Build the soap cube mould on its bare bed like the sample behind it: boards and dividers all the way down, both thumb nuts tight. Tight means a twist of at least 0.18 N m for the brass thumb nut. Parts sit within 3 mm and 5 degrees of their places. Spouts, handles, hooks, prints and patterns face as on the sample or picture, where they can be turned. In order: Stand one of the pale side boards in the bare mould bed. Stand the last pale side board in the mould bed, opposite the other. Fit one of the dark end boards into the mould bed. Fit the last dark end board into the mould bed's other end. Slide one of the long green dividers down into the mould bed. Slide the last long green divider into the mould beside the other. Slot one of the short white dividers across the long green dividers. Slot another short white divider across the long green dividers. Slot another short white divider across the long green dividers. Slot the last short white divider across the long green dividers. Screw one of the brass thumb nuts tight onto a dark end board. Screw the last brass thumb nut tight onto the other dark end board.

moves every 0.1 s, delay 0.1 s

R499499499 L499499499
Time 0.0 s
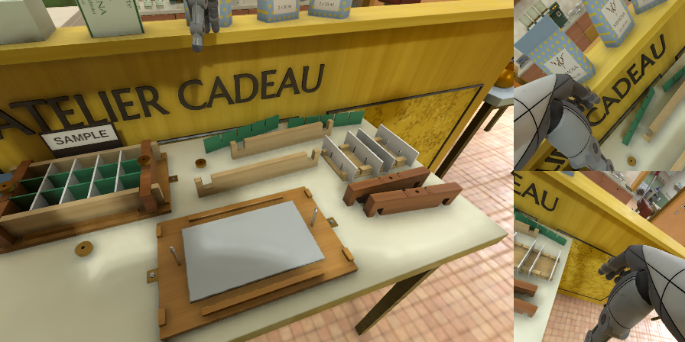C544 R629529333500600500498500600104t509490633i525612635m507613635r489613631e641506224 L480529364500600500502500400103t509510633i525388635m506387635r489387631e400507309 E499543

R499497499 L499498499
R499494498e501496502 L499494499e501496501
R499490498e501490502 L499489498e500491501
R498485498e501486502 L499485498e500486501
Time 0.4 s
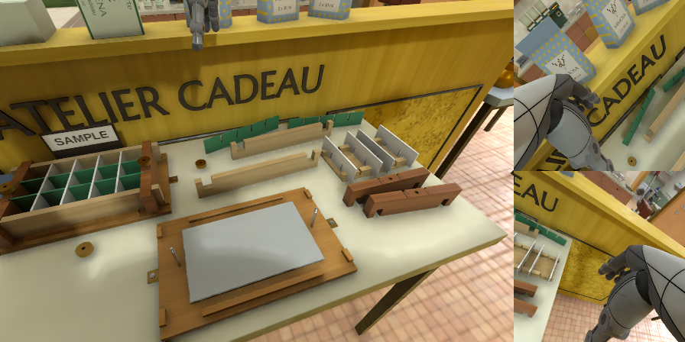C544 R629529333500600500498500600104t509490633i525612635m507613635r489613631e641506224 L480529364500600500502500400103t509510633i525388635m506387635r489387631e400508309 E499543

R498480498e501483503 L498482498e501483501
R499476499e502482504 L498477499e501480501
R499473499e502481505 L499473499e502477501
R499474499e502481504 L500474499e502477501
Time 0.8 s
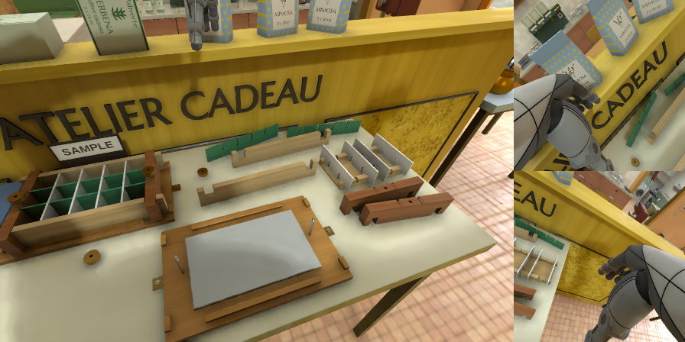C544 R629528333500600500498500600104t509490633i525612635m507613635r489613631e642507225 L479528364500600500503500400103t509510633i525388635m506387635r489387631e400508309 E499543

R499476498e502480504 L499476498e501478501
R499476498e501480503 L499476498e501479501
R499478499e501481503 L498479499e501480501
R499478499e501481503 L499480499e501481501
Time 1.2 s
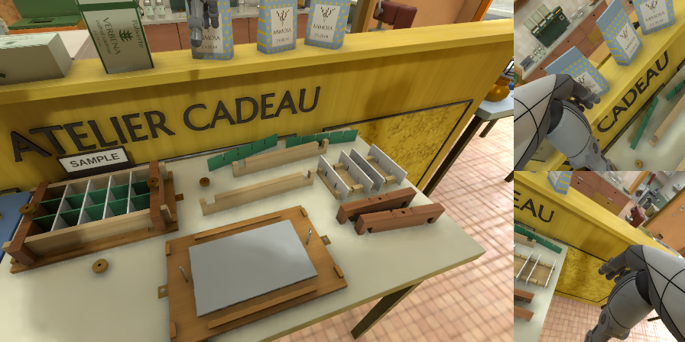C544 R629527333500600500498500600104t509490633i525612635m507613635r489613631e642507225 L480527364500600500502500400103t509510633i525388635m506387635r489387631e400507309 E499543

R499479499e501481502 L499480499e501481501
R499479498e502482503 L499478498e501480501
R499479498e502481502 L498479498e500481501
R498478498e501480503 L499478498e501480501
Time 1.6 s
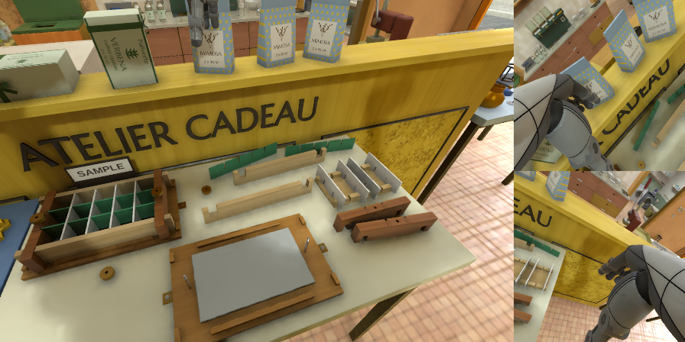C544 R629528333500600500498500600104t509490633i525612635m507613635r489613631e642507225 L480527364500600500502500400103t509510633i525388635m506387635r489387631e400507309 E499543

R498479498e501480503 L499479499e501480501
R499479499e501481503 L499479499e501480501
R499478499e501481504 L499479499e501481501
R499479498e501482503 L498479498e501481501
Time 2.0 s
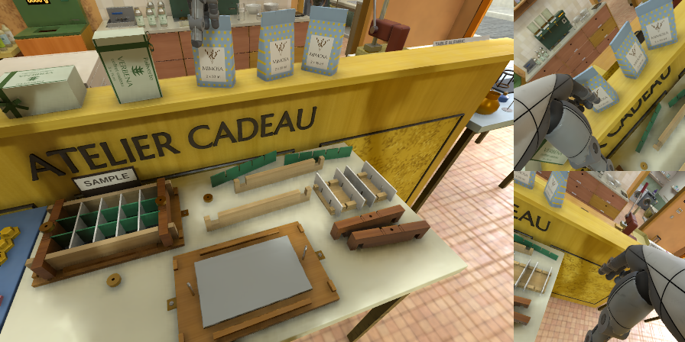C544 R629528333500600500498500600104t509490633i525612635m507613635r489613631e642507225 L480527364500600500502500400103t509510633i525388635m506387635r489387631e400507309 E499543

R499479498e502482503 L498479498e501481501
R499479498e502481503 L499479498e501481501
R498478499e502481503 L499479499e501480501
R498478499e501481503 L499479499e501480501
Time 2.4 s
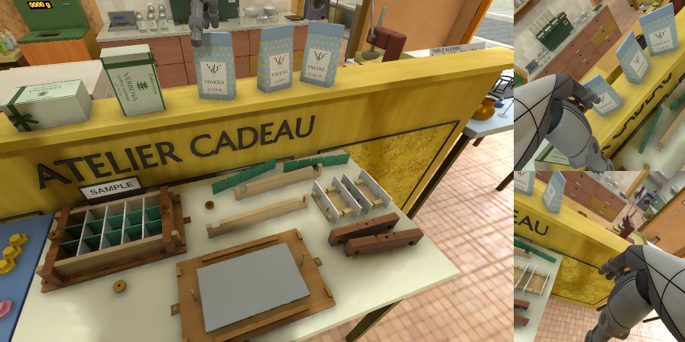C544 R629528333500600500498500600104t509490633i525612635m507613635r489613631e642507225 L480527364500600500502500400103t509510633i525388635m506387635r489387631e400507309 E499543

R499479498e501481503 L498479499e501481501
R499479498e501482502 L498480498e501482501
R499479498e502482503 L499480498e501482501
R499481498e502482502 L499481498e501482502
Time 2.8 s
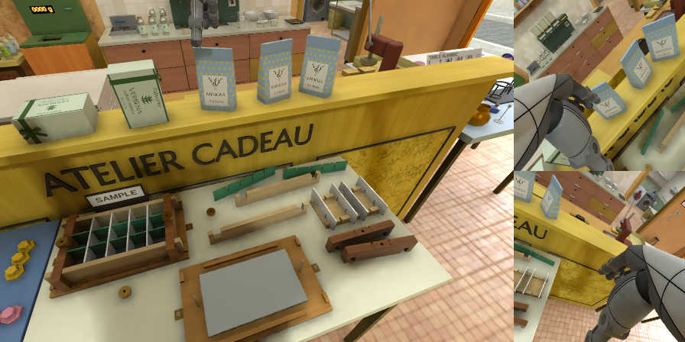C544 R629527333500600500498500600104t509490633i525612635m507613635r489613631e642507225 L479527364500600500502500400103t509510633i525388635m506387635r489387631e400507309 E499543

R498484498e500479500 L499484499e500483502
R498489499e500484501 L499489499e500487501
R499494499e501494502 L498494498
R499497498
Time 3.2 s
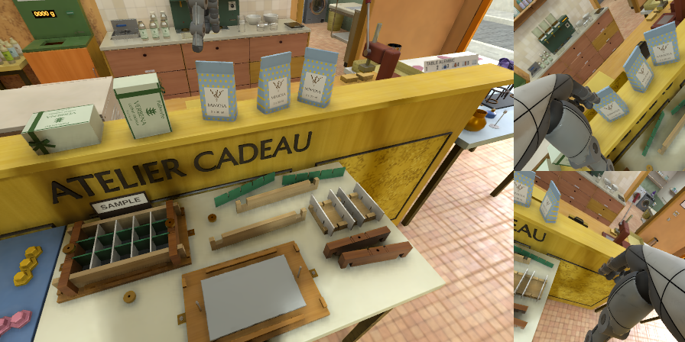C544 R629530333500600500498500600104t509490633i525612635m507613635r489613631e641506224 L480529364500600500502500400103t509510633i525388635m506387635r489387631e400507309 E499543

hold
L499498499
hold
hold
B500499500
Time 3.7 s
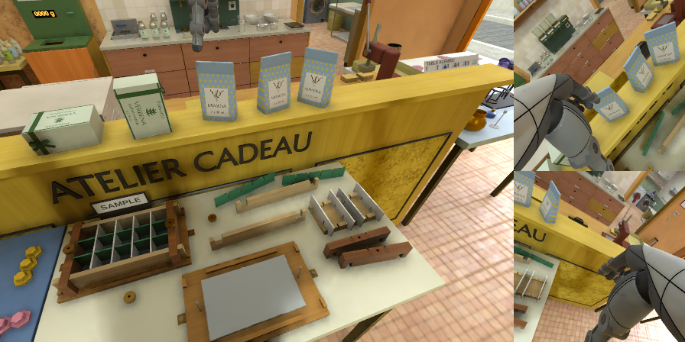C544 R629529333500600500498500600104t509490633i525612635m507613635r489613631e641505224 L480529364500600500502500400103t509510633i525388635m506387635r489387631e399507309 E499543

B499494500
B498488499
B498482499
B497475498
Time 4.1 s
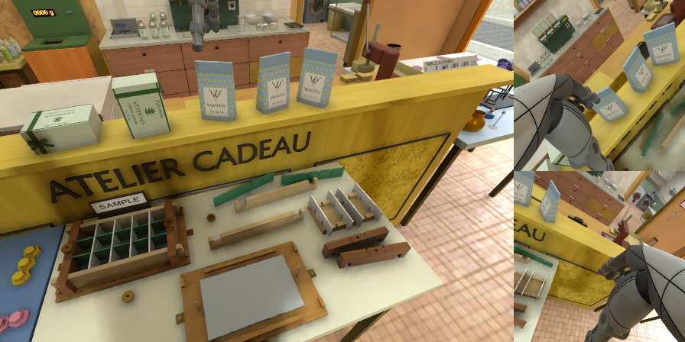C544 R629529333500600500498500600104t509490633i525612635m507613635r489613631e643505224 L480529364500600500502500400103t509510633i525388635m506387635r489387631e401507309 E499543

B496469498
B495464498
B494459497
B493454497
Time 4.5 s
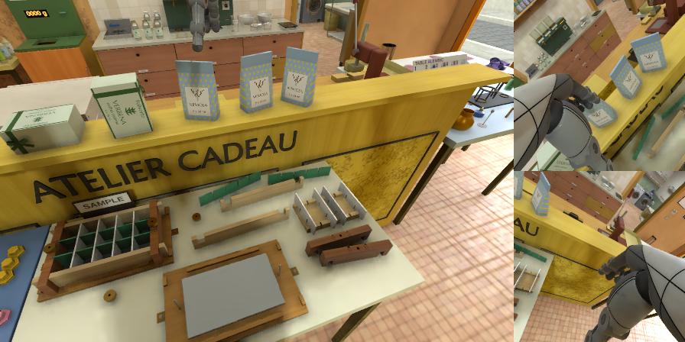C544 R629529333500600500498500600104t509490633i525612635m507613635r489613631e642505224 L480529364500600500502500400103t509510633i525388635m506387635r489387631e400507309 E499543

B493450497
B493446497
B492443496
B492440496
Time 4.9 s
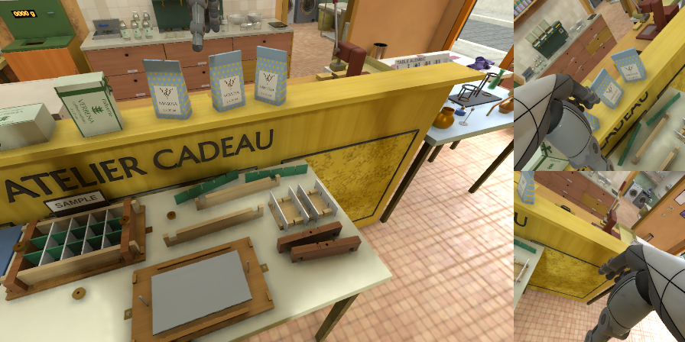C544 R629529333500600500498500600104t509490633i525612635m507613635r489613631e642505224 L480529364500600500502500400103t509510633i525388635m506387635r489387631e400507309 E499543

B491438496
B491436496
B491436495
B491435495
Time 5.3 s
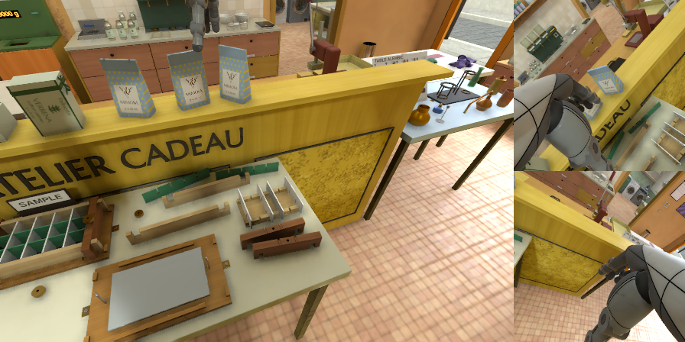C544 R629529333500600500498500600104t509490633i525612635m507613635r489613631e641505224 L480529364500600500502500400103t509510633i525388635m506387635r489387631e400507309 E499543

B491435496
B492437496
B492439496
B492441496
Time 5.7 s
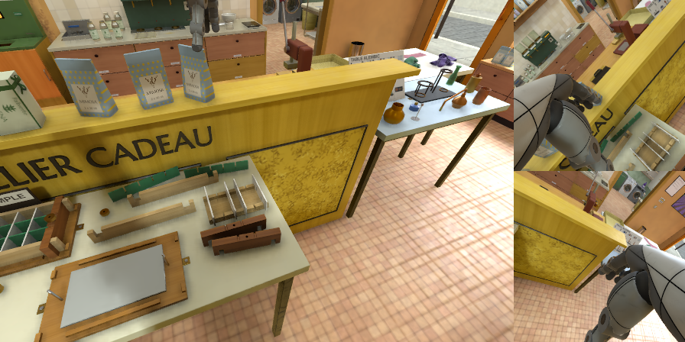C544 R629529333500600500498500600104t509490633i525612635m507613635r489613631e641505224 L479529364500600500502500400103t509510633i525388635m506387635r489387631e399507309 E499543

B492444497
B492448497
B493452497
B494456497
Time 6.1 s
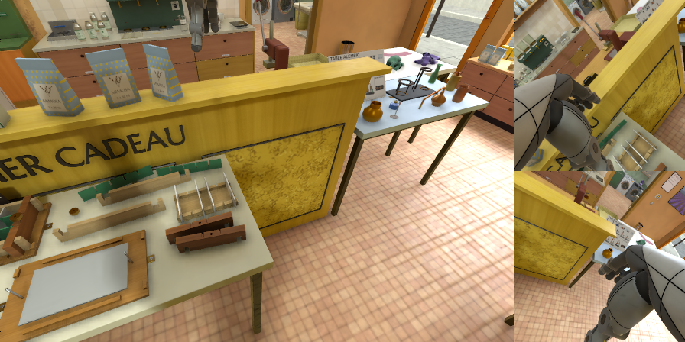C544 R629529333500600500498500600104t509490633i525612635m507613635r489613631e640505224 L479529364500600500502500400103t509510633i525388635m506387635r489387631e399507309 E499543

B495461497
B495466497
B496472498
B497478499
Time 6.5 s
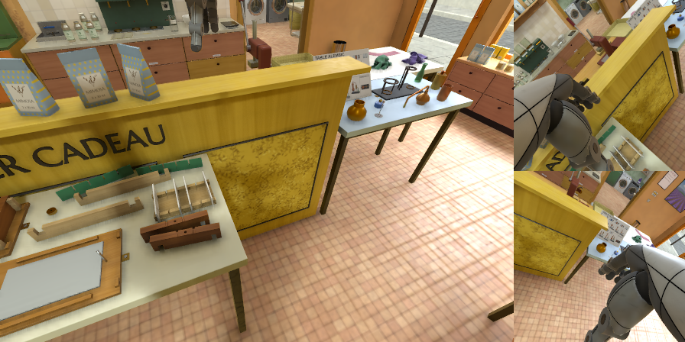C544 R629529333500600500498500600104t509490633i525612635m507613635r489613631e640505224 L479529364500600500502500400103t509510633i525388635m506387635r489387631e398507309 E499543

B498484499
B499490499
hold
hold
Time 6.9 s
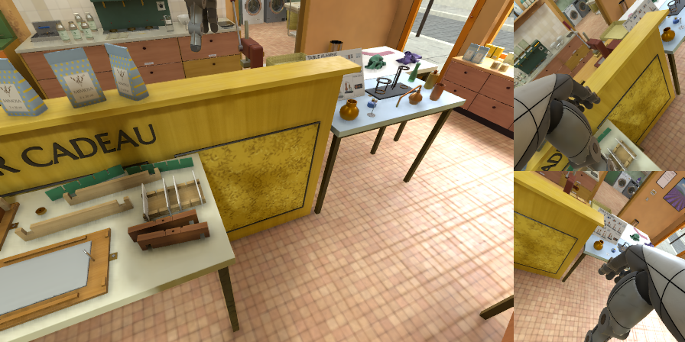C544 R628529333500600500498500600104t509490633i525612635m507613635r489613631e640505224 L479529364500600500502500400103t509510633i525388635m506387635r489387631e398507309 E499543

hold
hold
hold
L501499498
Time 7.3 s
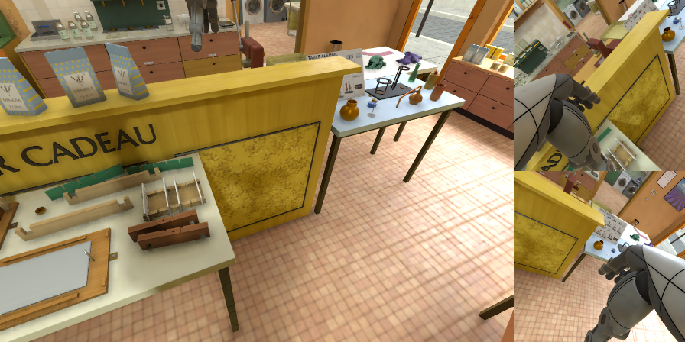C544 R629529333500600500498500600104t509490633i525612635m507613635r489613631e642505224 L479529364500600500502500400103t509510633i525388635m506387635r489387631e400507309 E499543

E509501
E533502
E567505
E600507
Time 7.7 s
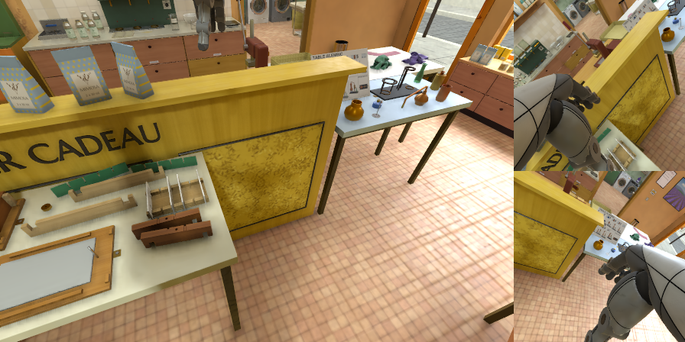C544 R633529328500600500502500600104t509490633i525612635m507613635r489613631e641505218 L485529365500600500498500400103t509510633i525388635m506387635r489387631e403507313 E501543

E623509
E631510
E624509
E602508
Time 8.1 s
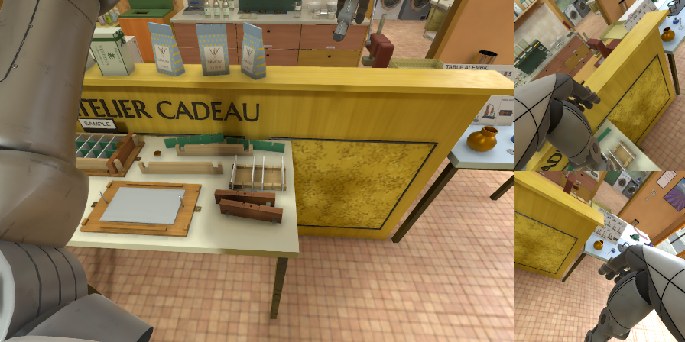C546 R665528257500600500547500588104t509490633i525612635m507613635r489613631e622504156 L549528357500600500453500412103t509510633i525388635m506387635r489387631e453506349 E528545

E567505
hold
hold
hold
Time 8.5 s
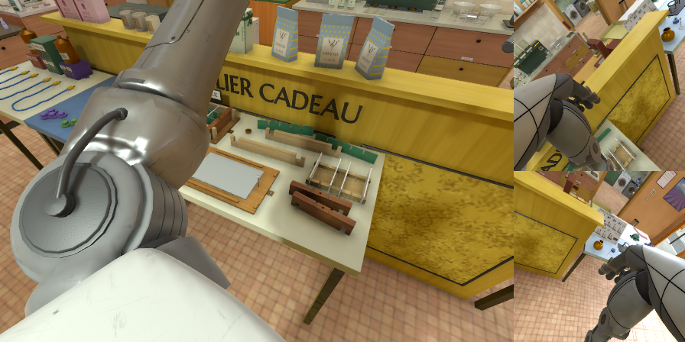C547 R665528198500600500575500566104t509490633i525612635m507613635r489613631e589504119 L592527333500600500425500434103t509510633i525388635m506387635r489387631e498506358 E548546

hold
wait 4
Lr499514501
Lr498542493
Li501500500r500565465
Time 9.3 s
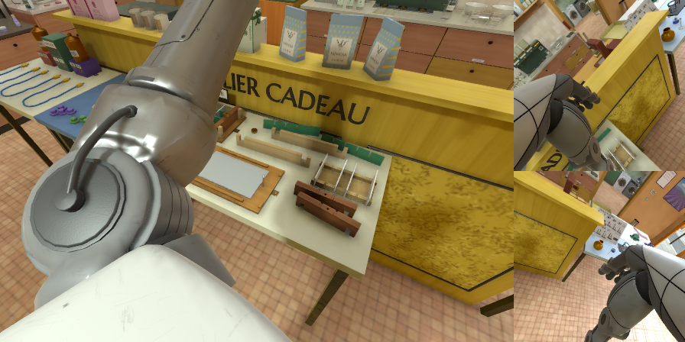C547 R664528196500600500576500565104t509490633i525612635m507613635r489613631e588504117 L593527331500600500424500435103t509510633i525388635m506387635r488389632e500505358 E549546

Lr501554446
Lr502527452
Lr501506475
Lr501501492
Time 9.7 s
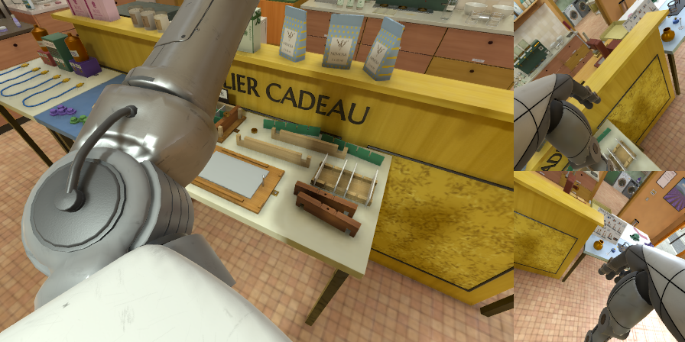C547 R664528196500600500576500565104t509490633i525612635m507613635r489613631e588504117 L593527331500600500424500435103t509510633i526388635m506387635r489457582e500505358 E549546

Lt500497501i500501501m500501500r500499495
L493507507500499500500t501494501i500505501m500504500r500499496
L485518516500498500500t501491501i500508501m500508500
L479527525500497500500t502490500i500509500m500510500
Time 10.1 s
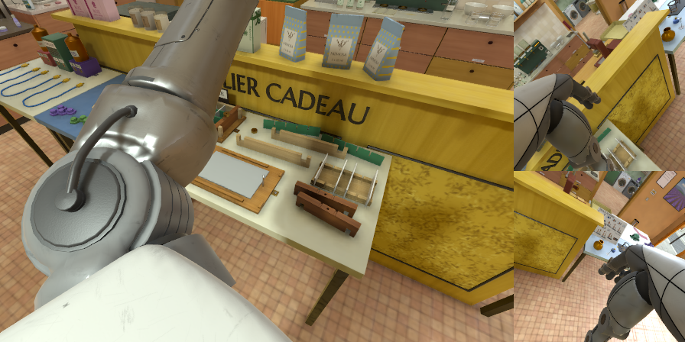C547 R664528196500600500576500565104t509490633i525612635m507613635r489613631e588504118 L593529332500600500425500434102t509508634i526390636m506389635r489457572e499506359 E549546

L475533530500497500500t502491499m500511500
L473536532500497500500t501491500m500511500
L473536531500496500500t501491500i500503499m500511500
L474535530500496500500t502490500i500507499m500511500
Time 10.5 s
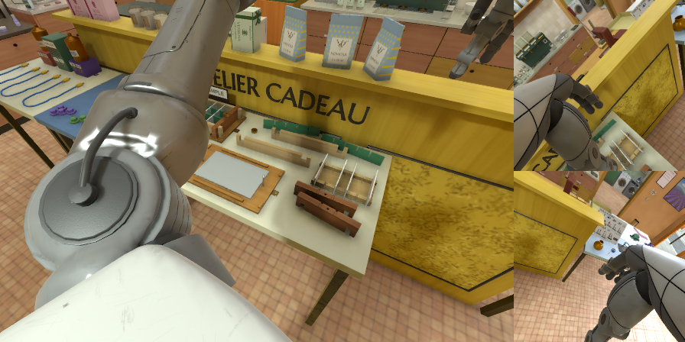C547 R664528196500600500576500565104t509490633i525612635m507613635r489613631e588504117 L583542344500600500428500431078t511495634i526400636m506402635r489457571e487515366 E549546

L475535530500497500500t502489500i500510500m500511500e467518509
L475536531500497500500t502490500i500510500m500511500
L474536531500496500500t502490500i500511500m500511500
L473536532500496500500t501491500i500511500m500511500
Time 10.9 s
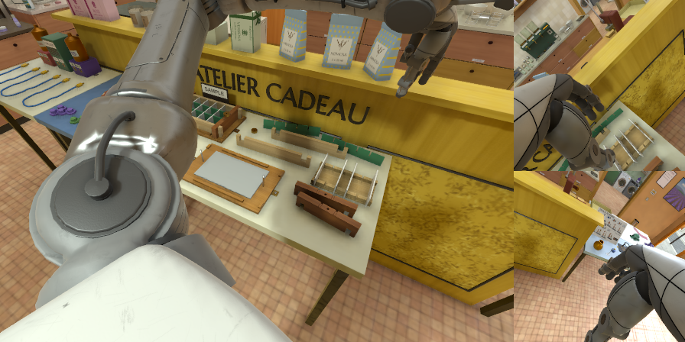C547 R664528196500600500576500565104t509490633i525612635m507613635r489613631e588504117 L573558358500600500431500427054t513483634i526409636m506415635r489457571e472523370 E549546

L474536531500496500500t501491500i500511500m500505500
L474536531500496500500t500497500i500511500m500505500
L474536530500496500500t500498500i500505500
L475536530500497500500t500501500i500501500m500501500
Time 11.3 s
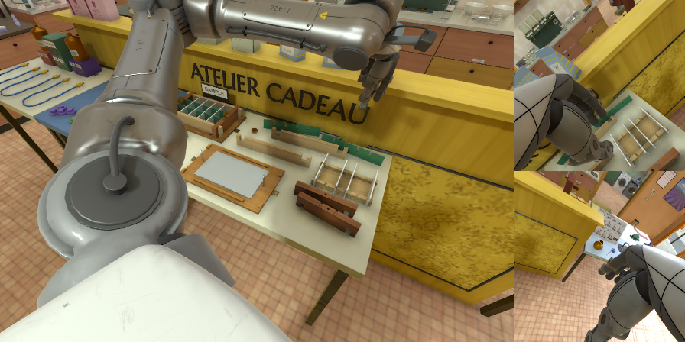C547 R664528196500600500576500565104t509490633i525612635m507613635r489613631e588504117 L563574371500600500436500423033t515473634i526423636m506425635r489457571e458531371 E549546

L475536531500497500500t501489498i499505499m500506498r500500498
L475535531500496500500t500499500i500503500m500501500r501500500e477510497
L474535531500496500500t500497500m500502500r501500500e479508496
L474536530501496499500t499504501i501499500m500497501r500500501e480510496
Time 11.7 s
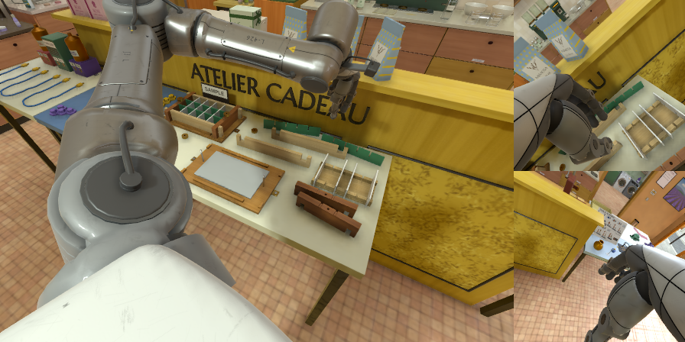C547 R664528196500600500576500565104t509490633i525612635m507613635r489613631e588504117 L552590385499600499440499420023t516468633i525428635m506430634r489457570e447537370 E549546

L475536530501496499500t500501500m500499500e483510496
L475535531500496500500t500501500
L475535531500496500500
L475535530501496500500
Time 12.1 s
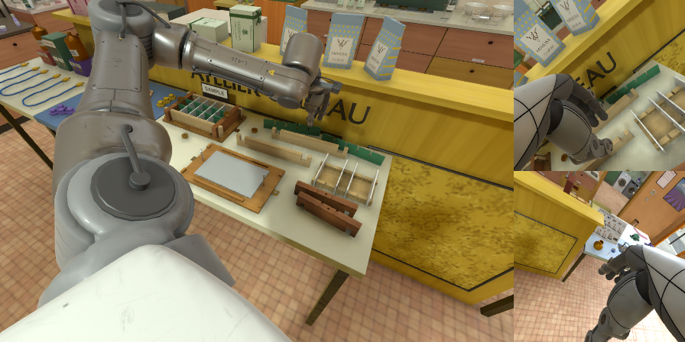C547 R664527196500600500576500565104t509490633i525612635m507613635r489613631e589504117 L542605398500600499444499417027t515471634i526427635m506428635r489457571e439540368 E549546

L474536530501497500500
L474536530500497500500
L475535530500496499500
L476536530501496499500
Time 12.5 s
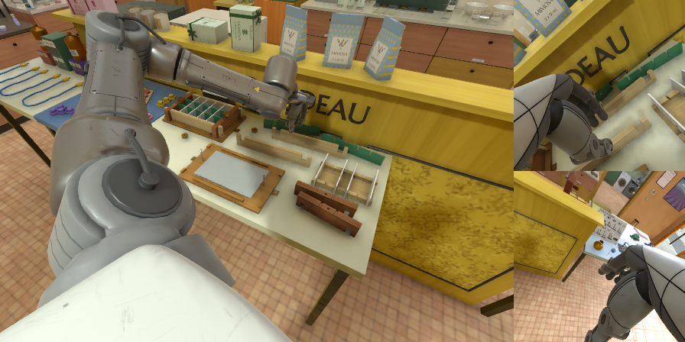C547 R664527196500600500576500565104t509490633i525612635m507613635r489613631e589504117 L531621412499600499449499414027t515471634i526427635m506428635r489457571e435545367 E549546

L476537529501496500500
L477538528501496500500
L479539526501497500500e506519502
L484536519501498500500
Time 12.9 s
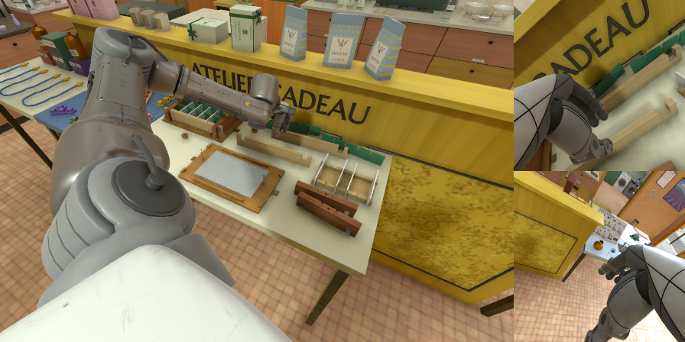C547 R664527196500600500576500565104t509490633i525612635m507613635r489613631e589504117 L521638425500600499454499411027t515471634i526427635m506428635r489457571e434552367 E549546

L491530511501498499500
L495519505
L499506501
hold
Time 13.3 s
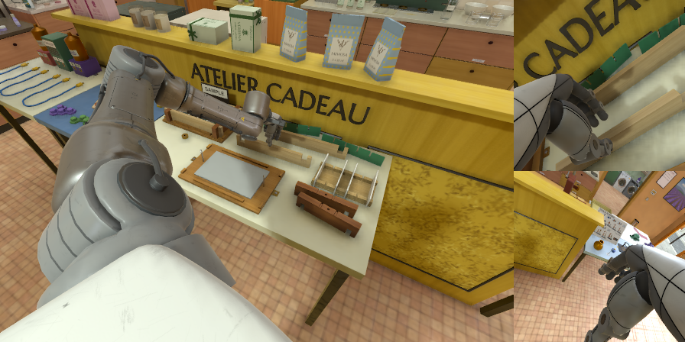C547 R664528196500600500576500565104t509490633i525612635m507613635r489613631e588504117 L516652431500600500456500410027t515471634i526427635m506428635r489457571e436560368 E549546

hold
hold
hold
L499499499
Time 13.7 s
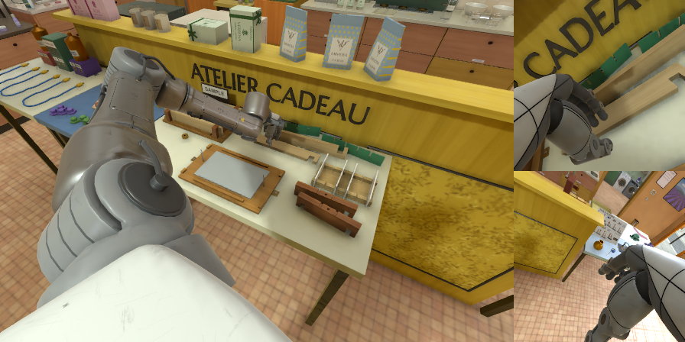C547 R664528196500600500576500565104t509490633i525612635m507613635r489613631e588504117 L516652431500600500456500410027t515471634i526427635m506428635r489457571e436560368 E549546

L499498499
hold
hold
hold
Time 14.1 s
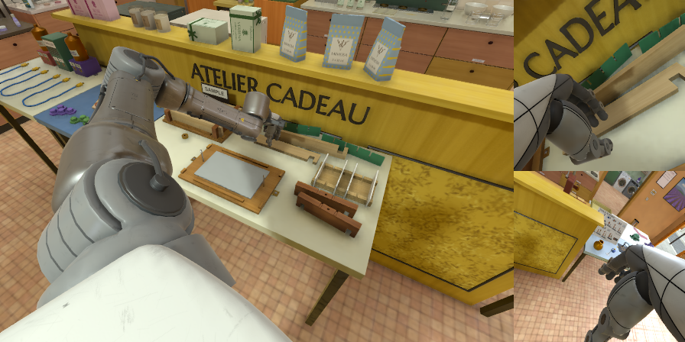C547 R664528196500600500576500565104t509490633i525612635m507613635r489613631e588504117 L516652431500600500456500410027t515471634i526427635m506428635r489457571e436560368 E549546

L507489501
L517481504
L531484508
L542492512
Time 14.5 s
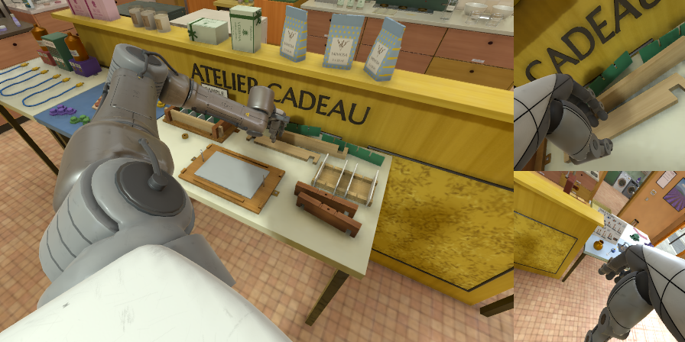C547 R664528196500600500576500565104t509490633i525612635m507613635r489613631e589504117 L521647433500600500456500410027t515471634i526427635m506428635r489457571e438559369 E549546

L548496514
L549499514e551512509
L547502514500499500500e552513505
L544505513501499500500e551517501
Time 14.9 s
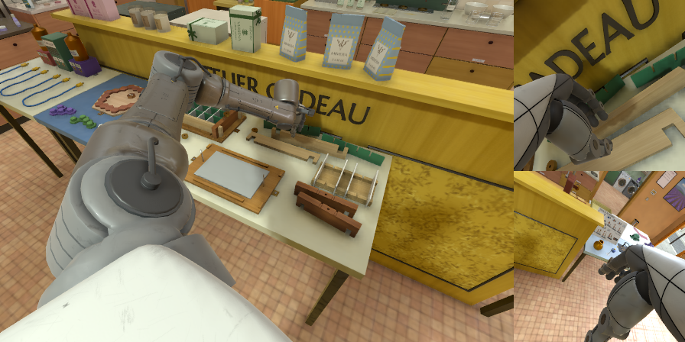C547 R664528196500600500576500565104t509490633i525612635m507613635r489613631e588504117 L542646439500600499456499410027t515471634i526427635m506428635r489457571e456563372 E549546

L532511509
L518515505
L507510502
hold
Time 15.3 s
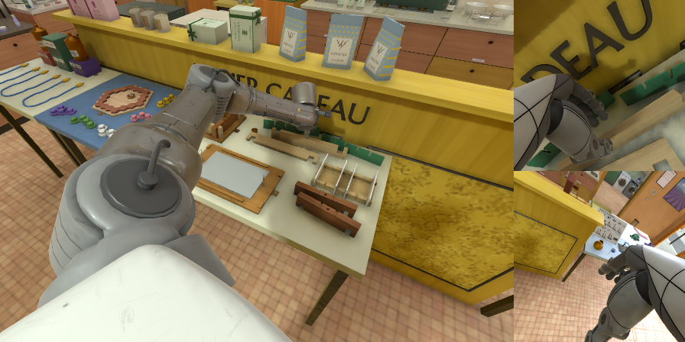C547 R664528196500600500576500565104t509490633i525612635m507613635r489613631e587504117 L554651443500600499457499410027t515471634i526427635m506428635r489457571e472570372 E549546

hold
hold
L499500499
hold
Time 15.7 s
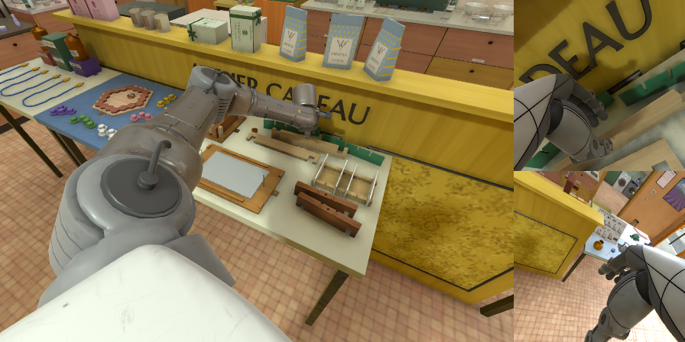C547 R664528196500600500576500565104t509490633i525612635m507613635r489613631e588504117 L554652443500600500457500410027t515471634i526427635m506428635r489457571e473571372 E549546

L499503499
L499508499
L499512499
L499514499
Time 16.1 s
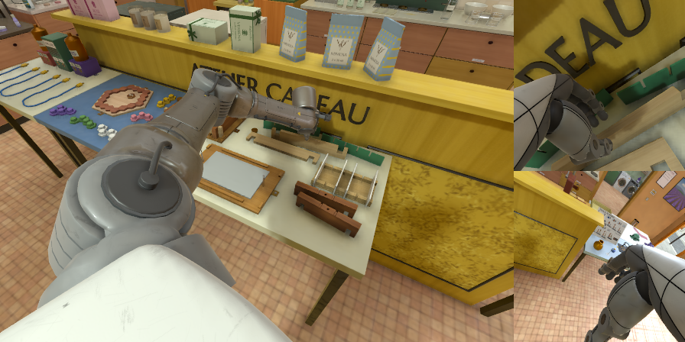C547 R664528196500600500576500565104t509490633i525612635m507613635r489613631e588504117 L554654443500600500457500410027t515471634i526427635m506428635r489457571e474572371 E549546

L499513500t500498500i500503500m500503500
L499512500t501496500i500504500m500504500
L500509499i500504500m500504500
L499505499t501497500i500504500m500504500
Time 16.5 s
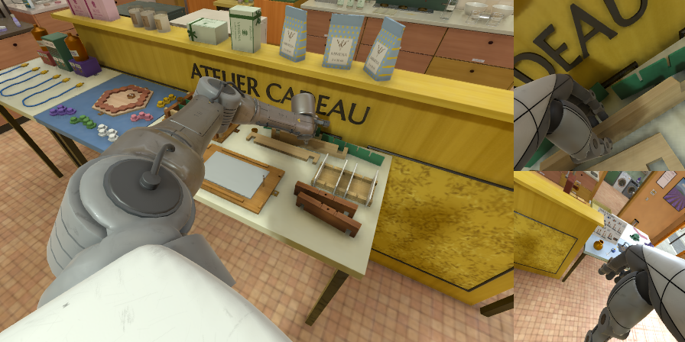C547 R664528196500600500576500565104t509490633i525612635m507613635r489613631e588504117 L554660443500600500457500410022t515468634i526430635m506431635r489457571e476577370 E549546

Lt500497500i500504500m500504500
Li500504500m500504500
Lt500497500i500504500m500504500
L499499499t500497500i500504500m500504500
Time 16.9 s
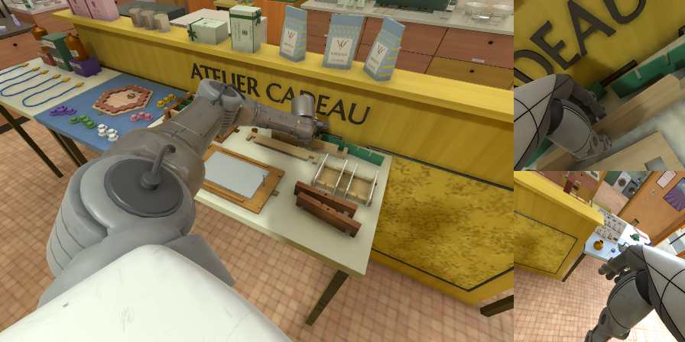C547 R664528196500600500576500565104t509490633i525612635m507613635r489613631e588504117 L554661443500600500457500410014t516465634i526435635m506435635r489457571e476578370 E549546

Lt500497500i500505500m500505500
Lt500501500i499505500m500499500
Lt501493498i499503499m500503498r500500499
Lt502484495i498505498m500506497r500500497
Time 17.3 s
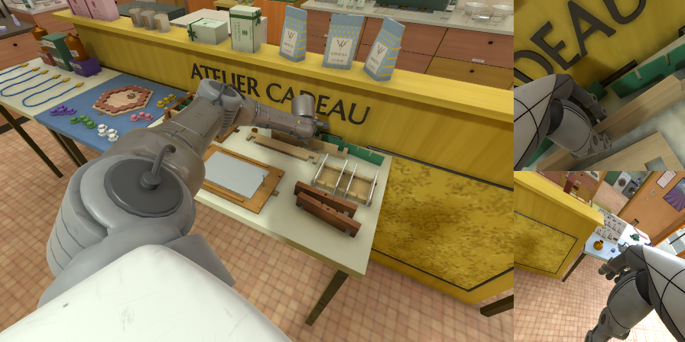C547 R664528196500600500576500565104t509490633i525612635m507613635r489613631e588504117 L554661443500600500457500410011t516466634i526439636m506437635r489457571e476578370 E549546

L498500499t502477492i498508496m500510495
Lt502480493r500500497
Lt502480493i498510496m499510496r500500497
Lt502480493m499510496r500500497
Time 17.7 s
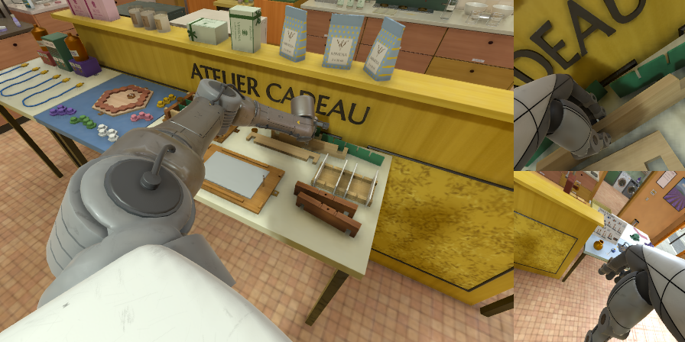C547 R664528196500600500576500565104t509490633i525612635m507613635r489613631e588504117 L554661443500600500457500410008t516463634i525438635m507438635r489457568e476578370 E549546

L499497499t502480493r500500497
L499488499t502480493r500499497
L498475498t501480493r500499497
L491463494t501480493r500499497e483474507
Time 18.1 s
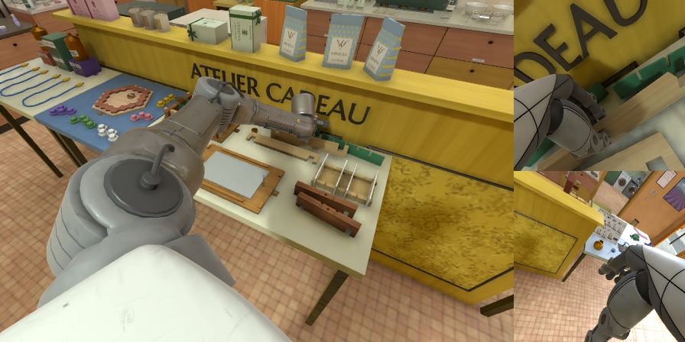C547 R664528196500600500576500565104t509490633i525612635m507613635r489613631e588504117 L554658442500600500457500410008t516463634i525438635m507438635r489456564e475577370 E549546

L483456489t501480493
L474458482t501480493r500499498
L466466476499501500500t501480493
L460478473t501480493r500498499
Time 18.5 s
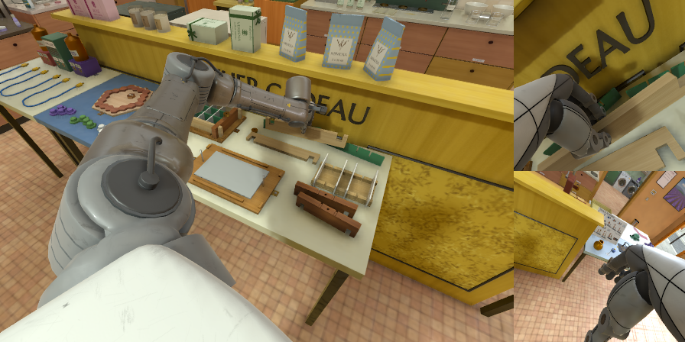C547 R664528195500600500576500565104t509490633i525612635m507613635r489613631e587504117 L546642437500600501457501410008t516463634i525438635m507438635r489455561e462564373 E549546

L457486472499501500500t501480493
L455493471t501480493e457479491
L455496470499501500500t501481493m499510495e459478488
L455498469t501481493
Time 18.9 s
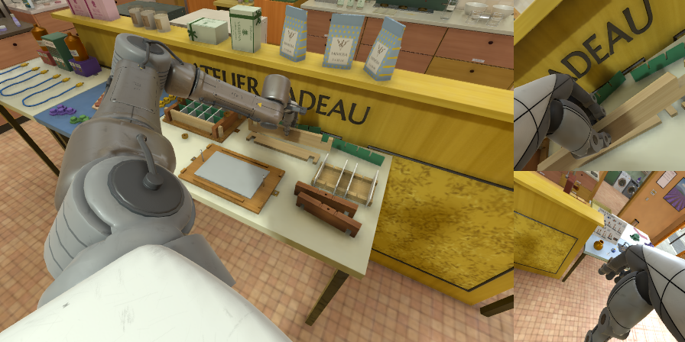C547 R664527196500600500576500565104t509490633i525612635m507613635r489613631e588504117 L528636425500600501456501410008t516463634i525438635m507438635r489453560e441555369 E549546

L454499469499501500500t501481493
L454500470t501480493
L455500470499501500500t501480493
L455499470499502501500t501481493
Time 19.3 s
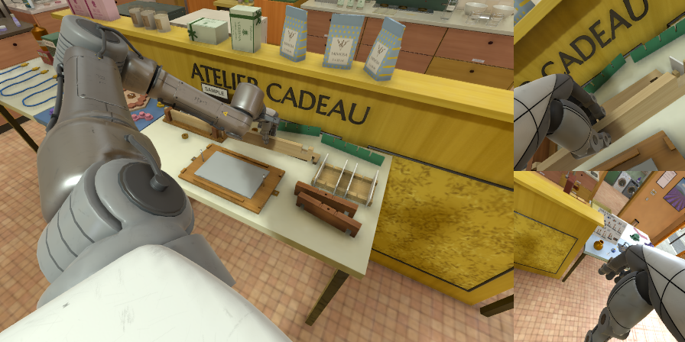C547 R664527196500600500576500565104t509490633i525612635m507613635r489613631e589504117 L509636413500600501455501411008t516463634i525438635m506438635r489453560e424546362 E549546

L455499469t501481493
L455501469t500481493
L455503469499501500500t500480493
L455506470t500480493
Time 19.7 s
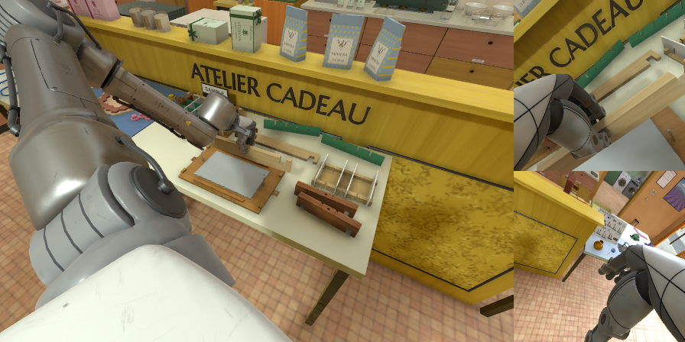C547 R665527196500600500576500565104t509490633i525612635m507613635r489613631e589504117 L490636400500600501453501412008t516463634i525438635m506438635r489453560e412534353 E549546

L456511471499501500500t500481493
L459520473t500481493
L464527476t500481493i499509497
L476530485t500481493
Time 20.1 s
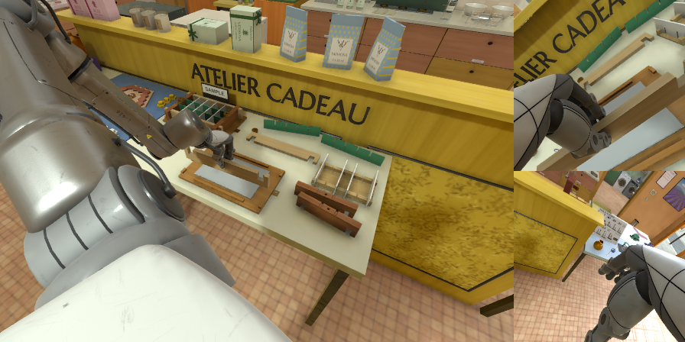C547 R665528196500600500576500565104t509490633i525612635m507613635r489613631e589504118 L473643389500600501452501412008t516463634i525438635m506438635r489453560e408526347 E549546

L489527493499501500500t500481493
L496516497t500481493
Lt500481493
L499499499t500481493
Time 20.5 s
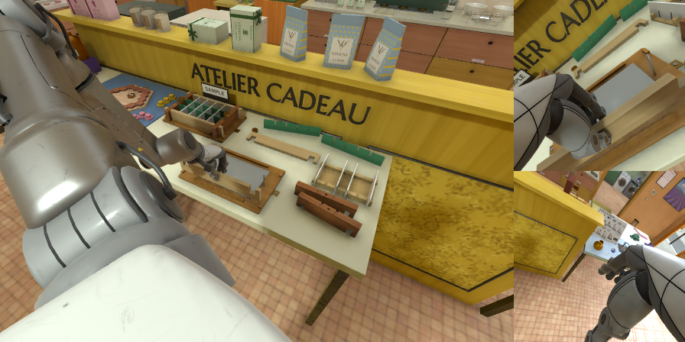C547 R665527196500600500576500565104t509490633i525612635m507613635r489613631e589504117 L468652385500600501451500413008t516463634i526438635m506438635r489453560e408531348 E549546

Lt500481493
Lt499481493
L500499499500501500500t499481493
L500501499500502500500t499481493
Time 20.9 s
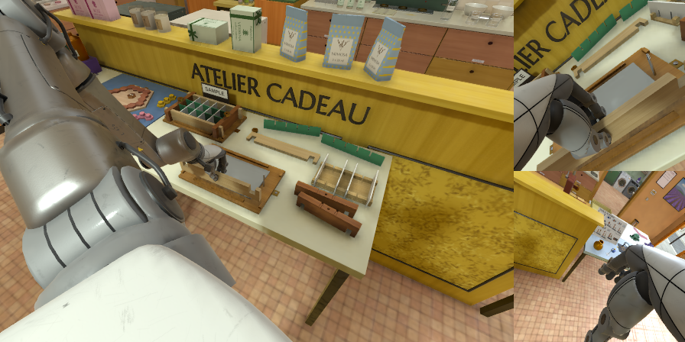C547 R665528196500600500576500565104t509490633i525612635m507613635r489613631e589504117 L468652386500600500451500413008t516463634i526438635m506438635r489453560e408531349 E549546

L500504499t499481493
L499506499t499481493
L499507499t499481493
L499507499t499485495i499507497m500508496
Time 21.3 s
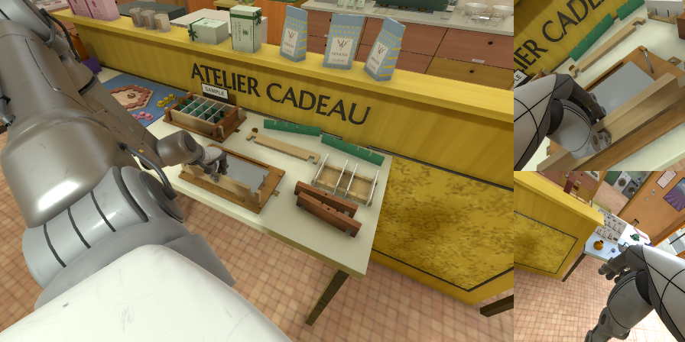C547 R665528196500600500576500565104t509490633i525612635m507613635r489613631e589504117 L468655386500600500450500414008t516463634i526438635m506438635r489453560e408533349 E549546

L499508499t500495499i500502499m500503499
L500507499t500501500i500499500m500499500
L500504499
Li500499500m500499500
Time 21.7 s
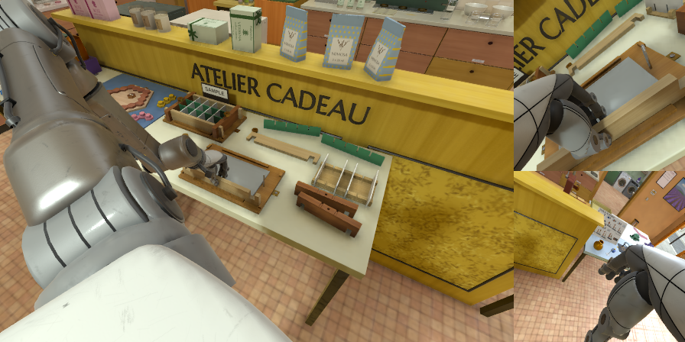C547 R665528196500600500576500565104t509490633i525612635m507613635r489613631e589504117 L468658386500600500450500414011t516464634i526437635m507437635r489453560e408536350 E549546

Lt500501500i500499500m500499500
hold
Li500498500m500499500
L499499499t499504500i500494500m500494500r500501502
L499496499t499505500i500494500m500493500r500502505
L499485499r500503507
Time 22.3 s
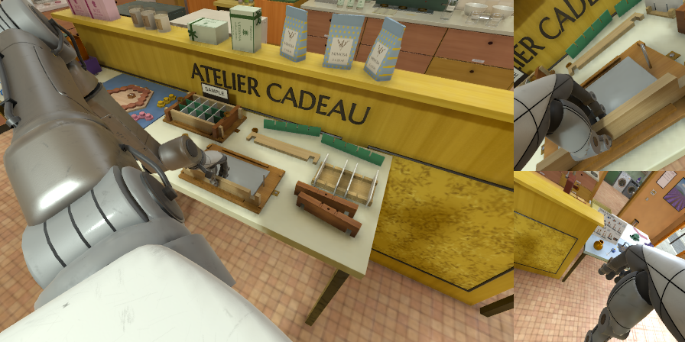C547 R665528196500600500576500565104t509490633i525612635m507613635r489613631e589504117 L468658385500600500450500414018t516467634i526432635m507433635r489454561e408536350 E549546

L500473499t500502500r500502507
L500463499r500501506
L500459499
L499464499
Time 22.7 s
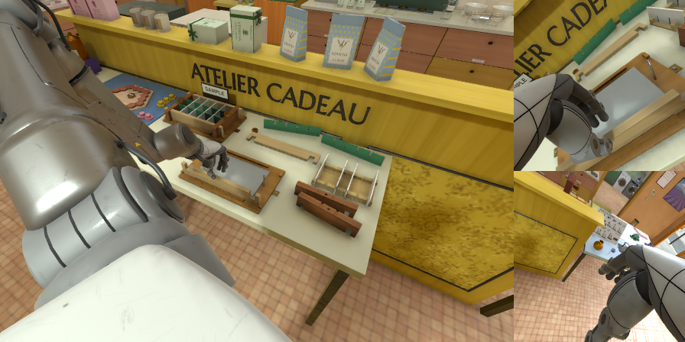C547 R665528196500600500576500565104t509490633i525612635m507613635r489613631e589504117 L468646385500600501450500413024t515470634i526429635m507429635r489456570e407527347 E549546

L500473499e497480487
L500485500
hold
hold
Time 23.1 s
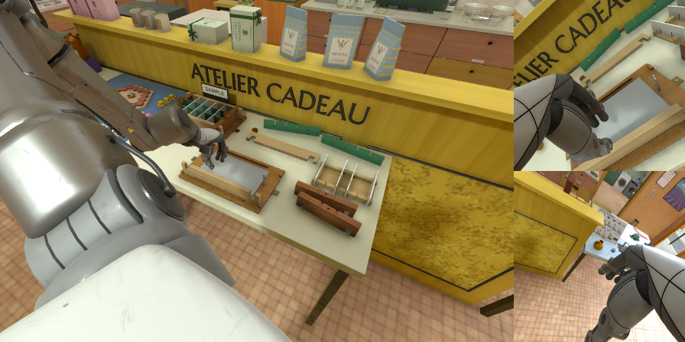C547 R665527196500600500576500565104t509490633i525612635m507613635r489613631e589504118 L468636386500600500450500413024t515470634i526429635m507429635r489456571e406518342 E549546

hold
L499499499
R500501498
R503503499499500498500
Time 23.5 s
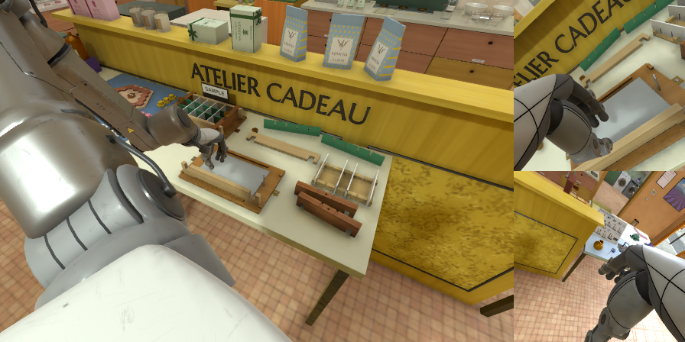C547 R665527196500600500576500565104t509490633i525612635m507613635r489613631e589504117 L468636386500600500450500414024t515470634i526429635m507429635r489456571e406518342 E549546

R506507500498499496500
R510511501498498495500
R513514501497497493500
R515518502496496491500e506506499
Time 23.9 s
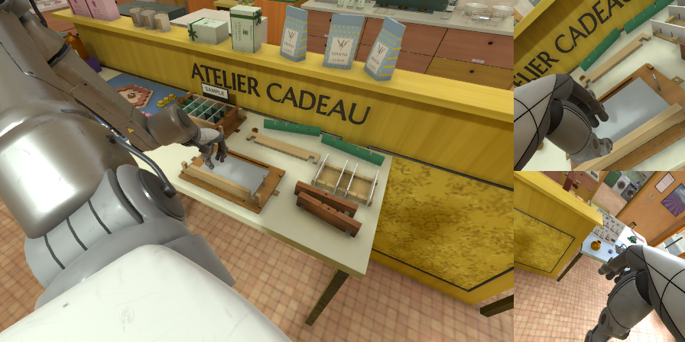C547 R669531196506600497574498567104t509490633i525612635m507613635r489613631e590504118 L468636386500600500450500414024t515470634i526429635m507429635r489456571e407517342 E549546

R516522504495494489500e507507499
R516525507494492487500e506507499
R514528510494489486500e507507500
R511531515494486485500e507508500
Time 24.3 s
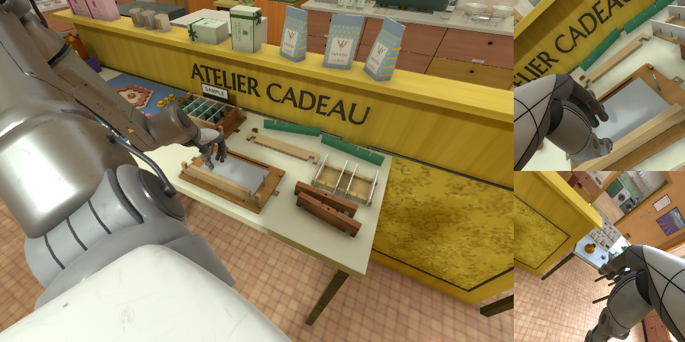C547 R677542199523597490566492575104t509490633i525612635m507613635r489613631e593507118 L468637386500600500450500414024t515470634i526429635m507429635r489456571e406518342 E549546

R506534520493482485500e508508500
R499537525493478484500e509510501
R492534530494475483500e510511501
R491523535494472480500e513513502
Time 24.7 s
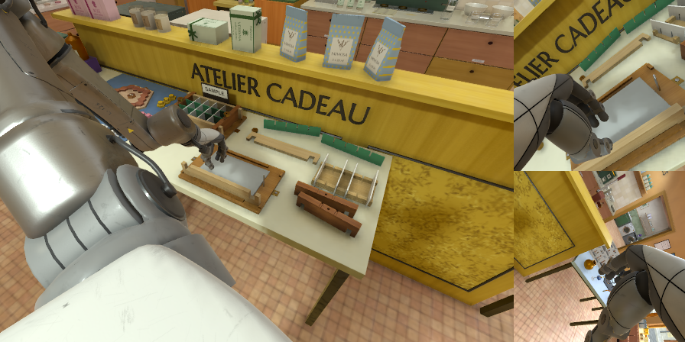C547 R680556209547588491540488591104t509490633i525612635m507613635r489613631e596511118 L468636386500600500450500414024t515470634i526429635m507429635r489456571e406517342 E549546

R495506540493469475500e517515504
R497494544492468470500
R493488548492467466500
R484488551492465464500
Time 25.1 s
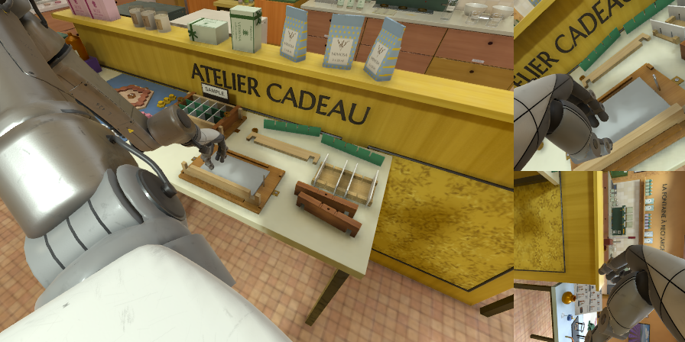C547 R679557228578562511491494599104t509490633i525612635m507613635r489613631e603517119 L468637386500600500450500414024t515470634i526429635m507429635r489456571e406518342 E549546

R473489553492464463500
R462493553492463461500
R452498551492461460500e522517515
R443503548492460459500e522514518
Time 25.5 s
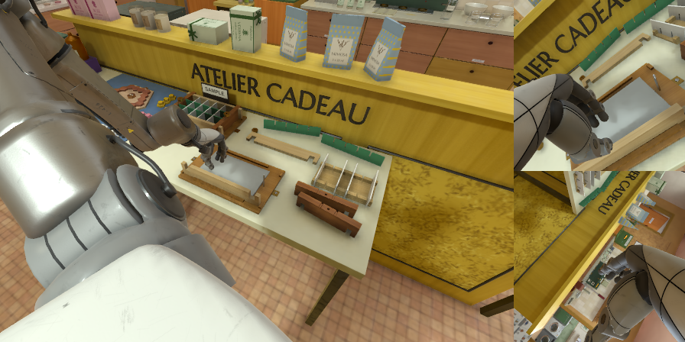C547 R666552253584519551446526580104t509490633i525612635m507613635r489613631e612525124 L468637386500600500450500414024t515470634i526429635m507429635r489456571e406518342 E549546

R434509544492459458500
R430513537493459456500
R428512530495457453500
R429515523497456450500e521513526
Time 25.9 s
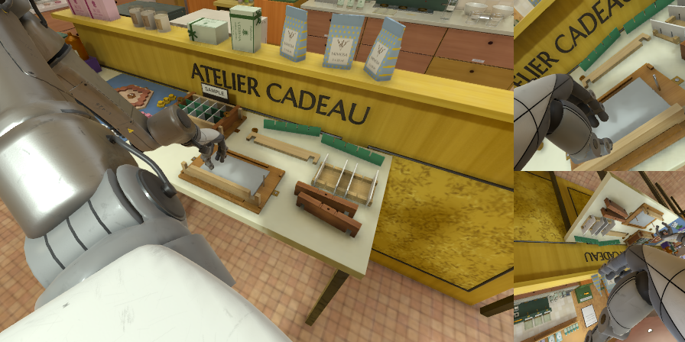C547 R635555273539485591442572537104t509490633i525612635m507613635r489613631e621531132 L468637386500600500450500414024t515470634i526429635m507429635r489456571e406518341 E549546

R433523515497456449500e521513528
R442532508497458449500
R452540501496459450500
R463545496495460451500
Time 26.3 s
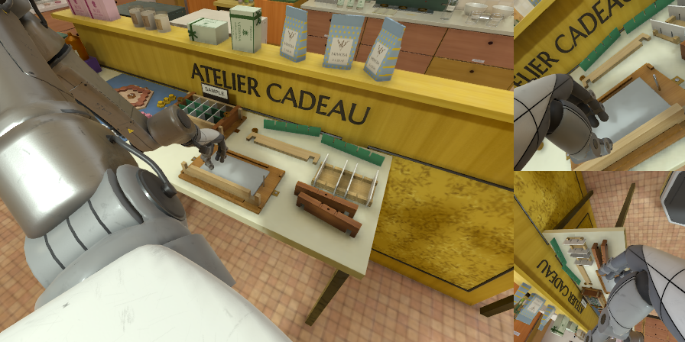C547 R604567279464488593496599512104t509490633i525612635m507613635r489613631e629535143 L468637385500600500450500414024t515470634i526429635m507429635r489456571e406518341 E549546

R475549492495462452500
R489549491494465454500
R501548490493467456500
R512543492493470458500
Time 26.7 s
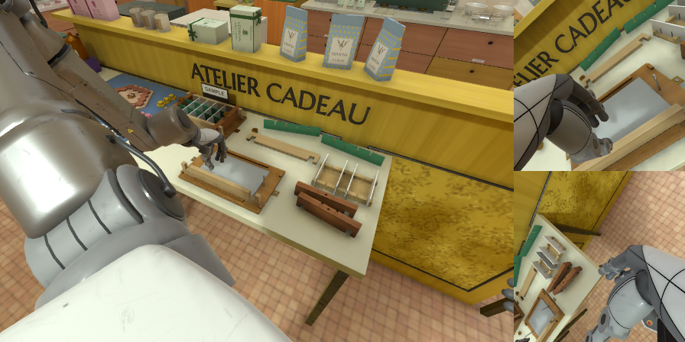C547 R594591274428535559556581520104t509490633i525612635m507613635r489613631e635537155 L468637385500600500450500414024t515470634i526429635m507429635r489456571e406518341 E549546

R520537494492473461500
R526531496492475463500
R530524497492478465500
R532517500493481467500
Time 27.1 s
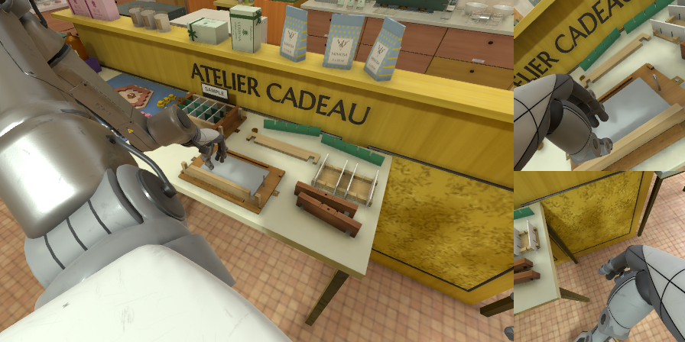C547 R604609271444579525580544541104t509490633i525612635m507613635r489613631e639536166 L468637385500600500450500414024t515470634i526429635m507429635r489456571e406518341 E549546

R531512502494484470500
R529507503494487474500
R526503503494489478500
R523500503495491481500
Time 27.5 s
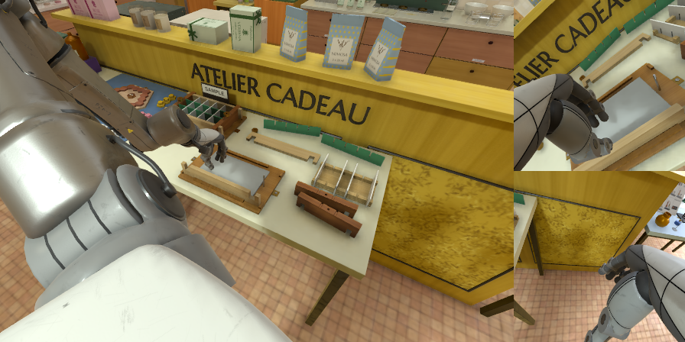C547 R619615271477597507580515557104t509490633i525612635m507613635r489613631e640534174 L468637385500600500450500414024t515470634i526429635m507429635r489456571e406518341 E549546

R519498503497493485500
R514498502498495488500
R509498501498497492500
R505498500499498496500
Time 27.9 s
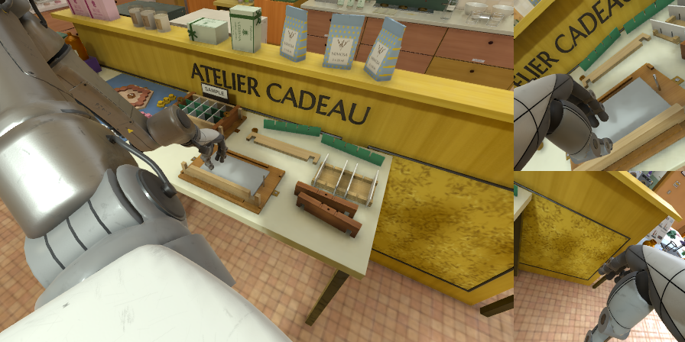C547 R628615272498600500576501565104t509490633i525612635m507613635r489613631e640533179 L468637385500600500450500414024t515470634i526429635m507429635r489456571e406518341 E549546

hold
hold
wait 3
R499499497
hold
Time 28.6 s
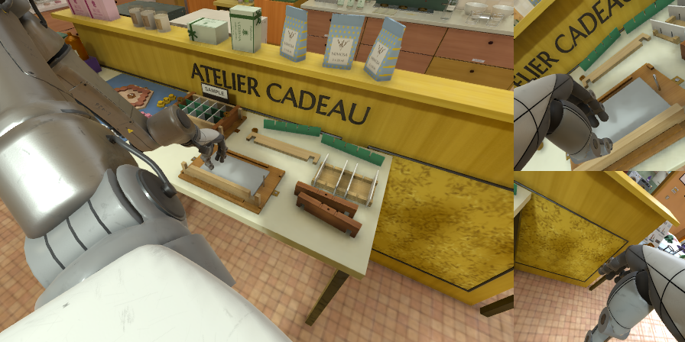C547 R629614273500600500575500566104t509490633i525612635m507613635r489613631e640532180 L468637385500600500450500414024t515470634i526429635m507429635r489456571e406518341 E549546

hold
hold
B501501502
B506504510
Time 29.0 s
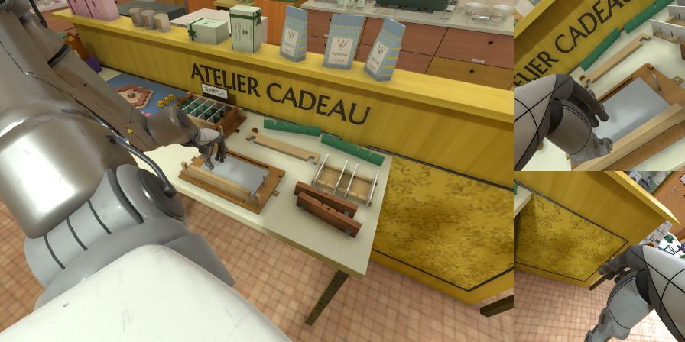C547 R628614272500600500575500566104t509490633i525612635m507613635r489613631e640532179 L468637385500600500450500414024t515470634i526429635m507429635r489456571e406518341 E549546

B514509523
B523515537
B531521550
B537526561
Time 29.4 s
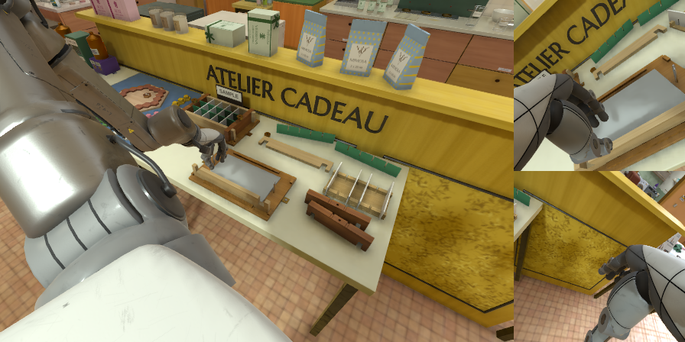C547 R629614273500600500575500566104t509490633i525612635m507613635r489613631e639532177 L468636386500600501450501413024t515470634i526429635m507429635r489456571e408518343 E549546

B541529568
B543531572
B543531573
B541530571
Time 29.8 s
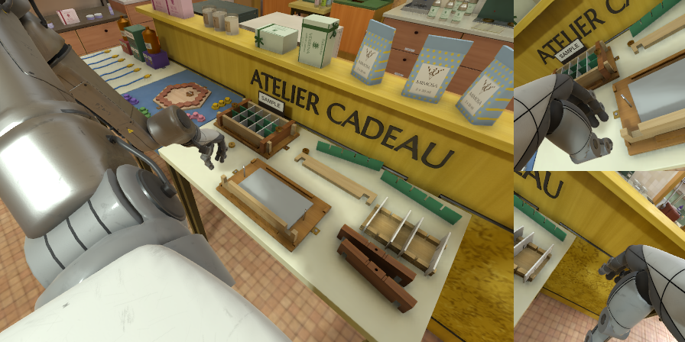C547 R628614272499600500575501566104t509490633i525612635m507613635r489613631e638532172 L468637385500600500450500414024t515470634i526429635m507429635r489456571e408518341 E549546

B538528565
B534524557
B528519547
B520513534
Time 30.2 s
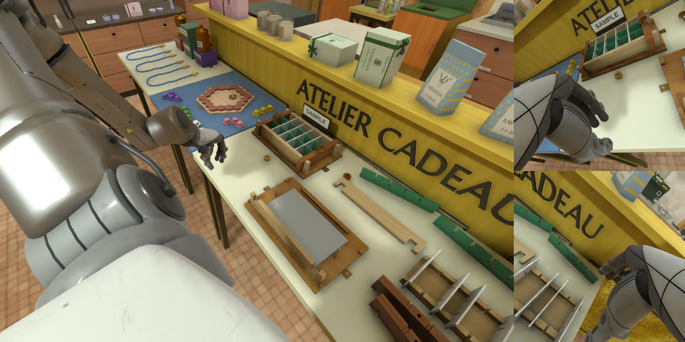C548 R628614272500600499575501566104t509490633i525612635m507613635r489613631e639532174 L468637385500600500450500414024t515470634i526429635m507429635r489456571e408517339 E549546

B511508519
hold
hold
hold
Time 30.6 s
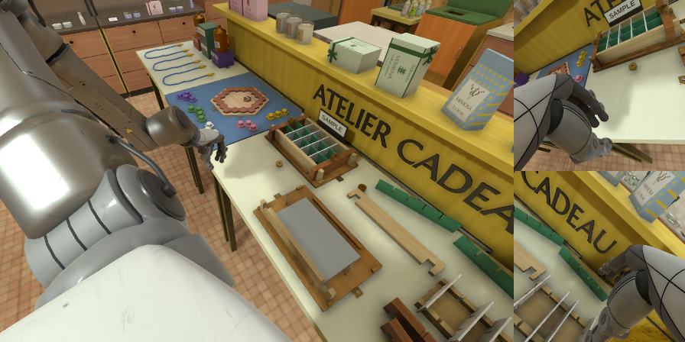C547 R628614271500600500575500566104t509490633i525612635m507613635r489613631e640532178 L468637384500600500450500414024t515470634i526429635m507429635r489456571e406517340 E549546

hold
hold
hold
hold
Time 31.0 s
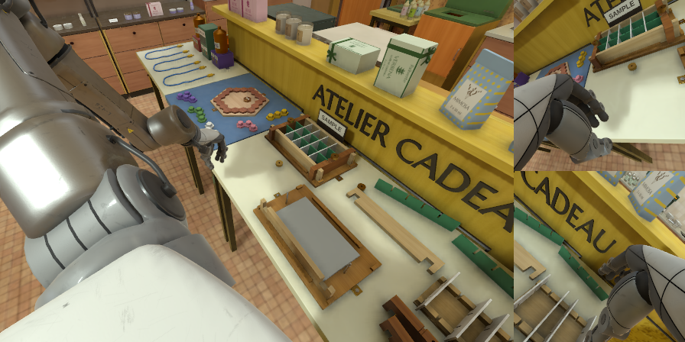C547 R628614272500600500575500566104t509490633i525612635m507613635r489613631e640532179 L468637385500600500450500414024t515470634i526429635m507429635r489456571e406518341 E549546

hold
hold
hold
E494502
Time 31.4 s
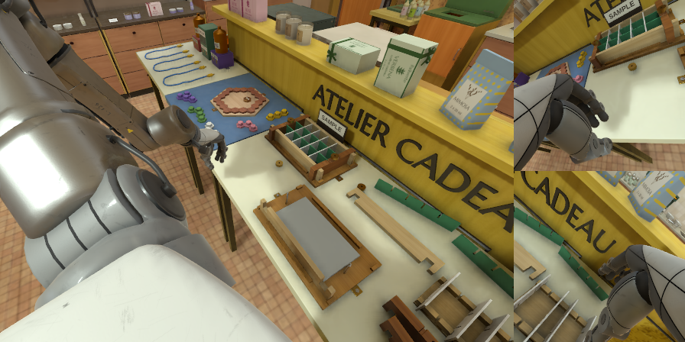C547 R628614272500600500575500566104t509490633i525612635m507613635r489613631e640532180 L468637385500600500450500414024t515470634i526429635m507429635r489456571e406517341 E549546

E471511
E439523
E409535
E393541
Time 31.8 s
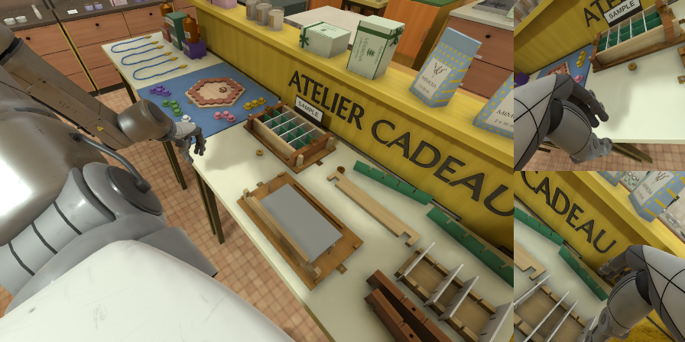C551 R620613291500600500565500576104t509490633i525612635m507613635r489613631e646531201 L445636379500600500463500407024t515470634i526429635m507429635r489456571e390516326 E541550

E396539
E419530
hold
hold
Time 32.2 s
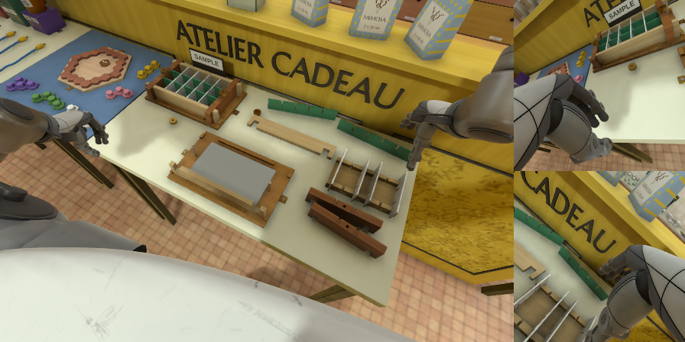C560 R585610336500600500529500596104t509490633i525612635m507613635r489613631e644528264 L389632346500600500504500400024t515470634i526429635m507429635r489456571e360513276 E517559

hold
hold
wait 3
Lt500499500i500497500
Lt501491500i501480501m501489503r500501505
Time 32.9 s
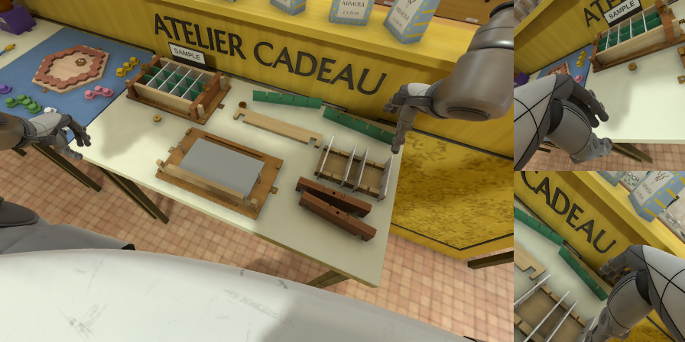C560 R580609340500600500524500597104t509490633i525612635m507613635r489613631e643527270 L384632341500600500508500400024t515470634i526429635m507429635r489456571e358513270 E514560

Lt507462493i503450494m501463505r499496529
Lt512438478i503428477m499430493r495458557
Lt513436468i501438470m498422475r492401539
Lt509460474i499468479m497447475r493396508
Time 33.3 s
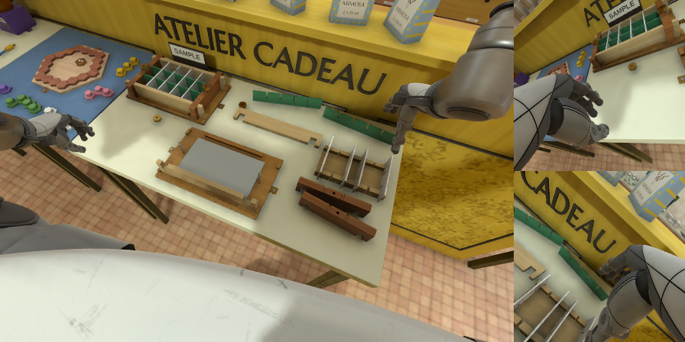C560 R580609340500600500524500597104t509490633i525612635m507613635r489613631e643527270 L384632341500600500508500400035t521438630i529382631m508392640r488452602e358513270 E514560

Lt504485487i499490491
Li499501501r500482489
Lt499506503i495516514m499516511
Lt497517500i490550528m499562520r501533516
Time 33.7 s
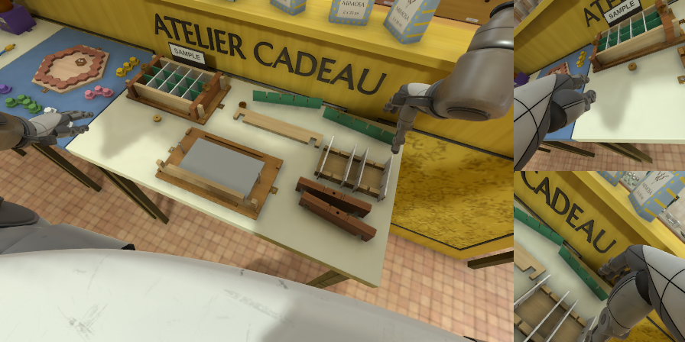C560 R580609340500600500524500597104t509490633i525612635m507613635r489613631e643527270 L384632341500600500508500400039t529399605i528349609m505339616r481350612e358513270 E514560

Lt495535490i491582525m501602493r505584505
Lt494545482i496581511m503592456r507599464
Li500550500m502552449r506569445
Li501522497m501514470r503524453
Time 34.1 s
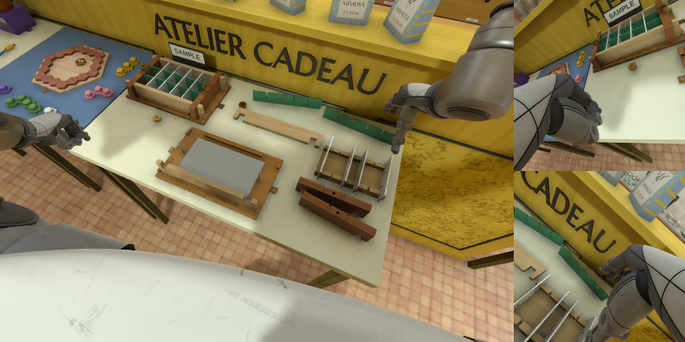C560 R580609340500600500524500597104t509490633i525612635m507613635r489613631e643527270 L384632341500600500508500400000t524434603i517420639m505439615r486433619e358513270 E514560

Lt500504495i500505499m500503492
Lt500502498i500504499m500500495r500500495
Rt500501500i500502499 Lt500502499i500504499
Rt502515504i501507497m500507499r500502500 Lt500502499
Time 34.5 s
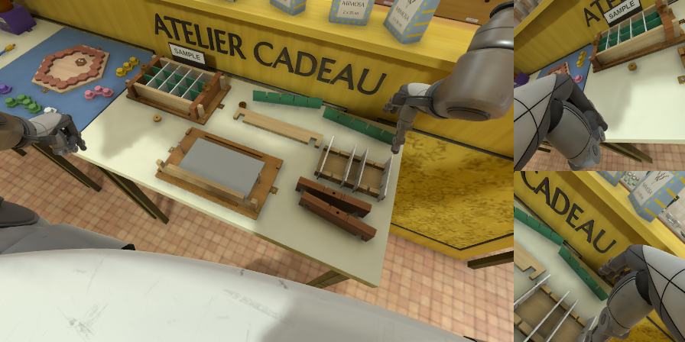C560 R580609340500600500524500597104t509490633i525612635m507613635r489613631e643527270 L384632341500600500508500400000t523450589i518443636m506453584r489457572e358513270 E514560

Rt509554503i502524488m499522496r498512496 Lt500502499i500504499
Rt516588488i503537476m499541485r496528487 Lt500501498
Rt518593469i503534474m498538482r494533482
Rt514568464i502521480m499529480r494529480
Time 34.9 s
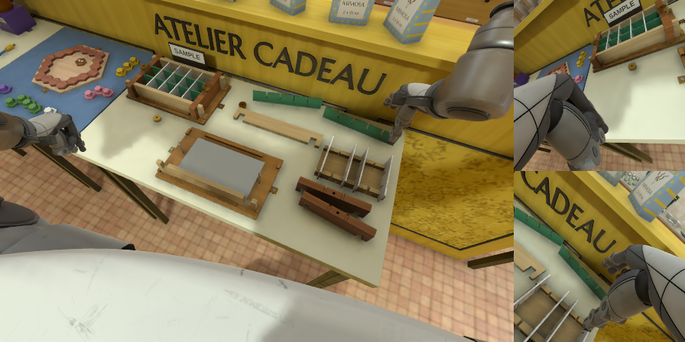C560 R580609340500600500524500597082t516537637i527635624m506635631r487626627e643527270 L384632341500600500508500400000t522452588i518448635m506453581r489457571e358513270 E514560

Ri501508491r496516486
Rt503511490i500500499m500507493
Rt499497501i494482516m499486511r500497502
Rt497483501i490451529m499438524r501464521
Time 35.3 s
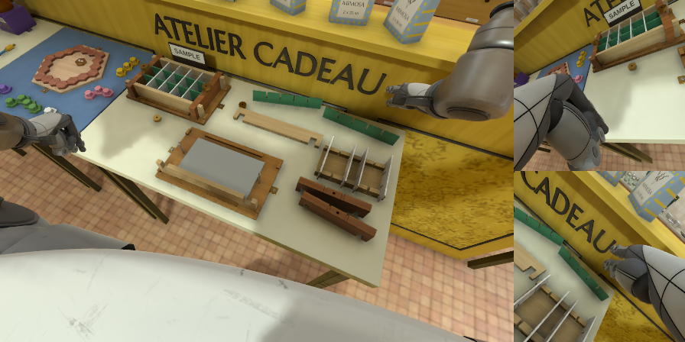C560 R580609340500600500524500597039t530603603i528652608m505664612r481655607e643527270 L384632341500600500508500400000t523452587i519448635m506453581r489457571e358513270 E514560

Rt495465493i491419525m500395499r505411512
Rt493450483i496421511m502403462r508397469
Rm504445446r507428447
hold
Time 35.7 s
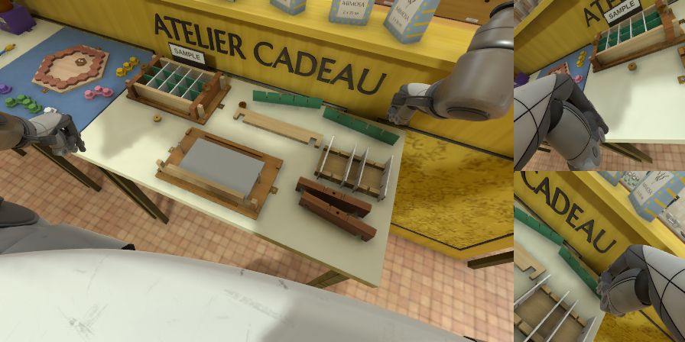C560 R580609340500600500524500597000t524568603i517582639m504562616r486568620e643527270 L384632341500600500508500400000t523452587i519448635m506453581r489457571e358513270 E514560

Rt500496495
Rt500498497i500496499m500499497r500499493
R497504502t500499499r500500496 L501493499
R489514510501502501500r500500497 L503479500
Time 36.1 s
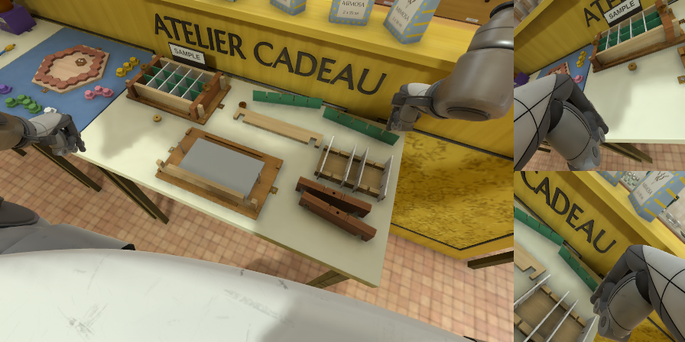C560 R580609340500600500524500597000t523549589i519553635m507547581r489543575e643527270 L384632341500600500508500400000t523452587i519448635m506453581r489457571e358513270 E514560

R480524517502504501500t500499499 L509466504501502499500
R474532523503504501500 L519462511502503498500
R471536526503504502500t500500499 L529465517504505497500
R470537528503505502500 L536473522504506496500
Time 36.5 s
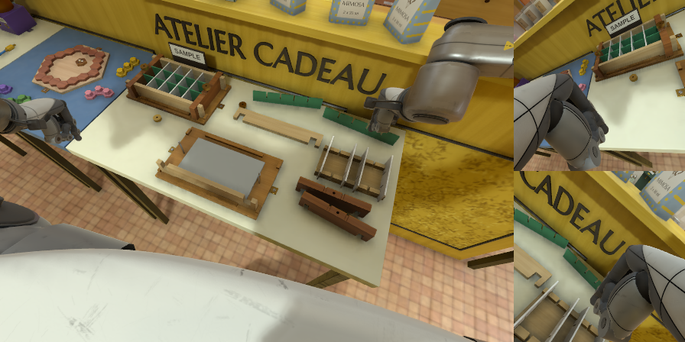C560 R572619347499600502529499596000t522548587i519551634m507547580r489543572e637535282 L388620344501600502506502400000t523452587i519448635m506453581r489457571e361505266 E514560

R470537527504505501500 L540482525505507496500
R470537526504505501500 L543490526506508496500
R470538525504505502500 L544494526506508495500
R472540524504505502500 L545497527506507495500
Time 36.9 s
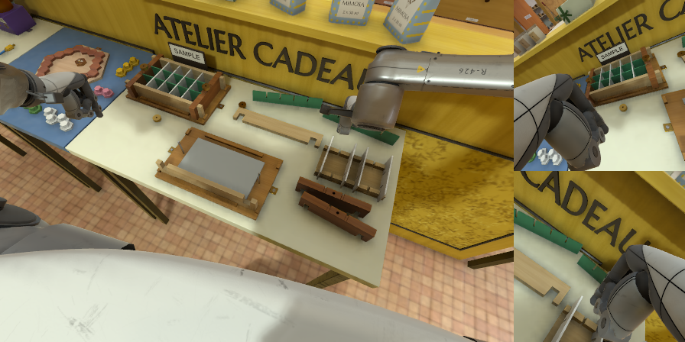C560 R559635359497600505535496593000t523548587i519551634m507547580r489543572e624550297 L405612355507599508496508400000t523452587i519448635m506453581r489457571e361508270 E514560

R477539520503504501500 L545498527506507496500
R486534513503502501500 L545499527506508496500
R493526507502501501500 L545499527506508495500
R498513502 L545499527506507495500
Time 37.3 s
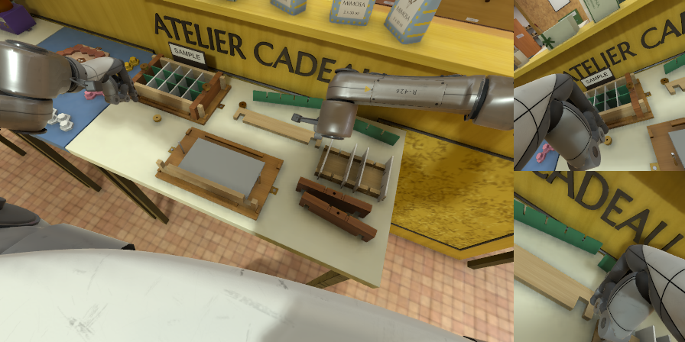C561 R550652368495599509541494591000t523548587i519551634m507547580r489543572e612564304 L425611367515598514485516402000t523452587i519448635m506453581r489457571e357525280 E514560

L545498527506507495500
L544499527506507496500
L544501527506508496500
L544503528506508496500
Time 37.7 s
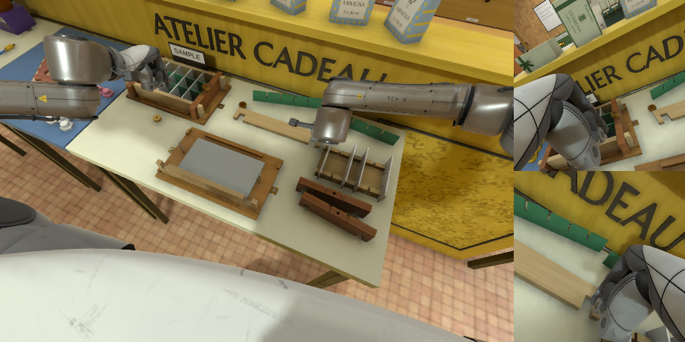C561 R549655369495599510541493591000t523548587i519551634m507547580r489543572e610567304 L444611380523595519476525406000t523452587i519448635m506453581r489457571e359545293 E514560

L543508527506507495500
L541515525506506495500
L538524523505506496500
L533534520505506497500e527546520
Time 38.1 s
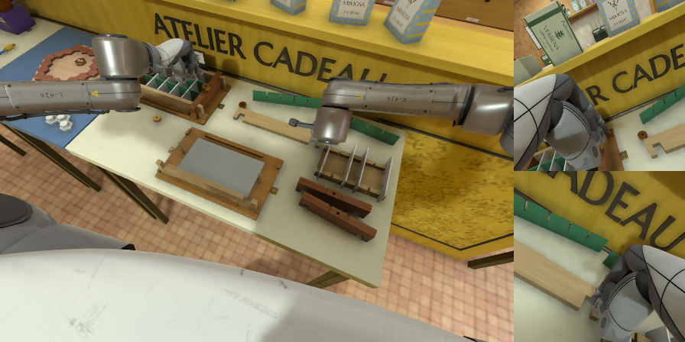C561 R548655369495599510541493591000t523548587i519551634m507547580r489543572e610567304 L462615392532592523468533411000t523452587i519448635m506453581r489457572e367562305 E514560

L526541516504504497500
L519547511503503498500
R500499498 L513551507502502498500
L509553503502501499500
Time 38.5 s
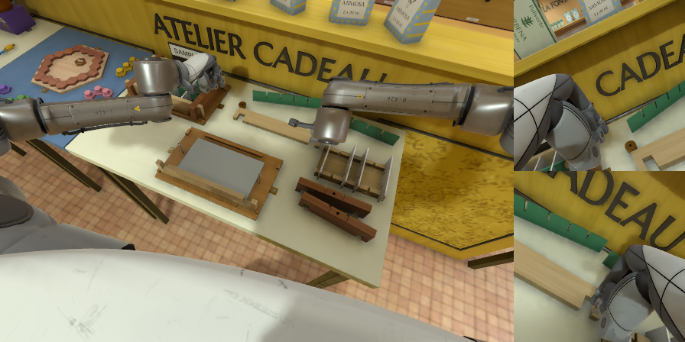C561 R548655369495599510541493591000t523548587i519551634m507547580r489543572e610567304 L474632400537590525463539416000t523452587i519448635m506453581r489457572e378582311 E514560

L505550501
L502541499501500500500
L501527498
L500513498
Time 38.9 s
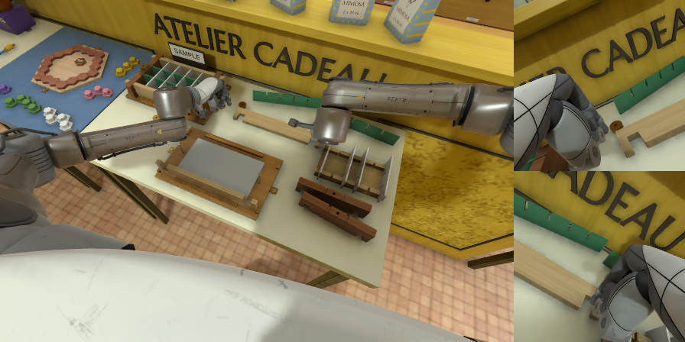C561 R548655369495599510541493591000t523548587i519551634m507547580r489543572e610567304 L477652401538589526462540417000t523452587i519448635m506453581r489457572e386600307 E514560

L500503499
hold
hold
hold
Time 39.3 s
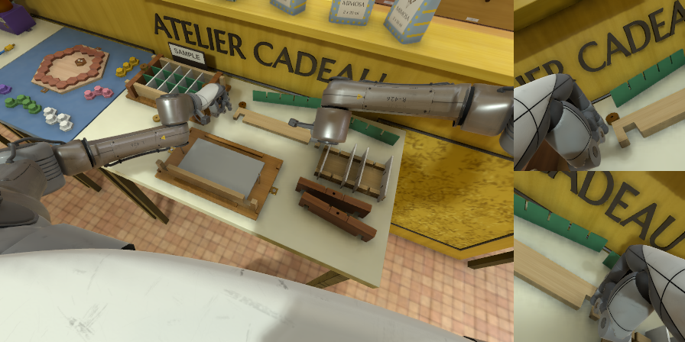C561 R548655369495599510541493591000t523548587i519551634m507547580r489543572e610567304 L477656401538589526463541417000t523452587i519448635m506453581r489457572e388603306 E514560

hold
L502498499
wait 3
R502505500 L501504498
R502511501 L502510498
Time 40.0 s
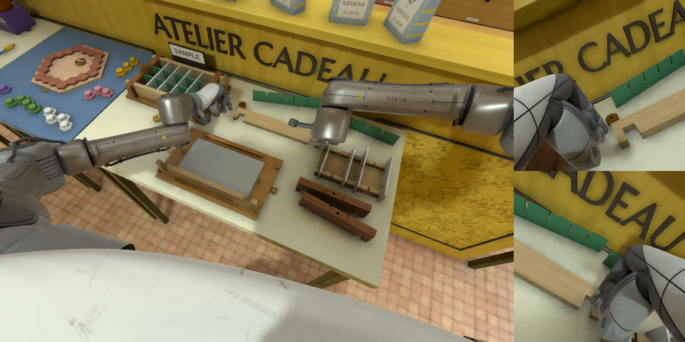C561 R548655369495599510541493591000t523548587i519551634m507547580r489543572e610567304 L477656401538589526462541417000t523452587i519448635m506453581r489457572e388603306 E514560

R502514500 L502513498
R501513499 L501512499
R501512499 L501512499
R500511499 L500511498
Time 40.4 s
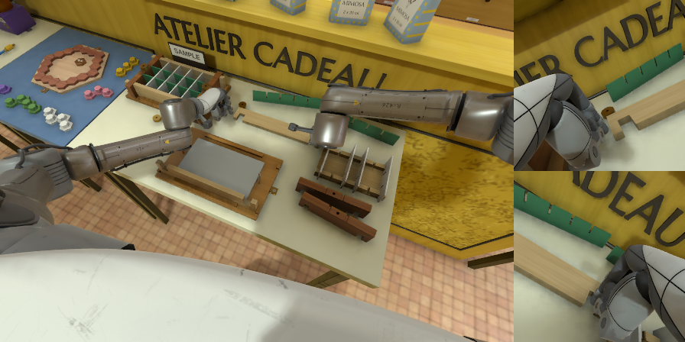C561 R549661369495599510541493591000t523548587i519551634m507547580r489543572e608570304 L477661401538589526462541417000t523452587i519448635m506453581r489457572e391607304 E514560

R498508501 L502513497
R496504504 L503515496
R501501503 L498502504500500500500
hold
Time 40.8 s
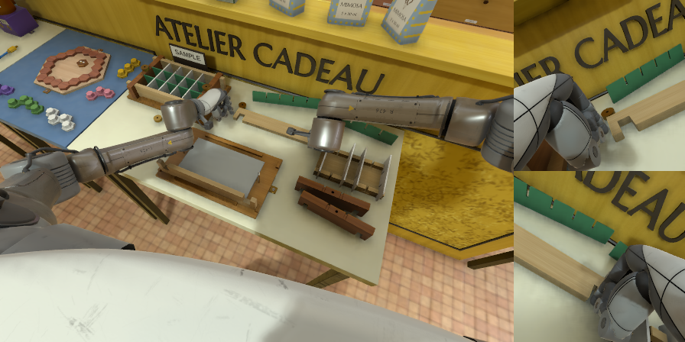C560 R548664372495599510541493591000t523548587i519551634m507547580r489543572e606573307 L477661404539588528463543418000t523452587i519448635m506453581r489457572e392610307 E514560

hold
Ri500501500
hold
L500500501
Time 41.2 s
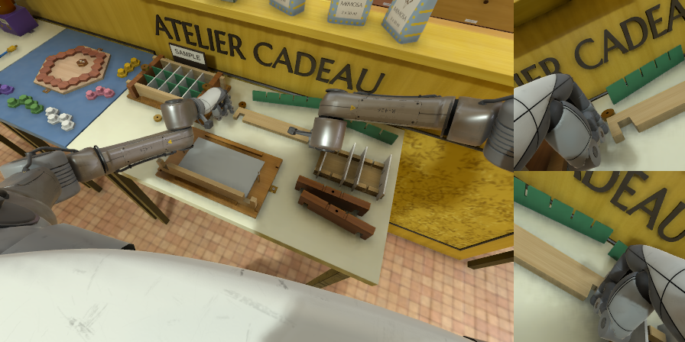C560 R549664371495599510541493591000t523548587i519551634m507547580r489543572e607573306 L478660405539588528462543418000t523452587i519448635m506453581r489457572e392609307 E514560

Ri500499500 L501497500
Ri500501501 L502493499
Ri500501501 L499500498498500501500
Ri499504502 L499501498493500503500
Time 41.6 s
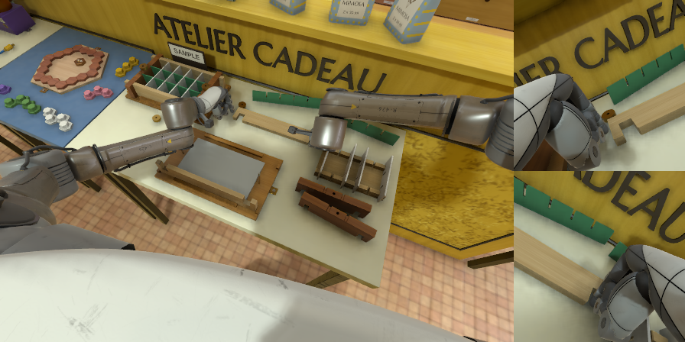C561 R549664370495599510541493591000t523548587i519547633m507547580r489543572e608572303 L478660402539588528463542417000t523452587i519448635m506453581r489457572e392608304 E514560

Ri499504501 L500498499489501505500
Ri499503501 L501496501486501506500
Ri500502501 L499498501485500506500
L498500500488500506500
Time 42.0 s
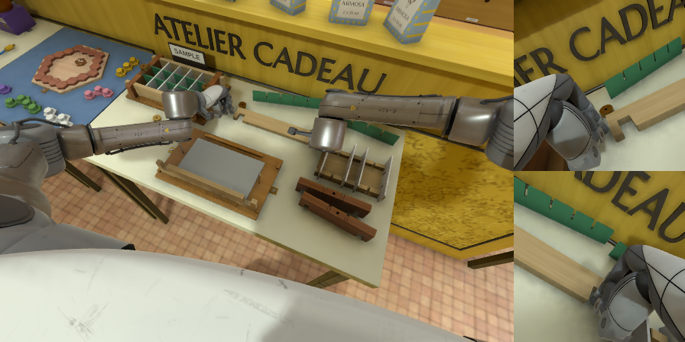C561 R549664370495599510541493591000t523548587i519550634m507547580r489543572e608572304 L478660402534593514460528413000t523452587i519448635m506453581r489457572e390594315 E514560

L499504499492500504500
Ri499502501 L501509499496500502500
L501510499
hold
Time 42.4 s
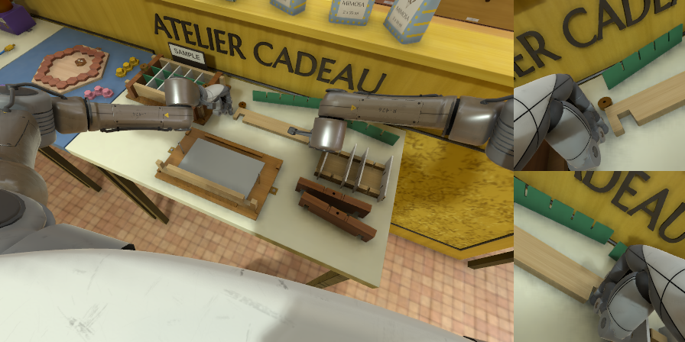C561 R549664369495599510541493591000t523548587i519551634m507547580r489543572e607572303 L477663402528596502459514410000t523452587i519448635m506453581r489457571e392584323 E514560

hold
R498500501 L503501496500500501500
R496500502i499503501 L505500495
R496500502 L506500495
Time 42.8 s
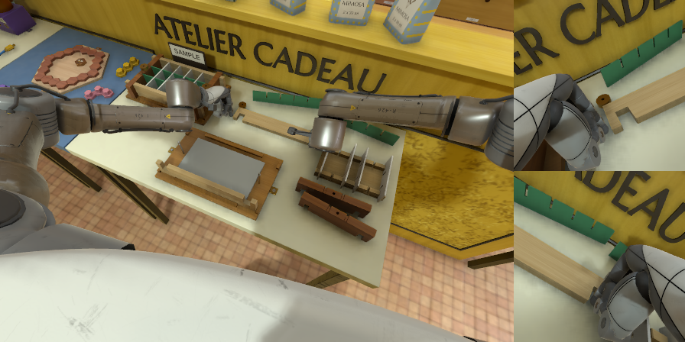C561 R548664370495599510541493591000t523548587i519551634m507547580r489543572e607572304 L477664402528596502459514410000t523452587i519448634m506453581r489457571e392585323 E514560

R497501502 L506500496
R497501501
hold
hold
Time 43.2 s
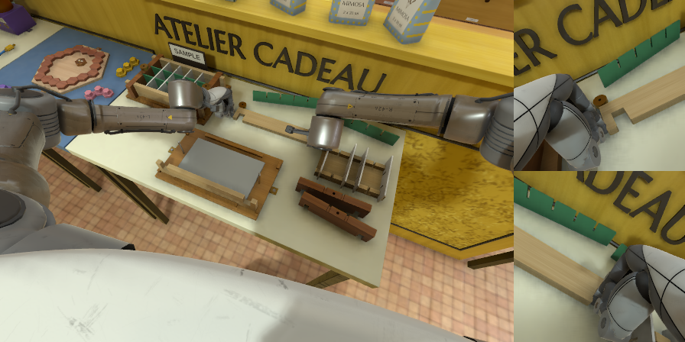C560 R547664371495599510541493591000t523548587i519552634m507547580r489543572e606572305 L478664401527596502459513410000t523452587i518448635m506453581r489457571e393585323 E514560

R498492501 L505492498
R499484501 L505483498
R499478502 L505478499
R499477501 L506477499500500500500
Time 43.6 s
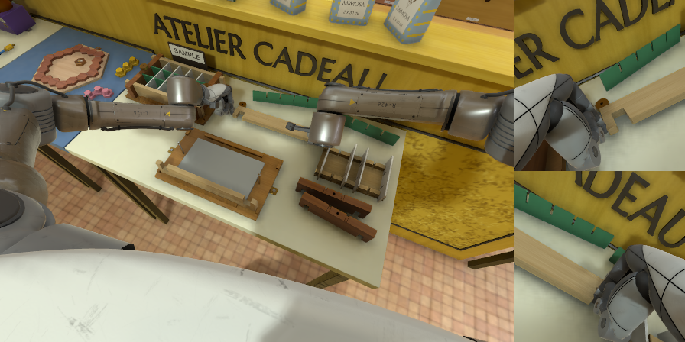C561 R548660371495599509541493591000t523548587i518555636m507547580r489543572e607570304 L478660401527596502459513410000t523452587i518448635m506453581r489457571e392583323 E514560

R499480501497500502500i500498499 L506479499497501501500
R499484502493500503500i500497499 L506483500493501503500e511465521
R500488504490500505500 L507487502490500504500e519460526
R501491505488499506500i500499500 L507490503488500505500
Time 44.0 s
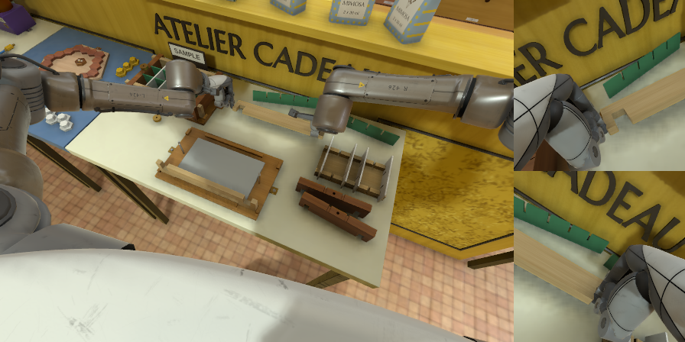C561 R548653372493600503542501591000t523548587i518555635m507547580r489543572e608565305 L479653402524597495459506409000t523452587i518448635m506453581r489457571e393573328 E514560

R500492505488499506500i500497499 L506491502488501505500
R500491504488500506500 L506491502488501506500
R499491503488500507500i501495499 L505491502488500506500
R500492503489500507500 L506491502488500506500i500502499
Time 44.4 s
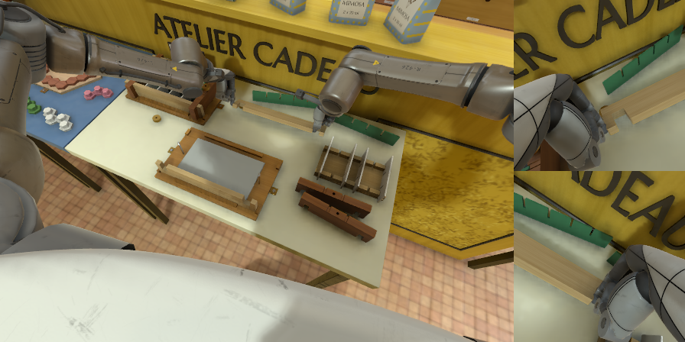C561 R548650373484597484541521589000t523548587i518554635m507547580r489543572e608563305 L479651403516596478459486410000t523452587i518448635m506453581r489457572e402557337 E514560

R500493503490499506500i501495499 L506492501489500505500
R499493503491499505500i501496499 L506492500491501504500
R498495501495500503500 L506494499494501503500i500502499
R498497500
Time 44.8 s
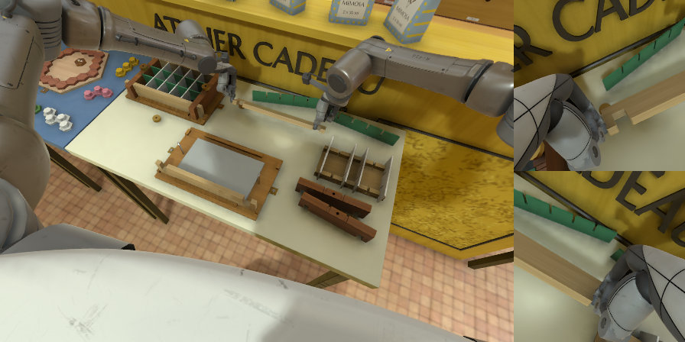C561 R548648373477593470539537585000t523548587i519551634m507547580r489543572e607564305 L479648404510593464461470413000t523452587i519448634m506453581r489457571e411550342 E514560

R498498499500500501500 Li501503499
hold
Ri500498499
hold
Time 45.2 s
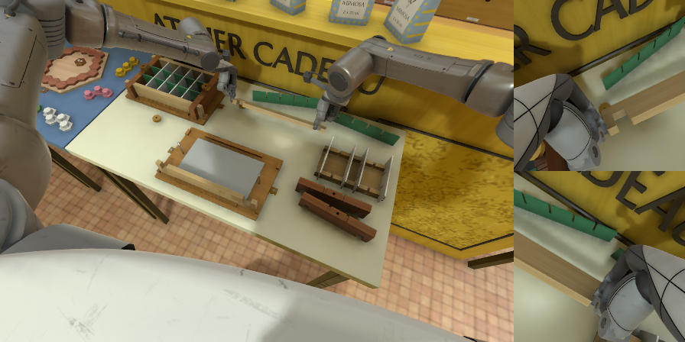C561 R549648373477592470539537584000t523548587i519551634m507547580r489543572e607564305 L480648404509592463461469413000t523452587i519449634m506453581r489457572e413549343 E514560

R497498499i500498499 L504498496i500503499
R493497497499500501500i500498500 L500498494i500504499
R488496494496500502500i500499500 L495497491i501504498
R481496489493500503500i500497499 L487496486i501505498e489495496
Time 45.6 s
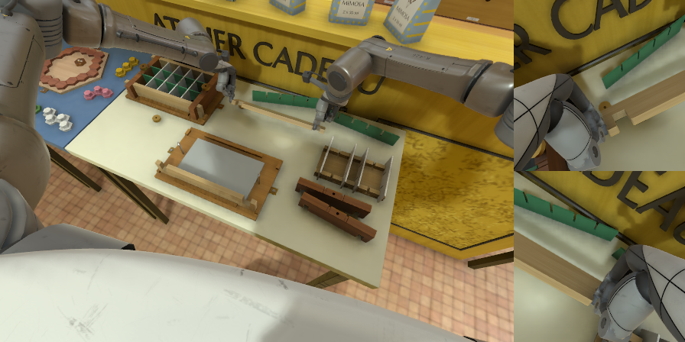C561 R547648373476592468539539584000t523548587i518553635m507547580r489543572e607564305 L478648403509592463461469413000t523452587i519451634m506453581r489457572e412549342 E514560

R475496485491499504500 L481495482i501503499e483493493
R470495482489499506500 L476495479499500500500i500503499e479493491
R467495481488500506500 L473495476498500500500
R465497479487500506500i500496499 L471496475i500500499
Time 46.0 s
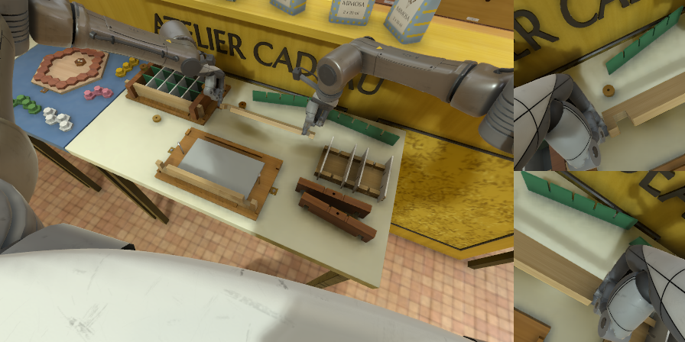C561 R537647366471584455535553577000t523548587i518552635m507547580r489543572e603566307 L468647396508592462462468413000t523452587i519453633m506453581r489457571e403545338 E514560

R464498478486500507500 L470497475499501500500
R465499479487500507500 L471499475498501500500i500498500
R466500479487500507500 L472500476i500498501
R468502480488500506500 L474501478499500500500i499498501e484493487
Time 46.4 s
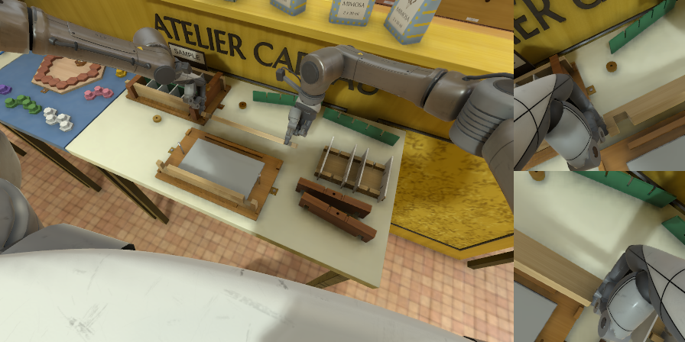C561 R523647357464571440530570565000t523548587i519550634m507547580r489543572e596571309 L454646387508591460461466414000t523452587i519451633m506453581r489457571e391542331 E514560

R471503482489500506500i500499499 L477502480499500500500e487495489
R477503486491500505500 L482502483i500502499
R482503490493500504500 L488502486499501500500
R488503492 L494502491i501504499
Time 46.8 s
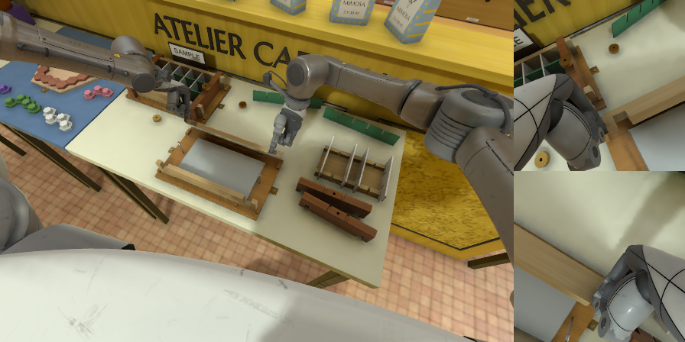C561 R512648350459559430525581553000t522548587i519550634m507547580r489543572e588577310 L443647380508591459462465414000t523452587i519449633m506453581r489457571e383539325 E514560

R493502496498500501500i499500500 L499502494i501508497
R496500498i500501500 L503500496500500500500i501505498
L504499497i501508497
R498498499500500501500 Li501505498
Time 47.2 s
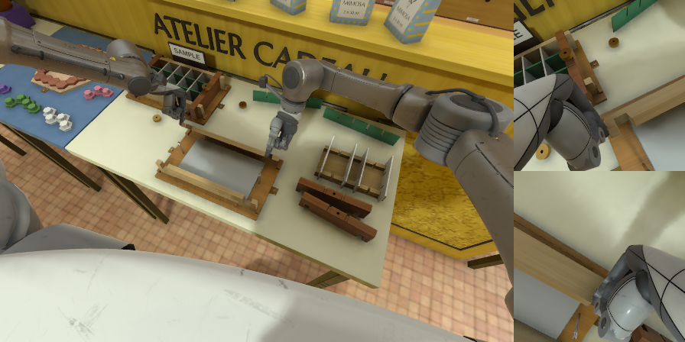C561 R510649348459556428524583551000t523548587i519551634m507547580r489543572e586579310 L441648378507591459462464415000t523452587i520455632m506453581r489457571e382539323 E514560

Ri500501500
Ri499500500 Li501506497
Ri499500500 Li501503498
Ri500502501 Li500502499
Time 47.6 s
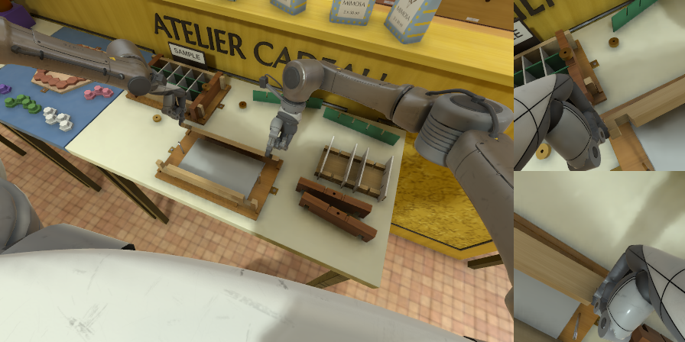C561 R510649348458555428523583550000t523548587i519551634m507547580r489543572e586579310 L441648378507591459462464415000t522453587i520458631m506453581r489457572e382539323 E514560

Ri500499500 Li500500499
Li499498501
Li500499501
R498497499i500497499 Li500499501
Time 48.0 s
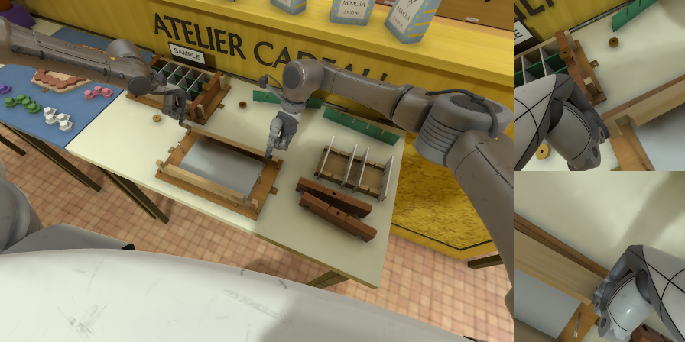C561 R510649348458555428523583550000t523548587i518554635m507547580r489543572e586579310 L441648378507591459462464415000t523452587i520457631m506453581r489457572e382539323 E514560

Ri500497499
Li500503498
Ri501496499 Li500502499
Li500501500
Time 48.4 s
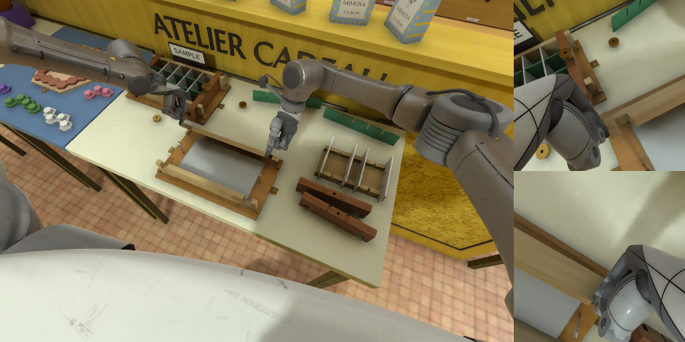C561 R510649348458555428523583550000t523548587i518553635m507547580r489543572e586579310 L441648378507591459462464415000t523452587i520456631m506453581r489457571e382539323 E514560

hold
Li500501500
Ri501496498 Li500501499
R498498499i501495498
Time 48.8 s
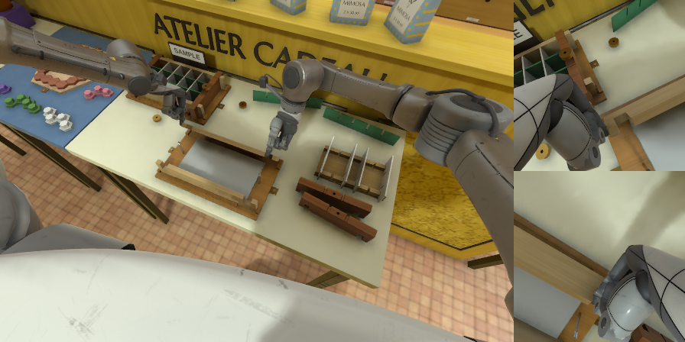C561 R510649348458555428523583550000t523548587i518553635m507547580r489543572e586579310 L441648378507591459462464415000t522453587i519453633m506453581r489457572e382539323 E514560

R497499495 L504501495
R495500491i501495498 L503504493i500501499
R495501492i501493498 L502505493i500500499
R496504496i501495499 L503505495i500499500
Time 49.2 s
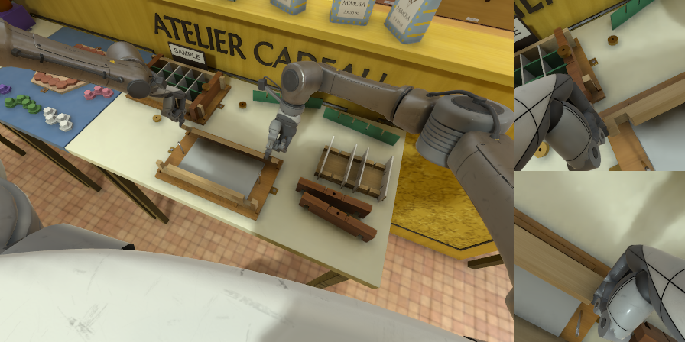C561 R509649346458556428523583551000t523548587i519552634m507547580r489543572e586579310 L440650377507591459462464415000t522453587i519453633m506453581r489457571e381540323 E514560

R498505498 L504506497
R499505499 L505506498i499498500
R499503501i500498499 L506503499i499498500
R499500502 L506499501i499497501
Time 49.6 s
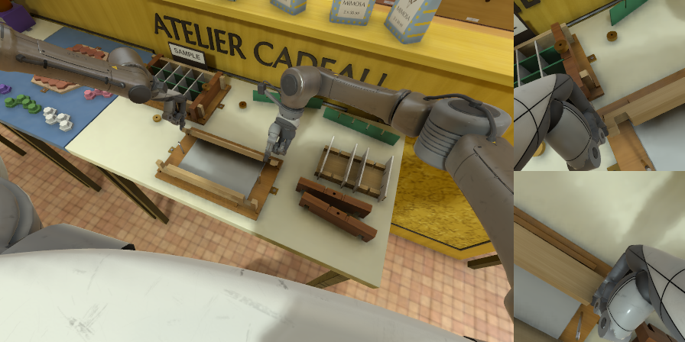C561 R509652346458555428523583550000t523548587i519550634m507547580r489543572e586581310 L440653377507591458462464415000t522453587i519452633m506453581r489457572e382542323 E514560

R500497504 L507497503
R501496506 L508497505i499496501
R502497507 L509497506i499495501
R502498508 L509498507
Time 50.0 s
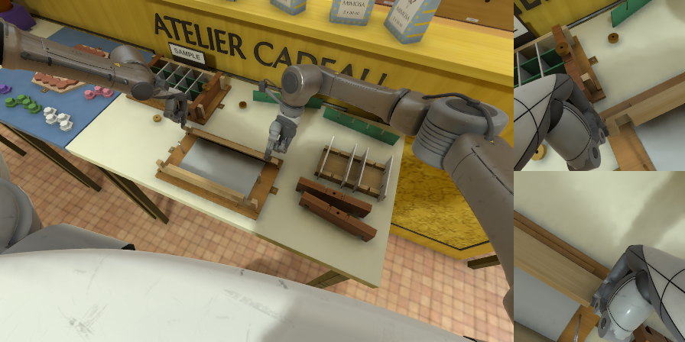C561 R510652348458555428523583550000t522547587i519549633m507547580r489543572e585581310 L441652379507591459462464415000t522453587i519454633m506453581r489457572e383542325 E514560

R501499508 L509499507
R501499507 L508501506i498492503
R500499504i499504501 L507501503i498491503
Li498490503
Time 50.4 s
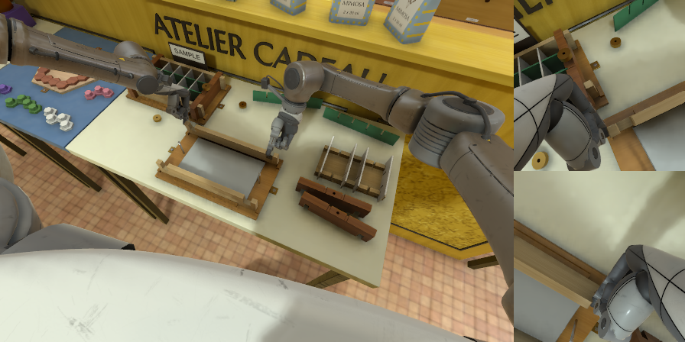C560 R511652351458555428523583550000t522547587i519548633m507547580r489543572e583580311 L443652383507591459462464415000t522454587i520455632m506453581r489457572e385543327 E514560

Ri499505502 Li498489504
Ri499506502 Li498488504
Ri499503501 Li497488504
R498499500i499505501 L504501498i497485504
R497498500 L504499497i497484505
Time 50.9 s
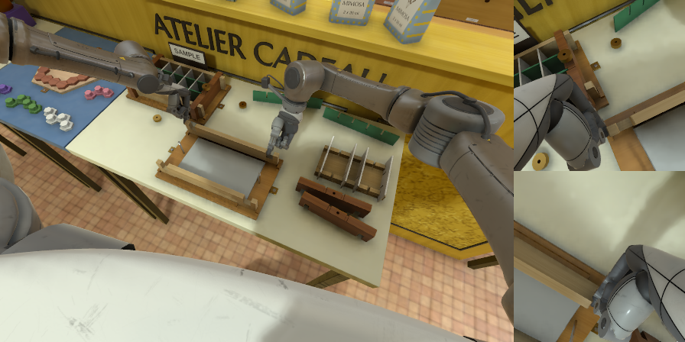C560 R511651351458555428523583550000t522547587i519548633m507547580r489543572e583580311 L443652383507591459462464415000t522453587i520454632m506453581r489457571e385543327 E514560

R497497498 L504499496i497483505
R497497497i499505502 L503500496i497484504
Ri499505502
R498498499i499506502 L504501497
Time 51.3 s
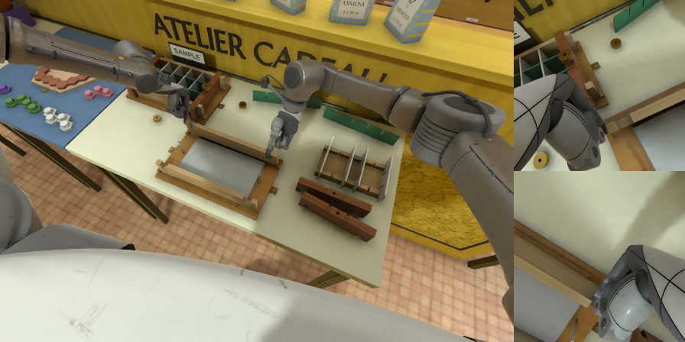C561 R511651351458555428523583551000t522547587i519549634m507547580r489543572e584580311 L442651382507591459462464415000t523452587i519448635m506453581r489457572e384542326 E514560

Ri499506502
hold
Li498490502
R499499500 L504500498
R499498500 L504499498i498491502
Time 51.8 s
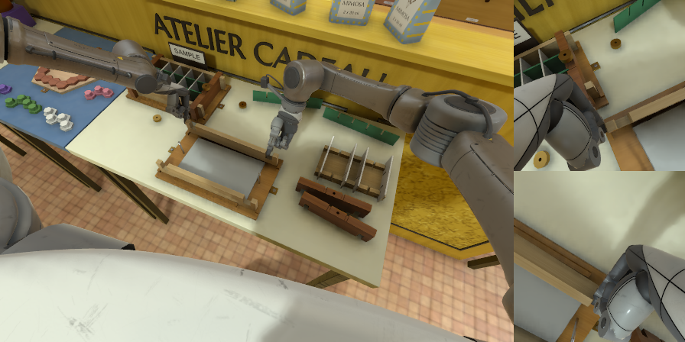C560 R511651351458555428523583551000t523548587i518552635m507547580r489543572e584580311 L442651382507591459462464415000t523452587i518446635m506453581r489457571e384542326 E514560

R499497500i499504501 L503499496
R499497500 L502499493i498492502
L502500493i498494501
hold
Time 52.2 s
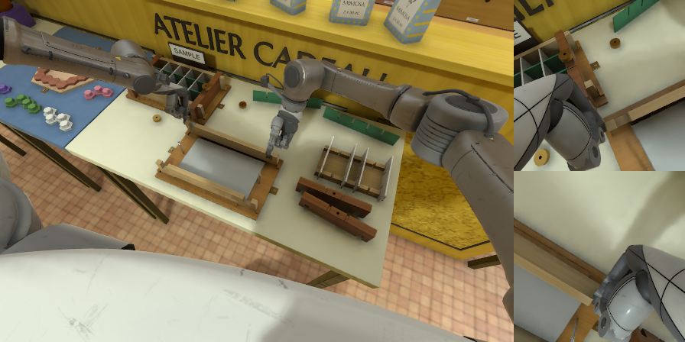C561 R511650351458555428523583550000t523548587i518553635m507547580r489543572e584580311 L442650381507591459462464415000t523452587i518444636m506453581r489457571e383541325 E514560

Ri500502501 Li499497501
hold
Ri500501500 Li499498501
R499497500499500501500 L504499498498500501500i499498500
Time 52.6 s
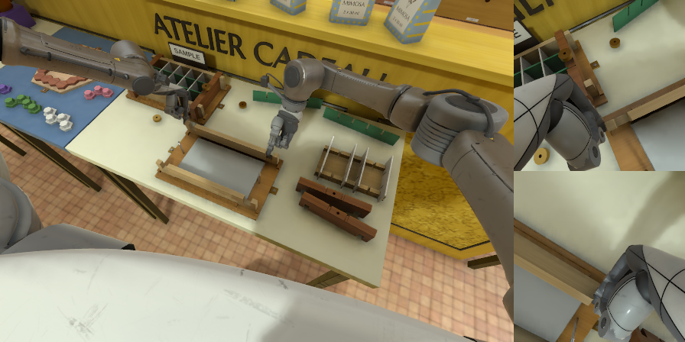C561 R511650351458555428523583550000t523548587i518554635m507547580r489543572e584579311 L442650381507591459462464415000t523452587i518444636m506453581r489457572e383541325 E514560

R499496500496500502500 L505497499496500501500i499499500
R499497500493500504500i500498499 L505497499494501502500e513499511
R499498500491500505500 L504497498492501504500e515499512
R499499499492500504500i501495499 L505498497492500504500i499499500e515502512
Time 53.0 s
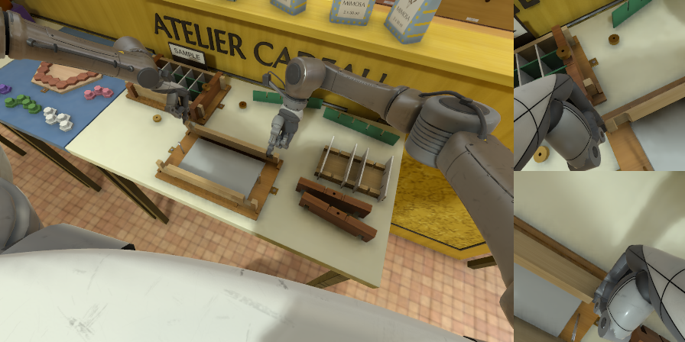C561 R511649350456548424520588544000t523548587i518556635m507547580r489543572e582581311 L442650380505588453463457417000t523452587i518445636m506453581r489457571e385541326 E514560

R499499498493500504500i500497499 L505498497493500503500e514503511
Ri501496499 Li499500500
Ri501495499
L505498498500501500500i500501500
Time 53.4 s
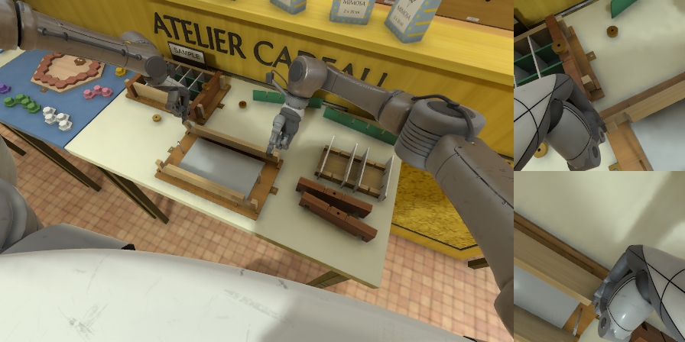C561 R511649350455540420517592536000t523548587i518552635m507547580r489543572e578583310 L442649379502584446465450421000t523452587i518445636m506453581r489457572e389540329 E514560

Li500503499
Ri500497499
L504499498
hold
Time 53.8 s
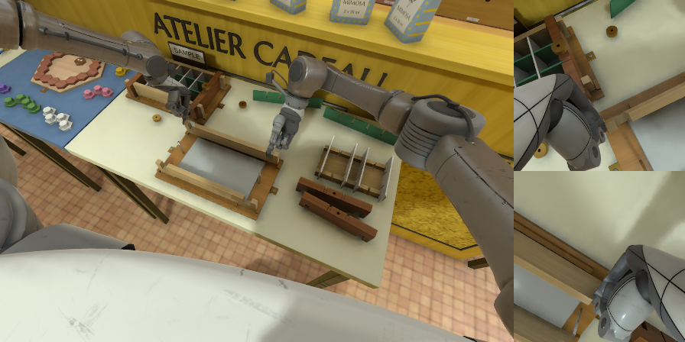C561 R511649350455540420517592536000t523548587i518554635m507547580r489543572e578583311 L442649380501584446465449421000t523452587i518444636m506453581r489457572e390540330 E514560

R497499497i501496499 L503498497i501506498
R496500496i501495499 L503498496
R497501497500500500500 L503500496i501507498
R498502498 L504502497i501504498
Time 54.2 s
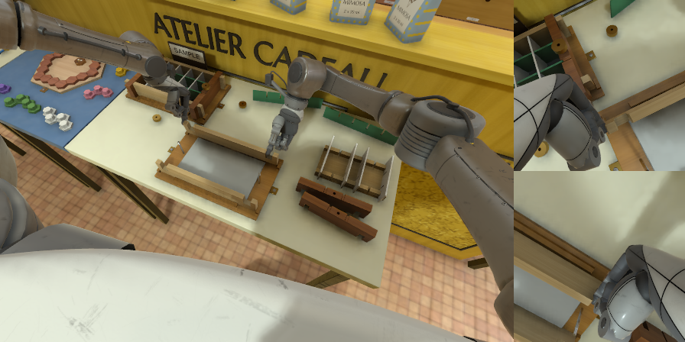C561 R511649350455540420517592536000t523548587i518552635m507547580r489543572e578583310 L441649379501584446465449421000t523452587i518447635m506453581r489457571e389540329 E514560

R498501500 L505502498i501505498
R499500501i500498499 L506500500
L506500499i500499500
R498499499i500499500 Li499500500
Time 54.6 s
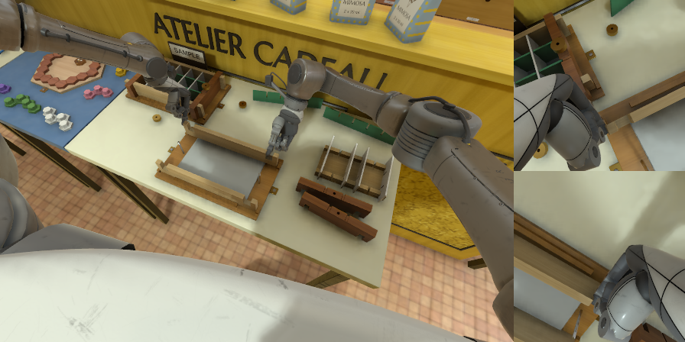C561 R511650350455540420517592536000t523548587i518552634m507547580r489543572e577583310 L442650380501584446465449421000t523452587i519450634m506453581r489457571e390541330 E514560

R498500499i500499500 L505501497
R499501500i500498499 L505502498i499500500
R499502501i501495498 L505502499i500503499
R499502502 L506502500i501504498
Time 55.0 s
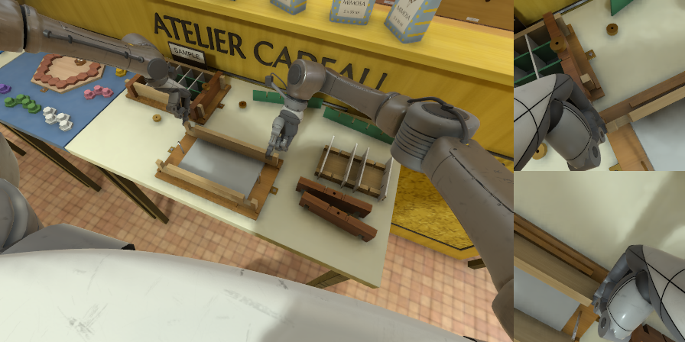C561 R511651350455540420517592536000t523548587i519550634m507547580r489543572e577584311 L442651380501584446465449421000t523452587i518448634m506453581r489457572e390541330 E514560

R499500501
Ri500498499 Li501504498
Li500502499
Ri500499499
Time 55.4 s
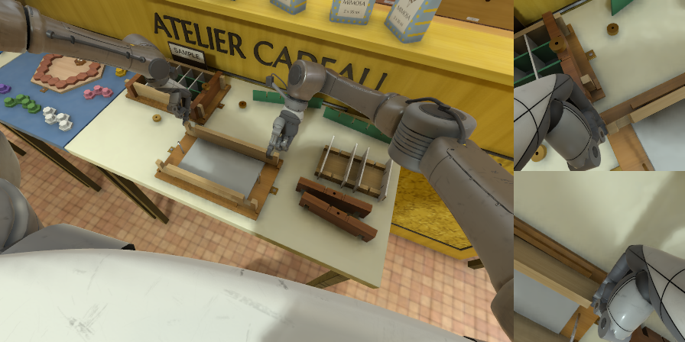C561 R511652351455540420517592536000t522547587i519548633m507547580r489543572e576584310 L442651381501584446465449421000t523452587i519451633m506453581r489457571e391542330 E514560

Li500503499
L505497497i501504499
Ri500503501 L505495497i501505498
L505495498i501508497
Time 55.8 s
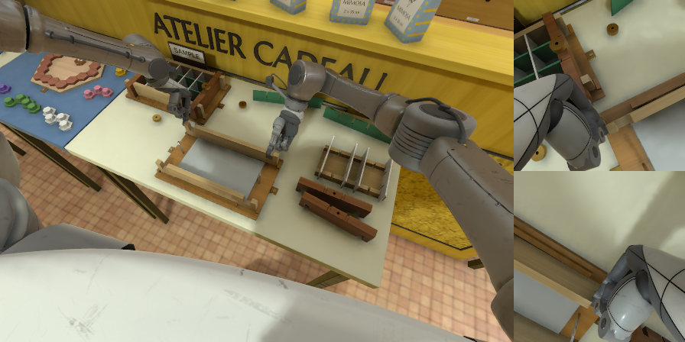C561 R511652351455540420517592536000t522547587i519548633m507547580r489543572e576584310 L442651380501584446465449421000t523452587i519451633m506453581r489457572e390542330 E514560

Ri500501500 L506495498i502509496
Ri500501500
Ri500501500 L506498498i501506497
Ri500502501 L506500498i500504498
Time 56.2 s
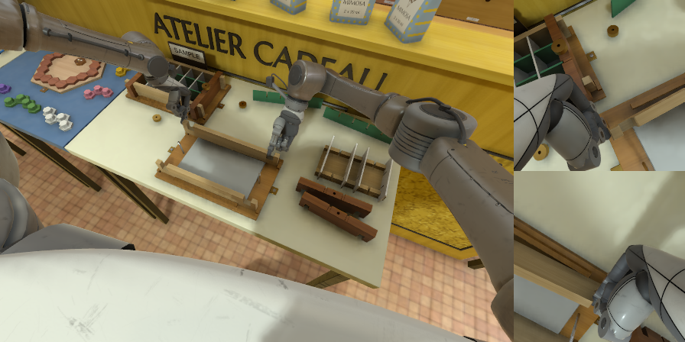C561 R512652351455540420517592536000t522548587i519550634m507547580r489543572e576584310 L442650381501584446465449421000t522453587i521461629m506453581r489457572e390541330 E514560

L506501498
L505502498i500502499
L505502497
Ri500501500 L506502497i500501500
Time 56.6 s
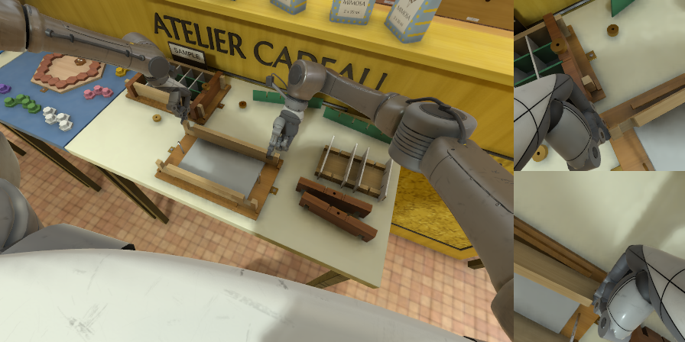C561 R512652351455540420517592536000t523548587i519552635m507547580r489543572e576584311 L442651381501584445464449421000t522453587i521461629m506453581r489457571e391542330 E514560

L506501497i500499500
hold
Ri500502501 Li499500500
Li498496502
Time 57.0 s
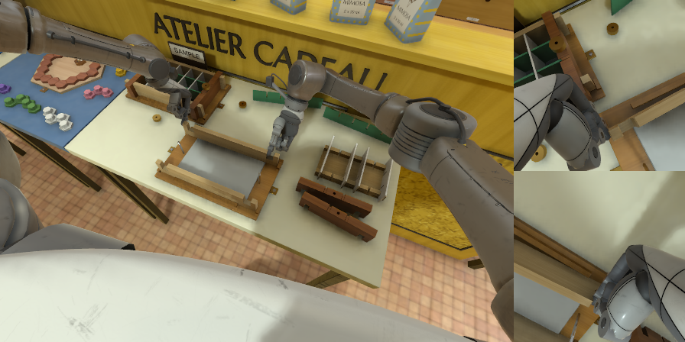C561 R512652351455540420517592536000t523548587i519551634m507547580r489543572e576584310 L442652381501584445464449421000t522453587i521461629m506453581r489457571e391542330 E514560

Li498496502
Ri500501500
Li498498501
L505498499
Ri500502501 Li498499500
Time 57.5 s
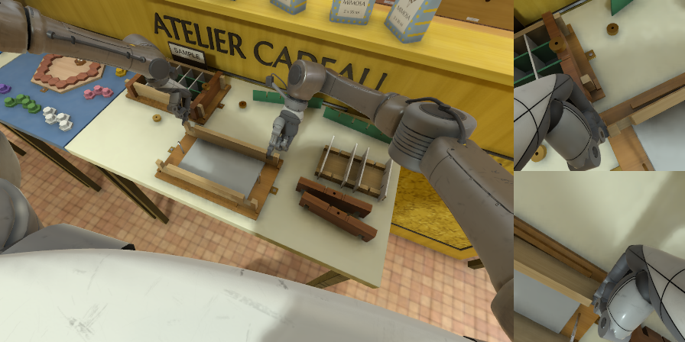C561 R511652351455540420517592536000t523548587i519551634m507547580r489543572e576584311 L442652381501584445465449421000t523452587i520455632m506453581r489457572e391542331 E514560

Ri499503501 L505497499i498500499
L505497500i498501499
R499498499i500501500 Li499503499
L505499499i499503499
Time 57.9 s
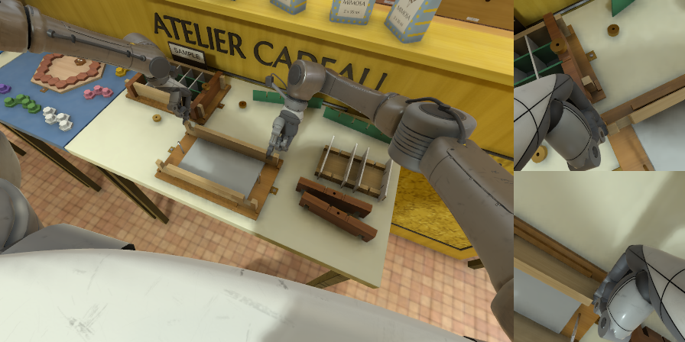C561 R511652351455540420517592536000t523548587i518553635m507547580r489543572e576584311 L442651381501584445465449421000t523452587i519451633m506453581r489457572e391542331 E514560

Li500505498
Ri500498499
Ri500499500
Ri500499500
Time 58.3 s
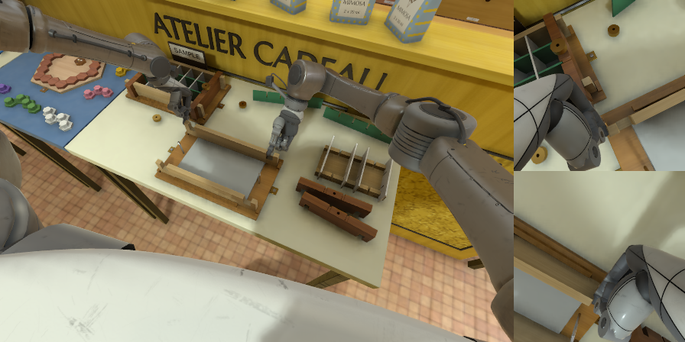C561 R511652351455540420517592536000t523548587i518553634m507547580r489543572e576584311 L442651382501584445465449421000t523452587i519453633m506453581r489457572e391542331 E514560

Ri500498500
R499498498i500499500 L505498499
R500498498 L506498499
L506498499i499502499
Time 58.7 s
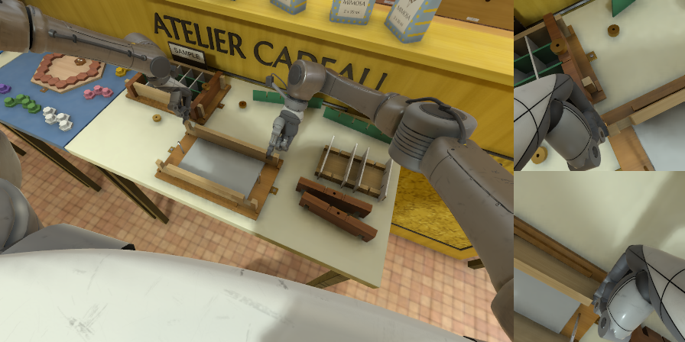C561 R511652351455540420517592536000t523548587i518552635m507547580r489543572e576584311 L442651382501584445465449421000t523452587i520454632m506453581r489457572e391542331 E514560

L506498500
L505499499
Ri500498499 L504500499
L504501498
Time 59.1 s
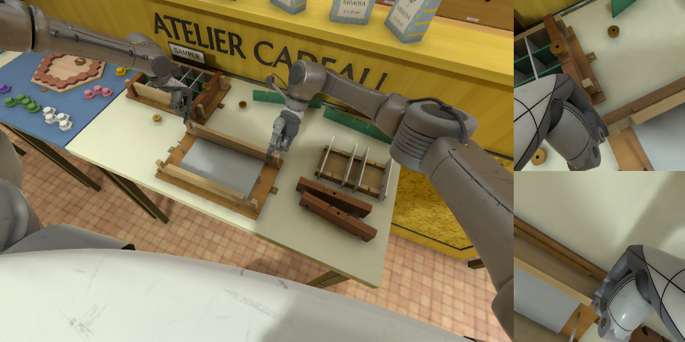C561 R512652351455540420517592536000t523548587i518553635m507547580r489543572e576584311 L443651382501584445465449421000t523452587i519454632m506453580r489457572e392543331 E514560

R499499499i500497499 L504502497
Li499501499
L504500498m501499500
hold
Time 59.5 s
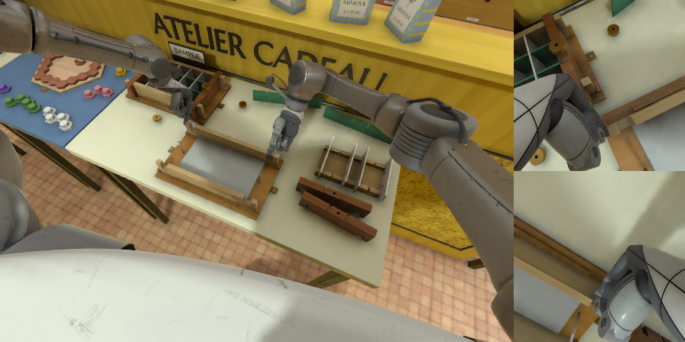C561 R512652351455540420517592536000t523548587i518552635m507547580r489543572e576584311 L443652382501584446465450421000t523452587i519454632m506453580r489457572e392543331 E514560

hold
L503499498i499502499m500499501
R500498498 Li499503499
R501498498 L502499498
R502498498 L500498499i500504498m499500501
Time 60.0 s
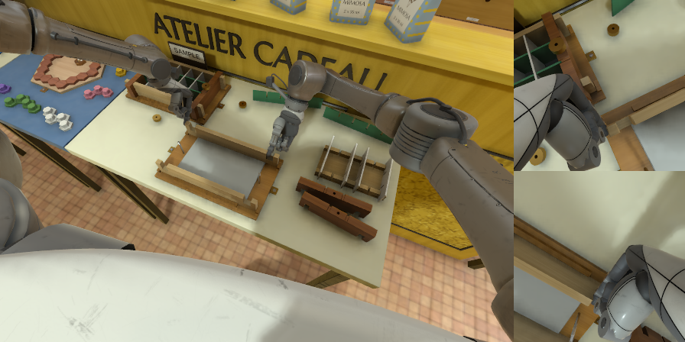C561 R512652351455540420517592536000t523548587i518552635m507547580r489543572e577584310 L443652382501584446465450421000t523452587i519453632m507453580r489457571e391543331 E514560

R503497498 L497498499i500504498m499500501
R504494497 L494495498
R504482497i500499500 L494482495i499500501
R504469496501500499500i500501500 L495470492501500500500i499495502e491482492
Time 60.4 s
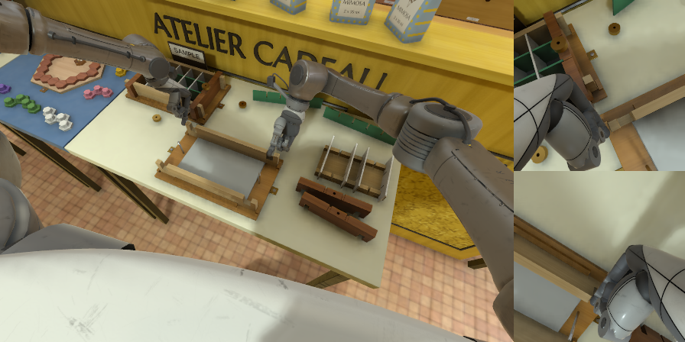C561 R512651350455540420517592536000t523548587i519550634m507547580r489543572e578584310 L441652381501584446464450421000t523452587i520457631m506453581r489457572e390543330 E514560

R510467491506499497500 L493465490506499501500i499495502e484474484
R518474484512499494500 L490466488512498501500i499496502
R522483480515500492500 L489472488515497501500
R523491479516500492500 L489477490517497501500i500498501
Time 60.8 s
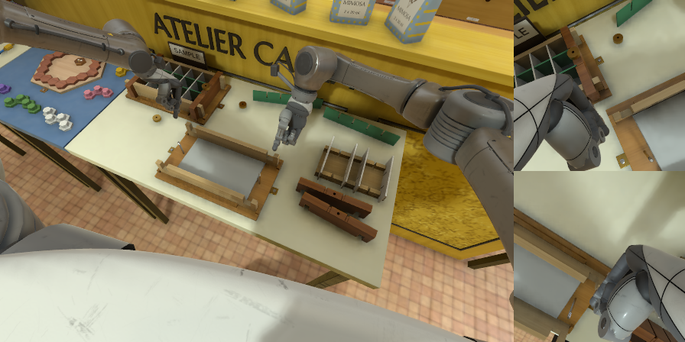C561 R517640347457549424521587545000t522547587i519549634m507547580r489543572e591576309 L437639378501589454466457416000t523452587i519452633m506453581r489457572e382533322 E514560

R523496480515499492500 L489481491517497501500i500498501
R522496481515499491500 L489483492517497501500
R522496481515499491500 L489483492517497501500
R522496480515499491500 L489483491517497500500
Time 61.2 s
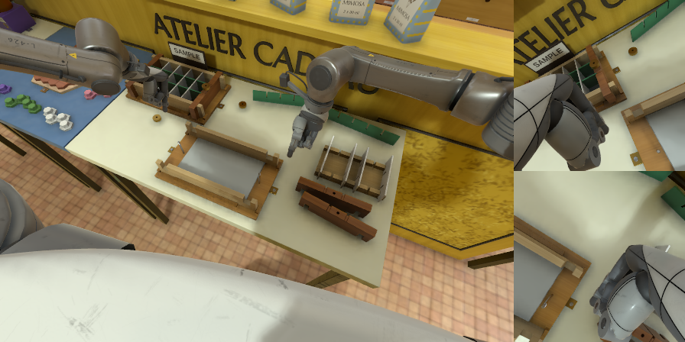C561 R526638340465571439531570564000t522547587i519549634m507547580r489543572e607567305 L432630377501598478471479407000t523452587i519449634m506453581r489457571e370530309 E514560

R522496479516499491500 L492485492514498500500
R523497479516499491500 L494489494511498500500
R523498479515499492500 L497495497506499500500
R522498480515499492500
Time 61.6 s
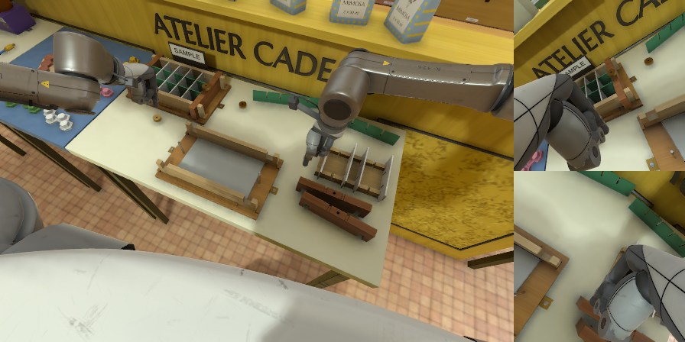C560 R537637332477588458538548579000t522547587i519549634m507547580r489543572e617559301 L428624375501600499474499403000t523452587i519449634m506453581r489457571e364530299 E514560

R522498480515500491500
R521498479515500491500
R521498478516499490500 L500499498
R520497479515499491500
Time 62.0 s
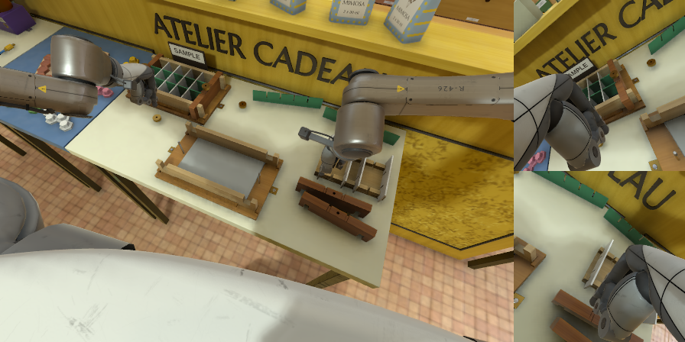C561 R546637324488597480542523587000t522547587i519549634m507547580r489543572e622554297 L428624375501600500474501403000t523452587i519449634m506453581r489457572e363530298 E514560

R517498483512500493500
R514499487509500494500
R508500493505500496500
hold
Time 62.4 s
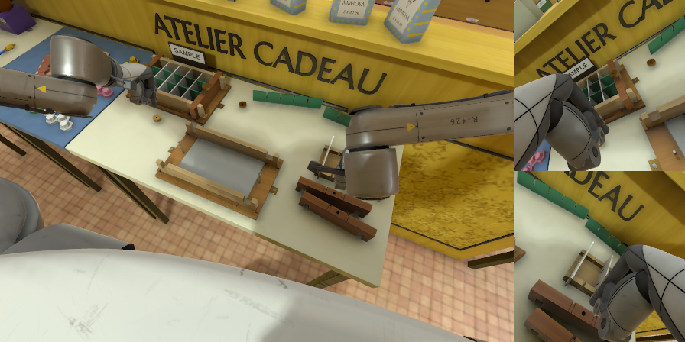C560 R554636319498600499543502590000t522547587i519549634m507547580r489543572e624554296 L428624375501600500474501403000t523452587i519449634m506453581r489457572e363530298 E514560

hold
R500499498500500500500
R501499498
hold
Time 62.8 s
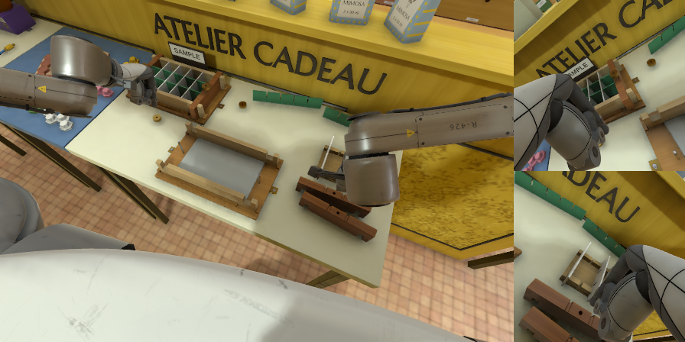C561 R554637318500600500543500590000t522547587i519549634m507547580r489543572e624554296 L428624375501600500474500403000t523452587i519449634m506453581r489457572e363530298 E514560

Rt499501508i499511503m500500504
Rt496493531i498530506m499505524
Rt490468546i503550504m498530547
Rt488449538i504548500m499557548
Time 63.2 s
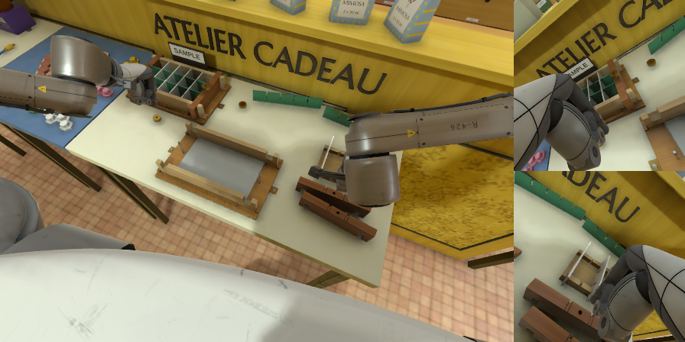C560 R554637318500600500543500590000t522548596i518558636m507546587r489543572e624554296 L428624375501600500474501403000t523452587i519449634m506453581r489457572e363530298 E514560

Rt490450517i506535496m499555530
Rt495471502i505520496m503539509
Rt498488499i504513497m502517501
Rt499496499
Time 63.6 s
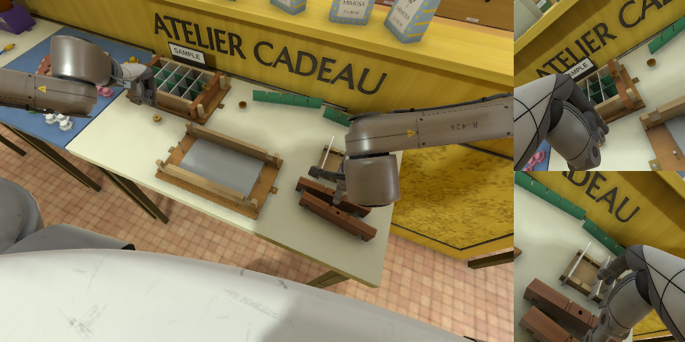C561 R554637318500600500543500590095t509494634i523605637m505605636r489543572e624554296 L428624375501600500474501403000t523452587i519449634m506453581r489457572e363530298 E514560

R501501499m500503499
R502507498
R503515497t501504500i500499500m500499499
R502521498t501507501i500496500m500495500
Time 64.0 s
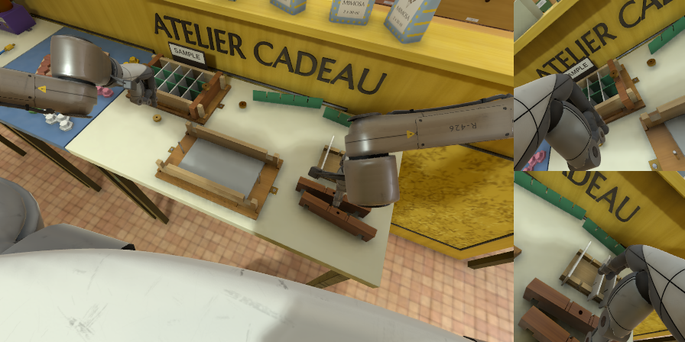C561 R555638318500600500543500590104t509490633i526612635m507612635r489543572e624555296 L428624375501600500474501403000t523452587i519449634m506453581r489457572e363530298 E514560

R501523499t502510501i500493500m500492500
R501515498t502510500i500493499m500490500
Rt502511500m500489500
Rt502510500i500495499m500489500
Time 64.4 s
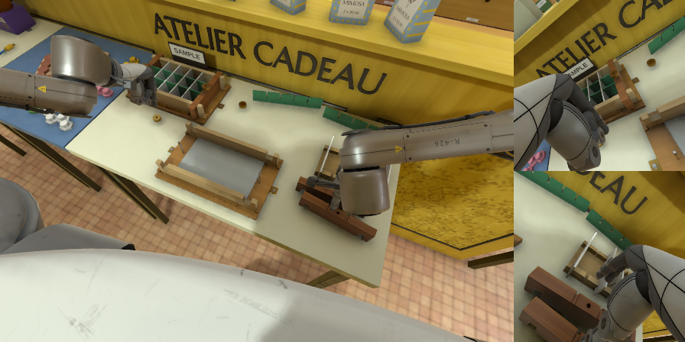C561 R555646318500600500543500590087t510501634i525602636m507605635r489543572e624561295 L428624375501600500474500403000t523452587i519449634m506453581r489457572e363530298 E514560

Rt502510500i500493499m500489500
Rt502511500i500490500m500489500
R501500499t502511500i500489500m500489500
Rt502510500i500489500m500488500
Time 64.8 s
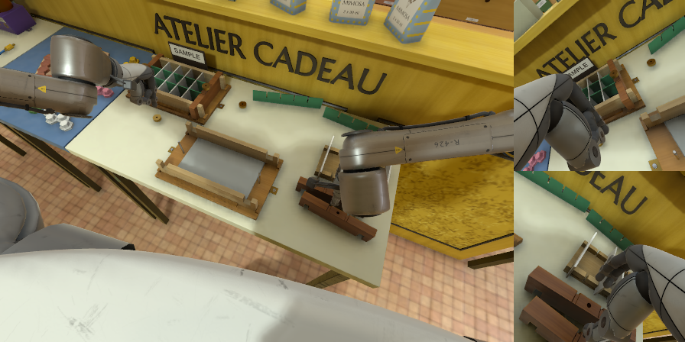C560 R555646318500600500543500590063t512513634i525594635m507591635r489543572e624561295 L428624375501600500474501403000t523452587i519449634m506453581r489457571e363530298 E514560

Rt501509500i500489500m500488500
Rt501508500i500489500m500490500
Rt500501500i500490500m500496500
Rt500501500i500496500m500497500
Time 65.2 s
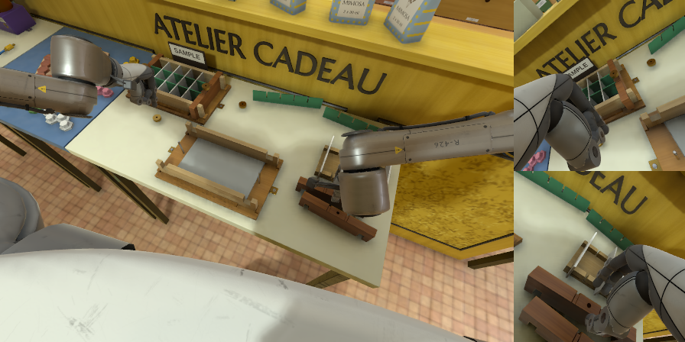C561 R555647318500600500543500590038t514525634i525580635m507577635r489543572e624561295 L428624375501600500474501403000t523452587i519449634m506453581r489457571e363530298 E514560

Rt500499500i500501500m500499500
Rt501510498i500497499m500495499r500500498
Rt500500501i500499500m500499500r500500499
Rt500499500i500500501
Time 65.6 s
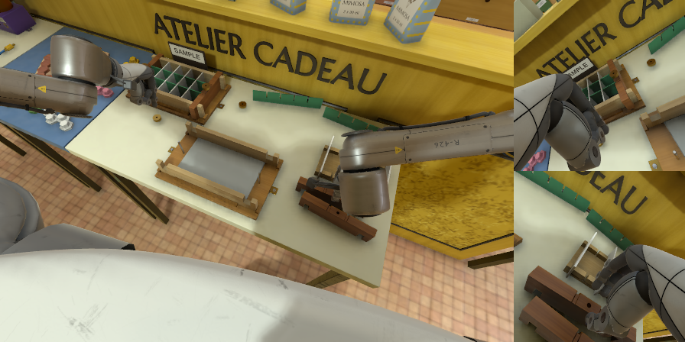C561 R555647318500600500543500590032t515526634i525576635m507573635r489543571e624561295 L428624375501600500474501403000t523452587i519449634m506453581r489457572e363530298 E514560

Rt500509498i499495499m500496499r500500499
R501503499t500501500i500499500m500501500r500500501
R501510499t500499501
R500516499t499497502i501499501m500500501
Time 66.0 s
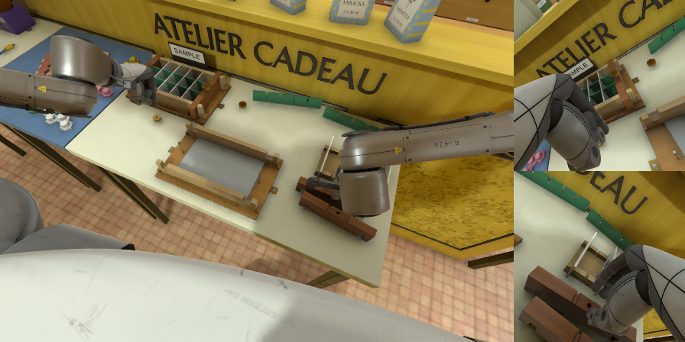C560 R555647318500600500543500590022t516533633i525572635m507570634r489543570e624562295 L428624375501600500474501403000t523452587i519449634m506453581r489457571e363530298 E514560

R500517499t500503501i500496501m500496501
R501513499t501506500i500495500
R501507499t501507500i500494500m500495500
Rt501503500i500493500m500495500
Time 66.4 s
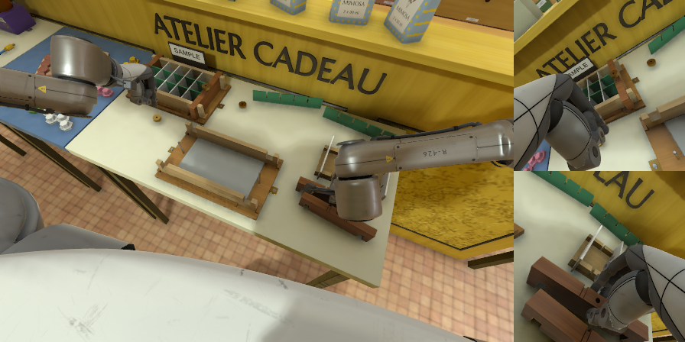C561 R555654318500600500543500590021t515532635i525570636m507569636r489543572e623566295 L428624375501600500474500403000t523452587i519449634m506453581r489457572e363530298 E514560

Rt500501500i500494500m500497500
Rt501508497i499496498m500497498r500500499
Rt502518495i499494497m500494497r500500497
Rt503525491i498491496m500491495
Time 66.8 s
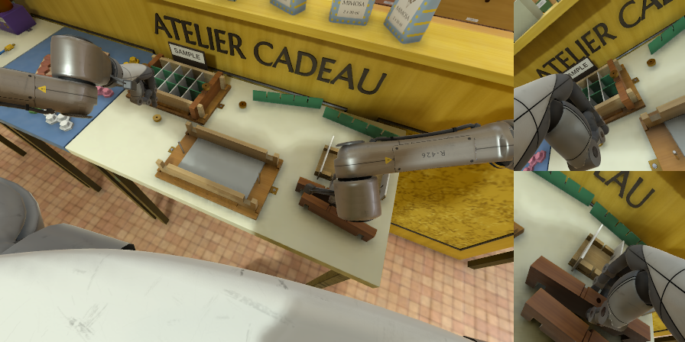C560 R555654318500600500543500590018t515532635i526566636m507566636r489543571e623566295 L428624375501600500474501403000t523452587i519449634m506453581r489457572e363530298 E514560

Rt502523492r500500497
R500498499t502522492i498489496m499490496r500500497
R500489499t502522493r500500497
R500477499t502521493r500500497
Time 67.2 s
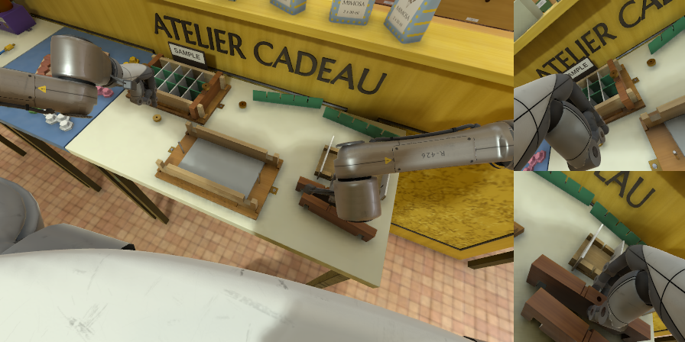C560 R555654318500600500543500590016t516535634i525567636m507567635r489543568e623567295 L428624375501600500474501403000t523452587i519449634m506453581r489457571e363530298 E514560

R498464499500498500500t502521493r500500497
R495453500500495500500t502522493r500501497
R490452501500491499500t502522493r500501497
R484457503500486499500t502522493
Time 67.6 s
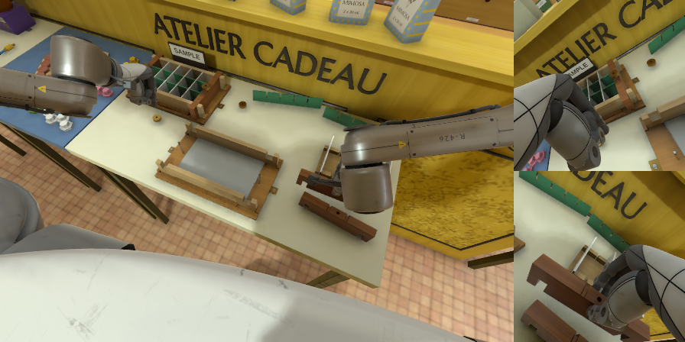C561 R554640318500600500540500592016t516535634i525567635m506567635r489544564e624556296 L428624375501600500474500403000t523452587i519449634m506453581r489457572e363530298 E514560

R481469504500483500500t502522492r500501498
R480480504500482501500t502522492
R481490504500482501500t502522492r500501499
R481495504500482500500t502522492r500502499
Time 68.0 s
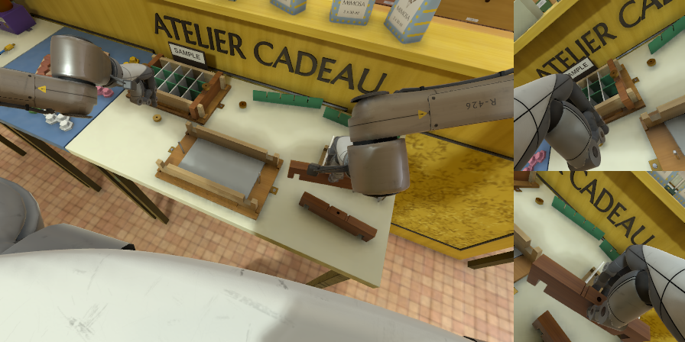C561 R546627320500600500517499598016t516535634i525567635m506567635r489545561e622544298 L428624375501600500474500403000t523452587i519449634m506453581r489457572e363530298 E514560

R480498504500482500500t502521492
R480499504500482500500t502521492
R480499504500482501500t502521492
R480499504500482501500t502521493
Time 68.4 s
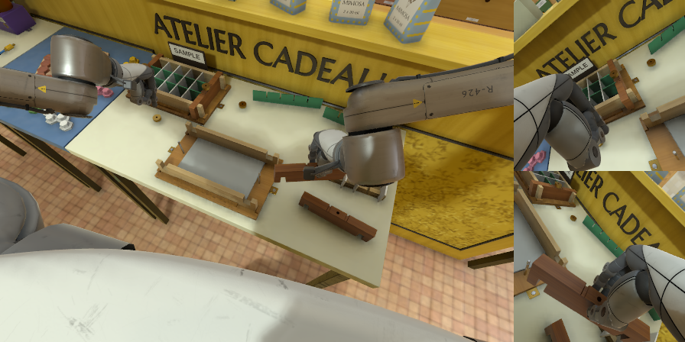C561 R537626322501600500490500600016t516535634i525567635m506567635r489547560e620541300 L428624375501600500474501403000t523452587i519449634m506453581r489457572e363530298 E514560

R480499504500482501500t501521493
R481499504500482501500t501521493
R481499504500482501500t501521493
R480499504500482500500t501522493
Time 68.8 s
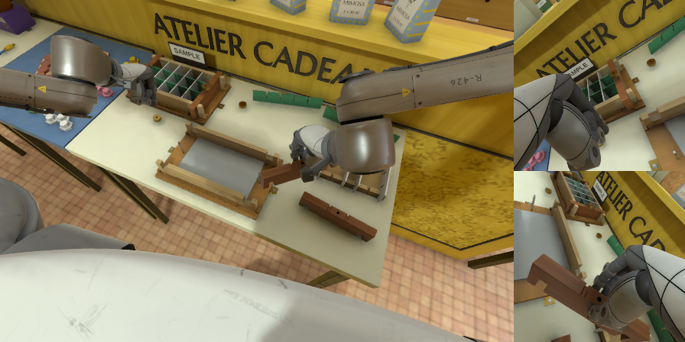C561 R528626325501600500464500593016t516535634i525567635m506567635r489547560e617538302 L428624375501600500474501403000t523452587i519449634m506453581r489457571e363530298 E514560

R480499504500482500500t501522493
R480499504500482501500t501522493
R481499504500482501500t501522493
R480499504500482501500t501522492
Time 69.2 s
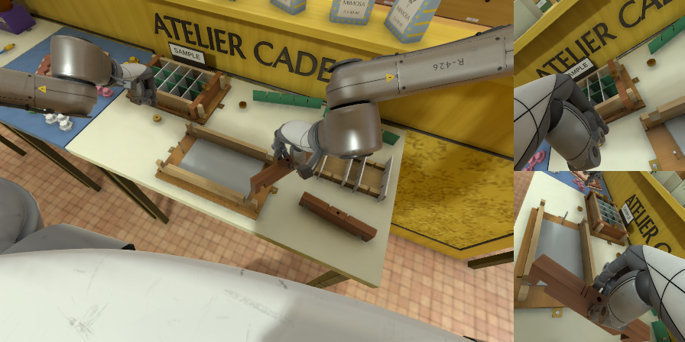C561 R519626327501600500440500580016t516535634i525567635m506567635r489547560e612534305 L428624375501600500474501403000t523452587i519449634m506453581r489457572e363530298 E514560

R480500504500482500500t501522492
R480502504500481500500t501522492
R480505504500482501500t501521492
R481508504500483501500t501521492
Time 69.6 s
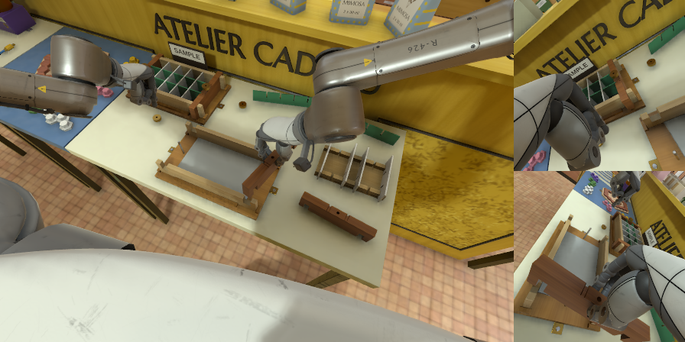C561 R510626329501600500420501560016t516535634i525567635m506567635r489547560e603529309 L428624375501600500474501403000t523452587i519449634m506453581r489457572e363530298 E514560

R487514503500487500500t501521493
R492518502500492500500t501521493
R497514499500496501500t501521493
Rt501521493
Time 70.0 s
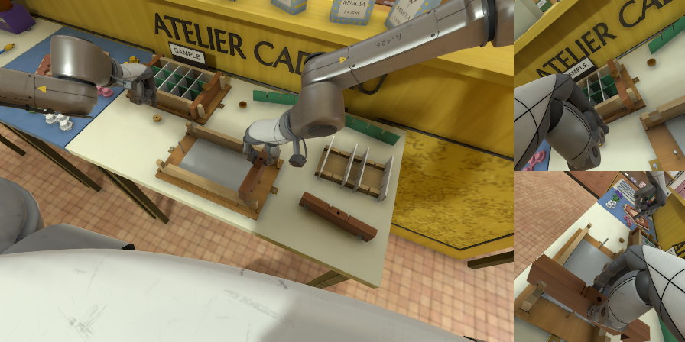C561 R504632331501600500410501543016t516535634i525567635m506567635r489547560e592526313 L428624375501600500474501403000t523452587i519449634m506453581r489457572e364530298 E514560

Rt501521493
Rt501521493
Rt501521493
Rt501521493
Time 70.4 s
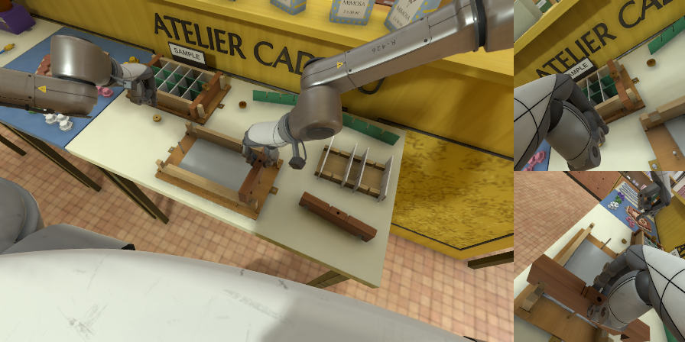C561 R503634331500600500409500542016t516535634i525567635m506567635r489547560e592528314 L428624375501600500474501403000t523452587i519449634m506453581r489457572e363530298 E514560

Rt501521493
R501499497t500521493
Rt500521493
Rt500521493
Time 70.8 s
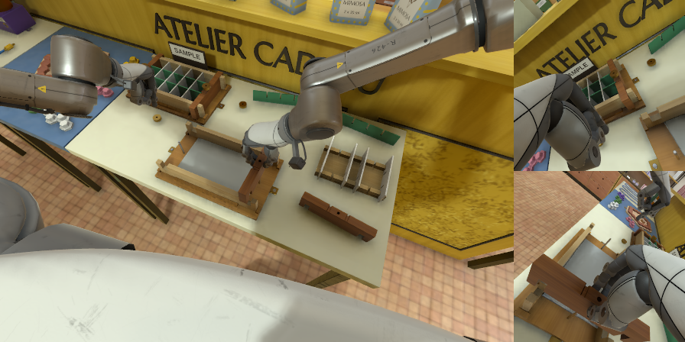C561 R504634331500600500409500542016t516535634i525567635m506567635r489547560e592528313 L428624375501600500474500403000t523452587i519449634m506453581r489457572e363530297 E514560

Rt500521493
Rt500521493
R500501498t500521493
R500504497501499500500t500521493
R500506497501498500500t500521493
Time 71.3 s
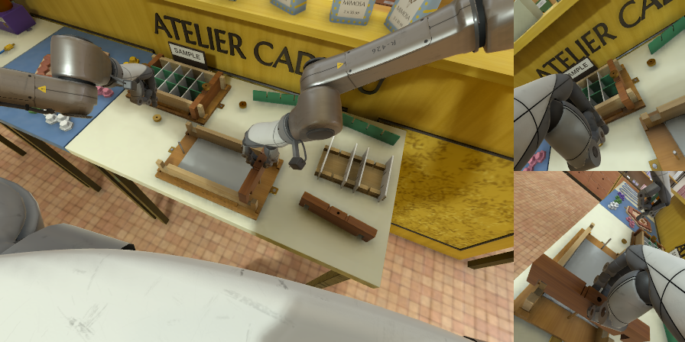C561 R503634331500600500409500542016t516535634i525567635m506567635r489547560e592528314 L428624375501600500474501403000t523452587i519449634m506453581r489457572e363530298 E514560

R500507497t500521493
R500508498t500521493
R500509498t500521493
R501512498t500521493
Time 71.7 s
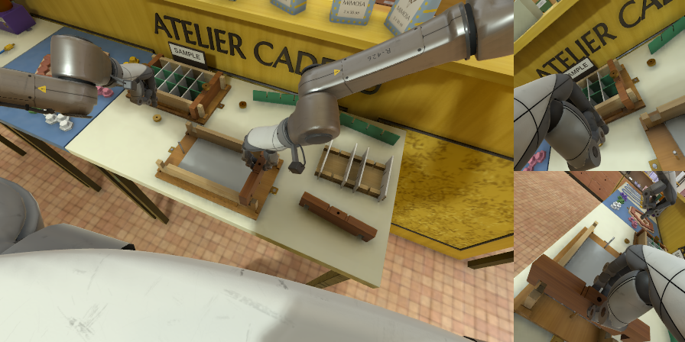C561 R503638331500600501408500540016t516535634i525567635m506567635r489547560e592531314 L428624375501600500474501403000t523452587i519449634m506453581r489457572e363530298 E514560

R501514498t500521493
R501514498t500521493
R501513498t500521493
R501512498t500521493
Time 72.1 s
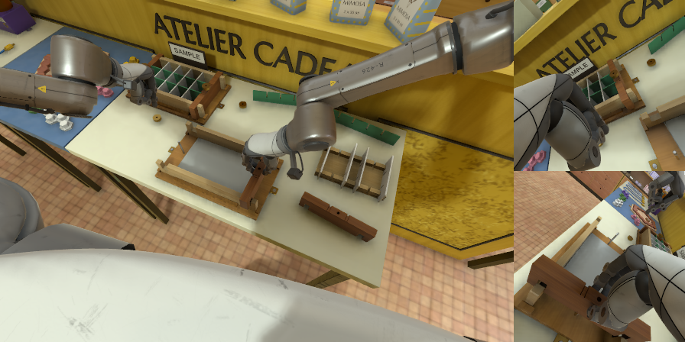C561 R503644331500600501408500540016t516535634i525567635m506567635r489547560e592537315 L428624375501600500474501403000t523452587i519449634m506453581r489457572e363530298 E514560

R500512498t500521493
R500512498t500512497i499494499m500494498
R501512498t500501500i500499500m500499500
R501508498t500499500i500501500m500501500
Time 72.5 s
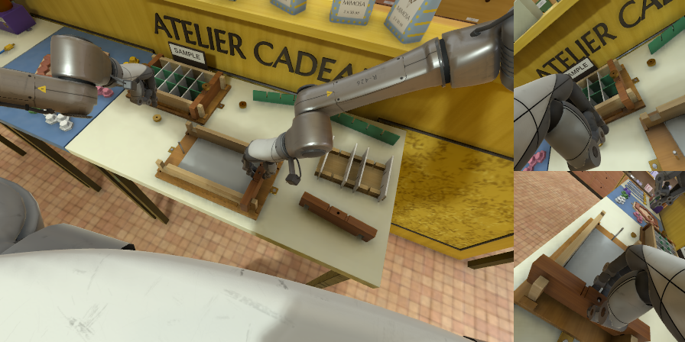C561 R503650331500600501408500540016t516534634i525567635m506567635r489547560e592543315 L428624375501600500474501403000t523452587i519449634m506453581r489457572e363530298 E514560

hold
Ri500501500m500501500
Rt500499500i500501500m500501500
Ri500502500m500502500
Rt500498500i500503500m500503500
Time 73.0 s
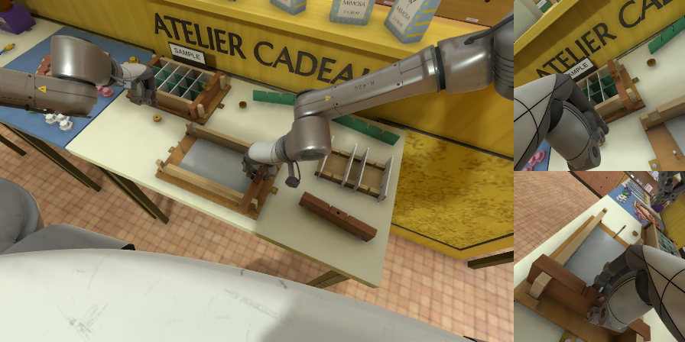C561 R503652331500600501408500540020t516532634i526568636m507568635r489547560e592545315 L428624375501600500474501403000t523452587i519449634m506453581r489457572e363530298 E514560

Rt499495500i500506500m500506500r500499503
R501493498r500497506
R500484498r500497507
R500474498r500498507
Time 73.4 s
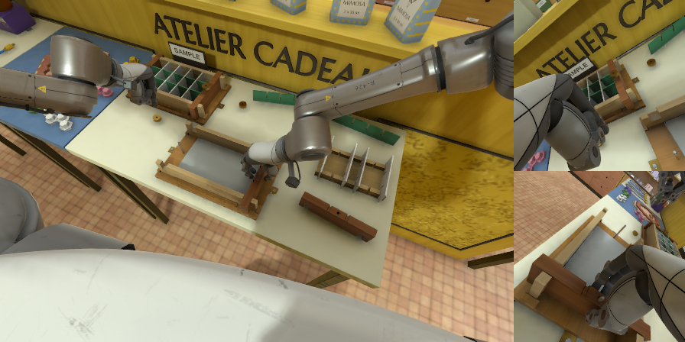C561 R503651331500600501408500540030t515528635i526574636m507574635r489545563e592545315 L428624375501600500474500403000t523452587i519449634m506453581r489457572e363530297 E514560

R500467498r500499505
R500467497r500500504
R501473498
R501482498
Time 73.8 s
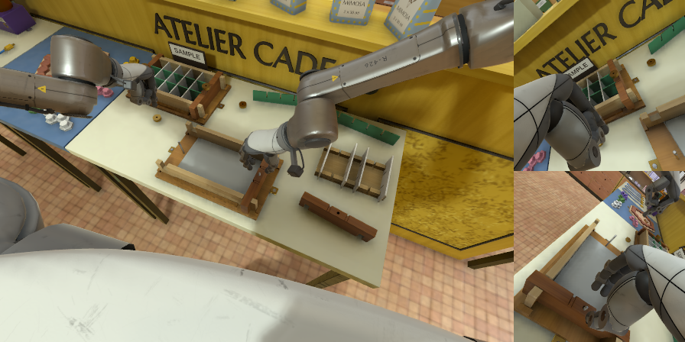C561 R503638331500600501408500540032t515527634i526575636m507575635r489543570e592533314 L428624375501600500474501403000t523452587i519449634m506453581r489457571e363530298 E514560

hold
hold
hold
hold
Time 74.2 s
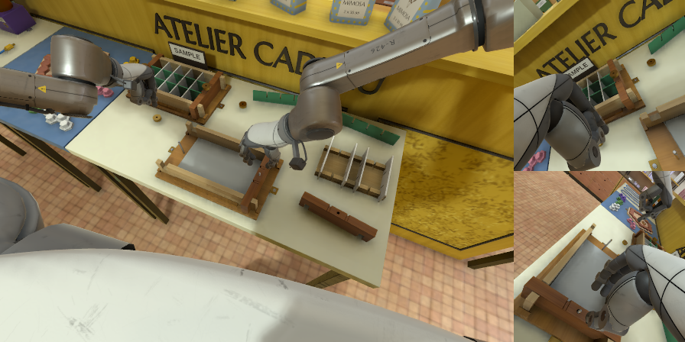C561 R503634331500600501408500540032t515527634i526575636m507575635r489544571e591527314 L428624375501600500474500403000t523452587i519449634m506453581r489457572e363530298 E514560

R500499497 B500502500
B500507500
R500499498 B500516500
B500526500
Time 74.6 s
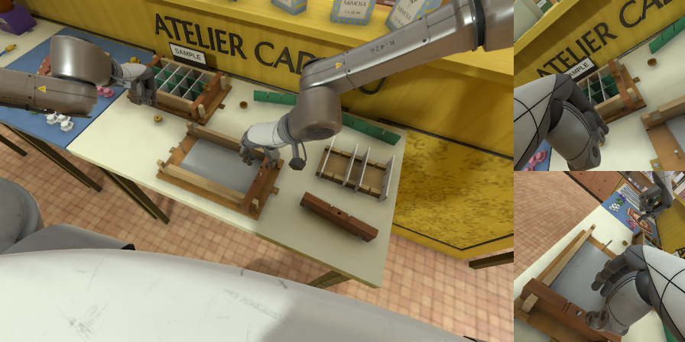C560 R503634331500600501408500540032t515527634i526575636m507575635r489544571e591527314 L428624375501600500474501403000t523452587i519449634m506453581r489457572e363530298 E514560

B501536500
B501543500
B501548500
B501553500
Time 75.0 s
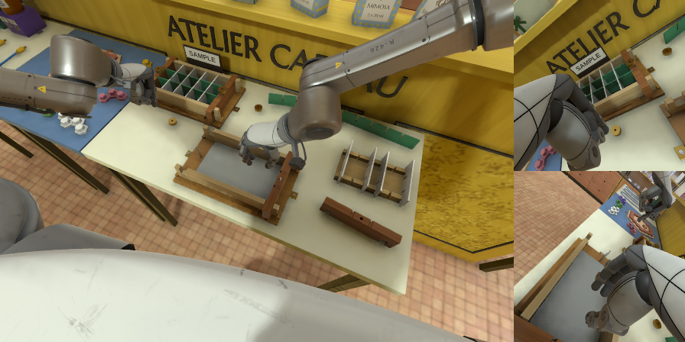C561 R503634331500600501408500540032t515527634i526575636m507575635r489544571e593527313 L428624375501600500474500403000t523452587i519449634m506453581r489457572e366530297 E514560

B501557500
B501559500
B501559500
B501557500
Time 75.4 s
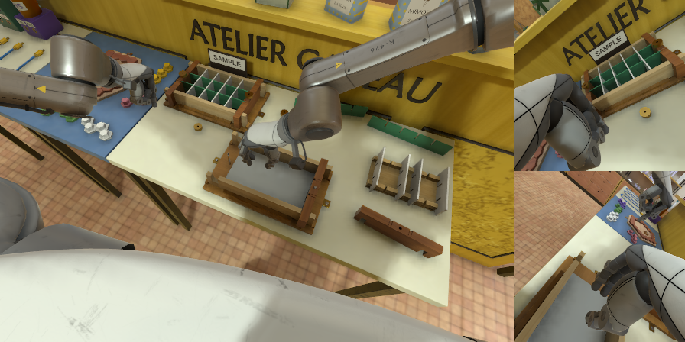C561 R503634331500600501408500540032t515527634i526575636m507575635r489544571e594527313 L428624375501600500474501403000t523452587i519449634m506453581r489457571e366530297 E514560

B501555500
B501550500
B501544500
B500537500
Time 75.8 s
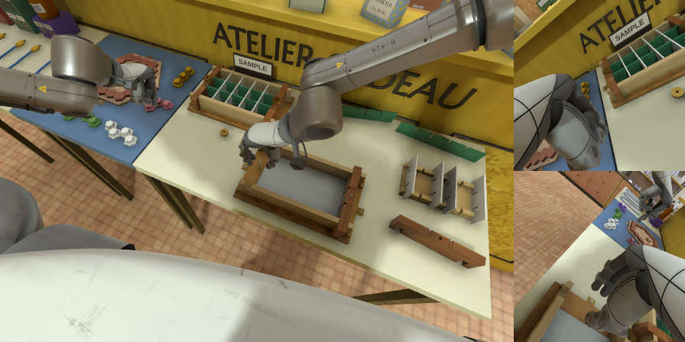C561 R504634331500600501408500540032t515527634i526575636m507575635r489544571e595527313 L429624375501600500474501403000t523452587i519449634m506453581r489457572e367530297 E514560

B500530500
B500520500
B501510500
hold
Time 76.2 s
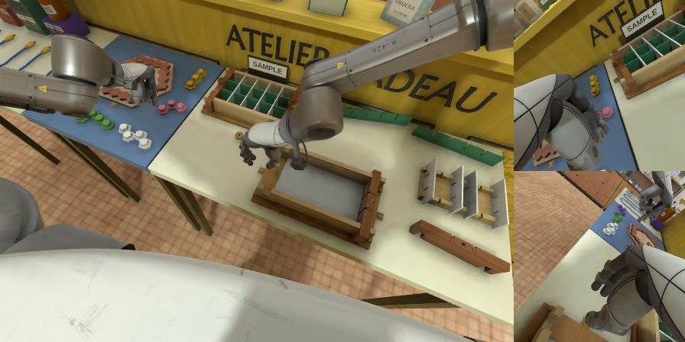C561 R504634331501600501408500540032t515527634i526575636m507575635r489544571e594527313 L429624375501600500474501403000t523452587i519449634m506453581r489457572e366530297 E514560

hold
hold
hold
hold
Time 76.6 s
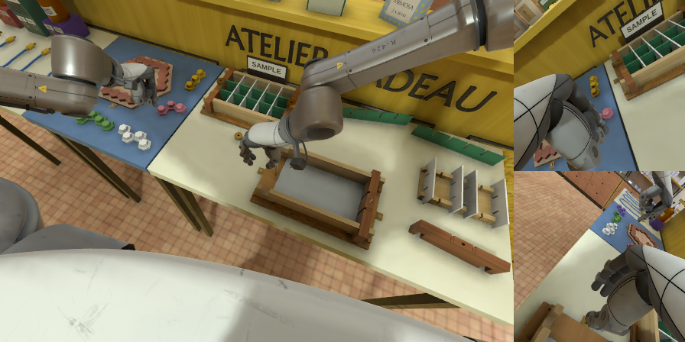C561 R503634331500600501408500540032t515527634i526575636m507575635r489544571e591527314 L428624375501600500474501403000t523452587i519449634m506453581r489457572e363530298 E514560

hold
hold
hold
E497500
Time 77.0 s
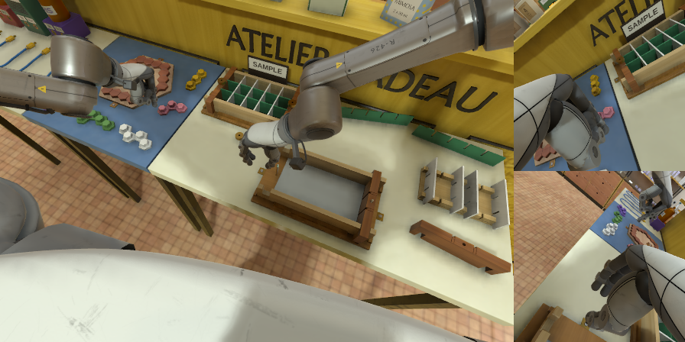C561 R503634331500600501408500540032t515527634i526575636m507575635r489544571e591527314 L428624375501600500474500403000t523452587i519449634m506453581r489457572e364530298 E514560

E481499
E452498
E418496
L500499499 E392495
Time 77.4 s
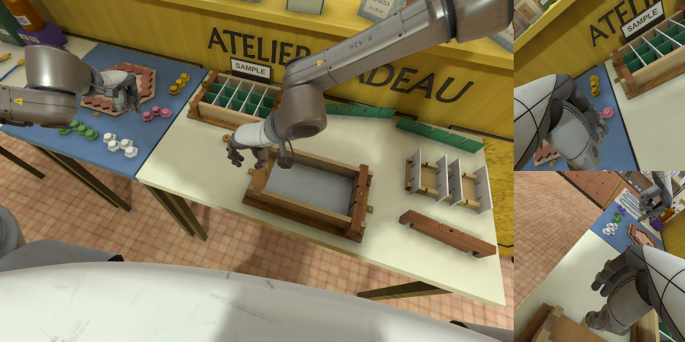C560 R492634331500600501405500530032t515527634i526575636m507575635r489544571e581527323 L412624366501600500485501401000t523452587i519449634m506453581r489457572e357530282 E508559

E382495
E390495
E417496
hold
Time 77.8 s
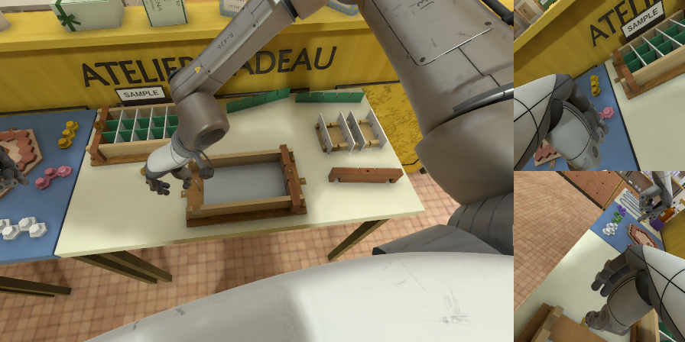C559 R446634315500600501402500482032t515527634i526575636m507575635r489544571e529528349 L360625309501600501533501406000t523452587i519449634m506453581r489457572e349531209 E480558

hold
hold
hold
hold
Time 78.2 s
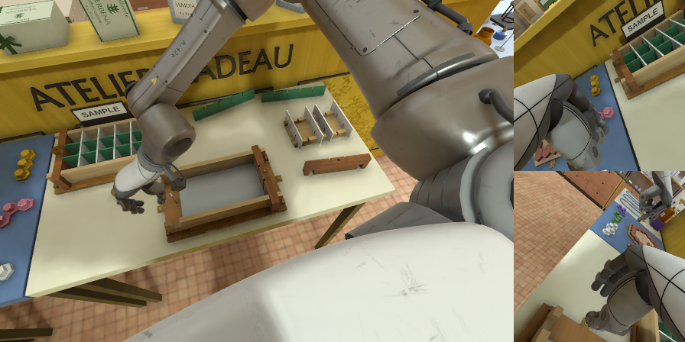C559 R437635308500600501404500471032t515527634i526575636m507575635r489544571e515528352 L351625292500600501543501410000t523452587i519449634m506453581r489457572e353531191 E474558

hold
L502499499
R506497500500502500500
R516491504500506500500
R529487508500510500500t500498500i500501500m500501500
R541490513500514500500
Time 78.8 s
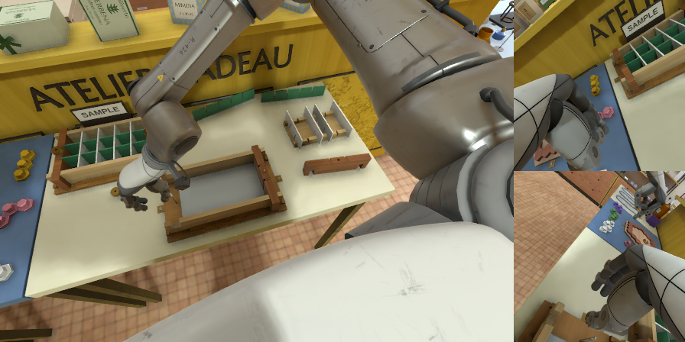C559 R441632309500600501403500477032t515527634i526575636m507575635r489544571e520529354 L352625292501600501543500410000t523452587i519449634m506453581r489457571e353531191 E474558

R548495515500517500500i500501500m500501500
R549498516500519500500
R548498516500519500500
R548499516500518500500
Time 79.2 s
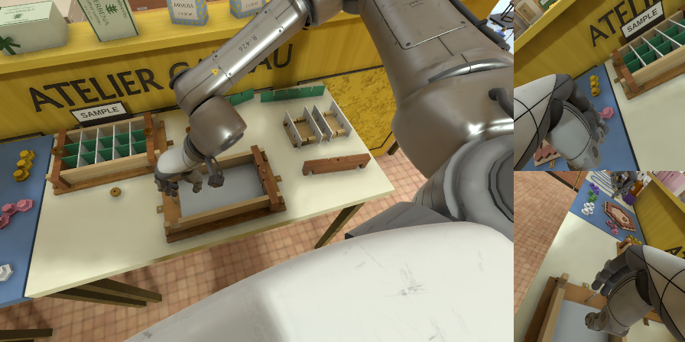C559 R460630316499600501400499503035t514525634i526576636m507576635r489544571e544535359 L351625292500600501543501410000t523452587i519449634m506453581r489457572e352531191 E474558

R548500516500518499500
R549500516500518499500
R549500516500518499500
R549500516500518500500
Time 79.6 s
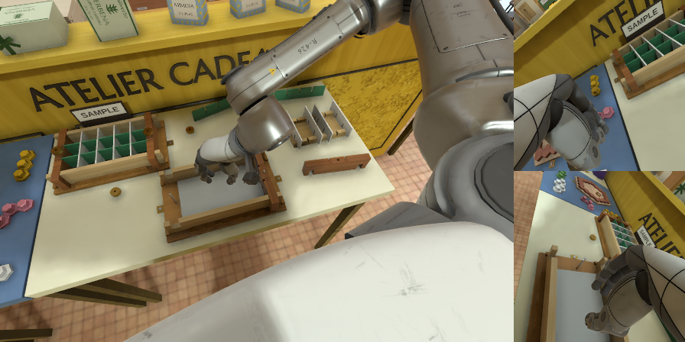C559 R481630323499600500404499530035t514525634i526576636m507576635r489544571e569539358 L351625292501600501543501410000t523452587i519449634m506453581r489457571e353531191 E474558

R548500516500518500500e548495484
R548500516500518499500
R548500516500518499500
R548500516500519499500
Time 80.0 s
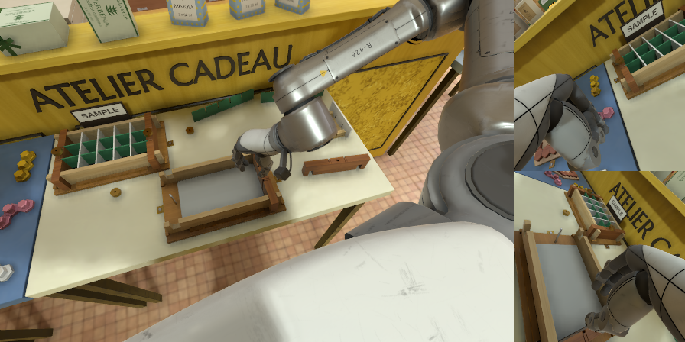C559 R501631331499600500416499554035t514525634i526576636m507576635r489544571e590538351 L351625292500600501543501410000t523452587i519449634m506453581r489457571e352531191 E474558

R549500516500519499500
R548500516500518499500
R548500516500518500500
R548500517500518500500
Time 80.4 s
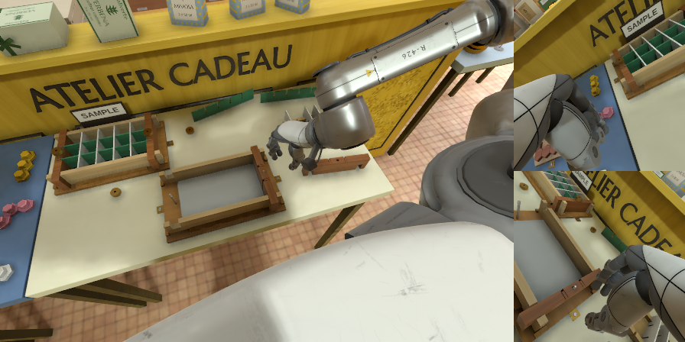C559 R522631338500600500434500575035t514525634i526576636m507576635r489544571e610535338 L351625292500600501543501410000t523452587i519449634m506453581r489457572e352531191 E474558

R548500516500518499500
R547501516500518499500
R547503517501518499500
R547508516501518500500
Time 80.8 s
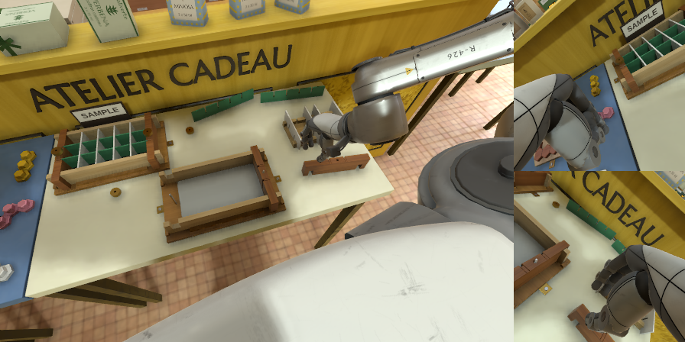C559 R543631346500600500457500590035t514525634i526576636m507576635r489544571e623529323 L351625292500600501543501410000t523452587i519449634m506453581r489457572e352531192 E474558

R546514516500518500500
R541524514500516499500
R532531511500512499500
R518531506500507500500
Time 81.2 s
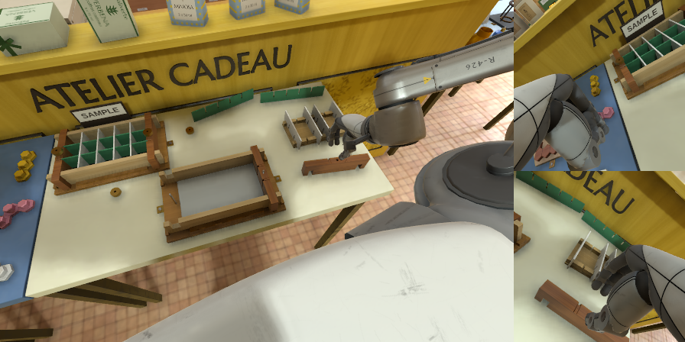C558 R561639353500600500481500598035t514525634i526576636m507576635r489544571e628527316 L351625292500600501543501410000t523452587i519449634m506453581r489457572e352531192 E474558

R507524501e491513515
R502512499501501499500e493507511
hold
hold
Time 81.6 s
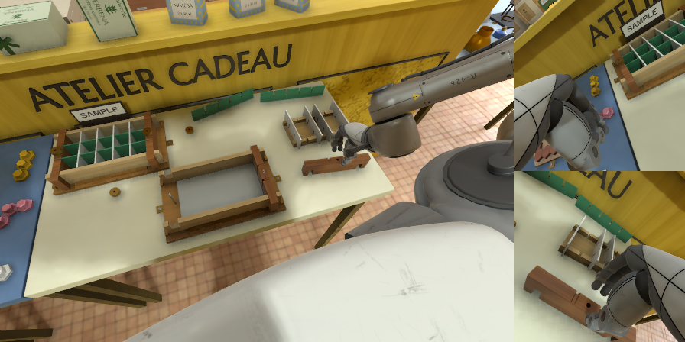C559 R564647353500600500485500599035t514525634i526576636m507576635r489544571e626531320 L351625292500600501543501410000t523452587i519449634m506453581r489457572e352531191 E474558

hold
hold
hold
R499500500
R498500500
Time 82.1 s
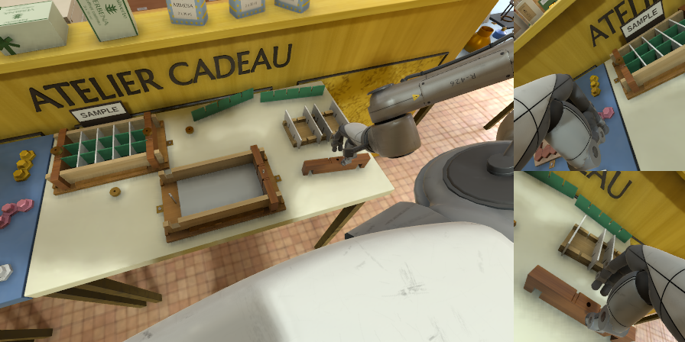C559 R564647353500600500485500599035t514525634i526576636m507576635r489544571e626531320 L351625292500600501543501410000t523452587i519449634m506453581r489457572e352531191 E474558

hold
hold
R500505499
R501511499
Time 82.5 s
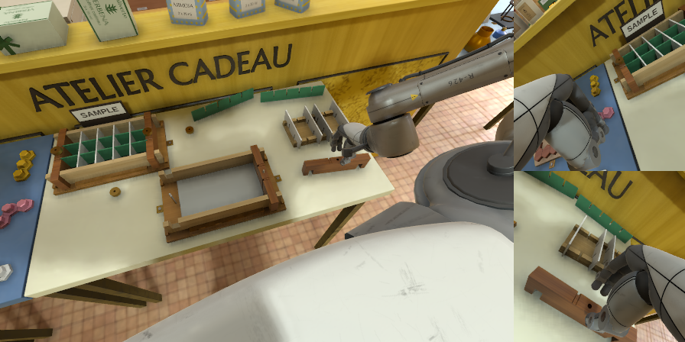C559 R564647354500600500485500599035t514525634i526576636m507576635r489544571e626532321 L351625292500600501543501410000t523452587i519449634m506453581r489457572e352531191 E474558

R501514499e499513505
R501514500t501503500i500498500m500498500e502515502
R501513499t501506500i500494500m500495500e505517498
R500511499t501506500m500495500e505517497
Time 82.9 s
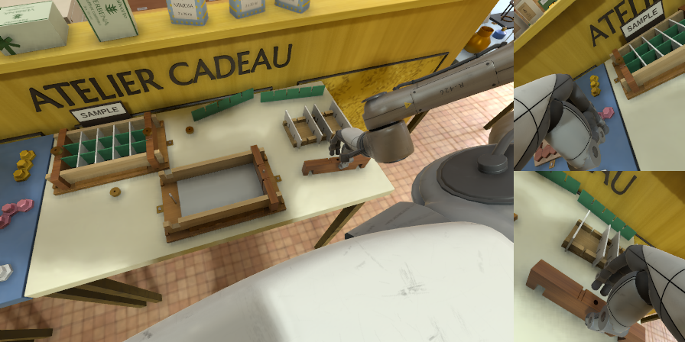C559 R564653354500600500485500599034t514525634i526576636m507576635r489544571e625537322 L351625292500600501543500410000t523452587i519449634m506453581r489457572e352531191 E474558

R501506499t501505500i500494500m500495500e503513497
R500502499t501505500i500494500m500495500e502507498
R500500499t501504500i500494500m500495500
Rt500500499i500494500m500495500
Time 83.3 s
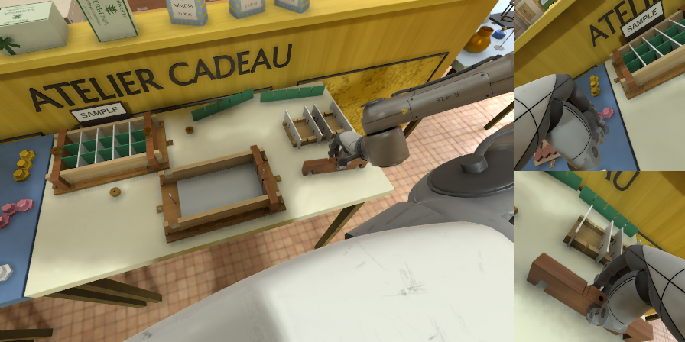C559 R564656354500600500485500599021t515532635i526568636m507569636r489544571e627542321 L351625292500600501543501410000t523452587i519449634m506453581r489457572e352531191 E474558

Rt500502499i500498499m500499499
Rt501511497i499495498m500496498r500500499
R501498499t502521494i498493497m500494497r500500497
R500488499t503524492i498490496m500491496
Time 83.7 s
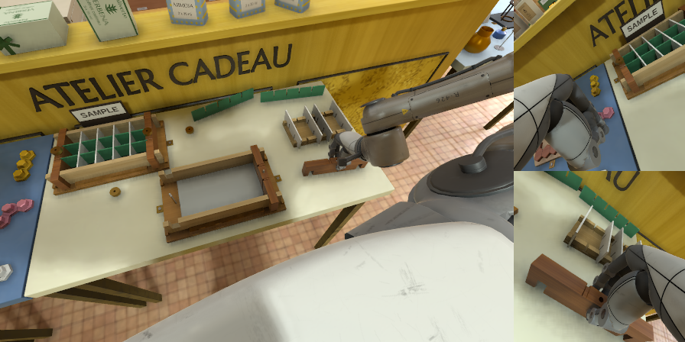C559 R564656354500600500485500599018t515532634i526566636m507567635r489544571e627542321 L351625292500600501543501410000t523452587i519449634m506453581r489457572e352531191 E474558

R499476499t502522493i498489496r500500497
R494463497500502500500t502521493r500500497
R487454495500505500500t502521493r500500497
R476455493500508501500t502521493r500500497
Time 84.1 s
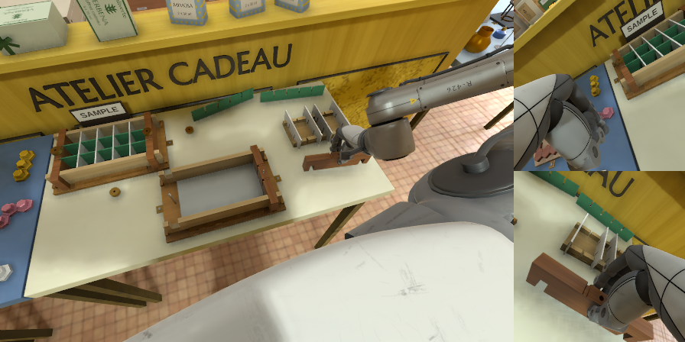C559 R563647353500600500487500599016t516534634i525566635m507567635r489544567e628536318 L351625292500600501543500410000t523452587i519449634m506453581r489457571e352531191 E474558

R467461491499511501500t502521493r500501497
R458471489499514500500t502521493r500501497
R454481487500516499500t502521493r500501497e465532548
R450489486500516500500t502521493r500501497e449540556
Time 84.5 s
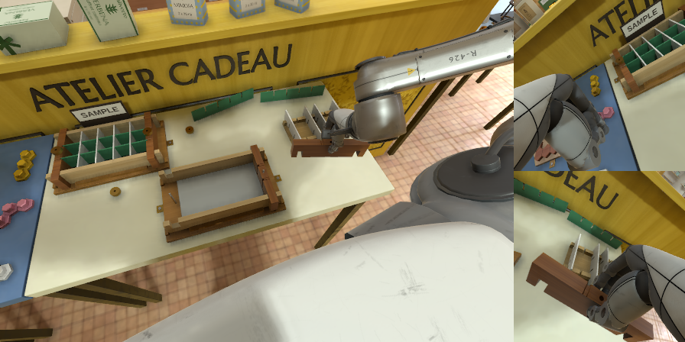C558 R549630350500600500503500600016t516534634i525566635m507567635r489544563e624535324 L351625292500600501543501410000t523452587i519449634m506453581r489457571e352531192 E474558

R448494486500517500500t502521493
R448497485500517500500t502521493r499501499
R448499484500517500500t502521493r499501499e418535544
R448500484500518500500t502521493e410518538
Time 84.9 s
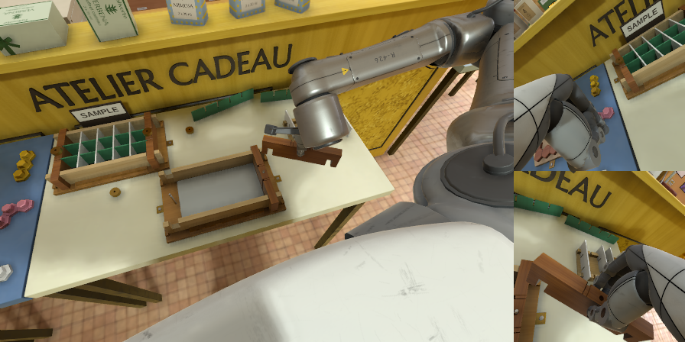C559 R528627344499600500527500596016t516534634i525566635m507567635r489546561e600553345 L351625292500600501543500410000t523452587i519449634m506453581r489457572e352531191 E474558

R447500485500518499500t502521493e408504530
R447500486500517499500t502521493e412495521
R448499486500517500500t502521493m499490496e417491511
R450499485500517500500t502521493e424488504
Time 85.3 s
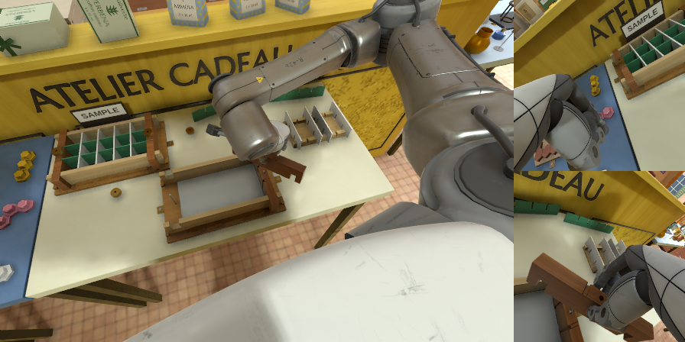C559 R506628338500600500552500586016t516534634i525566635m507567635r488546560e562558358 L351625292500600501543500410000t523452587i519449634m506453581r489457572e352531191 E474558

R451498485499517500500t502521493e429484497
R451499486499517501500t502521493e432479491
R451499486500517501500t502521493e436477487
R450499486500517501500t502521493e438479482
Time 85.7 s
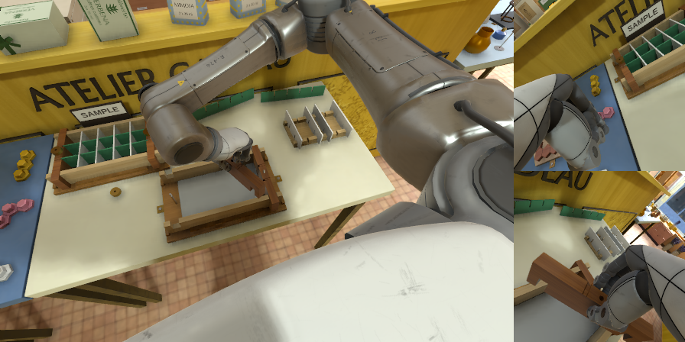C559 R484628332501600500572500569016t516534634i525566635m507567635r488546560e530551358 L351625292500600501543500410000t523452587i519449634m506453581r489457571e353531191 E474558

R450499486500517501500t502521493e441479477
R451499487499517501500t502521493e447479475
R451500487499517501500t501521493e449484471
R451502487500517501500t501521493e456500472
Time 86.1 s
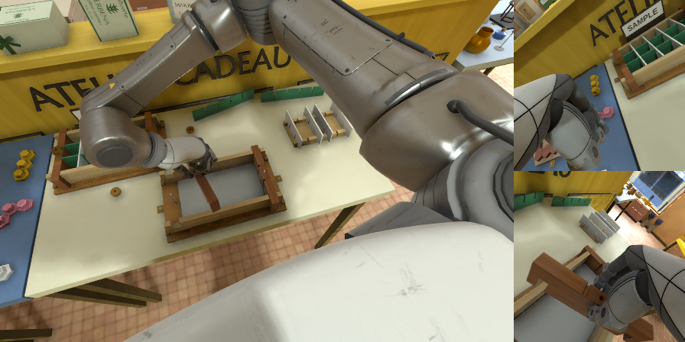C559 R462628326501600500588499548016t516534634i525566635m507567635r488546560e505542348 L352625292500600501543500410000t523452587i519449634m506453581r489457572e353531191 E474558

R455507487500515501500t501521493e463515474
R473515492500509501500t501521493
R492522497t501521493
R502515500t501521493
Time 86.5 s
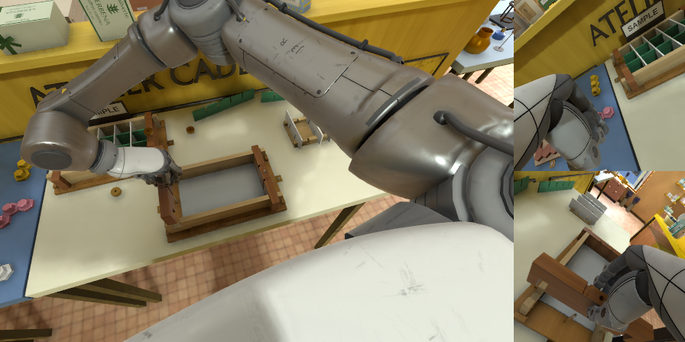C559 R443632322501600500596499528016t516534634i525566635m507566635r488546560e489544338 L352625292500600501543501410000t523452587i519449634m506453581r489457572e353531192 E474558

R503504500t501521493
R502499499500500501500t501521493
Rt501521493
R501500500t501521493
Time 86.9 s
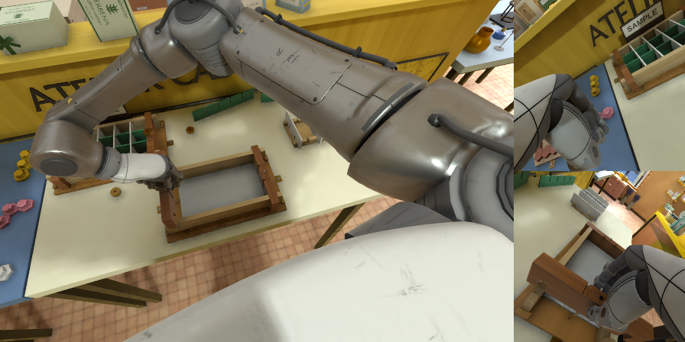C559 R443636321500600500596500528016t516534634i525566635m507566635r488546560e488547337 L352625292500600501543501410000t523452587i519449634m506453581r489457572e353531191 E474558

R501503500t501521493
R502506500499500500500t501521493
R502507500t501521493
R501507499t501521493
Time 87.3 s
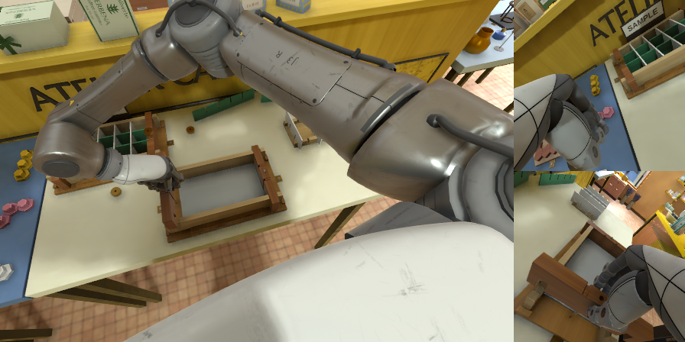C559 R443638322500600500596500528016t516534634i525566635m507566635r488546560e488549337 L352625292500600501543500410000t523452587i519449634m506453581r489457572e353531191 E474558

R501508499t501521493
R502511499t501521493
R502513499t501521493
R502515500t501521493m499491496
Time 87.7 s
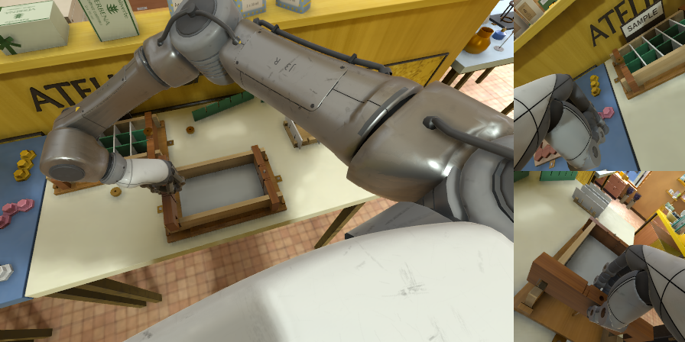C559 R443642322500600499596500528016t516534634i525566635m507566635r488546560e487552336 L352625292500600501543501410000t523452587i519449634m506453581r489457572e353531191 E474558

R501514500t501521493
R501512499t501521493
R502512499t501521493
R502513499t500516495i499492498m500493497
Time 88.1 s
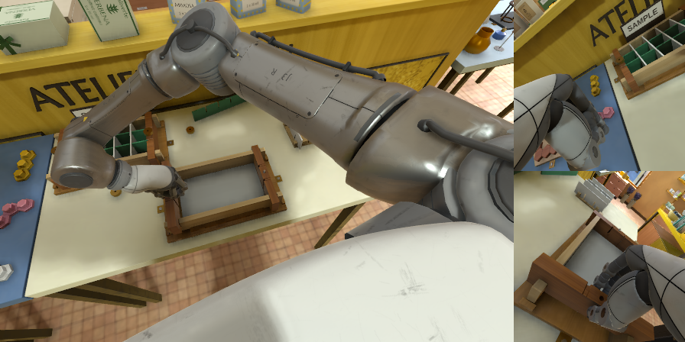C559 R443648322501600499596500528016t516534634i525566635m506566635r488546560e487556335 L352625292500600501543500410000t523452587i519449634m506453581r489457572e353531191 E474558

R501512499t500505498i500497499m500498499
R501509500t500499500i500501500m500501500
R501504500
R501501499i500501500m500501500
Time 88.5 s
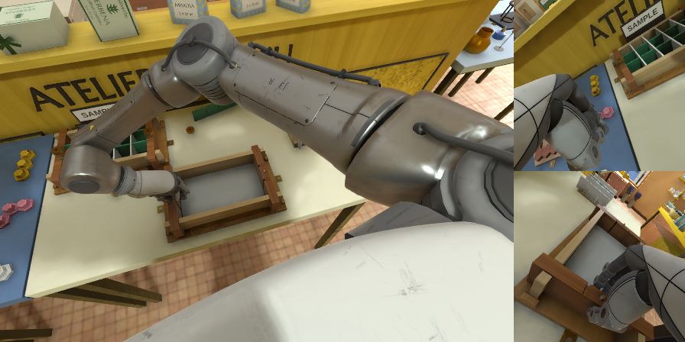C559 R443654322501600499596500528018t516533634i526567636m506567635r488546560e486560334 L352625292500600501543501410000t523452587i519449634m506453581r489457572e353531191 E474558

Rt500499500i500501500m500501500
hold
Ri500501500m500501500
R502498500t499496500i500505500m500505500r500499502
R502495500t499495500i500506500m500506500r500499505
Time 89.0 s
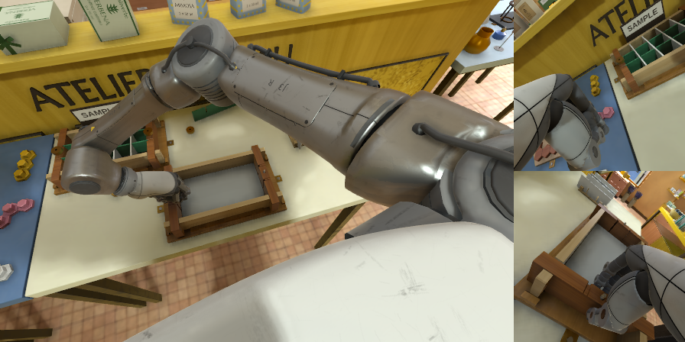C559 R443654322500600499596500528021t515531634i526569636m506569635r488546560e486560334 L352625292500600501543500410000t523452587i519449634m506453581r489457571e353531191 E474558

R502482499r501498508
R502468500t500503500i500497500m500498500r501498510
R503463506501497500500t501506500i500495500m500495500
R505466513501493499500i500494500
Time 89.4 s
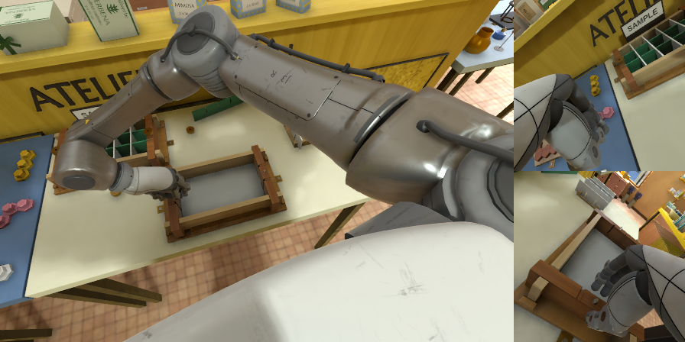C559 R443647322500600500596500528030t515527634i526574636m506574635r489544568e487555336 L352625292500600501543501410000t523452587i519449634m506453581r489457572e353531191 E474558

R508479524501488499500t501504500i500496500m500495500
R511492532501483499500t500503499i500498499m500499499r500500499
R512498536502481499500t501509497i499495498m500496498r500500497
R512499537502481499500t500501500i500499500m500499500r500500499
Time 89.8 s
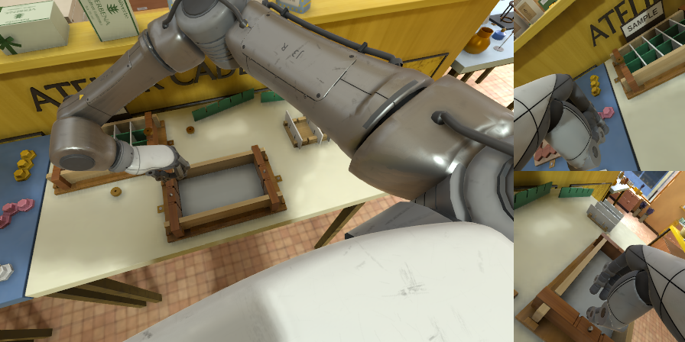C559 R445638331501600501590499544018t516534634i526567635m506568635r489543572e491545340 L352625292500600501543501410000t523452587i519449634m506453581r489457572e353531192 E474558

R512499536502481499500t500504499i500497500m500497500
R512499534502481500500t500509498i499495499m500495499r500501498
R512499535502481500500t499497501i500501500m500501501r500500501
R512499536502482500500t499495502m500502501
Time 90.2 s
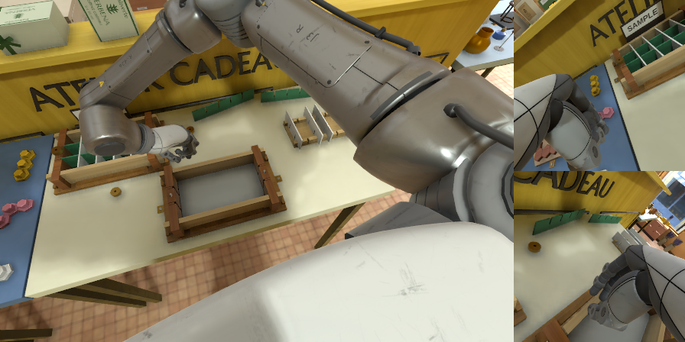C559 R450638347501600504573497568008t517540632i525564635m506565634r489544570e498539344 L352625292500600501543501410000t523452587i519449634m506453581r489457572e353531191 E474558

R512499536503482500500
R512499536503481500500
R512499535502481499500
R512498535502481499500
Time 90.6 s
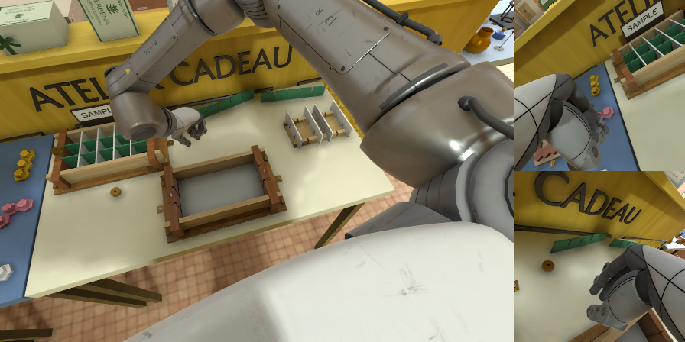C559 R454638363500600507551494586015t516535634i525566635m506567635r489543571e506534349 L352625292500600501543501410000t523452587i519449634m506453581r489457572e353531191 E474558

R512499535502481500500
R512499535502482500500
R512499536502482500500
R512499536502481500500
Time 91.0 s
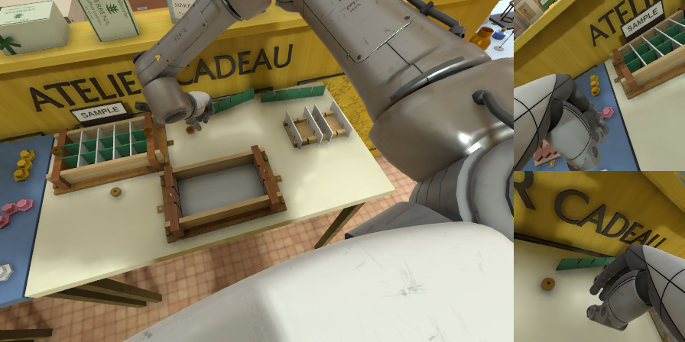C559 R459638379499600509525491596015t516535634i525566635m506567635r489543571e516531353 L352625292500600501543501410000t523452587i519449634m506453581r489457572e353531191 E474558

R512499536502481500500
R512499535502481501500
R512499535502481501500
R512499536502482500500
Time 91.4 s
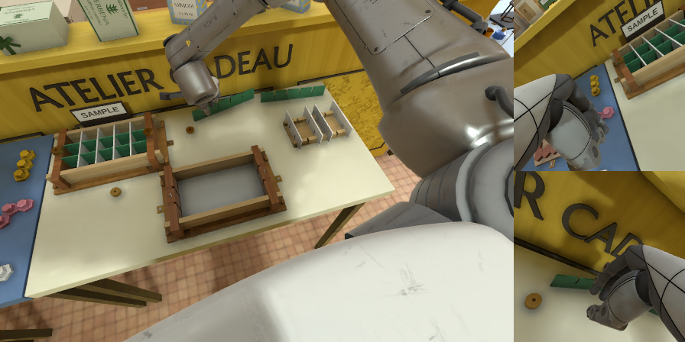C559 R463638395497599511496489599015t516535634i525566635m506567635r489543571e527529356 L352625292500600501543501410000t523452587i519449634m506453581r489457572e353531191 E474558

R512501537502482500500
R512503536502481501500
R512507536502481501500e509511503
R512512535502483500500
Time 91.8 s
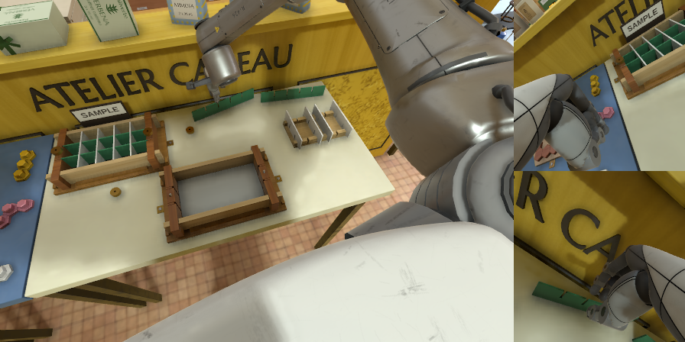C559 R468639410495599512469487594015t516535634i525566635m506567635r489543571e536531358 L351625292500600501543501410000t523452587i519449634m506453581r489457572e353531191 E474558

R508518525502487501500
R505521515501492501500e502529503
R503515506
hold
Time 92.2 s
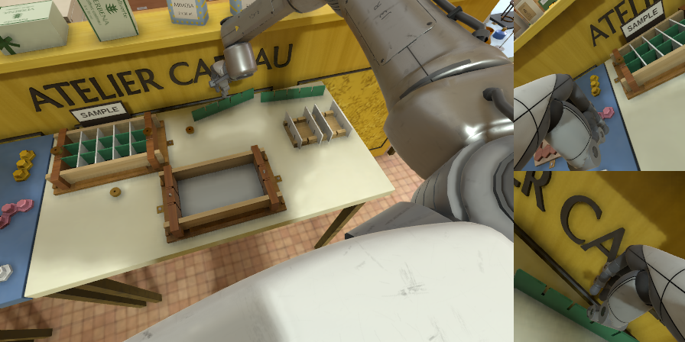C559 R471646422493599513450485585015t516535634i525566635m506567635r489543571e538538359 L351625292500600501543501410000t523452587i519449634m506453581r489457572e353531191 E474558

R501499499501500501500
hold
hold
hold
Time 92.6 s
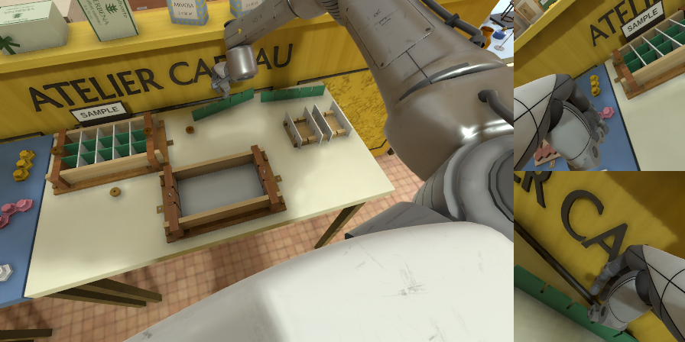C559 R471647423492599514450484585015t516535634i525566635m506567635r489543571e538540359 L351625292500600501543501410000t523452587i519449634m506453581r489457572e353531191 E474558

hold
R502499498
R503499497
hold
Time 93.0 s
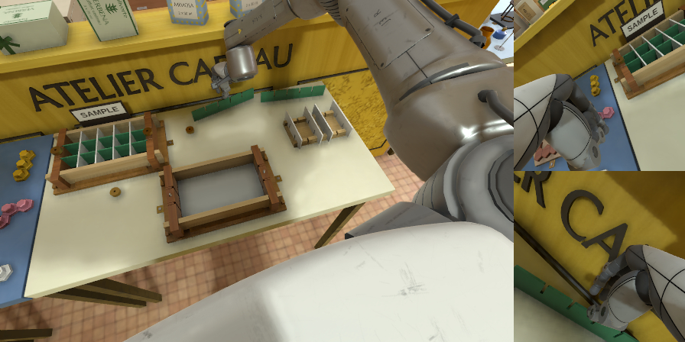C559 R471647423492599514450484585015t516535634i525566635m506567635r489543571e539540359 L351625292500600501543500410000t523452587i519449634m506453581r489457572e353531191 E474558

hold
hold
R502507498
R502514498
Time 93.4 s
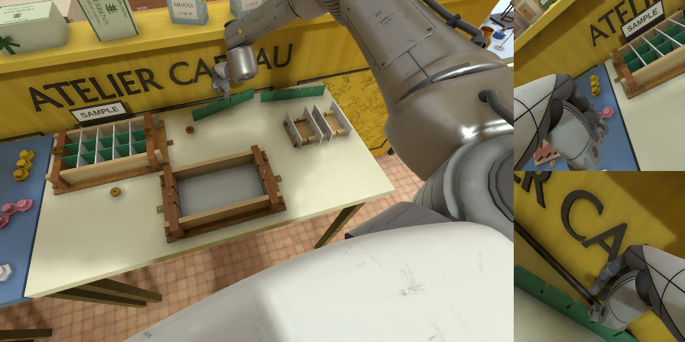C559 R471647422492599514450484585015t516535634i525566635m506567635r489543571e539540359 L351625292500600501543501410000t523452587i519449634m506453581r489457572e353531191 E474558

R501517499
R501516499t500503500m500499500
R501515498t501506500i500497500m500496500
R502513498
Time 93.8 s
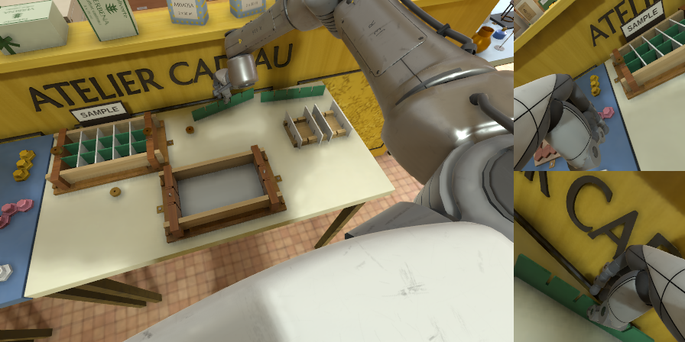C559 R471654422492599513450484585015t516535634i525566635m506567635r489543571e538546359 L351625292500600501543500410000t523452587i519449634m506453581r489457571e353531191 E474558

R502508499t501505500i500496500m500495500
R502503499t501505500i500496500m500495500
Ri500496500
Rt501504500i500496500m500495500
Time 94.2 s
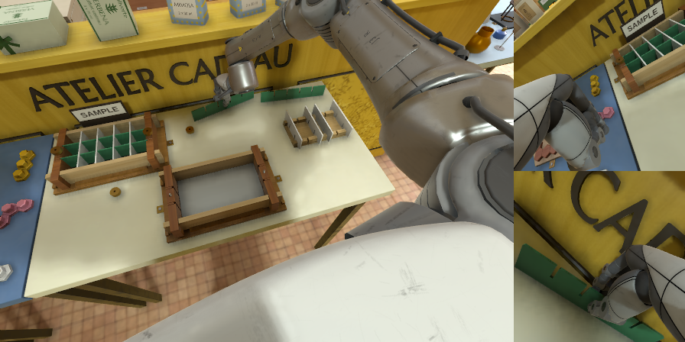C559 R471658422492599514450484585004t517542635i525562635m506561635r489543571e537550359 L351625292500600501543501410000t523452587i519449634m506453581r489457572e353531191 E474558

Rt500499500i500496501m500501500
Rt500504499i500499500m500499499
Rt501509497i499498499m500497498r500500499
Rt502515495i499497497m500494497r500500497
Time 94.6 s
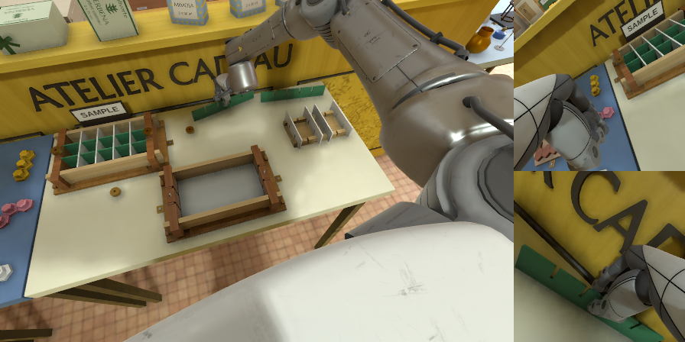C559 R471658423492599514450484585002t517541635i526559636m506560636r489543571e537550359 L351625292500600501543501410000t523452587i519449634m506453581r489457571e353531191 E474558

R502498498t502514495i499495497m500493497
R502487498t501513495i499494497r500500497
R502474497t501512496r500500497
R503462490499501500500t501512495r500500497
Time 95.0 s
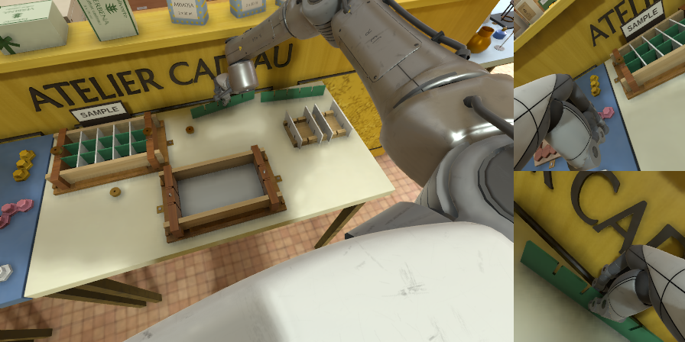C559 R471656422492599514450484585000t518544634i526560635m507559635r490543568e538548359 L351625292500600501543500410000t523452587i519449634m506453581r489457572e353531190 E474558

R503454482t501513495r500500497
R503456470500502500500t501513495r500501497
R504463460500503500500t501513495r500501497
R505474452499503500500t501513495r500501497
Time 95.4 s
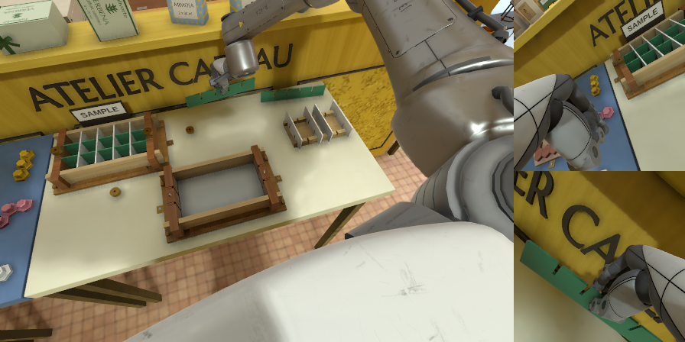C559 R472638416492599514452484586000t517544634i526560635m507559635r490544564e546533359 L351625291501600501543500410000t523452587i519449634m506453581r489457572e353531191 E474558

R504483448499503500500t501513495e510483497
R504491446499504499500t501513496r500501498
R504496444499504499500t501513496
R504499444499504500500t501513496r499502499
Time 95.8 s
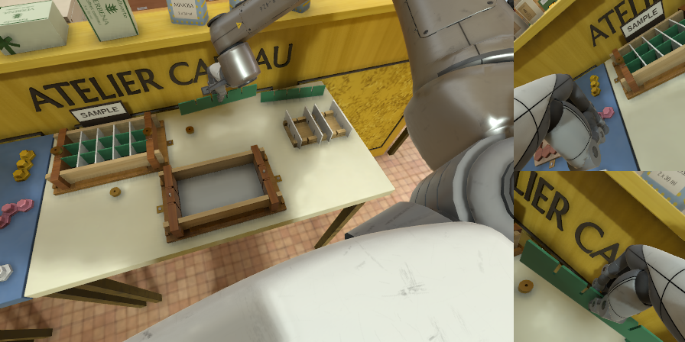C559 R473630394492599514456484588000t517544634i526560635m507559635r489545561e552525358 L351625292500600501543501410000t523452587i519449634m506453581r489457572e352531191 E474558

R504500444499504500500t501513495
R505501444499504499500t501513495
R504501444500504499500t501513495e480505501
R504501444500504499500t501513495e475506501
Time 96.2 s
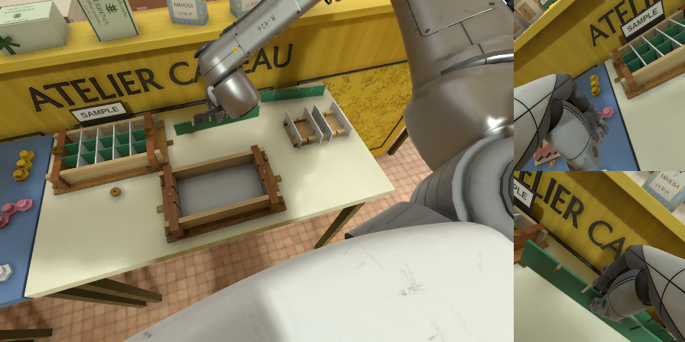C559 R474630371493599514462484591000t517544634i526560635m507559635r489547560e551526358 L351625292500600501543500410000t523452587i519449634m506453581r489457572e352531191 E474558

R504501443499504500500t501513495
R504502443499504500500t501513495
R504504444499504499500t501512496
R504507445499504499500t501512496
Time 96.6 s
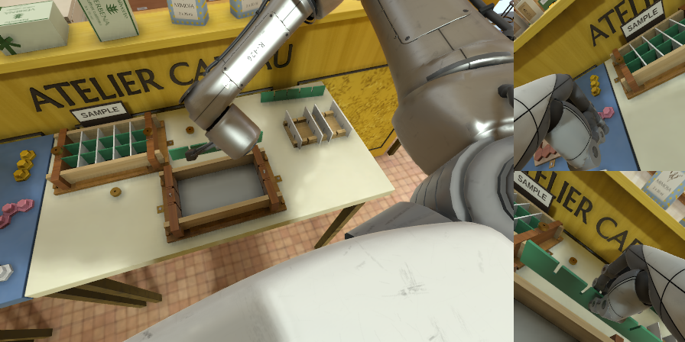C559 R475630347494599515467484593000t517544634i526560635m507559635r489547560e540530358 L351625292501600501543500410000t523452587i519449634m506453581r489457572e353531191 E474558

R504511448500504499500t501513496
R503517461500503500500t501513495i499494498
R503520476t501513495
R503513490t501513495
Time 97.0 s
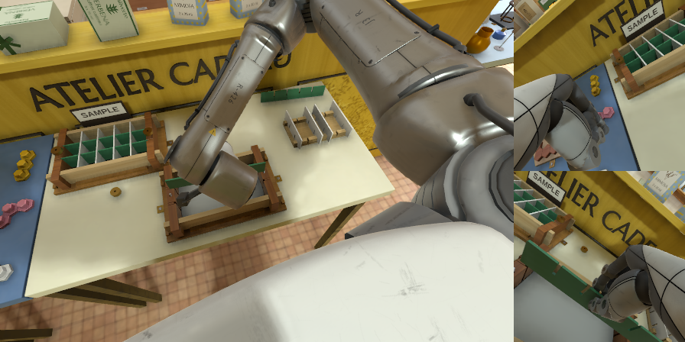C559 R476635327495599515472484595000t517544634i526560635m507559635r489547560e524543357 L351625292500600501543501410000t523452587i519449634m506453581r489457572e353531191 E474558

Rt501513496
R502500499t501513496
Rt501513496
hold
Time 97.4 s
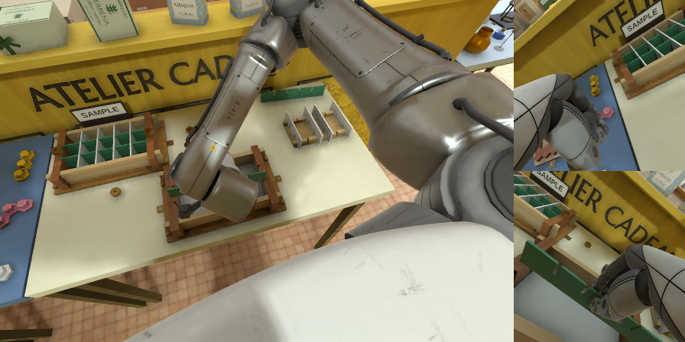C559 R477638324495599515472485595000t517544634i526560635m507559635r489547560e521547356 L352625292500600501543501410000t523452587i519449634m506453581r489457572e353531191 E474558

R500499500498499498500
R500500501497497497500
R501500501496497496500
R501500500496497497500
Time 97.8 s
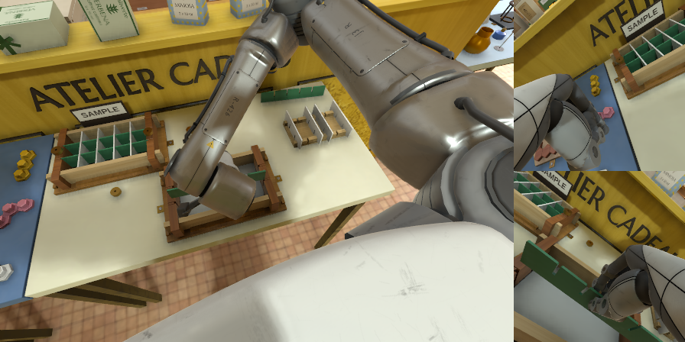C559 R476638325497599512470487595000t517544635i526560635m507559635r489547560e522546356 L351625292500600501543501410000t523452587i519449634m506453581r489457572e353531191 E474558

R501499500498498498500
hold
hold
hold
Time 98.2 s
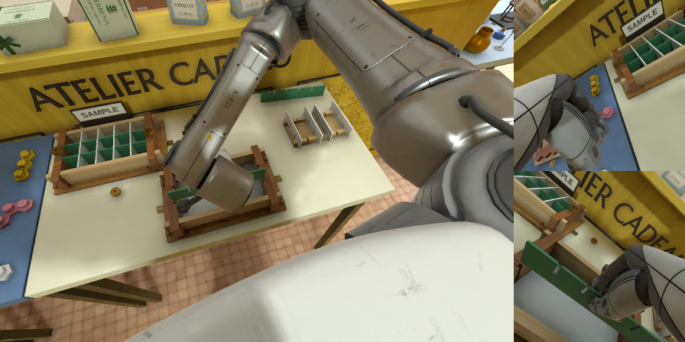C559 R476639325501600509467492594000t517544635i526560635m507559635r489547560e524544356 L351625292500600501543501410000t523452587i519449634m506453581r489457572e353531191 E474558

hold
hold
R502499500
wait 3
R501503500498500501500
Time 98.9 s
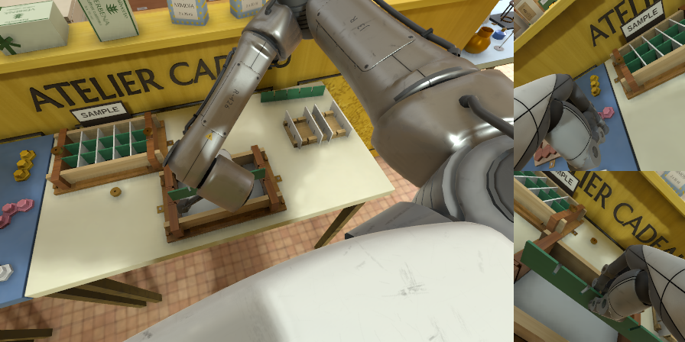C559 R477639325500600509467492594000t517544635i526560635m507559635r489547560e524543356 L351625292500600501543501410000t523452587i519449634m506453581r489457572e353531191 E474558

R501506500497500503500
R502507500497500503500
R503505499
R503503500500500501500
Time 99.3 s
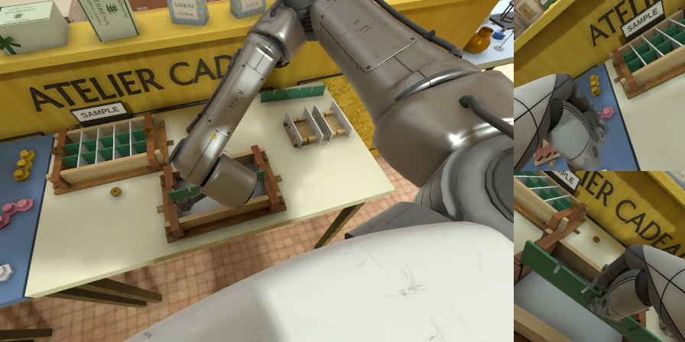C559 R476641325498600505467494594000t517544635i526560635m507559635r489547560e526545357 L351625292500600501543501410000t523452587i519449634m506453581r489457572e353531191 E474558

R503502500500500501500
R503502500
R503502500
R502502500501500499500
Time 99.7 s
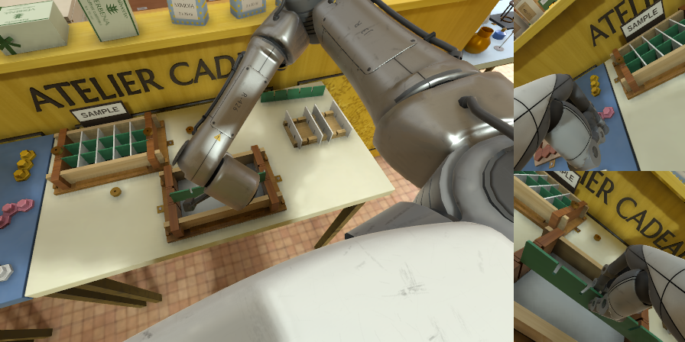C559 R477642325497600505467494594000t517544635i526560635m507559635r489547560e528546357 L351625292500600501543501410000t523452587i519449634m506453581r489457572e353531191 E474558

R502503499501500498500
R501504499
R500503499500500499500
R501501499500500499500
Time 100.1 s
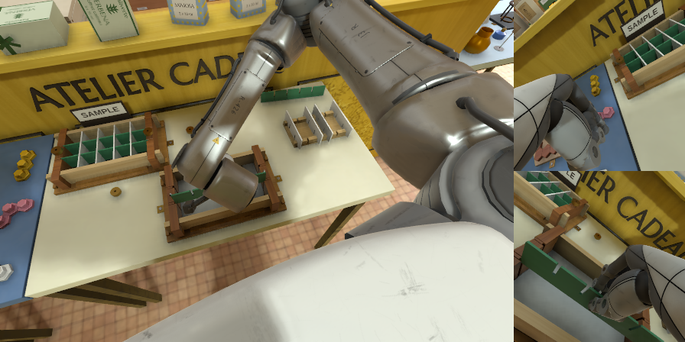C559 R477644325499600506467494594000t517544635i526560635m507559635r489547560e526547357 L351625292500600501543501410000t523452587i519449634m506453581r489457572e353531191 E474558

R501500499
hold
hold
hold
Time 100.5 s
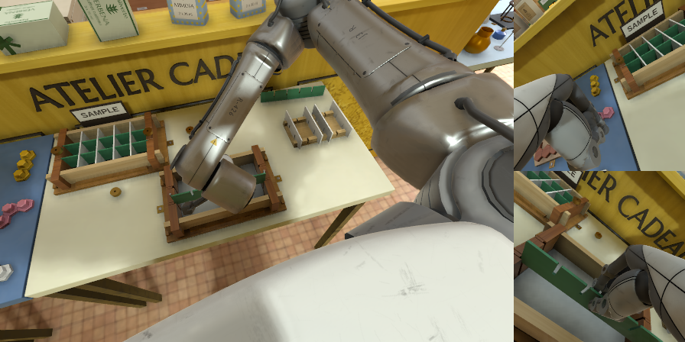C559 R477645325500600506467494594000t517544635i526560635m507559635r489547560e525548357 L351625292500600501543501410000t523452587i519449634m506453581r489457572e353531191 E474558

hold
R501506499501500500500
R500513499501500499500
R500516499
R501515500t502510497i499495499m499495498
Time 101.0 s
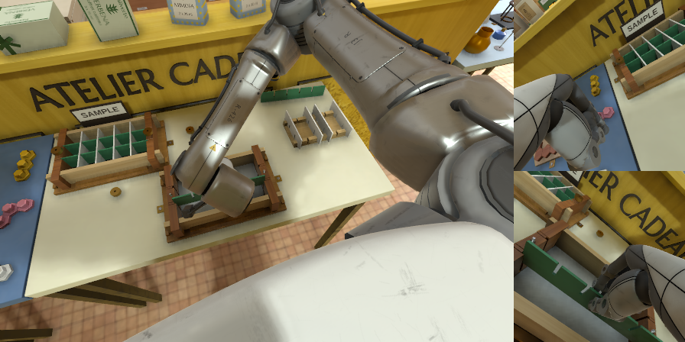C559 R477648325501600507467494594000t517544635i526560635m507559635r489547560e524550356 L351625292500600501543501410000t523452587i519449634m506453581r489457571e353531191 E474558

R502513500t501503499i500498499m500498499
R502511499t500499500i500501500m500501500
hold
R501501500i500501500m500501500
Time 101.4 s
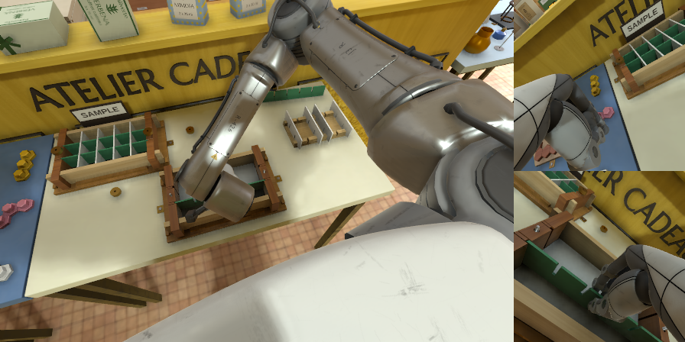C559 R477654325501600507467494594002t517543635i526561635m507560635r489547560e523555356 L351625292500600501543501410000t523452587i519449634m506453581r489457572e353531191 E474558

Rt500499500i500501500m500501500
Rt500498500i500503500m500503500
Ri500502500m500502500
Rt499495500i500504500m500504500r500499501
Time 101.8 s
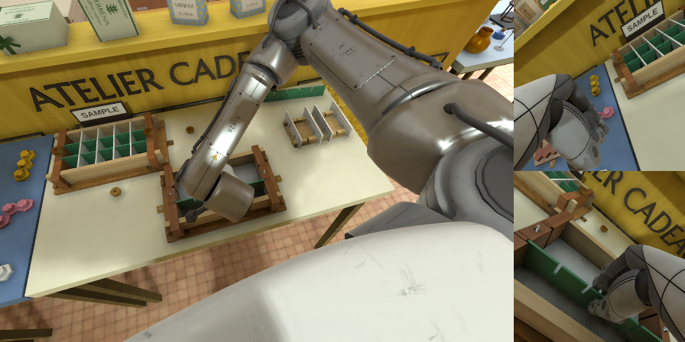C559 R477654325501600507467494594005t517541635i526563635m507562635r489547560e523555356 L351625292500600501543501410000t523452587i519449634m506453581r489457571e353531191 E474558

R502496499t499494499i500505500m500504500r500498505
R502482499i500503500m500503500r501497507
R502469502t500498500i499500500m499500500r501497507
R509466514t500498500i499500500m500501500r500499506
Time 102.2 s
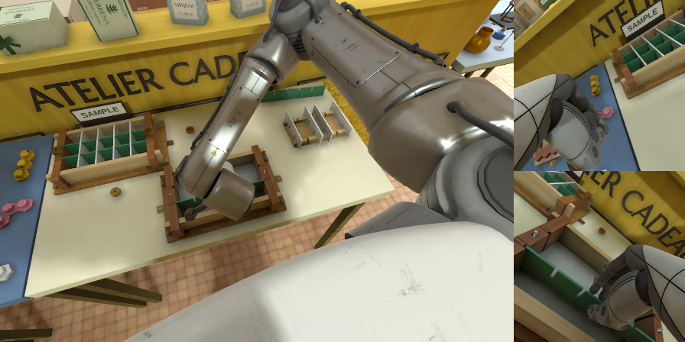C559 R477649325501600507467494594015t516536634i526567635m507566635r489544566e524553356 L351625292500600501543500410000t523452587i519449634m506453581r489457572e353531191 E474558

R516470528500501500500i500499500r500500504
R523480539
R526490545500502501500
R527495547500502501500r500500501
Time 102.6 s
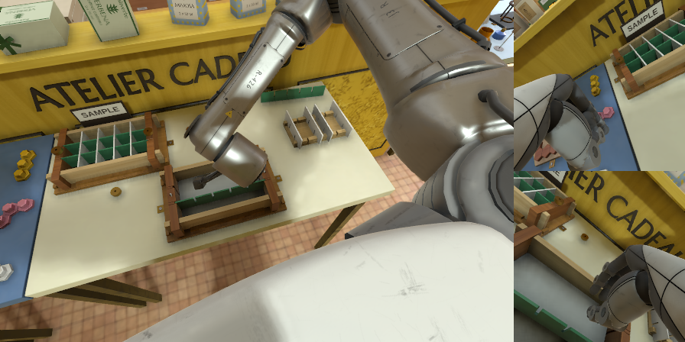C559 R484639338501600507468494595016t516534634i526566635m507567635r489544571e537538359 L352625292501600501543501410000t523452587i519449634m506453581r489457572e353531191 E474558

R527497547500502500500
R526498547500502500500e540483496
R527499547500503501500e538484495
R527499547
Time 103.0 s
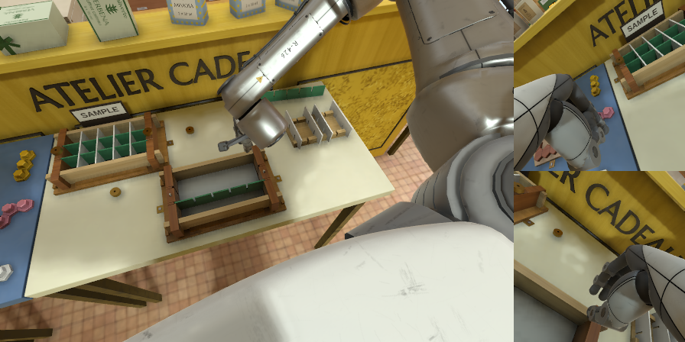C559 R495638359500600506471494596016t516534634i526566635m507567635r489543571e557530358 L351625292500600501543501410000t523452587i519449634m506453581r489457572e352531191 E474558

R527499547501502500500
R527499547501502500500
R527499547500502501500
R527499547500502501500
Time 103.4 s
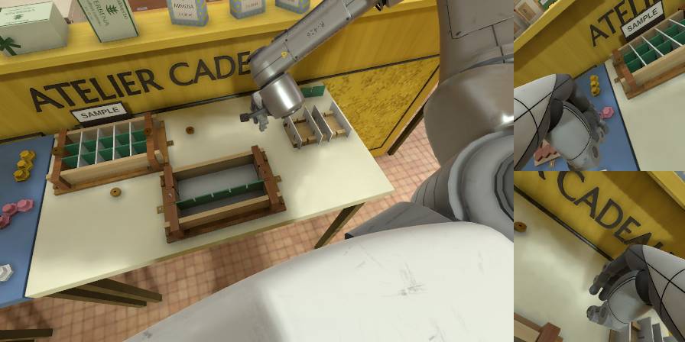C559 R506638379500600506474494596016t516534634i526566635m507567635r489544571e571526355 L351625292500600501543501410000t523452587i519449634m506453581r489457572e352531191 E474558

R527499547501503501500
R527499547e506497497
R527499547500502500500e501499499
R526499547500502500500
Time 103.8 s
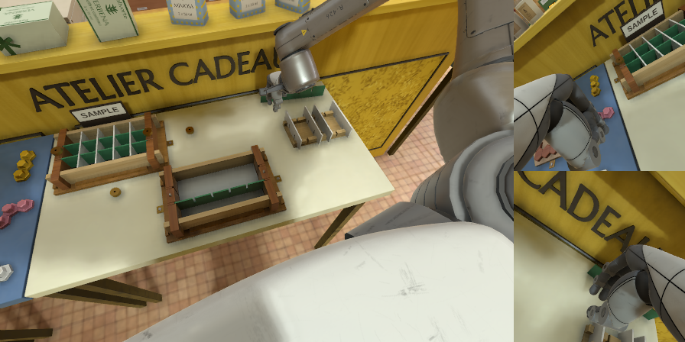C559 R517638400499600506477494597016t516534634i526566635m507567635r489544571e578524353 L351625292500600501543501410000t523452587i519449634m506453581r489457571e352531191 E474558

R526500546501502501500e504509501
R526501546501502501500e502513502
R527504546500503500500e500517503
R526508545e499526505
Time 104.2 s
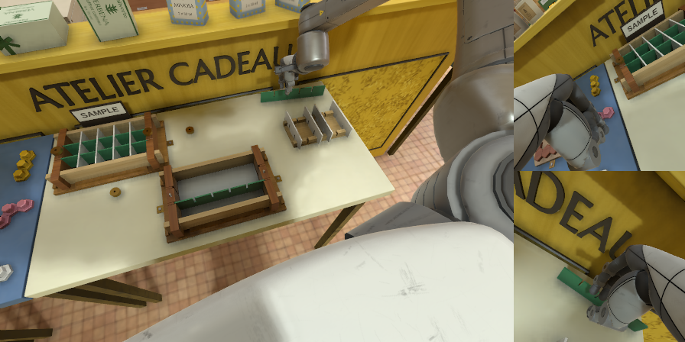C559 R528638421499600506480494598016t516534634i526566635m507567635r489544571e580526353 L351625292500600501543501410000t523452587i519449634m506453581r489457572e352531191 E474558

R524513543501502501500e500534505
R518518531
R511520517
R505514505
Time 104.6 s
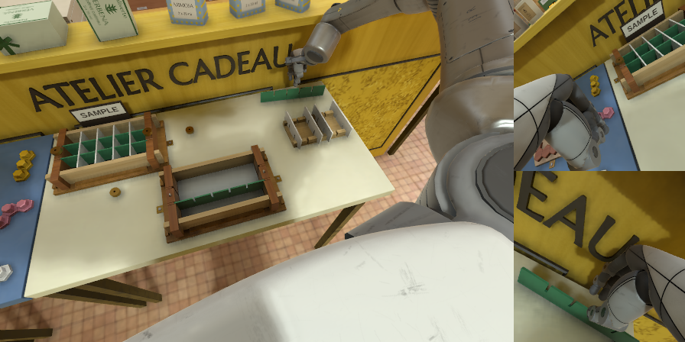C559 R537645437499600506483494598016t516534634i526566635m507567635r489544571e580538354 L351625292500600501543501410000t523452587i519449634m506453581r489457572e352531191 E474558

hold
hold
R499499498
hold
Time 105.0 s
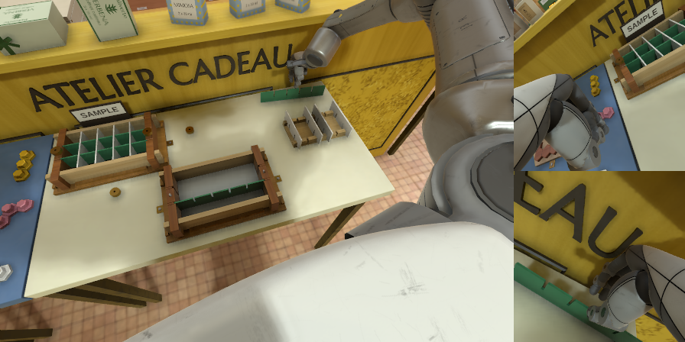C559 R538647438499600506483494598016t516534634i526566635m507567635r489544571e579542355 L351625292500600501543501410000t523452587i519449634m506453581r489457572e352531191 E474558

hold
hold
hold
R500499497
R499498496
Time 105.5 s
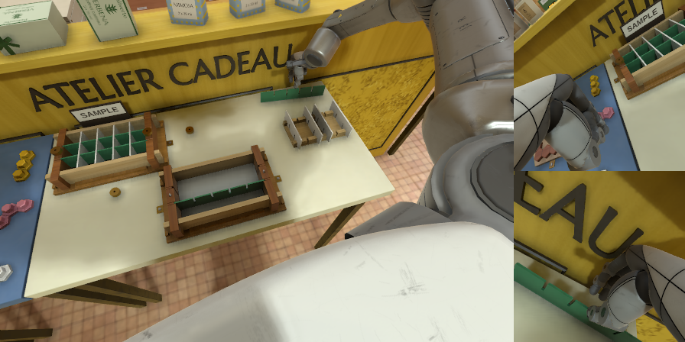C559 R537648438499600506483494598016t516534634i526566635m507567635r489544571e579542355 L351625292500600501543500410000t523452587i519449634m506453581r489457572e352531191 E474558

hold
hold
hold
R500507498
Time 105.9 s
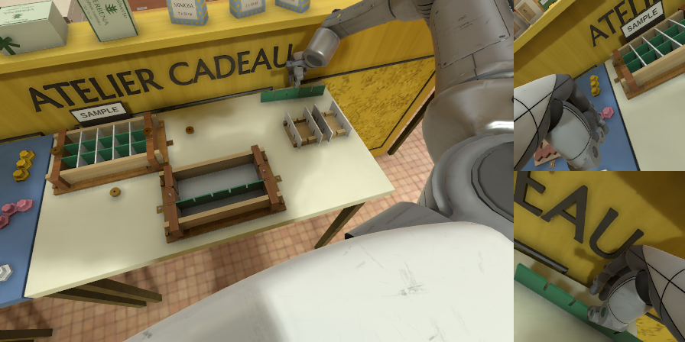C559 R537647437499600506483494598016t516534634i526566635m507567635r489544571e579541355 L351625292500600501543501410000t523452587i519449634m506453581r489457572e352531191 E474558

R500514498
R500516499
R500516499t500501500i500499500m500498500
R500515498501501500500t501504500i500496500m500495500
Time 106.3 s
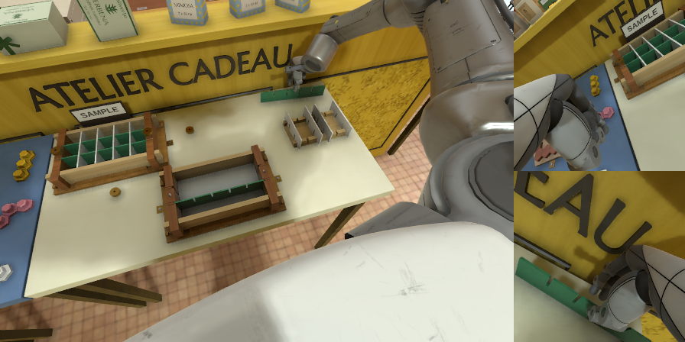C559 R537652437499600506483494598016t516534634i526566635m507567635r489544571e577545356 L351625292500600501543501410000t523452587i519449634m506453581r489457571e352531191 E474558

R500513498m500495500
R500507498t501504500i500496500m500495500
R501502498500500500500t501504500i500496500m500495500
Ri500496500m500495500
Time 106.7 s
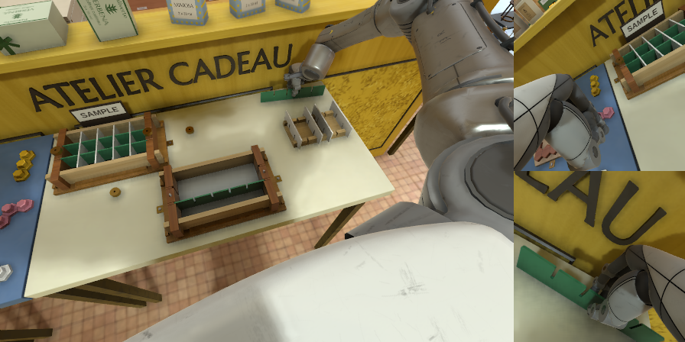C559 R537658437499600507484493598008t517538634i526562635m507562635r489544571e575549356 L351625292500600501543501410000t523452587i519449634m506453581r489457572e352531191 E474558

Rt501503500i499495500m500495500
R500499498t500499500i499495500m500499499
Rt500502500i499500500m500498499
Rt501507498i499499499m499497498r500500498
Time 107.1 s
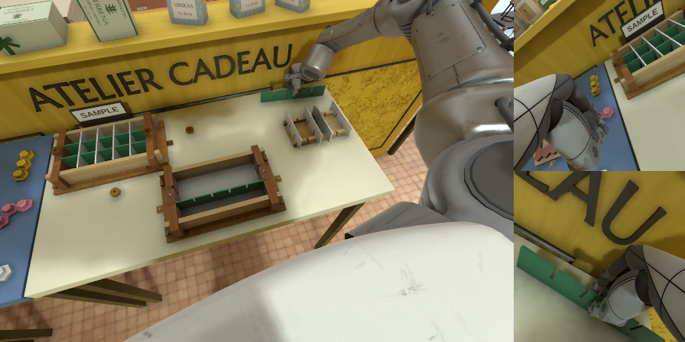C559 R537658438499600507484493598002t517540634i526558636m507558636r489544571e575549356 L351625292500600501543501410000t523452587i519449634m506453581r489457572e352531191 E474558

Rt501513495i499498498m499494497r500500497
R500497498t501513495i499496498r500500497
R500487497t501512496i499494498m500493497r500500497
R499474495t500511497r500500497
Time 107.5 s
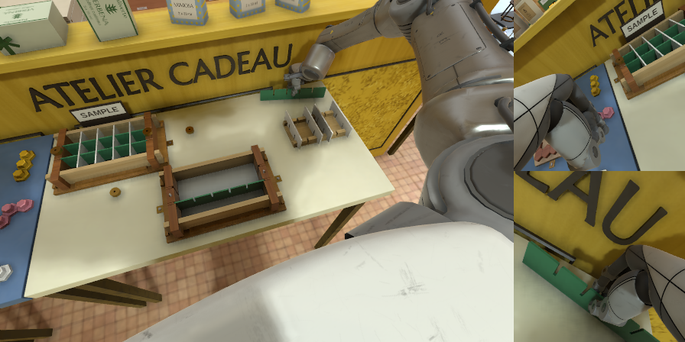C559 R537658437499600506483493598000t517542633i525559635m507557635r489544569e575549356 L351625292500600501543500410000t523452587i519449634m506453581r489457572e352531191 E474558

R494461487t500510497r500500497e514472495
R488455478t500511496r500500497e517468493
R481459468499499500500t500511496i499495498r500501497
R475469459499498500500t500512496r500501497
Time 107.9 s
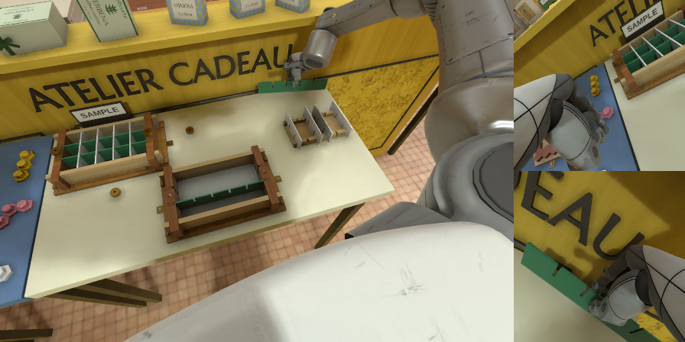C559 R534644433499600507484493598000t517542634i525558635m507557635r489544565e581538354 L351625292500600501543500410000t523452587i519449634m506453581r489457572e352531191 E474558

R472481454499498500500t500511496r500501497
R470489452t500511496
R470495451499498499500t500511496r500501498
R469498451t500511496
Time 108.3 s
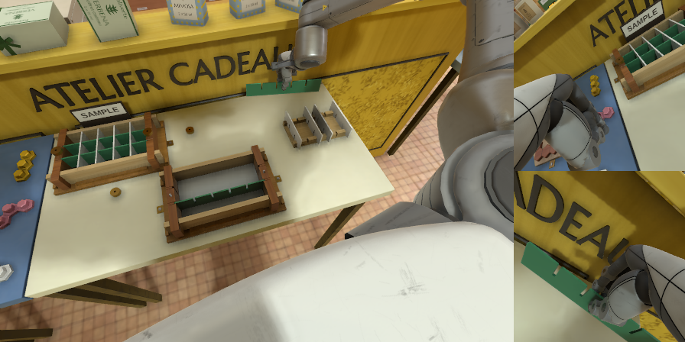C559 R523634415498600507481493598000t517542634i525558635m507557635r489545562e585529351 L351625292500600501543500410000t523452587i519449634m506453581r489457572e352531191 E474558

R469499451498498500500t500511496r500502499e486499505
R470500451t500511496m499494497e483500506
R470500451499498500500t500511496e480502507
R470499451t500511496
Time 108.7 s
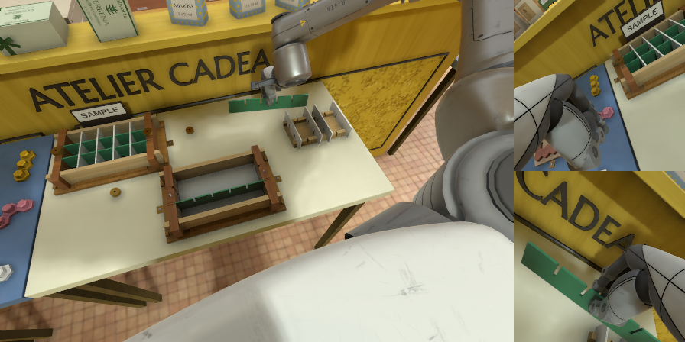C559 R509634395498600506479494598000t517542634i525558635m507556635r489547560e581528353 L351625292500600501543500410000t523452587i519449634m506453581r489457572e352531191 E474558

R471499452499498500500t500511496
R470500452499498500500t500511496
R470500452499498499500t500511496
R470500452t500511496
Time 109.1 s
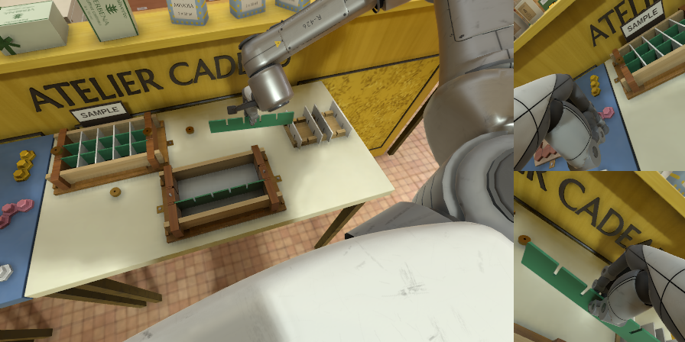C559 R496633374498600505476494597000t517542634i525558635m507556635r489547560e571530356 L351625292500600501543501410000t523452587i519449634m506453581r489457572e352531191 E474558

R470500452499498500500t499511496e456507507
R471501452t499511496e449505504
R471501452500498500500t499511496e447507502
R473504454t499511496e451514500
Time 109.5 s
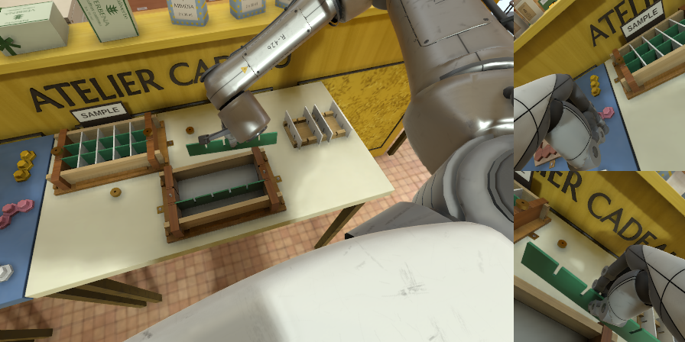C559 R483634353498600504474495596000t517542634i525558635m507556635r489547560e552533359 L351625292500600501543500410000t523452587i519449634m506453581r489457572e352531191 E474558

R479509464499499500500t499511496e460518498
R487513475499499500500t499511496
R494508488t499511496
Rt499511496
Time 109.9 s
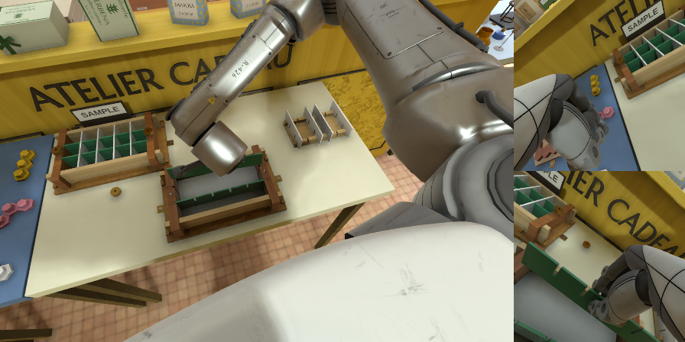C559 R473637338499600504472496596000t517542634i525558635m507556635r489547560e535540359 L352625292500600501543501410000t523452587i519449634m506453581r489457571e353531191 E474558

Rt499511496
Rt499511496
Rt499511496
Rt499511496
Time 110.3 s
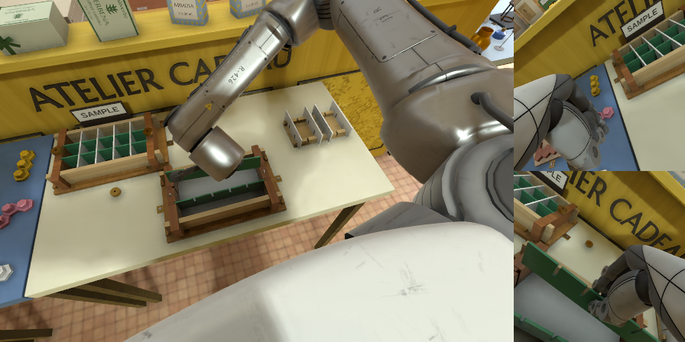C559 R472638337499600504472496596000t517542634i525558635m507556635r489547560e534541358 L351625292500600501543501410000t523452587i519449634m506453581r489457572e353531191 E474558

R502500501t499511497
Rt499511497
R502499501t498511497
R502499500t498511496i499496498
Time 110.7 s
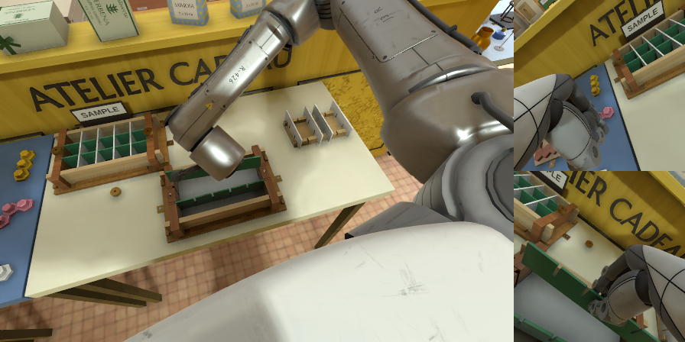C559 R473638337499600504472496596000t517541634i525558635m507556635r489547560e534541359 L351625292500600501543500410000t523452587i519449634m506453581r489457572e353531191 E474558

Rt498511496
Rt498511496
R501499499500498500500t498511497
R502500499501496501500t498511497
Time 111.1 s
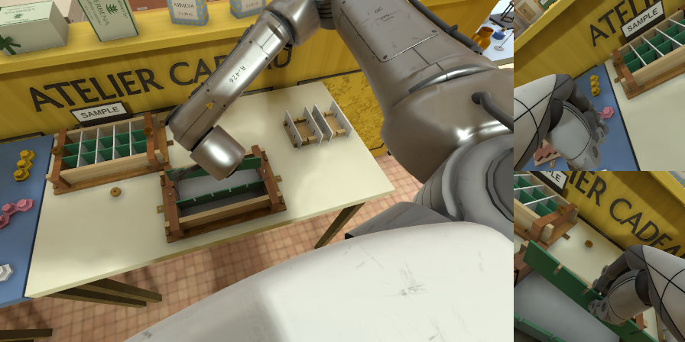C559 R473638337499600504472496596000t517542634i525558635m507556635r489547560e534541359 L351625292500600501543501410000t523452587i519449634m506453581r489457572e353531191 E474558

R502500499502495501500t498511497
R502500499502495500500t498511496
R502500499501496500500t498511496
R501499499t498511496
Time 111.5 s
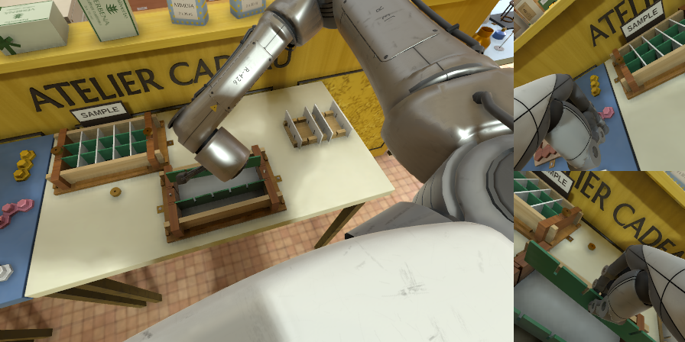C559 R473639337498600506465494594000t517542634i525559635m507556635r489547560e535540359 L351625292500600501543501410000t523452587i519449634m506453581r489457572e353531191 E474558

Rt498510496
Rt498510496
Rt497511496
R501499500500499500500t497511496
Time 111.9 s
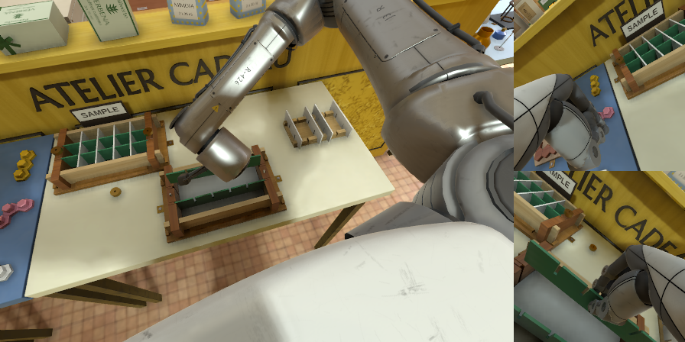C559 R473639337498600506464494593000t517542634i525559635m507556635r489547560e535540359 L351625292500600501543501410000t523452587i519449634m506453581r489457572e353531191 E474558

R501499500499498499500t497511496
R501499500499497499500t497511496
Rt497511496
Rt497511497
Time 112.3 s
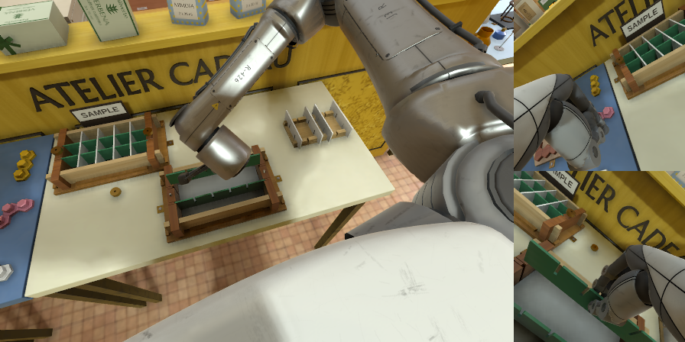C559 R473639337499600505461495592000t517542634i525558635m507556635r489547560e536539359 L351625292500600501543501410000t523452587i519449634m506453581r489457572e353531191 E474558

Rt497511497
Rt497511496
R502501499t497511496i500496499
R502505499499501501500t497511496
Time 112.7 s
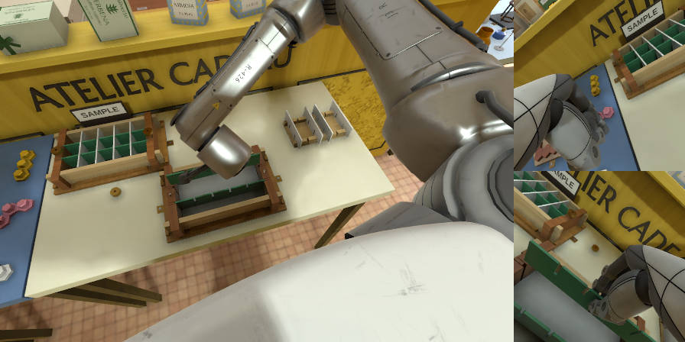C559 R473639337499600505461495592000t517542634i525559635m507556635r489547560e536539359 L351625292500600501543501410000t523452587i519449634m506453581r489457572e353531191 E474558

R501507499499501502500t497510496
R502506499t497510496m499493497
R503504499500500502500t497511496
R504503500t497511496
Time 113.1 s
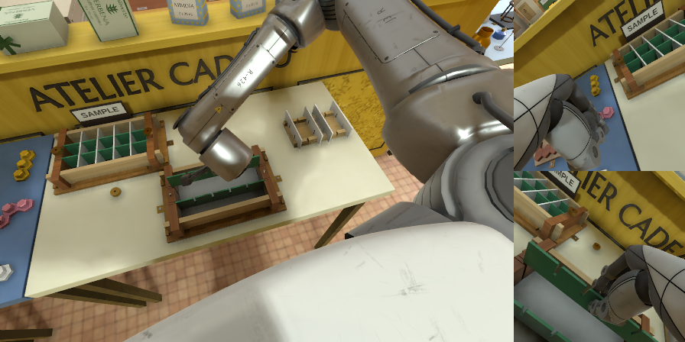C559 R473641337497600504462495592000t517542634i526558635m507556635r489547560e536542359 L351625292500600501543501410000t523452587i519449634m506453581r489457571e353531191 E474558

R504502500t497511496m499494497
R503502500t497511496
R502502500500500499500t497511497
R502503500500500498500t496511497
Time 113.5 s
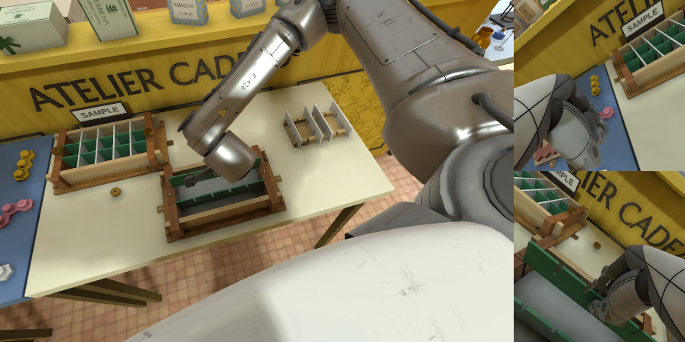C559 R473643337496600504462495592000t517542634i526558635m506556635r489547560e537543359 L351625292500600501543501410000t523452587i519449634m506453581r489457571e353531191 E474558

R502504500501500498500t496511497
R501504499501500498500t496511496
Rt496511496
R502501500t496511496
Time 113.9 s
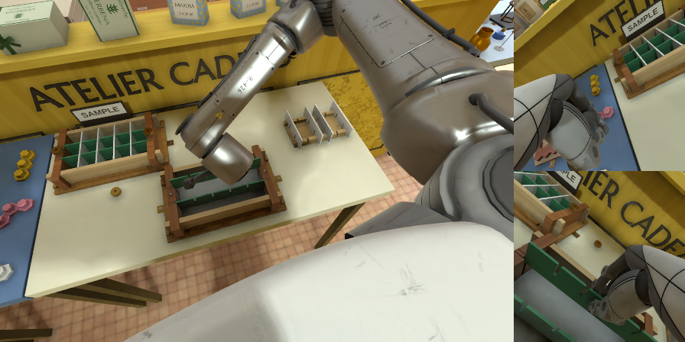C559 R473644337499600505462495592000t517542634i526559635m506556635r489547560e536544359 L352625292500600501543500410000t523452587i519449634m506453581r489457572e353531191 E474558

Rt496511496
Rt496511496
Rt496511496
R502503499500500501500t496511496
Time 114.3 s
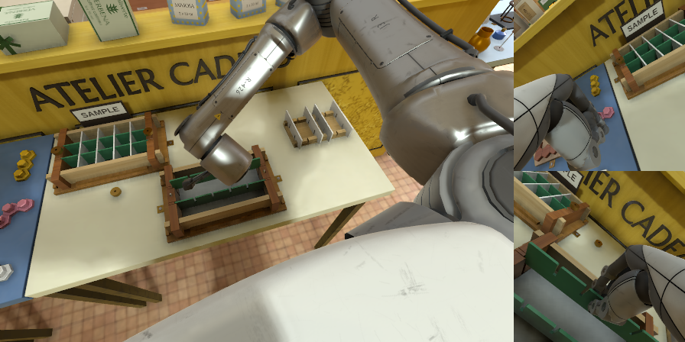C559 R473645337499600505461495592000t517542634i526559635m506556635r489547560e535544359 L352625292500600501543501410000t523452587i519449634m506453581r489457572e353531191 E474558

R503510499499500503500t496511496
R503515500t496511496
R503516500t495511496
R503515500t498505498i499498499m500497498
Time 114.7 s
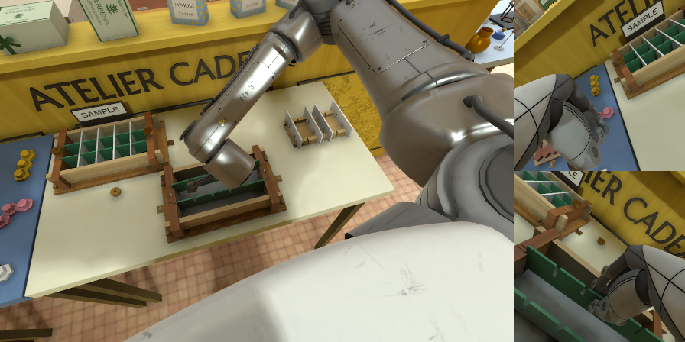C559 R473649337496600504461495592000t517542634i526559635m506556635r489547560e536547359 L352625292500600501543501410000t523452587i519449634m506453581r489457571e353531191 E474558

R502514500t500500501i500499500m500500501
R502510500t500499500i500501500m500501500
R502504499500500501500
Rt500499500i500502500m500501500
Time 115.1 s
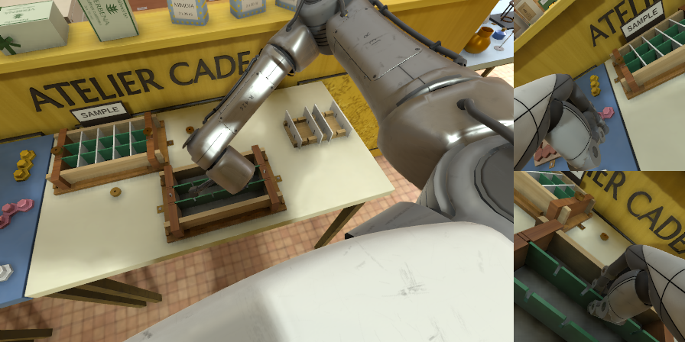C559 R473654337496600504462495592002t517540635i526559635m506557635r489547560e535552359 L351625292500600501543501410000t523452587i519449634m506453581r489457571e353531191 E474558

Rt500499500i500502500m500501500
Rt500498500i500502500m500502500
Rt500497500i500503500m500503500
R501498499t499495500i500505500m500508500r500498504
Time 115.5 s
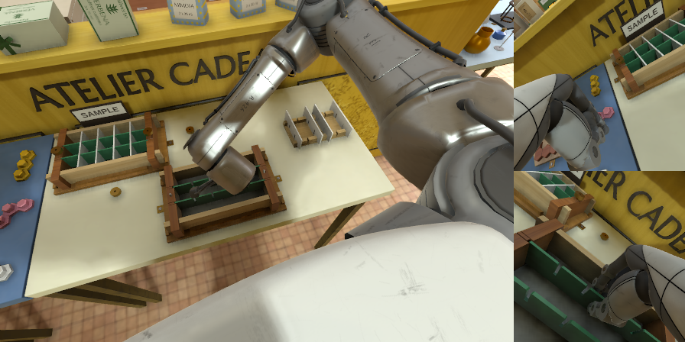C559 R473654337496600504462495592005t517539634i526561635m506559635r489547560e536552359 L351625292500600501543500410000t523452587i519449634m506453581r489457572e353531191 E474558

R501489499t499497500r500499505
R501475499r500499506
R508470504500503500500r500499506
R520473511500508500500m501500500r500499505
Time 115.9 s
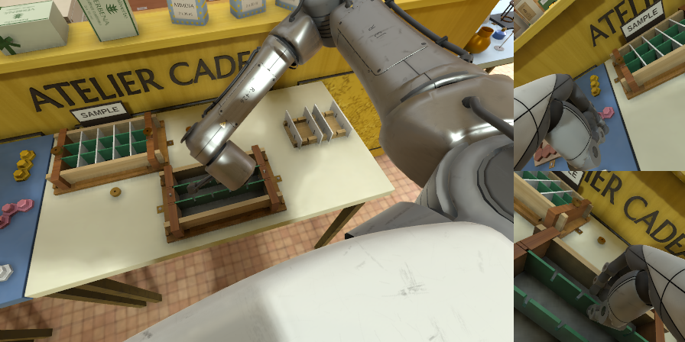C559 R473648337496600504462495592014t516536634i526566635m506566635r489545566e536549359 L351625292500600501543501410000t523452587i519449634m506453581r489457572e353531191 E474558

R530482518500513500500r500498504
R537491522500517499500
R541497524500519499500
R541499525500518499500r500500501e530496499
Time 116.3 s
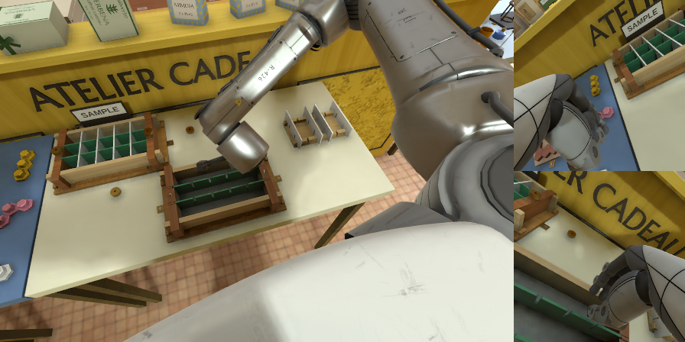C559 R486641346497600505482495598014t516535634i526566635m507566635r489543571e547542360 L351625292500600501543501410000t523452587i519449634m506453581r489457571e352531191 E474558

R541500525500518499500e529495498
R540499524500519500500
R540499524500519500500
R541500525501518499500
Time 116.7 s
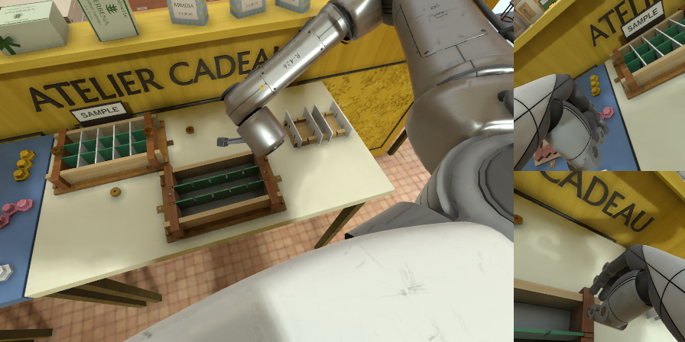C559 R504641356499600505510495599014t516535634i526566635m507566635r489543571e561540359 L351625292500600501543501410000t523452587i519449634m506453581r489457572e353531191 E474558

R541500525501518499500
R541500525500518499500
R540500524500518499500
R540499524500519499500
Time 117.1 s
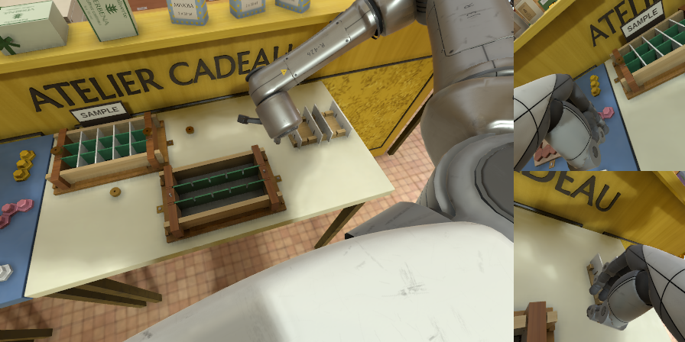C559 R521641368501600505537495593014t516535634i526566635m507566635r489543571e575538356 L351625292500600501543501410000t523452587i519449634m506453581r489457572e352531191 E474558

R540499525500519499500
R541499525501518499500e518494493
R541499524501518499500e517496493
R540499524500518500500e518499492
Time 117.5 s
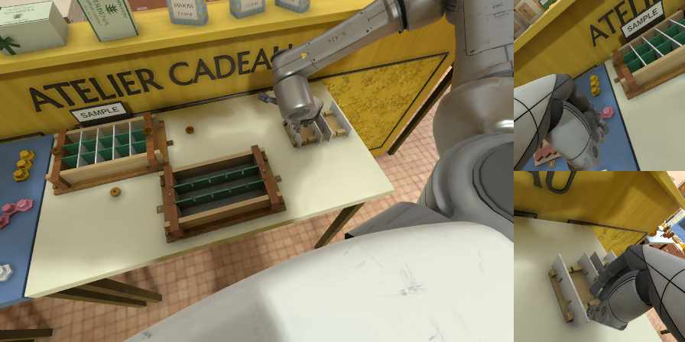C559 R538641378503600505561494579014t516535634i526566635m507566635r489543571e585537353 L351625292500600501543501410000t523452587i519449634m506453581r489457572e352531191 E474558

R540500525500518500500e515501493
R540500525500518499500
R540499525501519499500
R540500524501519499500
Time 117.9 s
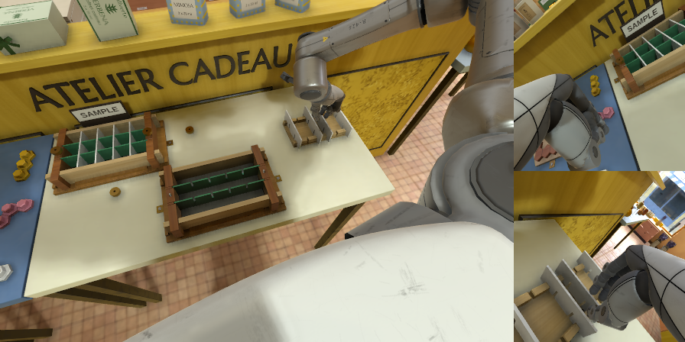C559 R555641389505600503580494560014t516535634i526566635m507566635r489543571e593536349 L351625292500600501543501410000t523452587i519449634m506453581r489457572e352531191 E474558

R540503524500518499500
R540505524500518500500
R534508521501515500500
R524513515501511499500
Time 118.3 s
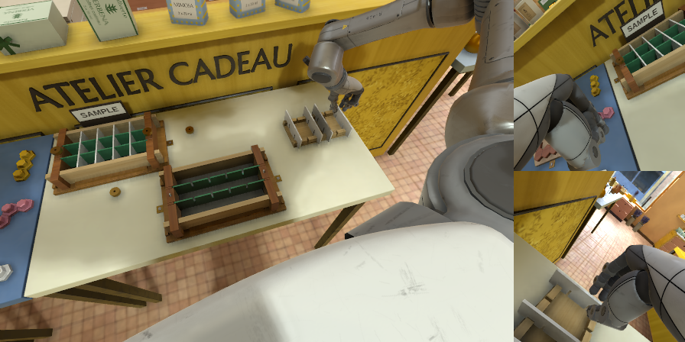C559 R573643400506600501593494535014t516535634i526566635m507566635r489543571e596538347 L351625292500600501543501410000t523452587i519449634m506453581r489457572e352531191 E474558

R514513507501506499500
R505506502
hold
hold
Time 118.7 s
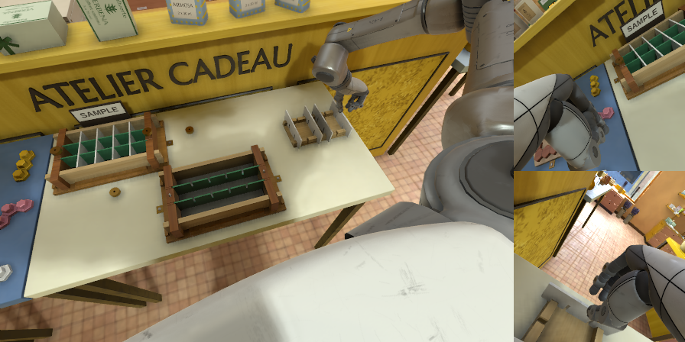C559 R578647403507600502596493528014t516535634i526566635m507566635r489543571e595542348 L351625292500600501543500410000t523452587i519449634m506453581r489457572e352531191 E474558

R500498498500500500500
R500502499
R500509500
R500513499
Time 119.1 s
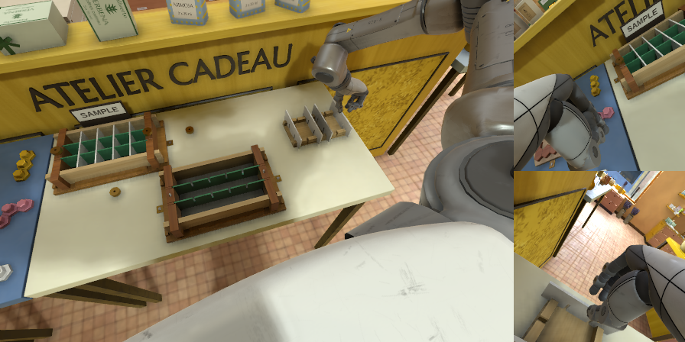C559 R577648403507600502596493528014t516535634i526566635m507566635r489543571e595543348 L351625292500600501543501410000t523452587i519449634m506453581r489457572e352531191 E474558

R501513499
R501513499t501504500i500496500m500497500
R500512499t501505500i500495500m500495500
R500509498t501505500i500495500
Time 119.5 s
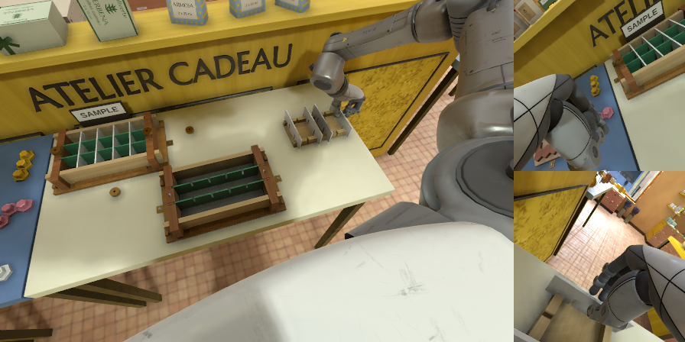C559 R577654403507600501596493528011t516537634i526565636m507565635r489543571e593546349 L351625292500600501543501410000t523452587i519449634m506453581r489457572e352531191 E474558

R501504498t501504500i499494500m500495500
Rt501504500i500495500m500495500
Rt501504500i500494500m500495500
Rt500502499i500498499m500499499
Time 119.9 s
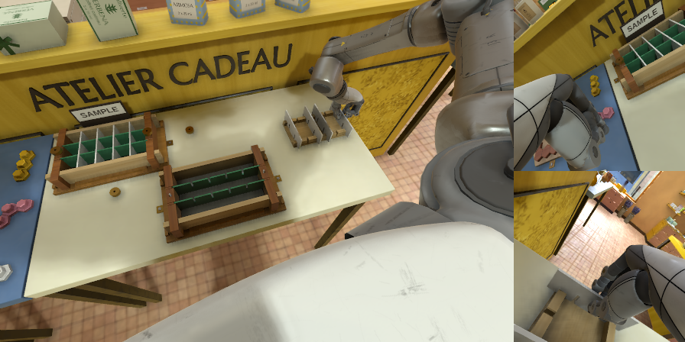C559 R578656403507600502596493528002t517541635i526559636m507559636r489543571e593548350 L351625292500600501543501410000t523452587i519449634m506453581r489457572e352531191 E474558

Rt501507497i499497498m499498498r500500498
Rt501513495i498496497m499496497r500500497
R500493499t501514495i498494497r500500497
R500481499t501512496i498494498m500495498r500500497
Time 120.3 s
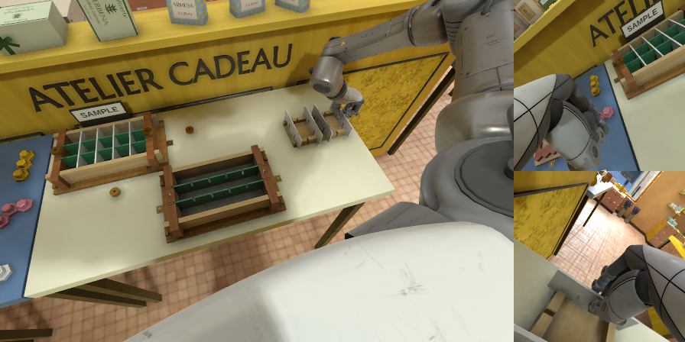C559 R578656403507600501596493528000t517542634i526558635m507559635r489544569e593548350 L351625292500600501543500410000t523452587i519449634m506453581r489457571e352531191 E474558

R496468496t501511496r500500497e503479498
R487458490t501511496r500500497
R475458483t501511496r500500497
R464468476t501511496r500501497
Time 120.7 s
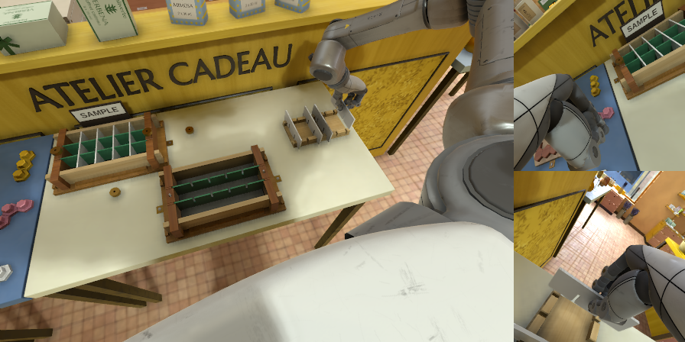C559 R573642400507600502596493528000t517543634i525558635m507558635r489544566e595540348 L351625292500600501543501410000t523452587i519449634m506453581r489457572e352531191 E474558

R457480472t501511496r500501497
R453489471t501511496r500501497
R453494469t500511496
R452497468t500511496r500501498
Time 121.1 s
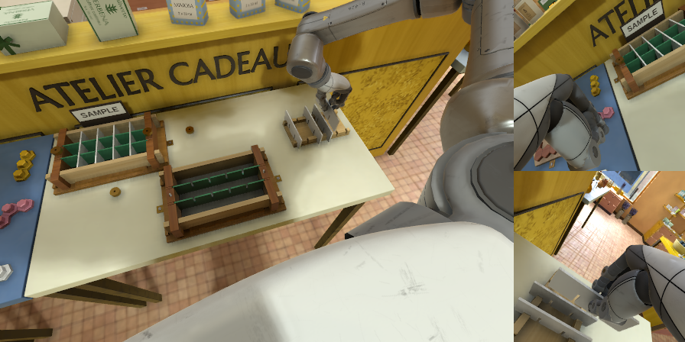C559 R555634389507600502596493528000t517543634i525558635m507558635r489545562e591535350 L351625292500600501543500410000t523452587i519449634m506453581r489457572e352531191 E474558

R452499468t500511496
R453500468t500511496r500502499
R453500468t500511496e461508512
R453499469t500511497e458508511
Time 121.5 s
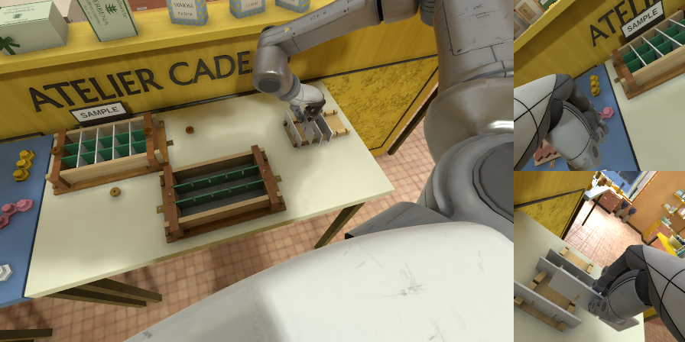C559 R535634376507600502596493528000t517543634i525558635m507558635r489546560e578538355 L351625292500600501543500410000t523452587i519449634m506453581r489457572e352531191 E474558

R453499469t500511497e457510509
R453500468t500511496e454511507
R454500469t500512496e449503505
R454499469t500511496e447497502
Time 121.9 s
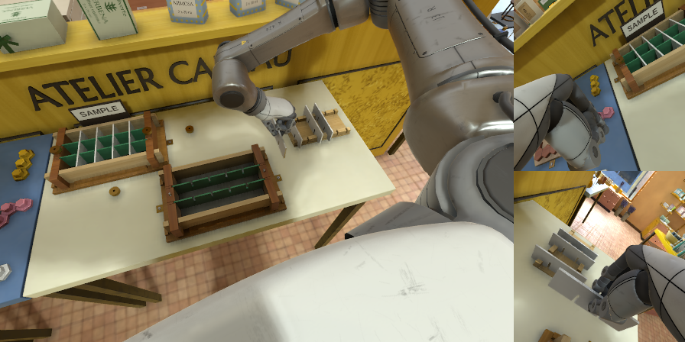C559 R514633362507600502596492528000t517543634i525558635m507558635r489547560e560541359 L351624292500600501543500410000t523452587i519449634m506453581r489457572e353530191 E474558

R453499469500500501500t500511496e443495498
R454501469t500511496e446502495
R454498470t500511496e449503492
R455499469t500511496e447500488
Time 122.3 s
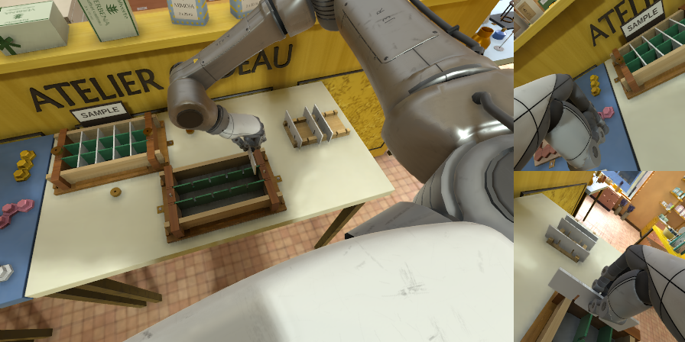C559 R493634349507600502596492528000t517543634i525558635m507558635r489547560e536541359 L351625292500600501543500410000t523452587i519449634m506453581r489457572e353531191 E474558

R455499469t500511496e447499485
R454500469t500511496
R454501470t500511496
R456503470t500511496e454507477
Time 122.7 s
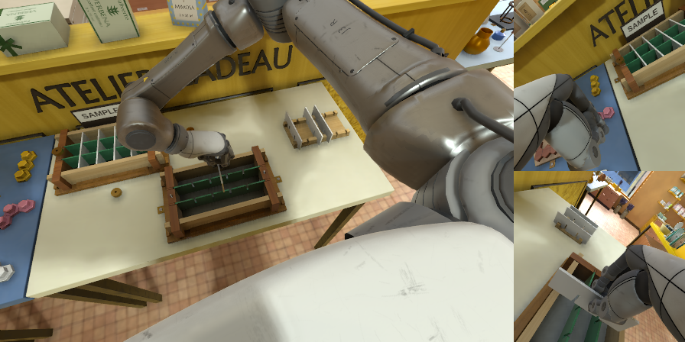C559 R473635336507600502596492528000t517543634i525558635m507558635r489547560e513543353 L352626292500600501543501410000t523452587i519449634m506453581r489457572e353531191 E474558

R462506473t499511496e456502475
R472511480t499511496e467507480
R484510489t499511496
R496505496t499511496
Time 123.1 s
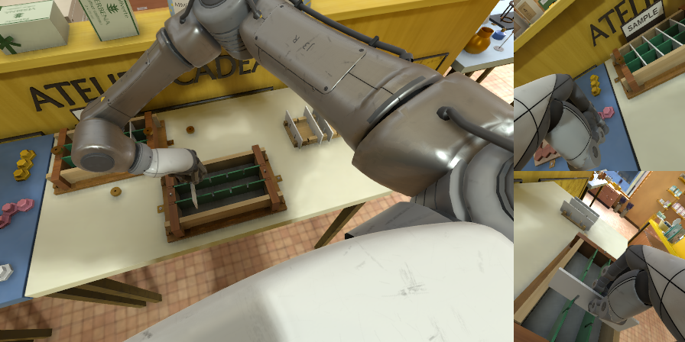C559 R458637326507600502596492528000t517543634i525558635m507558635r489547560e496544343 L352625292500600501543501410000t523452587i519449634m506453581r489457571e353530191 E474558

Rt499511496
Rt499511496
R501499499500501501500t499511496
R501499499t499511496
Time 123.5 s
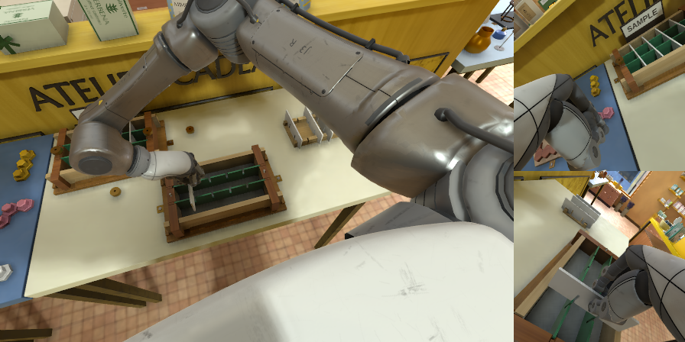C559 R457638326507600502596493528000t517543634i525558635m507558635r489547560e494546342 L352624292500600501543501410000t523452587i519449634m506453581r489457572e353531191 E474558

R501499500500500500500t499511496
R502501499501499500500t499511496
R502505499503498499500t499511496
R501506498504498499500t499511496
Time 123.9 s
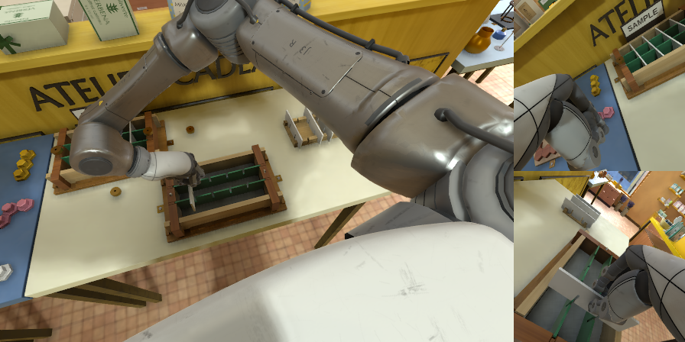C559 R457639326507600503596493528000t517543634i525558635m507558635r489547560e494546342 L352625292500600501543500410000t523452587i519449634m506453581r489457572e353531191 E474558

R501506498t499511496
R502504498502499500500t499511496
R502502497t499511496
R502501498500500500500t499511496
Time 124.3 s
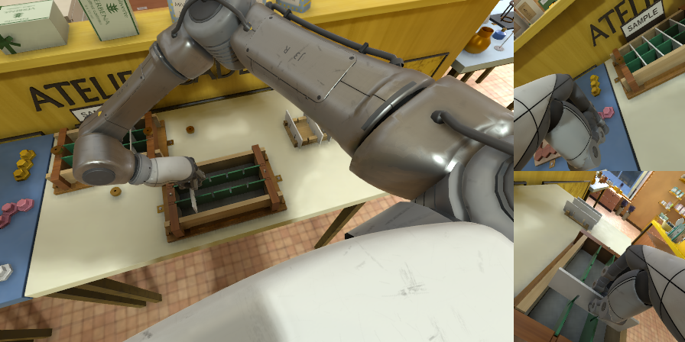C559 R457642325508599507595491529000t517543634i525558635m507558635r489547560e492548341 L352625292500600501543501410000t523452587i519449634m506453581r489457571e353531191 E474558

R502502499498500500500t499511496
R501504501497500500500t498511496
R500507502497500499500t498511496
R501509502498500499500t498511496i499494498
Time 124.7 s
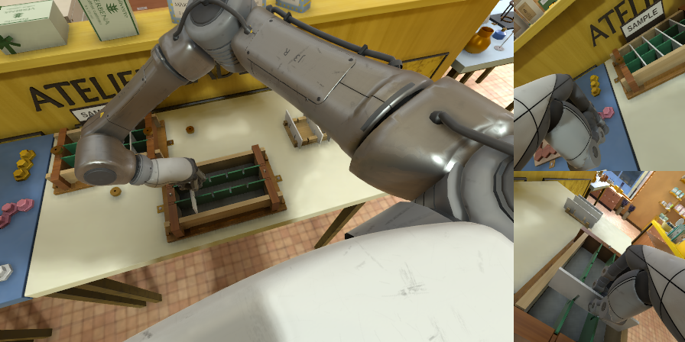C559 R457643325508600504595491529000t517543634i525558635m507558635r489547560e492549341 L352625292500600501543501410000t523452587i519449634m506453581r489457571e353531191 E474558

R501509500499500500500t498511496
R501508500t498511496
R502508500t498511496
R502509500t498511496
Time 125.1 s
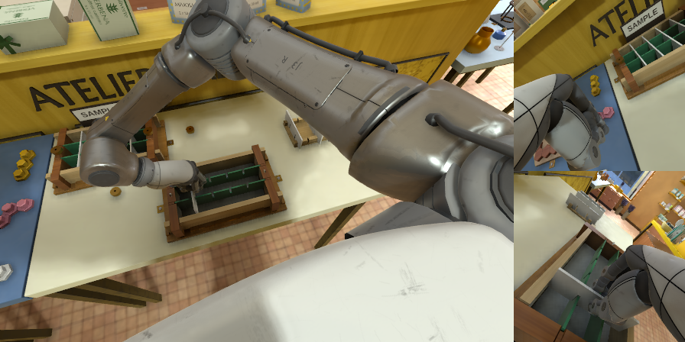C559 R457647326509600502595491530000t517543634i526558636m507558635r489547560e492552340 L352625292500600501543501410000t523452587i519449634m506453581r489457572e353531191 E474558

R501510499t498511496
R501511499t499506498i499497499m500498499
R501510499t500501500i500499500m500499500
R502507499t500499500i500501500m500501500
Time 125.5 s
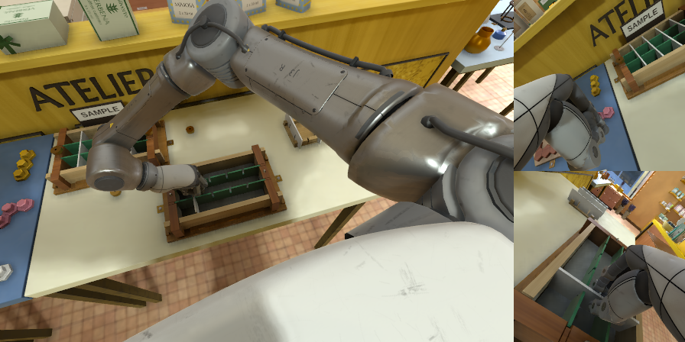C559 R457652326509600503595491530000t517542634i526559636m507558635r489547560e491556339 L352625292500600501543501410000t523452587i519449634m506453581r489457572e353531191 E474558

hold
Rt500499500i500501500m500501500
R501500500i500502500m500502500
Rt500499500
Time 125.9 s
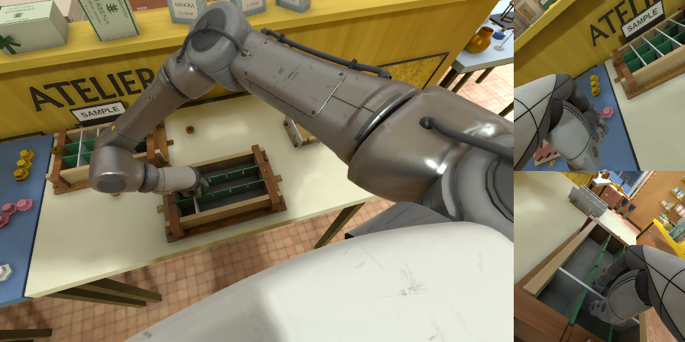C559 R457654326509600503595491530003t517541634i526560636m507560635r489547560e491557339 L352625292500600501543501410000t523452587i519449634m506453581r489457572e353531191 E474558

Rt500498500i500503500m500503500
R501498500t499495500i500506500m500505500r500499503
R502489499i500505500r500497506
R502473499r500497507
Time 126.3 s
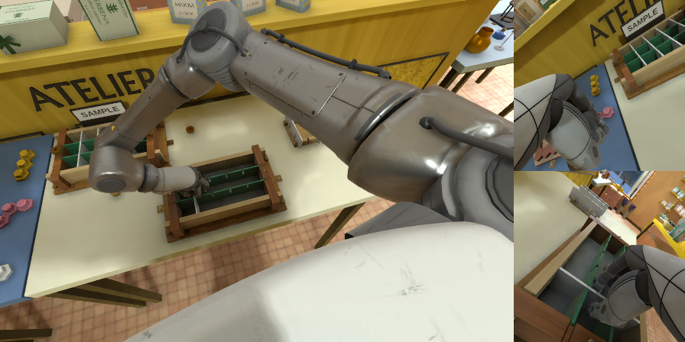C559 R457653326509600503595491530010t516538634i526564636m507564635r489546562e491557339 L352625292500600501543500410000t523452587i519449634m506453581r489457572e353531191 E474558

R505462502r500498507
R512457507r500499505
R523465515
R537479525r500500502
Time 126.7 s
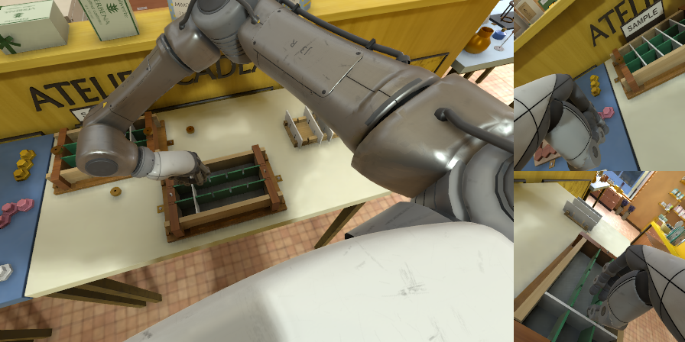C559 R460637328508600503595492530014t516536634i526566636m507566635r489543570e495546343 L352625292501600501543501410000t523452587i519449634m506453581r489457572e353531191 E474558

R546491531
R548496532499501500500
R547498531
R547499531
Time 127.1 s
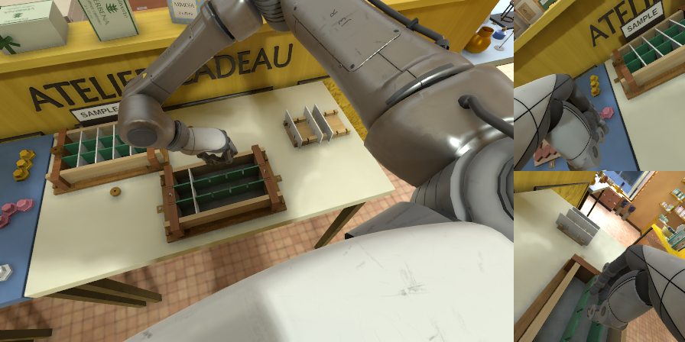C559 R479634341507600502595492529014t516535634i526566636m507566635r489543571e512538352 L352625292500600501543501410000t523452587i519449634m506453581r489457572e353531191 E474558

R547500531
R548500532
R548499532e542490507
R547499532e539488504
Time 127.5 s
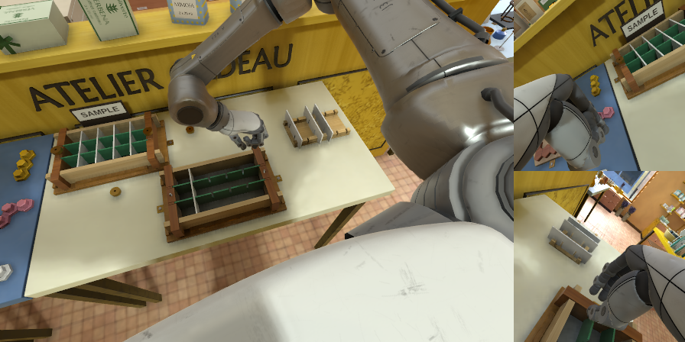C559 R499634355508600502595492529014t516535634i526566636m507566635r489543571e532534358 L351625292501600501543501410000t523452587i519449634m506453581r489457572e353531191 E474558

R547499531
R547500531
R547499532
R547499531501501501500
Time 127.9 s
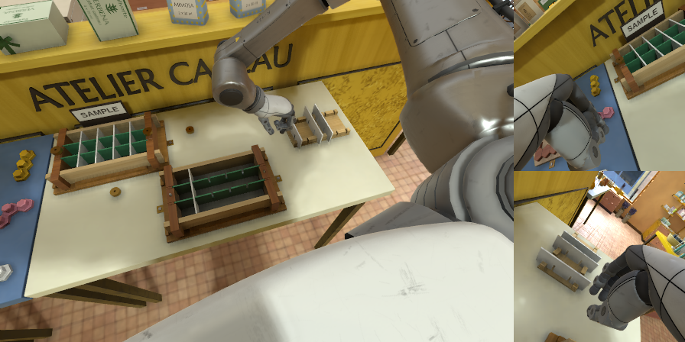C559 R518634369508600501595492529014t516535634i526566636m507566635r489543571e550530359 L351625292501600501543501410000t523452587i519449634m506453581r489457572e353531191 E474558

R547500531
R547500532
R547501532
R547504531500500500500e526500494
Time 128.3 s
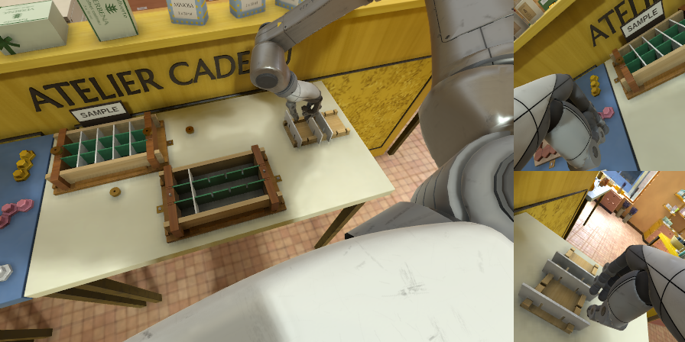C559 R538634383507600502596493528014t516535634i526566636m507566635r489543571e568528356 L351625292500600501543501410000t523452587i519449634m506453581r489457572e352531191 E474558

R545509530
R543516529
R534522523
R521526513
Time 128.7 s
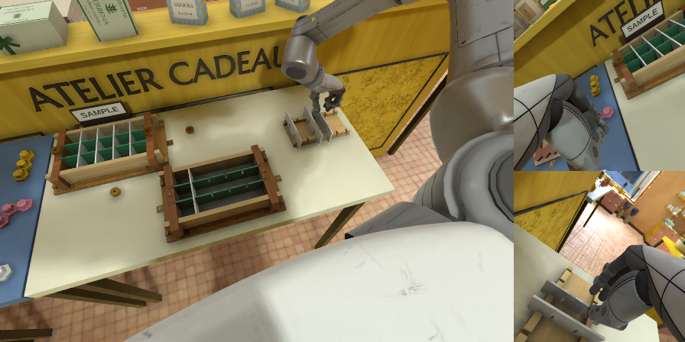C559 R557640396507600501596493528014t516535634i526566636m507566635r489543571e578529354 L351625292500600501543501410000t523452587i519449634m506453581r489457572e352531191 E474558

R509522505
R502510501
hold
R499499498
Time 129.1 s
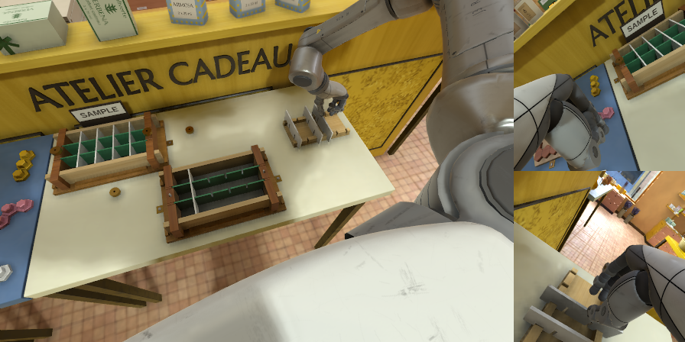C559 R561647398507600501596493528014t516535634i526566636m507566635r489543571e579535354 L351625292500600501543500410000t523452587i519449634m506453581r489457572e352531191 E474558

hold
hold
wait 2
R500499499
hold
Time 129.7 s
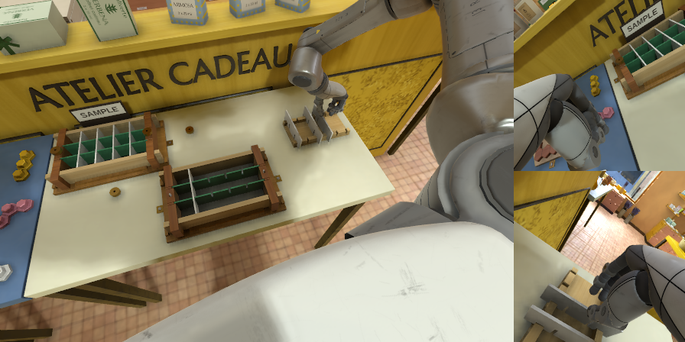C559 R561647398507600502596493528014t516535634i526566636m507566635r489543571e579535355 L351625292500600501543500410000t523452587i519449634m506453581r489457572e352531191 E474558

hold
hold
R500506499
R501512499
R501514499
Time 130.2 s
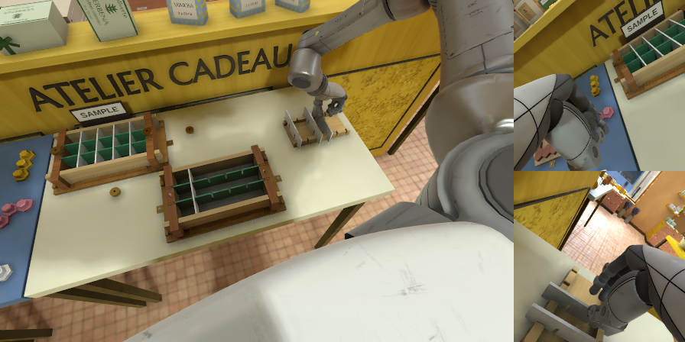C559 R560649398507600502596493528014t516535634i526566636m507566635r489543571e578536355 L351625292500600501543501410000t523452587i519449634m506453581r489457571e352531191 E474558

R501513499t500502500i500497500m500498500
R501512499t501505500i500494500m500495500
R500511499i500494500
R499507498t501504500i500493499m500495500
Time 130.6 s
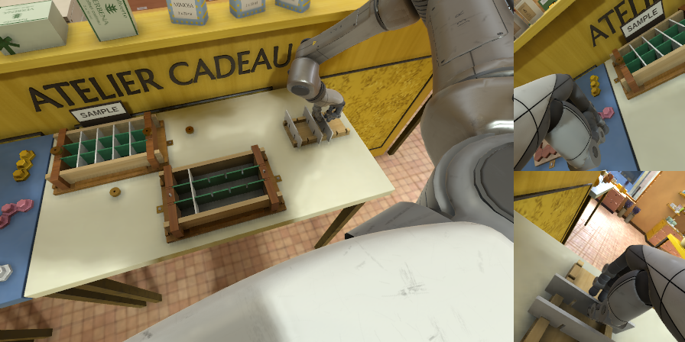C559 R561655398507600501596493528008t517538634i526563636m507563635r489543571e577540356 L351625292500600501543501410000t523452587i519449634m506453581r489457572e352531191 E474558

R498503498t501504500i500493499m500495500
Rt501504500i500495500m500495500
Rt500501500i499499500m499499500
Rt501506497i498498498m499498498r500500499
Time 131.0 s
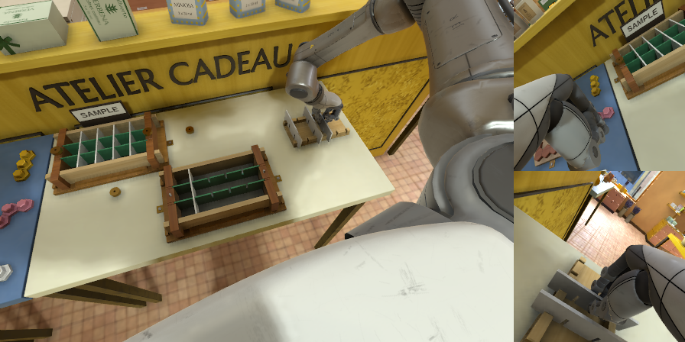C559 R560656398507600502596493528001t517541635i526558636m507558636r489543571e576542356 L351625292500600501543501410000t523452587i519449634m506453581r489457572e352531191 E474558

Rt501511495i498496497m499496497r500500497
Rt501513495i499494497
Rt501511496r500500497
Rt500511497r500500497
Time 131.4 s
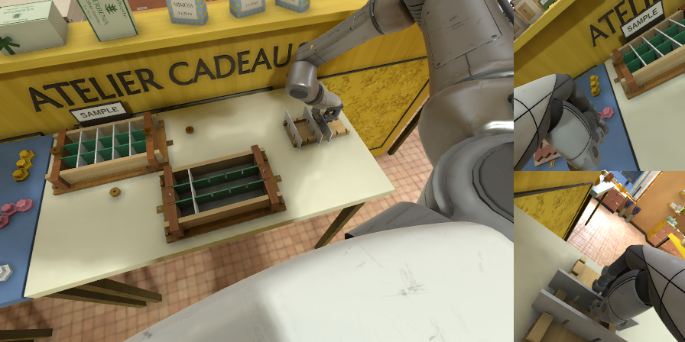C559 R560656398507600502596493528000t517542633i526558635m507558635r489543569e575542356 L351625292500600501543500410000t523452587i519449634m506453581r489457572e352531191 E474558

R501498499t500511497r500500497
Rt500511497r500500497
Rt500511496r500501497
Rt500510496r500501497
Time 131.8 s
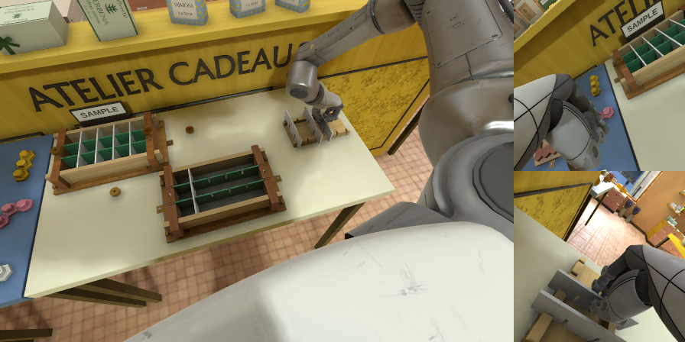C559 R560656398507600502596493528000t517542634i526558635m507558635r489543565e576542356 L351625292500600501543501410000t523452587i519449634m506453581r489457572e352531191 E474558

Rt500510496r500501497
R501493499t500510496
R501482499t500510496r500501498
R497469496t500510497m500495498
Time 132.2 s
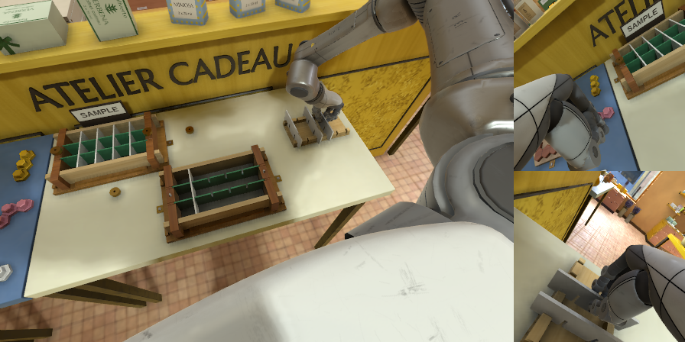C559 R560654398507600502596493528000t517542634i526558635m507558635r489545562e576541356 L351625292500600501543500410000t523452587i519449634m506453581r489457571e352531191 E474558

R489459490t500510497r500502499e503472496
R479459483t500510497e495473498
R468469476t500511496
R461480470t500511496
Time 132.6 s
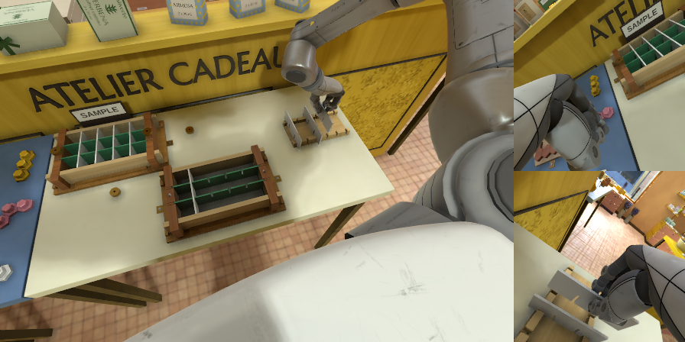C559 R553639393506600502596493528000t517542634i526558635m507558635r489547560e578530354 L351625292500600501543501410000t523452587i519449634m506453581r489457572e352531191 E474558

R458488468t500511496
R458493467t500510496
R458498466t499510496
R457499466t499510496
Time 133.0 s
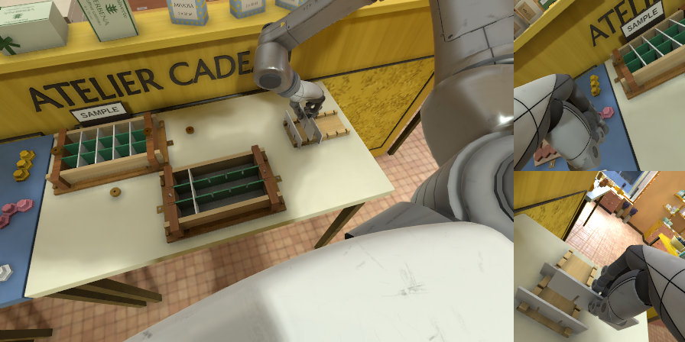C559 R535634379507600502596493528000t517542634i526558635m507558635r489547560e569527356 L351625292500600501543500410000t523452587i519449634m506453581r489457571e352531191 E474558

R457499466t499511496e461507506
R457499467t499511496e459506504
R457500467499501501500t499511497e458507502
R458500466t499511497
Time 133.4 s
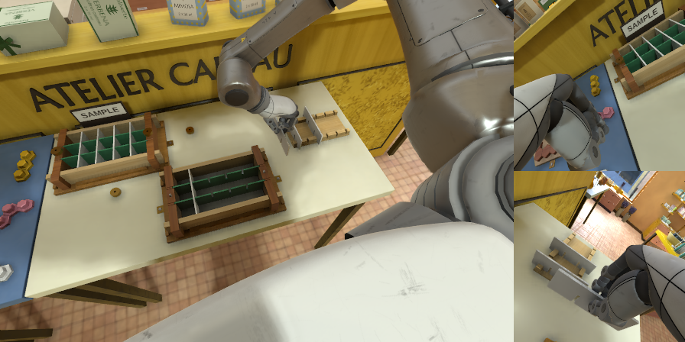C559 R516634365507600502596493528000t517542633i526558635m507558635r489547560e553529358 L351625292500600501543500410000t523452587i519449634m506453581r489457572e352531191 E474558

R459499467t499511496
R458500467t499511496
R459500467t499511496
R458500466t499510496
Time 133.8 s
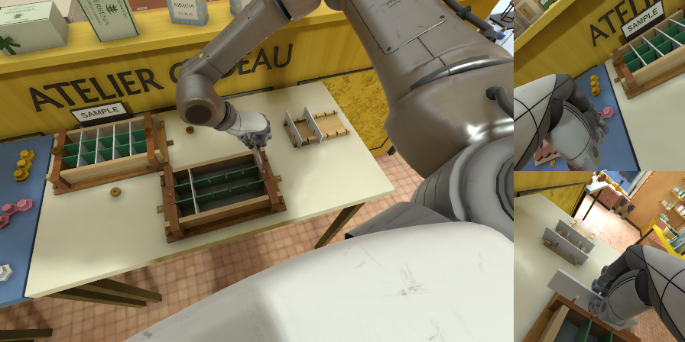C559 R497634351507600502596493527000t517542634i526558635m507558635r489547560e535533358 L351625292500600501543500410000t523452587i519449634m506453581r489457572e353531191 E474558

R459500467t499510496
R459502467t499510496
R459503468t499511496
R465506472t499511496
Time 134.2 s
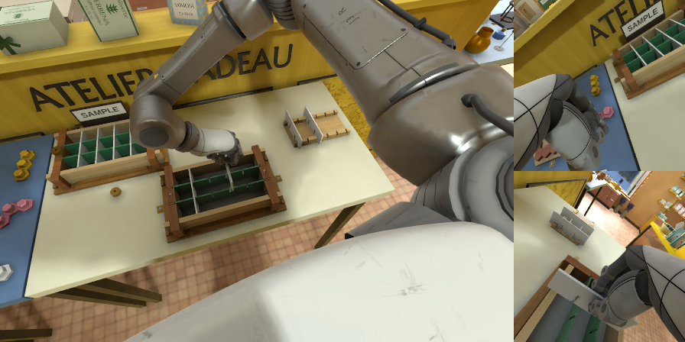C559 R479635337507600501596493527000t517542633i526558635m507558635r489547560e517538354 L352625292500600501543500410000t523452587i519449634m506453581r489457572e353531191 E474558

R475511479t499511497
R487511488t499510497
R496505496t499510496
Rt499511496
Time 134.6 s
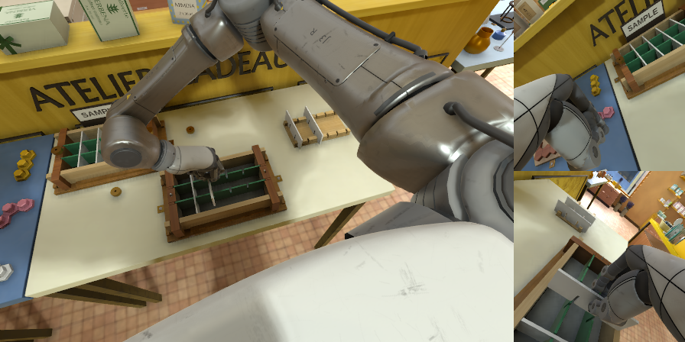C559 R469639329507600501596493527000t517542634i526558635m507558635r489547560e505544349 L352625292500600501543500410000t523452587i519449634m506453581r489457571e353531191 E474558

Rt499511496
Rt499510497
R501501499501501500500t498510497
R502505499502501499500t498510496
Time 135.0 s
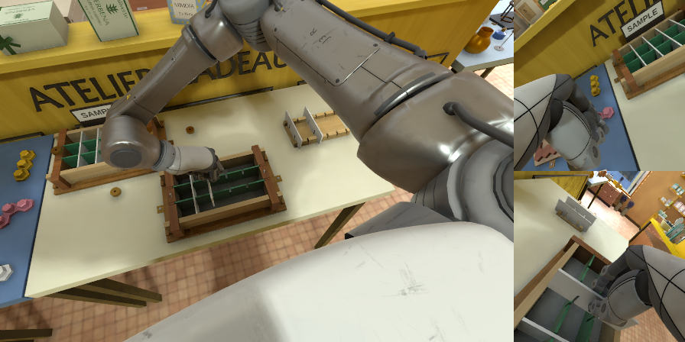C559 R469639329506600501596494527000t517542634i526558635m507558635r489547560e504544348 L352625292500600501543501410000t523452587i519449634m506453581r489457572e353531191 E474558

R503507499503500499500t498511496
R502506499503500500500t498511496
R502504498t498510497
R502502497t498510497m499495497
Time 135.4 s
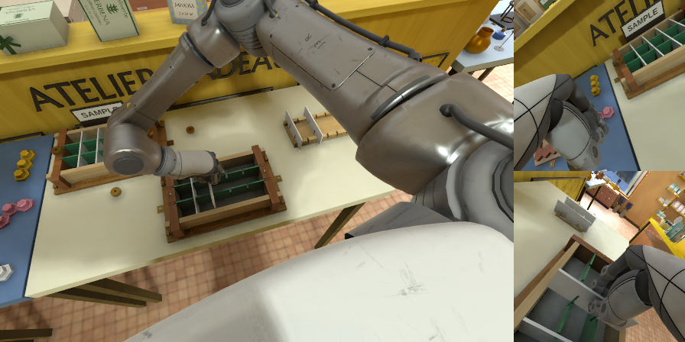C559 R469642329507600505596492526000t517542633i526558635m507558635r489547560e503546347 L352625292500600501543500410000t523452587i519449634m506453581r489457572e353531191 E474558

R502501498t498510496
R502502499499500500500t498511496i498495498
R501504501497500500500t498511497m500496498
R501507502496500499500t498511497
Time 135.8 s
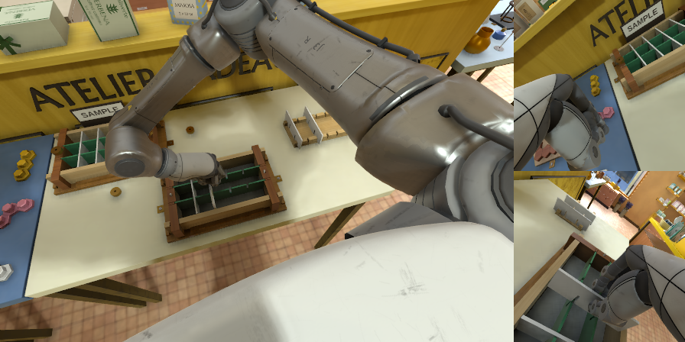C559 R469643329507600504596492526000t517542633i525558635m506558635r489547560e502547347 L352625292500600501543501410000t523452587i519449634m506453581r489457572e353531191 E474558

R501509502t498510497
R501509501t498510496
R501509499t498510496
R501508499t498510496
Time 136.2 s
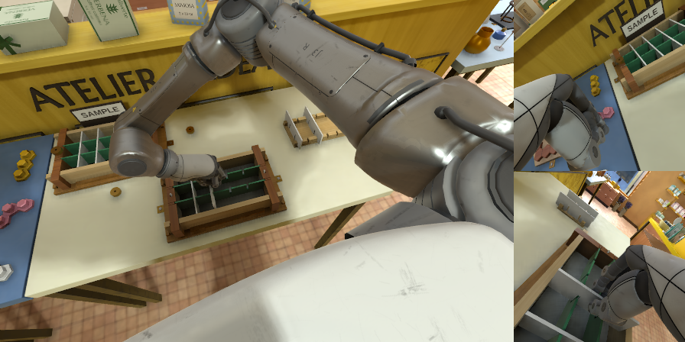C559 R469647329509600501596492527000t517542634i525558635m507558635r489547560e503550347 L352625292500600501543501410000t523452587i519449634m506453581r489457572e353531191 E474558

R502508500t498510496
R502510500t497510497
R501511499t499505498i500497499m500498499
R501510499t500501500i500501500m500499500
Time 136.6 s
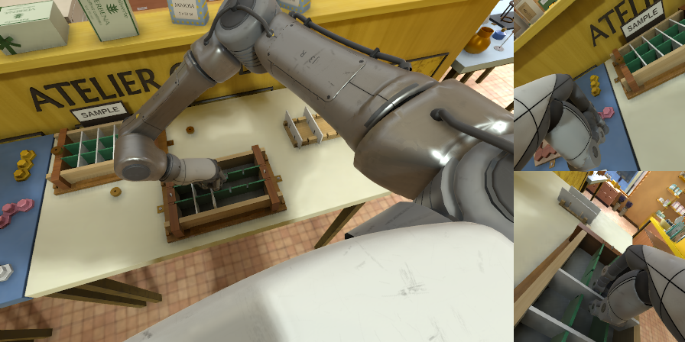C559 R469651329508600501596492527000t517542634i525558635m507558635r489547560e502553347 L352625292500600501543501410000t523452587i519449634m506453581r489457572e353531191 E474558

R501507499t500499500m500501500
Rm500501500
R502500500t500499500i500501500m500501500
R502500500m500501500
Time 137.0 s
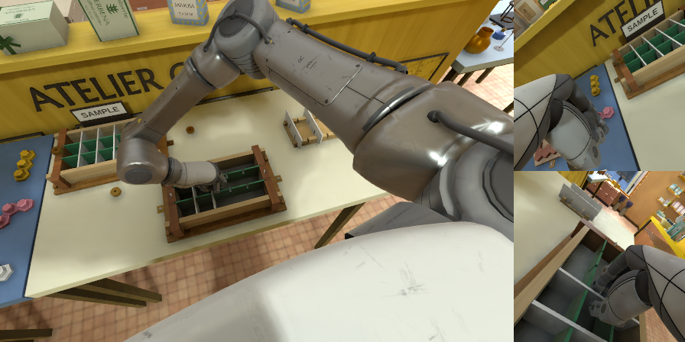C559 R469654329508600501596492527003t517541634i525559635m507559635r489547560e501556346 L352625292500600501543501410000t523452587i519449634m506453581r489457572e353531191 E474558

hold
hold
Rt500499500i500501500m500501500
R501495499t499496500i500504500m500504500
R501481499i500505500m500505500r500498505
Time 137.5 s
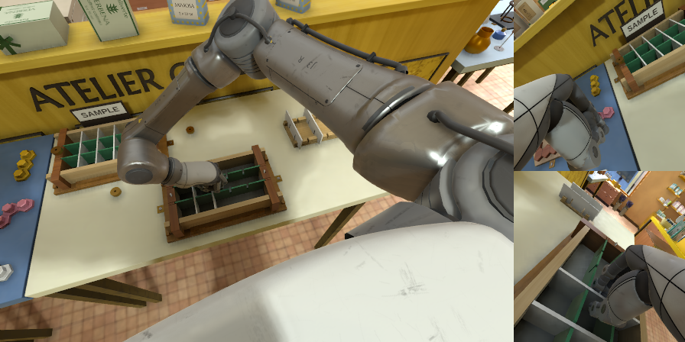C559 R469654329508600501596492527005t517540634i525560635m507560635r489547560e501556346 L352625292500600501543500410000t523452587i519449634m506453581r489457572e353531191 E474558

R503468501m500505500e503475504
R510463506t500498500i500503500r500499506
R519466514r500499506
R530479523r500499505
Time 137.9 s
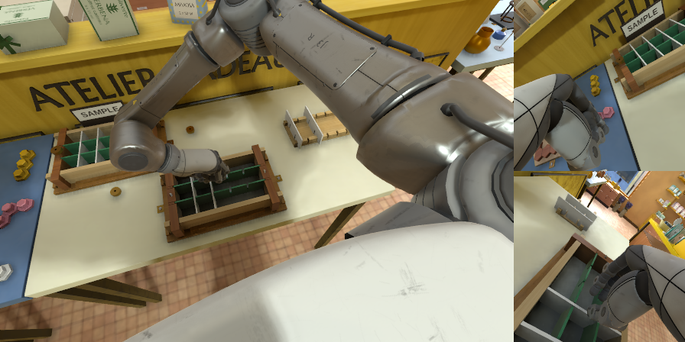C559 R472641331508600501596492527014t516536634i525565635m507566635r489545566e504546348 L352625292501600501543501410000t523452587i519449634m506453581r489457572e353531191 E474558

R540492531r500499504
R545498535
R545499535500499500500
R545499534
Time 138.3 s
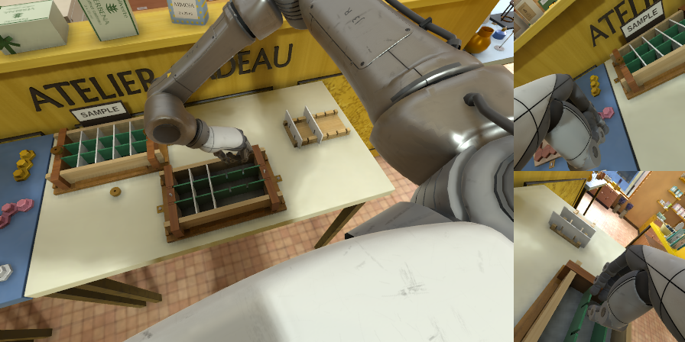C559 R488637345508600501596492527014t516535634i525566635m507566635r489544571e520539355 L352625292500600501543501410000t523452587i519449634m506453581r489457572e353531191 E474558

R545499534
R545500534
R545500535
R545499535e536489501
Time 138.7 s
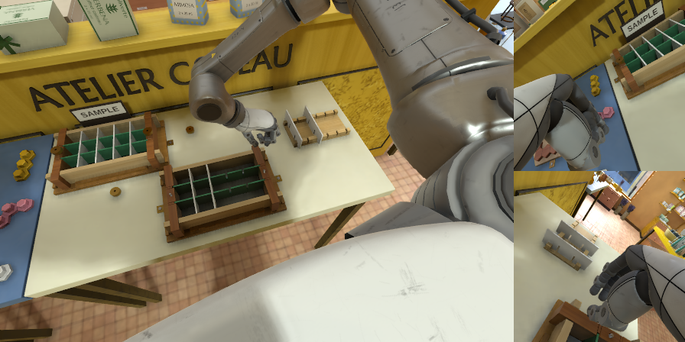C559 R507637360507600501596493528014t516535634i525566635m507566635r489544571e539535359 L351625292500600501543501410000t523452587i519449634m506453581r489457571e353531191 E474558

R544499534e535492500
R544499534501500500500e536495499
R545500534e535495497
R545502534e531498496
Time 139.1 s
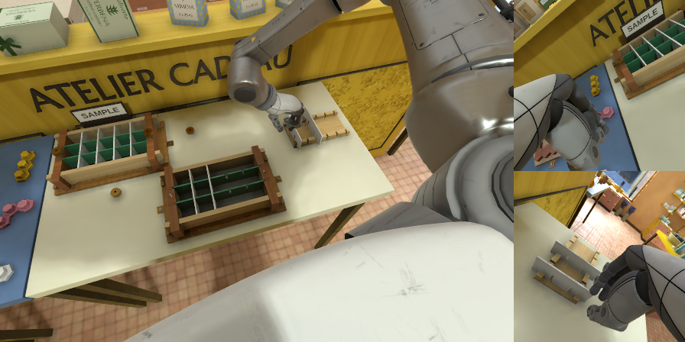C559 R526638375507600501596493528014t516535634i525566635m507566635r489544571e556532359 L351626292501600501543501410000t523452587i519449634m506453581r489457571e352531191 E474558

R544503534501499501500e530498495
R544507534
R541512532
R530518523
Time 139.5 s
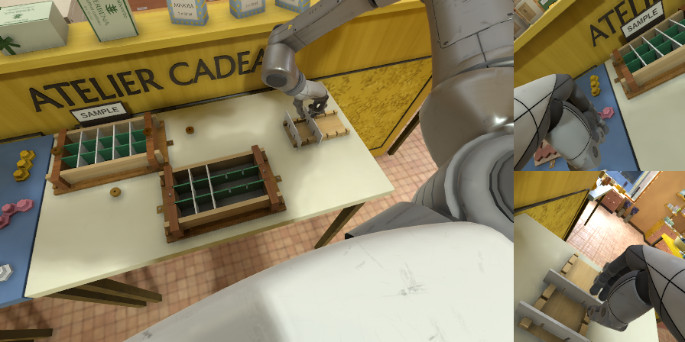C559 R544640390506600501596494528014t516535634i525566635m507566635r489544571e570530356 L351625292500600501543501410000t523452587i519449634m506453581r489457571e352531191 E474558

R517521513
R507514505
hold
hold
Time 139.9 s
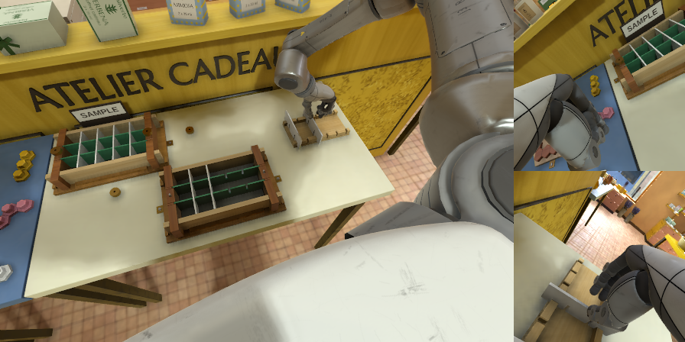C559 R551647395506600501596493528014t516535634i525566635m507566635r489544571e573536356 L351625292500600501543500410000t523452587i519449634m506453581r489457572e352531191 E474558

hold
hold
R501500499
hold
R501501499
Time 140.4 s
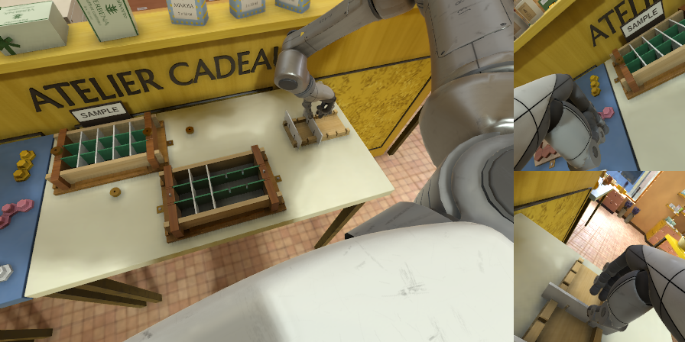C559 R551647395506600502596493528014t516535634i525566635m507566635r489544571e573536356 L351625292500600501543501410000t523452587i519449634m506453581r489457572e352531191 E474558

hold
hold
hold
R500505499
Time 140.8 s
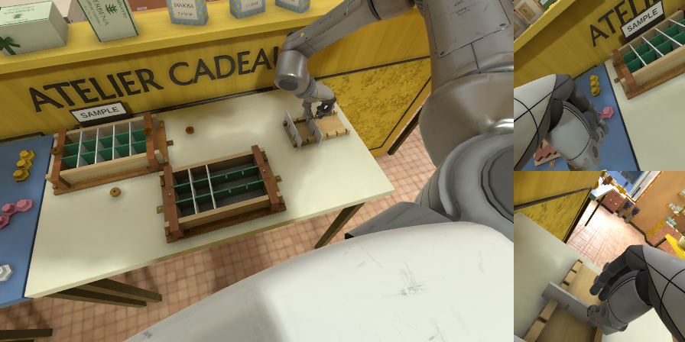C559 R551647395506600502596493528014t516535634i525566635m507566635r489544571e573536356 L351625292500600501543501410000t523452587i519449634m506453581r489457572e352531191 E474558

R500511499
R501514499
R501514500m500499500
R501513499t500503500i500496500m500496500
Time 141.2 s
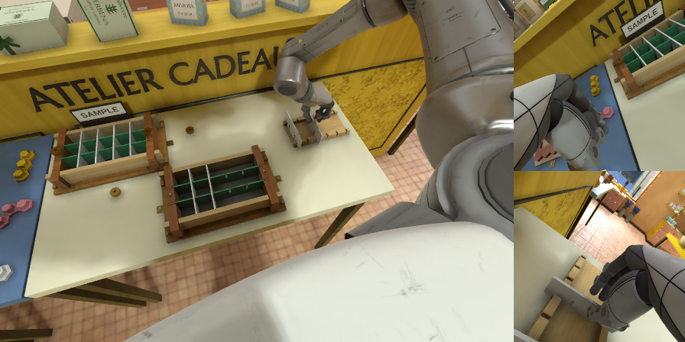C559 R551652395506600502596493528014t516535634i525566635m507566635r489544571e571539357 L351625292500600501543501410000t523452587i519449634m506453581r489457572e352531191 E474558

R501510499
R501506499t500503500m500495500
R501503499t500503500i500496500m500495500
Rt500503500i500496500m500495500
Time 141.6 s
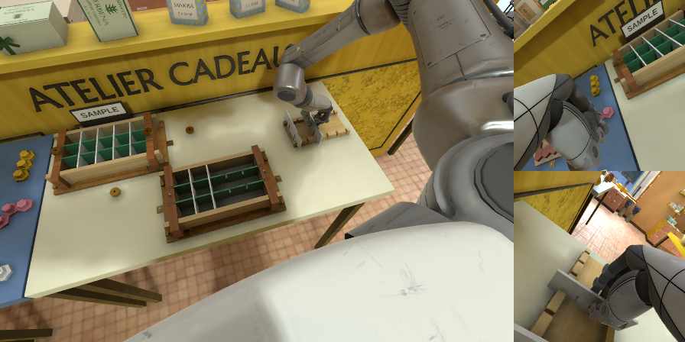C559 R551656395507600502596493528007t517538634i525562635m507561635r489544571e570542357 L351625292500600501543501410000t523452587i519449634m506453581r489457572e352531191 E474558

Ri500496500m500495500
Rt500503500i500496500m500496500
Rt500499500i500496500m499500500
Rt500504499i500499500m499498499
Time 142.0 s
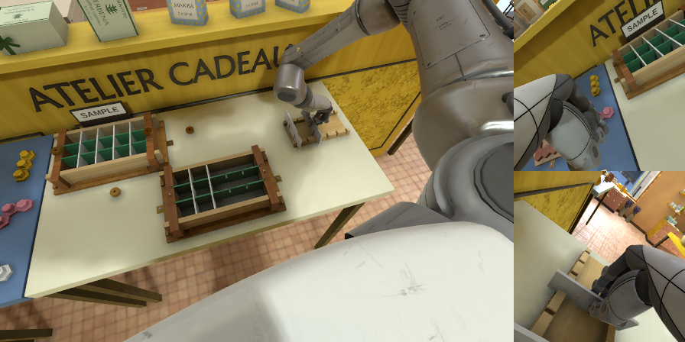C559 R551657395506600502596493528002t517540634i525558635m507557636r489544571e570543358 L351625292500600501543501410000t523452587i519449634m506453581r489457572e352531191 E474558

Rt501509497i499498498m499496497r500500497
R500493499t501514496i499497498m500494497
R500481499t501512496i499496498r500500497
R497468496t501511496i499495498m500494497r500500497
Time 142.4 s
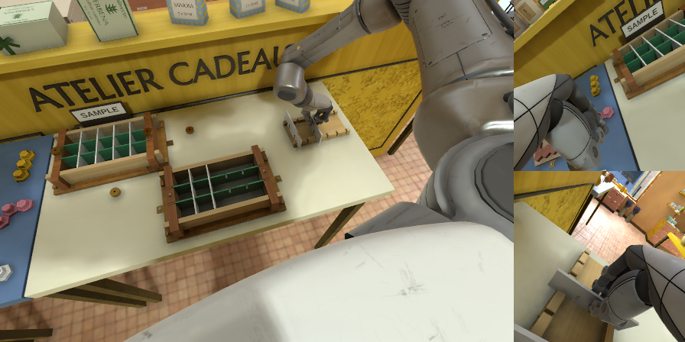C559 R551655395506600502596493528000t517542634i525558635m507557635r489544568e570542357 L351625292500600501543500410000t523452587i519449634m506453581r489457572e352531191 E474558

R490458489t501511496m499493497r500500497
R480459480t500510496r500500497
R469469471t500511496r500501497e487480500
R463480466499500501500t500511496r500501497e477489503
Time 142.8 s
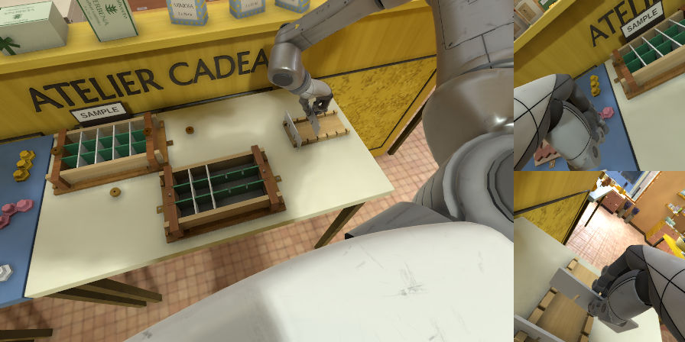C559 R544638389506600502596494528000t517541634i525558635m507556635r489544565e573531356 L351625292500600501543501410000t523452587i519449634m506453581r489457572e352531191 E474558

R460488464t500511496r500501497
R459494462t500511496r500501497
R459498461t500511496
R459500461499501501500t500511496r500501499
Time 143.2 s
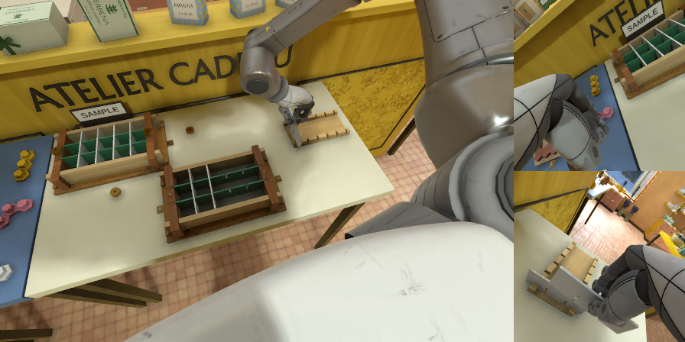C559 R527634374505600502596494529000t517541634i525558635m507556635r489545561e563527357 L351625292500600501543500410000t523452587i519449634m506453581r489457571e352531191 E474558

R459500462t500511496
R460500462499500501500t500511496m500495497e459506501
R460500462t500511496
R460499463500500501500t500511496
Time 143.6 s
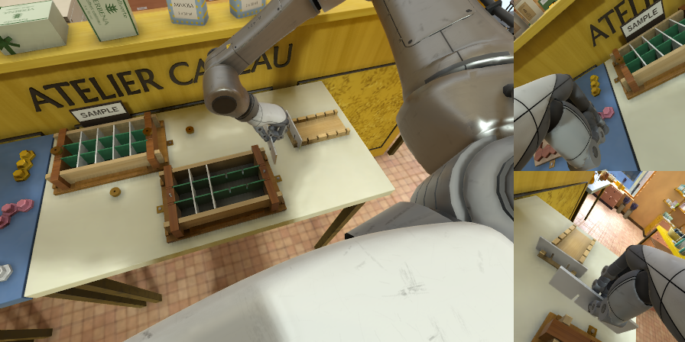C559 R509634357504600502596495528000t517541633i525557635m507556635r489546561e547530358 L351625292500600501543500410000t523452587i519449634m506453581r489457571e352530191 E474558

R460500463500500502500t500511496
R460502462499500502500t500511497
R461503463t500511497
R466506468t500511497
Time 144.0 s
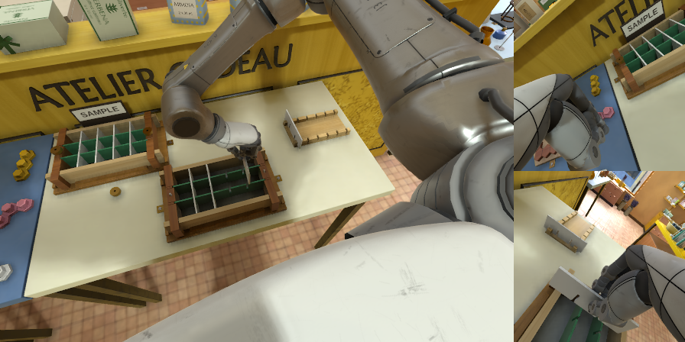C559 R491634341503600502596497528000t517541634i525557635m507556635r489546561e529534357 L351624292500600501543501410000t523452587i519449634m506453581r489457572e353530191 E474558

R476511476t500511496
R487511486t500511496
Rt500511496
R501501499t500511496
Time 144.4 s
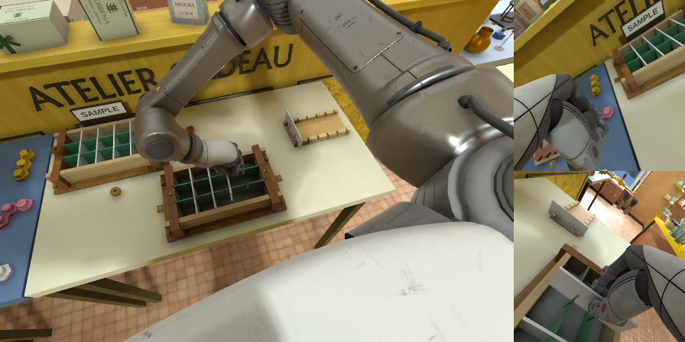C559 R482638333503600501596497528000t517542634i525558635m507557635r489546561e516540354 L352625292500600501543500410000t523452587i519449634m506453581r489457572e353530191 E474558

Rt500511496
R501499500500500501500t500511496
R501499500t500511496
R501499500499498499500t499511496
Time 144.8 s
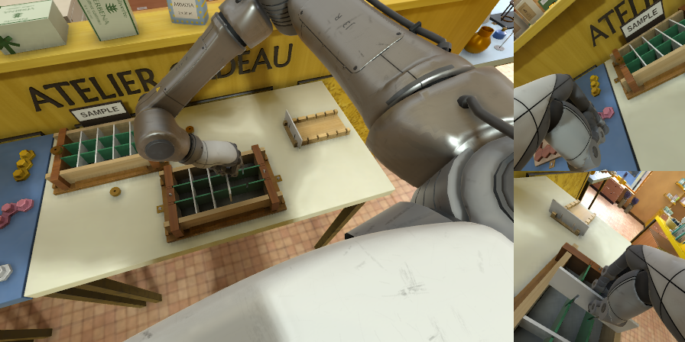C559 R481638333502600501596498528000t517542634i525558635m507557635r489546561e516540353 L352624292500600501543501410000t523452587i519449634m506453581r489457572e353531191 E474558

R502500500499497498500t499511496
R502500499500497498500t499511496
R501500499500497499500t499511496
Rt499511496
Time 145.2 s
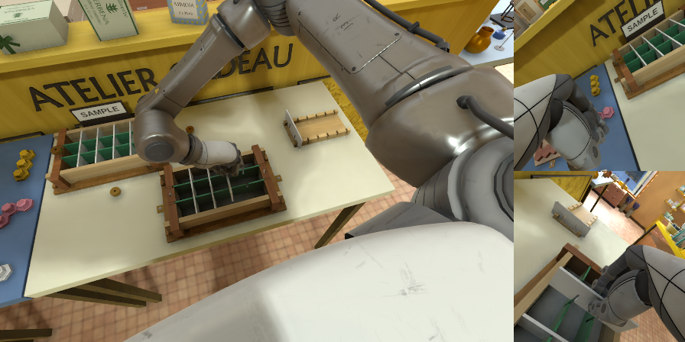C559 R481639333505600500595495532000t517542634i525558635m507557635r489546561e515541353 L352624292500600501543500410000t523452587i519449634m506453581r489457572e353531191 E474558

R501499500500500500500t499511496
Rt499511496
Rt499511496
Rt499511496
Rt499511496
R502499499t499511496
Rt499511496
R502499500t499511496
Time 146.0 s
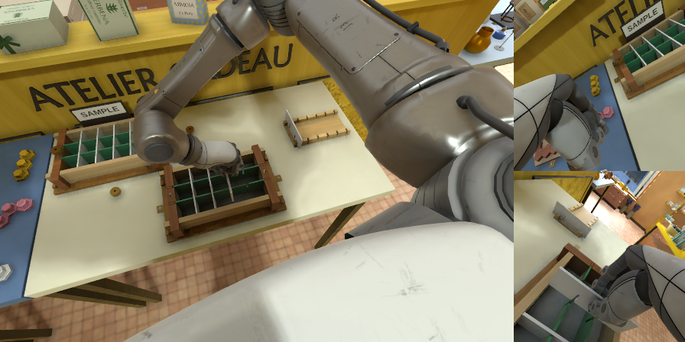C559 R481638333505600500595495532000t517542634i525558635m507557635r489546561e515541353 L352624292500600501543501410000t523452587i519449634m506453581r489457572e353531191 E474558

Rt499511496
Rt499511496
R501500499t499511496
R501503498502500500500t499511496
R501506498504500499500t499511496
R501506498t499511496
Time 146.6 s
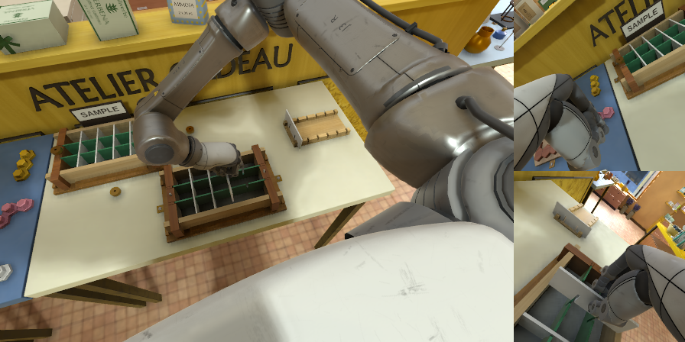C559 R481639333505600502594494532000t517542634i525558635m507557635r489546561e514541353 L352624292500600501543501410000t523452587i519449634m506453581r489457572e353531191 E474558

R502505499502500500500t499511496
R503503498502500501500t499511496
R503502497t499511496
R502502498499500500500t499511496
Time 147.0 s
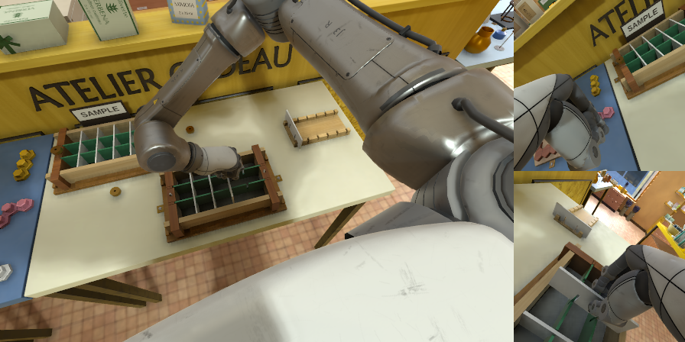C559 R482642332505600505594493532000t517542634i525558635m507557635r489546561e512543352 L352624292500600501543500410000t523452587i519449634m506453581r489457572e353531191 E474558

R501503500497500499500t499511496
R500506501497500499500t499511497
R501509502497500500500t499511497
R501509501t499511496
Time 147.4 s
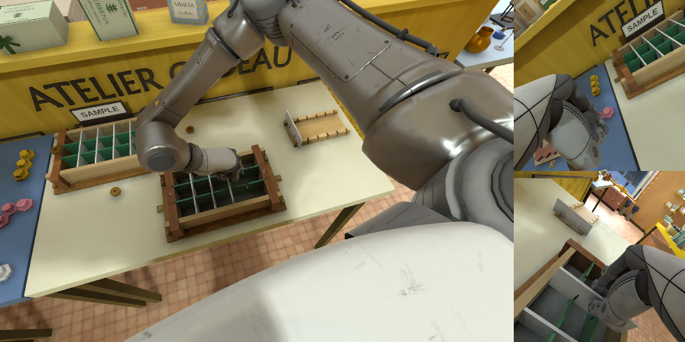C559 R481644332507600502594493532000t517541634i525558635m507557635r489546561e512544352 L352624292500600501543501410000t523452587i519449634m506453581r489457572e353531191 E474558

R501508501t499511496
R501508500t499511496
R501508499t499511496
R501509499t499511496
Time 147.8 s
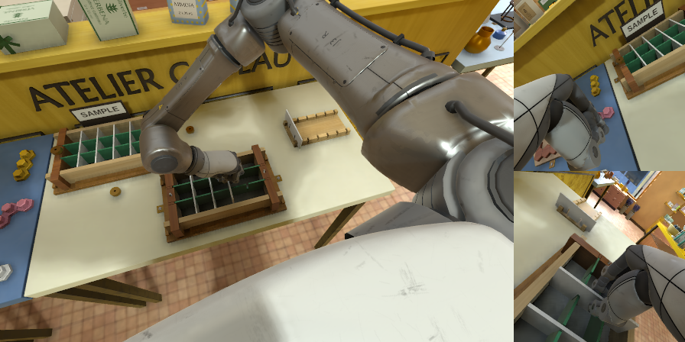C559 R481648333506600501594494532000t517542634i525558635m507557635r489546561e512547352 L352624292500600501543501410000t523452587i519449634m506453581r489457572e353530191 E474558

R501511499500500500500t499508497i499497499m499496498
R502511499t500503499i500499499m500498499
R502509499t500499500i500501500m500501500
R502505500
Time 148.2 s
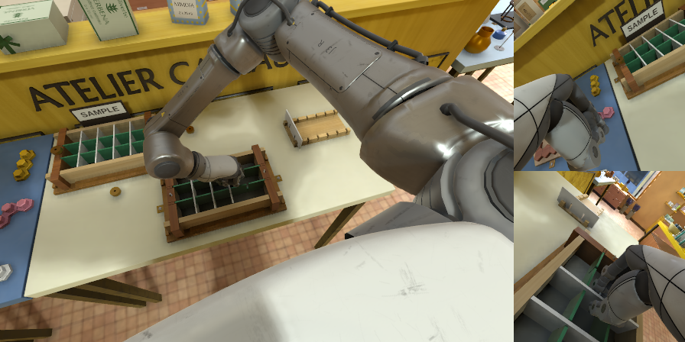C559 R482653333507600500594494532000t517541634i525558635m507557635r489546561e511551352 L352624292500600501543500410000t523452587i519449634m506453581r489457572e353531191 E474558

Rt500499500i500501500m500501500
Rt500499500i500501500m500501500
Ri500501500m500501500
Rt500498500i500501500m500502500
R501499500t499495500i500505500m500506500r500499502
R501496500m500507500r500498505
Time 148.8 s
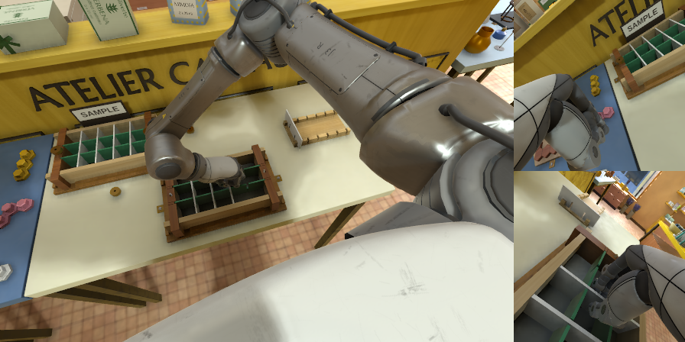C559 R482654333506600501594494532004t517539634i525560635m507559635r489546561e511552351 L352625292500600501543501410000t523452587i519449634m506453581r489457572e353531191 E474558

R501482499i500505500r500497507
R502469500t500499500r500498507
R508463506m499501500r500500505
R515465514r500500503e517469506
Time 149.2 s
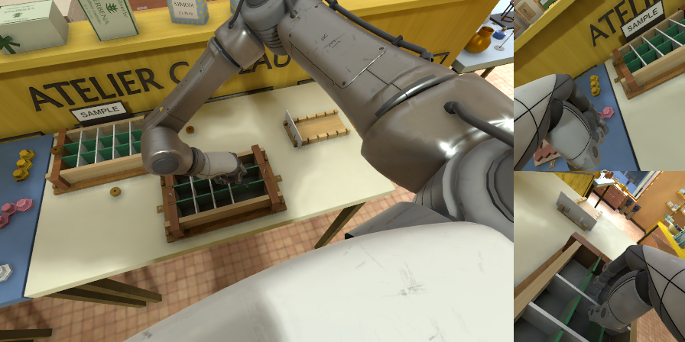C559 R482647333506600501594494532015t516535634i525565635m507566635r489543568e512547352 L352624292500600501543501410000t523452587i519449634m506453581r489457572e353530191 E474558

R525478525r500500502
R533491535500501499500i500500501
R537499539
R538500540501501500500
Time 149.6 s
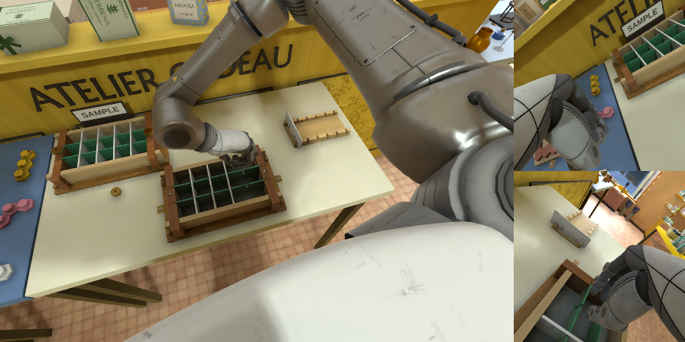C559 R491637343506600501595494532015t516535634i525566635m506566635r489543571e524537356 L352625292501600501543501410000t523452587i519449634m506453581r489457572e353531192 E474558

R538499540
R538498539501501500500
R537499539
R537500539501501500500
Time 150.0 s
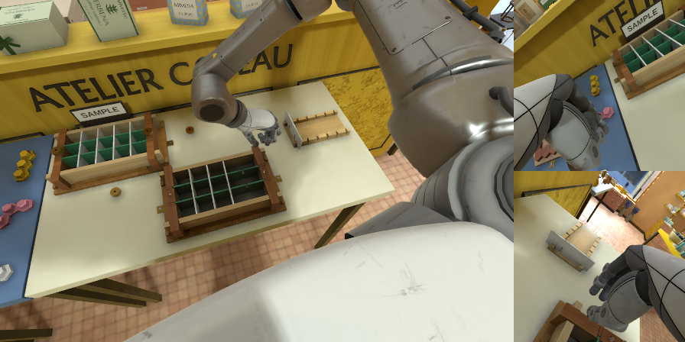C559 R507637361506600501595494531015t516535634i525566636m506566635r489543571e542533359 L351625292500600501543501410000t523452587i519449634m506453581r489457572e353531191 E474558

R538502539
R537504539501501500500
R536508538501501500500
R535512536501501500500e515508500
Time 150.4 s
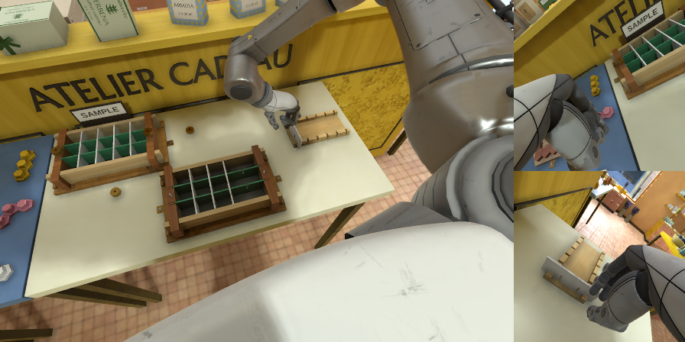C559 R522639378506600501595494529015t516535634i525566636m506566635r489543571e556532359 L351625292500600501543501410000t523452587i519449634m506453581r489457572e352531191 E474558

R525518526
R514520514
R506513505501500500500
R502504500
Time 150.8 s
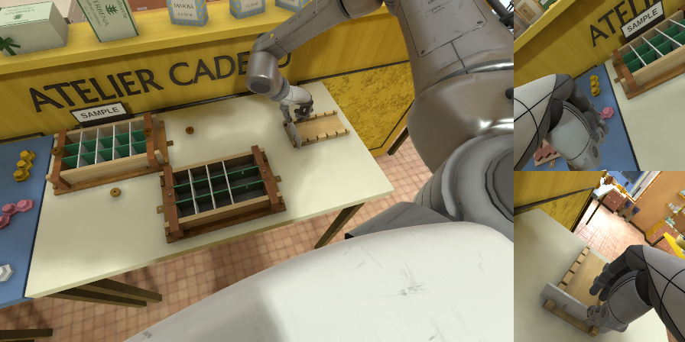C559 R533646390506600501596494528015t516535634i525566636m506566635r489543571e560537359 L351625292500600501543501410000t523452587i519449634m506453581r489457572e352531191 E474558

hold
hold
hold
hold
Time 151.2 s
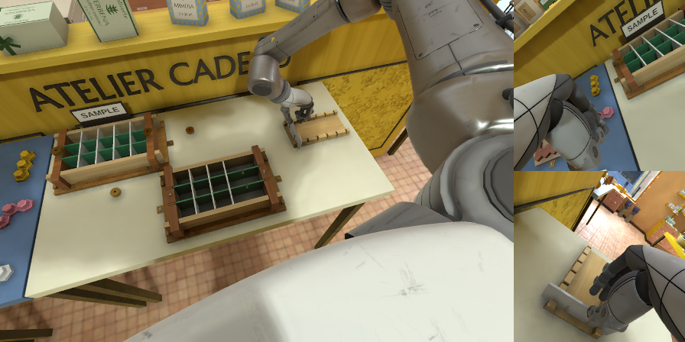C559 R534647390506600502596493528015t516535634i525566636m506566635r489543571e561537359 L351625292500600501543501410000t523452587i519449634m506453581r489457572e352531191 E474558

R500500500
hold
hold
hold
R501505499
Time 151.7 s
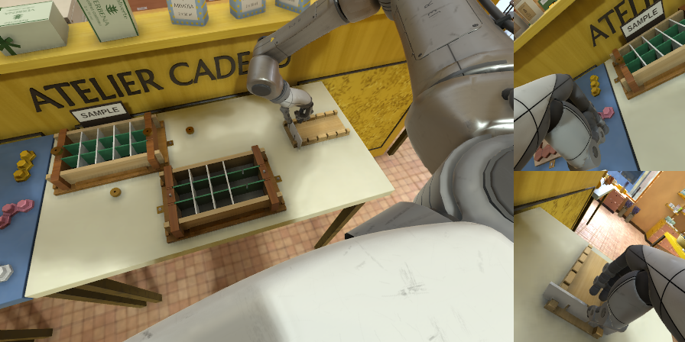C559 R533647390506600502596493528015t516535634i525566636m506566635r489543571e560538359 L351625292500600501543500410000t523452587i519449634m506453581r489457572e352531191 E474558

R501511500
R501514500
R501514499i500497500m500499501
R501513499t500503501i500494500m500496501
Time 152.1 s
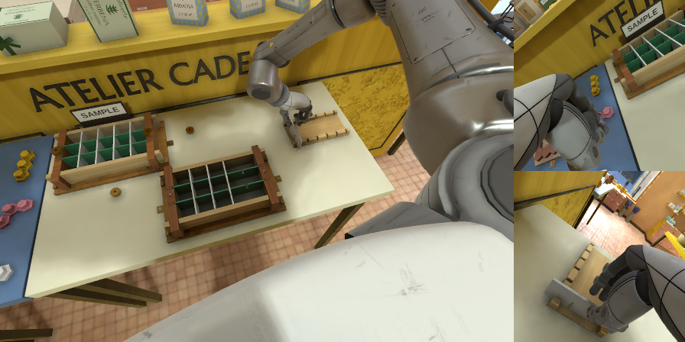C559 R533651390507600502596493528015t516535634i525566636m506566635r489543571e559541359 L351625292500600501543501410000t523452587i519449634m506453581r489457572e352531191 E474558

R501511499i500494500m500495500
R501507499t501504500i500494499m500494499
R501503499t501505500i500494500m500494500
Rt501505500i500495500m500495500
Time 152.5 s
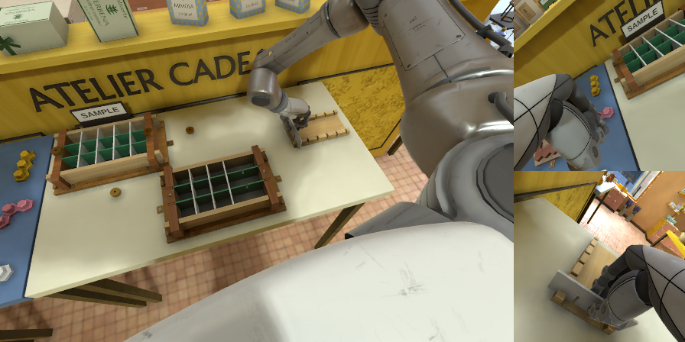C559 R533656390507600502596493528007t516537635i526560636m506561635r489543571e558544359 L351625292500600501543501410000t523452587i519449634m506453581r489457571e352531191 E474558

Rt501504500m500495500
Rt500503499i499497499m500499499
Rt501508497i498495498m500497498r500501498
R501498500t501513495i498493497m500496497r500500497
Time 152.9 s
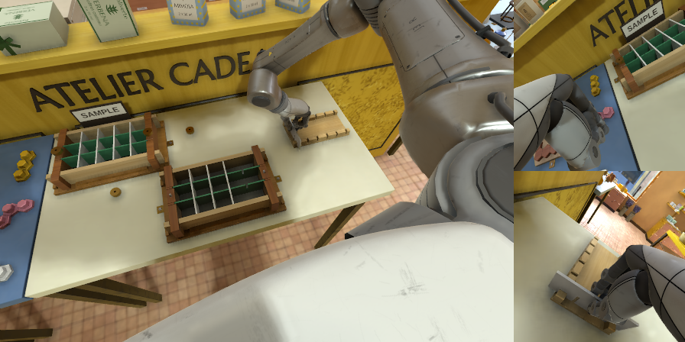C559 R533657390506600502596493528001t517540635i526557636m507557636r489543571e558544360 L351625292500600501543501410000t523452587i519449634m506453581r489457572e352531191 E474558

R501488500t501513495m500495497r500500497
R500475498t501513496i498491497m499494497r500500497
R495463491t501513496r500500497
R489458483t501513496r500500497
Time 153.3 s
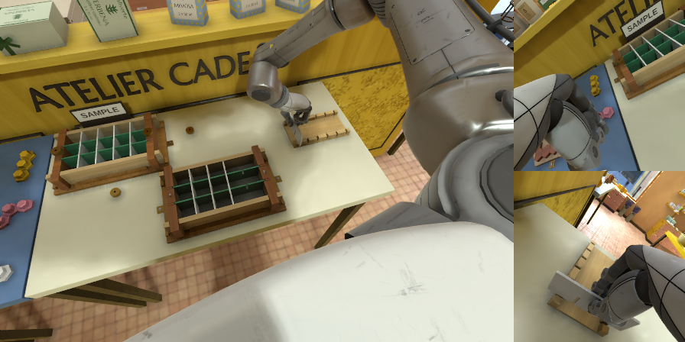C559 R533650389506600502596493528000t517541634i526556636m507557635r489544567e559541359 L351625292500600501543500410000t523452587i519449634m506453581r489457572e352531191 E474558

R482464472499500501500t501513496i498492497r500500497
R475474464t501513496m500495498r500501497e487484499
R471484459499501501500t501513496r500501497e480490500
R469491457499501502500t501514496
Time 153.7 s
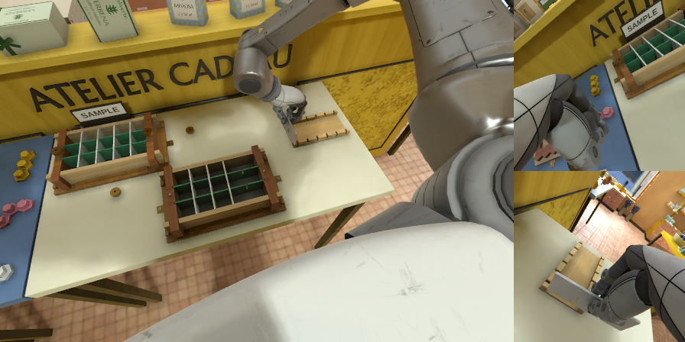C559 R524636377505600502596495528000t517541634i526556636m506557635r489544563e559530358 L351625292500600501543501410000t523452587i519449634m506453581r489457572e352531191 E474558

R469495456499500502500t501513495r500501498
R469498456498500502500t501513495
R469500455498501502500t501513495r500501499
R469502455499501502500t501513496r500502499
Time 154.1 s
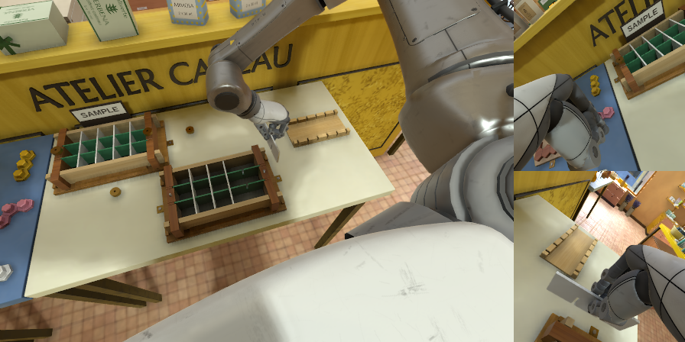C559 R510634359502600501596498528000t517541634i526556636m506557635r489545561e549529358 L351625292500600501543500410000t523452587i519449634m506453581r489457572e353531191 E474558

R469503456499500502500t501513496
R471505459499500502500t500513496e465511497
R478509467t500513496e471512497
R486512478499500501500t500513496e480513498
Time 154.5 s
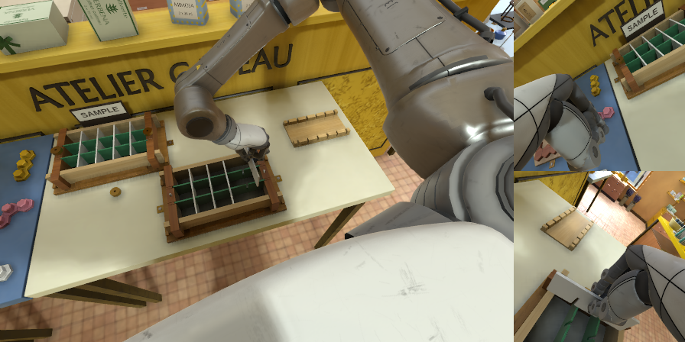C559 R496635341500600500596500528000t517541634i526556636m506557635r489547560e534533358 L351625292500600501543500410000t523452587i519449634m506453581r489457572e353531191 E474558

R494508490t500513496e490509499
R500503497499500501500t500513495e498503500
Rt500513495
Rt500513496
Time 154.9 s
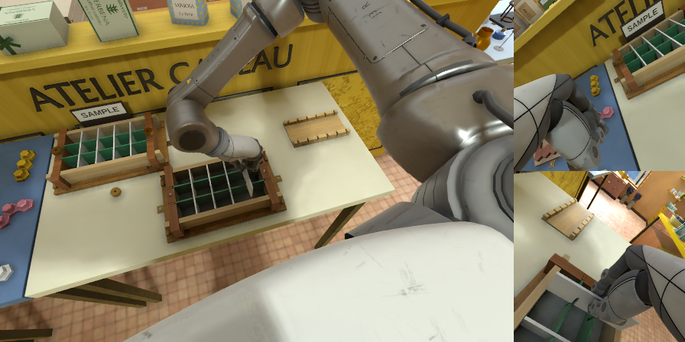C559 R494639337499600499596501527000t517541634i526556636m506557635r489547560e528537357 L352625292500600501543500410000t523452587i519449634m506453581r489457572e353531191 E474558

Rt500513496
Rt500513496
R501499499501501499500t500513496
R500499499502501497500t500513496
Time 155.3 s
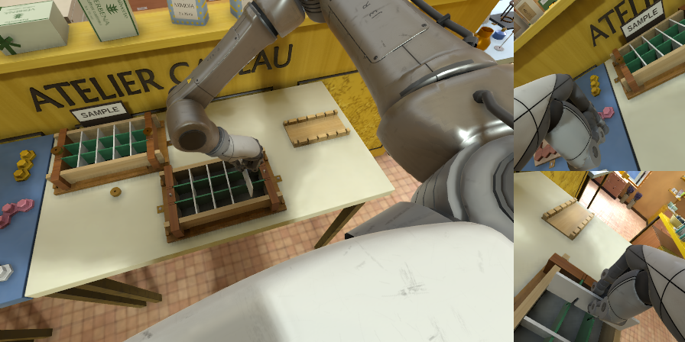C559 R494639337499600499596501527000t517541634i526556636m506557635r489547560e529537357 L351625292500600501543501410000t523452587i519449634m506453581r489457571e353531191 E474558

R500499499503501496500t500513496
R500499499504502495500t500513495
R500499499503502496500t500513495
Rt500513495
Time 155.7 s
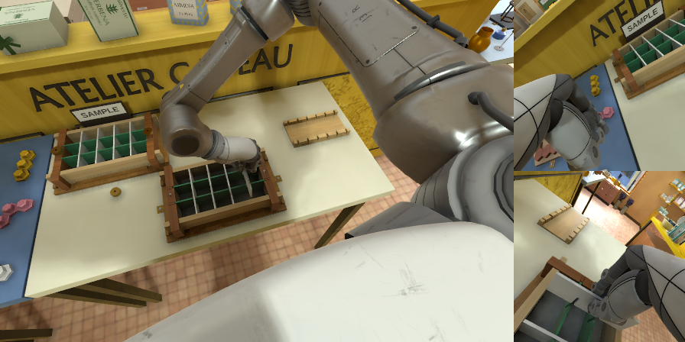C559 R493639336505600504597494525000t517541634i526556636m506557635r489547560e524538356 L351625292500600501543501410000t523452587i519449634m506453581r489457572e353531191 E474558

Rt500513496
Rt500513496
Rt500513496
Rt500513496
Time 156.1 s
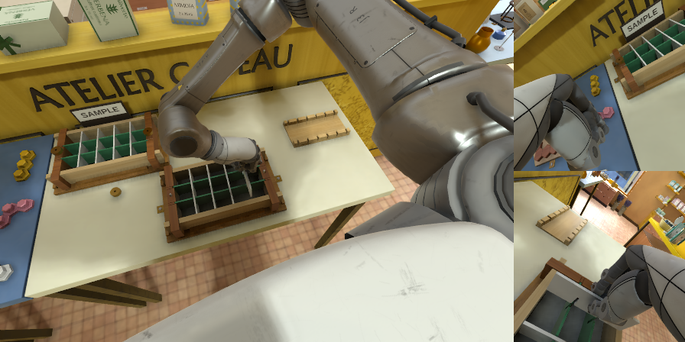C559 R493639337506600504597493524000t517541634i526556636m506557635r489547560e523538356 L352625292500600501543501410000t523452587i519449634m506453581r489457572e353531191 E474558

R501500499501500500500t500513495
R502503499502500501500t500513495
R502506499503500501500t499513495
R502506499503500501500t499513496
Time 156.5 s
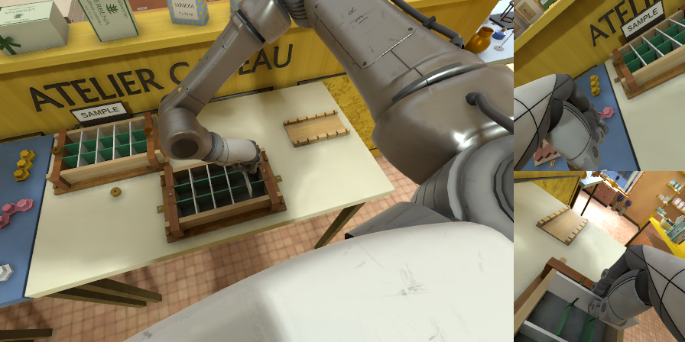C559 R493640337506600506597493524000t517541634i526556636m506557635r489547560e523539356 L352625292500600501543501410000t523452587i519449634m506453581r489457572e353531191 E474558

R502505498503500501500t499513496m500496498
R502503497t499513496
R502502497t499513495
R502502498499500500500t499513495
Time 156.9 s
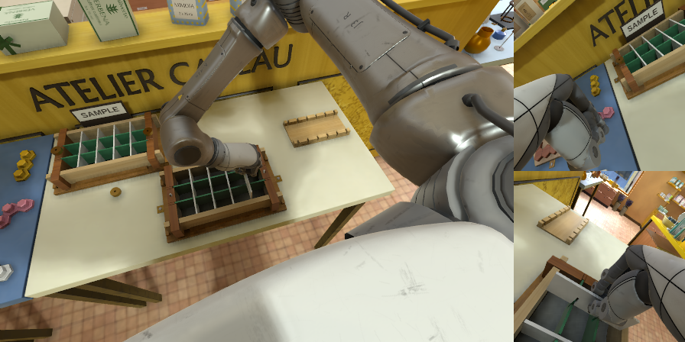C559 R494642336505599509597493524000t517541634i526556636m507557635r489547560e521540355 L352625292500600501543501410000t523452587i519449634m506453581r489457572e353531191 E474558

R502503500498500499500t499513496
R501505502497500499500t499513496
R500508502497500499500t499513496
R501509501498500500500t499513496
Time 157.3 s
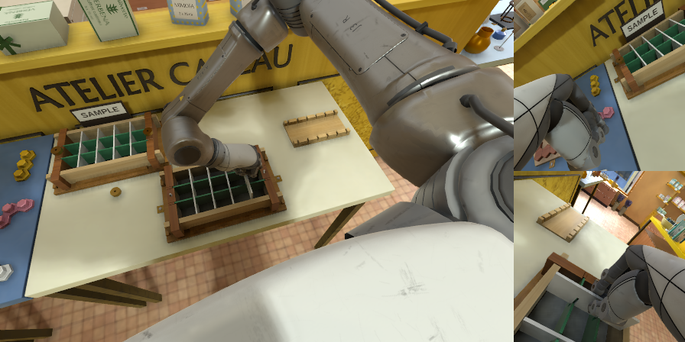C559 R494644336506600506597493524000t517541634i526556636m507557635r489547560e521542356 L351625292500600501543501410000t523452587i519449634m506453581r489457572e353531191 E474558

R501509500t499513496
R501508500t499513495
R501508500t499513495
R501510500t499513495
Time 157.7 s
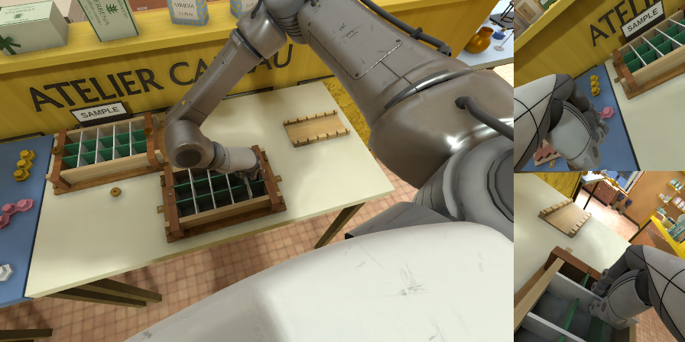C559 R493648337506600505597493524000t517541634i526556636m507557635r489547560e521545355 L352625292500600501543501410000t523452587i519449634m506453581r489457572e353531191 E474558

R502511500t499510497i499494498m500496499
R502511499t500503499i500498499m500499499
R501509499t500499500i500501500m500501500
R501505499
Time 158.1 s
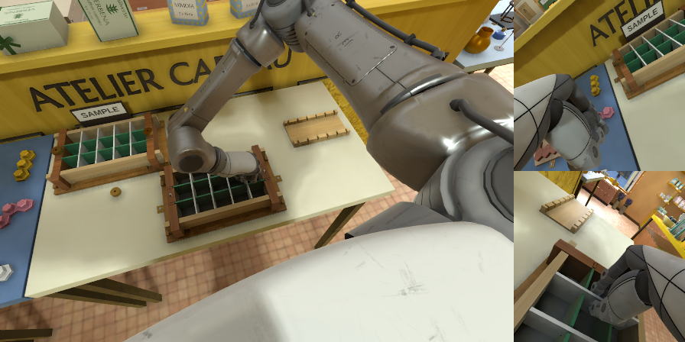C559 R494653336506600505597493524000t517540634i526556636m507557636r489547560e520549355 L351625292500600501543501410000t523452587i519449634m506453581r489457572e353531191 E474558

Ri499501500m500501500
Rt500499500i499501500m500501500
Rt500497500i500503500m500503500
Ri500503500
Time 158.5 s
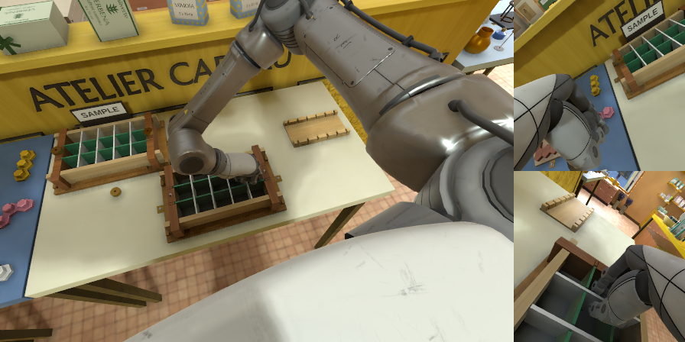C559 R493654336506600505597493524003t517539634i525558636m507559636r489547560e520550355 L352625292500600501543501410000t523452587i519449634m506453581r489457572e353531191 E474558

Rm500503500r500499501
Rt500501500i500504500r500498505
R502499500i500502499r500497507
Rt500502500r500497507
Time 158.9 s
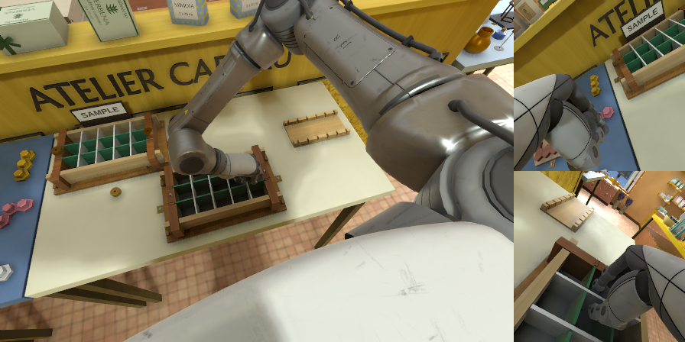C559 R494654336506600505597493524009t516537634i525562636m507562636r489545563e520550355 L352625292500600501543501410000t523452587i519449634m506453581r489457572e353531191 E474558

Rr500499506
hold
hold
Lt500500502i499496501
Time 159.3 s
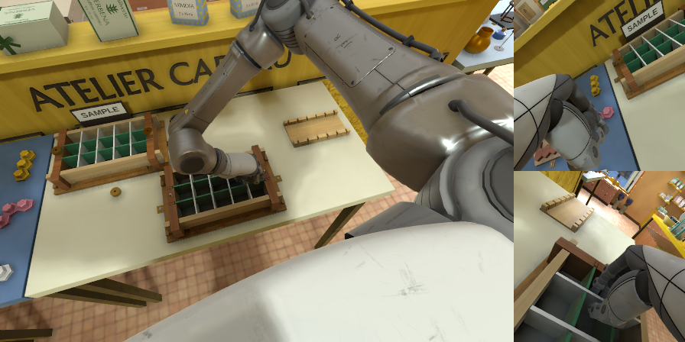C559 R494654337506600505597493524008t516538634i525562635m507562636r489544570e520550355 L352625292500600501543501410000t523452587i519449634m506453581r489457572e353531191 E474558

Lt498501518i497481504
Lt493518541i497462505
Lt488548545i497449501
Lt489552529i500453496
Lt492541507
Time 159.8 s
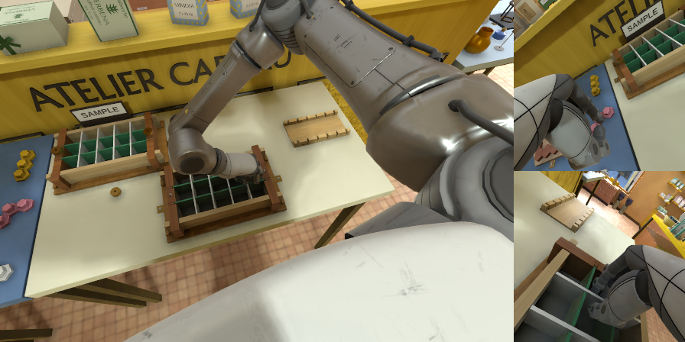C559 R494654337506600505597493524008t516538634i525562635m507562636r489544570e520550355 L352625292500600501543501410017t516468626i516417639m506453581r489457572e353531191 E474558

Lt497519498
Li500493498
hold
Rt499497500i500504500m500504500 L507500506t501495501i500501500
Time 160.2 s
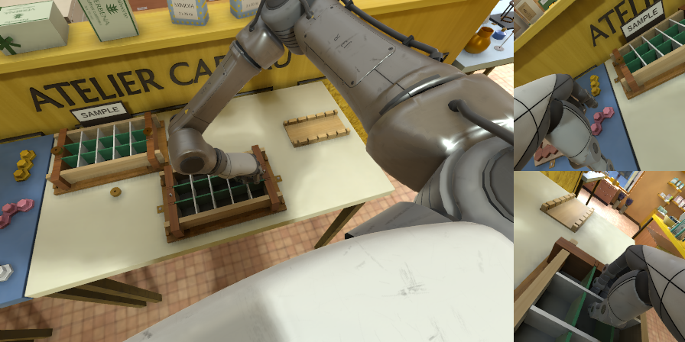C559 R494654337506600505597493524008t516538634i525562635m507562636r489544570e520550355 L352625292500600501543501410071t509509633i517392636m506453581r489457572e353531191 E474558

Rr500500501 L518502518500501500500t501491501i499507501
R501491500 L528504529t502488501i500511501
R501477500 L534505537500502500500t502490500i500511500
R503464501500499500500t500497500i500503500m500503500 L537505540500502501500t501491500i500510500
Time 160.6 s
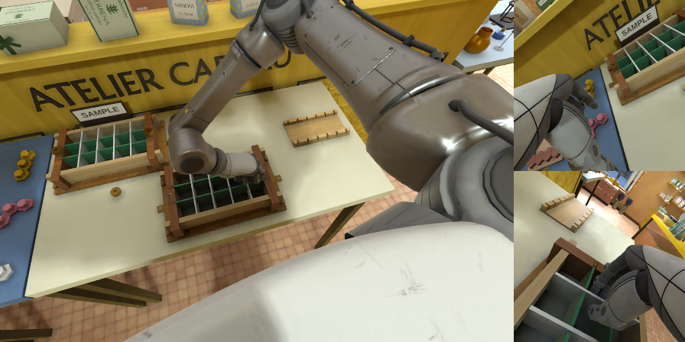C559 R494652337506600505597493524014t516535634i525566635m507566636r489544571e520549355 L358626299501600501543500410060t510501634i516397636m506453581r489457572e351534199 E474558

R505455502t499494500i500506500m500506500 L538505540500502501500t502491500i500510500e497516551
R510452507499497500500t499491500i500509500m500509500 L538505540t502490500i500510500
R517455514499494500500t498490500i500510501m500510500 L537505540500502500500t502491500i500510500
R524463522499492500500t498489500i500511501m500511500 L538505540500502500500t502491500i500510500
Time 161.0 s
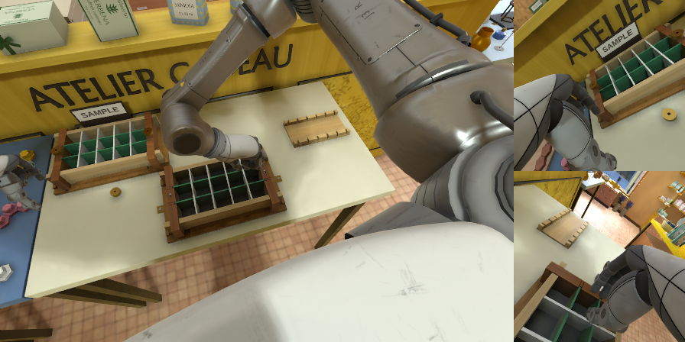C559 R495634338506600505596493527025t515530634i525571635m507571636r489544571e526535356 L373629316500600500540500408042t512490634i516410636m506453581r489457572e350541219 E474558

R530472528499489500500t498489500i500511500m500511500e538468500 L538505540501502500500t502492500i500504500
R534480532499488500500t498489500i500511500m500511500 L537506540501502501500i500505500e513515552
R536487535499487500500t498489500i500511500m500511500 L537505540500502501500t499499499i500507499m500500499r500500499e516513550
R537493536499486501500t498489500i500511500m500511500 L537505540500502500500t500503500i500502500r501500500e519512549
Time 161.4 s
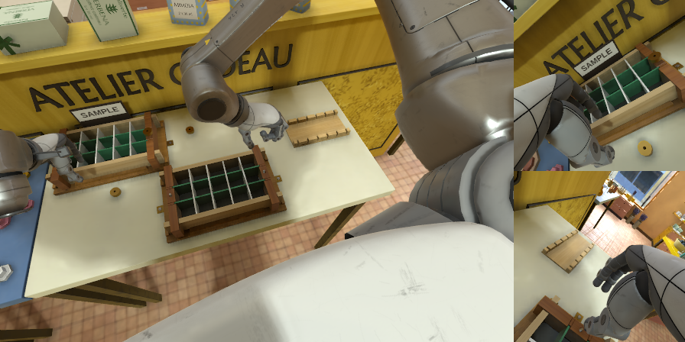C559 R507622350504600504591495541052t513517634i525585636m507585636r489544571e543520356 L389632334500600500537500407028t514480634i517418636m506453581r489457572e353548240 E474558

R537496536499486501500t498488500i500511500m500511500 L538506540501502500500t500501500i500501500e522513548
R537498535499486500500t498488499i500511499m500511499 L537505540t500496499i500504499e525514546
R537499535500486500500t498489499i500511500m500511500 L536505539501502500500t501487498i501512497m500500497r500500497e528513545
R537500536500486501500t498489499i500510500m500512500 L537506539t500498500i499499500m500500501r499500500e531511544
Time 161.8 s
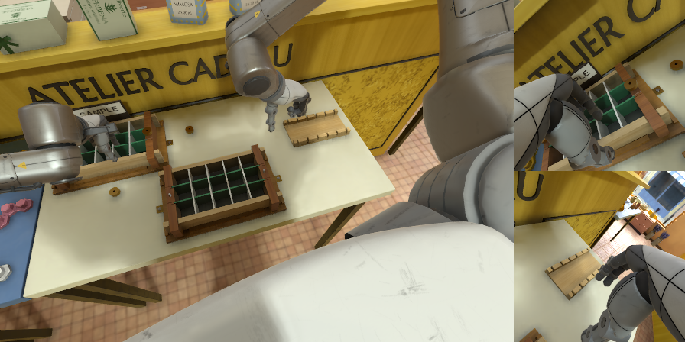C559 R522620365502600502580497560080t511503634i525599636m507599635r489544571e564515353 L404635351500600500535500406027t514480634i517421636m506453580r490457571e362553260 E474558

R537500536500487501500t499490499i500507500m500510500 L536506539500502500500i499495501e533513541
R536501536500487501500i500506499 L536505540501502501500m500500502r500500502e536514539
R536503535500486501500 L536506539501502500500e538511537
R531506530500488501500 L535509538501502500500
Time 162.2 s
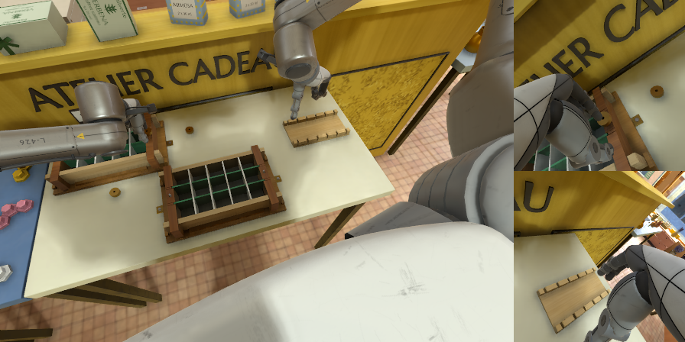C559 R538620381501600501566499575104t509490633i526610635m507612635r489544571e584513347 L420638369500600499532499405024t514477634i516421635m506453580r489457571e376558278 E474558

R522510521500492500500 L534511538501502500500
R511509511500495500500 L532517536501502500500
R503504504 L528526533e548524524
L521531524502501500500e543525518
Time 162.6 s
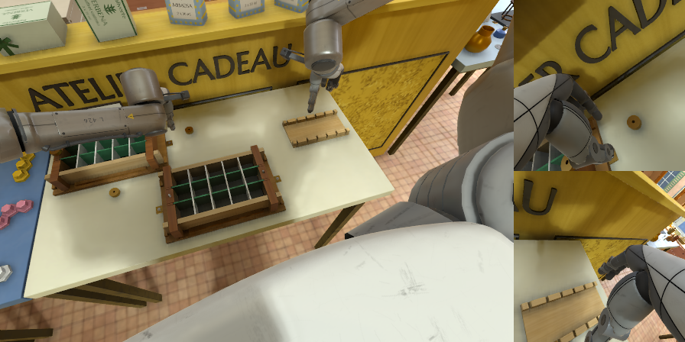C559 R547624391500600499555501583104t509490633i526613635m507612635r489544571e592515343 L435644386500600499529499404025t514478634i516420636m506453580r489457572e393564291 E474558

L511530512
L503522503
L499510499501500500500
L497502498
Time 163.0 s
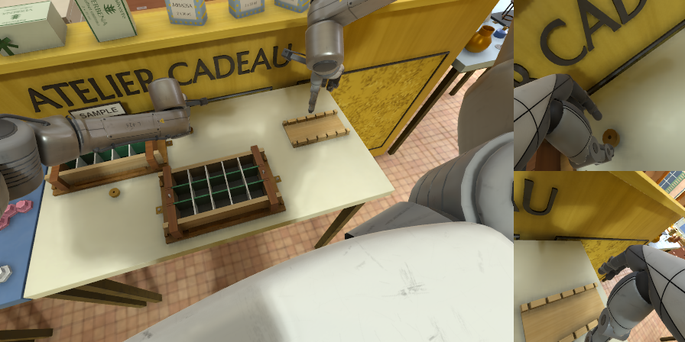C559 R548625391500600500555500583104t509490633i526613635m507612635r489544571e592515343 L442656393500600500528499404025t514478634i516420636m506453580r489456572e406573295 E474558

hold
hold
L500499498
hold
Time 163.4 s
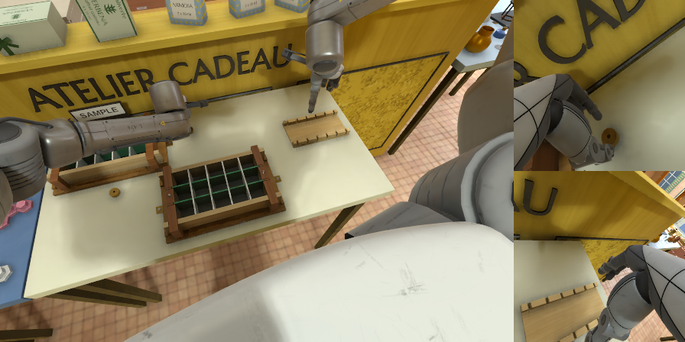C559 R548625391500600500555500583104t509490633i526613635m507612635r489544571e593515343 L442657393500600500528500404025t514478634i516420636m506453580r489456572e407573295 E474558

R498498497 L498499497
R497498497
hold
L499499498
hold
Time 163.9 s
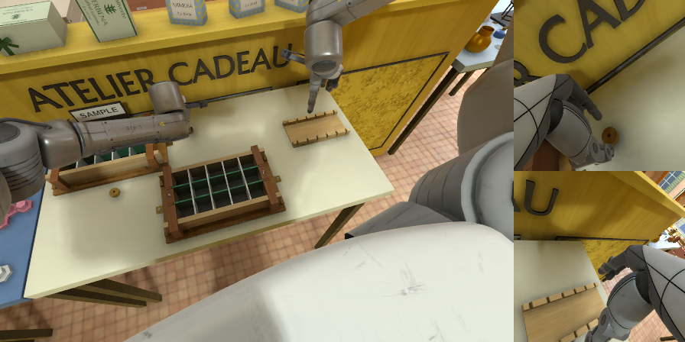C559 R547624391500600500555500583104t509490633i526613635m507612635r489544571e592515343 L441657393500600500528500404025t514478634i516420636m506453580r489456572e406573295 E474558

hold
L499504498
L499511498t500499500i500501500
L500514498t501495500i500505500
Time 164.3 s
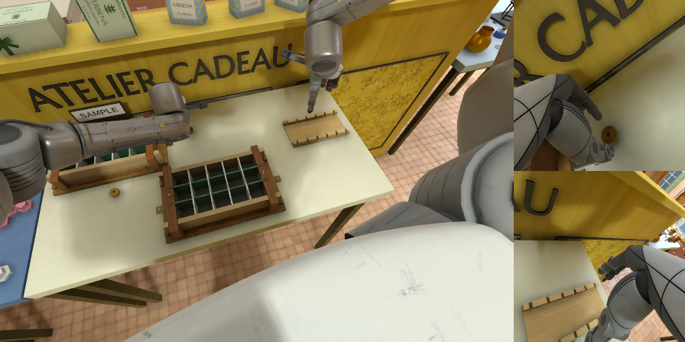C559 R547624391500600500555500583104t509490633i526613635m507612635r489544571e592515343 L441658393500600500528500404025t514478634i516420636m506453580r489457572e406574295 E474558

L500513498
L500509498i500506500
L499503498t501496500i500506500
Li500506500
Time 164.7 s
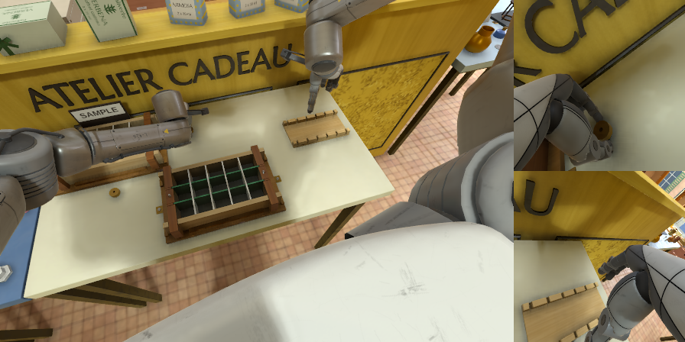C559 R547624391500600500555500583104t509490633i526613635m507612635r489544571e592515343 L441663393500600500528500404018t515473634i516425636m506453580r489456572e408578295 E474558

Lt501497500i500506500
Lt500497500i500506499
Li500505499
Lt501492498i501508497m500500498r500500498
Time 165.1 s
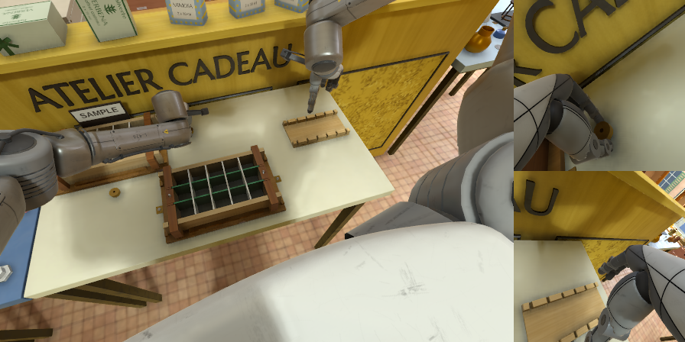C559 R547624391500600500555500583104t509490633i526613635m507612635r489544571e592515343 L441663393500600500528500404014t515472634i516430636m506453580r489456572e408578295 E474558

L500491498t501487496i502512496m500500496r500500497
L501479498t501487496i502512496r500500497
L505466495t501487497i502512497m500500497r500500497e491477503
L511458489t501487497m500500497r500500497e489471504
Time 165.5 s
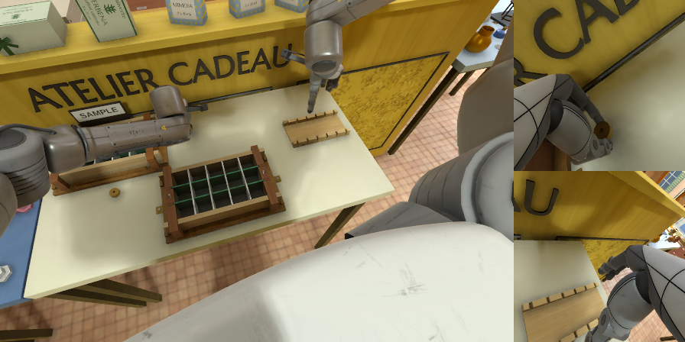C559 R547624391500600500555500583104t509490633i526613635m507612635r489544571e592515343 L441658393500600500528500404012t515471634i517431635m507453576r489456569e407576294 E474558

L519458482t501487497m500500497r500500497e490473503
L528465476t501488497m500500497r500500497e493479501
L535475471t501488497i501513496m500500497r500499497e499487503
L538483468t501488497m500500497r500499497e504492504
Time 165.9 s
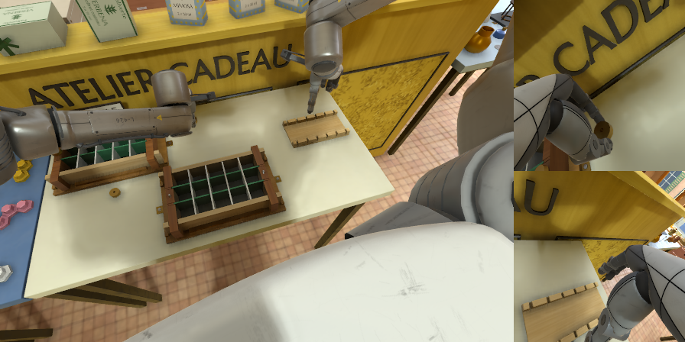C559 R547625391500600500555500583104t509490633i526613635m507612635r489544571e592515343 L451642385500600501528501404012t515470634i517431635m507453573r490456565e401565295 E474558

L539491467t501488497m500500497r500499497e508499504
L540494466t501488497m500500497e511502505
L540498466t501487497m500499498r500499498e514504506
L540499466t501487497m500499498e517505507
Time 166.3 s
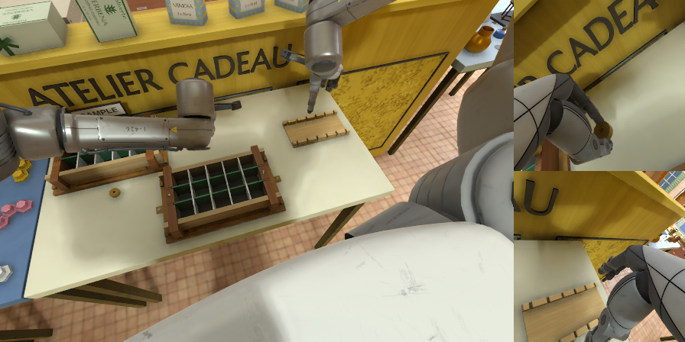C559 R547624391500600500555500583104t509490633i526613635m507612635r489544571e592515343 L468638371500600501528501404012t515470634i516431635m507453569r489455562e403563296 E474558

L541499466t501487497m500499499r499499499e520508507
L540499466t501487497r499499499e521508507
L540500466t501487497e523507507
L540501466t501487497e526508507
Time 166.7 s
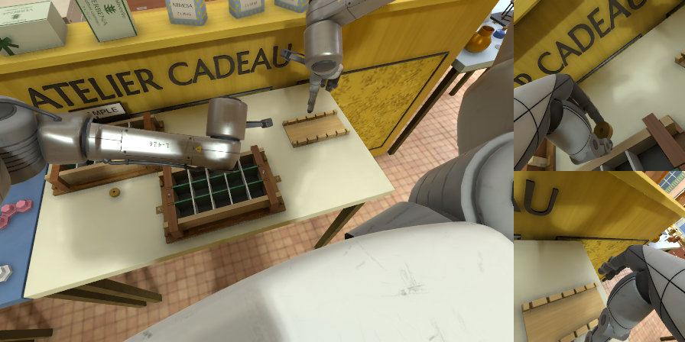C559 R547624391500600500555500583104t509490633i526613635m507612635r489544571e592515343 L485638357500600501528500404013t515470634i516431635m507452568r489454560e410566299 E474558

L540502467t501487497e527510506
L539504467t501487497e529512505
L531508473t501487497e524512503
L520511482500500499500t501487497e517511501
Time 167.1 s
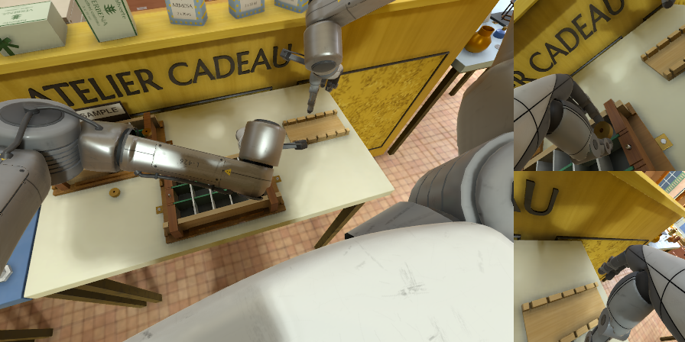C559 R547625391500600500555500583104t509490633i526613635m507612635r489544571e592515344 L502640343500600500528500404013t515470634i516431635m507452568r488454560e422570302 E474558

L509508491t501487497
L502503496t500487497
L499500498499500500500t500487497
Lt500487497
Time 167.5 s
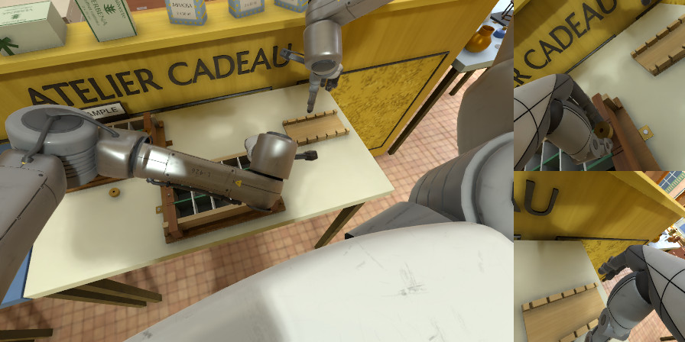C559 R547624391500600500555500583104t509490633i526613635m507612635r489544571e592515344 L506643340501600500528500404013t515470634i516431635m507452568r488454560e426573302 E474558

Lt500487497
Lt500487497
Lt500487497
Lt500487497
L499499500t500487497
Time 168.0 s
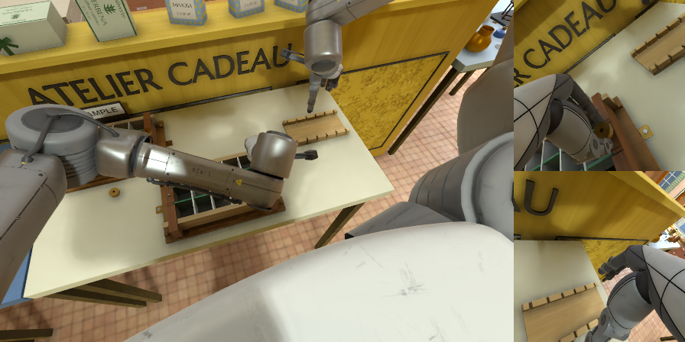C559 R547624391500600500555500583104t509490633i526613635m507612635r489544571e592515343 L506643340501600499528499404013t515470634i516431635m507452568r488454560e426573302 E474558

Lt500487497
Lt500487497
Lt500487497
Lt500487497
Lt500487497
L499501498t500487497
L499503498499500499500t500487497
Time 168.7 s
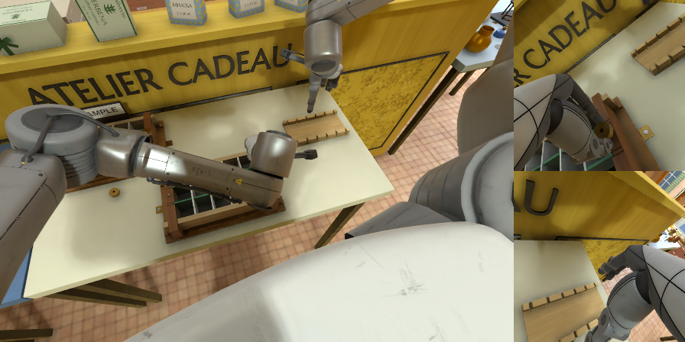C559 R547624391500600500555500583104t509490633i526613635m507612635r489544571e592515344 L506643340501600500528499404013t515470634i516431635m507452568r488454560e426573302 E474558

L499503499t500487497
L499503499t500487497i502512497
L499505499t500487497
L499504498t500487497
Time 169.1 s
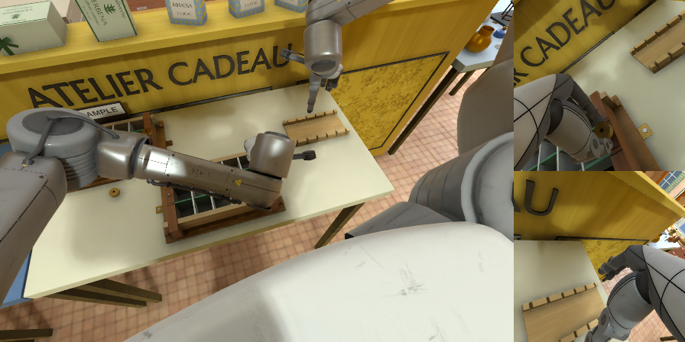C559 R547624391500600500555500583104t509490633i526613635m507612635r489544571e592515343 L506645340502600498528498404013t515470634i516431635m507452568r488454560e426574302 E474558

L500502498t500487496
Lt500487496
Lt500487496
Lt500487497
Lt500492498i501508498
L499499499t500499500i500501500
L499498498t500501500i500499500
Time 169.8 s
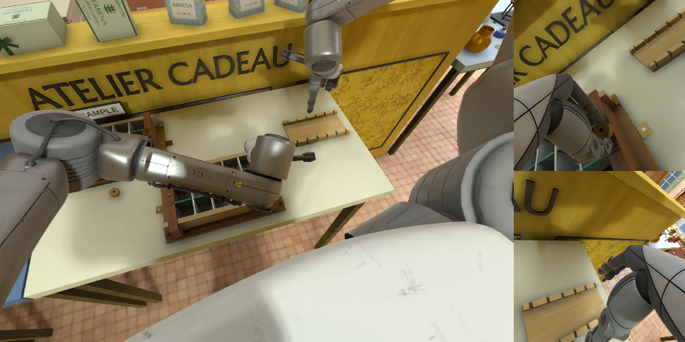C559 R547624391500600500555500583104t509490633i526613635m507612635r489544571e592515344 L506646340502600499528498404013t515470634i517431636m507452568r488454560e426575301 E474558

L500498498501500501500
L499499493502500502500t500501500i500499500
L494500481
L493501479t499504500i500497500
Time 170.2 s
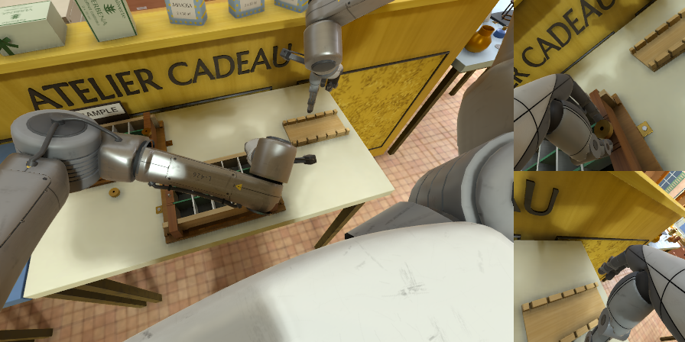C559 R547624391500600500555500583104t509490633i526613635m507612635r489544571e592515343 L505646338500600500528500404017t515472634i516425636m507452568r488454560e426575301 E474558

L500502494t499505500i500500498m500501505r500502504
L512500505t499503500i500504498m500502508r501503507e515499503
L521499501i500505498m500502508r501503507e522499504
L520499502i501506499m500500507r500501506e519500503
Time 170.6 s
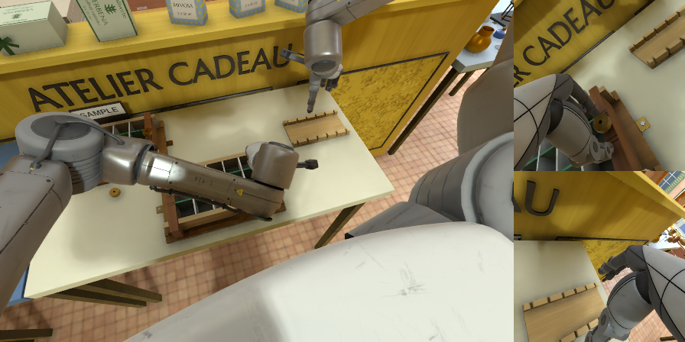C559 R547624391500600500555500583104t509490633i526613635m507612635r489544571e592515344 L507647337500600500529500404024t514476634i515418636m507453574r489456565e428576301 E474558

L507499521i501509499m500499505r500500505e509496503
L493498529i501508499
L484498510i500501500
L481498492i500498501m500500501
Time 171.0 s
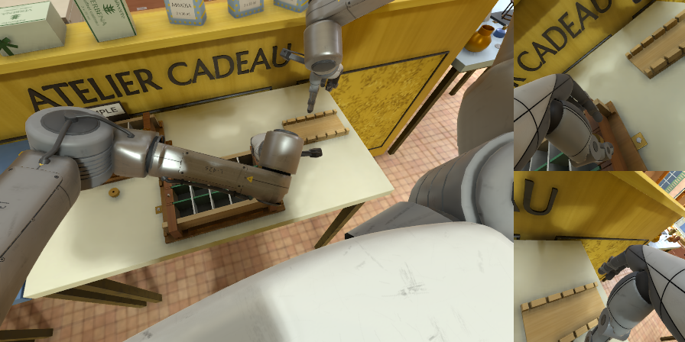C559 R547624391500600500555500583104t509490633i526613635m507612635r489544571e591515343 L508647345500600500528500404022t514477634i517425634m507453579r489457571e431575302 E474558

L476499496
L480499496t501495500
L494499477t501493499e493501498
L507500468e504504499
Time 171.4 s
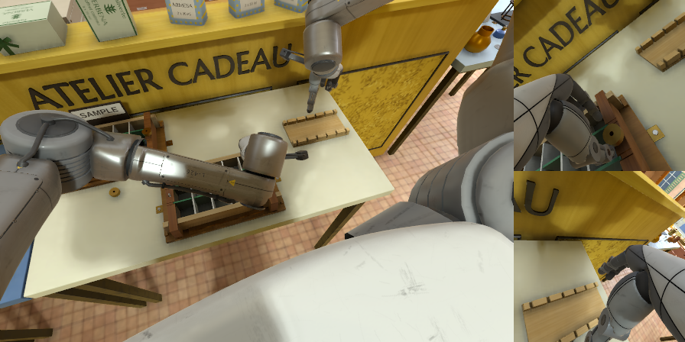C559 R547624391500600500555500583104t509490633i526613635m507612635r489544571e592515344 L501646342500600500529500404023t514477634i516422636m507453580r489457571e424575301 E474558

L514500487t500499500e513502502
L517499505t500501500
L522499502
L519499502i501506499
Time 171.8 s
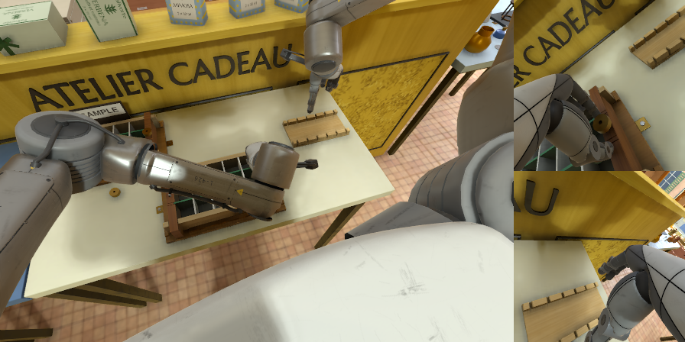C559 R547624391500600500555500583104t509490633i526613635m507612635r489544571e592515344 L507647338500600500529500404023t514475634i515418636m507453580r489457571e427576301 E474558

L506499521i501508499
L493498529i501506499
L485498510i500501500e489495500
L482499492i500499500e483497498
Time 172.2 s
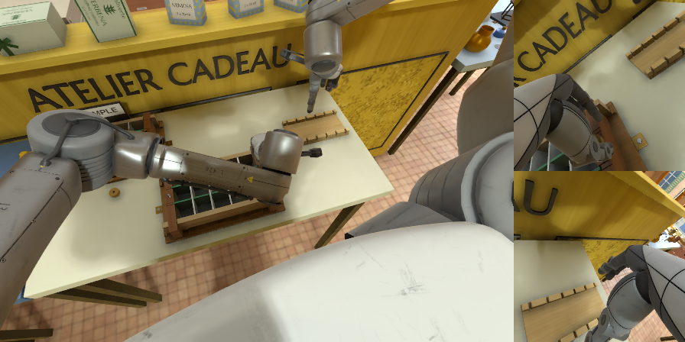C559 R547624391500600500555500583104t509490633i526613635m507612635r489544571e591515344 L509647345500600500528500404022t514477634i517424635m507453580r489457571e431576302 E474558

L476499495e480497497
L479499495t501495500e482498497
L492500478t501493500e492504497
L507500469t501495500e504506499
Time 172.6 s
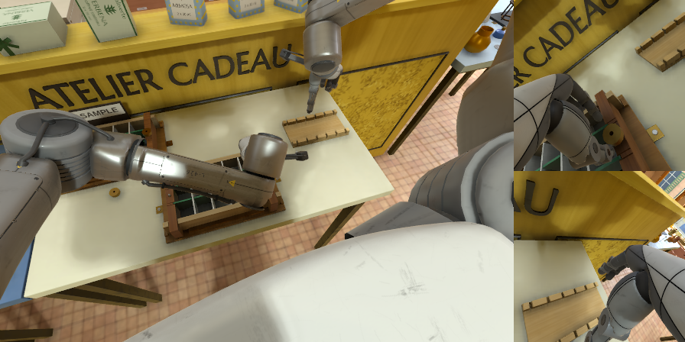C559 R547624391500600500555500583104t509490633i526613635m507612635r489544571e592515344 L501647341500600500529500404023t514477634i517423635m507453580r489457571e424575301 E474558

L514499487t500499500
L517499505t500501500
L522499502
L519499502i501505500
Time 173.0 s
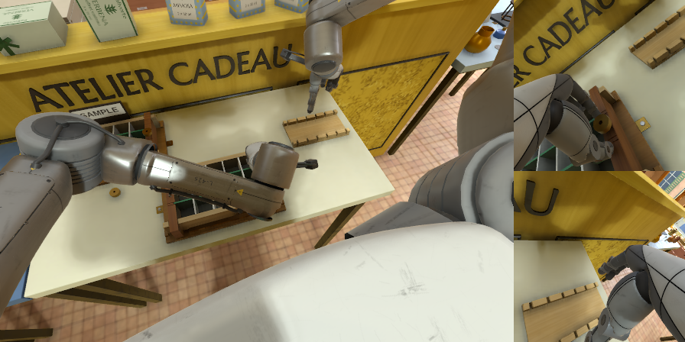C559 R547624391500600500555500583104t509490633i526613635m507612635r489544571e592515344 L507647338500600500529500404023t514475634i516419635m507453580r489457571e427576301 E474558

L506499520i501508500
L493498529e498493502
L485498510i500501500e489495500
L482499492i500499500e483498498
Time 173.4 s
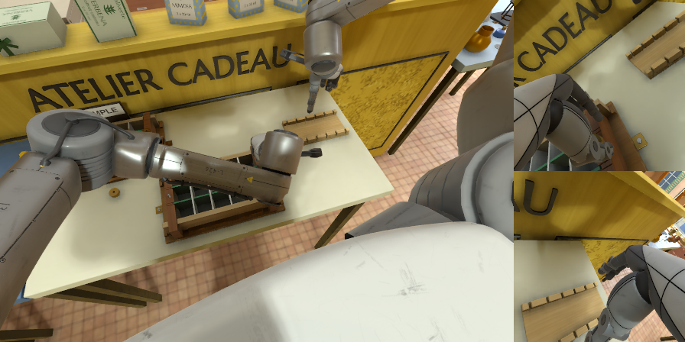C559 R547624391500600500555500583104t509490633i526613635m507612635r489544571e591515344 L509647345500600500528500404023t514478634i517424636m507453580r489457571e431576302 E474558

L476500495e480497497
L479499496t501495499
L492499478t501493499
L507500468t501494499
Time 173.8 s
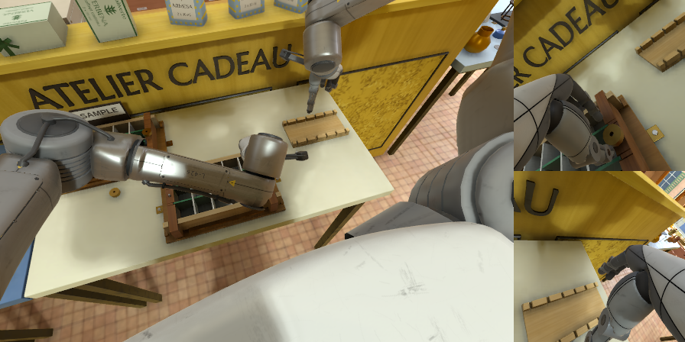C559 R547625391500600500555500583104t509490633i526613635m507612635r489544571e592515344 L501647342500600500529500404023t514477634i517423636m507453580r489457571e424575301 E474558

L514500487t500499500
L517499505e517499504
L522499502t500501500e522498505
R500499499 L519499502t500501500i501505499
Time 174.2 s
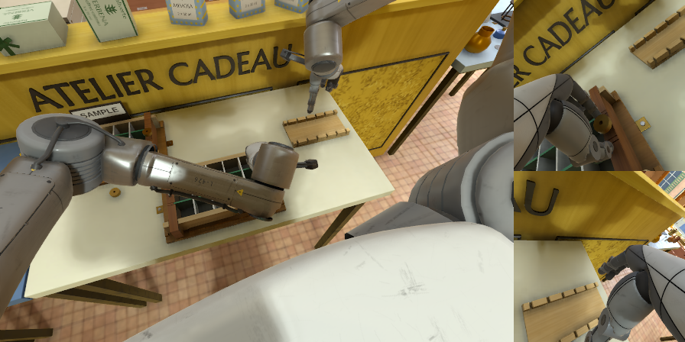C559 R547624391500600500555500583104t509490633i526613635m507612635r489544571e592515344 L507647338500600500529500404023t514475634i516418636m507453580r489457571e427577301 E474558

L506499520i501508499
L495498532i500505499
L493498522i500501500
Li500499500
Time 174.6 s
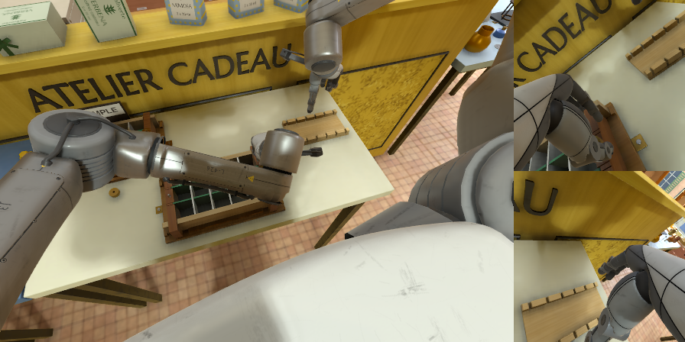C559 R547624391500600500555500583104t509490633i526613635m507612635r489544571e591515344 L509647346500600500528500404022t514477634i517424635m507453580r489457571e431576302 E474558

hold
L498499499
L495499496t501496500
L490500488e490498499
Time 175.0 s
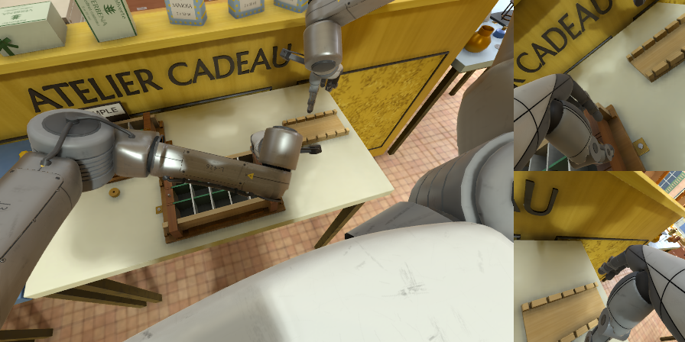C559 R547624391500600500555500583104t509490633i526613635m507612635r489544571e591515344 L509647347500600500528500404024t514478634i517423635m507453580r489457571e431576302 E474558

L483500485t501496500
L475499494t501496500
L477500495i499500500
L492500478t501491499
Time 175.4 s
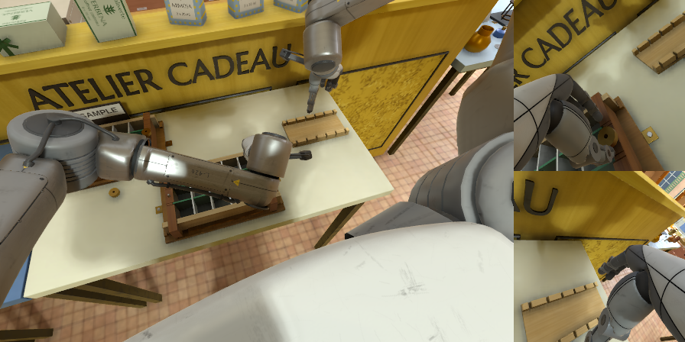C559 R547624391500600500555500583104t509490633i526613635m507612635r489544571e591515344 L502647343500600500529500404026t513481635i517423635m507453580r489457571e425575302 E474558

L507500469t501494499e504505499
L515499487t500501500
L518498505
L522499502
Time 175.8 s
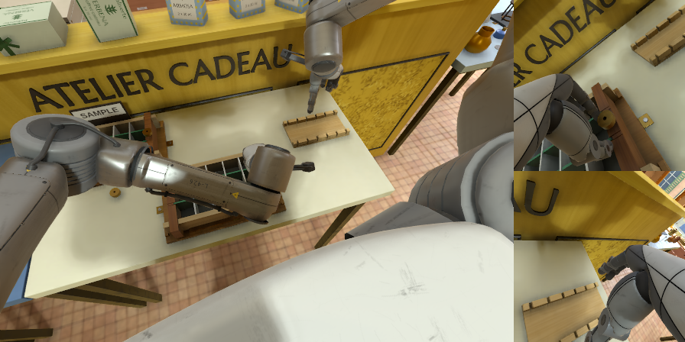C559 R547625391500600500555500583104t509490633i526613635m507612635r489544571e592516344 L505647337500600501529501404021t515474634i515419635m507453580r489457571e426577301 E474558

L518499502i502505500
L505499520t500501500i502508500e508495503
L493498528i502507500e499492503
L486498510i500501500e489496500
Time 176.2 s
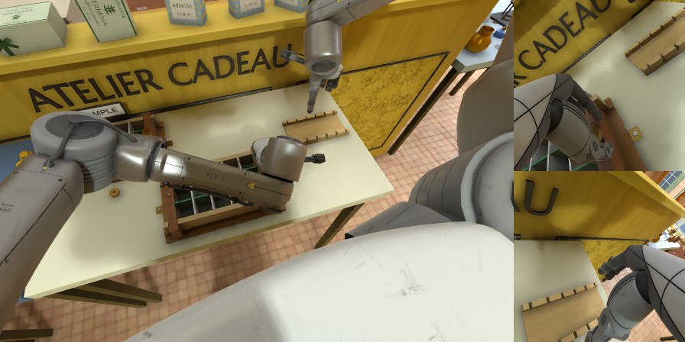C559 R547624391500600500555500583104t509490633i526613635m507612635r489544571e591515344 L510647343499600500528500404021t514475634i517423636m507453580r489457571e432576302 E474558

L482499493e483500497
L476499496i499498500e480497497
L476499495
L489500477t501493499
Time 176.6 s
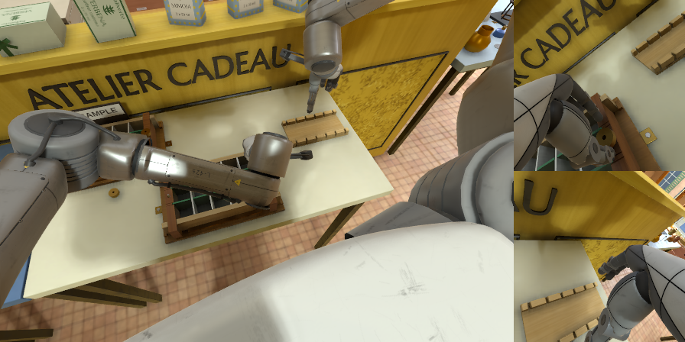C559 R546624391500600500555500583104t509490633i526613635m507612635r489544571e591515344 L503647343500600500529500404028t513482635i516423636m507453580r489457571e425575302 E474558

L505500469
L514499487t500498500
L518499504t500501500e518499504
L523499502e521499504
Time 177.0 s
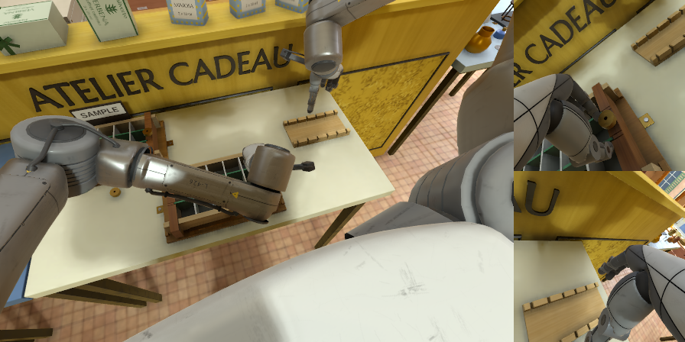C559 R547624391500600500555500583104t509490633i526613635m507612635r489544571e592515344 L505647337500600500529501404021t514475634i515421636m507453580r489457571e426577301 E474558

L521499503t500501500i502504499e519500503
L508499521i502508499e509496503
L494498529
L485498510i500501500
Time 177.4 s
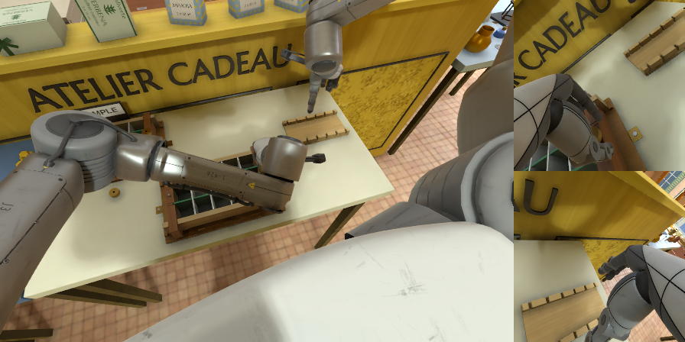C559 R547624391500600500555500583104t509490633i526613635m507612635r489544571e591515344 L510647343499600500529500404022t514476634i517423635m507453580r489457571e432576302 E474558

L481499492
L475500495i500499500
L474500499
L485500491t501496500e491497499
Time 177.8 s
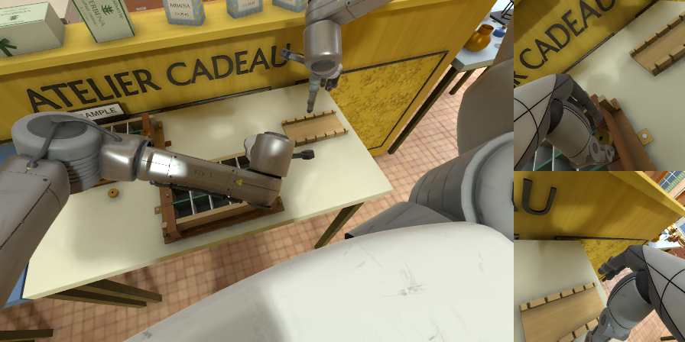C559 R546624391500600500555500583104t509490633i526613635m507612635r489544571e590515344 L503647343500600500529500404028t513482634i517423635m507453580r489457571e425576301 E474558

L501499486t501492499
L512498491t501496500
L513498497t501497500i500502500
L507499499t501496500i500504500
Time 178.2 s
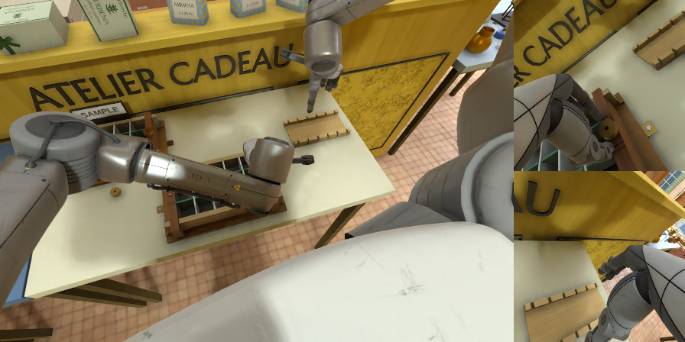C559 R547624391500600500555500583104t509490633i526613635m507612635r489544571e592515344 L506646340500600500528500404021t514475634i517423635m507453580r489457571e426576301 E474558

L501500499t501496500
Lt501496500i500504500
L498500499500501500500t501497500i500504500
L499500499500502500500t501497500
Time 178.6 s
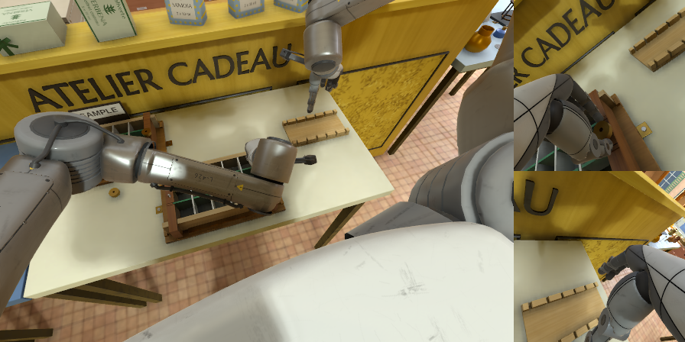C559 R547624391500600500555500583104t509490633i526613635m507612635r489544571e592515344 L506647340500600500528500404014t515471634i517427635m507453580r489457571e427576301 E474558

L500499499500504500500t500501500i500504500
L500499499500505500500t500496499i500504499
L499500498500507500500t502479494i503520494m500500497r500500498
L499500498500509500500t504464485i506533485r500500497
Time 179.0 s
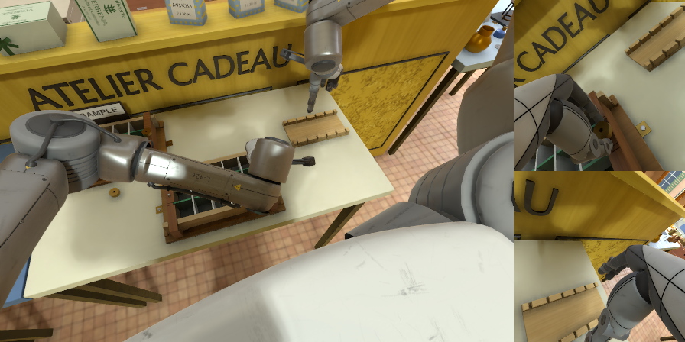C559 R547624391500600500555500583104t509490633i526613635m507612635r489544571e592515344 L506647340500600500522500402013t515470634i517429635m507453580r489457571e426575301 E474558

L499499498500512500500t505459481i507539480m500500496r500500497
L499499499500515500500t505459481i508539480m500500497r500500497e489491500
L499499499500518499500t505460481m500500497r500500497
L500499499500519499500t505460481m500500497r500500497e487488500
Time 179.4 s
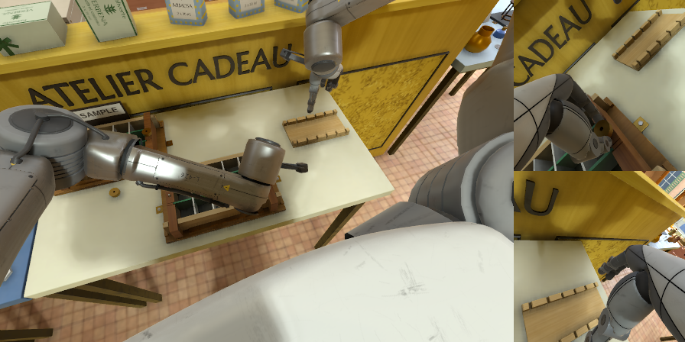C559 R547624391500600500555500583104t509490633i526613635m507612635r489544571e592515344 L506647340499600500503500400010t516468634i516430635m507453576r489456567e422573301 E474558

L501499499500519500500t504461481i508540480m500500497r500499497
L500499499500519500500t504461482m500500497r500499497
L499499499500517499500t504461482m500500497r500499497
Lt504461482m500500497r500499497
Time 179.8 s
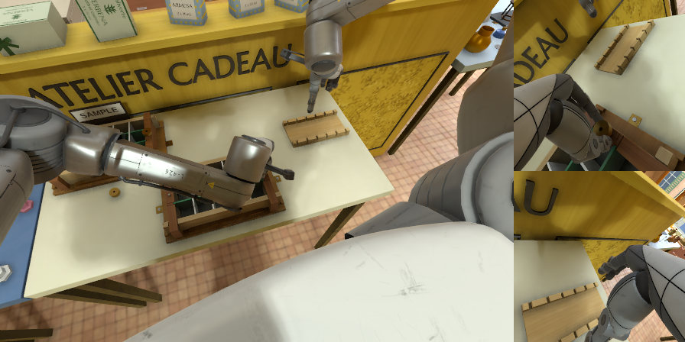C559 R547624391500600500555500583104t509490633i526613635m507612635r489544571e592515344 L506647340499600500476500403009t516467633i516430635m507453572r489456563e417568301 E474558

Lt504461482m500500497
Lt504461482m500499497r500499499
L500499500500502500500t504461482r500498499
Lt504461482
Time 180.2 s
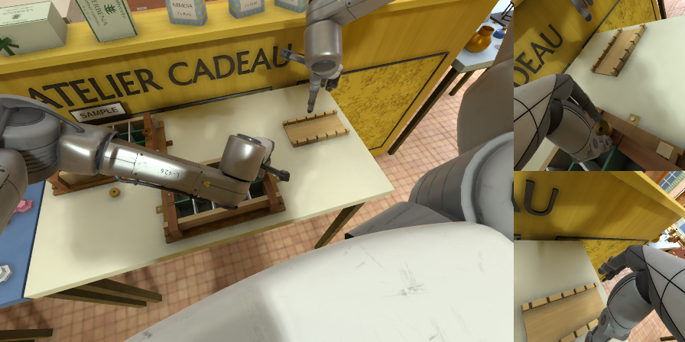C559 R547624391500600500555500583104t509490633i526613635m507612635r489544571e592515344 L506647340500600500472500404010t516467633i516430635m507452568r489454561e415568301 E474558

Lt504461482
L500499499500504500500t504461482
L500499499500512500500t504461482e494491500
L500499500500518500500t503461482
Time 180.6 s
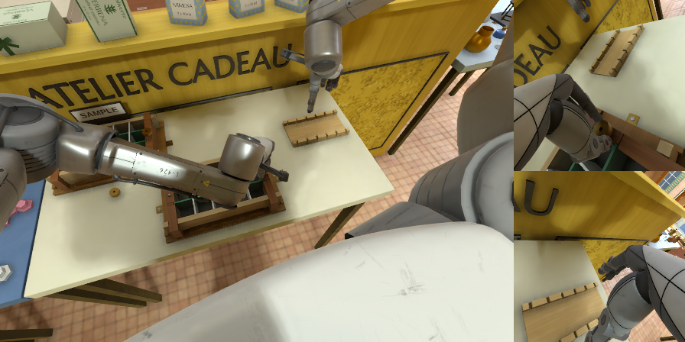C559 R547624391500600500555500583104t509490633i526613635m507612635r489544571e592515344 L506647340500600500468500405010t516467633i516429635m507452568r489453560e415567301 E474558

L500499500500521499500t503461482
L500499500500519499500t503461482
Lt503461482
L500499500500504500500t503461482
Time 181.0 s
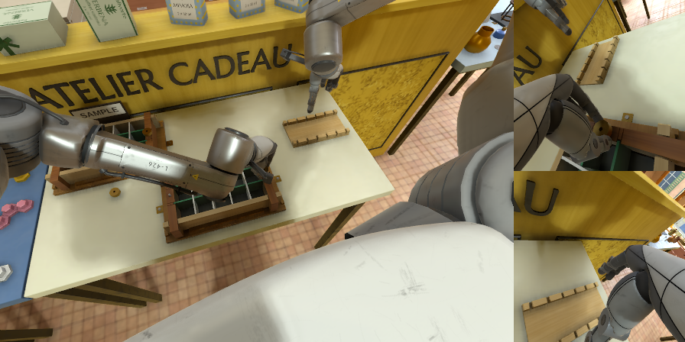C559 R547624391500600500555500583104t509490633i526613635m507612635r489544571e592515344 L506647340500600500446500416010t516467633i516430635m507452568r489453560e412563301 E474558

Lt503461482
Lt503461482
L500499499500505500500t503461482e502493502
L500499500500513500500t503461482e500488502
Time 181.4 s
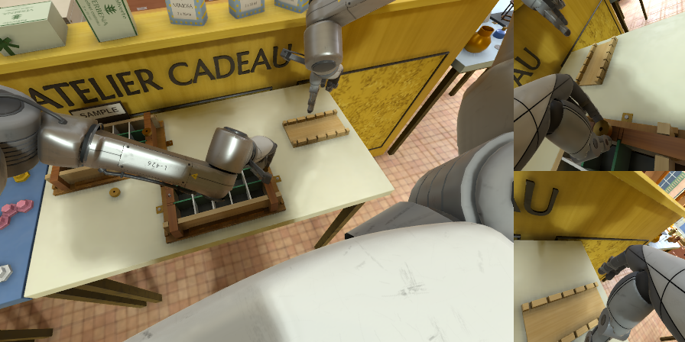C559 R547624391500600500555500583104t509490633i526613635m507612635r489544571e592515344 L506647340500600500445500416010t516467633i516429635m507452568r489453560e411563301 E474558

L500499500500519500500t503462482i508541479
L500499500500522500500t503462482
L500499500500519499500t502462482
L500499500500511499500t502462482
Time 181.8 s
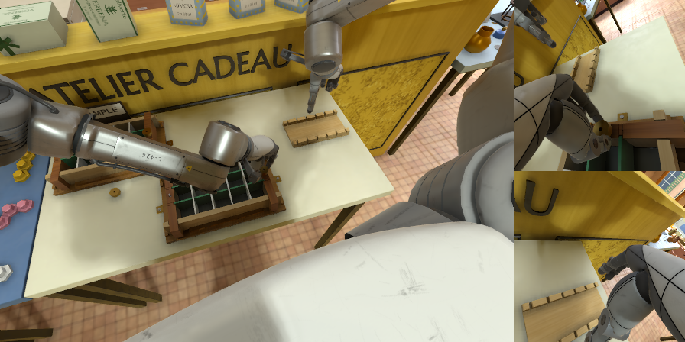C559 R547624391500600500555500583104t509490633i526613635m507612635r489544571e592516344 L506647340499600500427500432010t516467633i516430635m507452568r489453560e411557301 E474558

Lt502462482
L501498500500503500500t502462482
Lt502462482
Lt502462482
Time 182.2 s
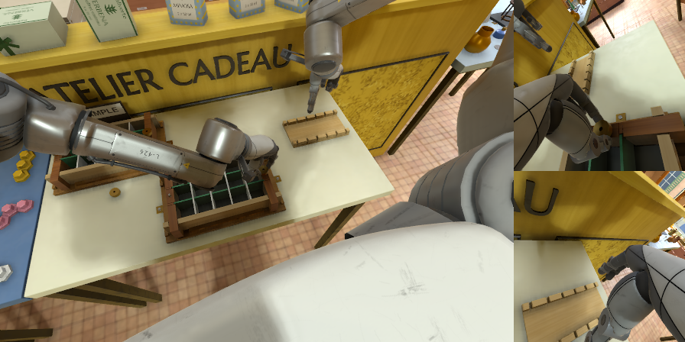C559 R547624391500600500555500583104t509490633i526613635m507612635r489544571e592516344 L506647340500600500424500435010t516467633i516429635m507452568r489453560e411556301 E474558

L501499500500506500500t502462482
L501499500500514500500t502462482e510479505
L501499499500520500500t502462482
L501499500500522500500t501462483
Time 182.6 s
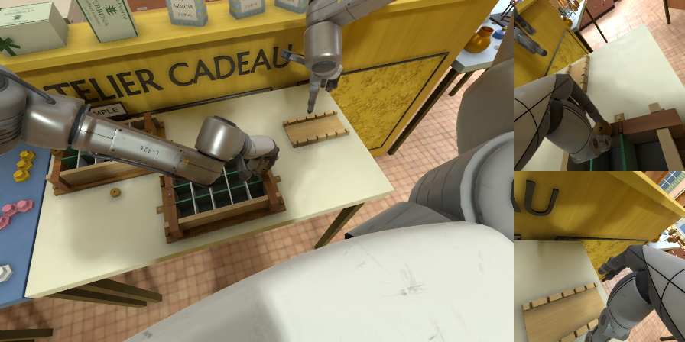C559 R547625391500600500555500583104t509490633i526613635m507612635r489544571e592516344 L506648340500600500417500444010t516467633i516429635m507452568r489453560e412553302 E474558

L501498500500520500500t501462483
L501498500500512500500t501463483
L501499500500506500500t501463483
Lt501462483
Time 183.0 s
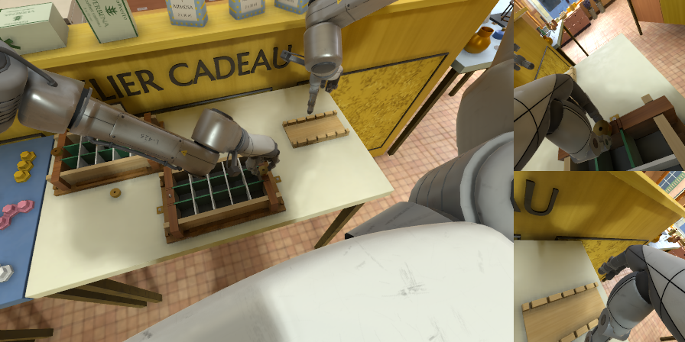C559 R547625391500600500555500583104t509490633i526613635m507612635r489544571e592516344 L506648340500600500408500460010t516466633i516429635m507452568r489453560e417546304 E474558

Lt501463483
L501499500500506500500t501463483
L501499500500514500500t501463483
L501499499500521500500t501463483
L502499500500523500500t500463483
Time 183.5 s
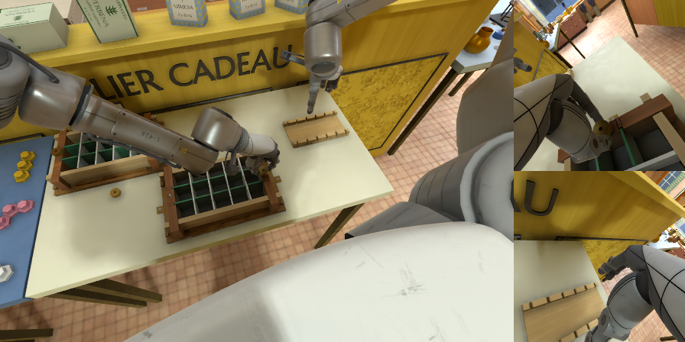C559 R547625391500600500555500583104t509490633i526613635m507612635r489544571e592516344 L506648340500600500406500466010t516466633i516429635m507452568r489453560e419543305 E474558

L500498502500520501500t505461481i508539480
L500498503500512500500t505461482i508538481
Lt505462482i508539481
Lt505462482
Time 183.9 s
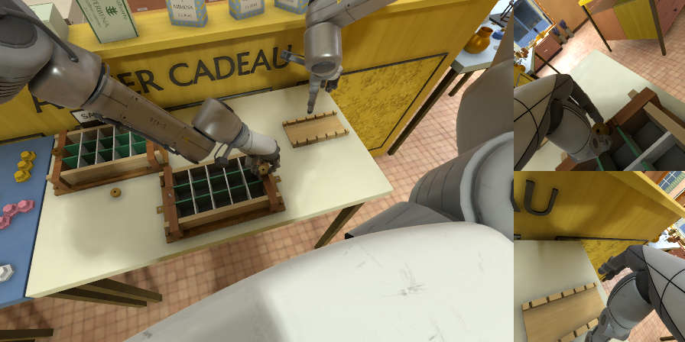C559 R547625392500600500555500583104t509490633i526613635m507612635r489544571e591516345 L506648339500600499401500489009t516466633i516430635m507452568r489453560e429536307 E474558

Lt505462482
Lt502476491i504525491
L501498504t500496499i501505499
L501497504t500501500i500499500
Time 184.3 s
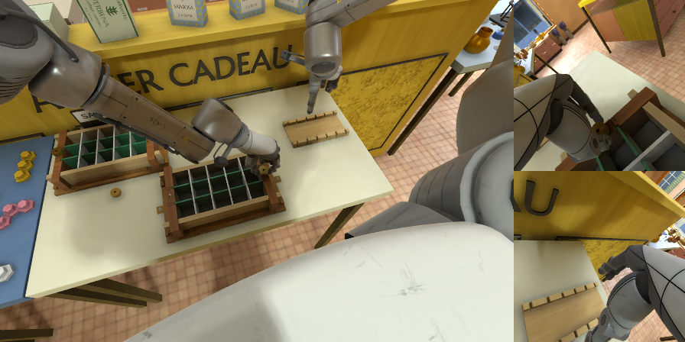C559 R547625392500600500555500583104t509490633i526613635m507612635r489544571e592516345 L506648339500600499401500490009t516466633i516430635m507452568r489453560e429536307 E474558

hold
L500497504t500500499i500499500
L499496504i500499500
L498491504t500502499i500496500
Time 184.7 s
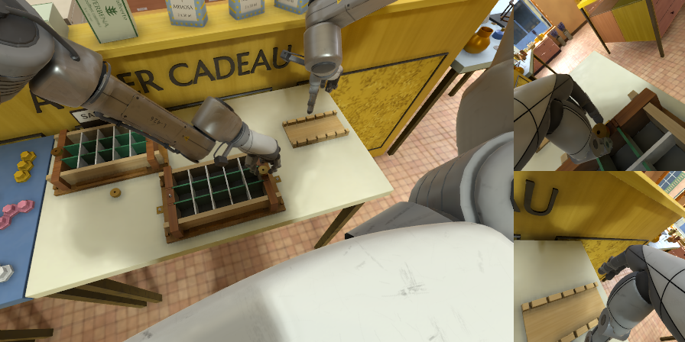C559 R547625392500600500555500583104t509490633i526613635m507612635r489544571e592516344 L506648339500600499400500491013t515470634i516429635m507452568r489453560e430535307 E474558

L497480504501499501500t499508500i500492500m500501505r500502504
L493475500501496501500t498510500i500492500m500501506r500501505
L484482496500489500500t499507501m499499508r500501506
L476490494500483499500i500499500m499500507r500501506
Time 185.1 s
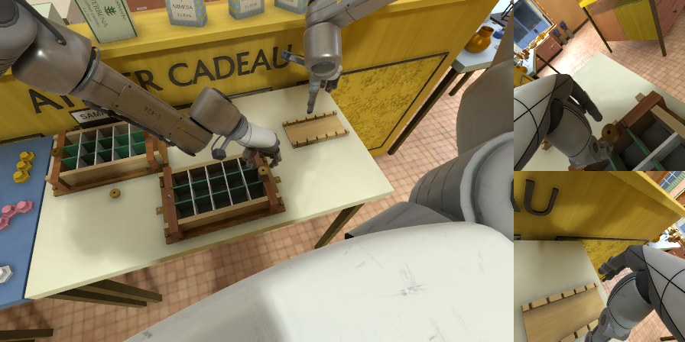C559 R547626391500600500555500583104t509490633i526613635m507612635r489544571e591516343 L505641340499600500401499488022t514476633i516422635m507453572r489454563e428529305 E474558

L472495495500482500500m500500506r500501505
L472498496500482500500t500499500m500501504r500502504
L474499497500481500500r500501503
L475499497500481500500
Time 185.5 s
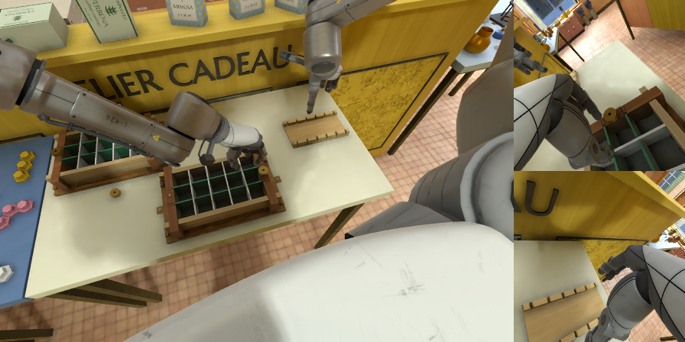C559 R547625391500600500555500583104t509490633i526613635m507612635r489544571e592516344 L494638339500600500407500463026t514479634i516420635m507453579r489456570e409533300 E474558

L475499496500482500500
L474500496500482500500
L473500496500482500500e475516484
L474500496500481500500e477515485
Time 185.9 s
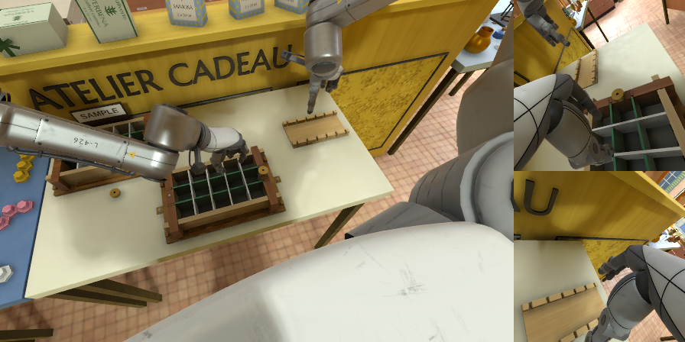C559 R547625391500600500555500583104t509490633i526613635m507612635r489544571e592516344 L483638338500600500421500438025t514478634i516420635m507453580r489456571e393543293 E474558

L475500496500481500500e480514486
L474499497501482501500e482512486
L474499496500482501500
L474499496500482500500
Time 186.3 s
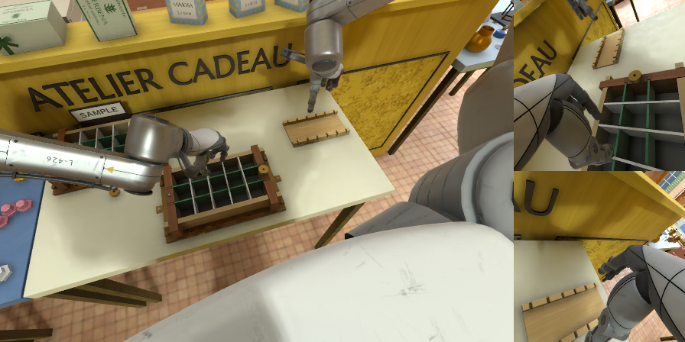C559 R547624391500600500555500583104t509490633i526613635m507612635r489544571e593515343 L472637337500600500442500419025t514478634i516420635m507453580r489456571e383547286 E474558

L474500496500482500500
L474500496500482500500
L474499497500481501500
L478499497500484501500
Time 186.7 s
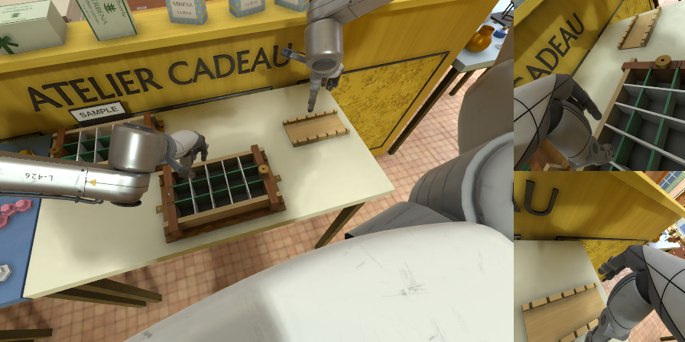C559 R547624391500600500555500583104t509490633i526613635m507612635r489544571e593515343 L460637336501600500466500406025t514478634i516420635m507453580r489456571e376552279 E474558

L489500498
L497500499501498500500
hold
hold
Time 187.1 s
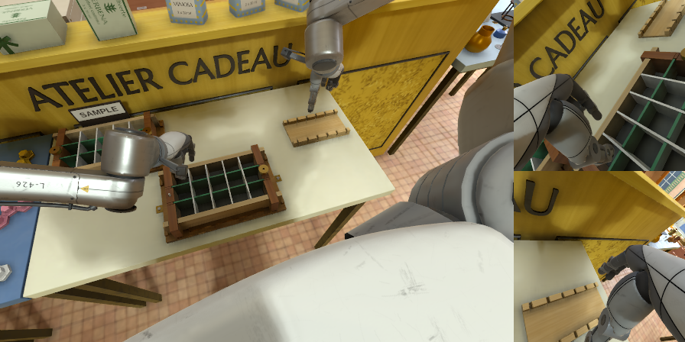C559 R547624391500600500555500583104t509490633i526613635m507612635r489544571e593515343 L455637336500600500480500402025t514478634i516420635m507453580r489456571e374554276 E474558

L489499497500492500500e498496498
L478499496500485500500e494499493
L474499496500482500500
L474500496499481500500
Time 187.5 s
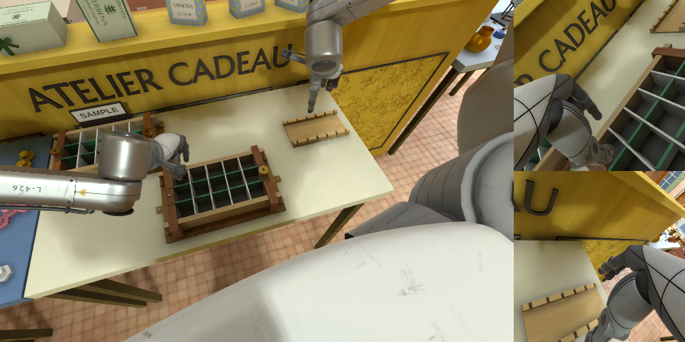C559 R547625391500600500555500583104t509490633i526613635m507612635r489544571e592516343 L450638336500600500491501400025t514478634i516420635m507453580r489456571e372554274 E474558

L473499497500481501500
L474499497500482501500
L475500496500482500500
L474500496500481500500e496499495
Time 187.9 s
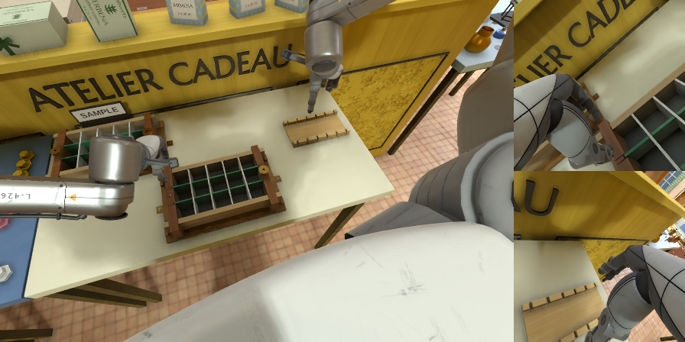C559 R547624391500600500555500583104t509490633i526613635m507612635r489544571e592516344 L439638335500600500520500402025t514478634i516420635m507453580r489456571e369556270 E474558

L474499496500481501500e497500496
L474499497500482501500e497500496
L474499497500482501500
L474499496500481501500
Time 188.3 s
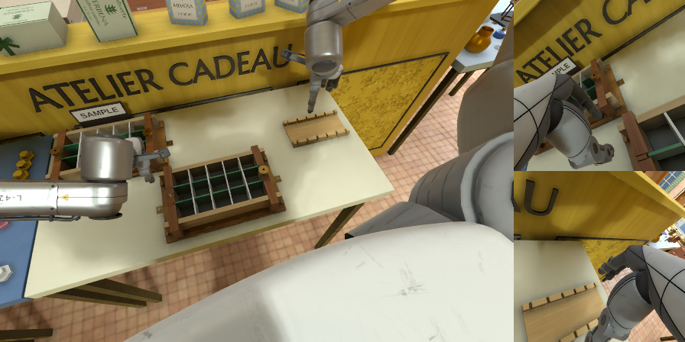C559 R547625391500600500555500583104t509490633i526613635m507612635r489544571e592516344 L428638334500600500546500411025t514478634i516420635m507453580r489456571e367557268 E474558

L474499496500481500500
L474499497500482500500
L474499497500482501500
L474500496500481501500e499501498
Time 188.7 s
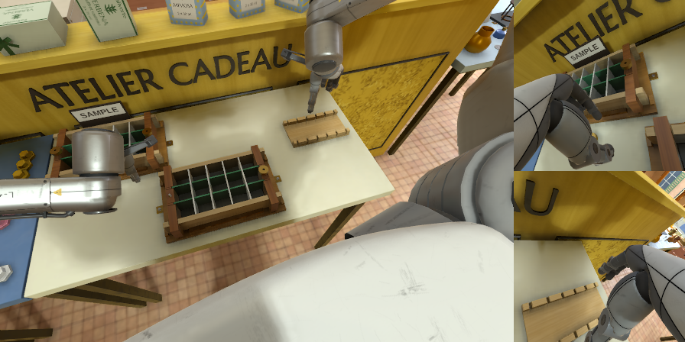C559 R547624391500600500555500583104t509490633i526613635m507612635r489544571e593515344 L416637333501600500569500427025t514478634i516420635m507453580r489456571e365558265 E474558

L474501496500481500500e499501498
L474502497500482500500e499502498
L474506497500482501500e500505499
L475511497500482501500e501510499
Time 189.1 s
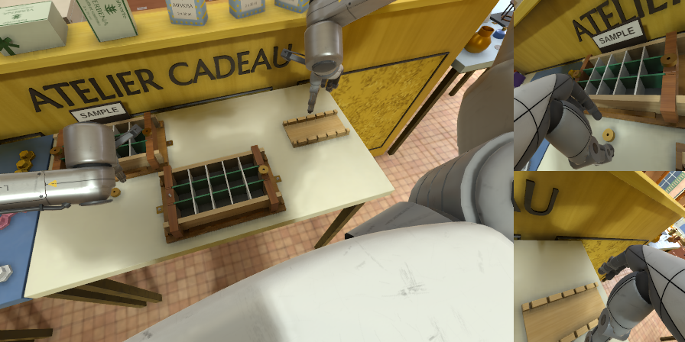C559 R547624391500600500555500583104t509490633i526613635m507612635r489544571e593515344 L405638332501600500586499450025t514478634i516420635m507453580r489456571e364558263 E474558

L477524496500483500500e503517500
L479535496500485500500e505523501
L487536498500491501500e507523503
L494529498500496501500e507519503
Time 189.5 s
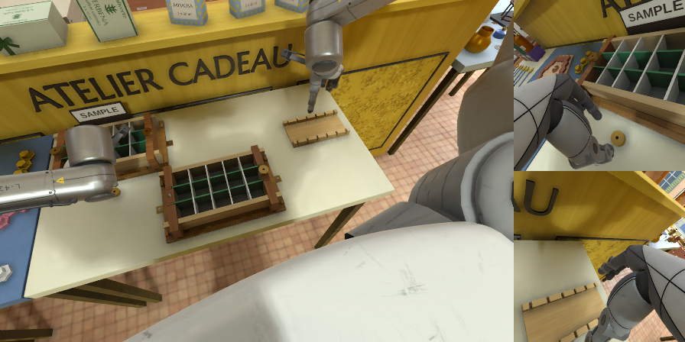C559 R547624391500600500555500583104t509490633i526613635m507612635r489544571e593515344 L395648331501600500596499473025t514478634i516420635m507453580r489456571e365564262 E474558

L499517498e504512501
Le502503502
L500499499501500500500
L500498499
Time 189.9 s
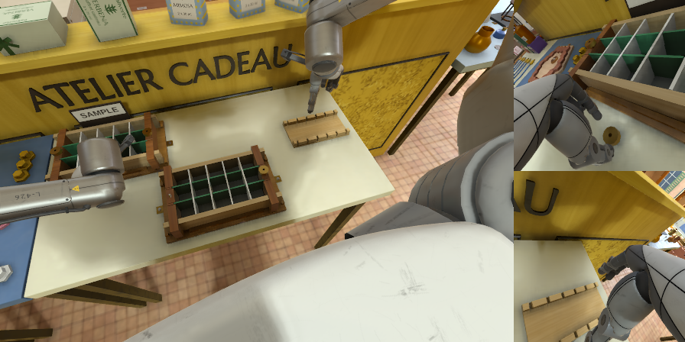C559 R547624391500600500555500583104t509490633i526613635m507612635r489544571e593515344 L394657331500600499597500477025t514478634i516420635m507453580r489456571e366570263 E474558

L500501498
L500507498
L500512499t500499500i500501500
L500514499t501496500i500504500
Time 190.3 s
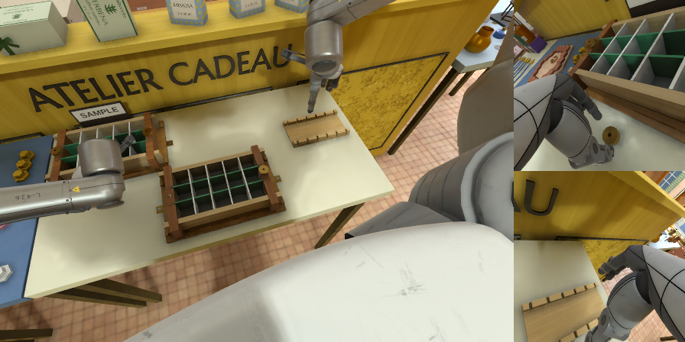C559 R547624391500600500555500583104t509490633i526613635m507612635r489544571e593515344 L393658331500600500597500477025t514478634i516420635m507453580r489456571e366570263 E474558

L500512499
L499508498t501496500i500504500
L499503498t501497500i500504500
Li500504500
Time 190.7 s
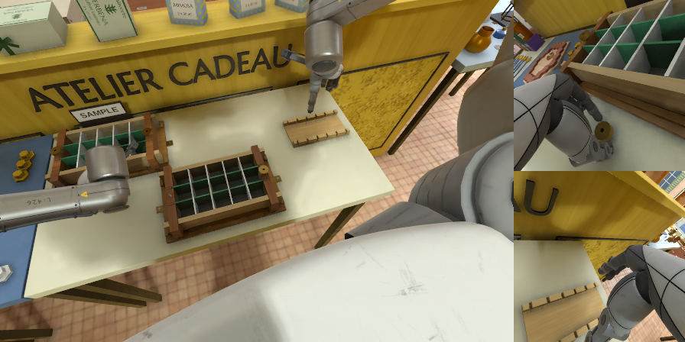C559 R547624391500600500555500583104t509490633i526613635m507612635r489544571e593515344 L393663331500600500597500477020t514475634i516423635m507453580r489456571e368574263 E474558

L500499499t501497500i500504500
Li500504500
Lt501497500i500504500
Lt501497500i500504500
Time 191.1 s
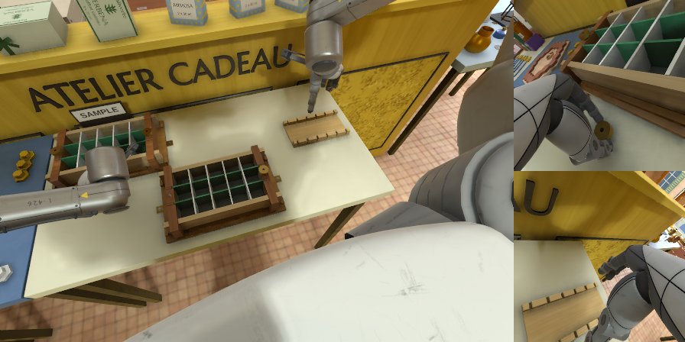C559 R547624391500600500555500583104t509490633i526613635m507612635r489544571e593515344 L393663331500600500597500477015t515472634i517427635m507453580r489456571e368574263 E474558

Lt500501500i500501500
Lt500496499i500505498m500500499r500500499
Lt500491498i501510497m500500497r500500497
Lt501487497i502512497
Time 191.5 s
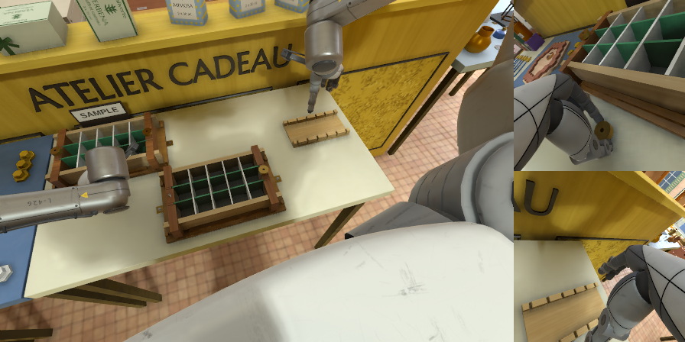C559 R547624391500600500555500583104t509490633i526613635m507612635r489544571e593515344 L393663331500600500597500477014t515472634i517429635m507453580r489456571e368574263 E474558

Lt501488497m500500497r500500497
Lt501487497m500500497r500500497
L500497499t501488497i501511497m500500497r500500497
L500488499t501488497m500500497r500500497
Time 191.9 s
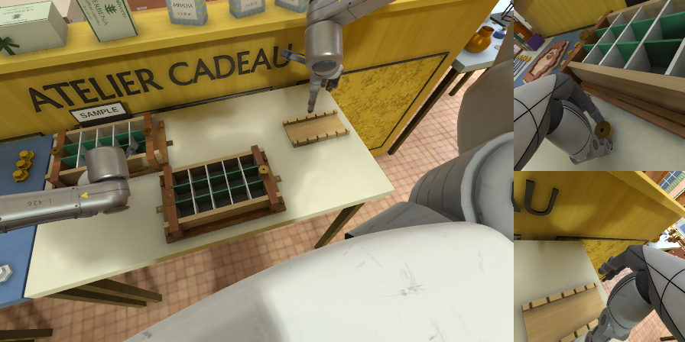C559 R547624391500600500555500583104t509490633i526613635m507612635r489544571e593515344 L393663331500600500597500477012t515470634i517430635m507453576r489456568e368574263 E474558

L501477498t501488497m500500497r500499497
L506465497500502500500t501488497m500500497r500499497e495479502
L514457496500505500500t501488497m500500497r500499497e495474503
L525458494500508500500t501488497m500500497r500499497e498477505
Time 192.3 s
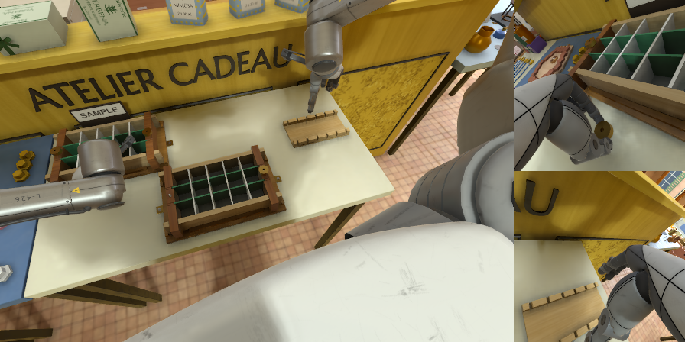C559 R547624391500600500555500583104t509490633i526613635m507612635r489544571e593515344 L395654330500600500597500475012t515470634i517430635m507453572r489455564e366569262 E474558

L535465492500511500500t501488497m500499497e502484508
L543477491500513500500t501488497r500499498e506492512
L548487490500515500500t501488497e511500516
L550494489500516500500t501488497m500499499e514505518
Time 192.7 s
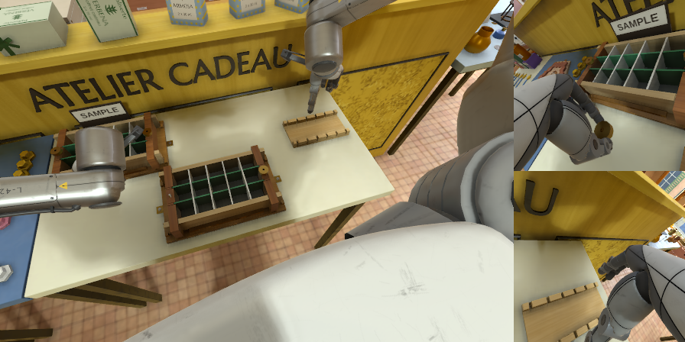C559 R547625391500600500555500583104t509490633i526613635m507612635r489544571e592516344 L409640328500600501592501461012t515470634i517430635m507452568r489454561e366562265 E474558

L550499488500516499500t501488497e515507518
L550502488500515499500t501488497e518509520
L547504489500515500500t501488497e520511520
L536509492500511500500t501488497e517513515
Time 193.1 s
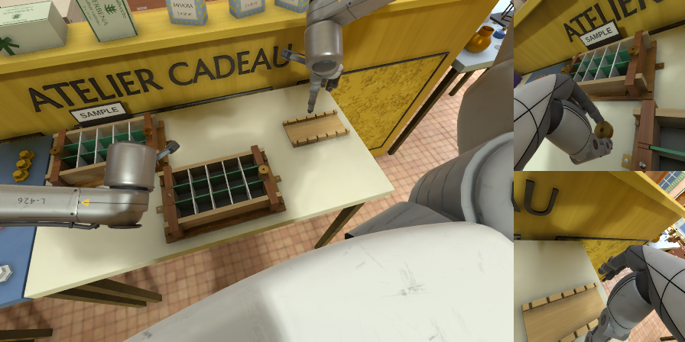C559 R547624391500600500555500583104t509490633i526613635m507612635r489544571e592515344 L430639323500600501580501441013t515470634i517430635m507451568r489454560e373564273 E474558

L523513494500507499500t501488497e512511509
L510509496t501488497
Lt501488497
Lt501488497
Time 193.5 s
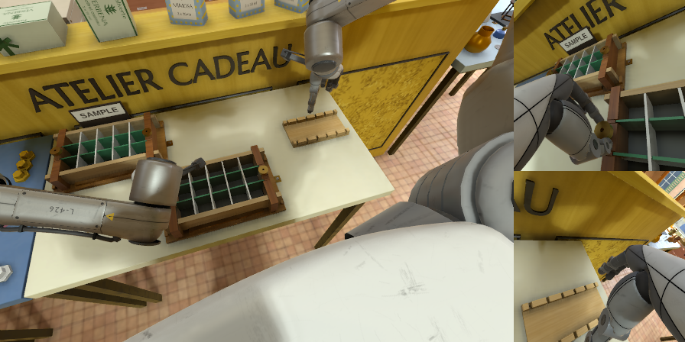C559 R547625391500600500555500583104t509490633i526613635m507612635r489544571e592516344 L441643321500600501573501431013t515470634i517430635m507451568r489454560e378569278 E474558

Lt501488497
Lt501488497
L500501499501501500500t500488497
L499503499502501500500t500488497
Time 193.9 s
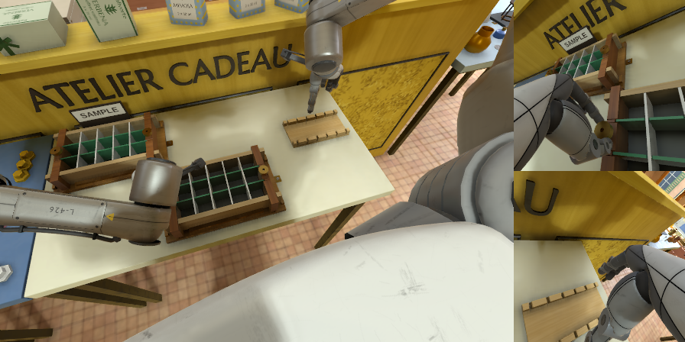C559 R547625391500600500555500583104t509490633i526613635m507612635r489544571e592516344 L441643321501600501573501431013t515470634i517430635m507451568r489454560e379569278 E474558

L498504499t500488497
L499504498t500488497
L500504498t500488497
L500504499t500488497
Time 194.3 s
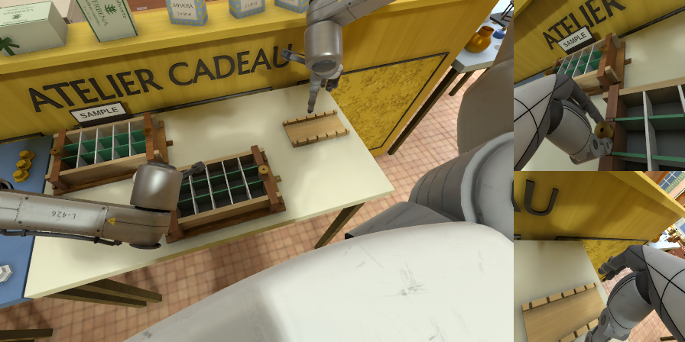C559 R547624391500600500555500583104t509490633i526613635m507612635r489544571e592516344 L441645321501600503572502431013t515470634i517430635m507451568r489454560e378570277 E474558

Lt500488497
Lt500488497
L500500499t501488497
Lt501488497
Lt500491498i501509498
Lt500497499i500503499
L500499499t500501500i500499500
L500498499499499500500
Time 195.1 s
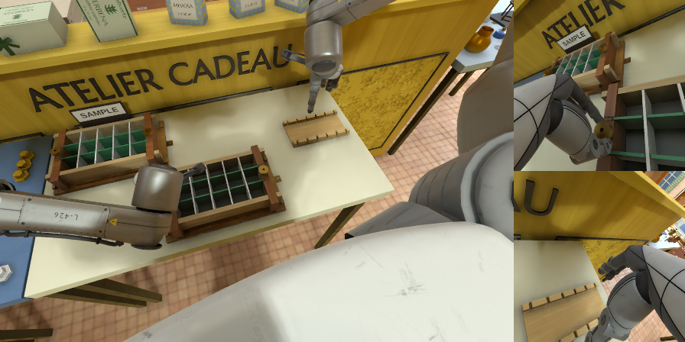C559 R547625391500600500555500583104t509490633i526613635m507612635r489544571e592516344 L441646321501600503572502431013t515470634i516430635m507451568r489454560e379571277 E474558

L501498496497499501500t500501500
L502500485t500501500i500499500
L503501477t499503500i500498500
L503502490i501501499e500502500
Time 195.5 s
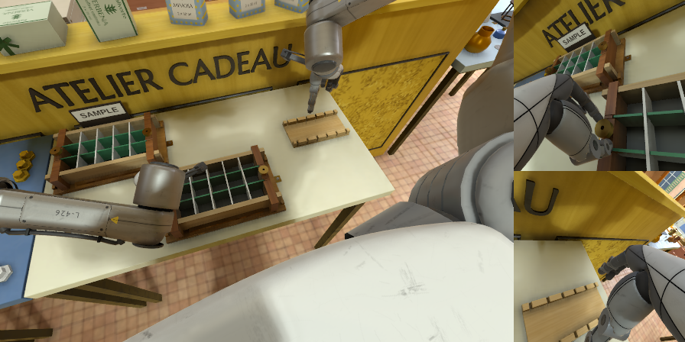C559 R547625391500600500555500583104t509490633i526613635m507612635r489544571e592515343 L442646319500600500573501431018t515472634i516424636m507451568r489454560e379572277 E474558

L505501507e505497507
L513500511i501508498e513501512
L518500509i501508499e515503513
L502500518i501511498e504497505
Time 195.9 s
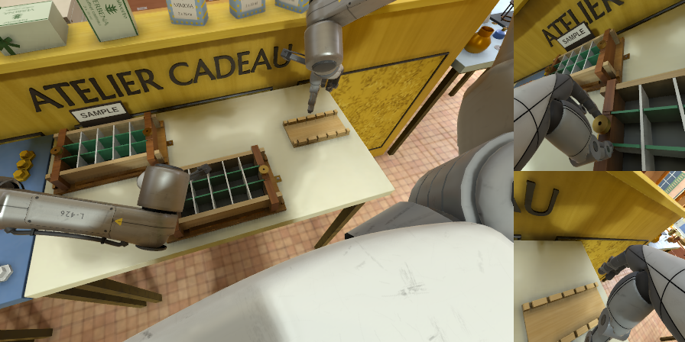C559 R547624391500600500555500583104t509490633i526613635m507612635r489544571e593515344 L444647320499600500573501432023t515474634i516418636m507451568r489454560e382572280 E474558

L481500525i501512498e491488496
L479498508t500501500i500501500m500501503r500501503
L487499486i500496501m500501506r500501506
L483500482i499495501m500501506r500501506
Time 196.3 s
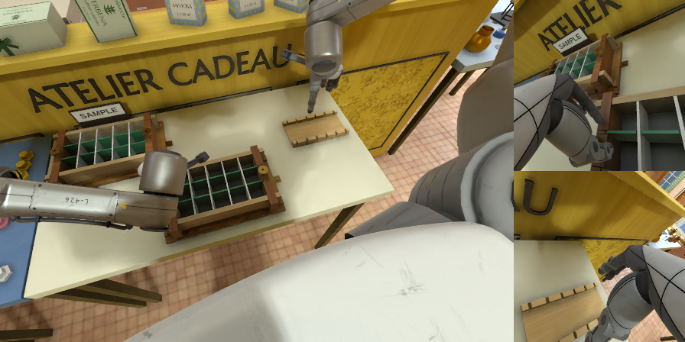C559 R547625391500600500555500583104t509490633i526613635m507612635r489544571e592516343 L441647326500600500573500431021t514477634i517428634m507451568r489454560e380570279 E474558

L479499487t501495500m500501505r500501504
L498499480t501493499e494502494
L519500473t501492499e509510506
L521500489t500498500m500500502r500501502
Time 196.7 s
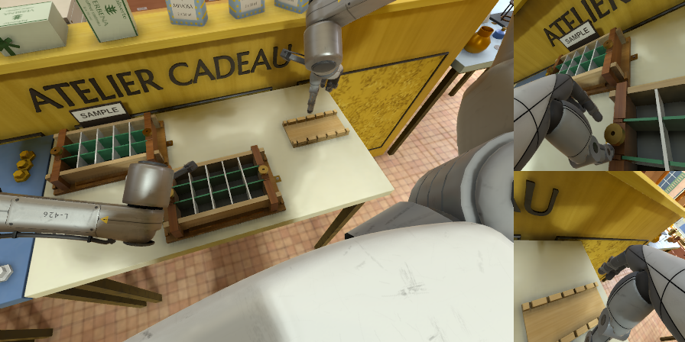C559 R547624391500600500555500583104t509490633i526613635m507612635r489544571e592516344 L438647320500600500573500431022t514477634i516423635m507453575r489456566e376570275 E474558

L513499510t500501500m500500502r500501503
L515499515m500500502
L518499510t500501500i502505500m500500502
L501499517i502507500e503495505
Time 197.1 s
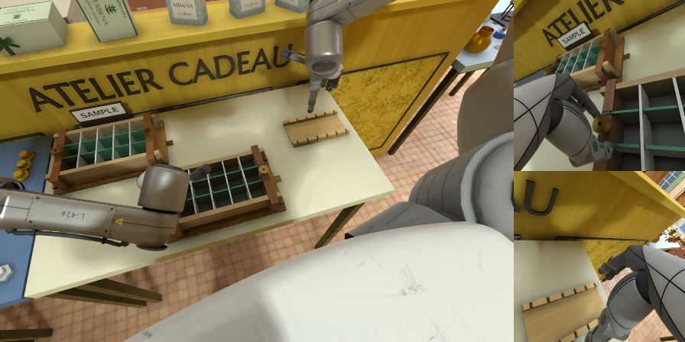C559 R547624391500600500555500583104t509490633i526613635m507612635r489544571e592516344 L444647320499600500573501432023t514475634i515418635m507453577r489457569e382573280 E474558

L480499524i502508500e490486496
L479499508i500502500m500500501r500500501e486490491
L487499487i499499500m500500502e487498489
L484500483r500500501e484498486
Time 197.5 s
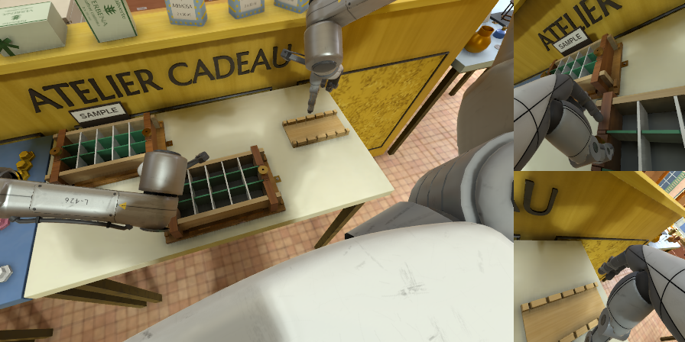C559 R547625391500600500555500583104t509490633i526613635m507612635r489544571e592516344 L441647326500600500573500431023t514478634i517425636m507453578r489457570e380570279 E474558

L480500487t501495500e484495486
L498500480t501493500e495504494
L519500473t501492500e507512504
L520499489t500498500
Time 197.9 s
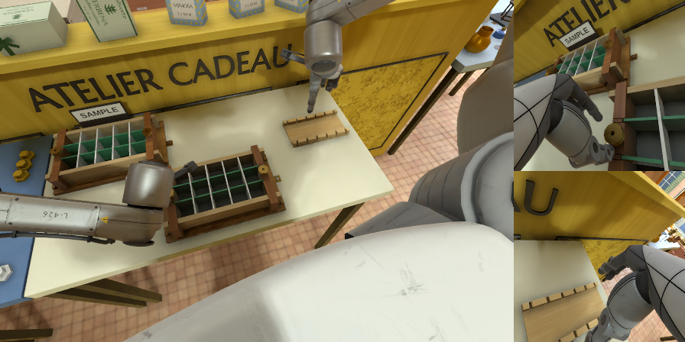C559 R547624391500600500555500583104t509490633i526613635m507612635r489544571e592515344 L438647320500600500573500431022t514477634i516423636m507453580r489457570e376570275 E474558

L512499510t500501500r500500501
L515499515
L518499510
L501499517i502507499e504494506
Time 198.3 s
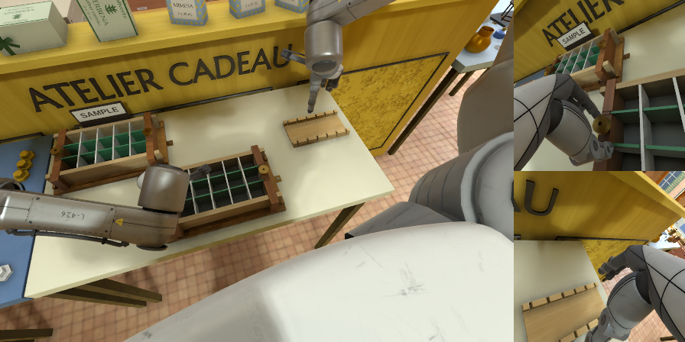C559 R547624391500600500555500583104t509490633i526613635m507612635r489544571e593516344 L444647320499600500573501432024t514475634i515417636m507453580r489457571e382573279 E474558

L480499524i502508499e491486497
L479499508i500503500
L487499487i499500500
L484500483i499498500
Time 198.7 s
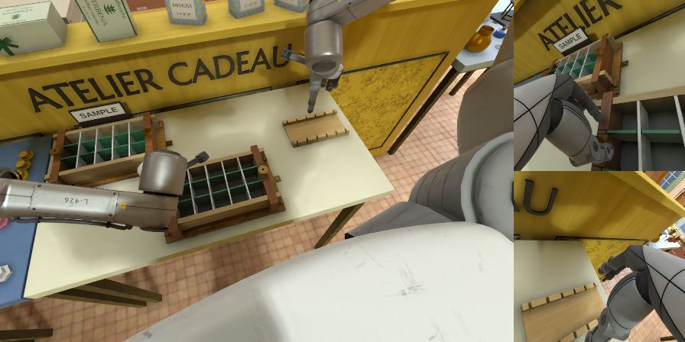C559 R547624391500600500555500583104t509490633i526613635m507612635r489544571e592515343 L441647326500600500573500431023t514478635i517424635m507453580r489457571e380570279 E474558

L480500487t501495499
L498499480t501493499i500499500e494501494
L519500473t501492499e509509506
L521500489t500498500
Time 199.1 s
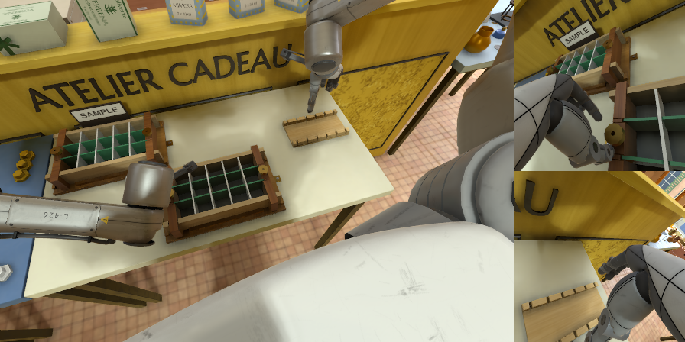C559 R547624391500600500555500583104t509490633i526613635m507612635r489544571e592515344 L437647320500600500573500431022t514477634i516423635m507453580r489457571e376571275 E474558

L513499510
L515498514t500502500
L518499510i502506500
L501499518e503495505
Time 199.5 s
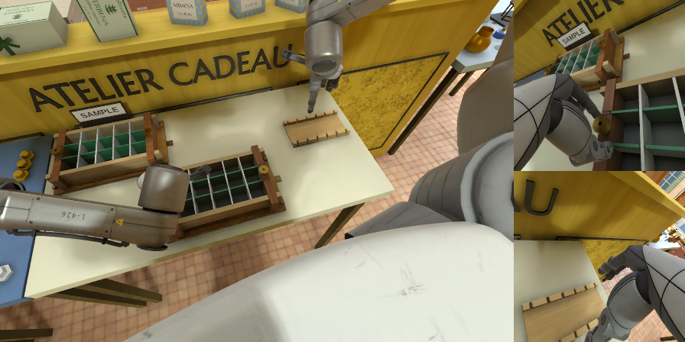C559 R547625391500600500555500583104t509490633i526613635m507612635r489544571e592516344 L445647320499600500573501432023t514475634i515417636m507453580r489457571e382573279 E474558

L480499526i501509499e491486497
L479499519i500502499
L490499506i499499500
L497499500
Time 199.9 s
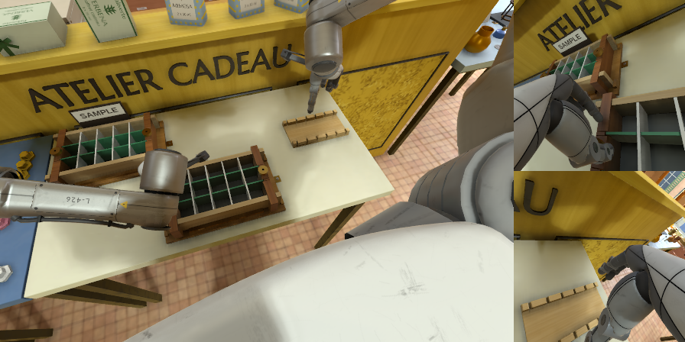C559 R547625391500600500555500583104t509490633i526613635m507612635r489544571e592516344 L441647328500600500573500431023t514479634i517425635m507453580r489457571e381570280 E474558

Lt501495500
L498499497t501494500
L497500487t501493500
L494500479
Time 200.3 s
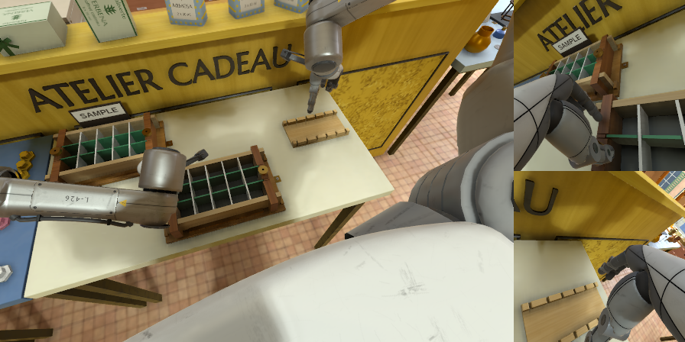C559 R547625391500600500555500583104t509490633i526613635m507612635r489544571e592516344 L441647328500600500573500431025t514479634i516423636m507453580r489457571e380570280 E474558

L484500480t501494499
L479500486500501500500t501492499
L497500480e495500495
L519500474t502490499e510509507
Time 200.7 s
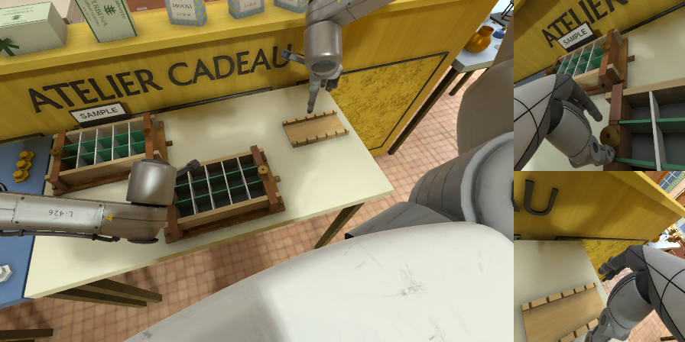C559 R547624391500600500555500583104t509490633i526613635m507612635r489544571e592516344 L436647322500600500573500431025t514480635i516423636m507453580r489457571e375571275 E474558

L521499490t500499500
L513499510t499503500
L515499514t499505500
L519499512i502504499
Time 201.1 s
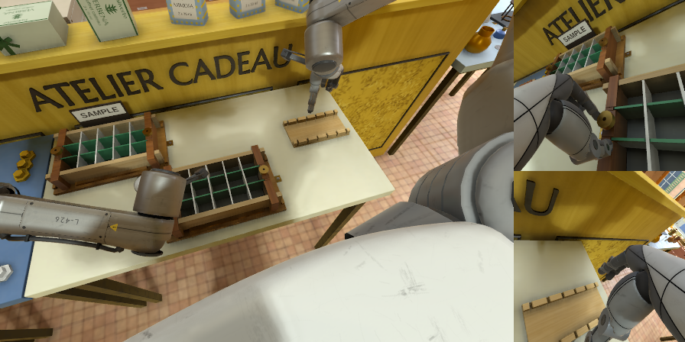C559 R547624391500600500555500583104t509490633i526613635m507612635r489544571e592516344 L443647318500600500573500431019t515472634i515420636m507453580r489457571e380573278 E474558

L502499519e505494507
L482498526i503510499e491486497
L479498509i500502500e487490491
L487499486e488498489
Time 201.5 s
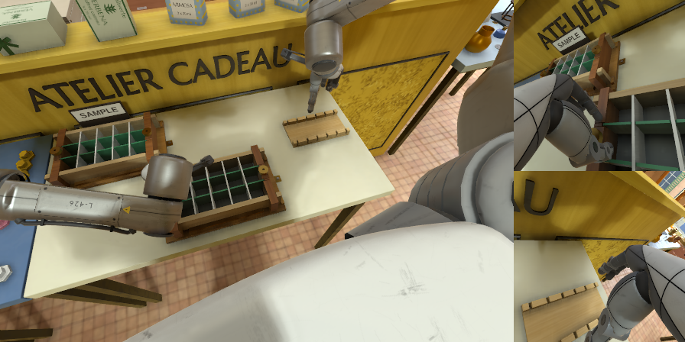C559 R547625391500600500555500583104t509490633i526613635m507612635r489544571e592515343 L443647326500600500572500431021t514476634i517423635m507453580r489457571e381571280 E474558

L484500481i499499500e486498487
L478500484t500498500
L493500477i500499500
L515500471t501492500
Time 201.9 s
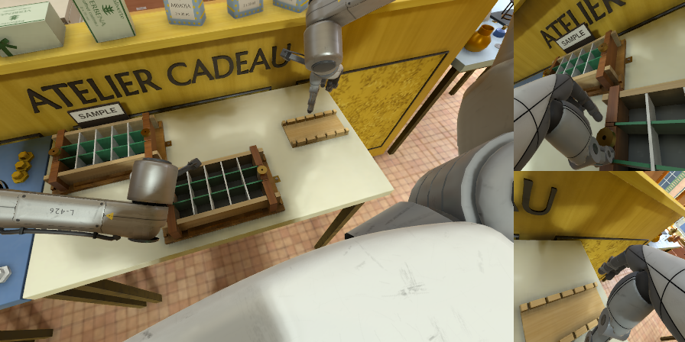C559 R547625391500600500555500583104t509490633i526613635m507612635r489544571e591515343 L437646322500600500573500431027t513482634i516423635m507453580r489457571e375570275 E474558

L519500489t501497500e514508511
L513500511t500499500
L516499516t500501500
L520498514
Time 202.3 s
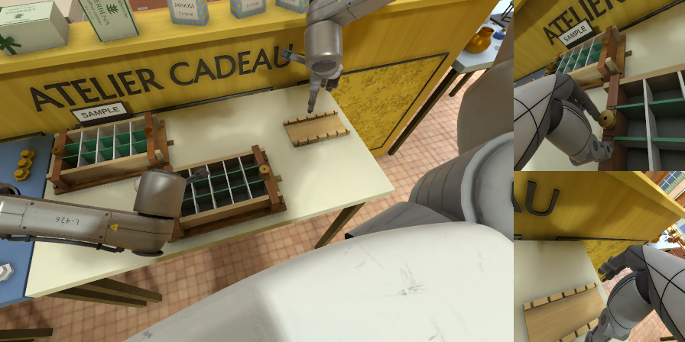C559 R547624392500600500555500583104t509490633i526613635m507612635r489544571e593516344 L442647318499600500573500431020t514474634i515422635m507453580r489457571e380573278 E474558

L503498521i502506500
L482499526i502509500e492486498
L480499508i500503500
L487498486i500501500
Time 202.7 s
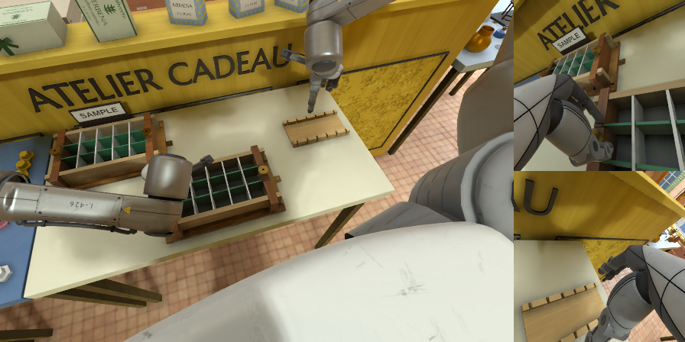C559 R547625391500600500555500583104t509490633i526613635m507612635r489544571e592515343 L443647326500600500573500431021t514475634i517423636m507453580r489457571e381571280 E474558

L483499482i499499500
L476500485i500499500
L484500483
L502500484t501492499e504502503
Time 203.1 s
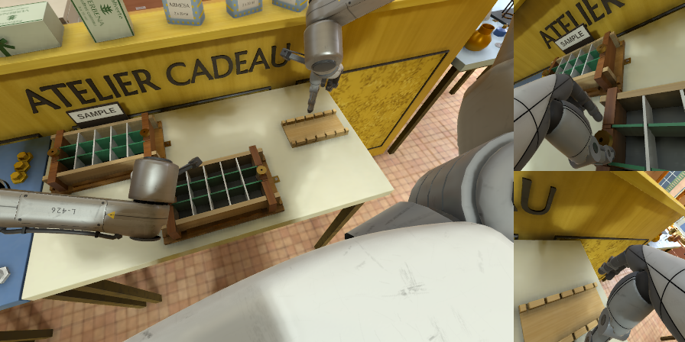C559 R546625391499600500555501583104t509490633i526613635m507612635r489544571e590515342 L437646322500600500573500432029t513483635i516423636m507453580r489457571e375571274 E474558

L512499494t501494499
L513498504i500502500
L509499505t501496500i500505500
L503500501i500505500
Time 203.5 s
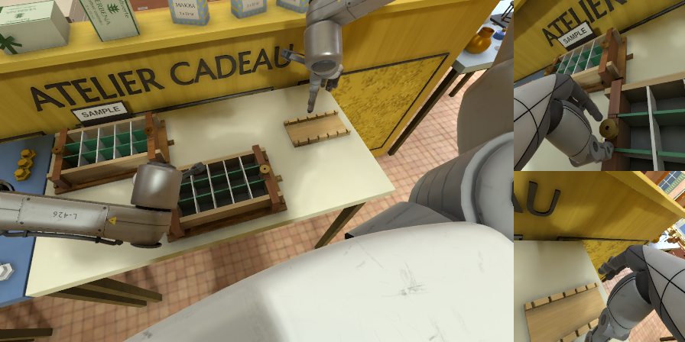C559 R548624391500600500555500583104t509490633i526613635m507612635r489544571e593516344 L441646321500600500572500431020t514475634i517423636m507453580r489457571e379572278 E474558

L499501498i500505500
Lt501497501i500506500
L499500498500501500500t500497501i499501500
L500500499500503500500t501496500
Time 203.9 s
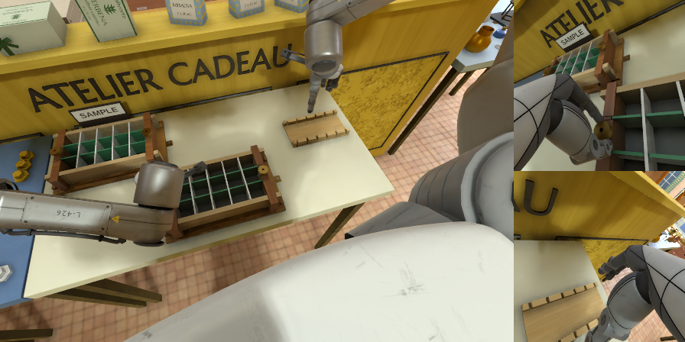C559 R547624391500600500555500583104t509490633i526613635m507612635r489544571e592515344 L441647321500600500572500431015t515472634i517428636m507453580r489457571e379572277 E474558

L500500499500505500500t501485496i502517495m500500499r500500499
L500500498500507500500t503470488i506532487m500500497r500500497
L499500498500508500500t505459481i509543478m500500496
L499499498500510500500t505460481r500500497
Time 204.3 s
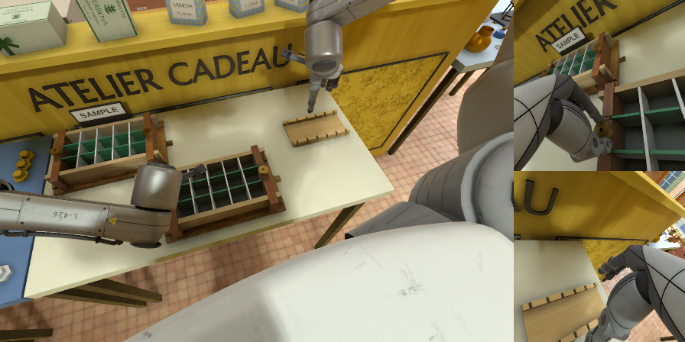C559 R547624391500600500555500583104t509490633i526613635m507612635r489544571e592515344 L441647321500600500567500426011t515469634i516430636m507453579r489457570e378571277 E474558

L499499498500514500500t505460481i509542478m500500497r500500497e492489495
L499499499500517500500t504460481m500500497r500500497
L499499499500518499500t504461482m500500497r500500497
L499499499501519499500t504461482m500500497r500499497e488485491
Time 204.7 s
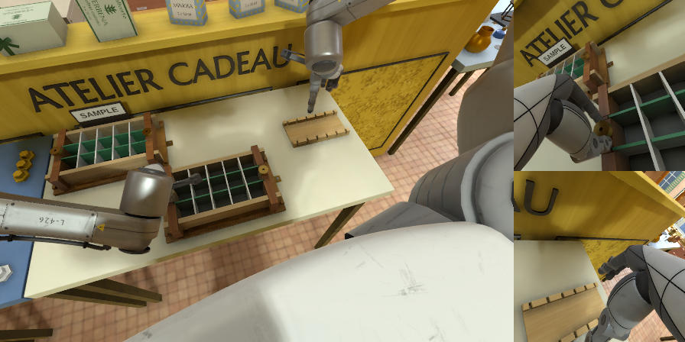C559 R547624391500600500555500583104t509490633i526613635m507612635r489544571e592516344 L441647321499600500551500414009t516467634i516430635m507453575r489457566e375567275 E474558

L499499499501520499500t504462482i509543478m500500497r500499497
L499499499500519500500t504462482m500500497r500499497
L499499499500512500500t504462482m500500497
Lt504462482m500499497r500499498
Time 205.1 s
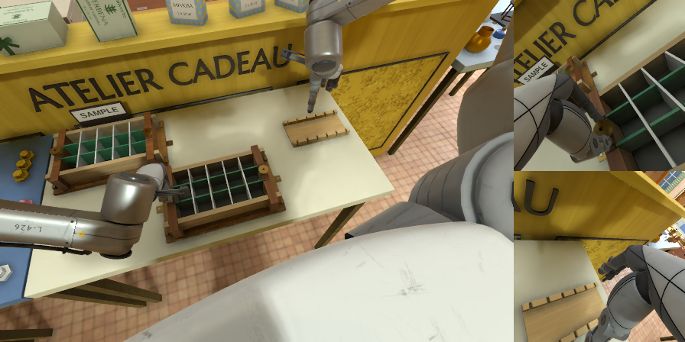C559 R547624391500600500555500583104t509490633i526613635m507612635r489544571e592515344 L442647321499600500527500404009t516467634i516429635m507453571r489456563e370562271 E474558

Lt503462482
Lt503462482r500499499
L499499500500503500500t503462482r500498499
L499499500500510500500t503462482
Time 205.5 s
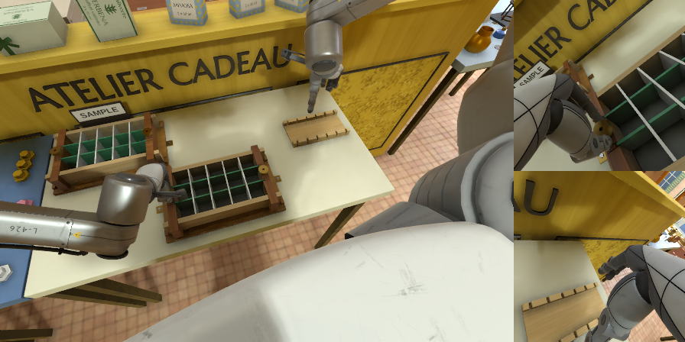C559 R547624391500600500555500583104t509490633i526613635m507612635r489544571e592516344 L442647321500600500524501403010t516467633i516429635m507452568r489455561e370562271 E474558

L499499500500517500500t503462482
L499499500500520499500t503462482
L499499500500520499500t503462482i509544477e492484492
L499499500500514500500t503463482
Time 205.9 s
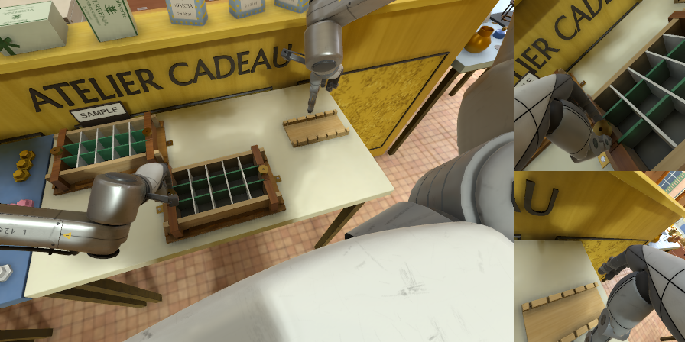C559 R547624391500600500555500583104t509490633i526613635m507612635r489544571e592516344 L442647321500600500506500400010t516467633i516429635m507452568r489453560e367559268 E474558

Lt503463483i509544478
Lt502464483
Lt502464483
L499499501500504500500t502464483
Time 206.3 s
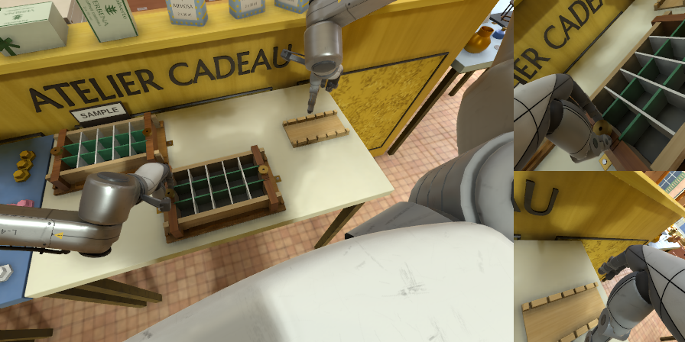C559 R547625392500600500555500583104t509490633i526613635m507612635r489544571e592516344 L441647321500600500496500400010t516466633i516428636m507452568r489453560e366557267 E474558

L499499501500511500500t502464483
L499499501500519500500t502464483
L498499500500522500500t502464483i509545477
L496499501500521500500t502463483
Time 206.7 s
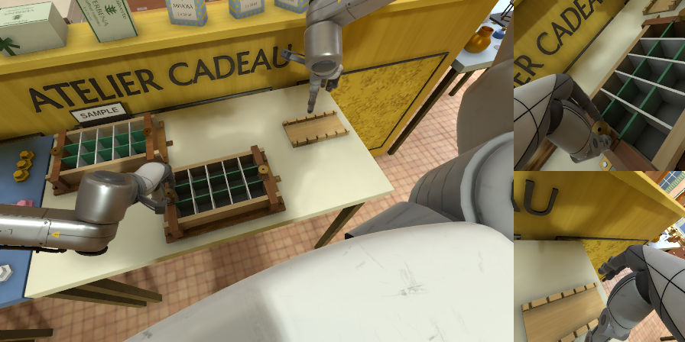C559 R547625392500600500555500583104t509490633i526613635m507612635r489544571e592516344 L442647321500600500484500401009t516466633i516429635m507452568r489453560e365555266 E474558

L496499501500514500500t501464483
Lt501464483
Lt501465483i509545476
Lt501465483
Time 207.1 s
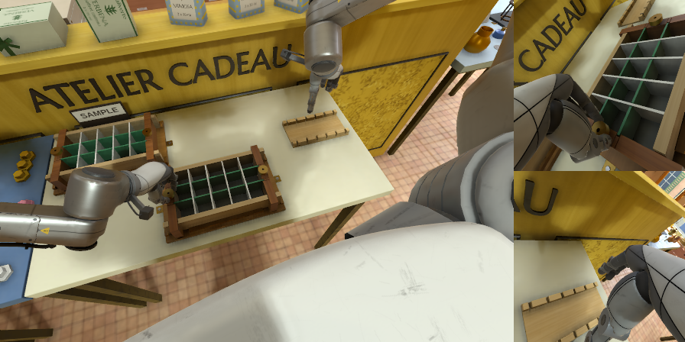C559 R547625392500600500555500583104t509490633i526613635m507612635r489544571e592516344 L442647321500600500466500406009t516465633i516429635m507452568r489453560e364552265 E474558

L496498502t500473489i507536485
Lt500490497i502513497
Lt500501500i500499500
L496497502
Li500499500
L497497501t500499500
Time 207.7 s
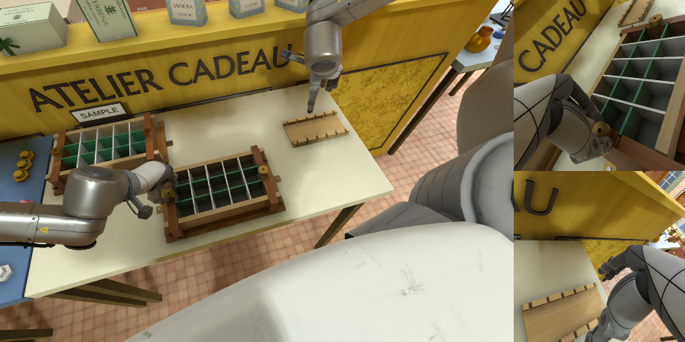C559 R547625392500600500555500583104t509490633i526613635m507612635r489544571e592516344 L442647321500600500465500406013t515469634i516427636m507452568r489453560e364552264 E474558

L498494500t500501500i500497500
L499482500t499506500i500494500m500501503r500502503e500481501
L500468499t499503500i500498500m500501506r500502505e500467501
L501456498t499505500i500497500m500500506r500501506e500458498
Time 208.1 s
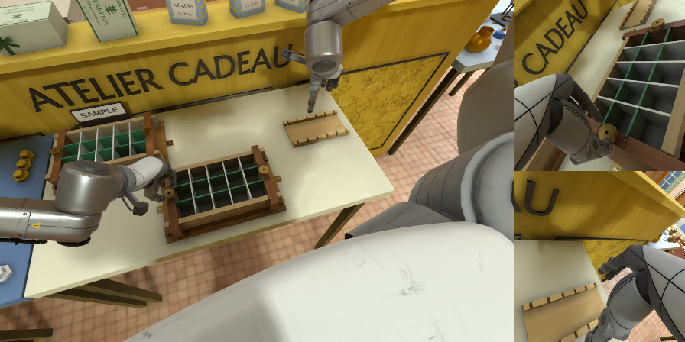C559 R547624391500600500555500583104t509490633i526613635m507612635r489544571e593515344 L442641321500600500465500407018t515472634i516423636m507453570r489454561e364548264 E474558

L501449498t499506500i500496499m499500507r500501506e501452495
L500455498t498509500i500492499m499500506r500501505e502456494
L499465499t498510500i500490500m500500502r500502504e503465494
L500481499t498511500i500489500m500500502r500501503e503480498
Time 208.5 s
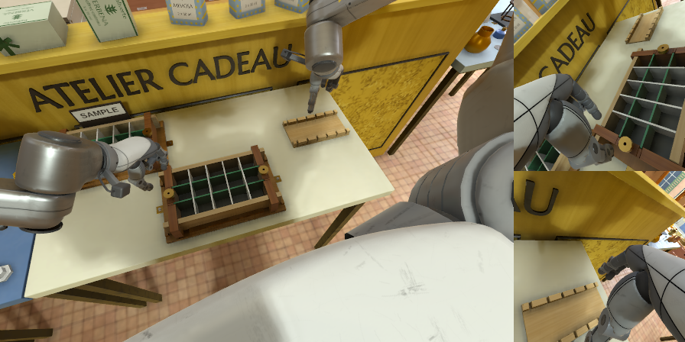C559 R547624391500600500555500583104t509490633i526613635m507612635r489544571e592515344 L442623321500600500464500407028t514480634i516417635m507453578r489456569e364529262 E474558

L500494499t498511500i500489500m500500502
Lt498511500i500489500
L499500499t498511500i500489500
Lt498511500i500489500
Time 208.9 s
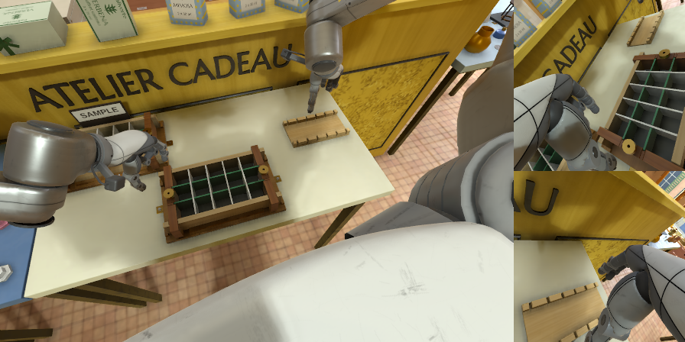C559 R547624391500600500555500583104t509490633i526613635m507612635r489544571e592516344 L442620321500600500464500407049t511493634i516403635m507453580r489456571e365524261 E474558

Lt498511500i500489500
Lt498511499i500490499
Lt499508499i501494499
hold
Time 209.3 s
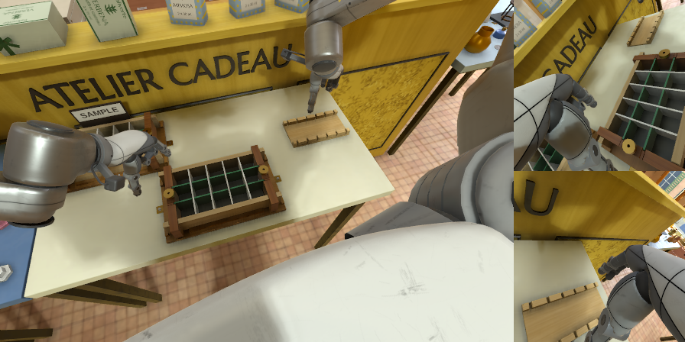C559 R547624391500600500555500583104t509490633i526613635m507612635r489544571e592515344 L442619321499600500464500407070t509507634i516389635m507453580r489456571e365524261 E474558

hold
hold
hold
hold
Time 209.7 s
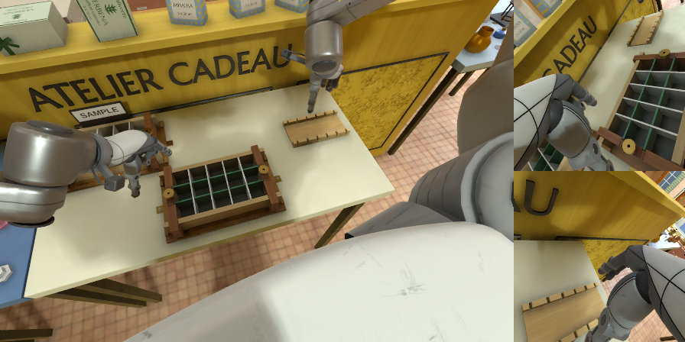C559 R547624391500600500555500583104t509490633i526613635m507612635r489544571e592516344 L442620321500600500464500407073t509510633i517388634m507453580r489456571e365524261 E474558

hold
hold
hold
hold
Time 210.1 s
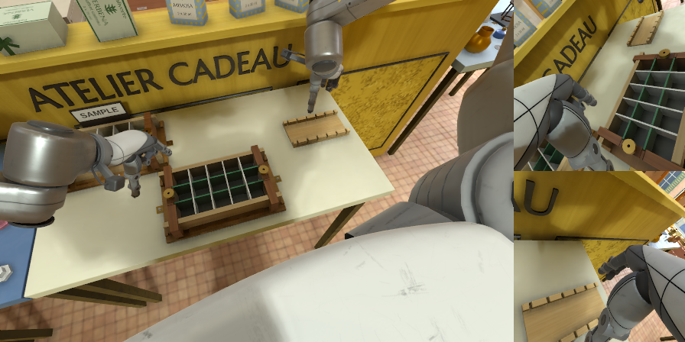C559 R547624391500600500555500583104t509490633i526613635m507612635r489544571e592515344 L442620321500600500464500407073t509510633i517388634m507453580r489456571e365524261 E474558

done
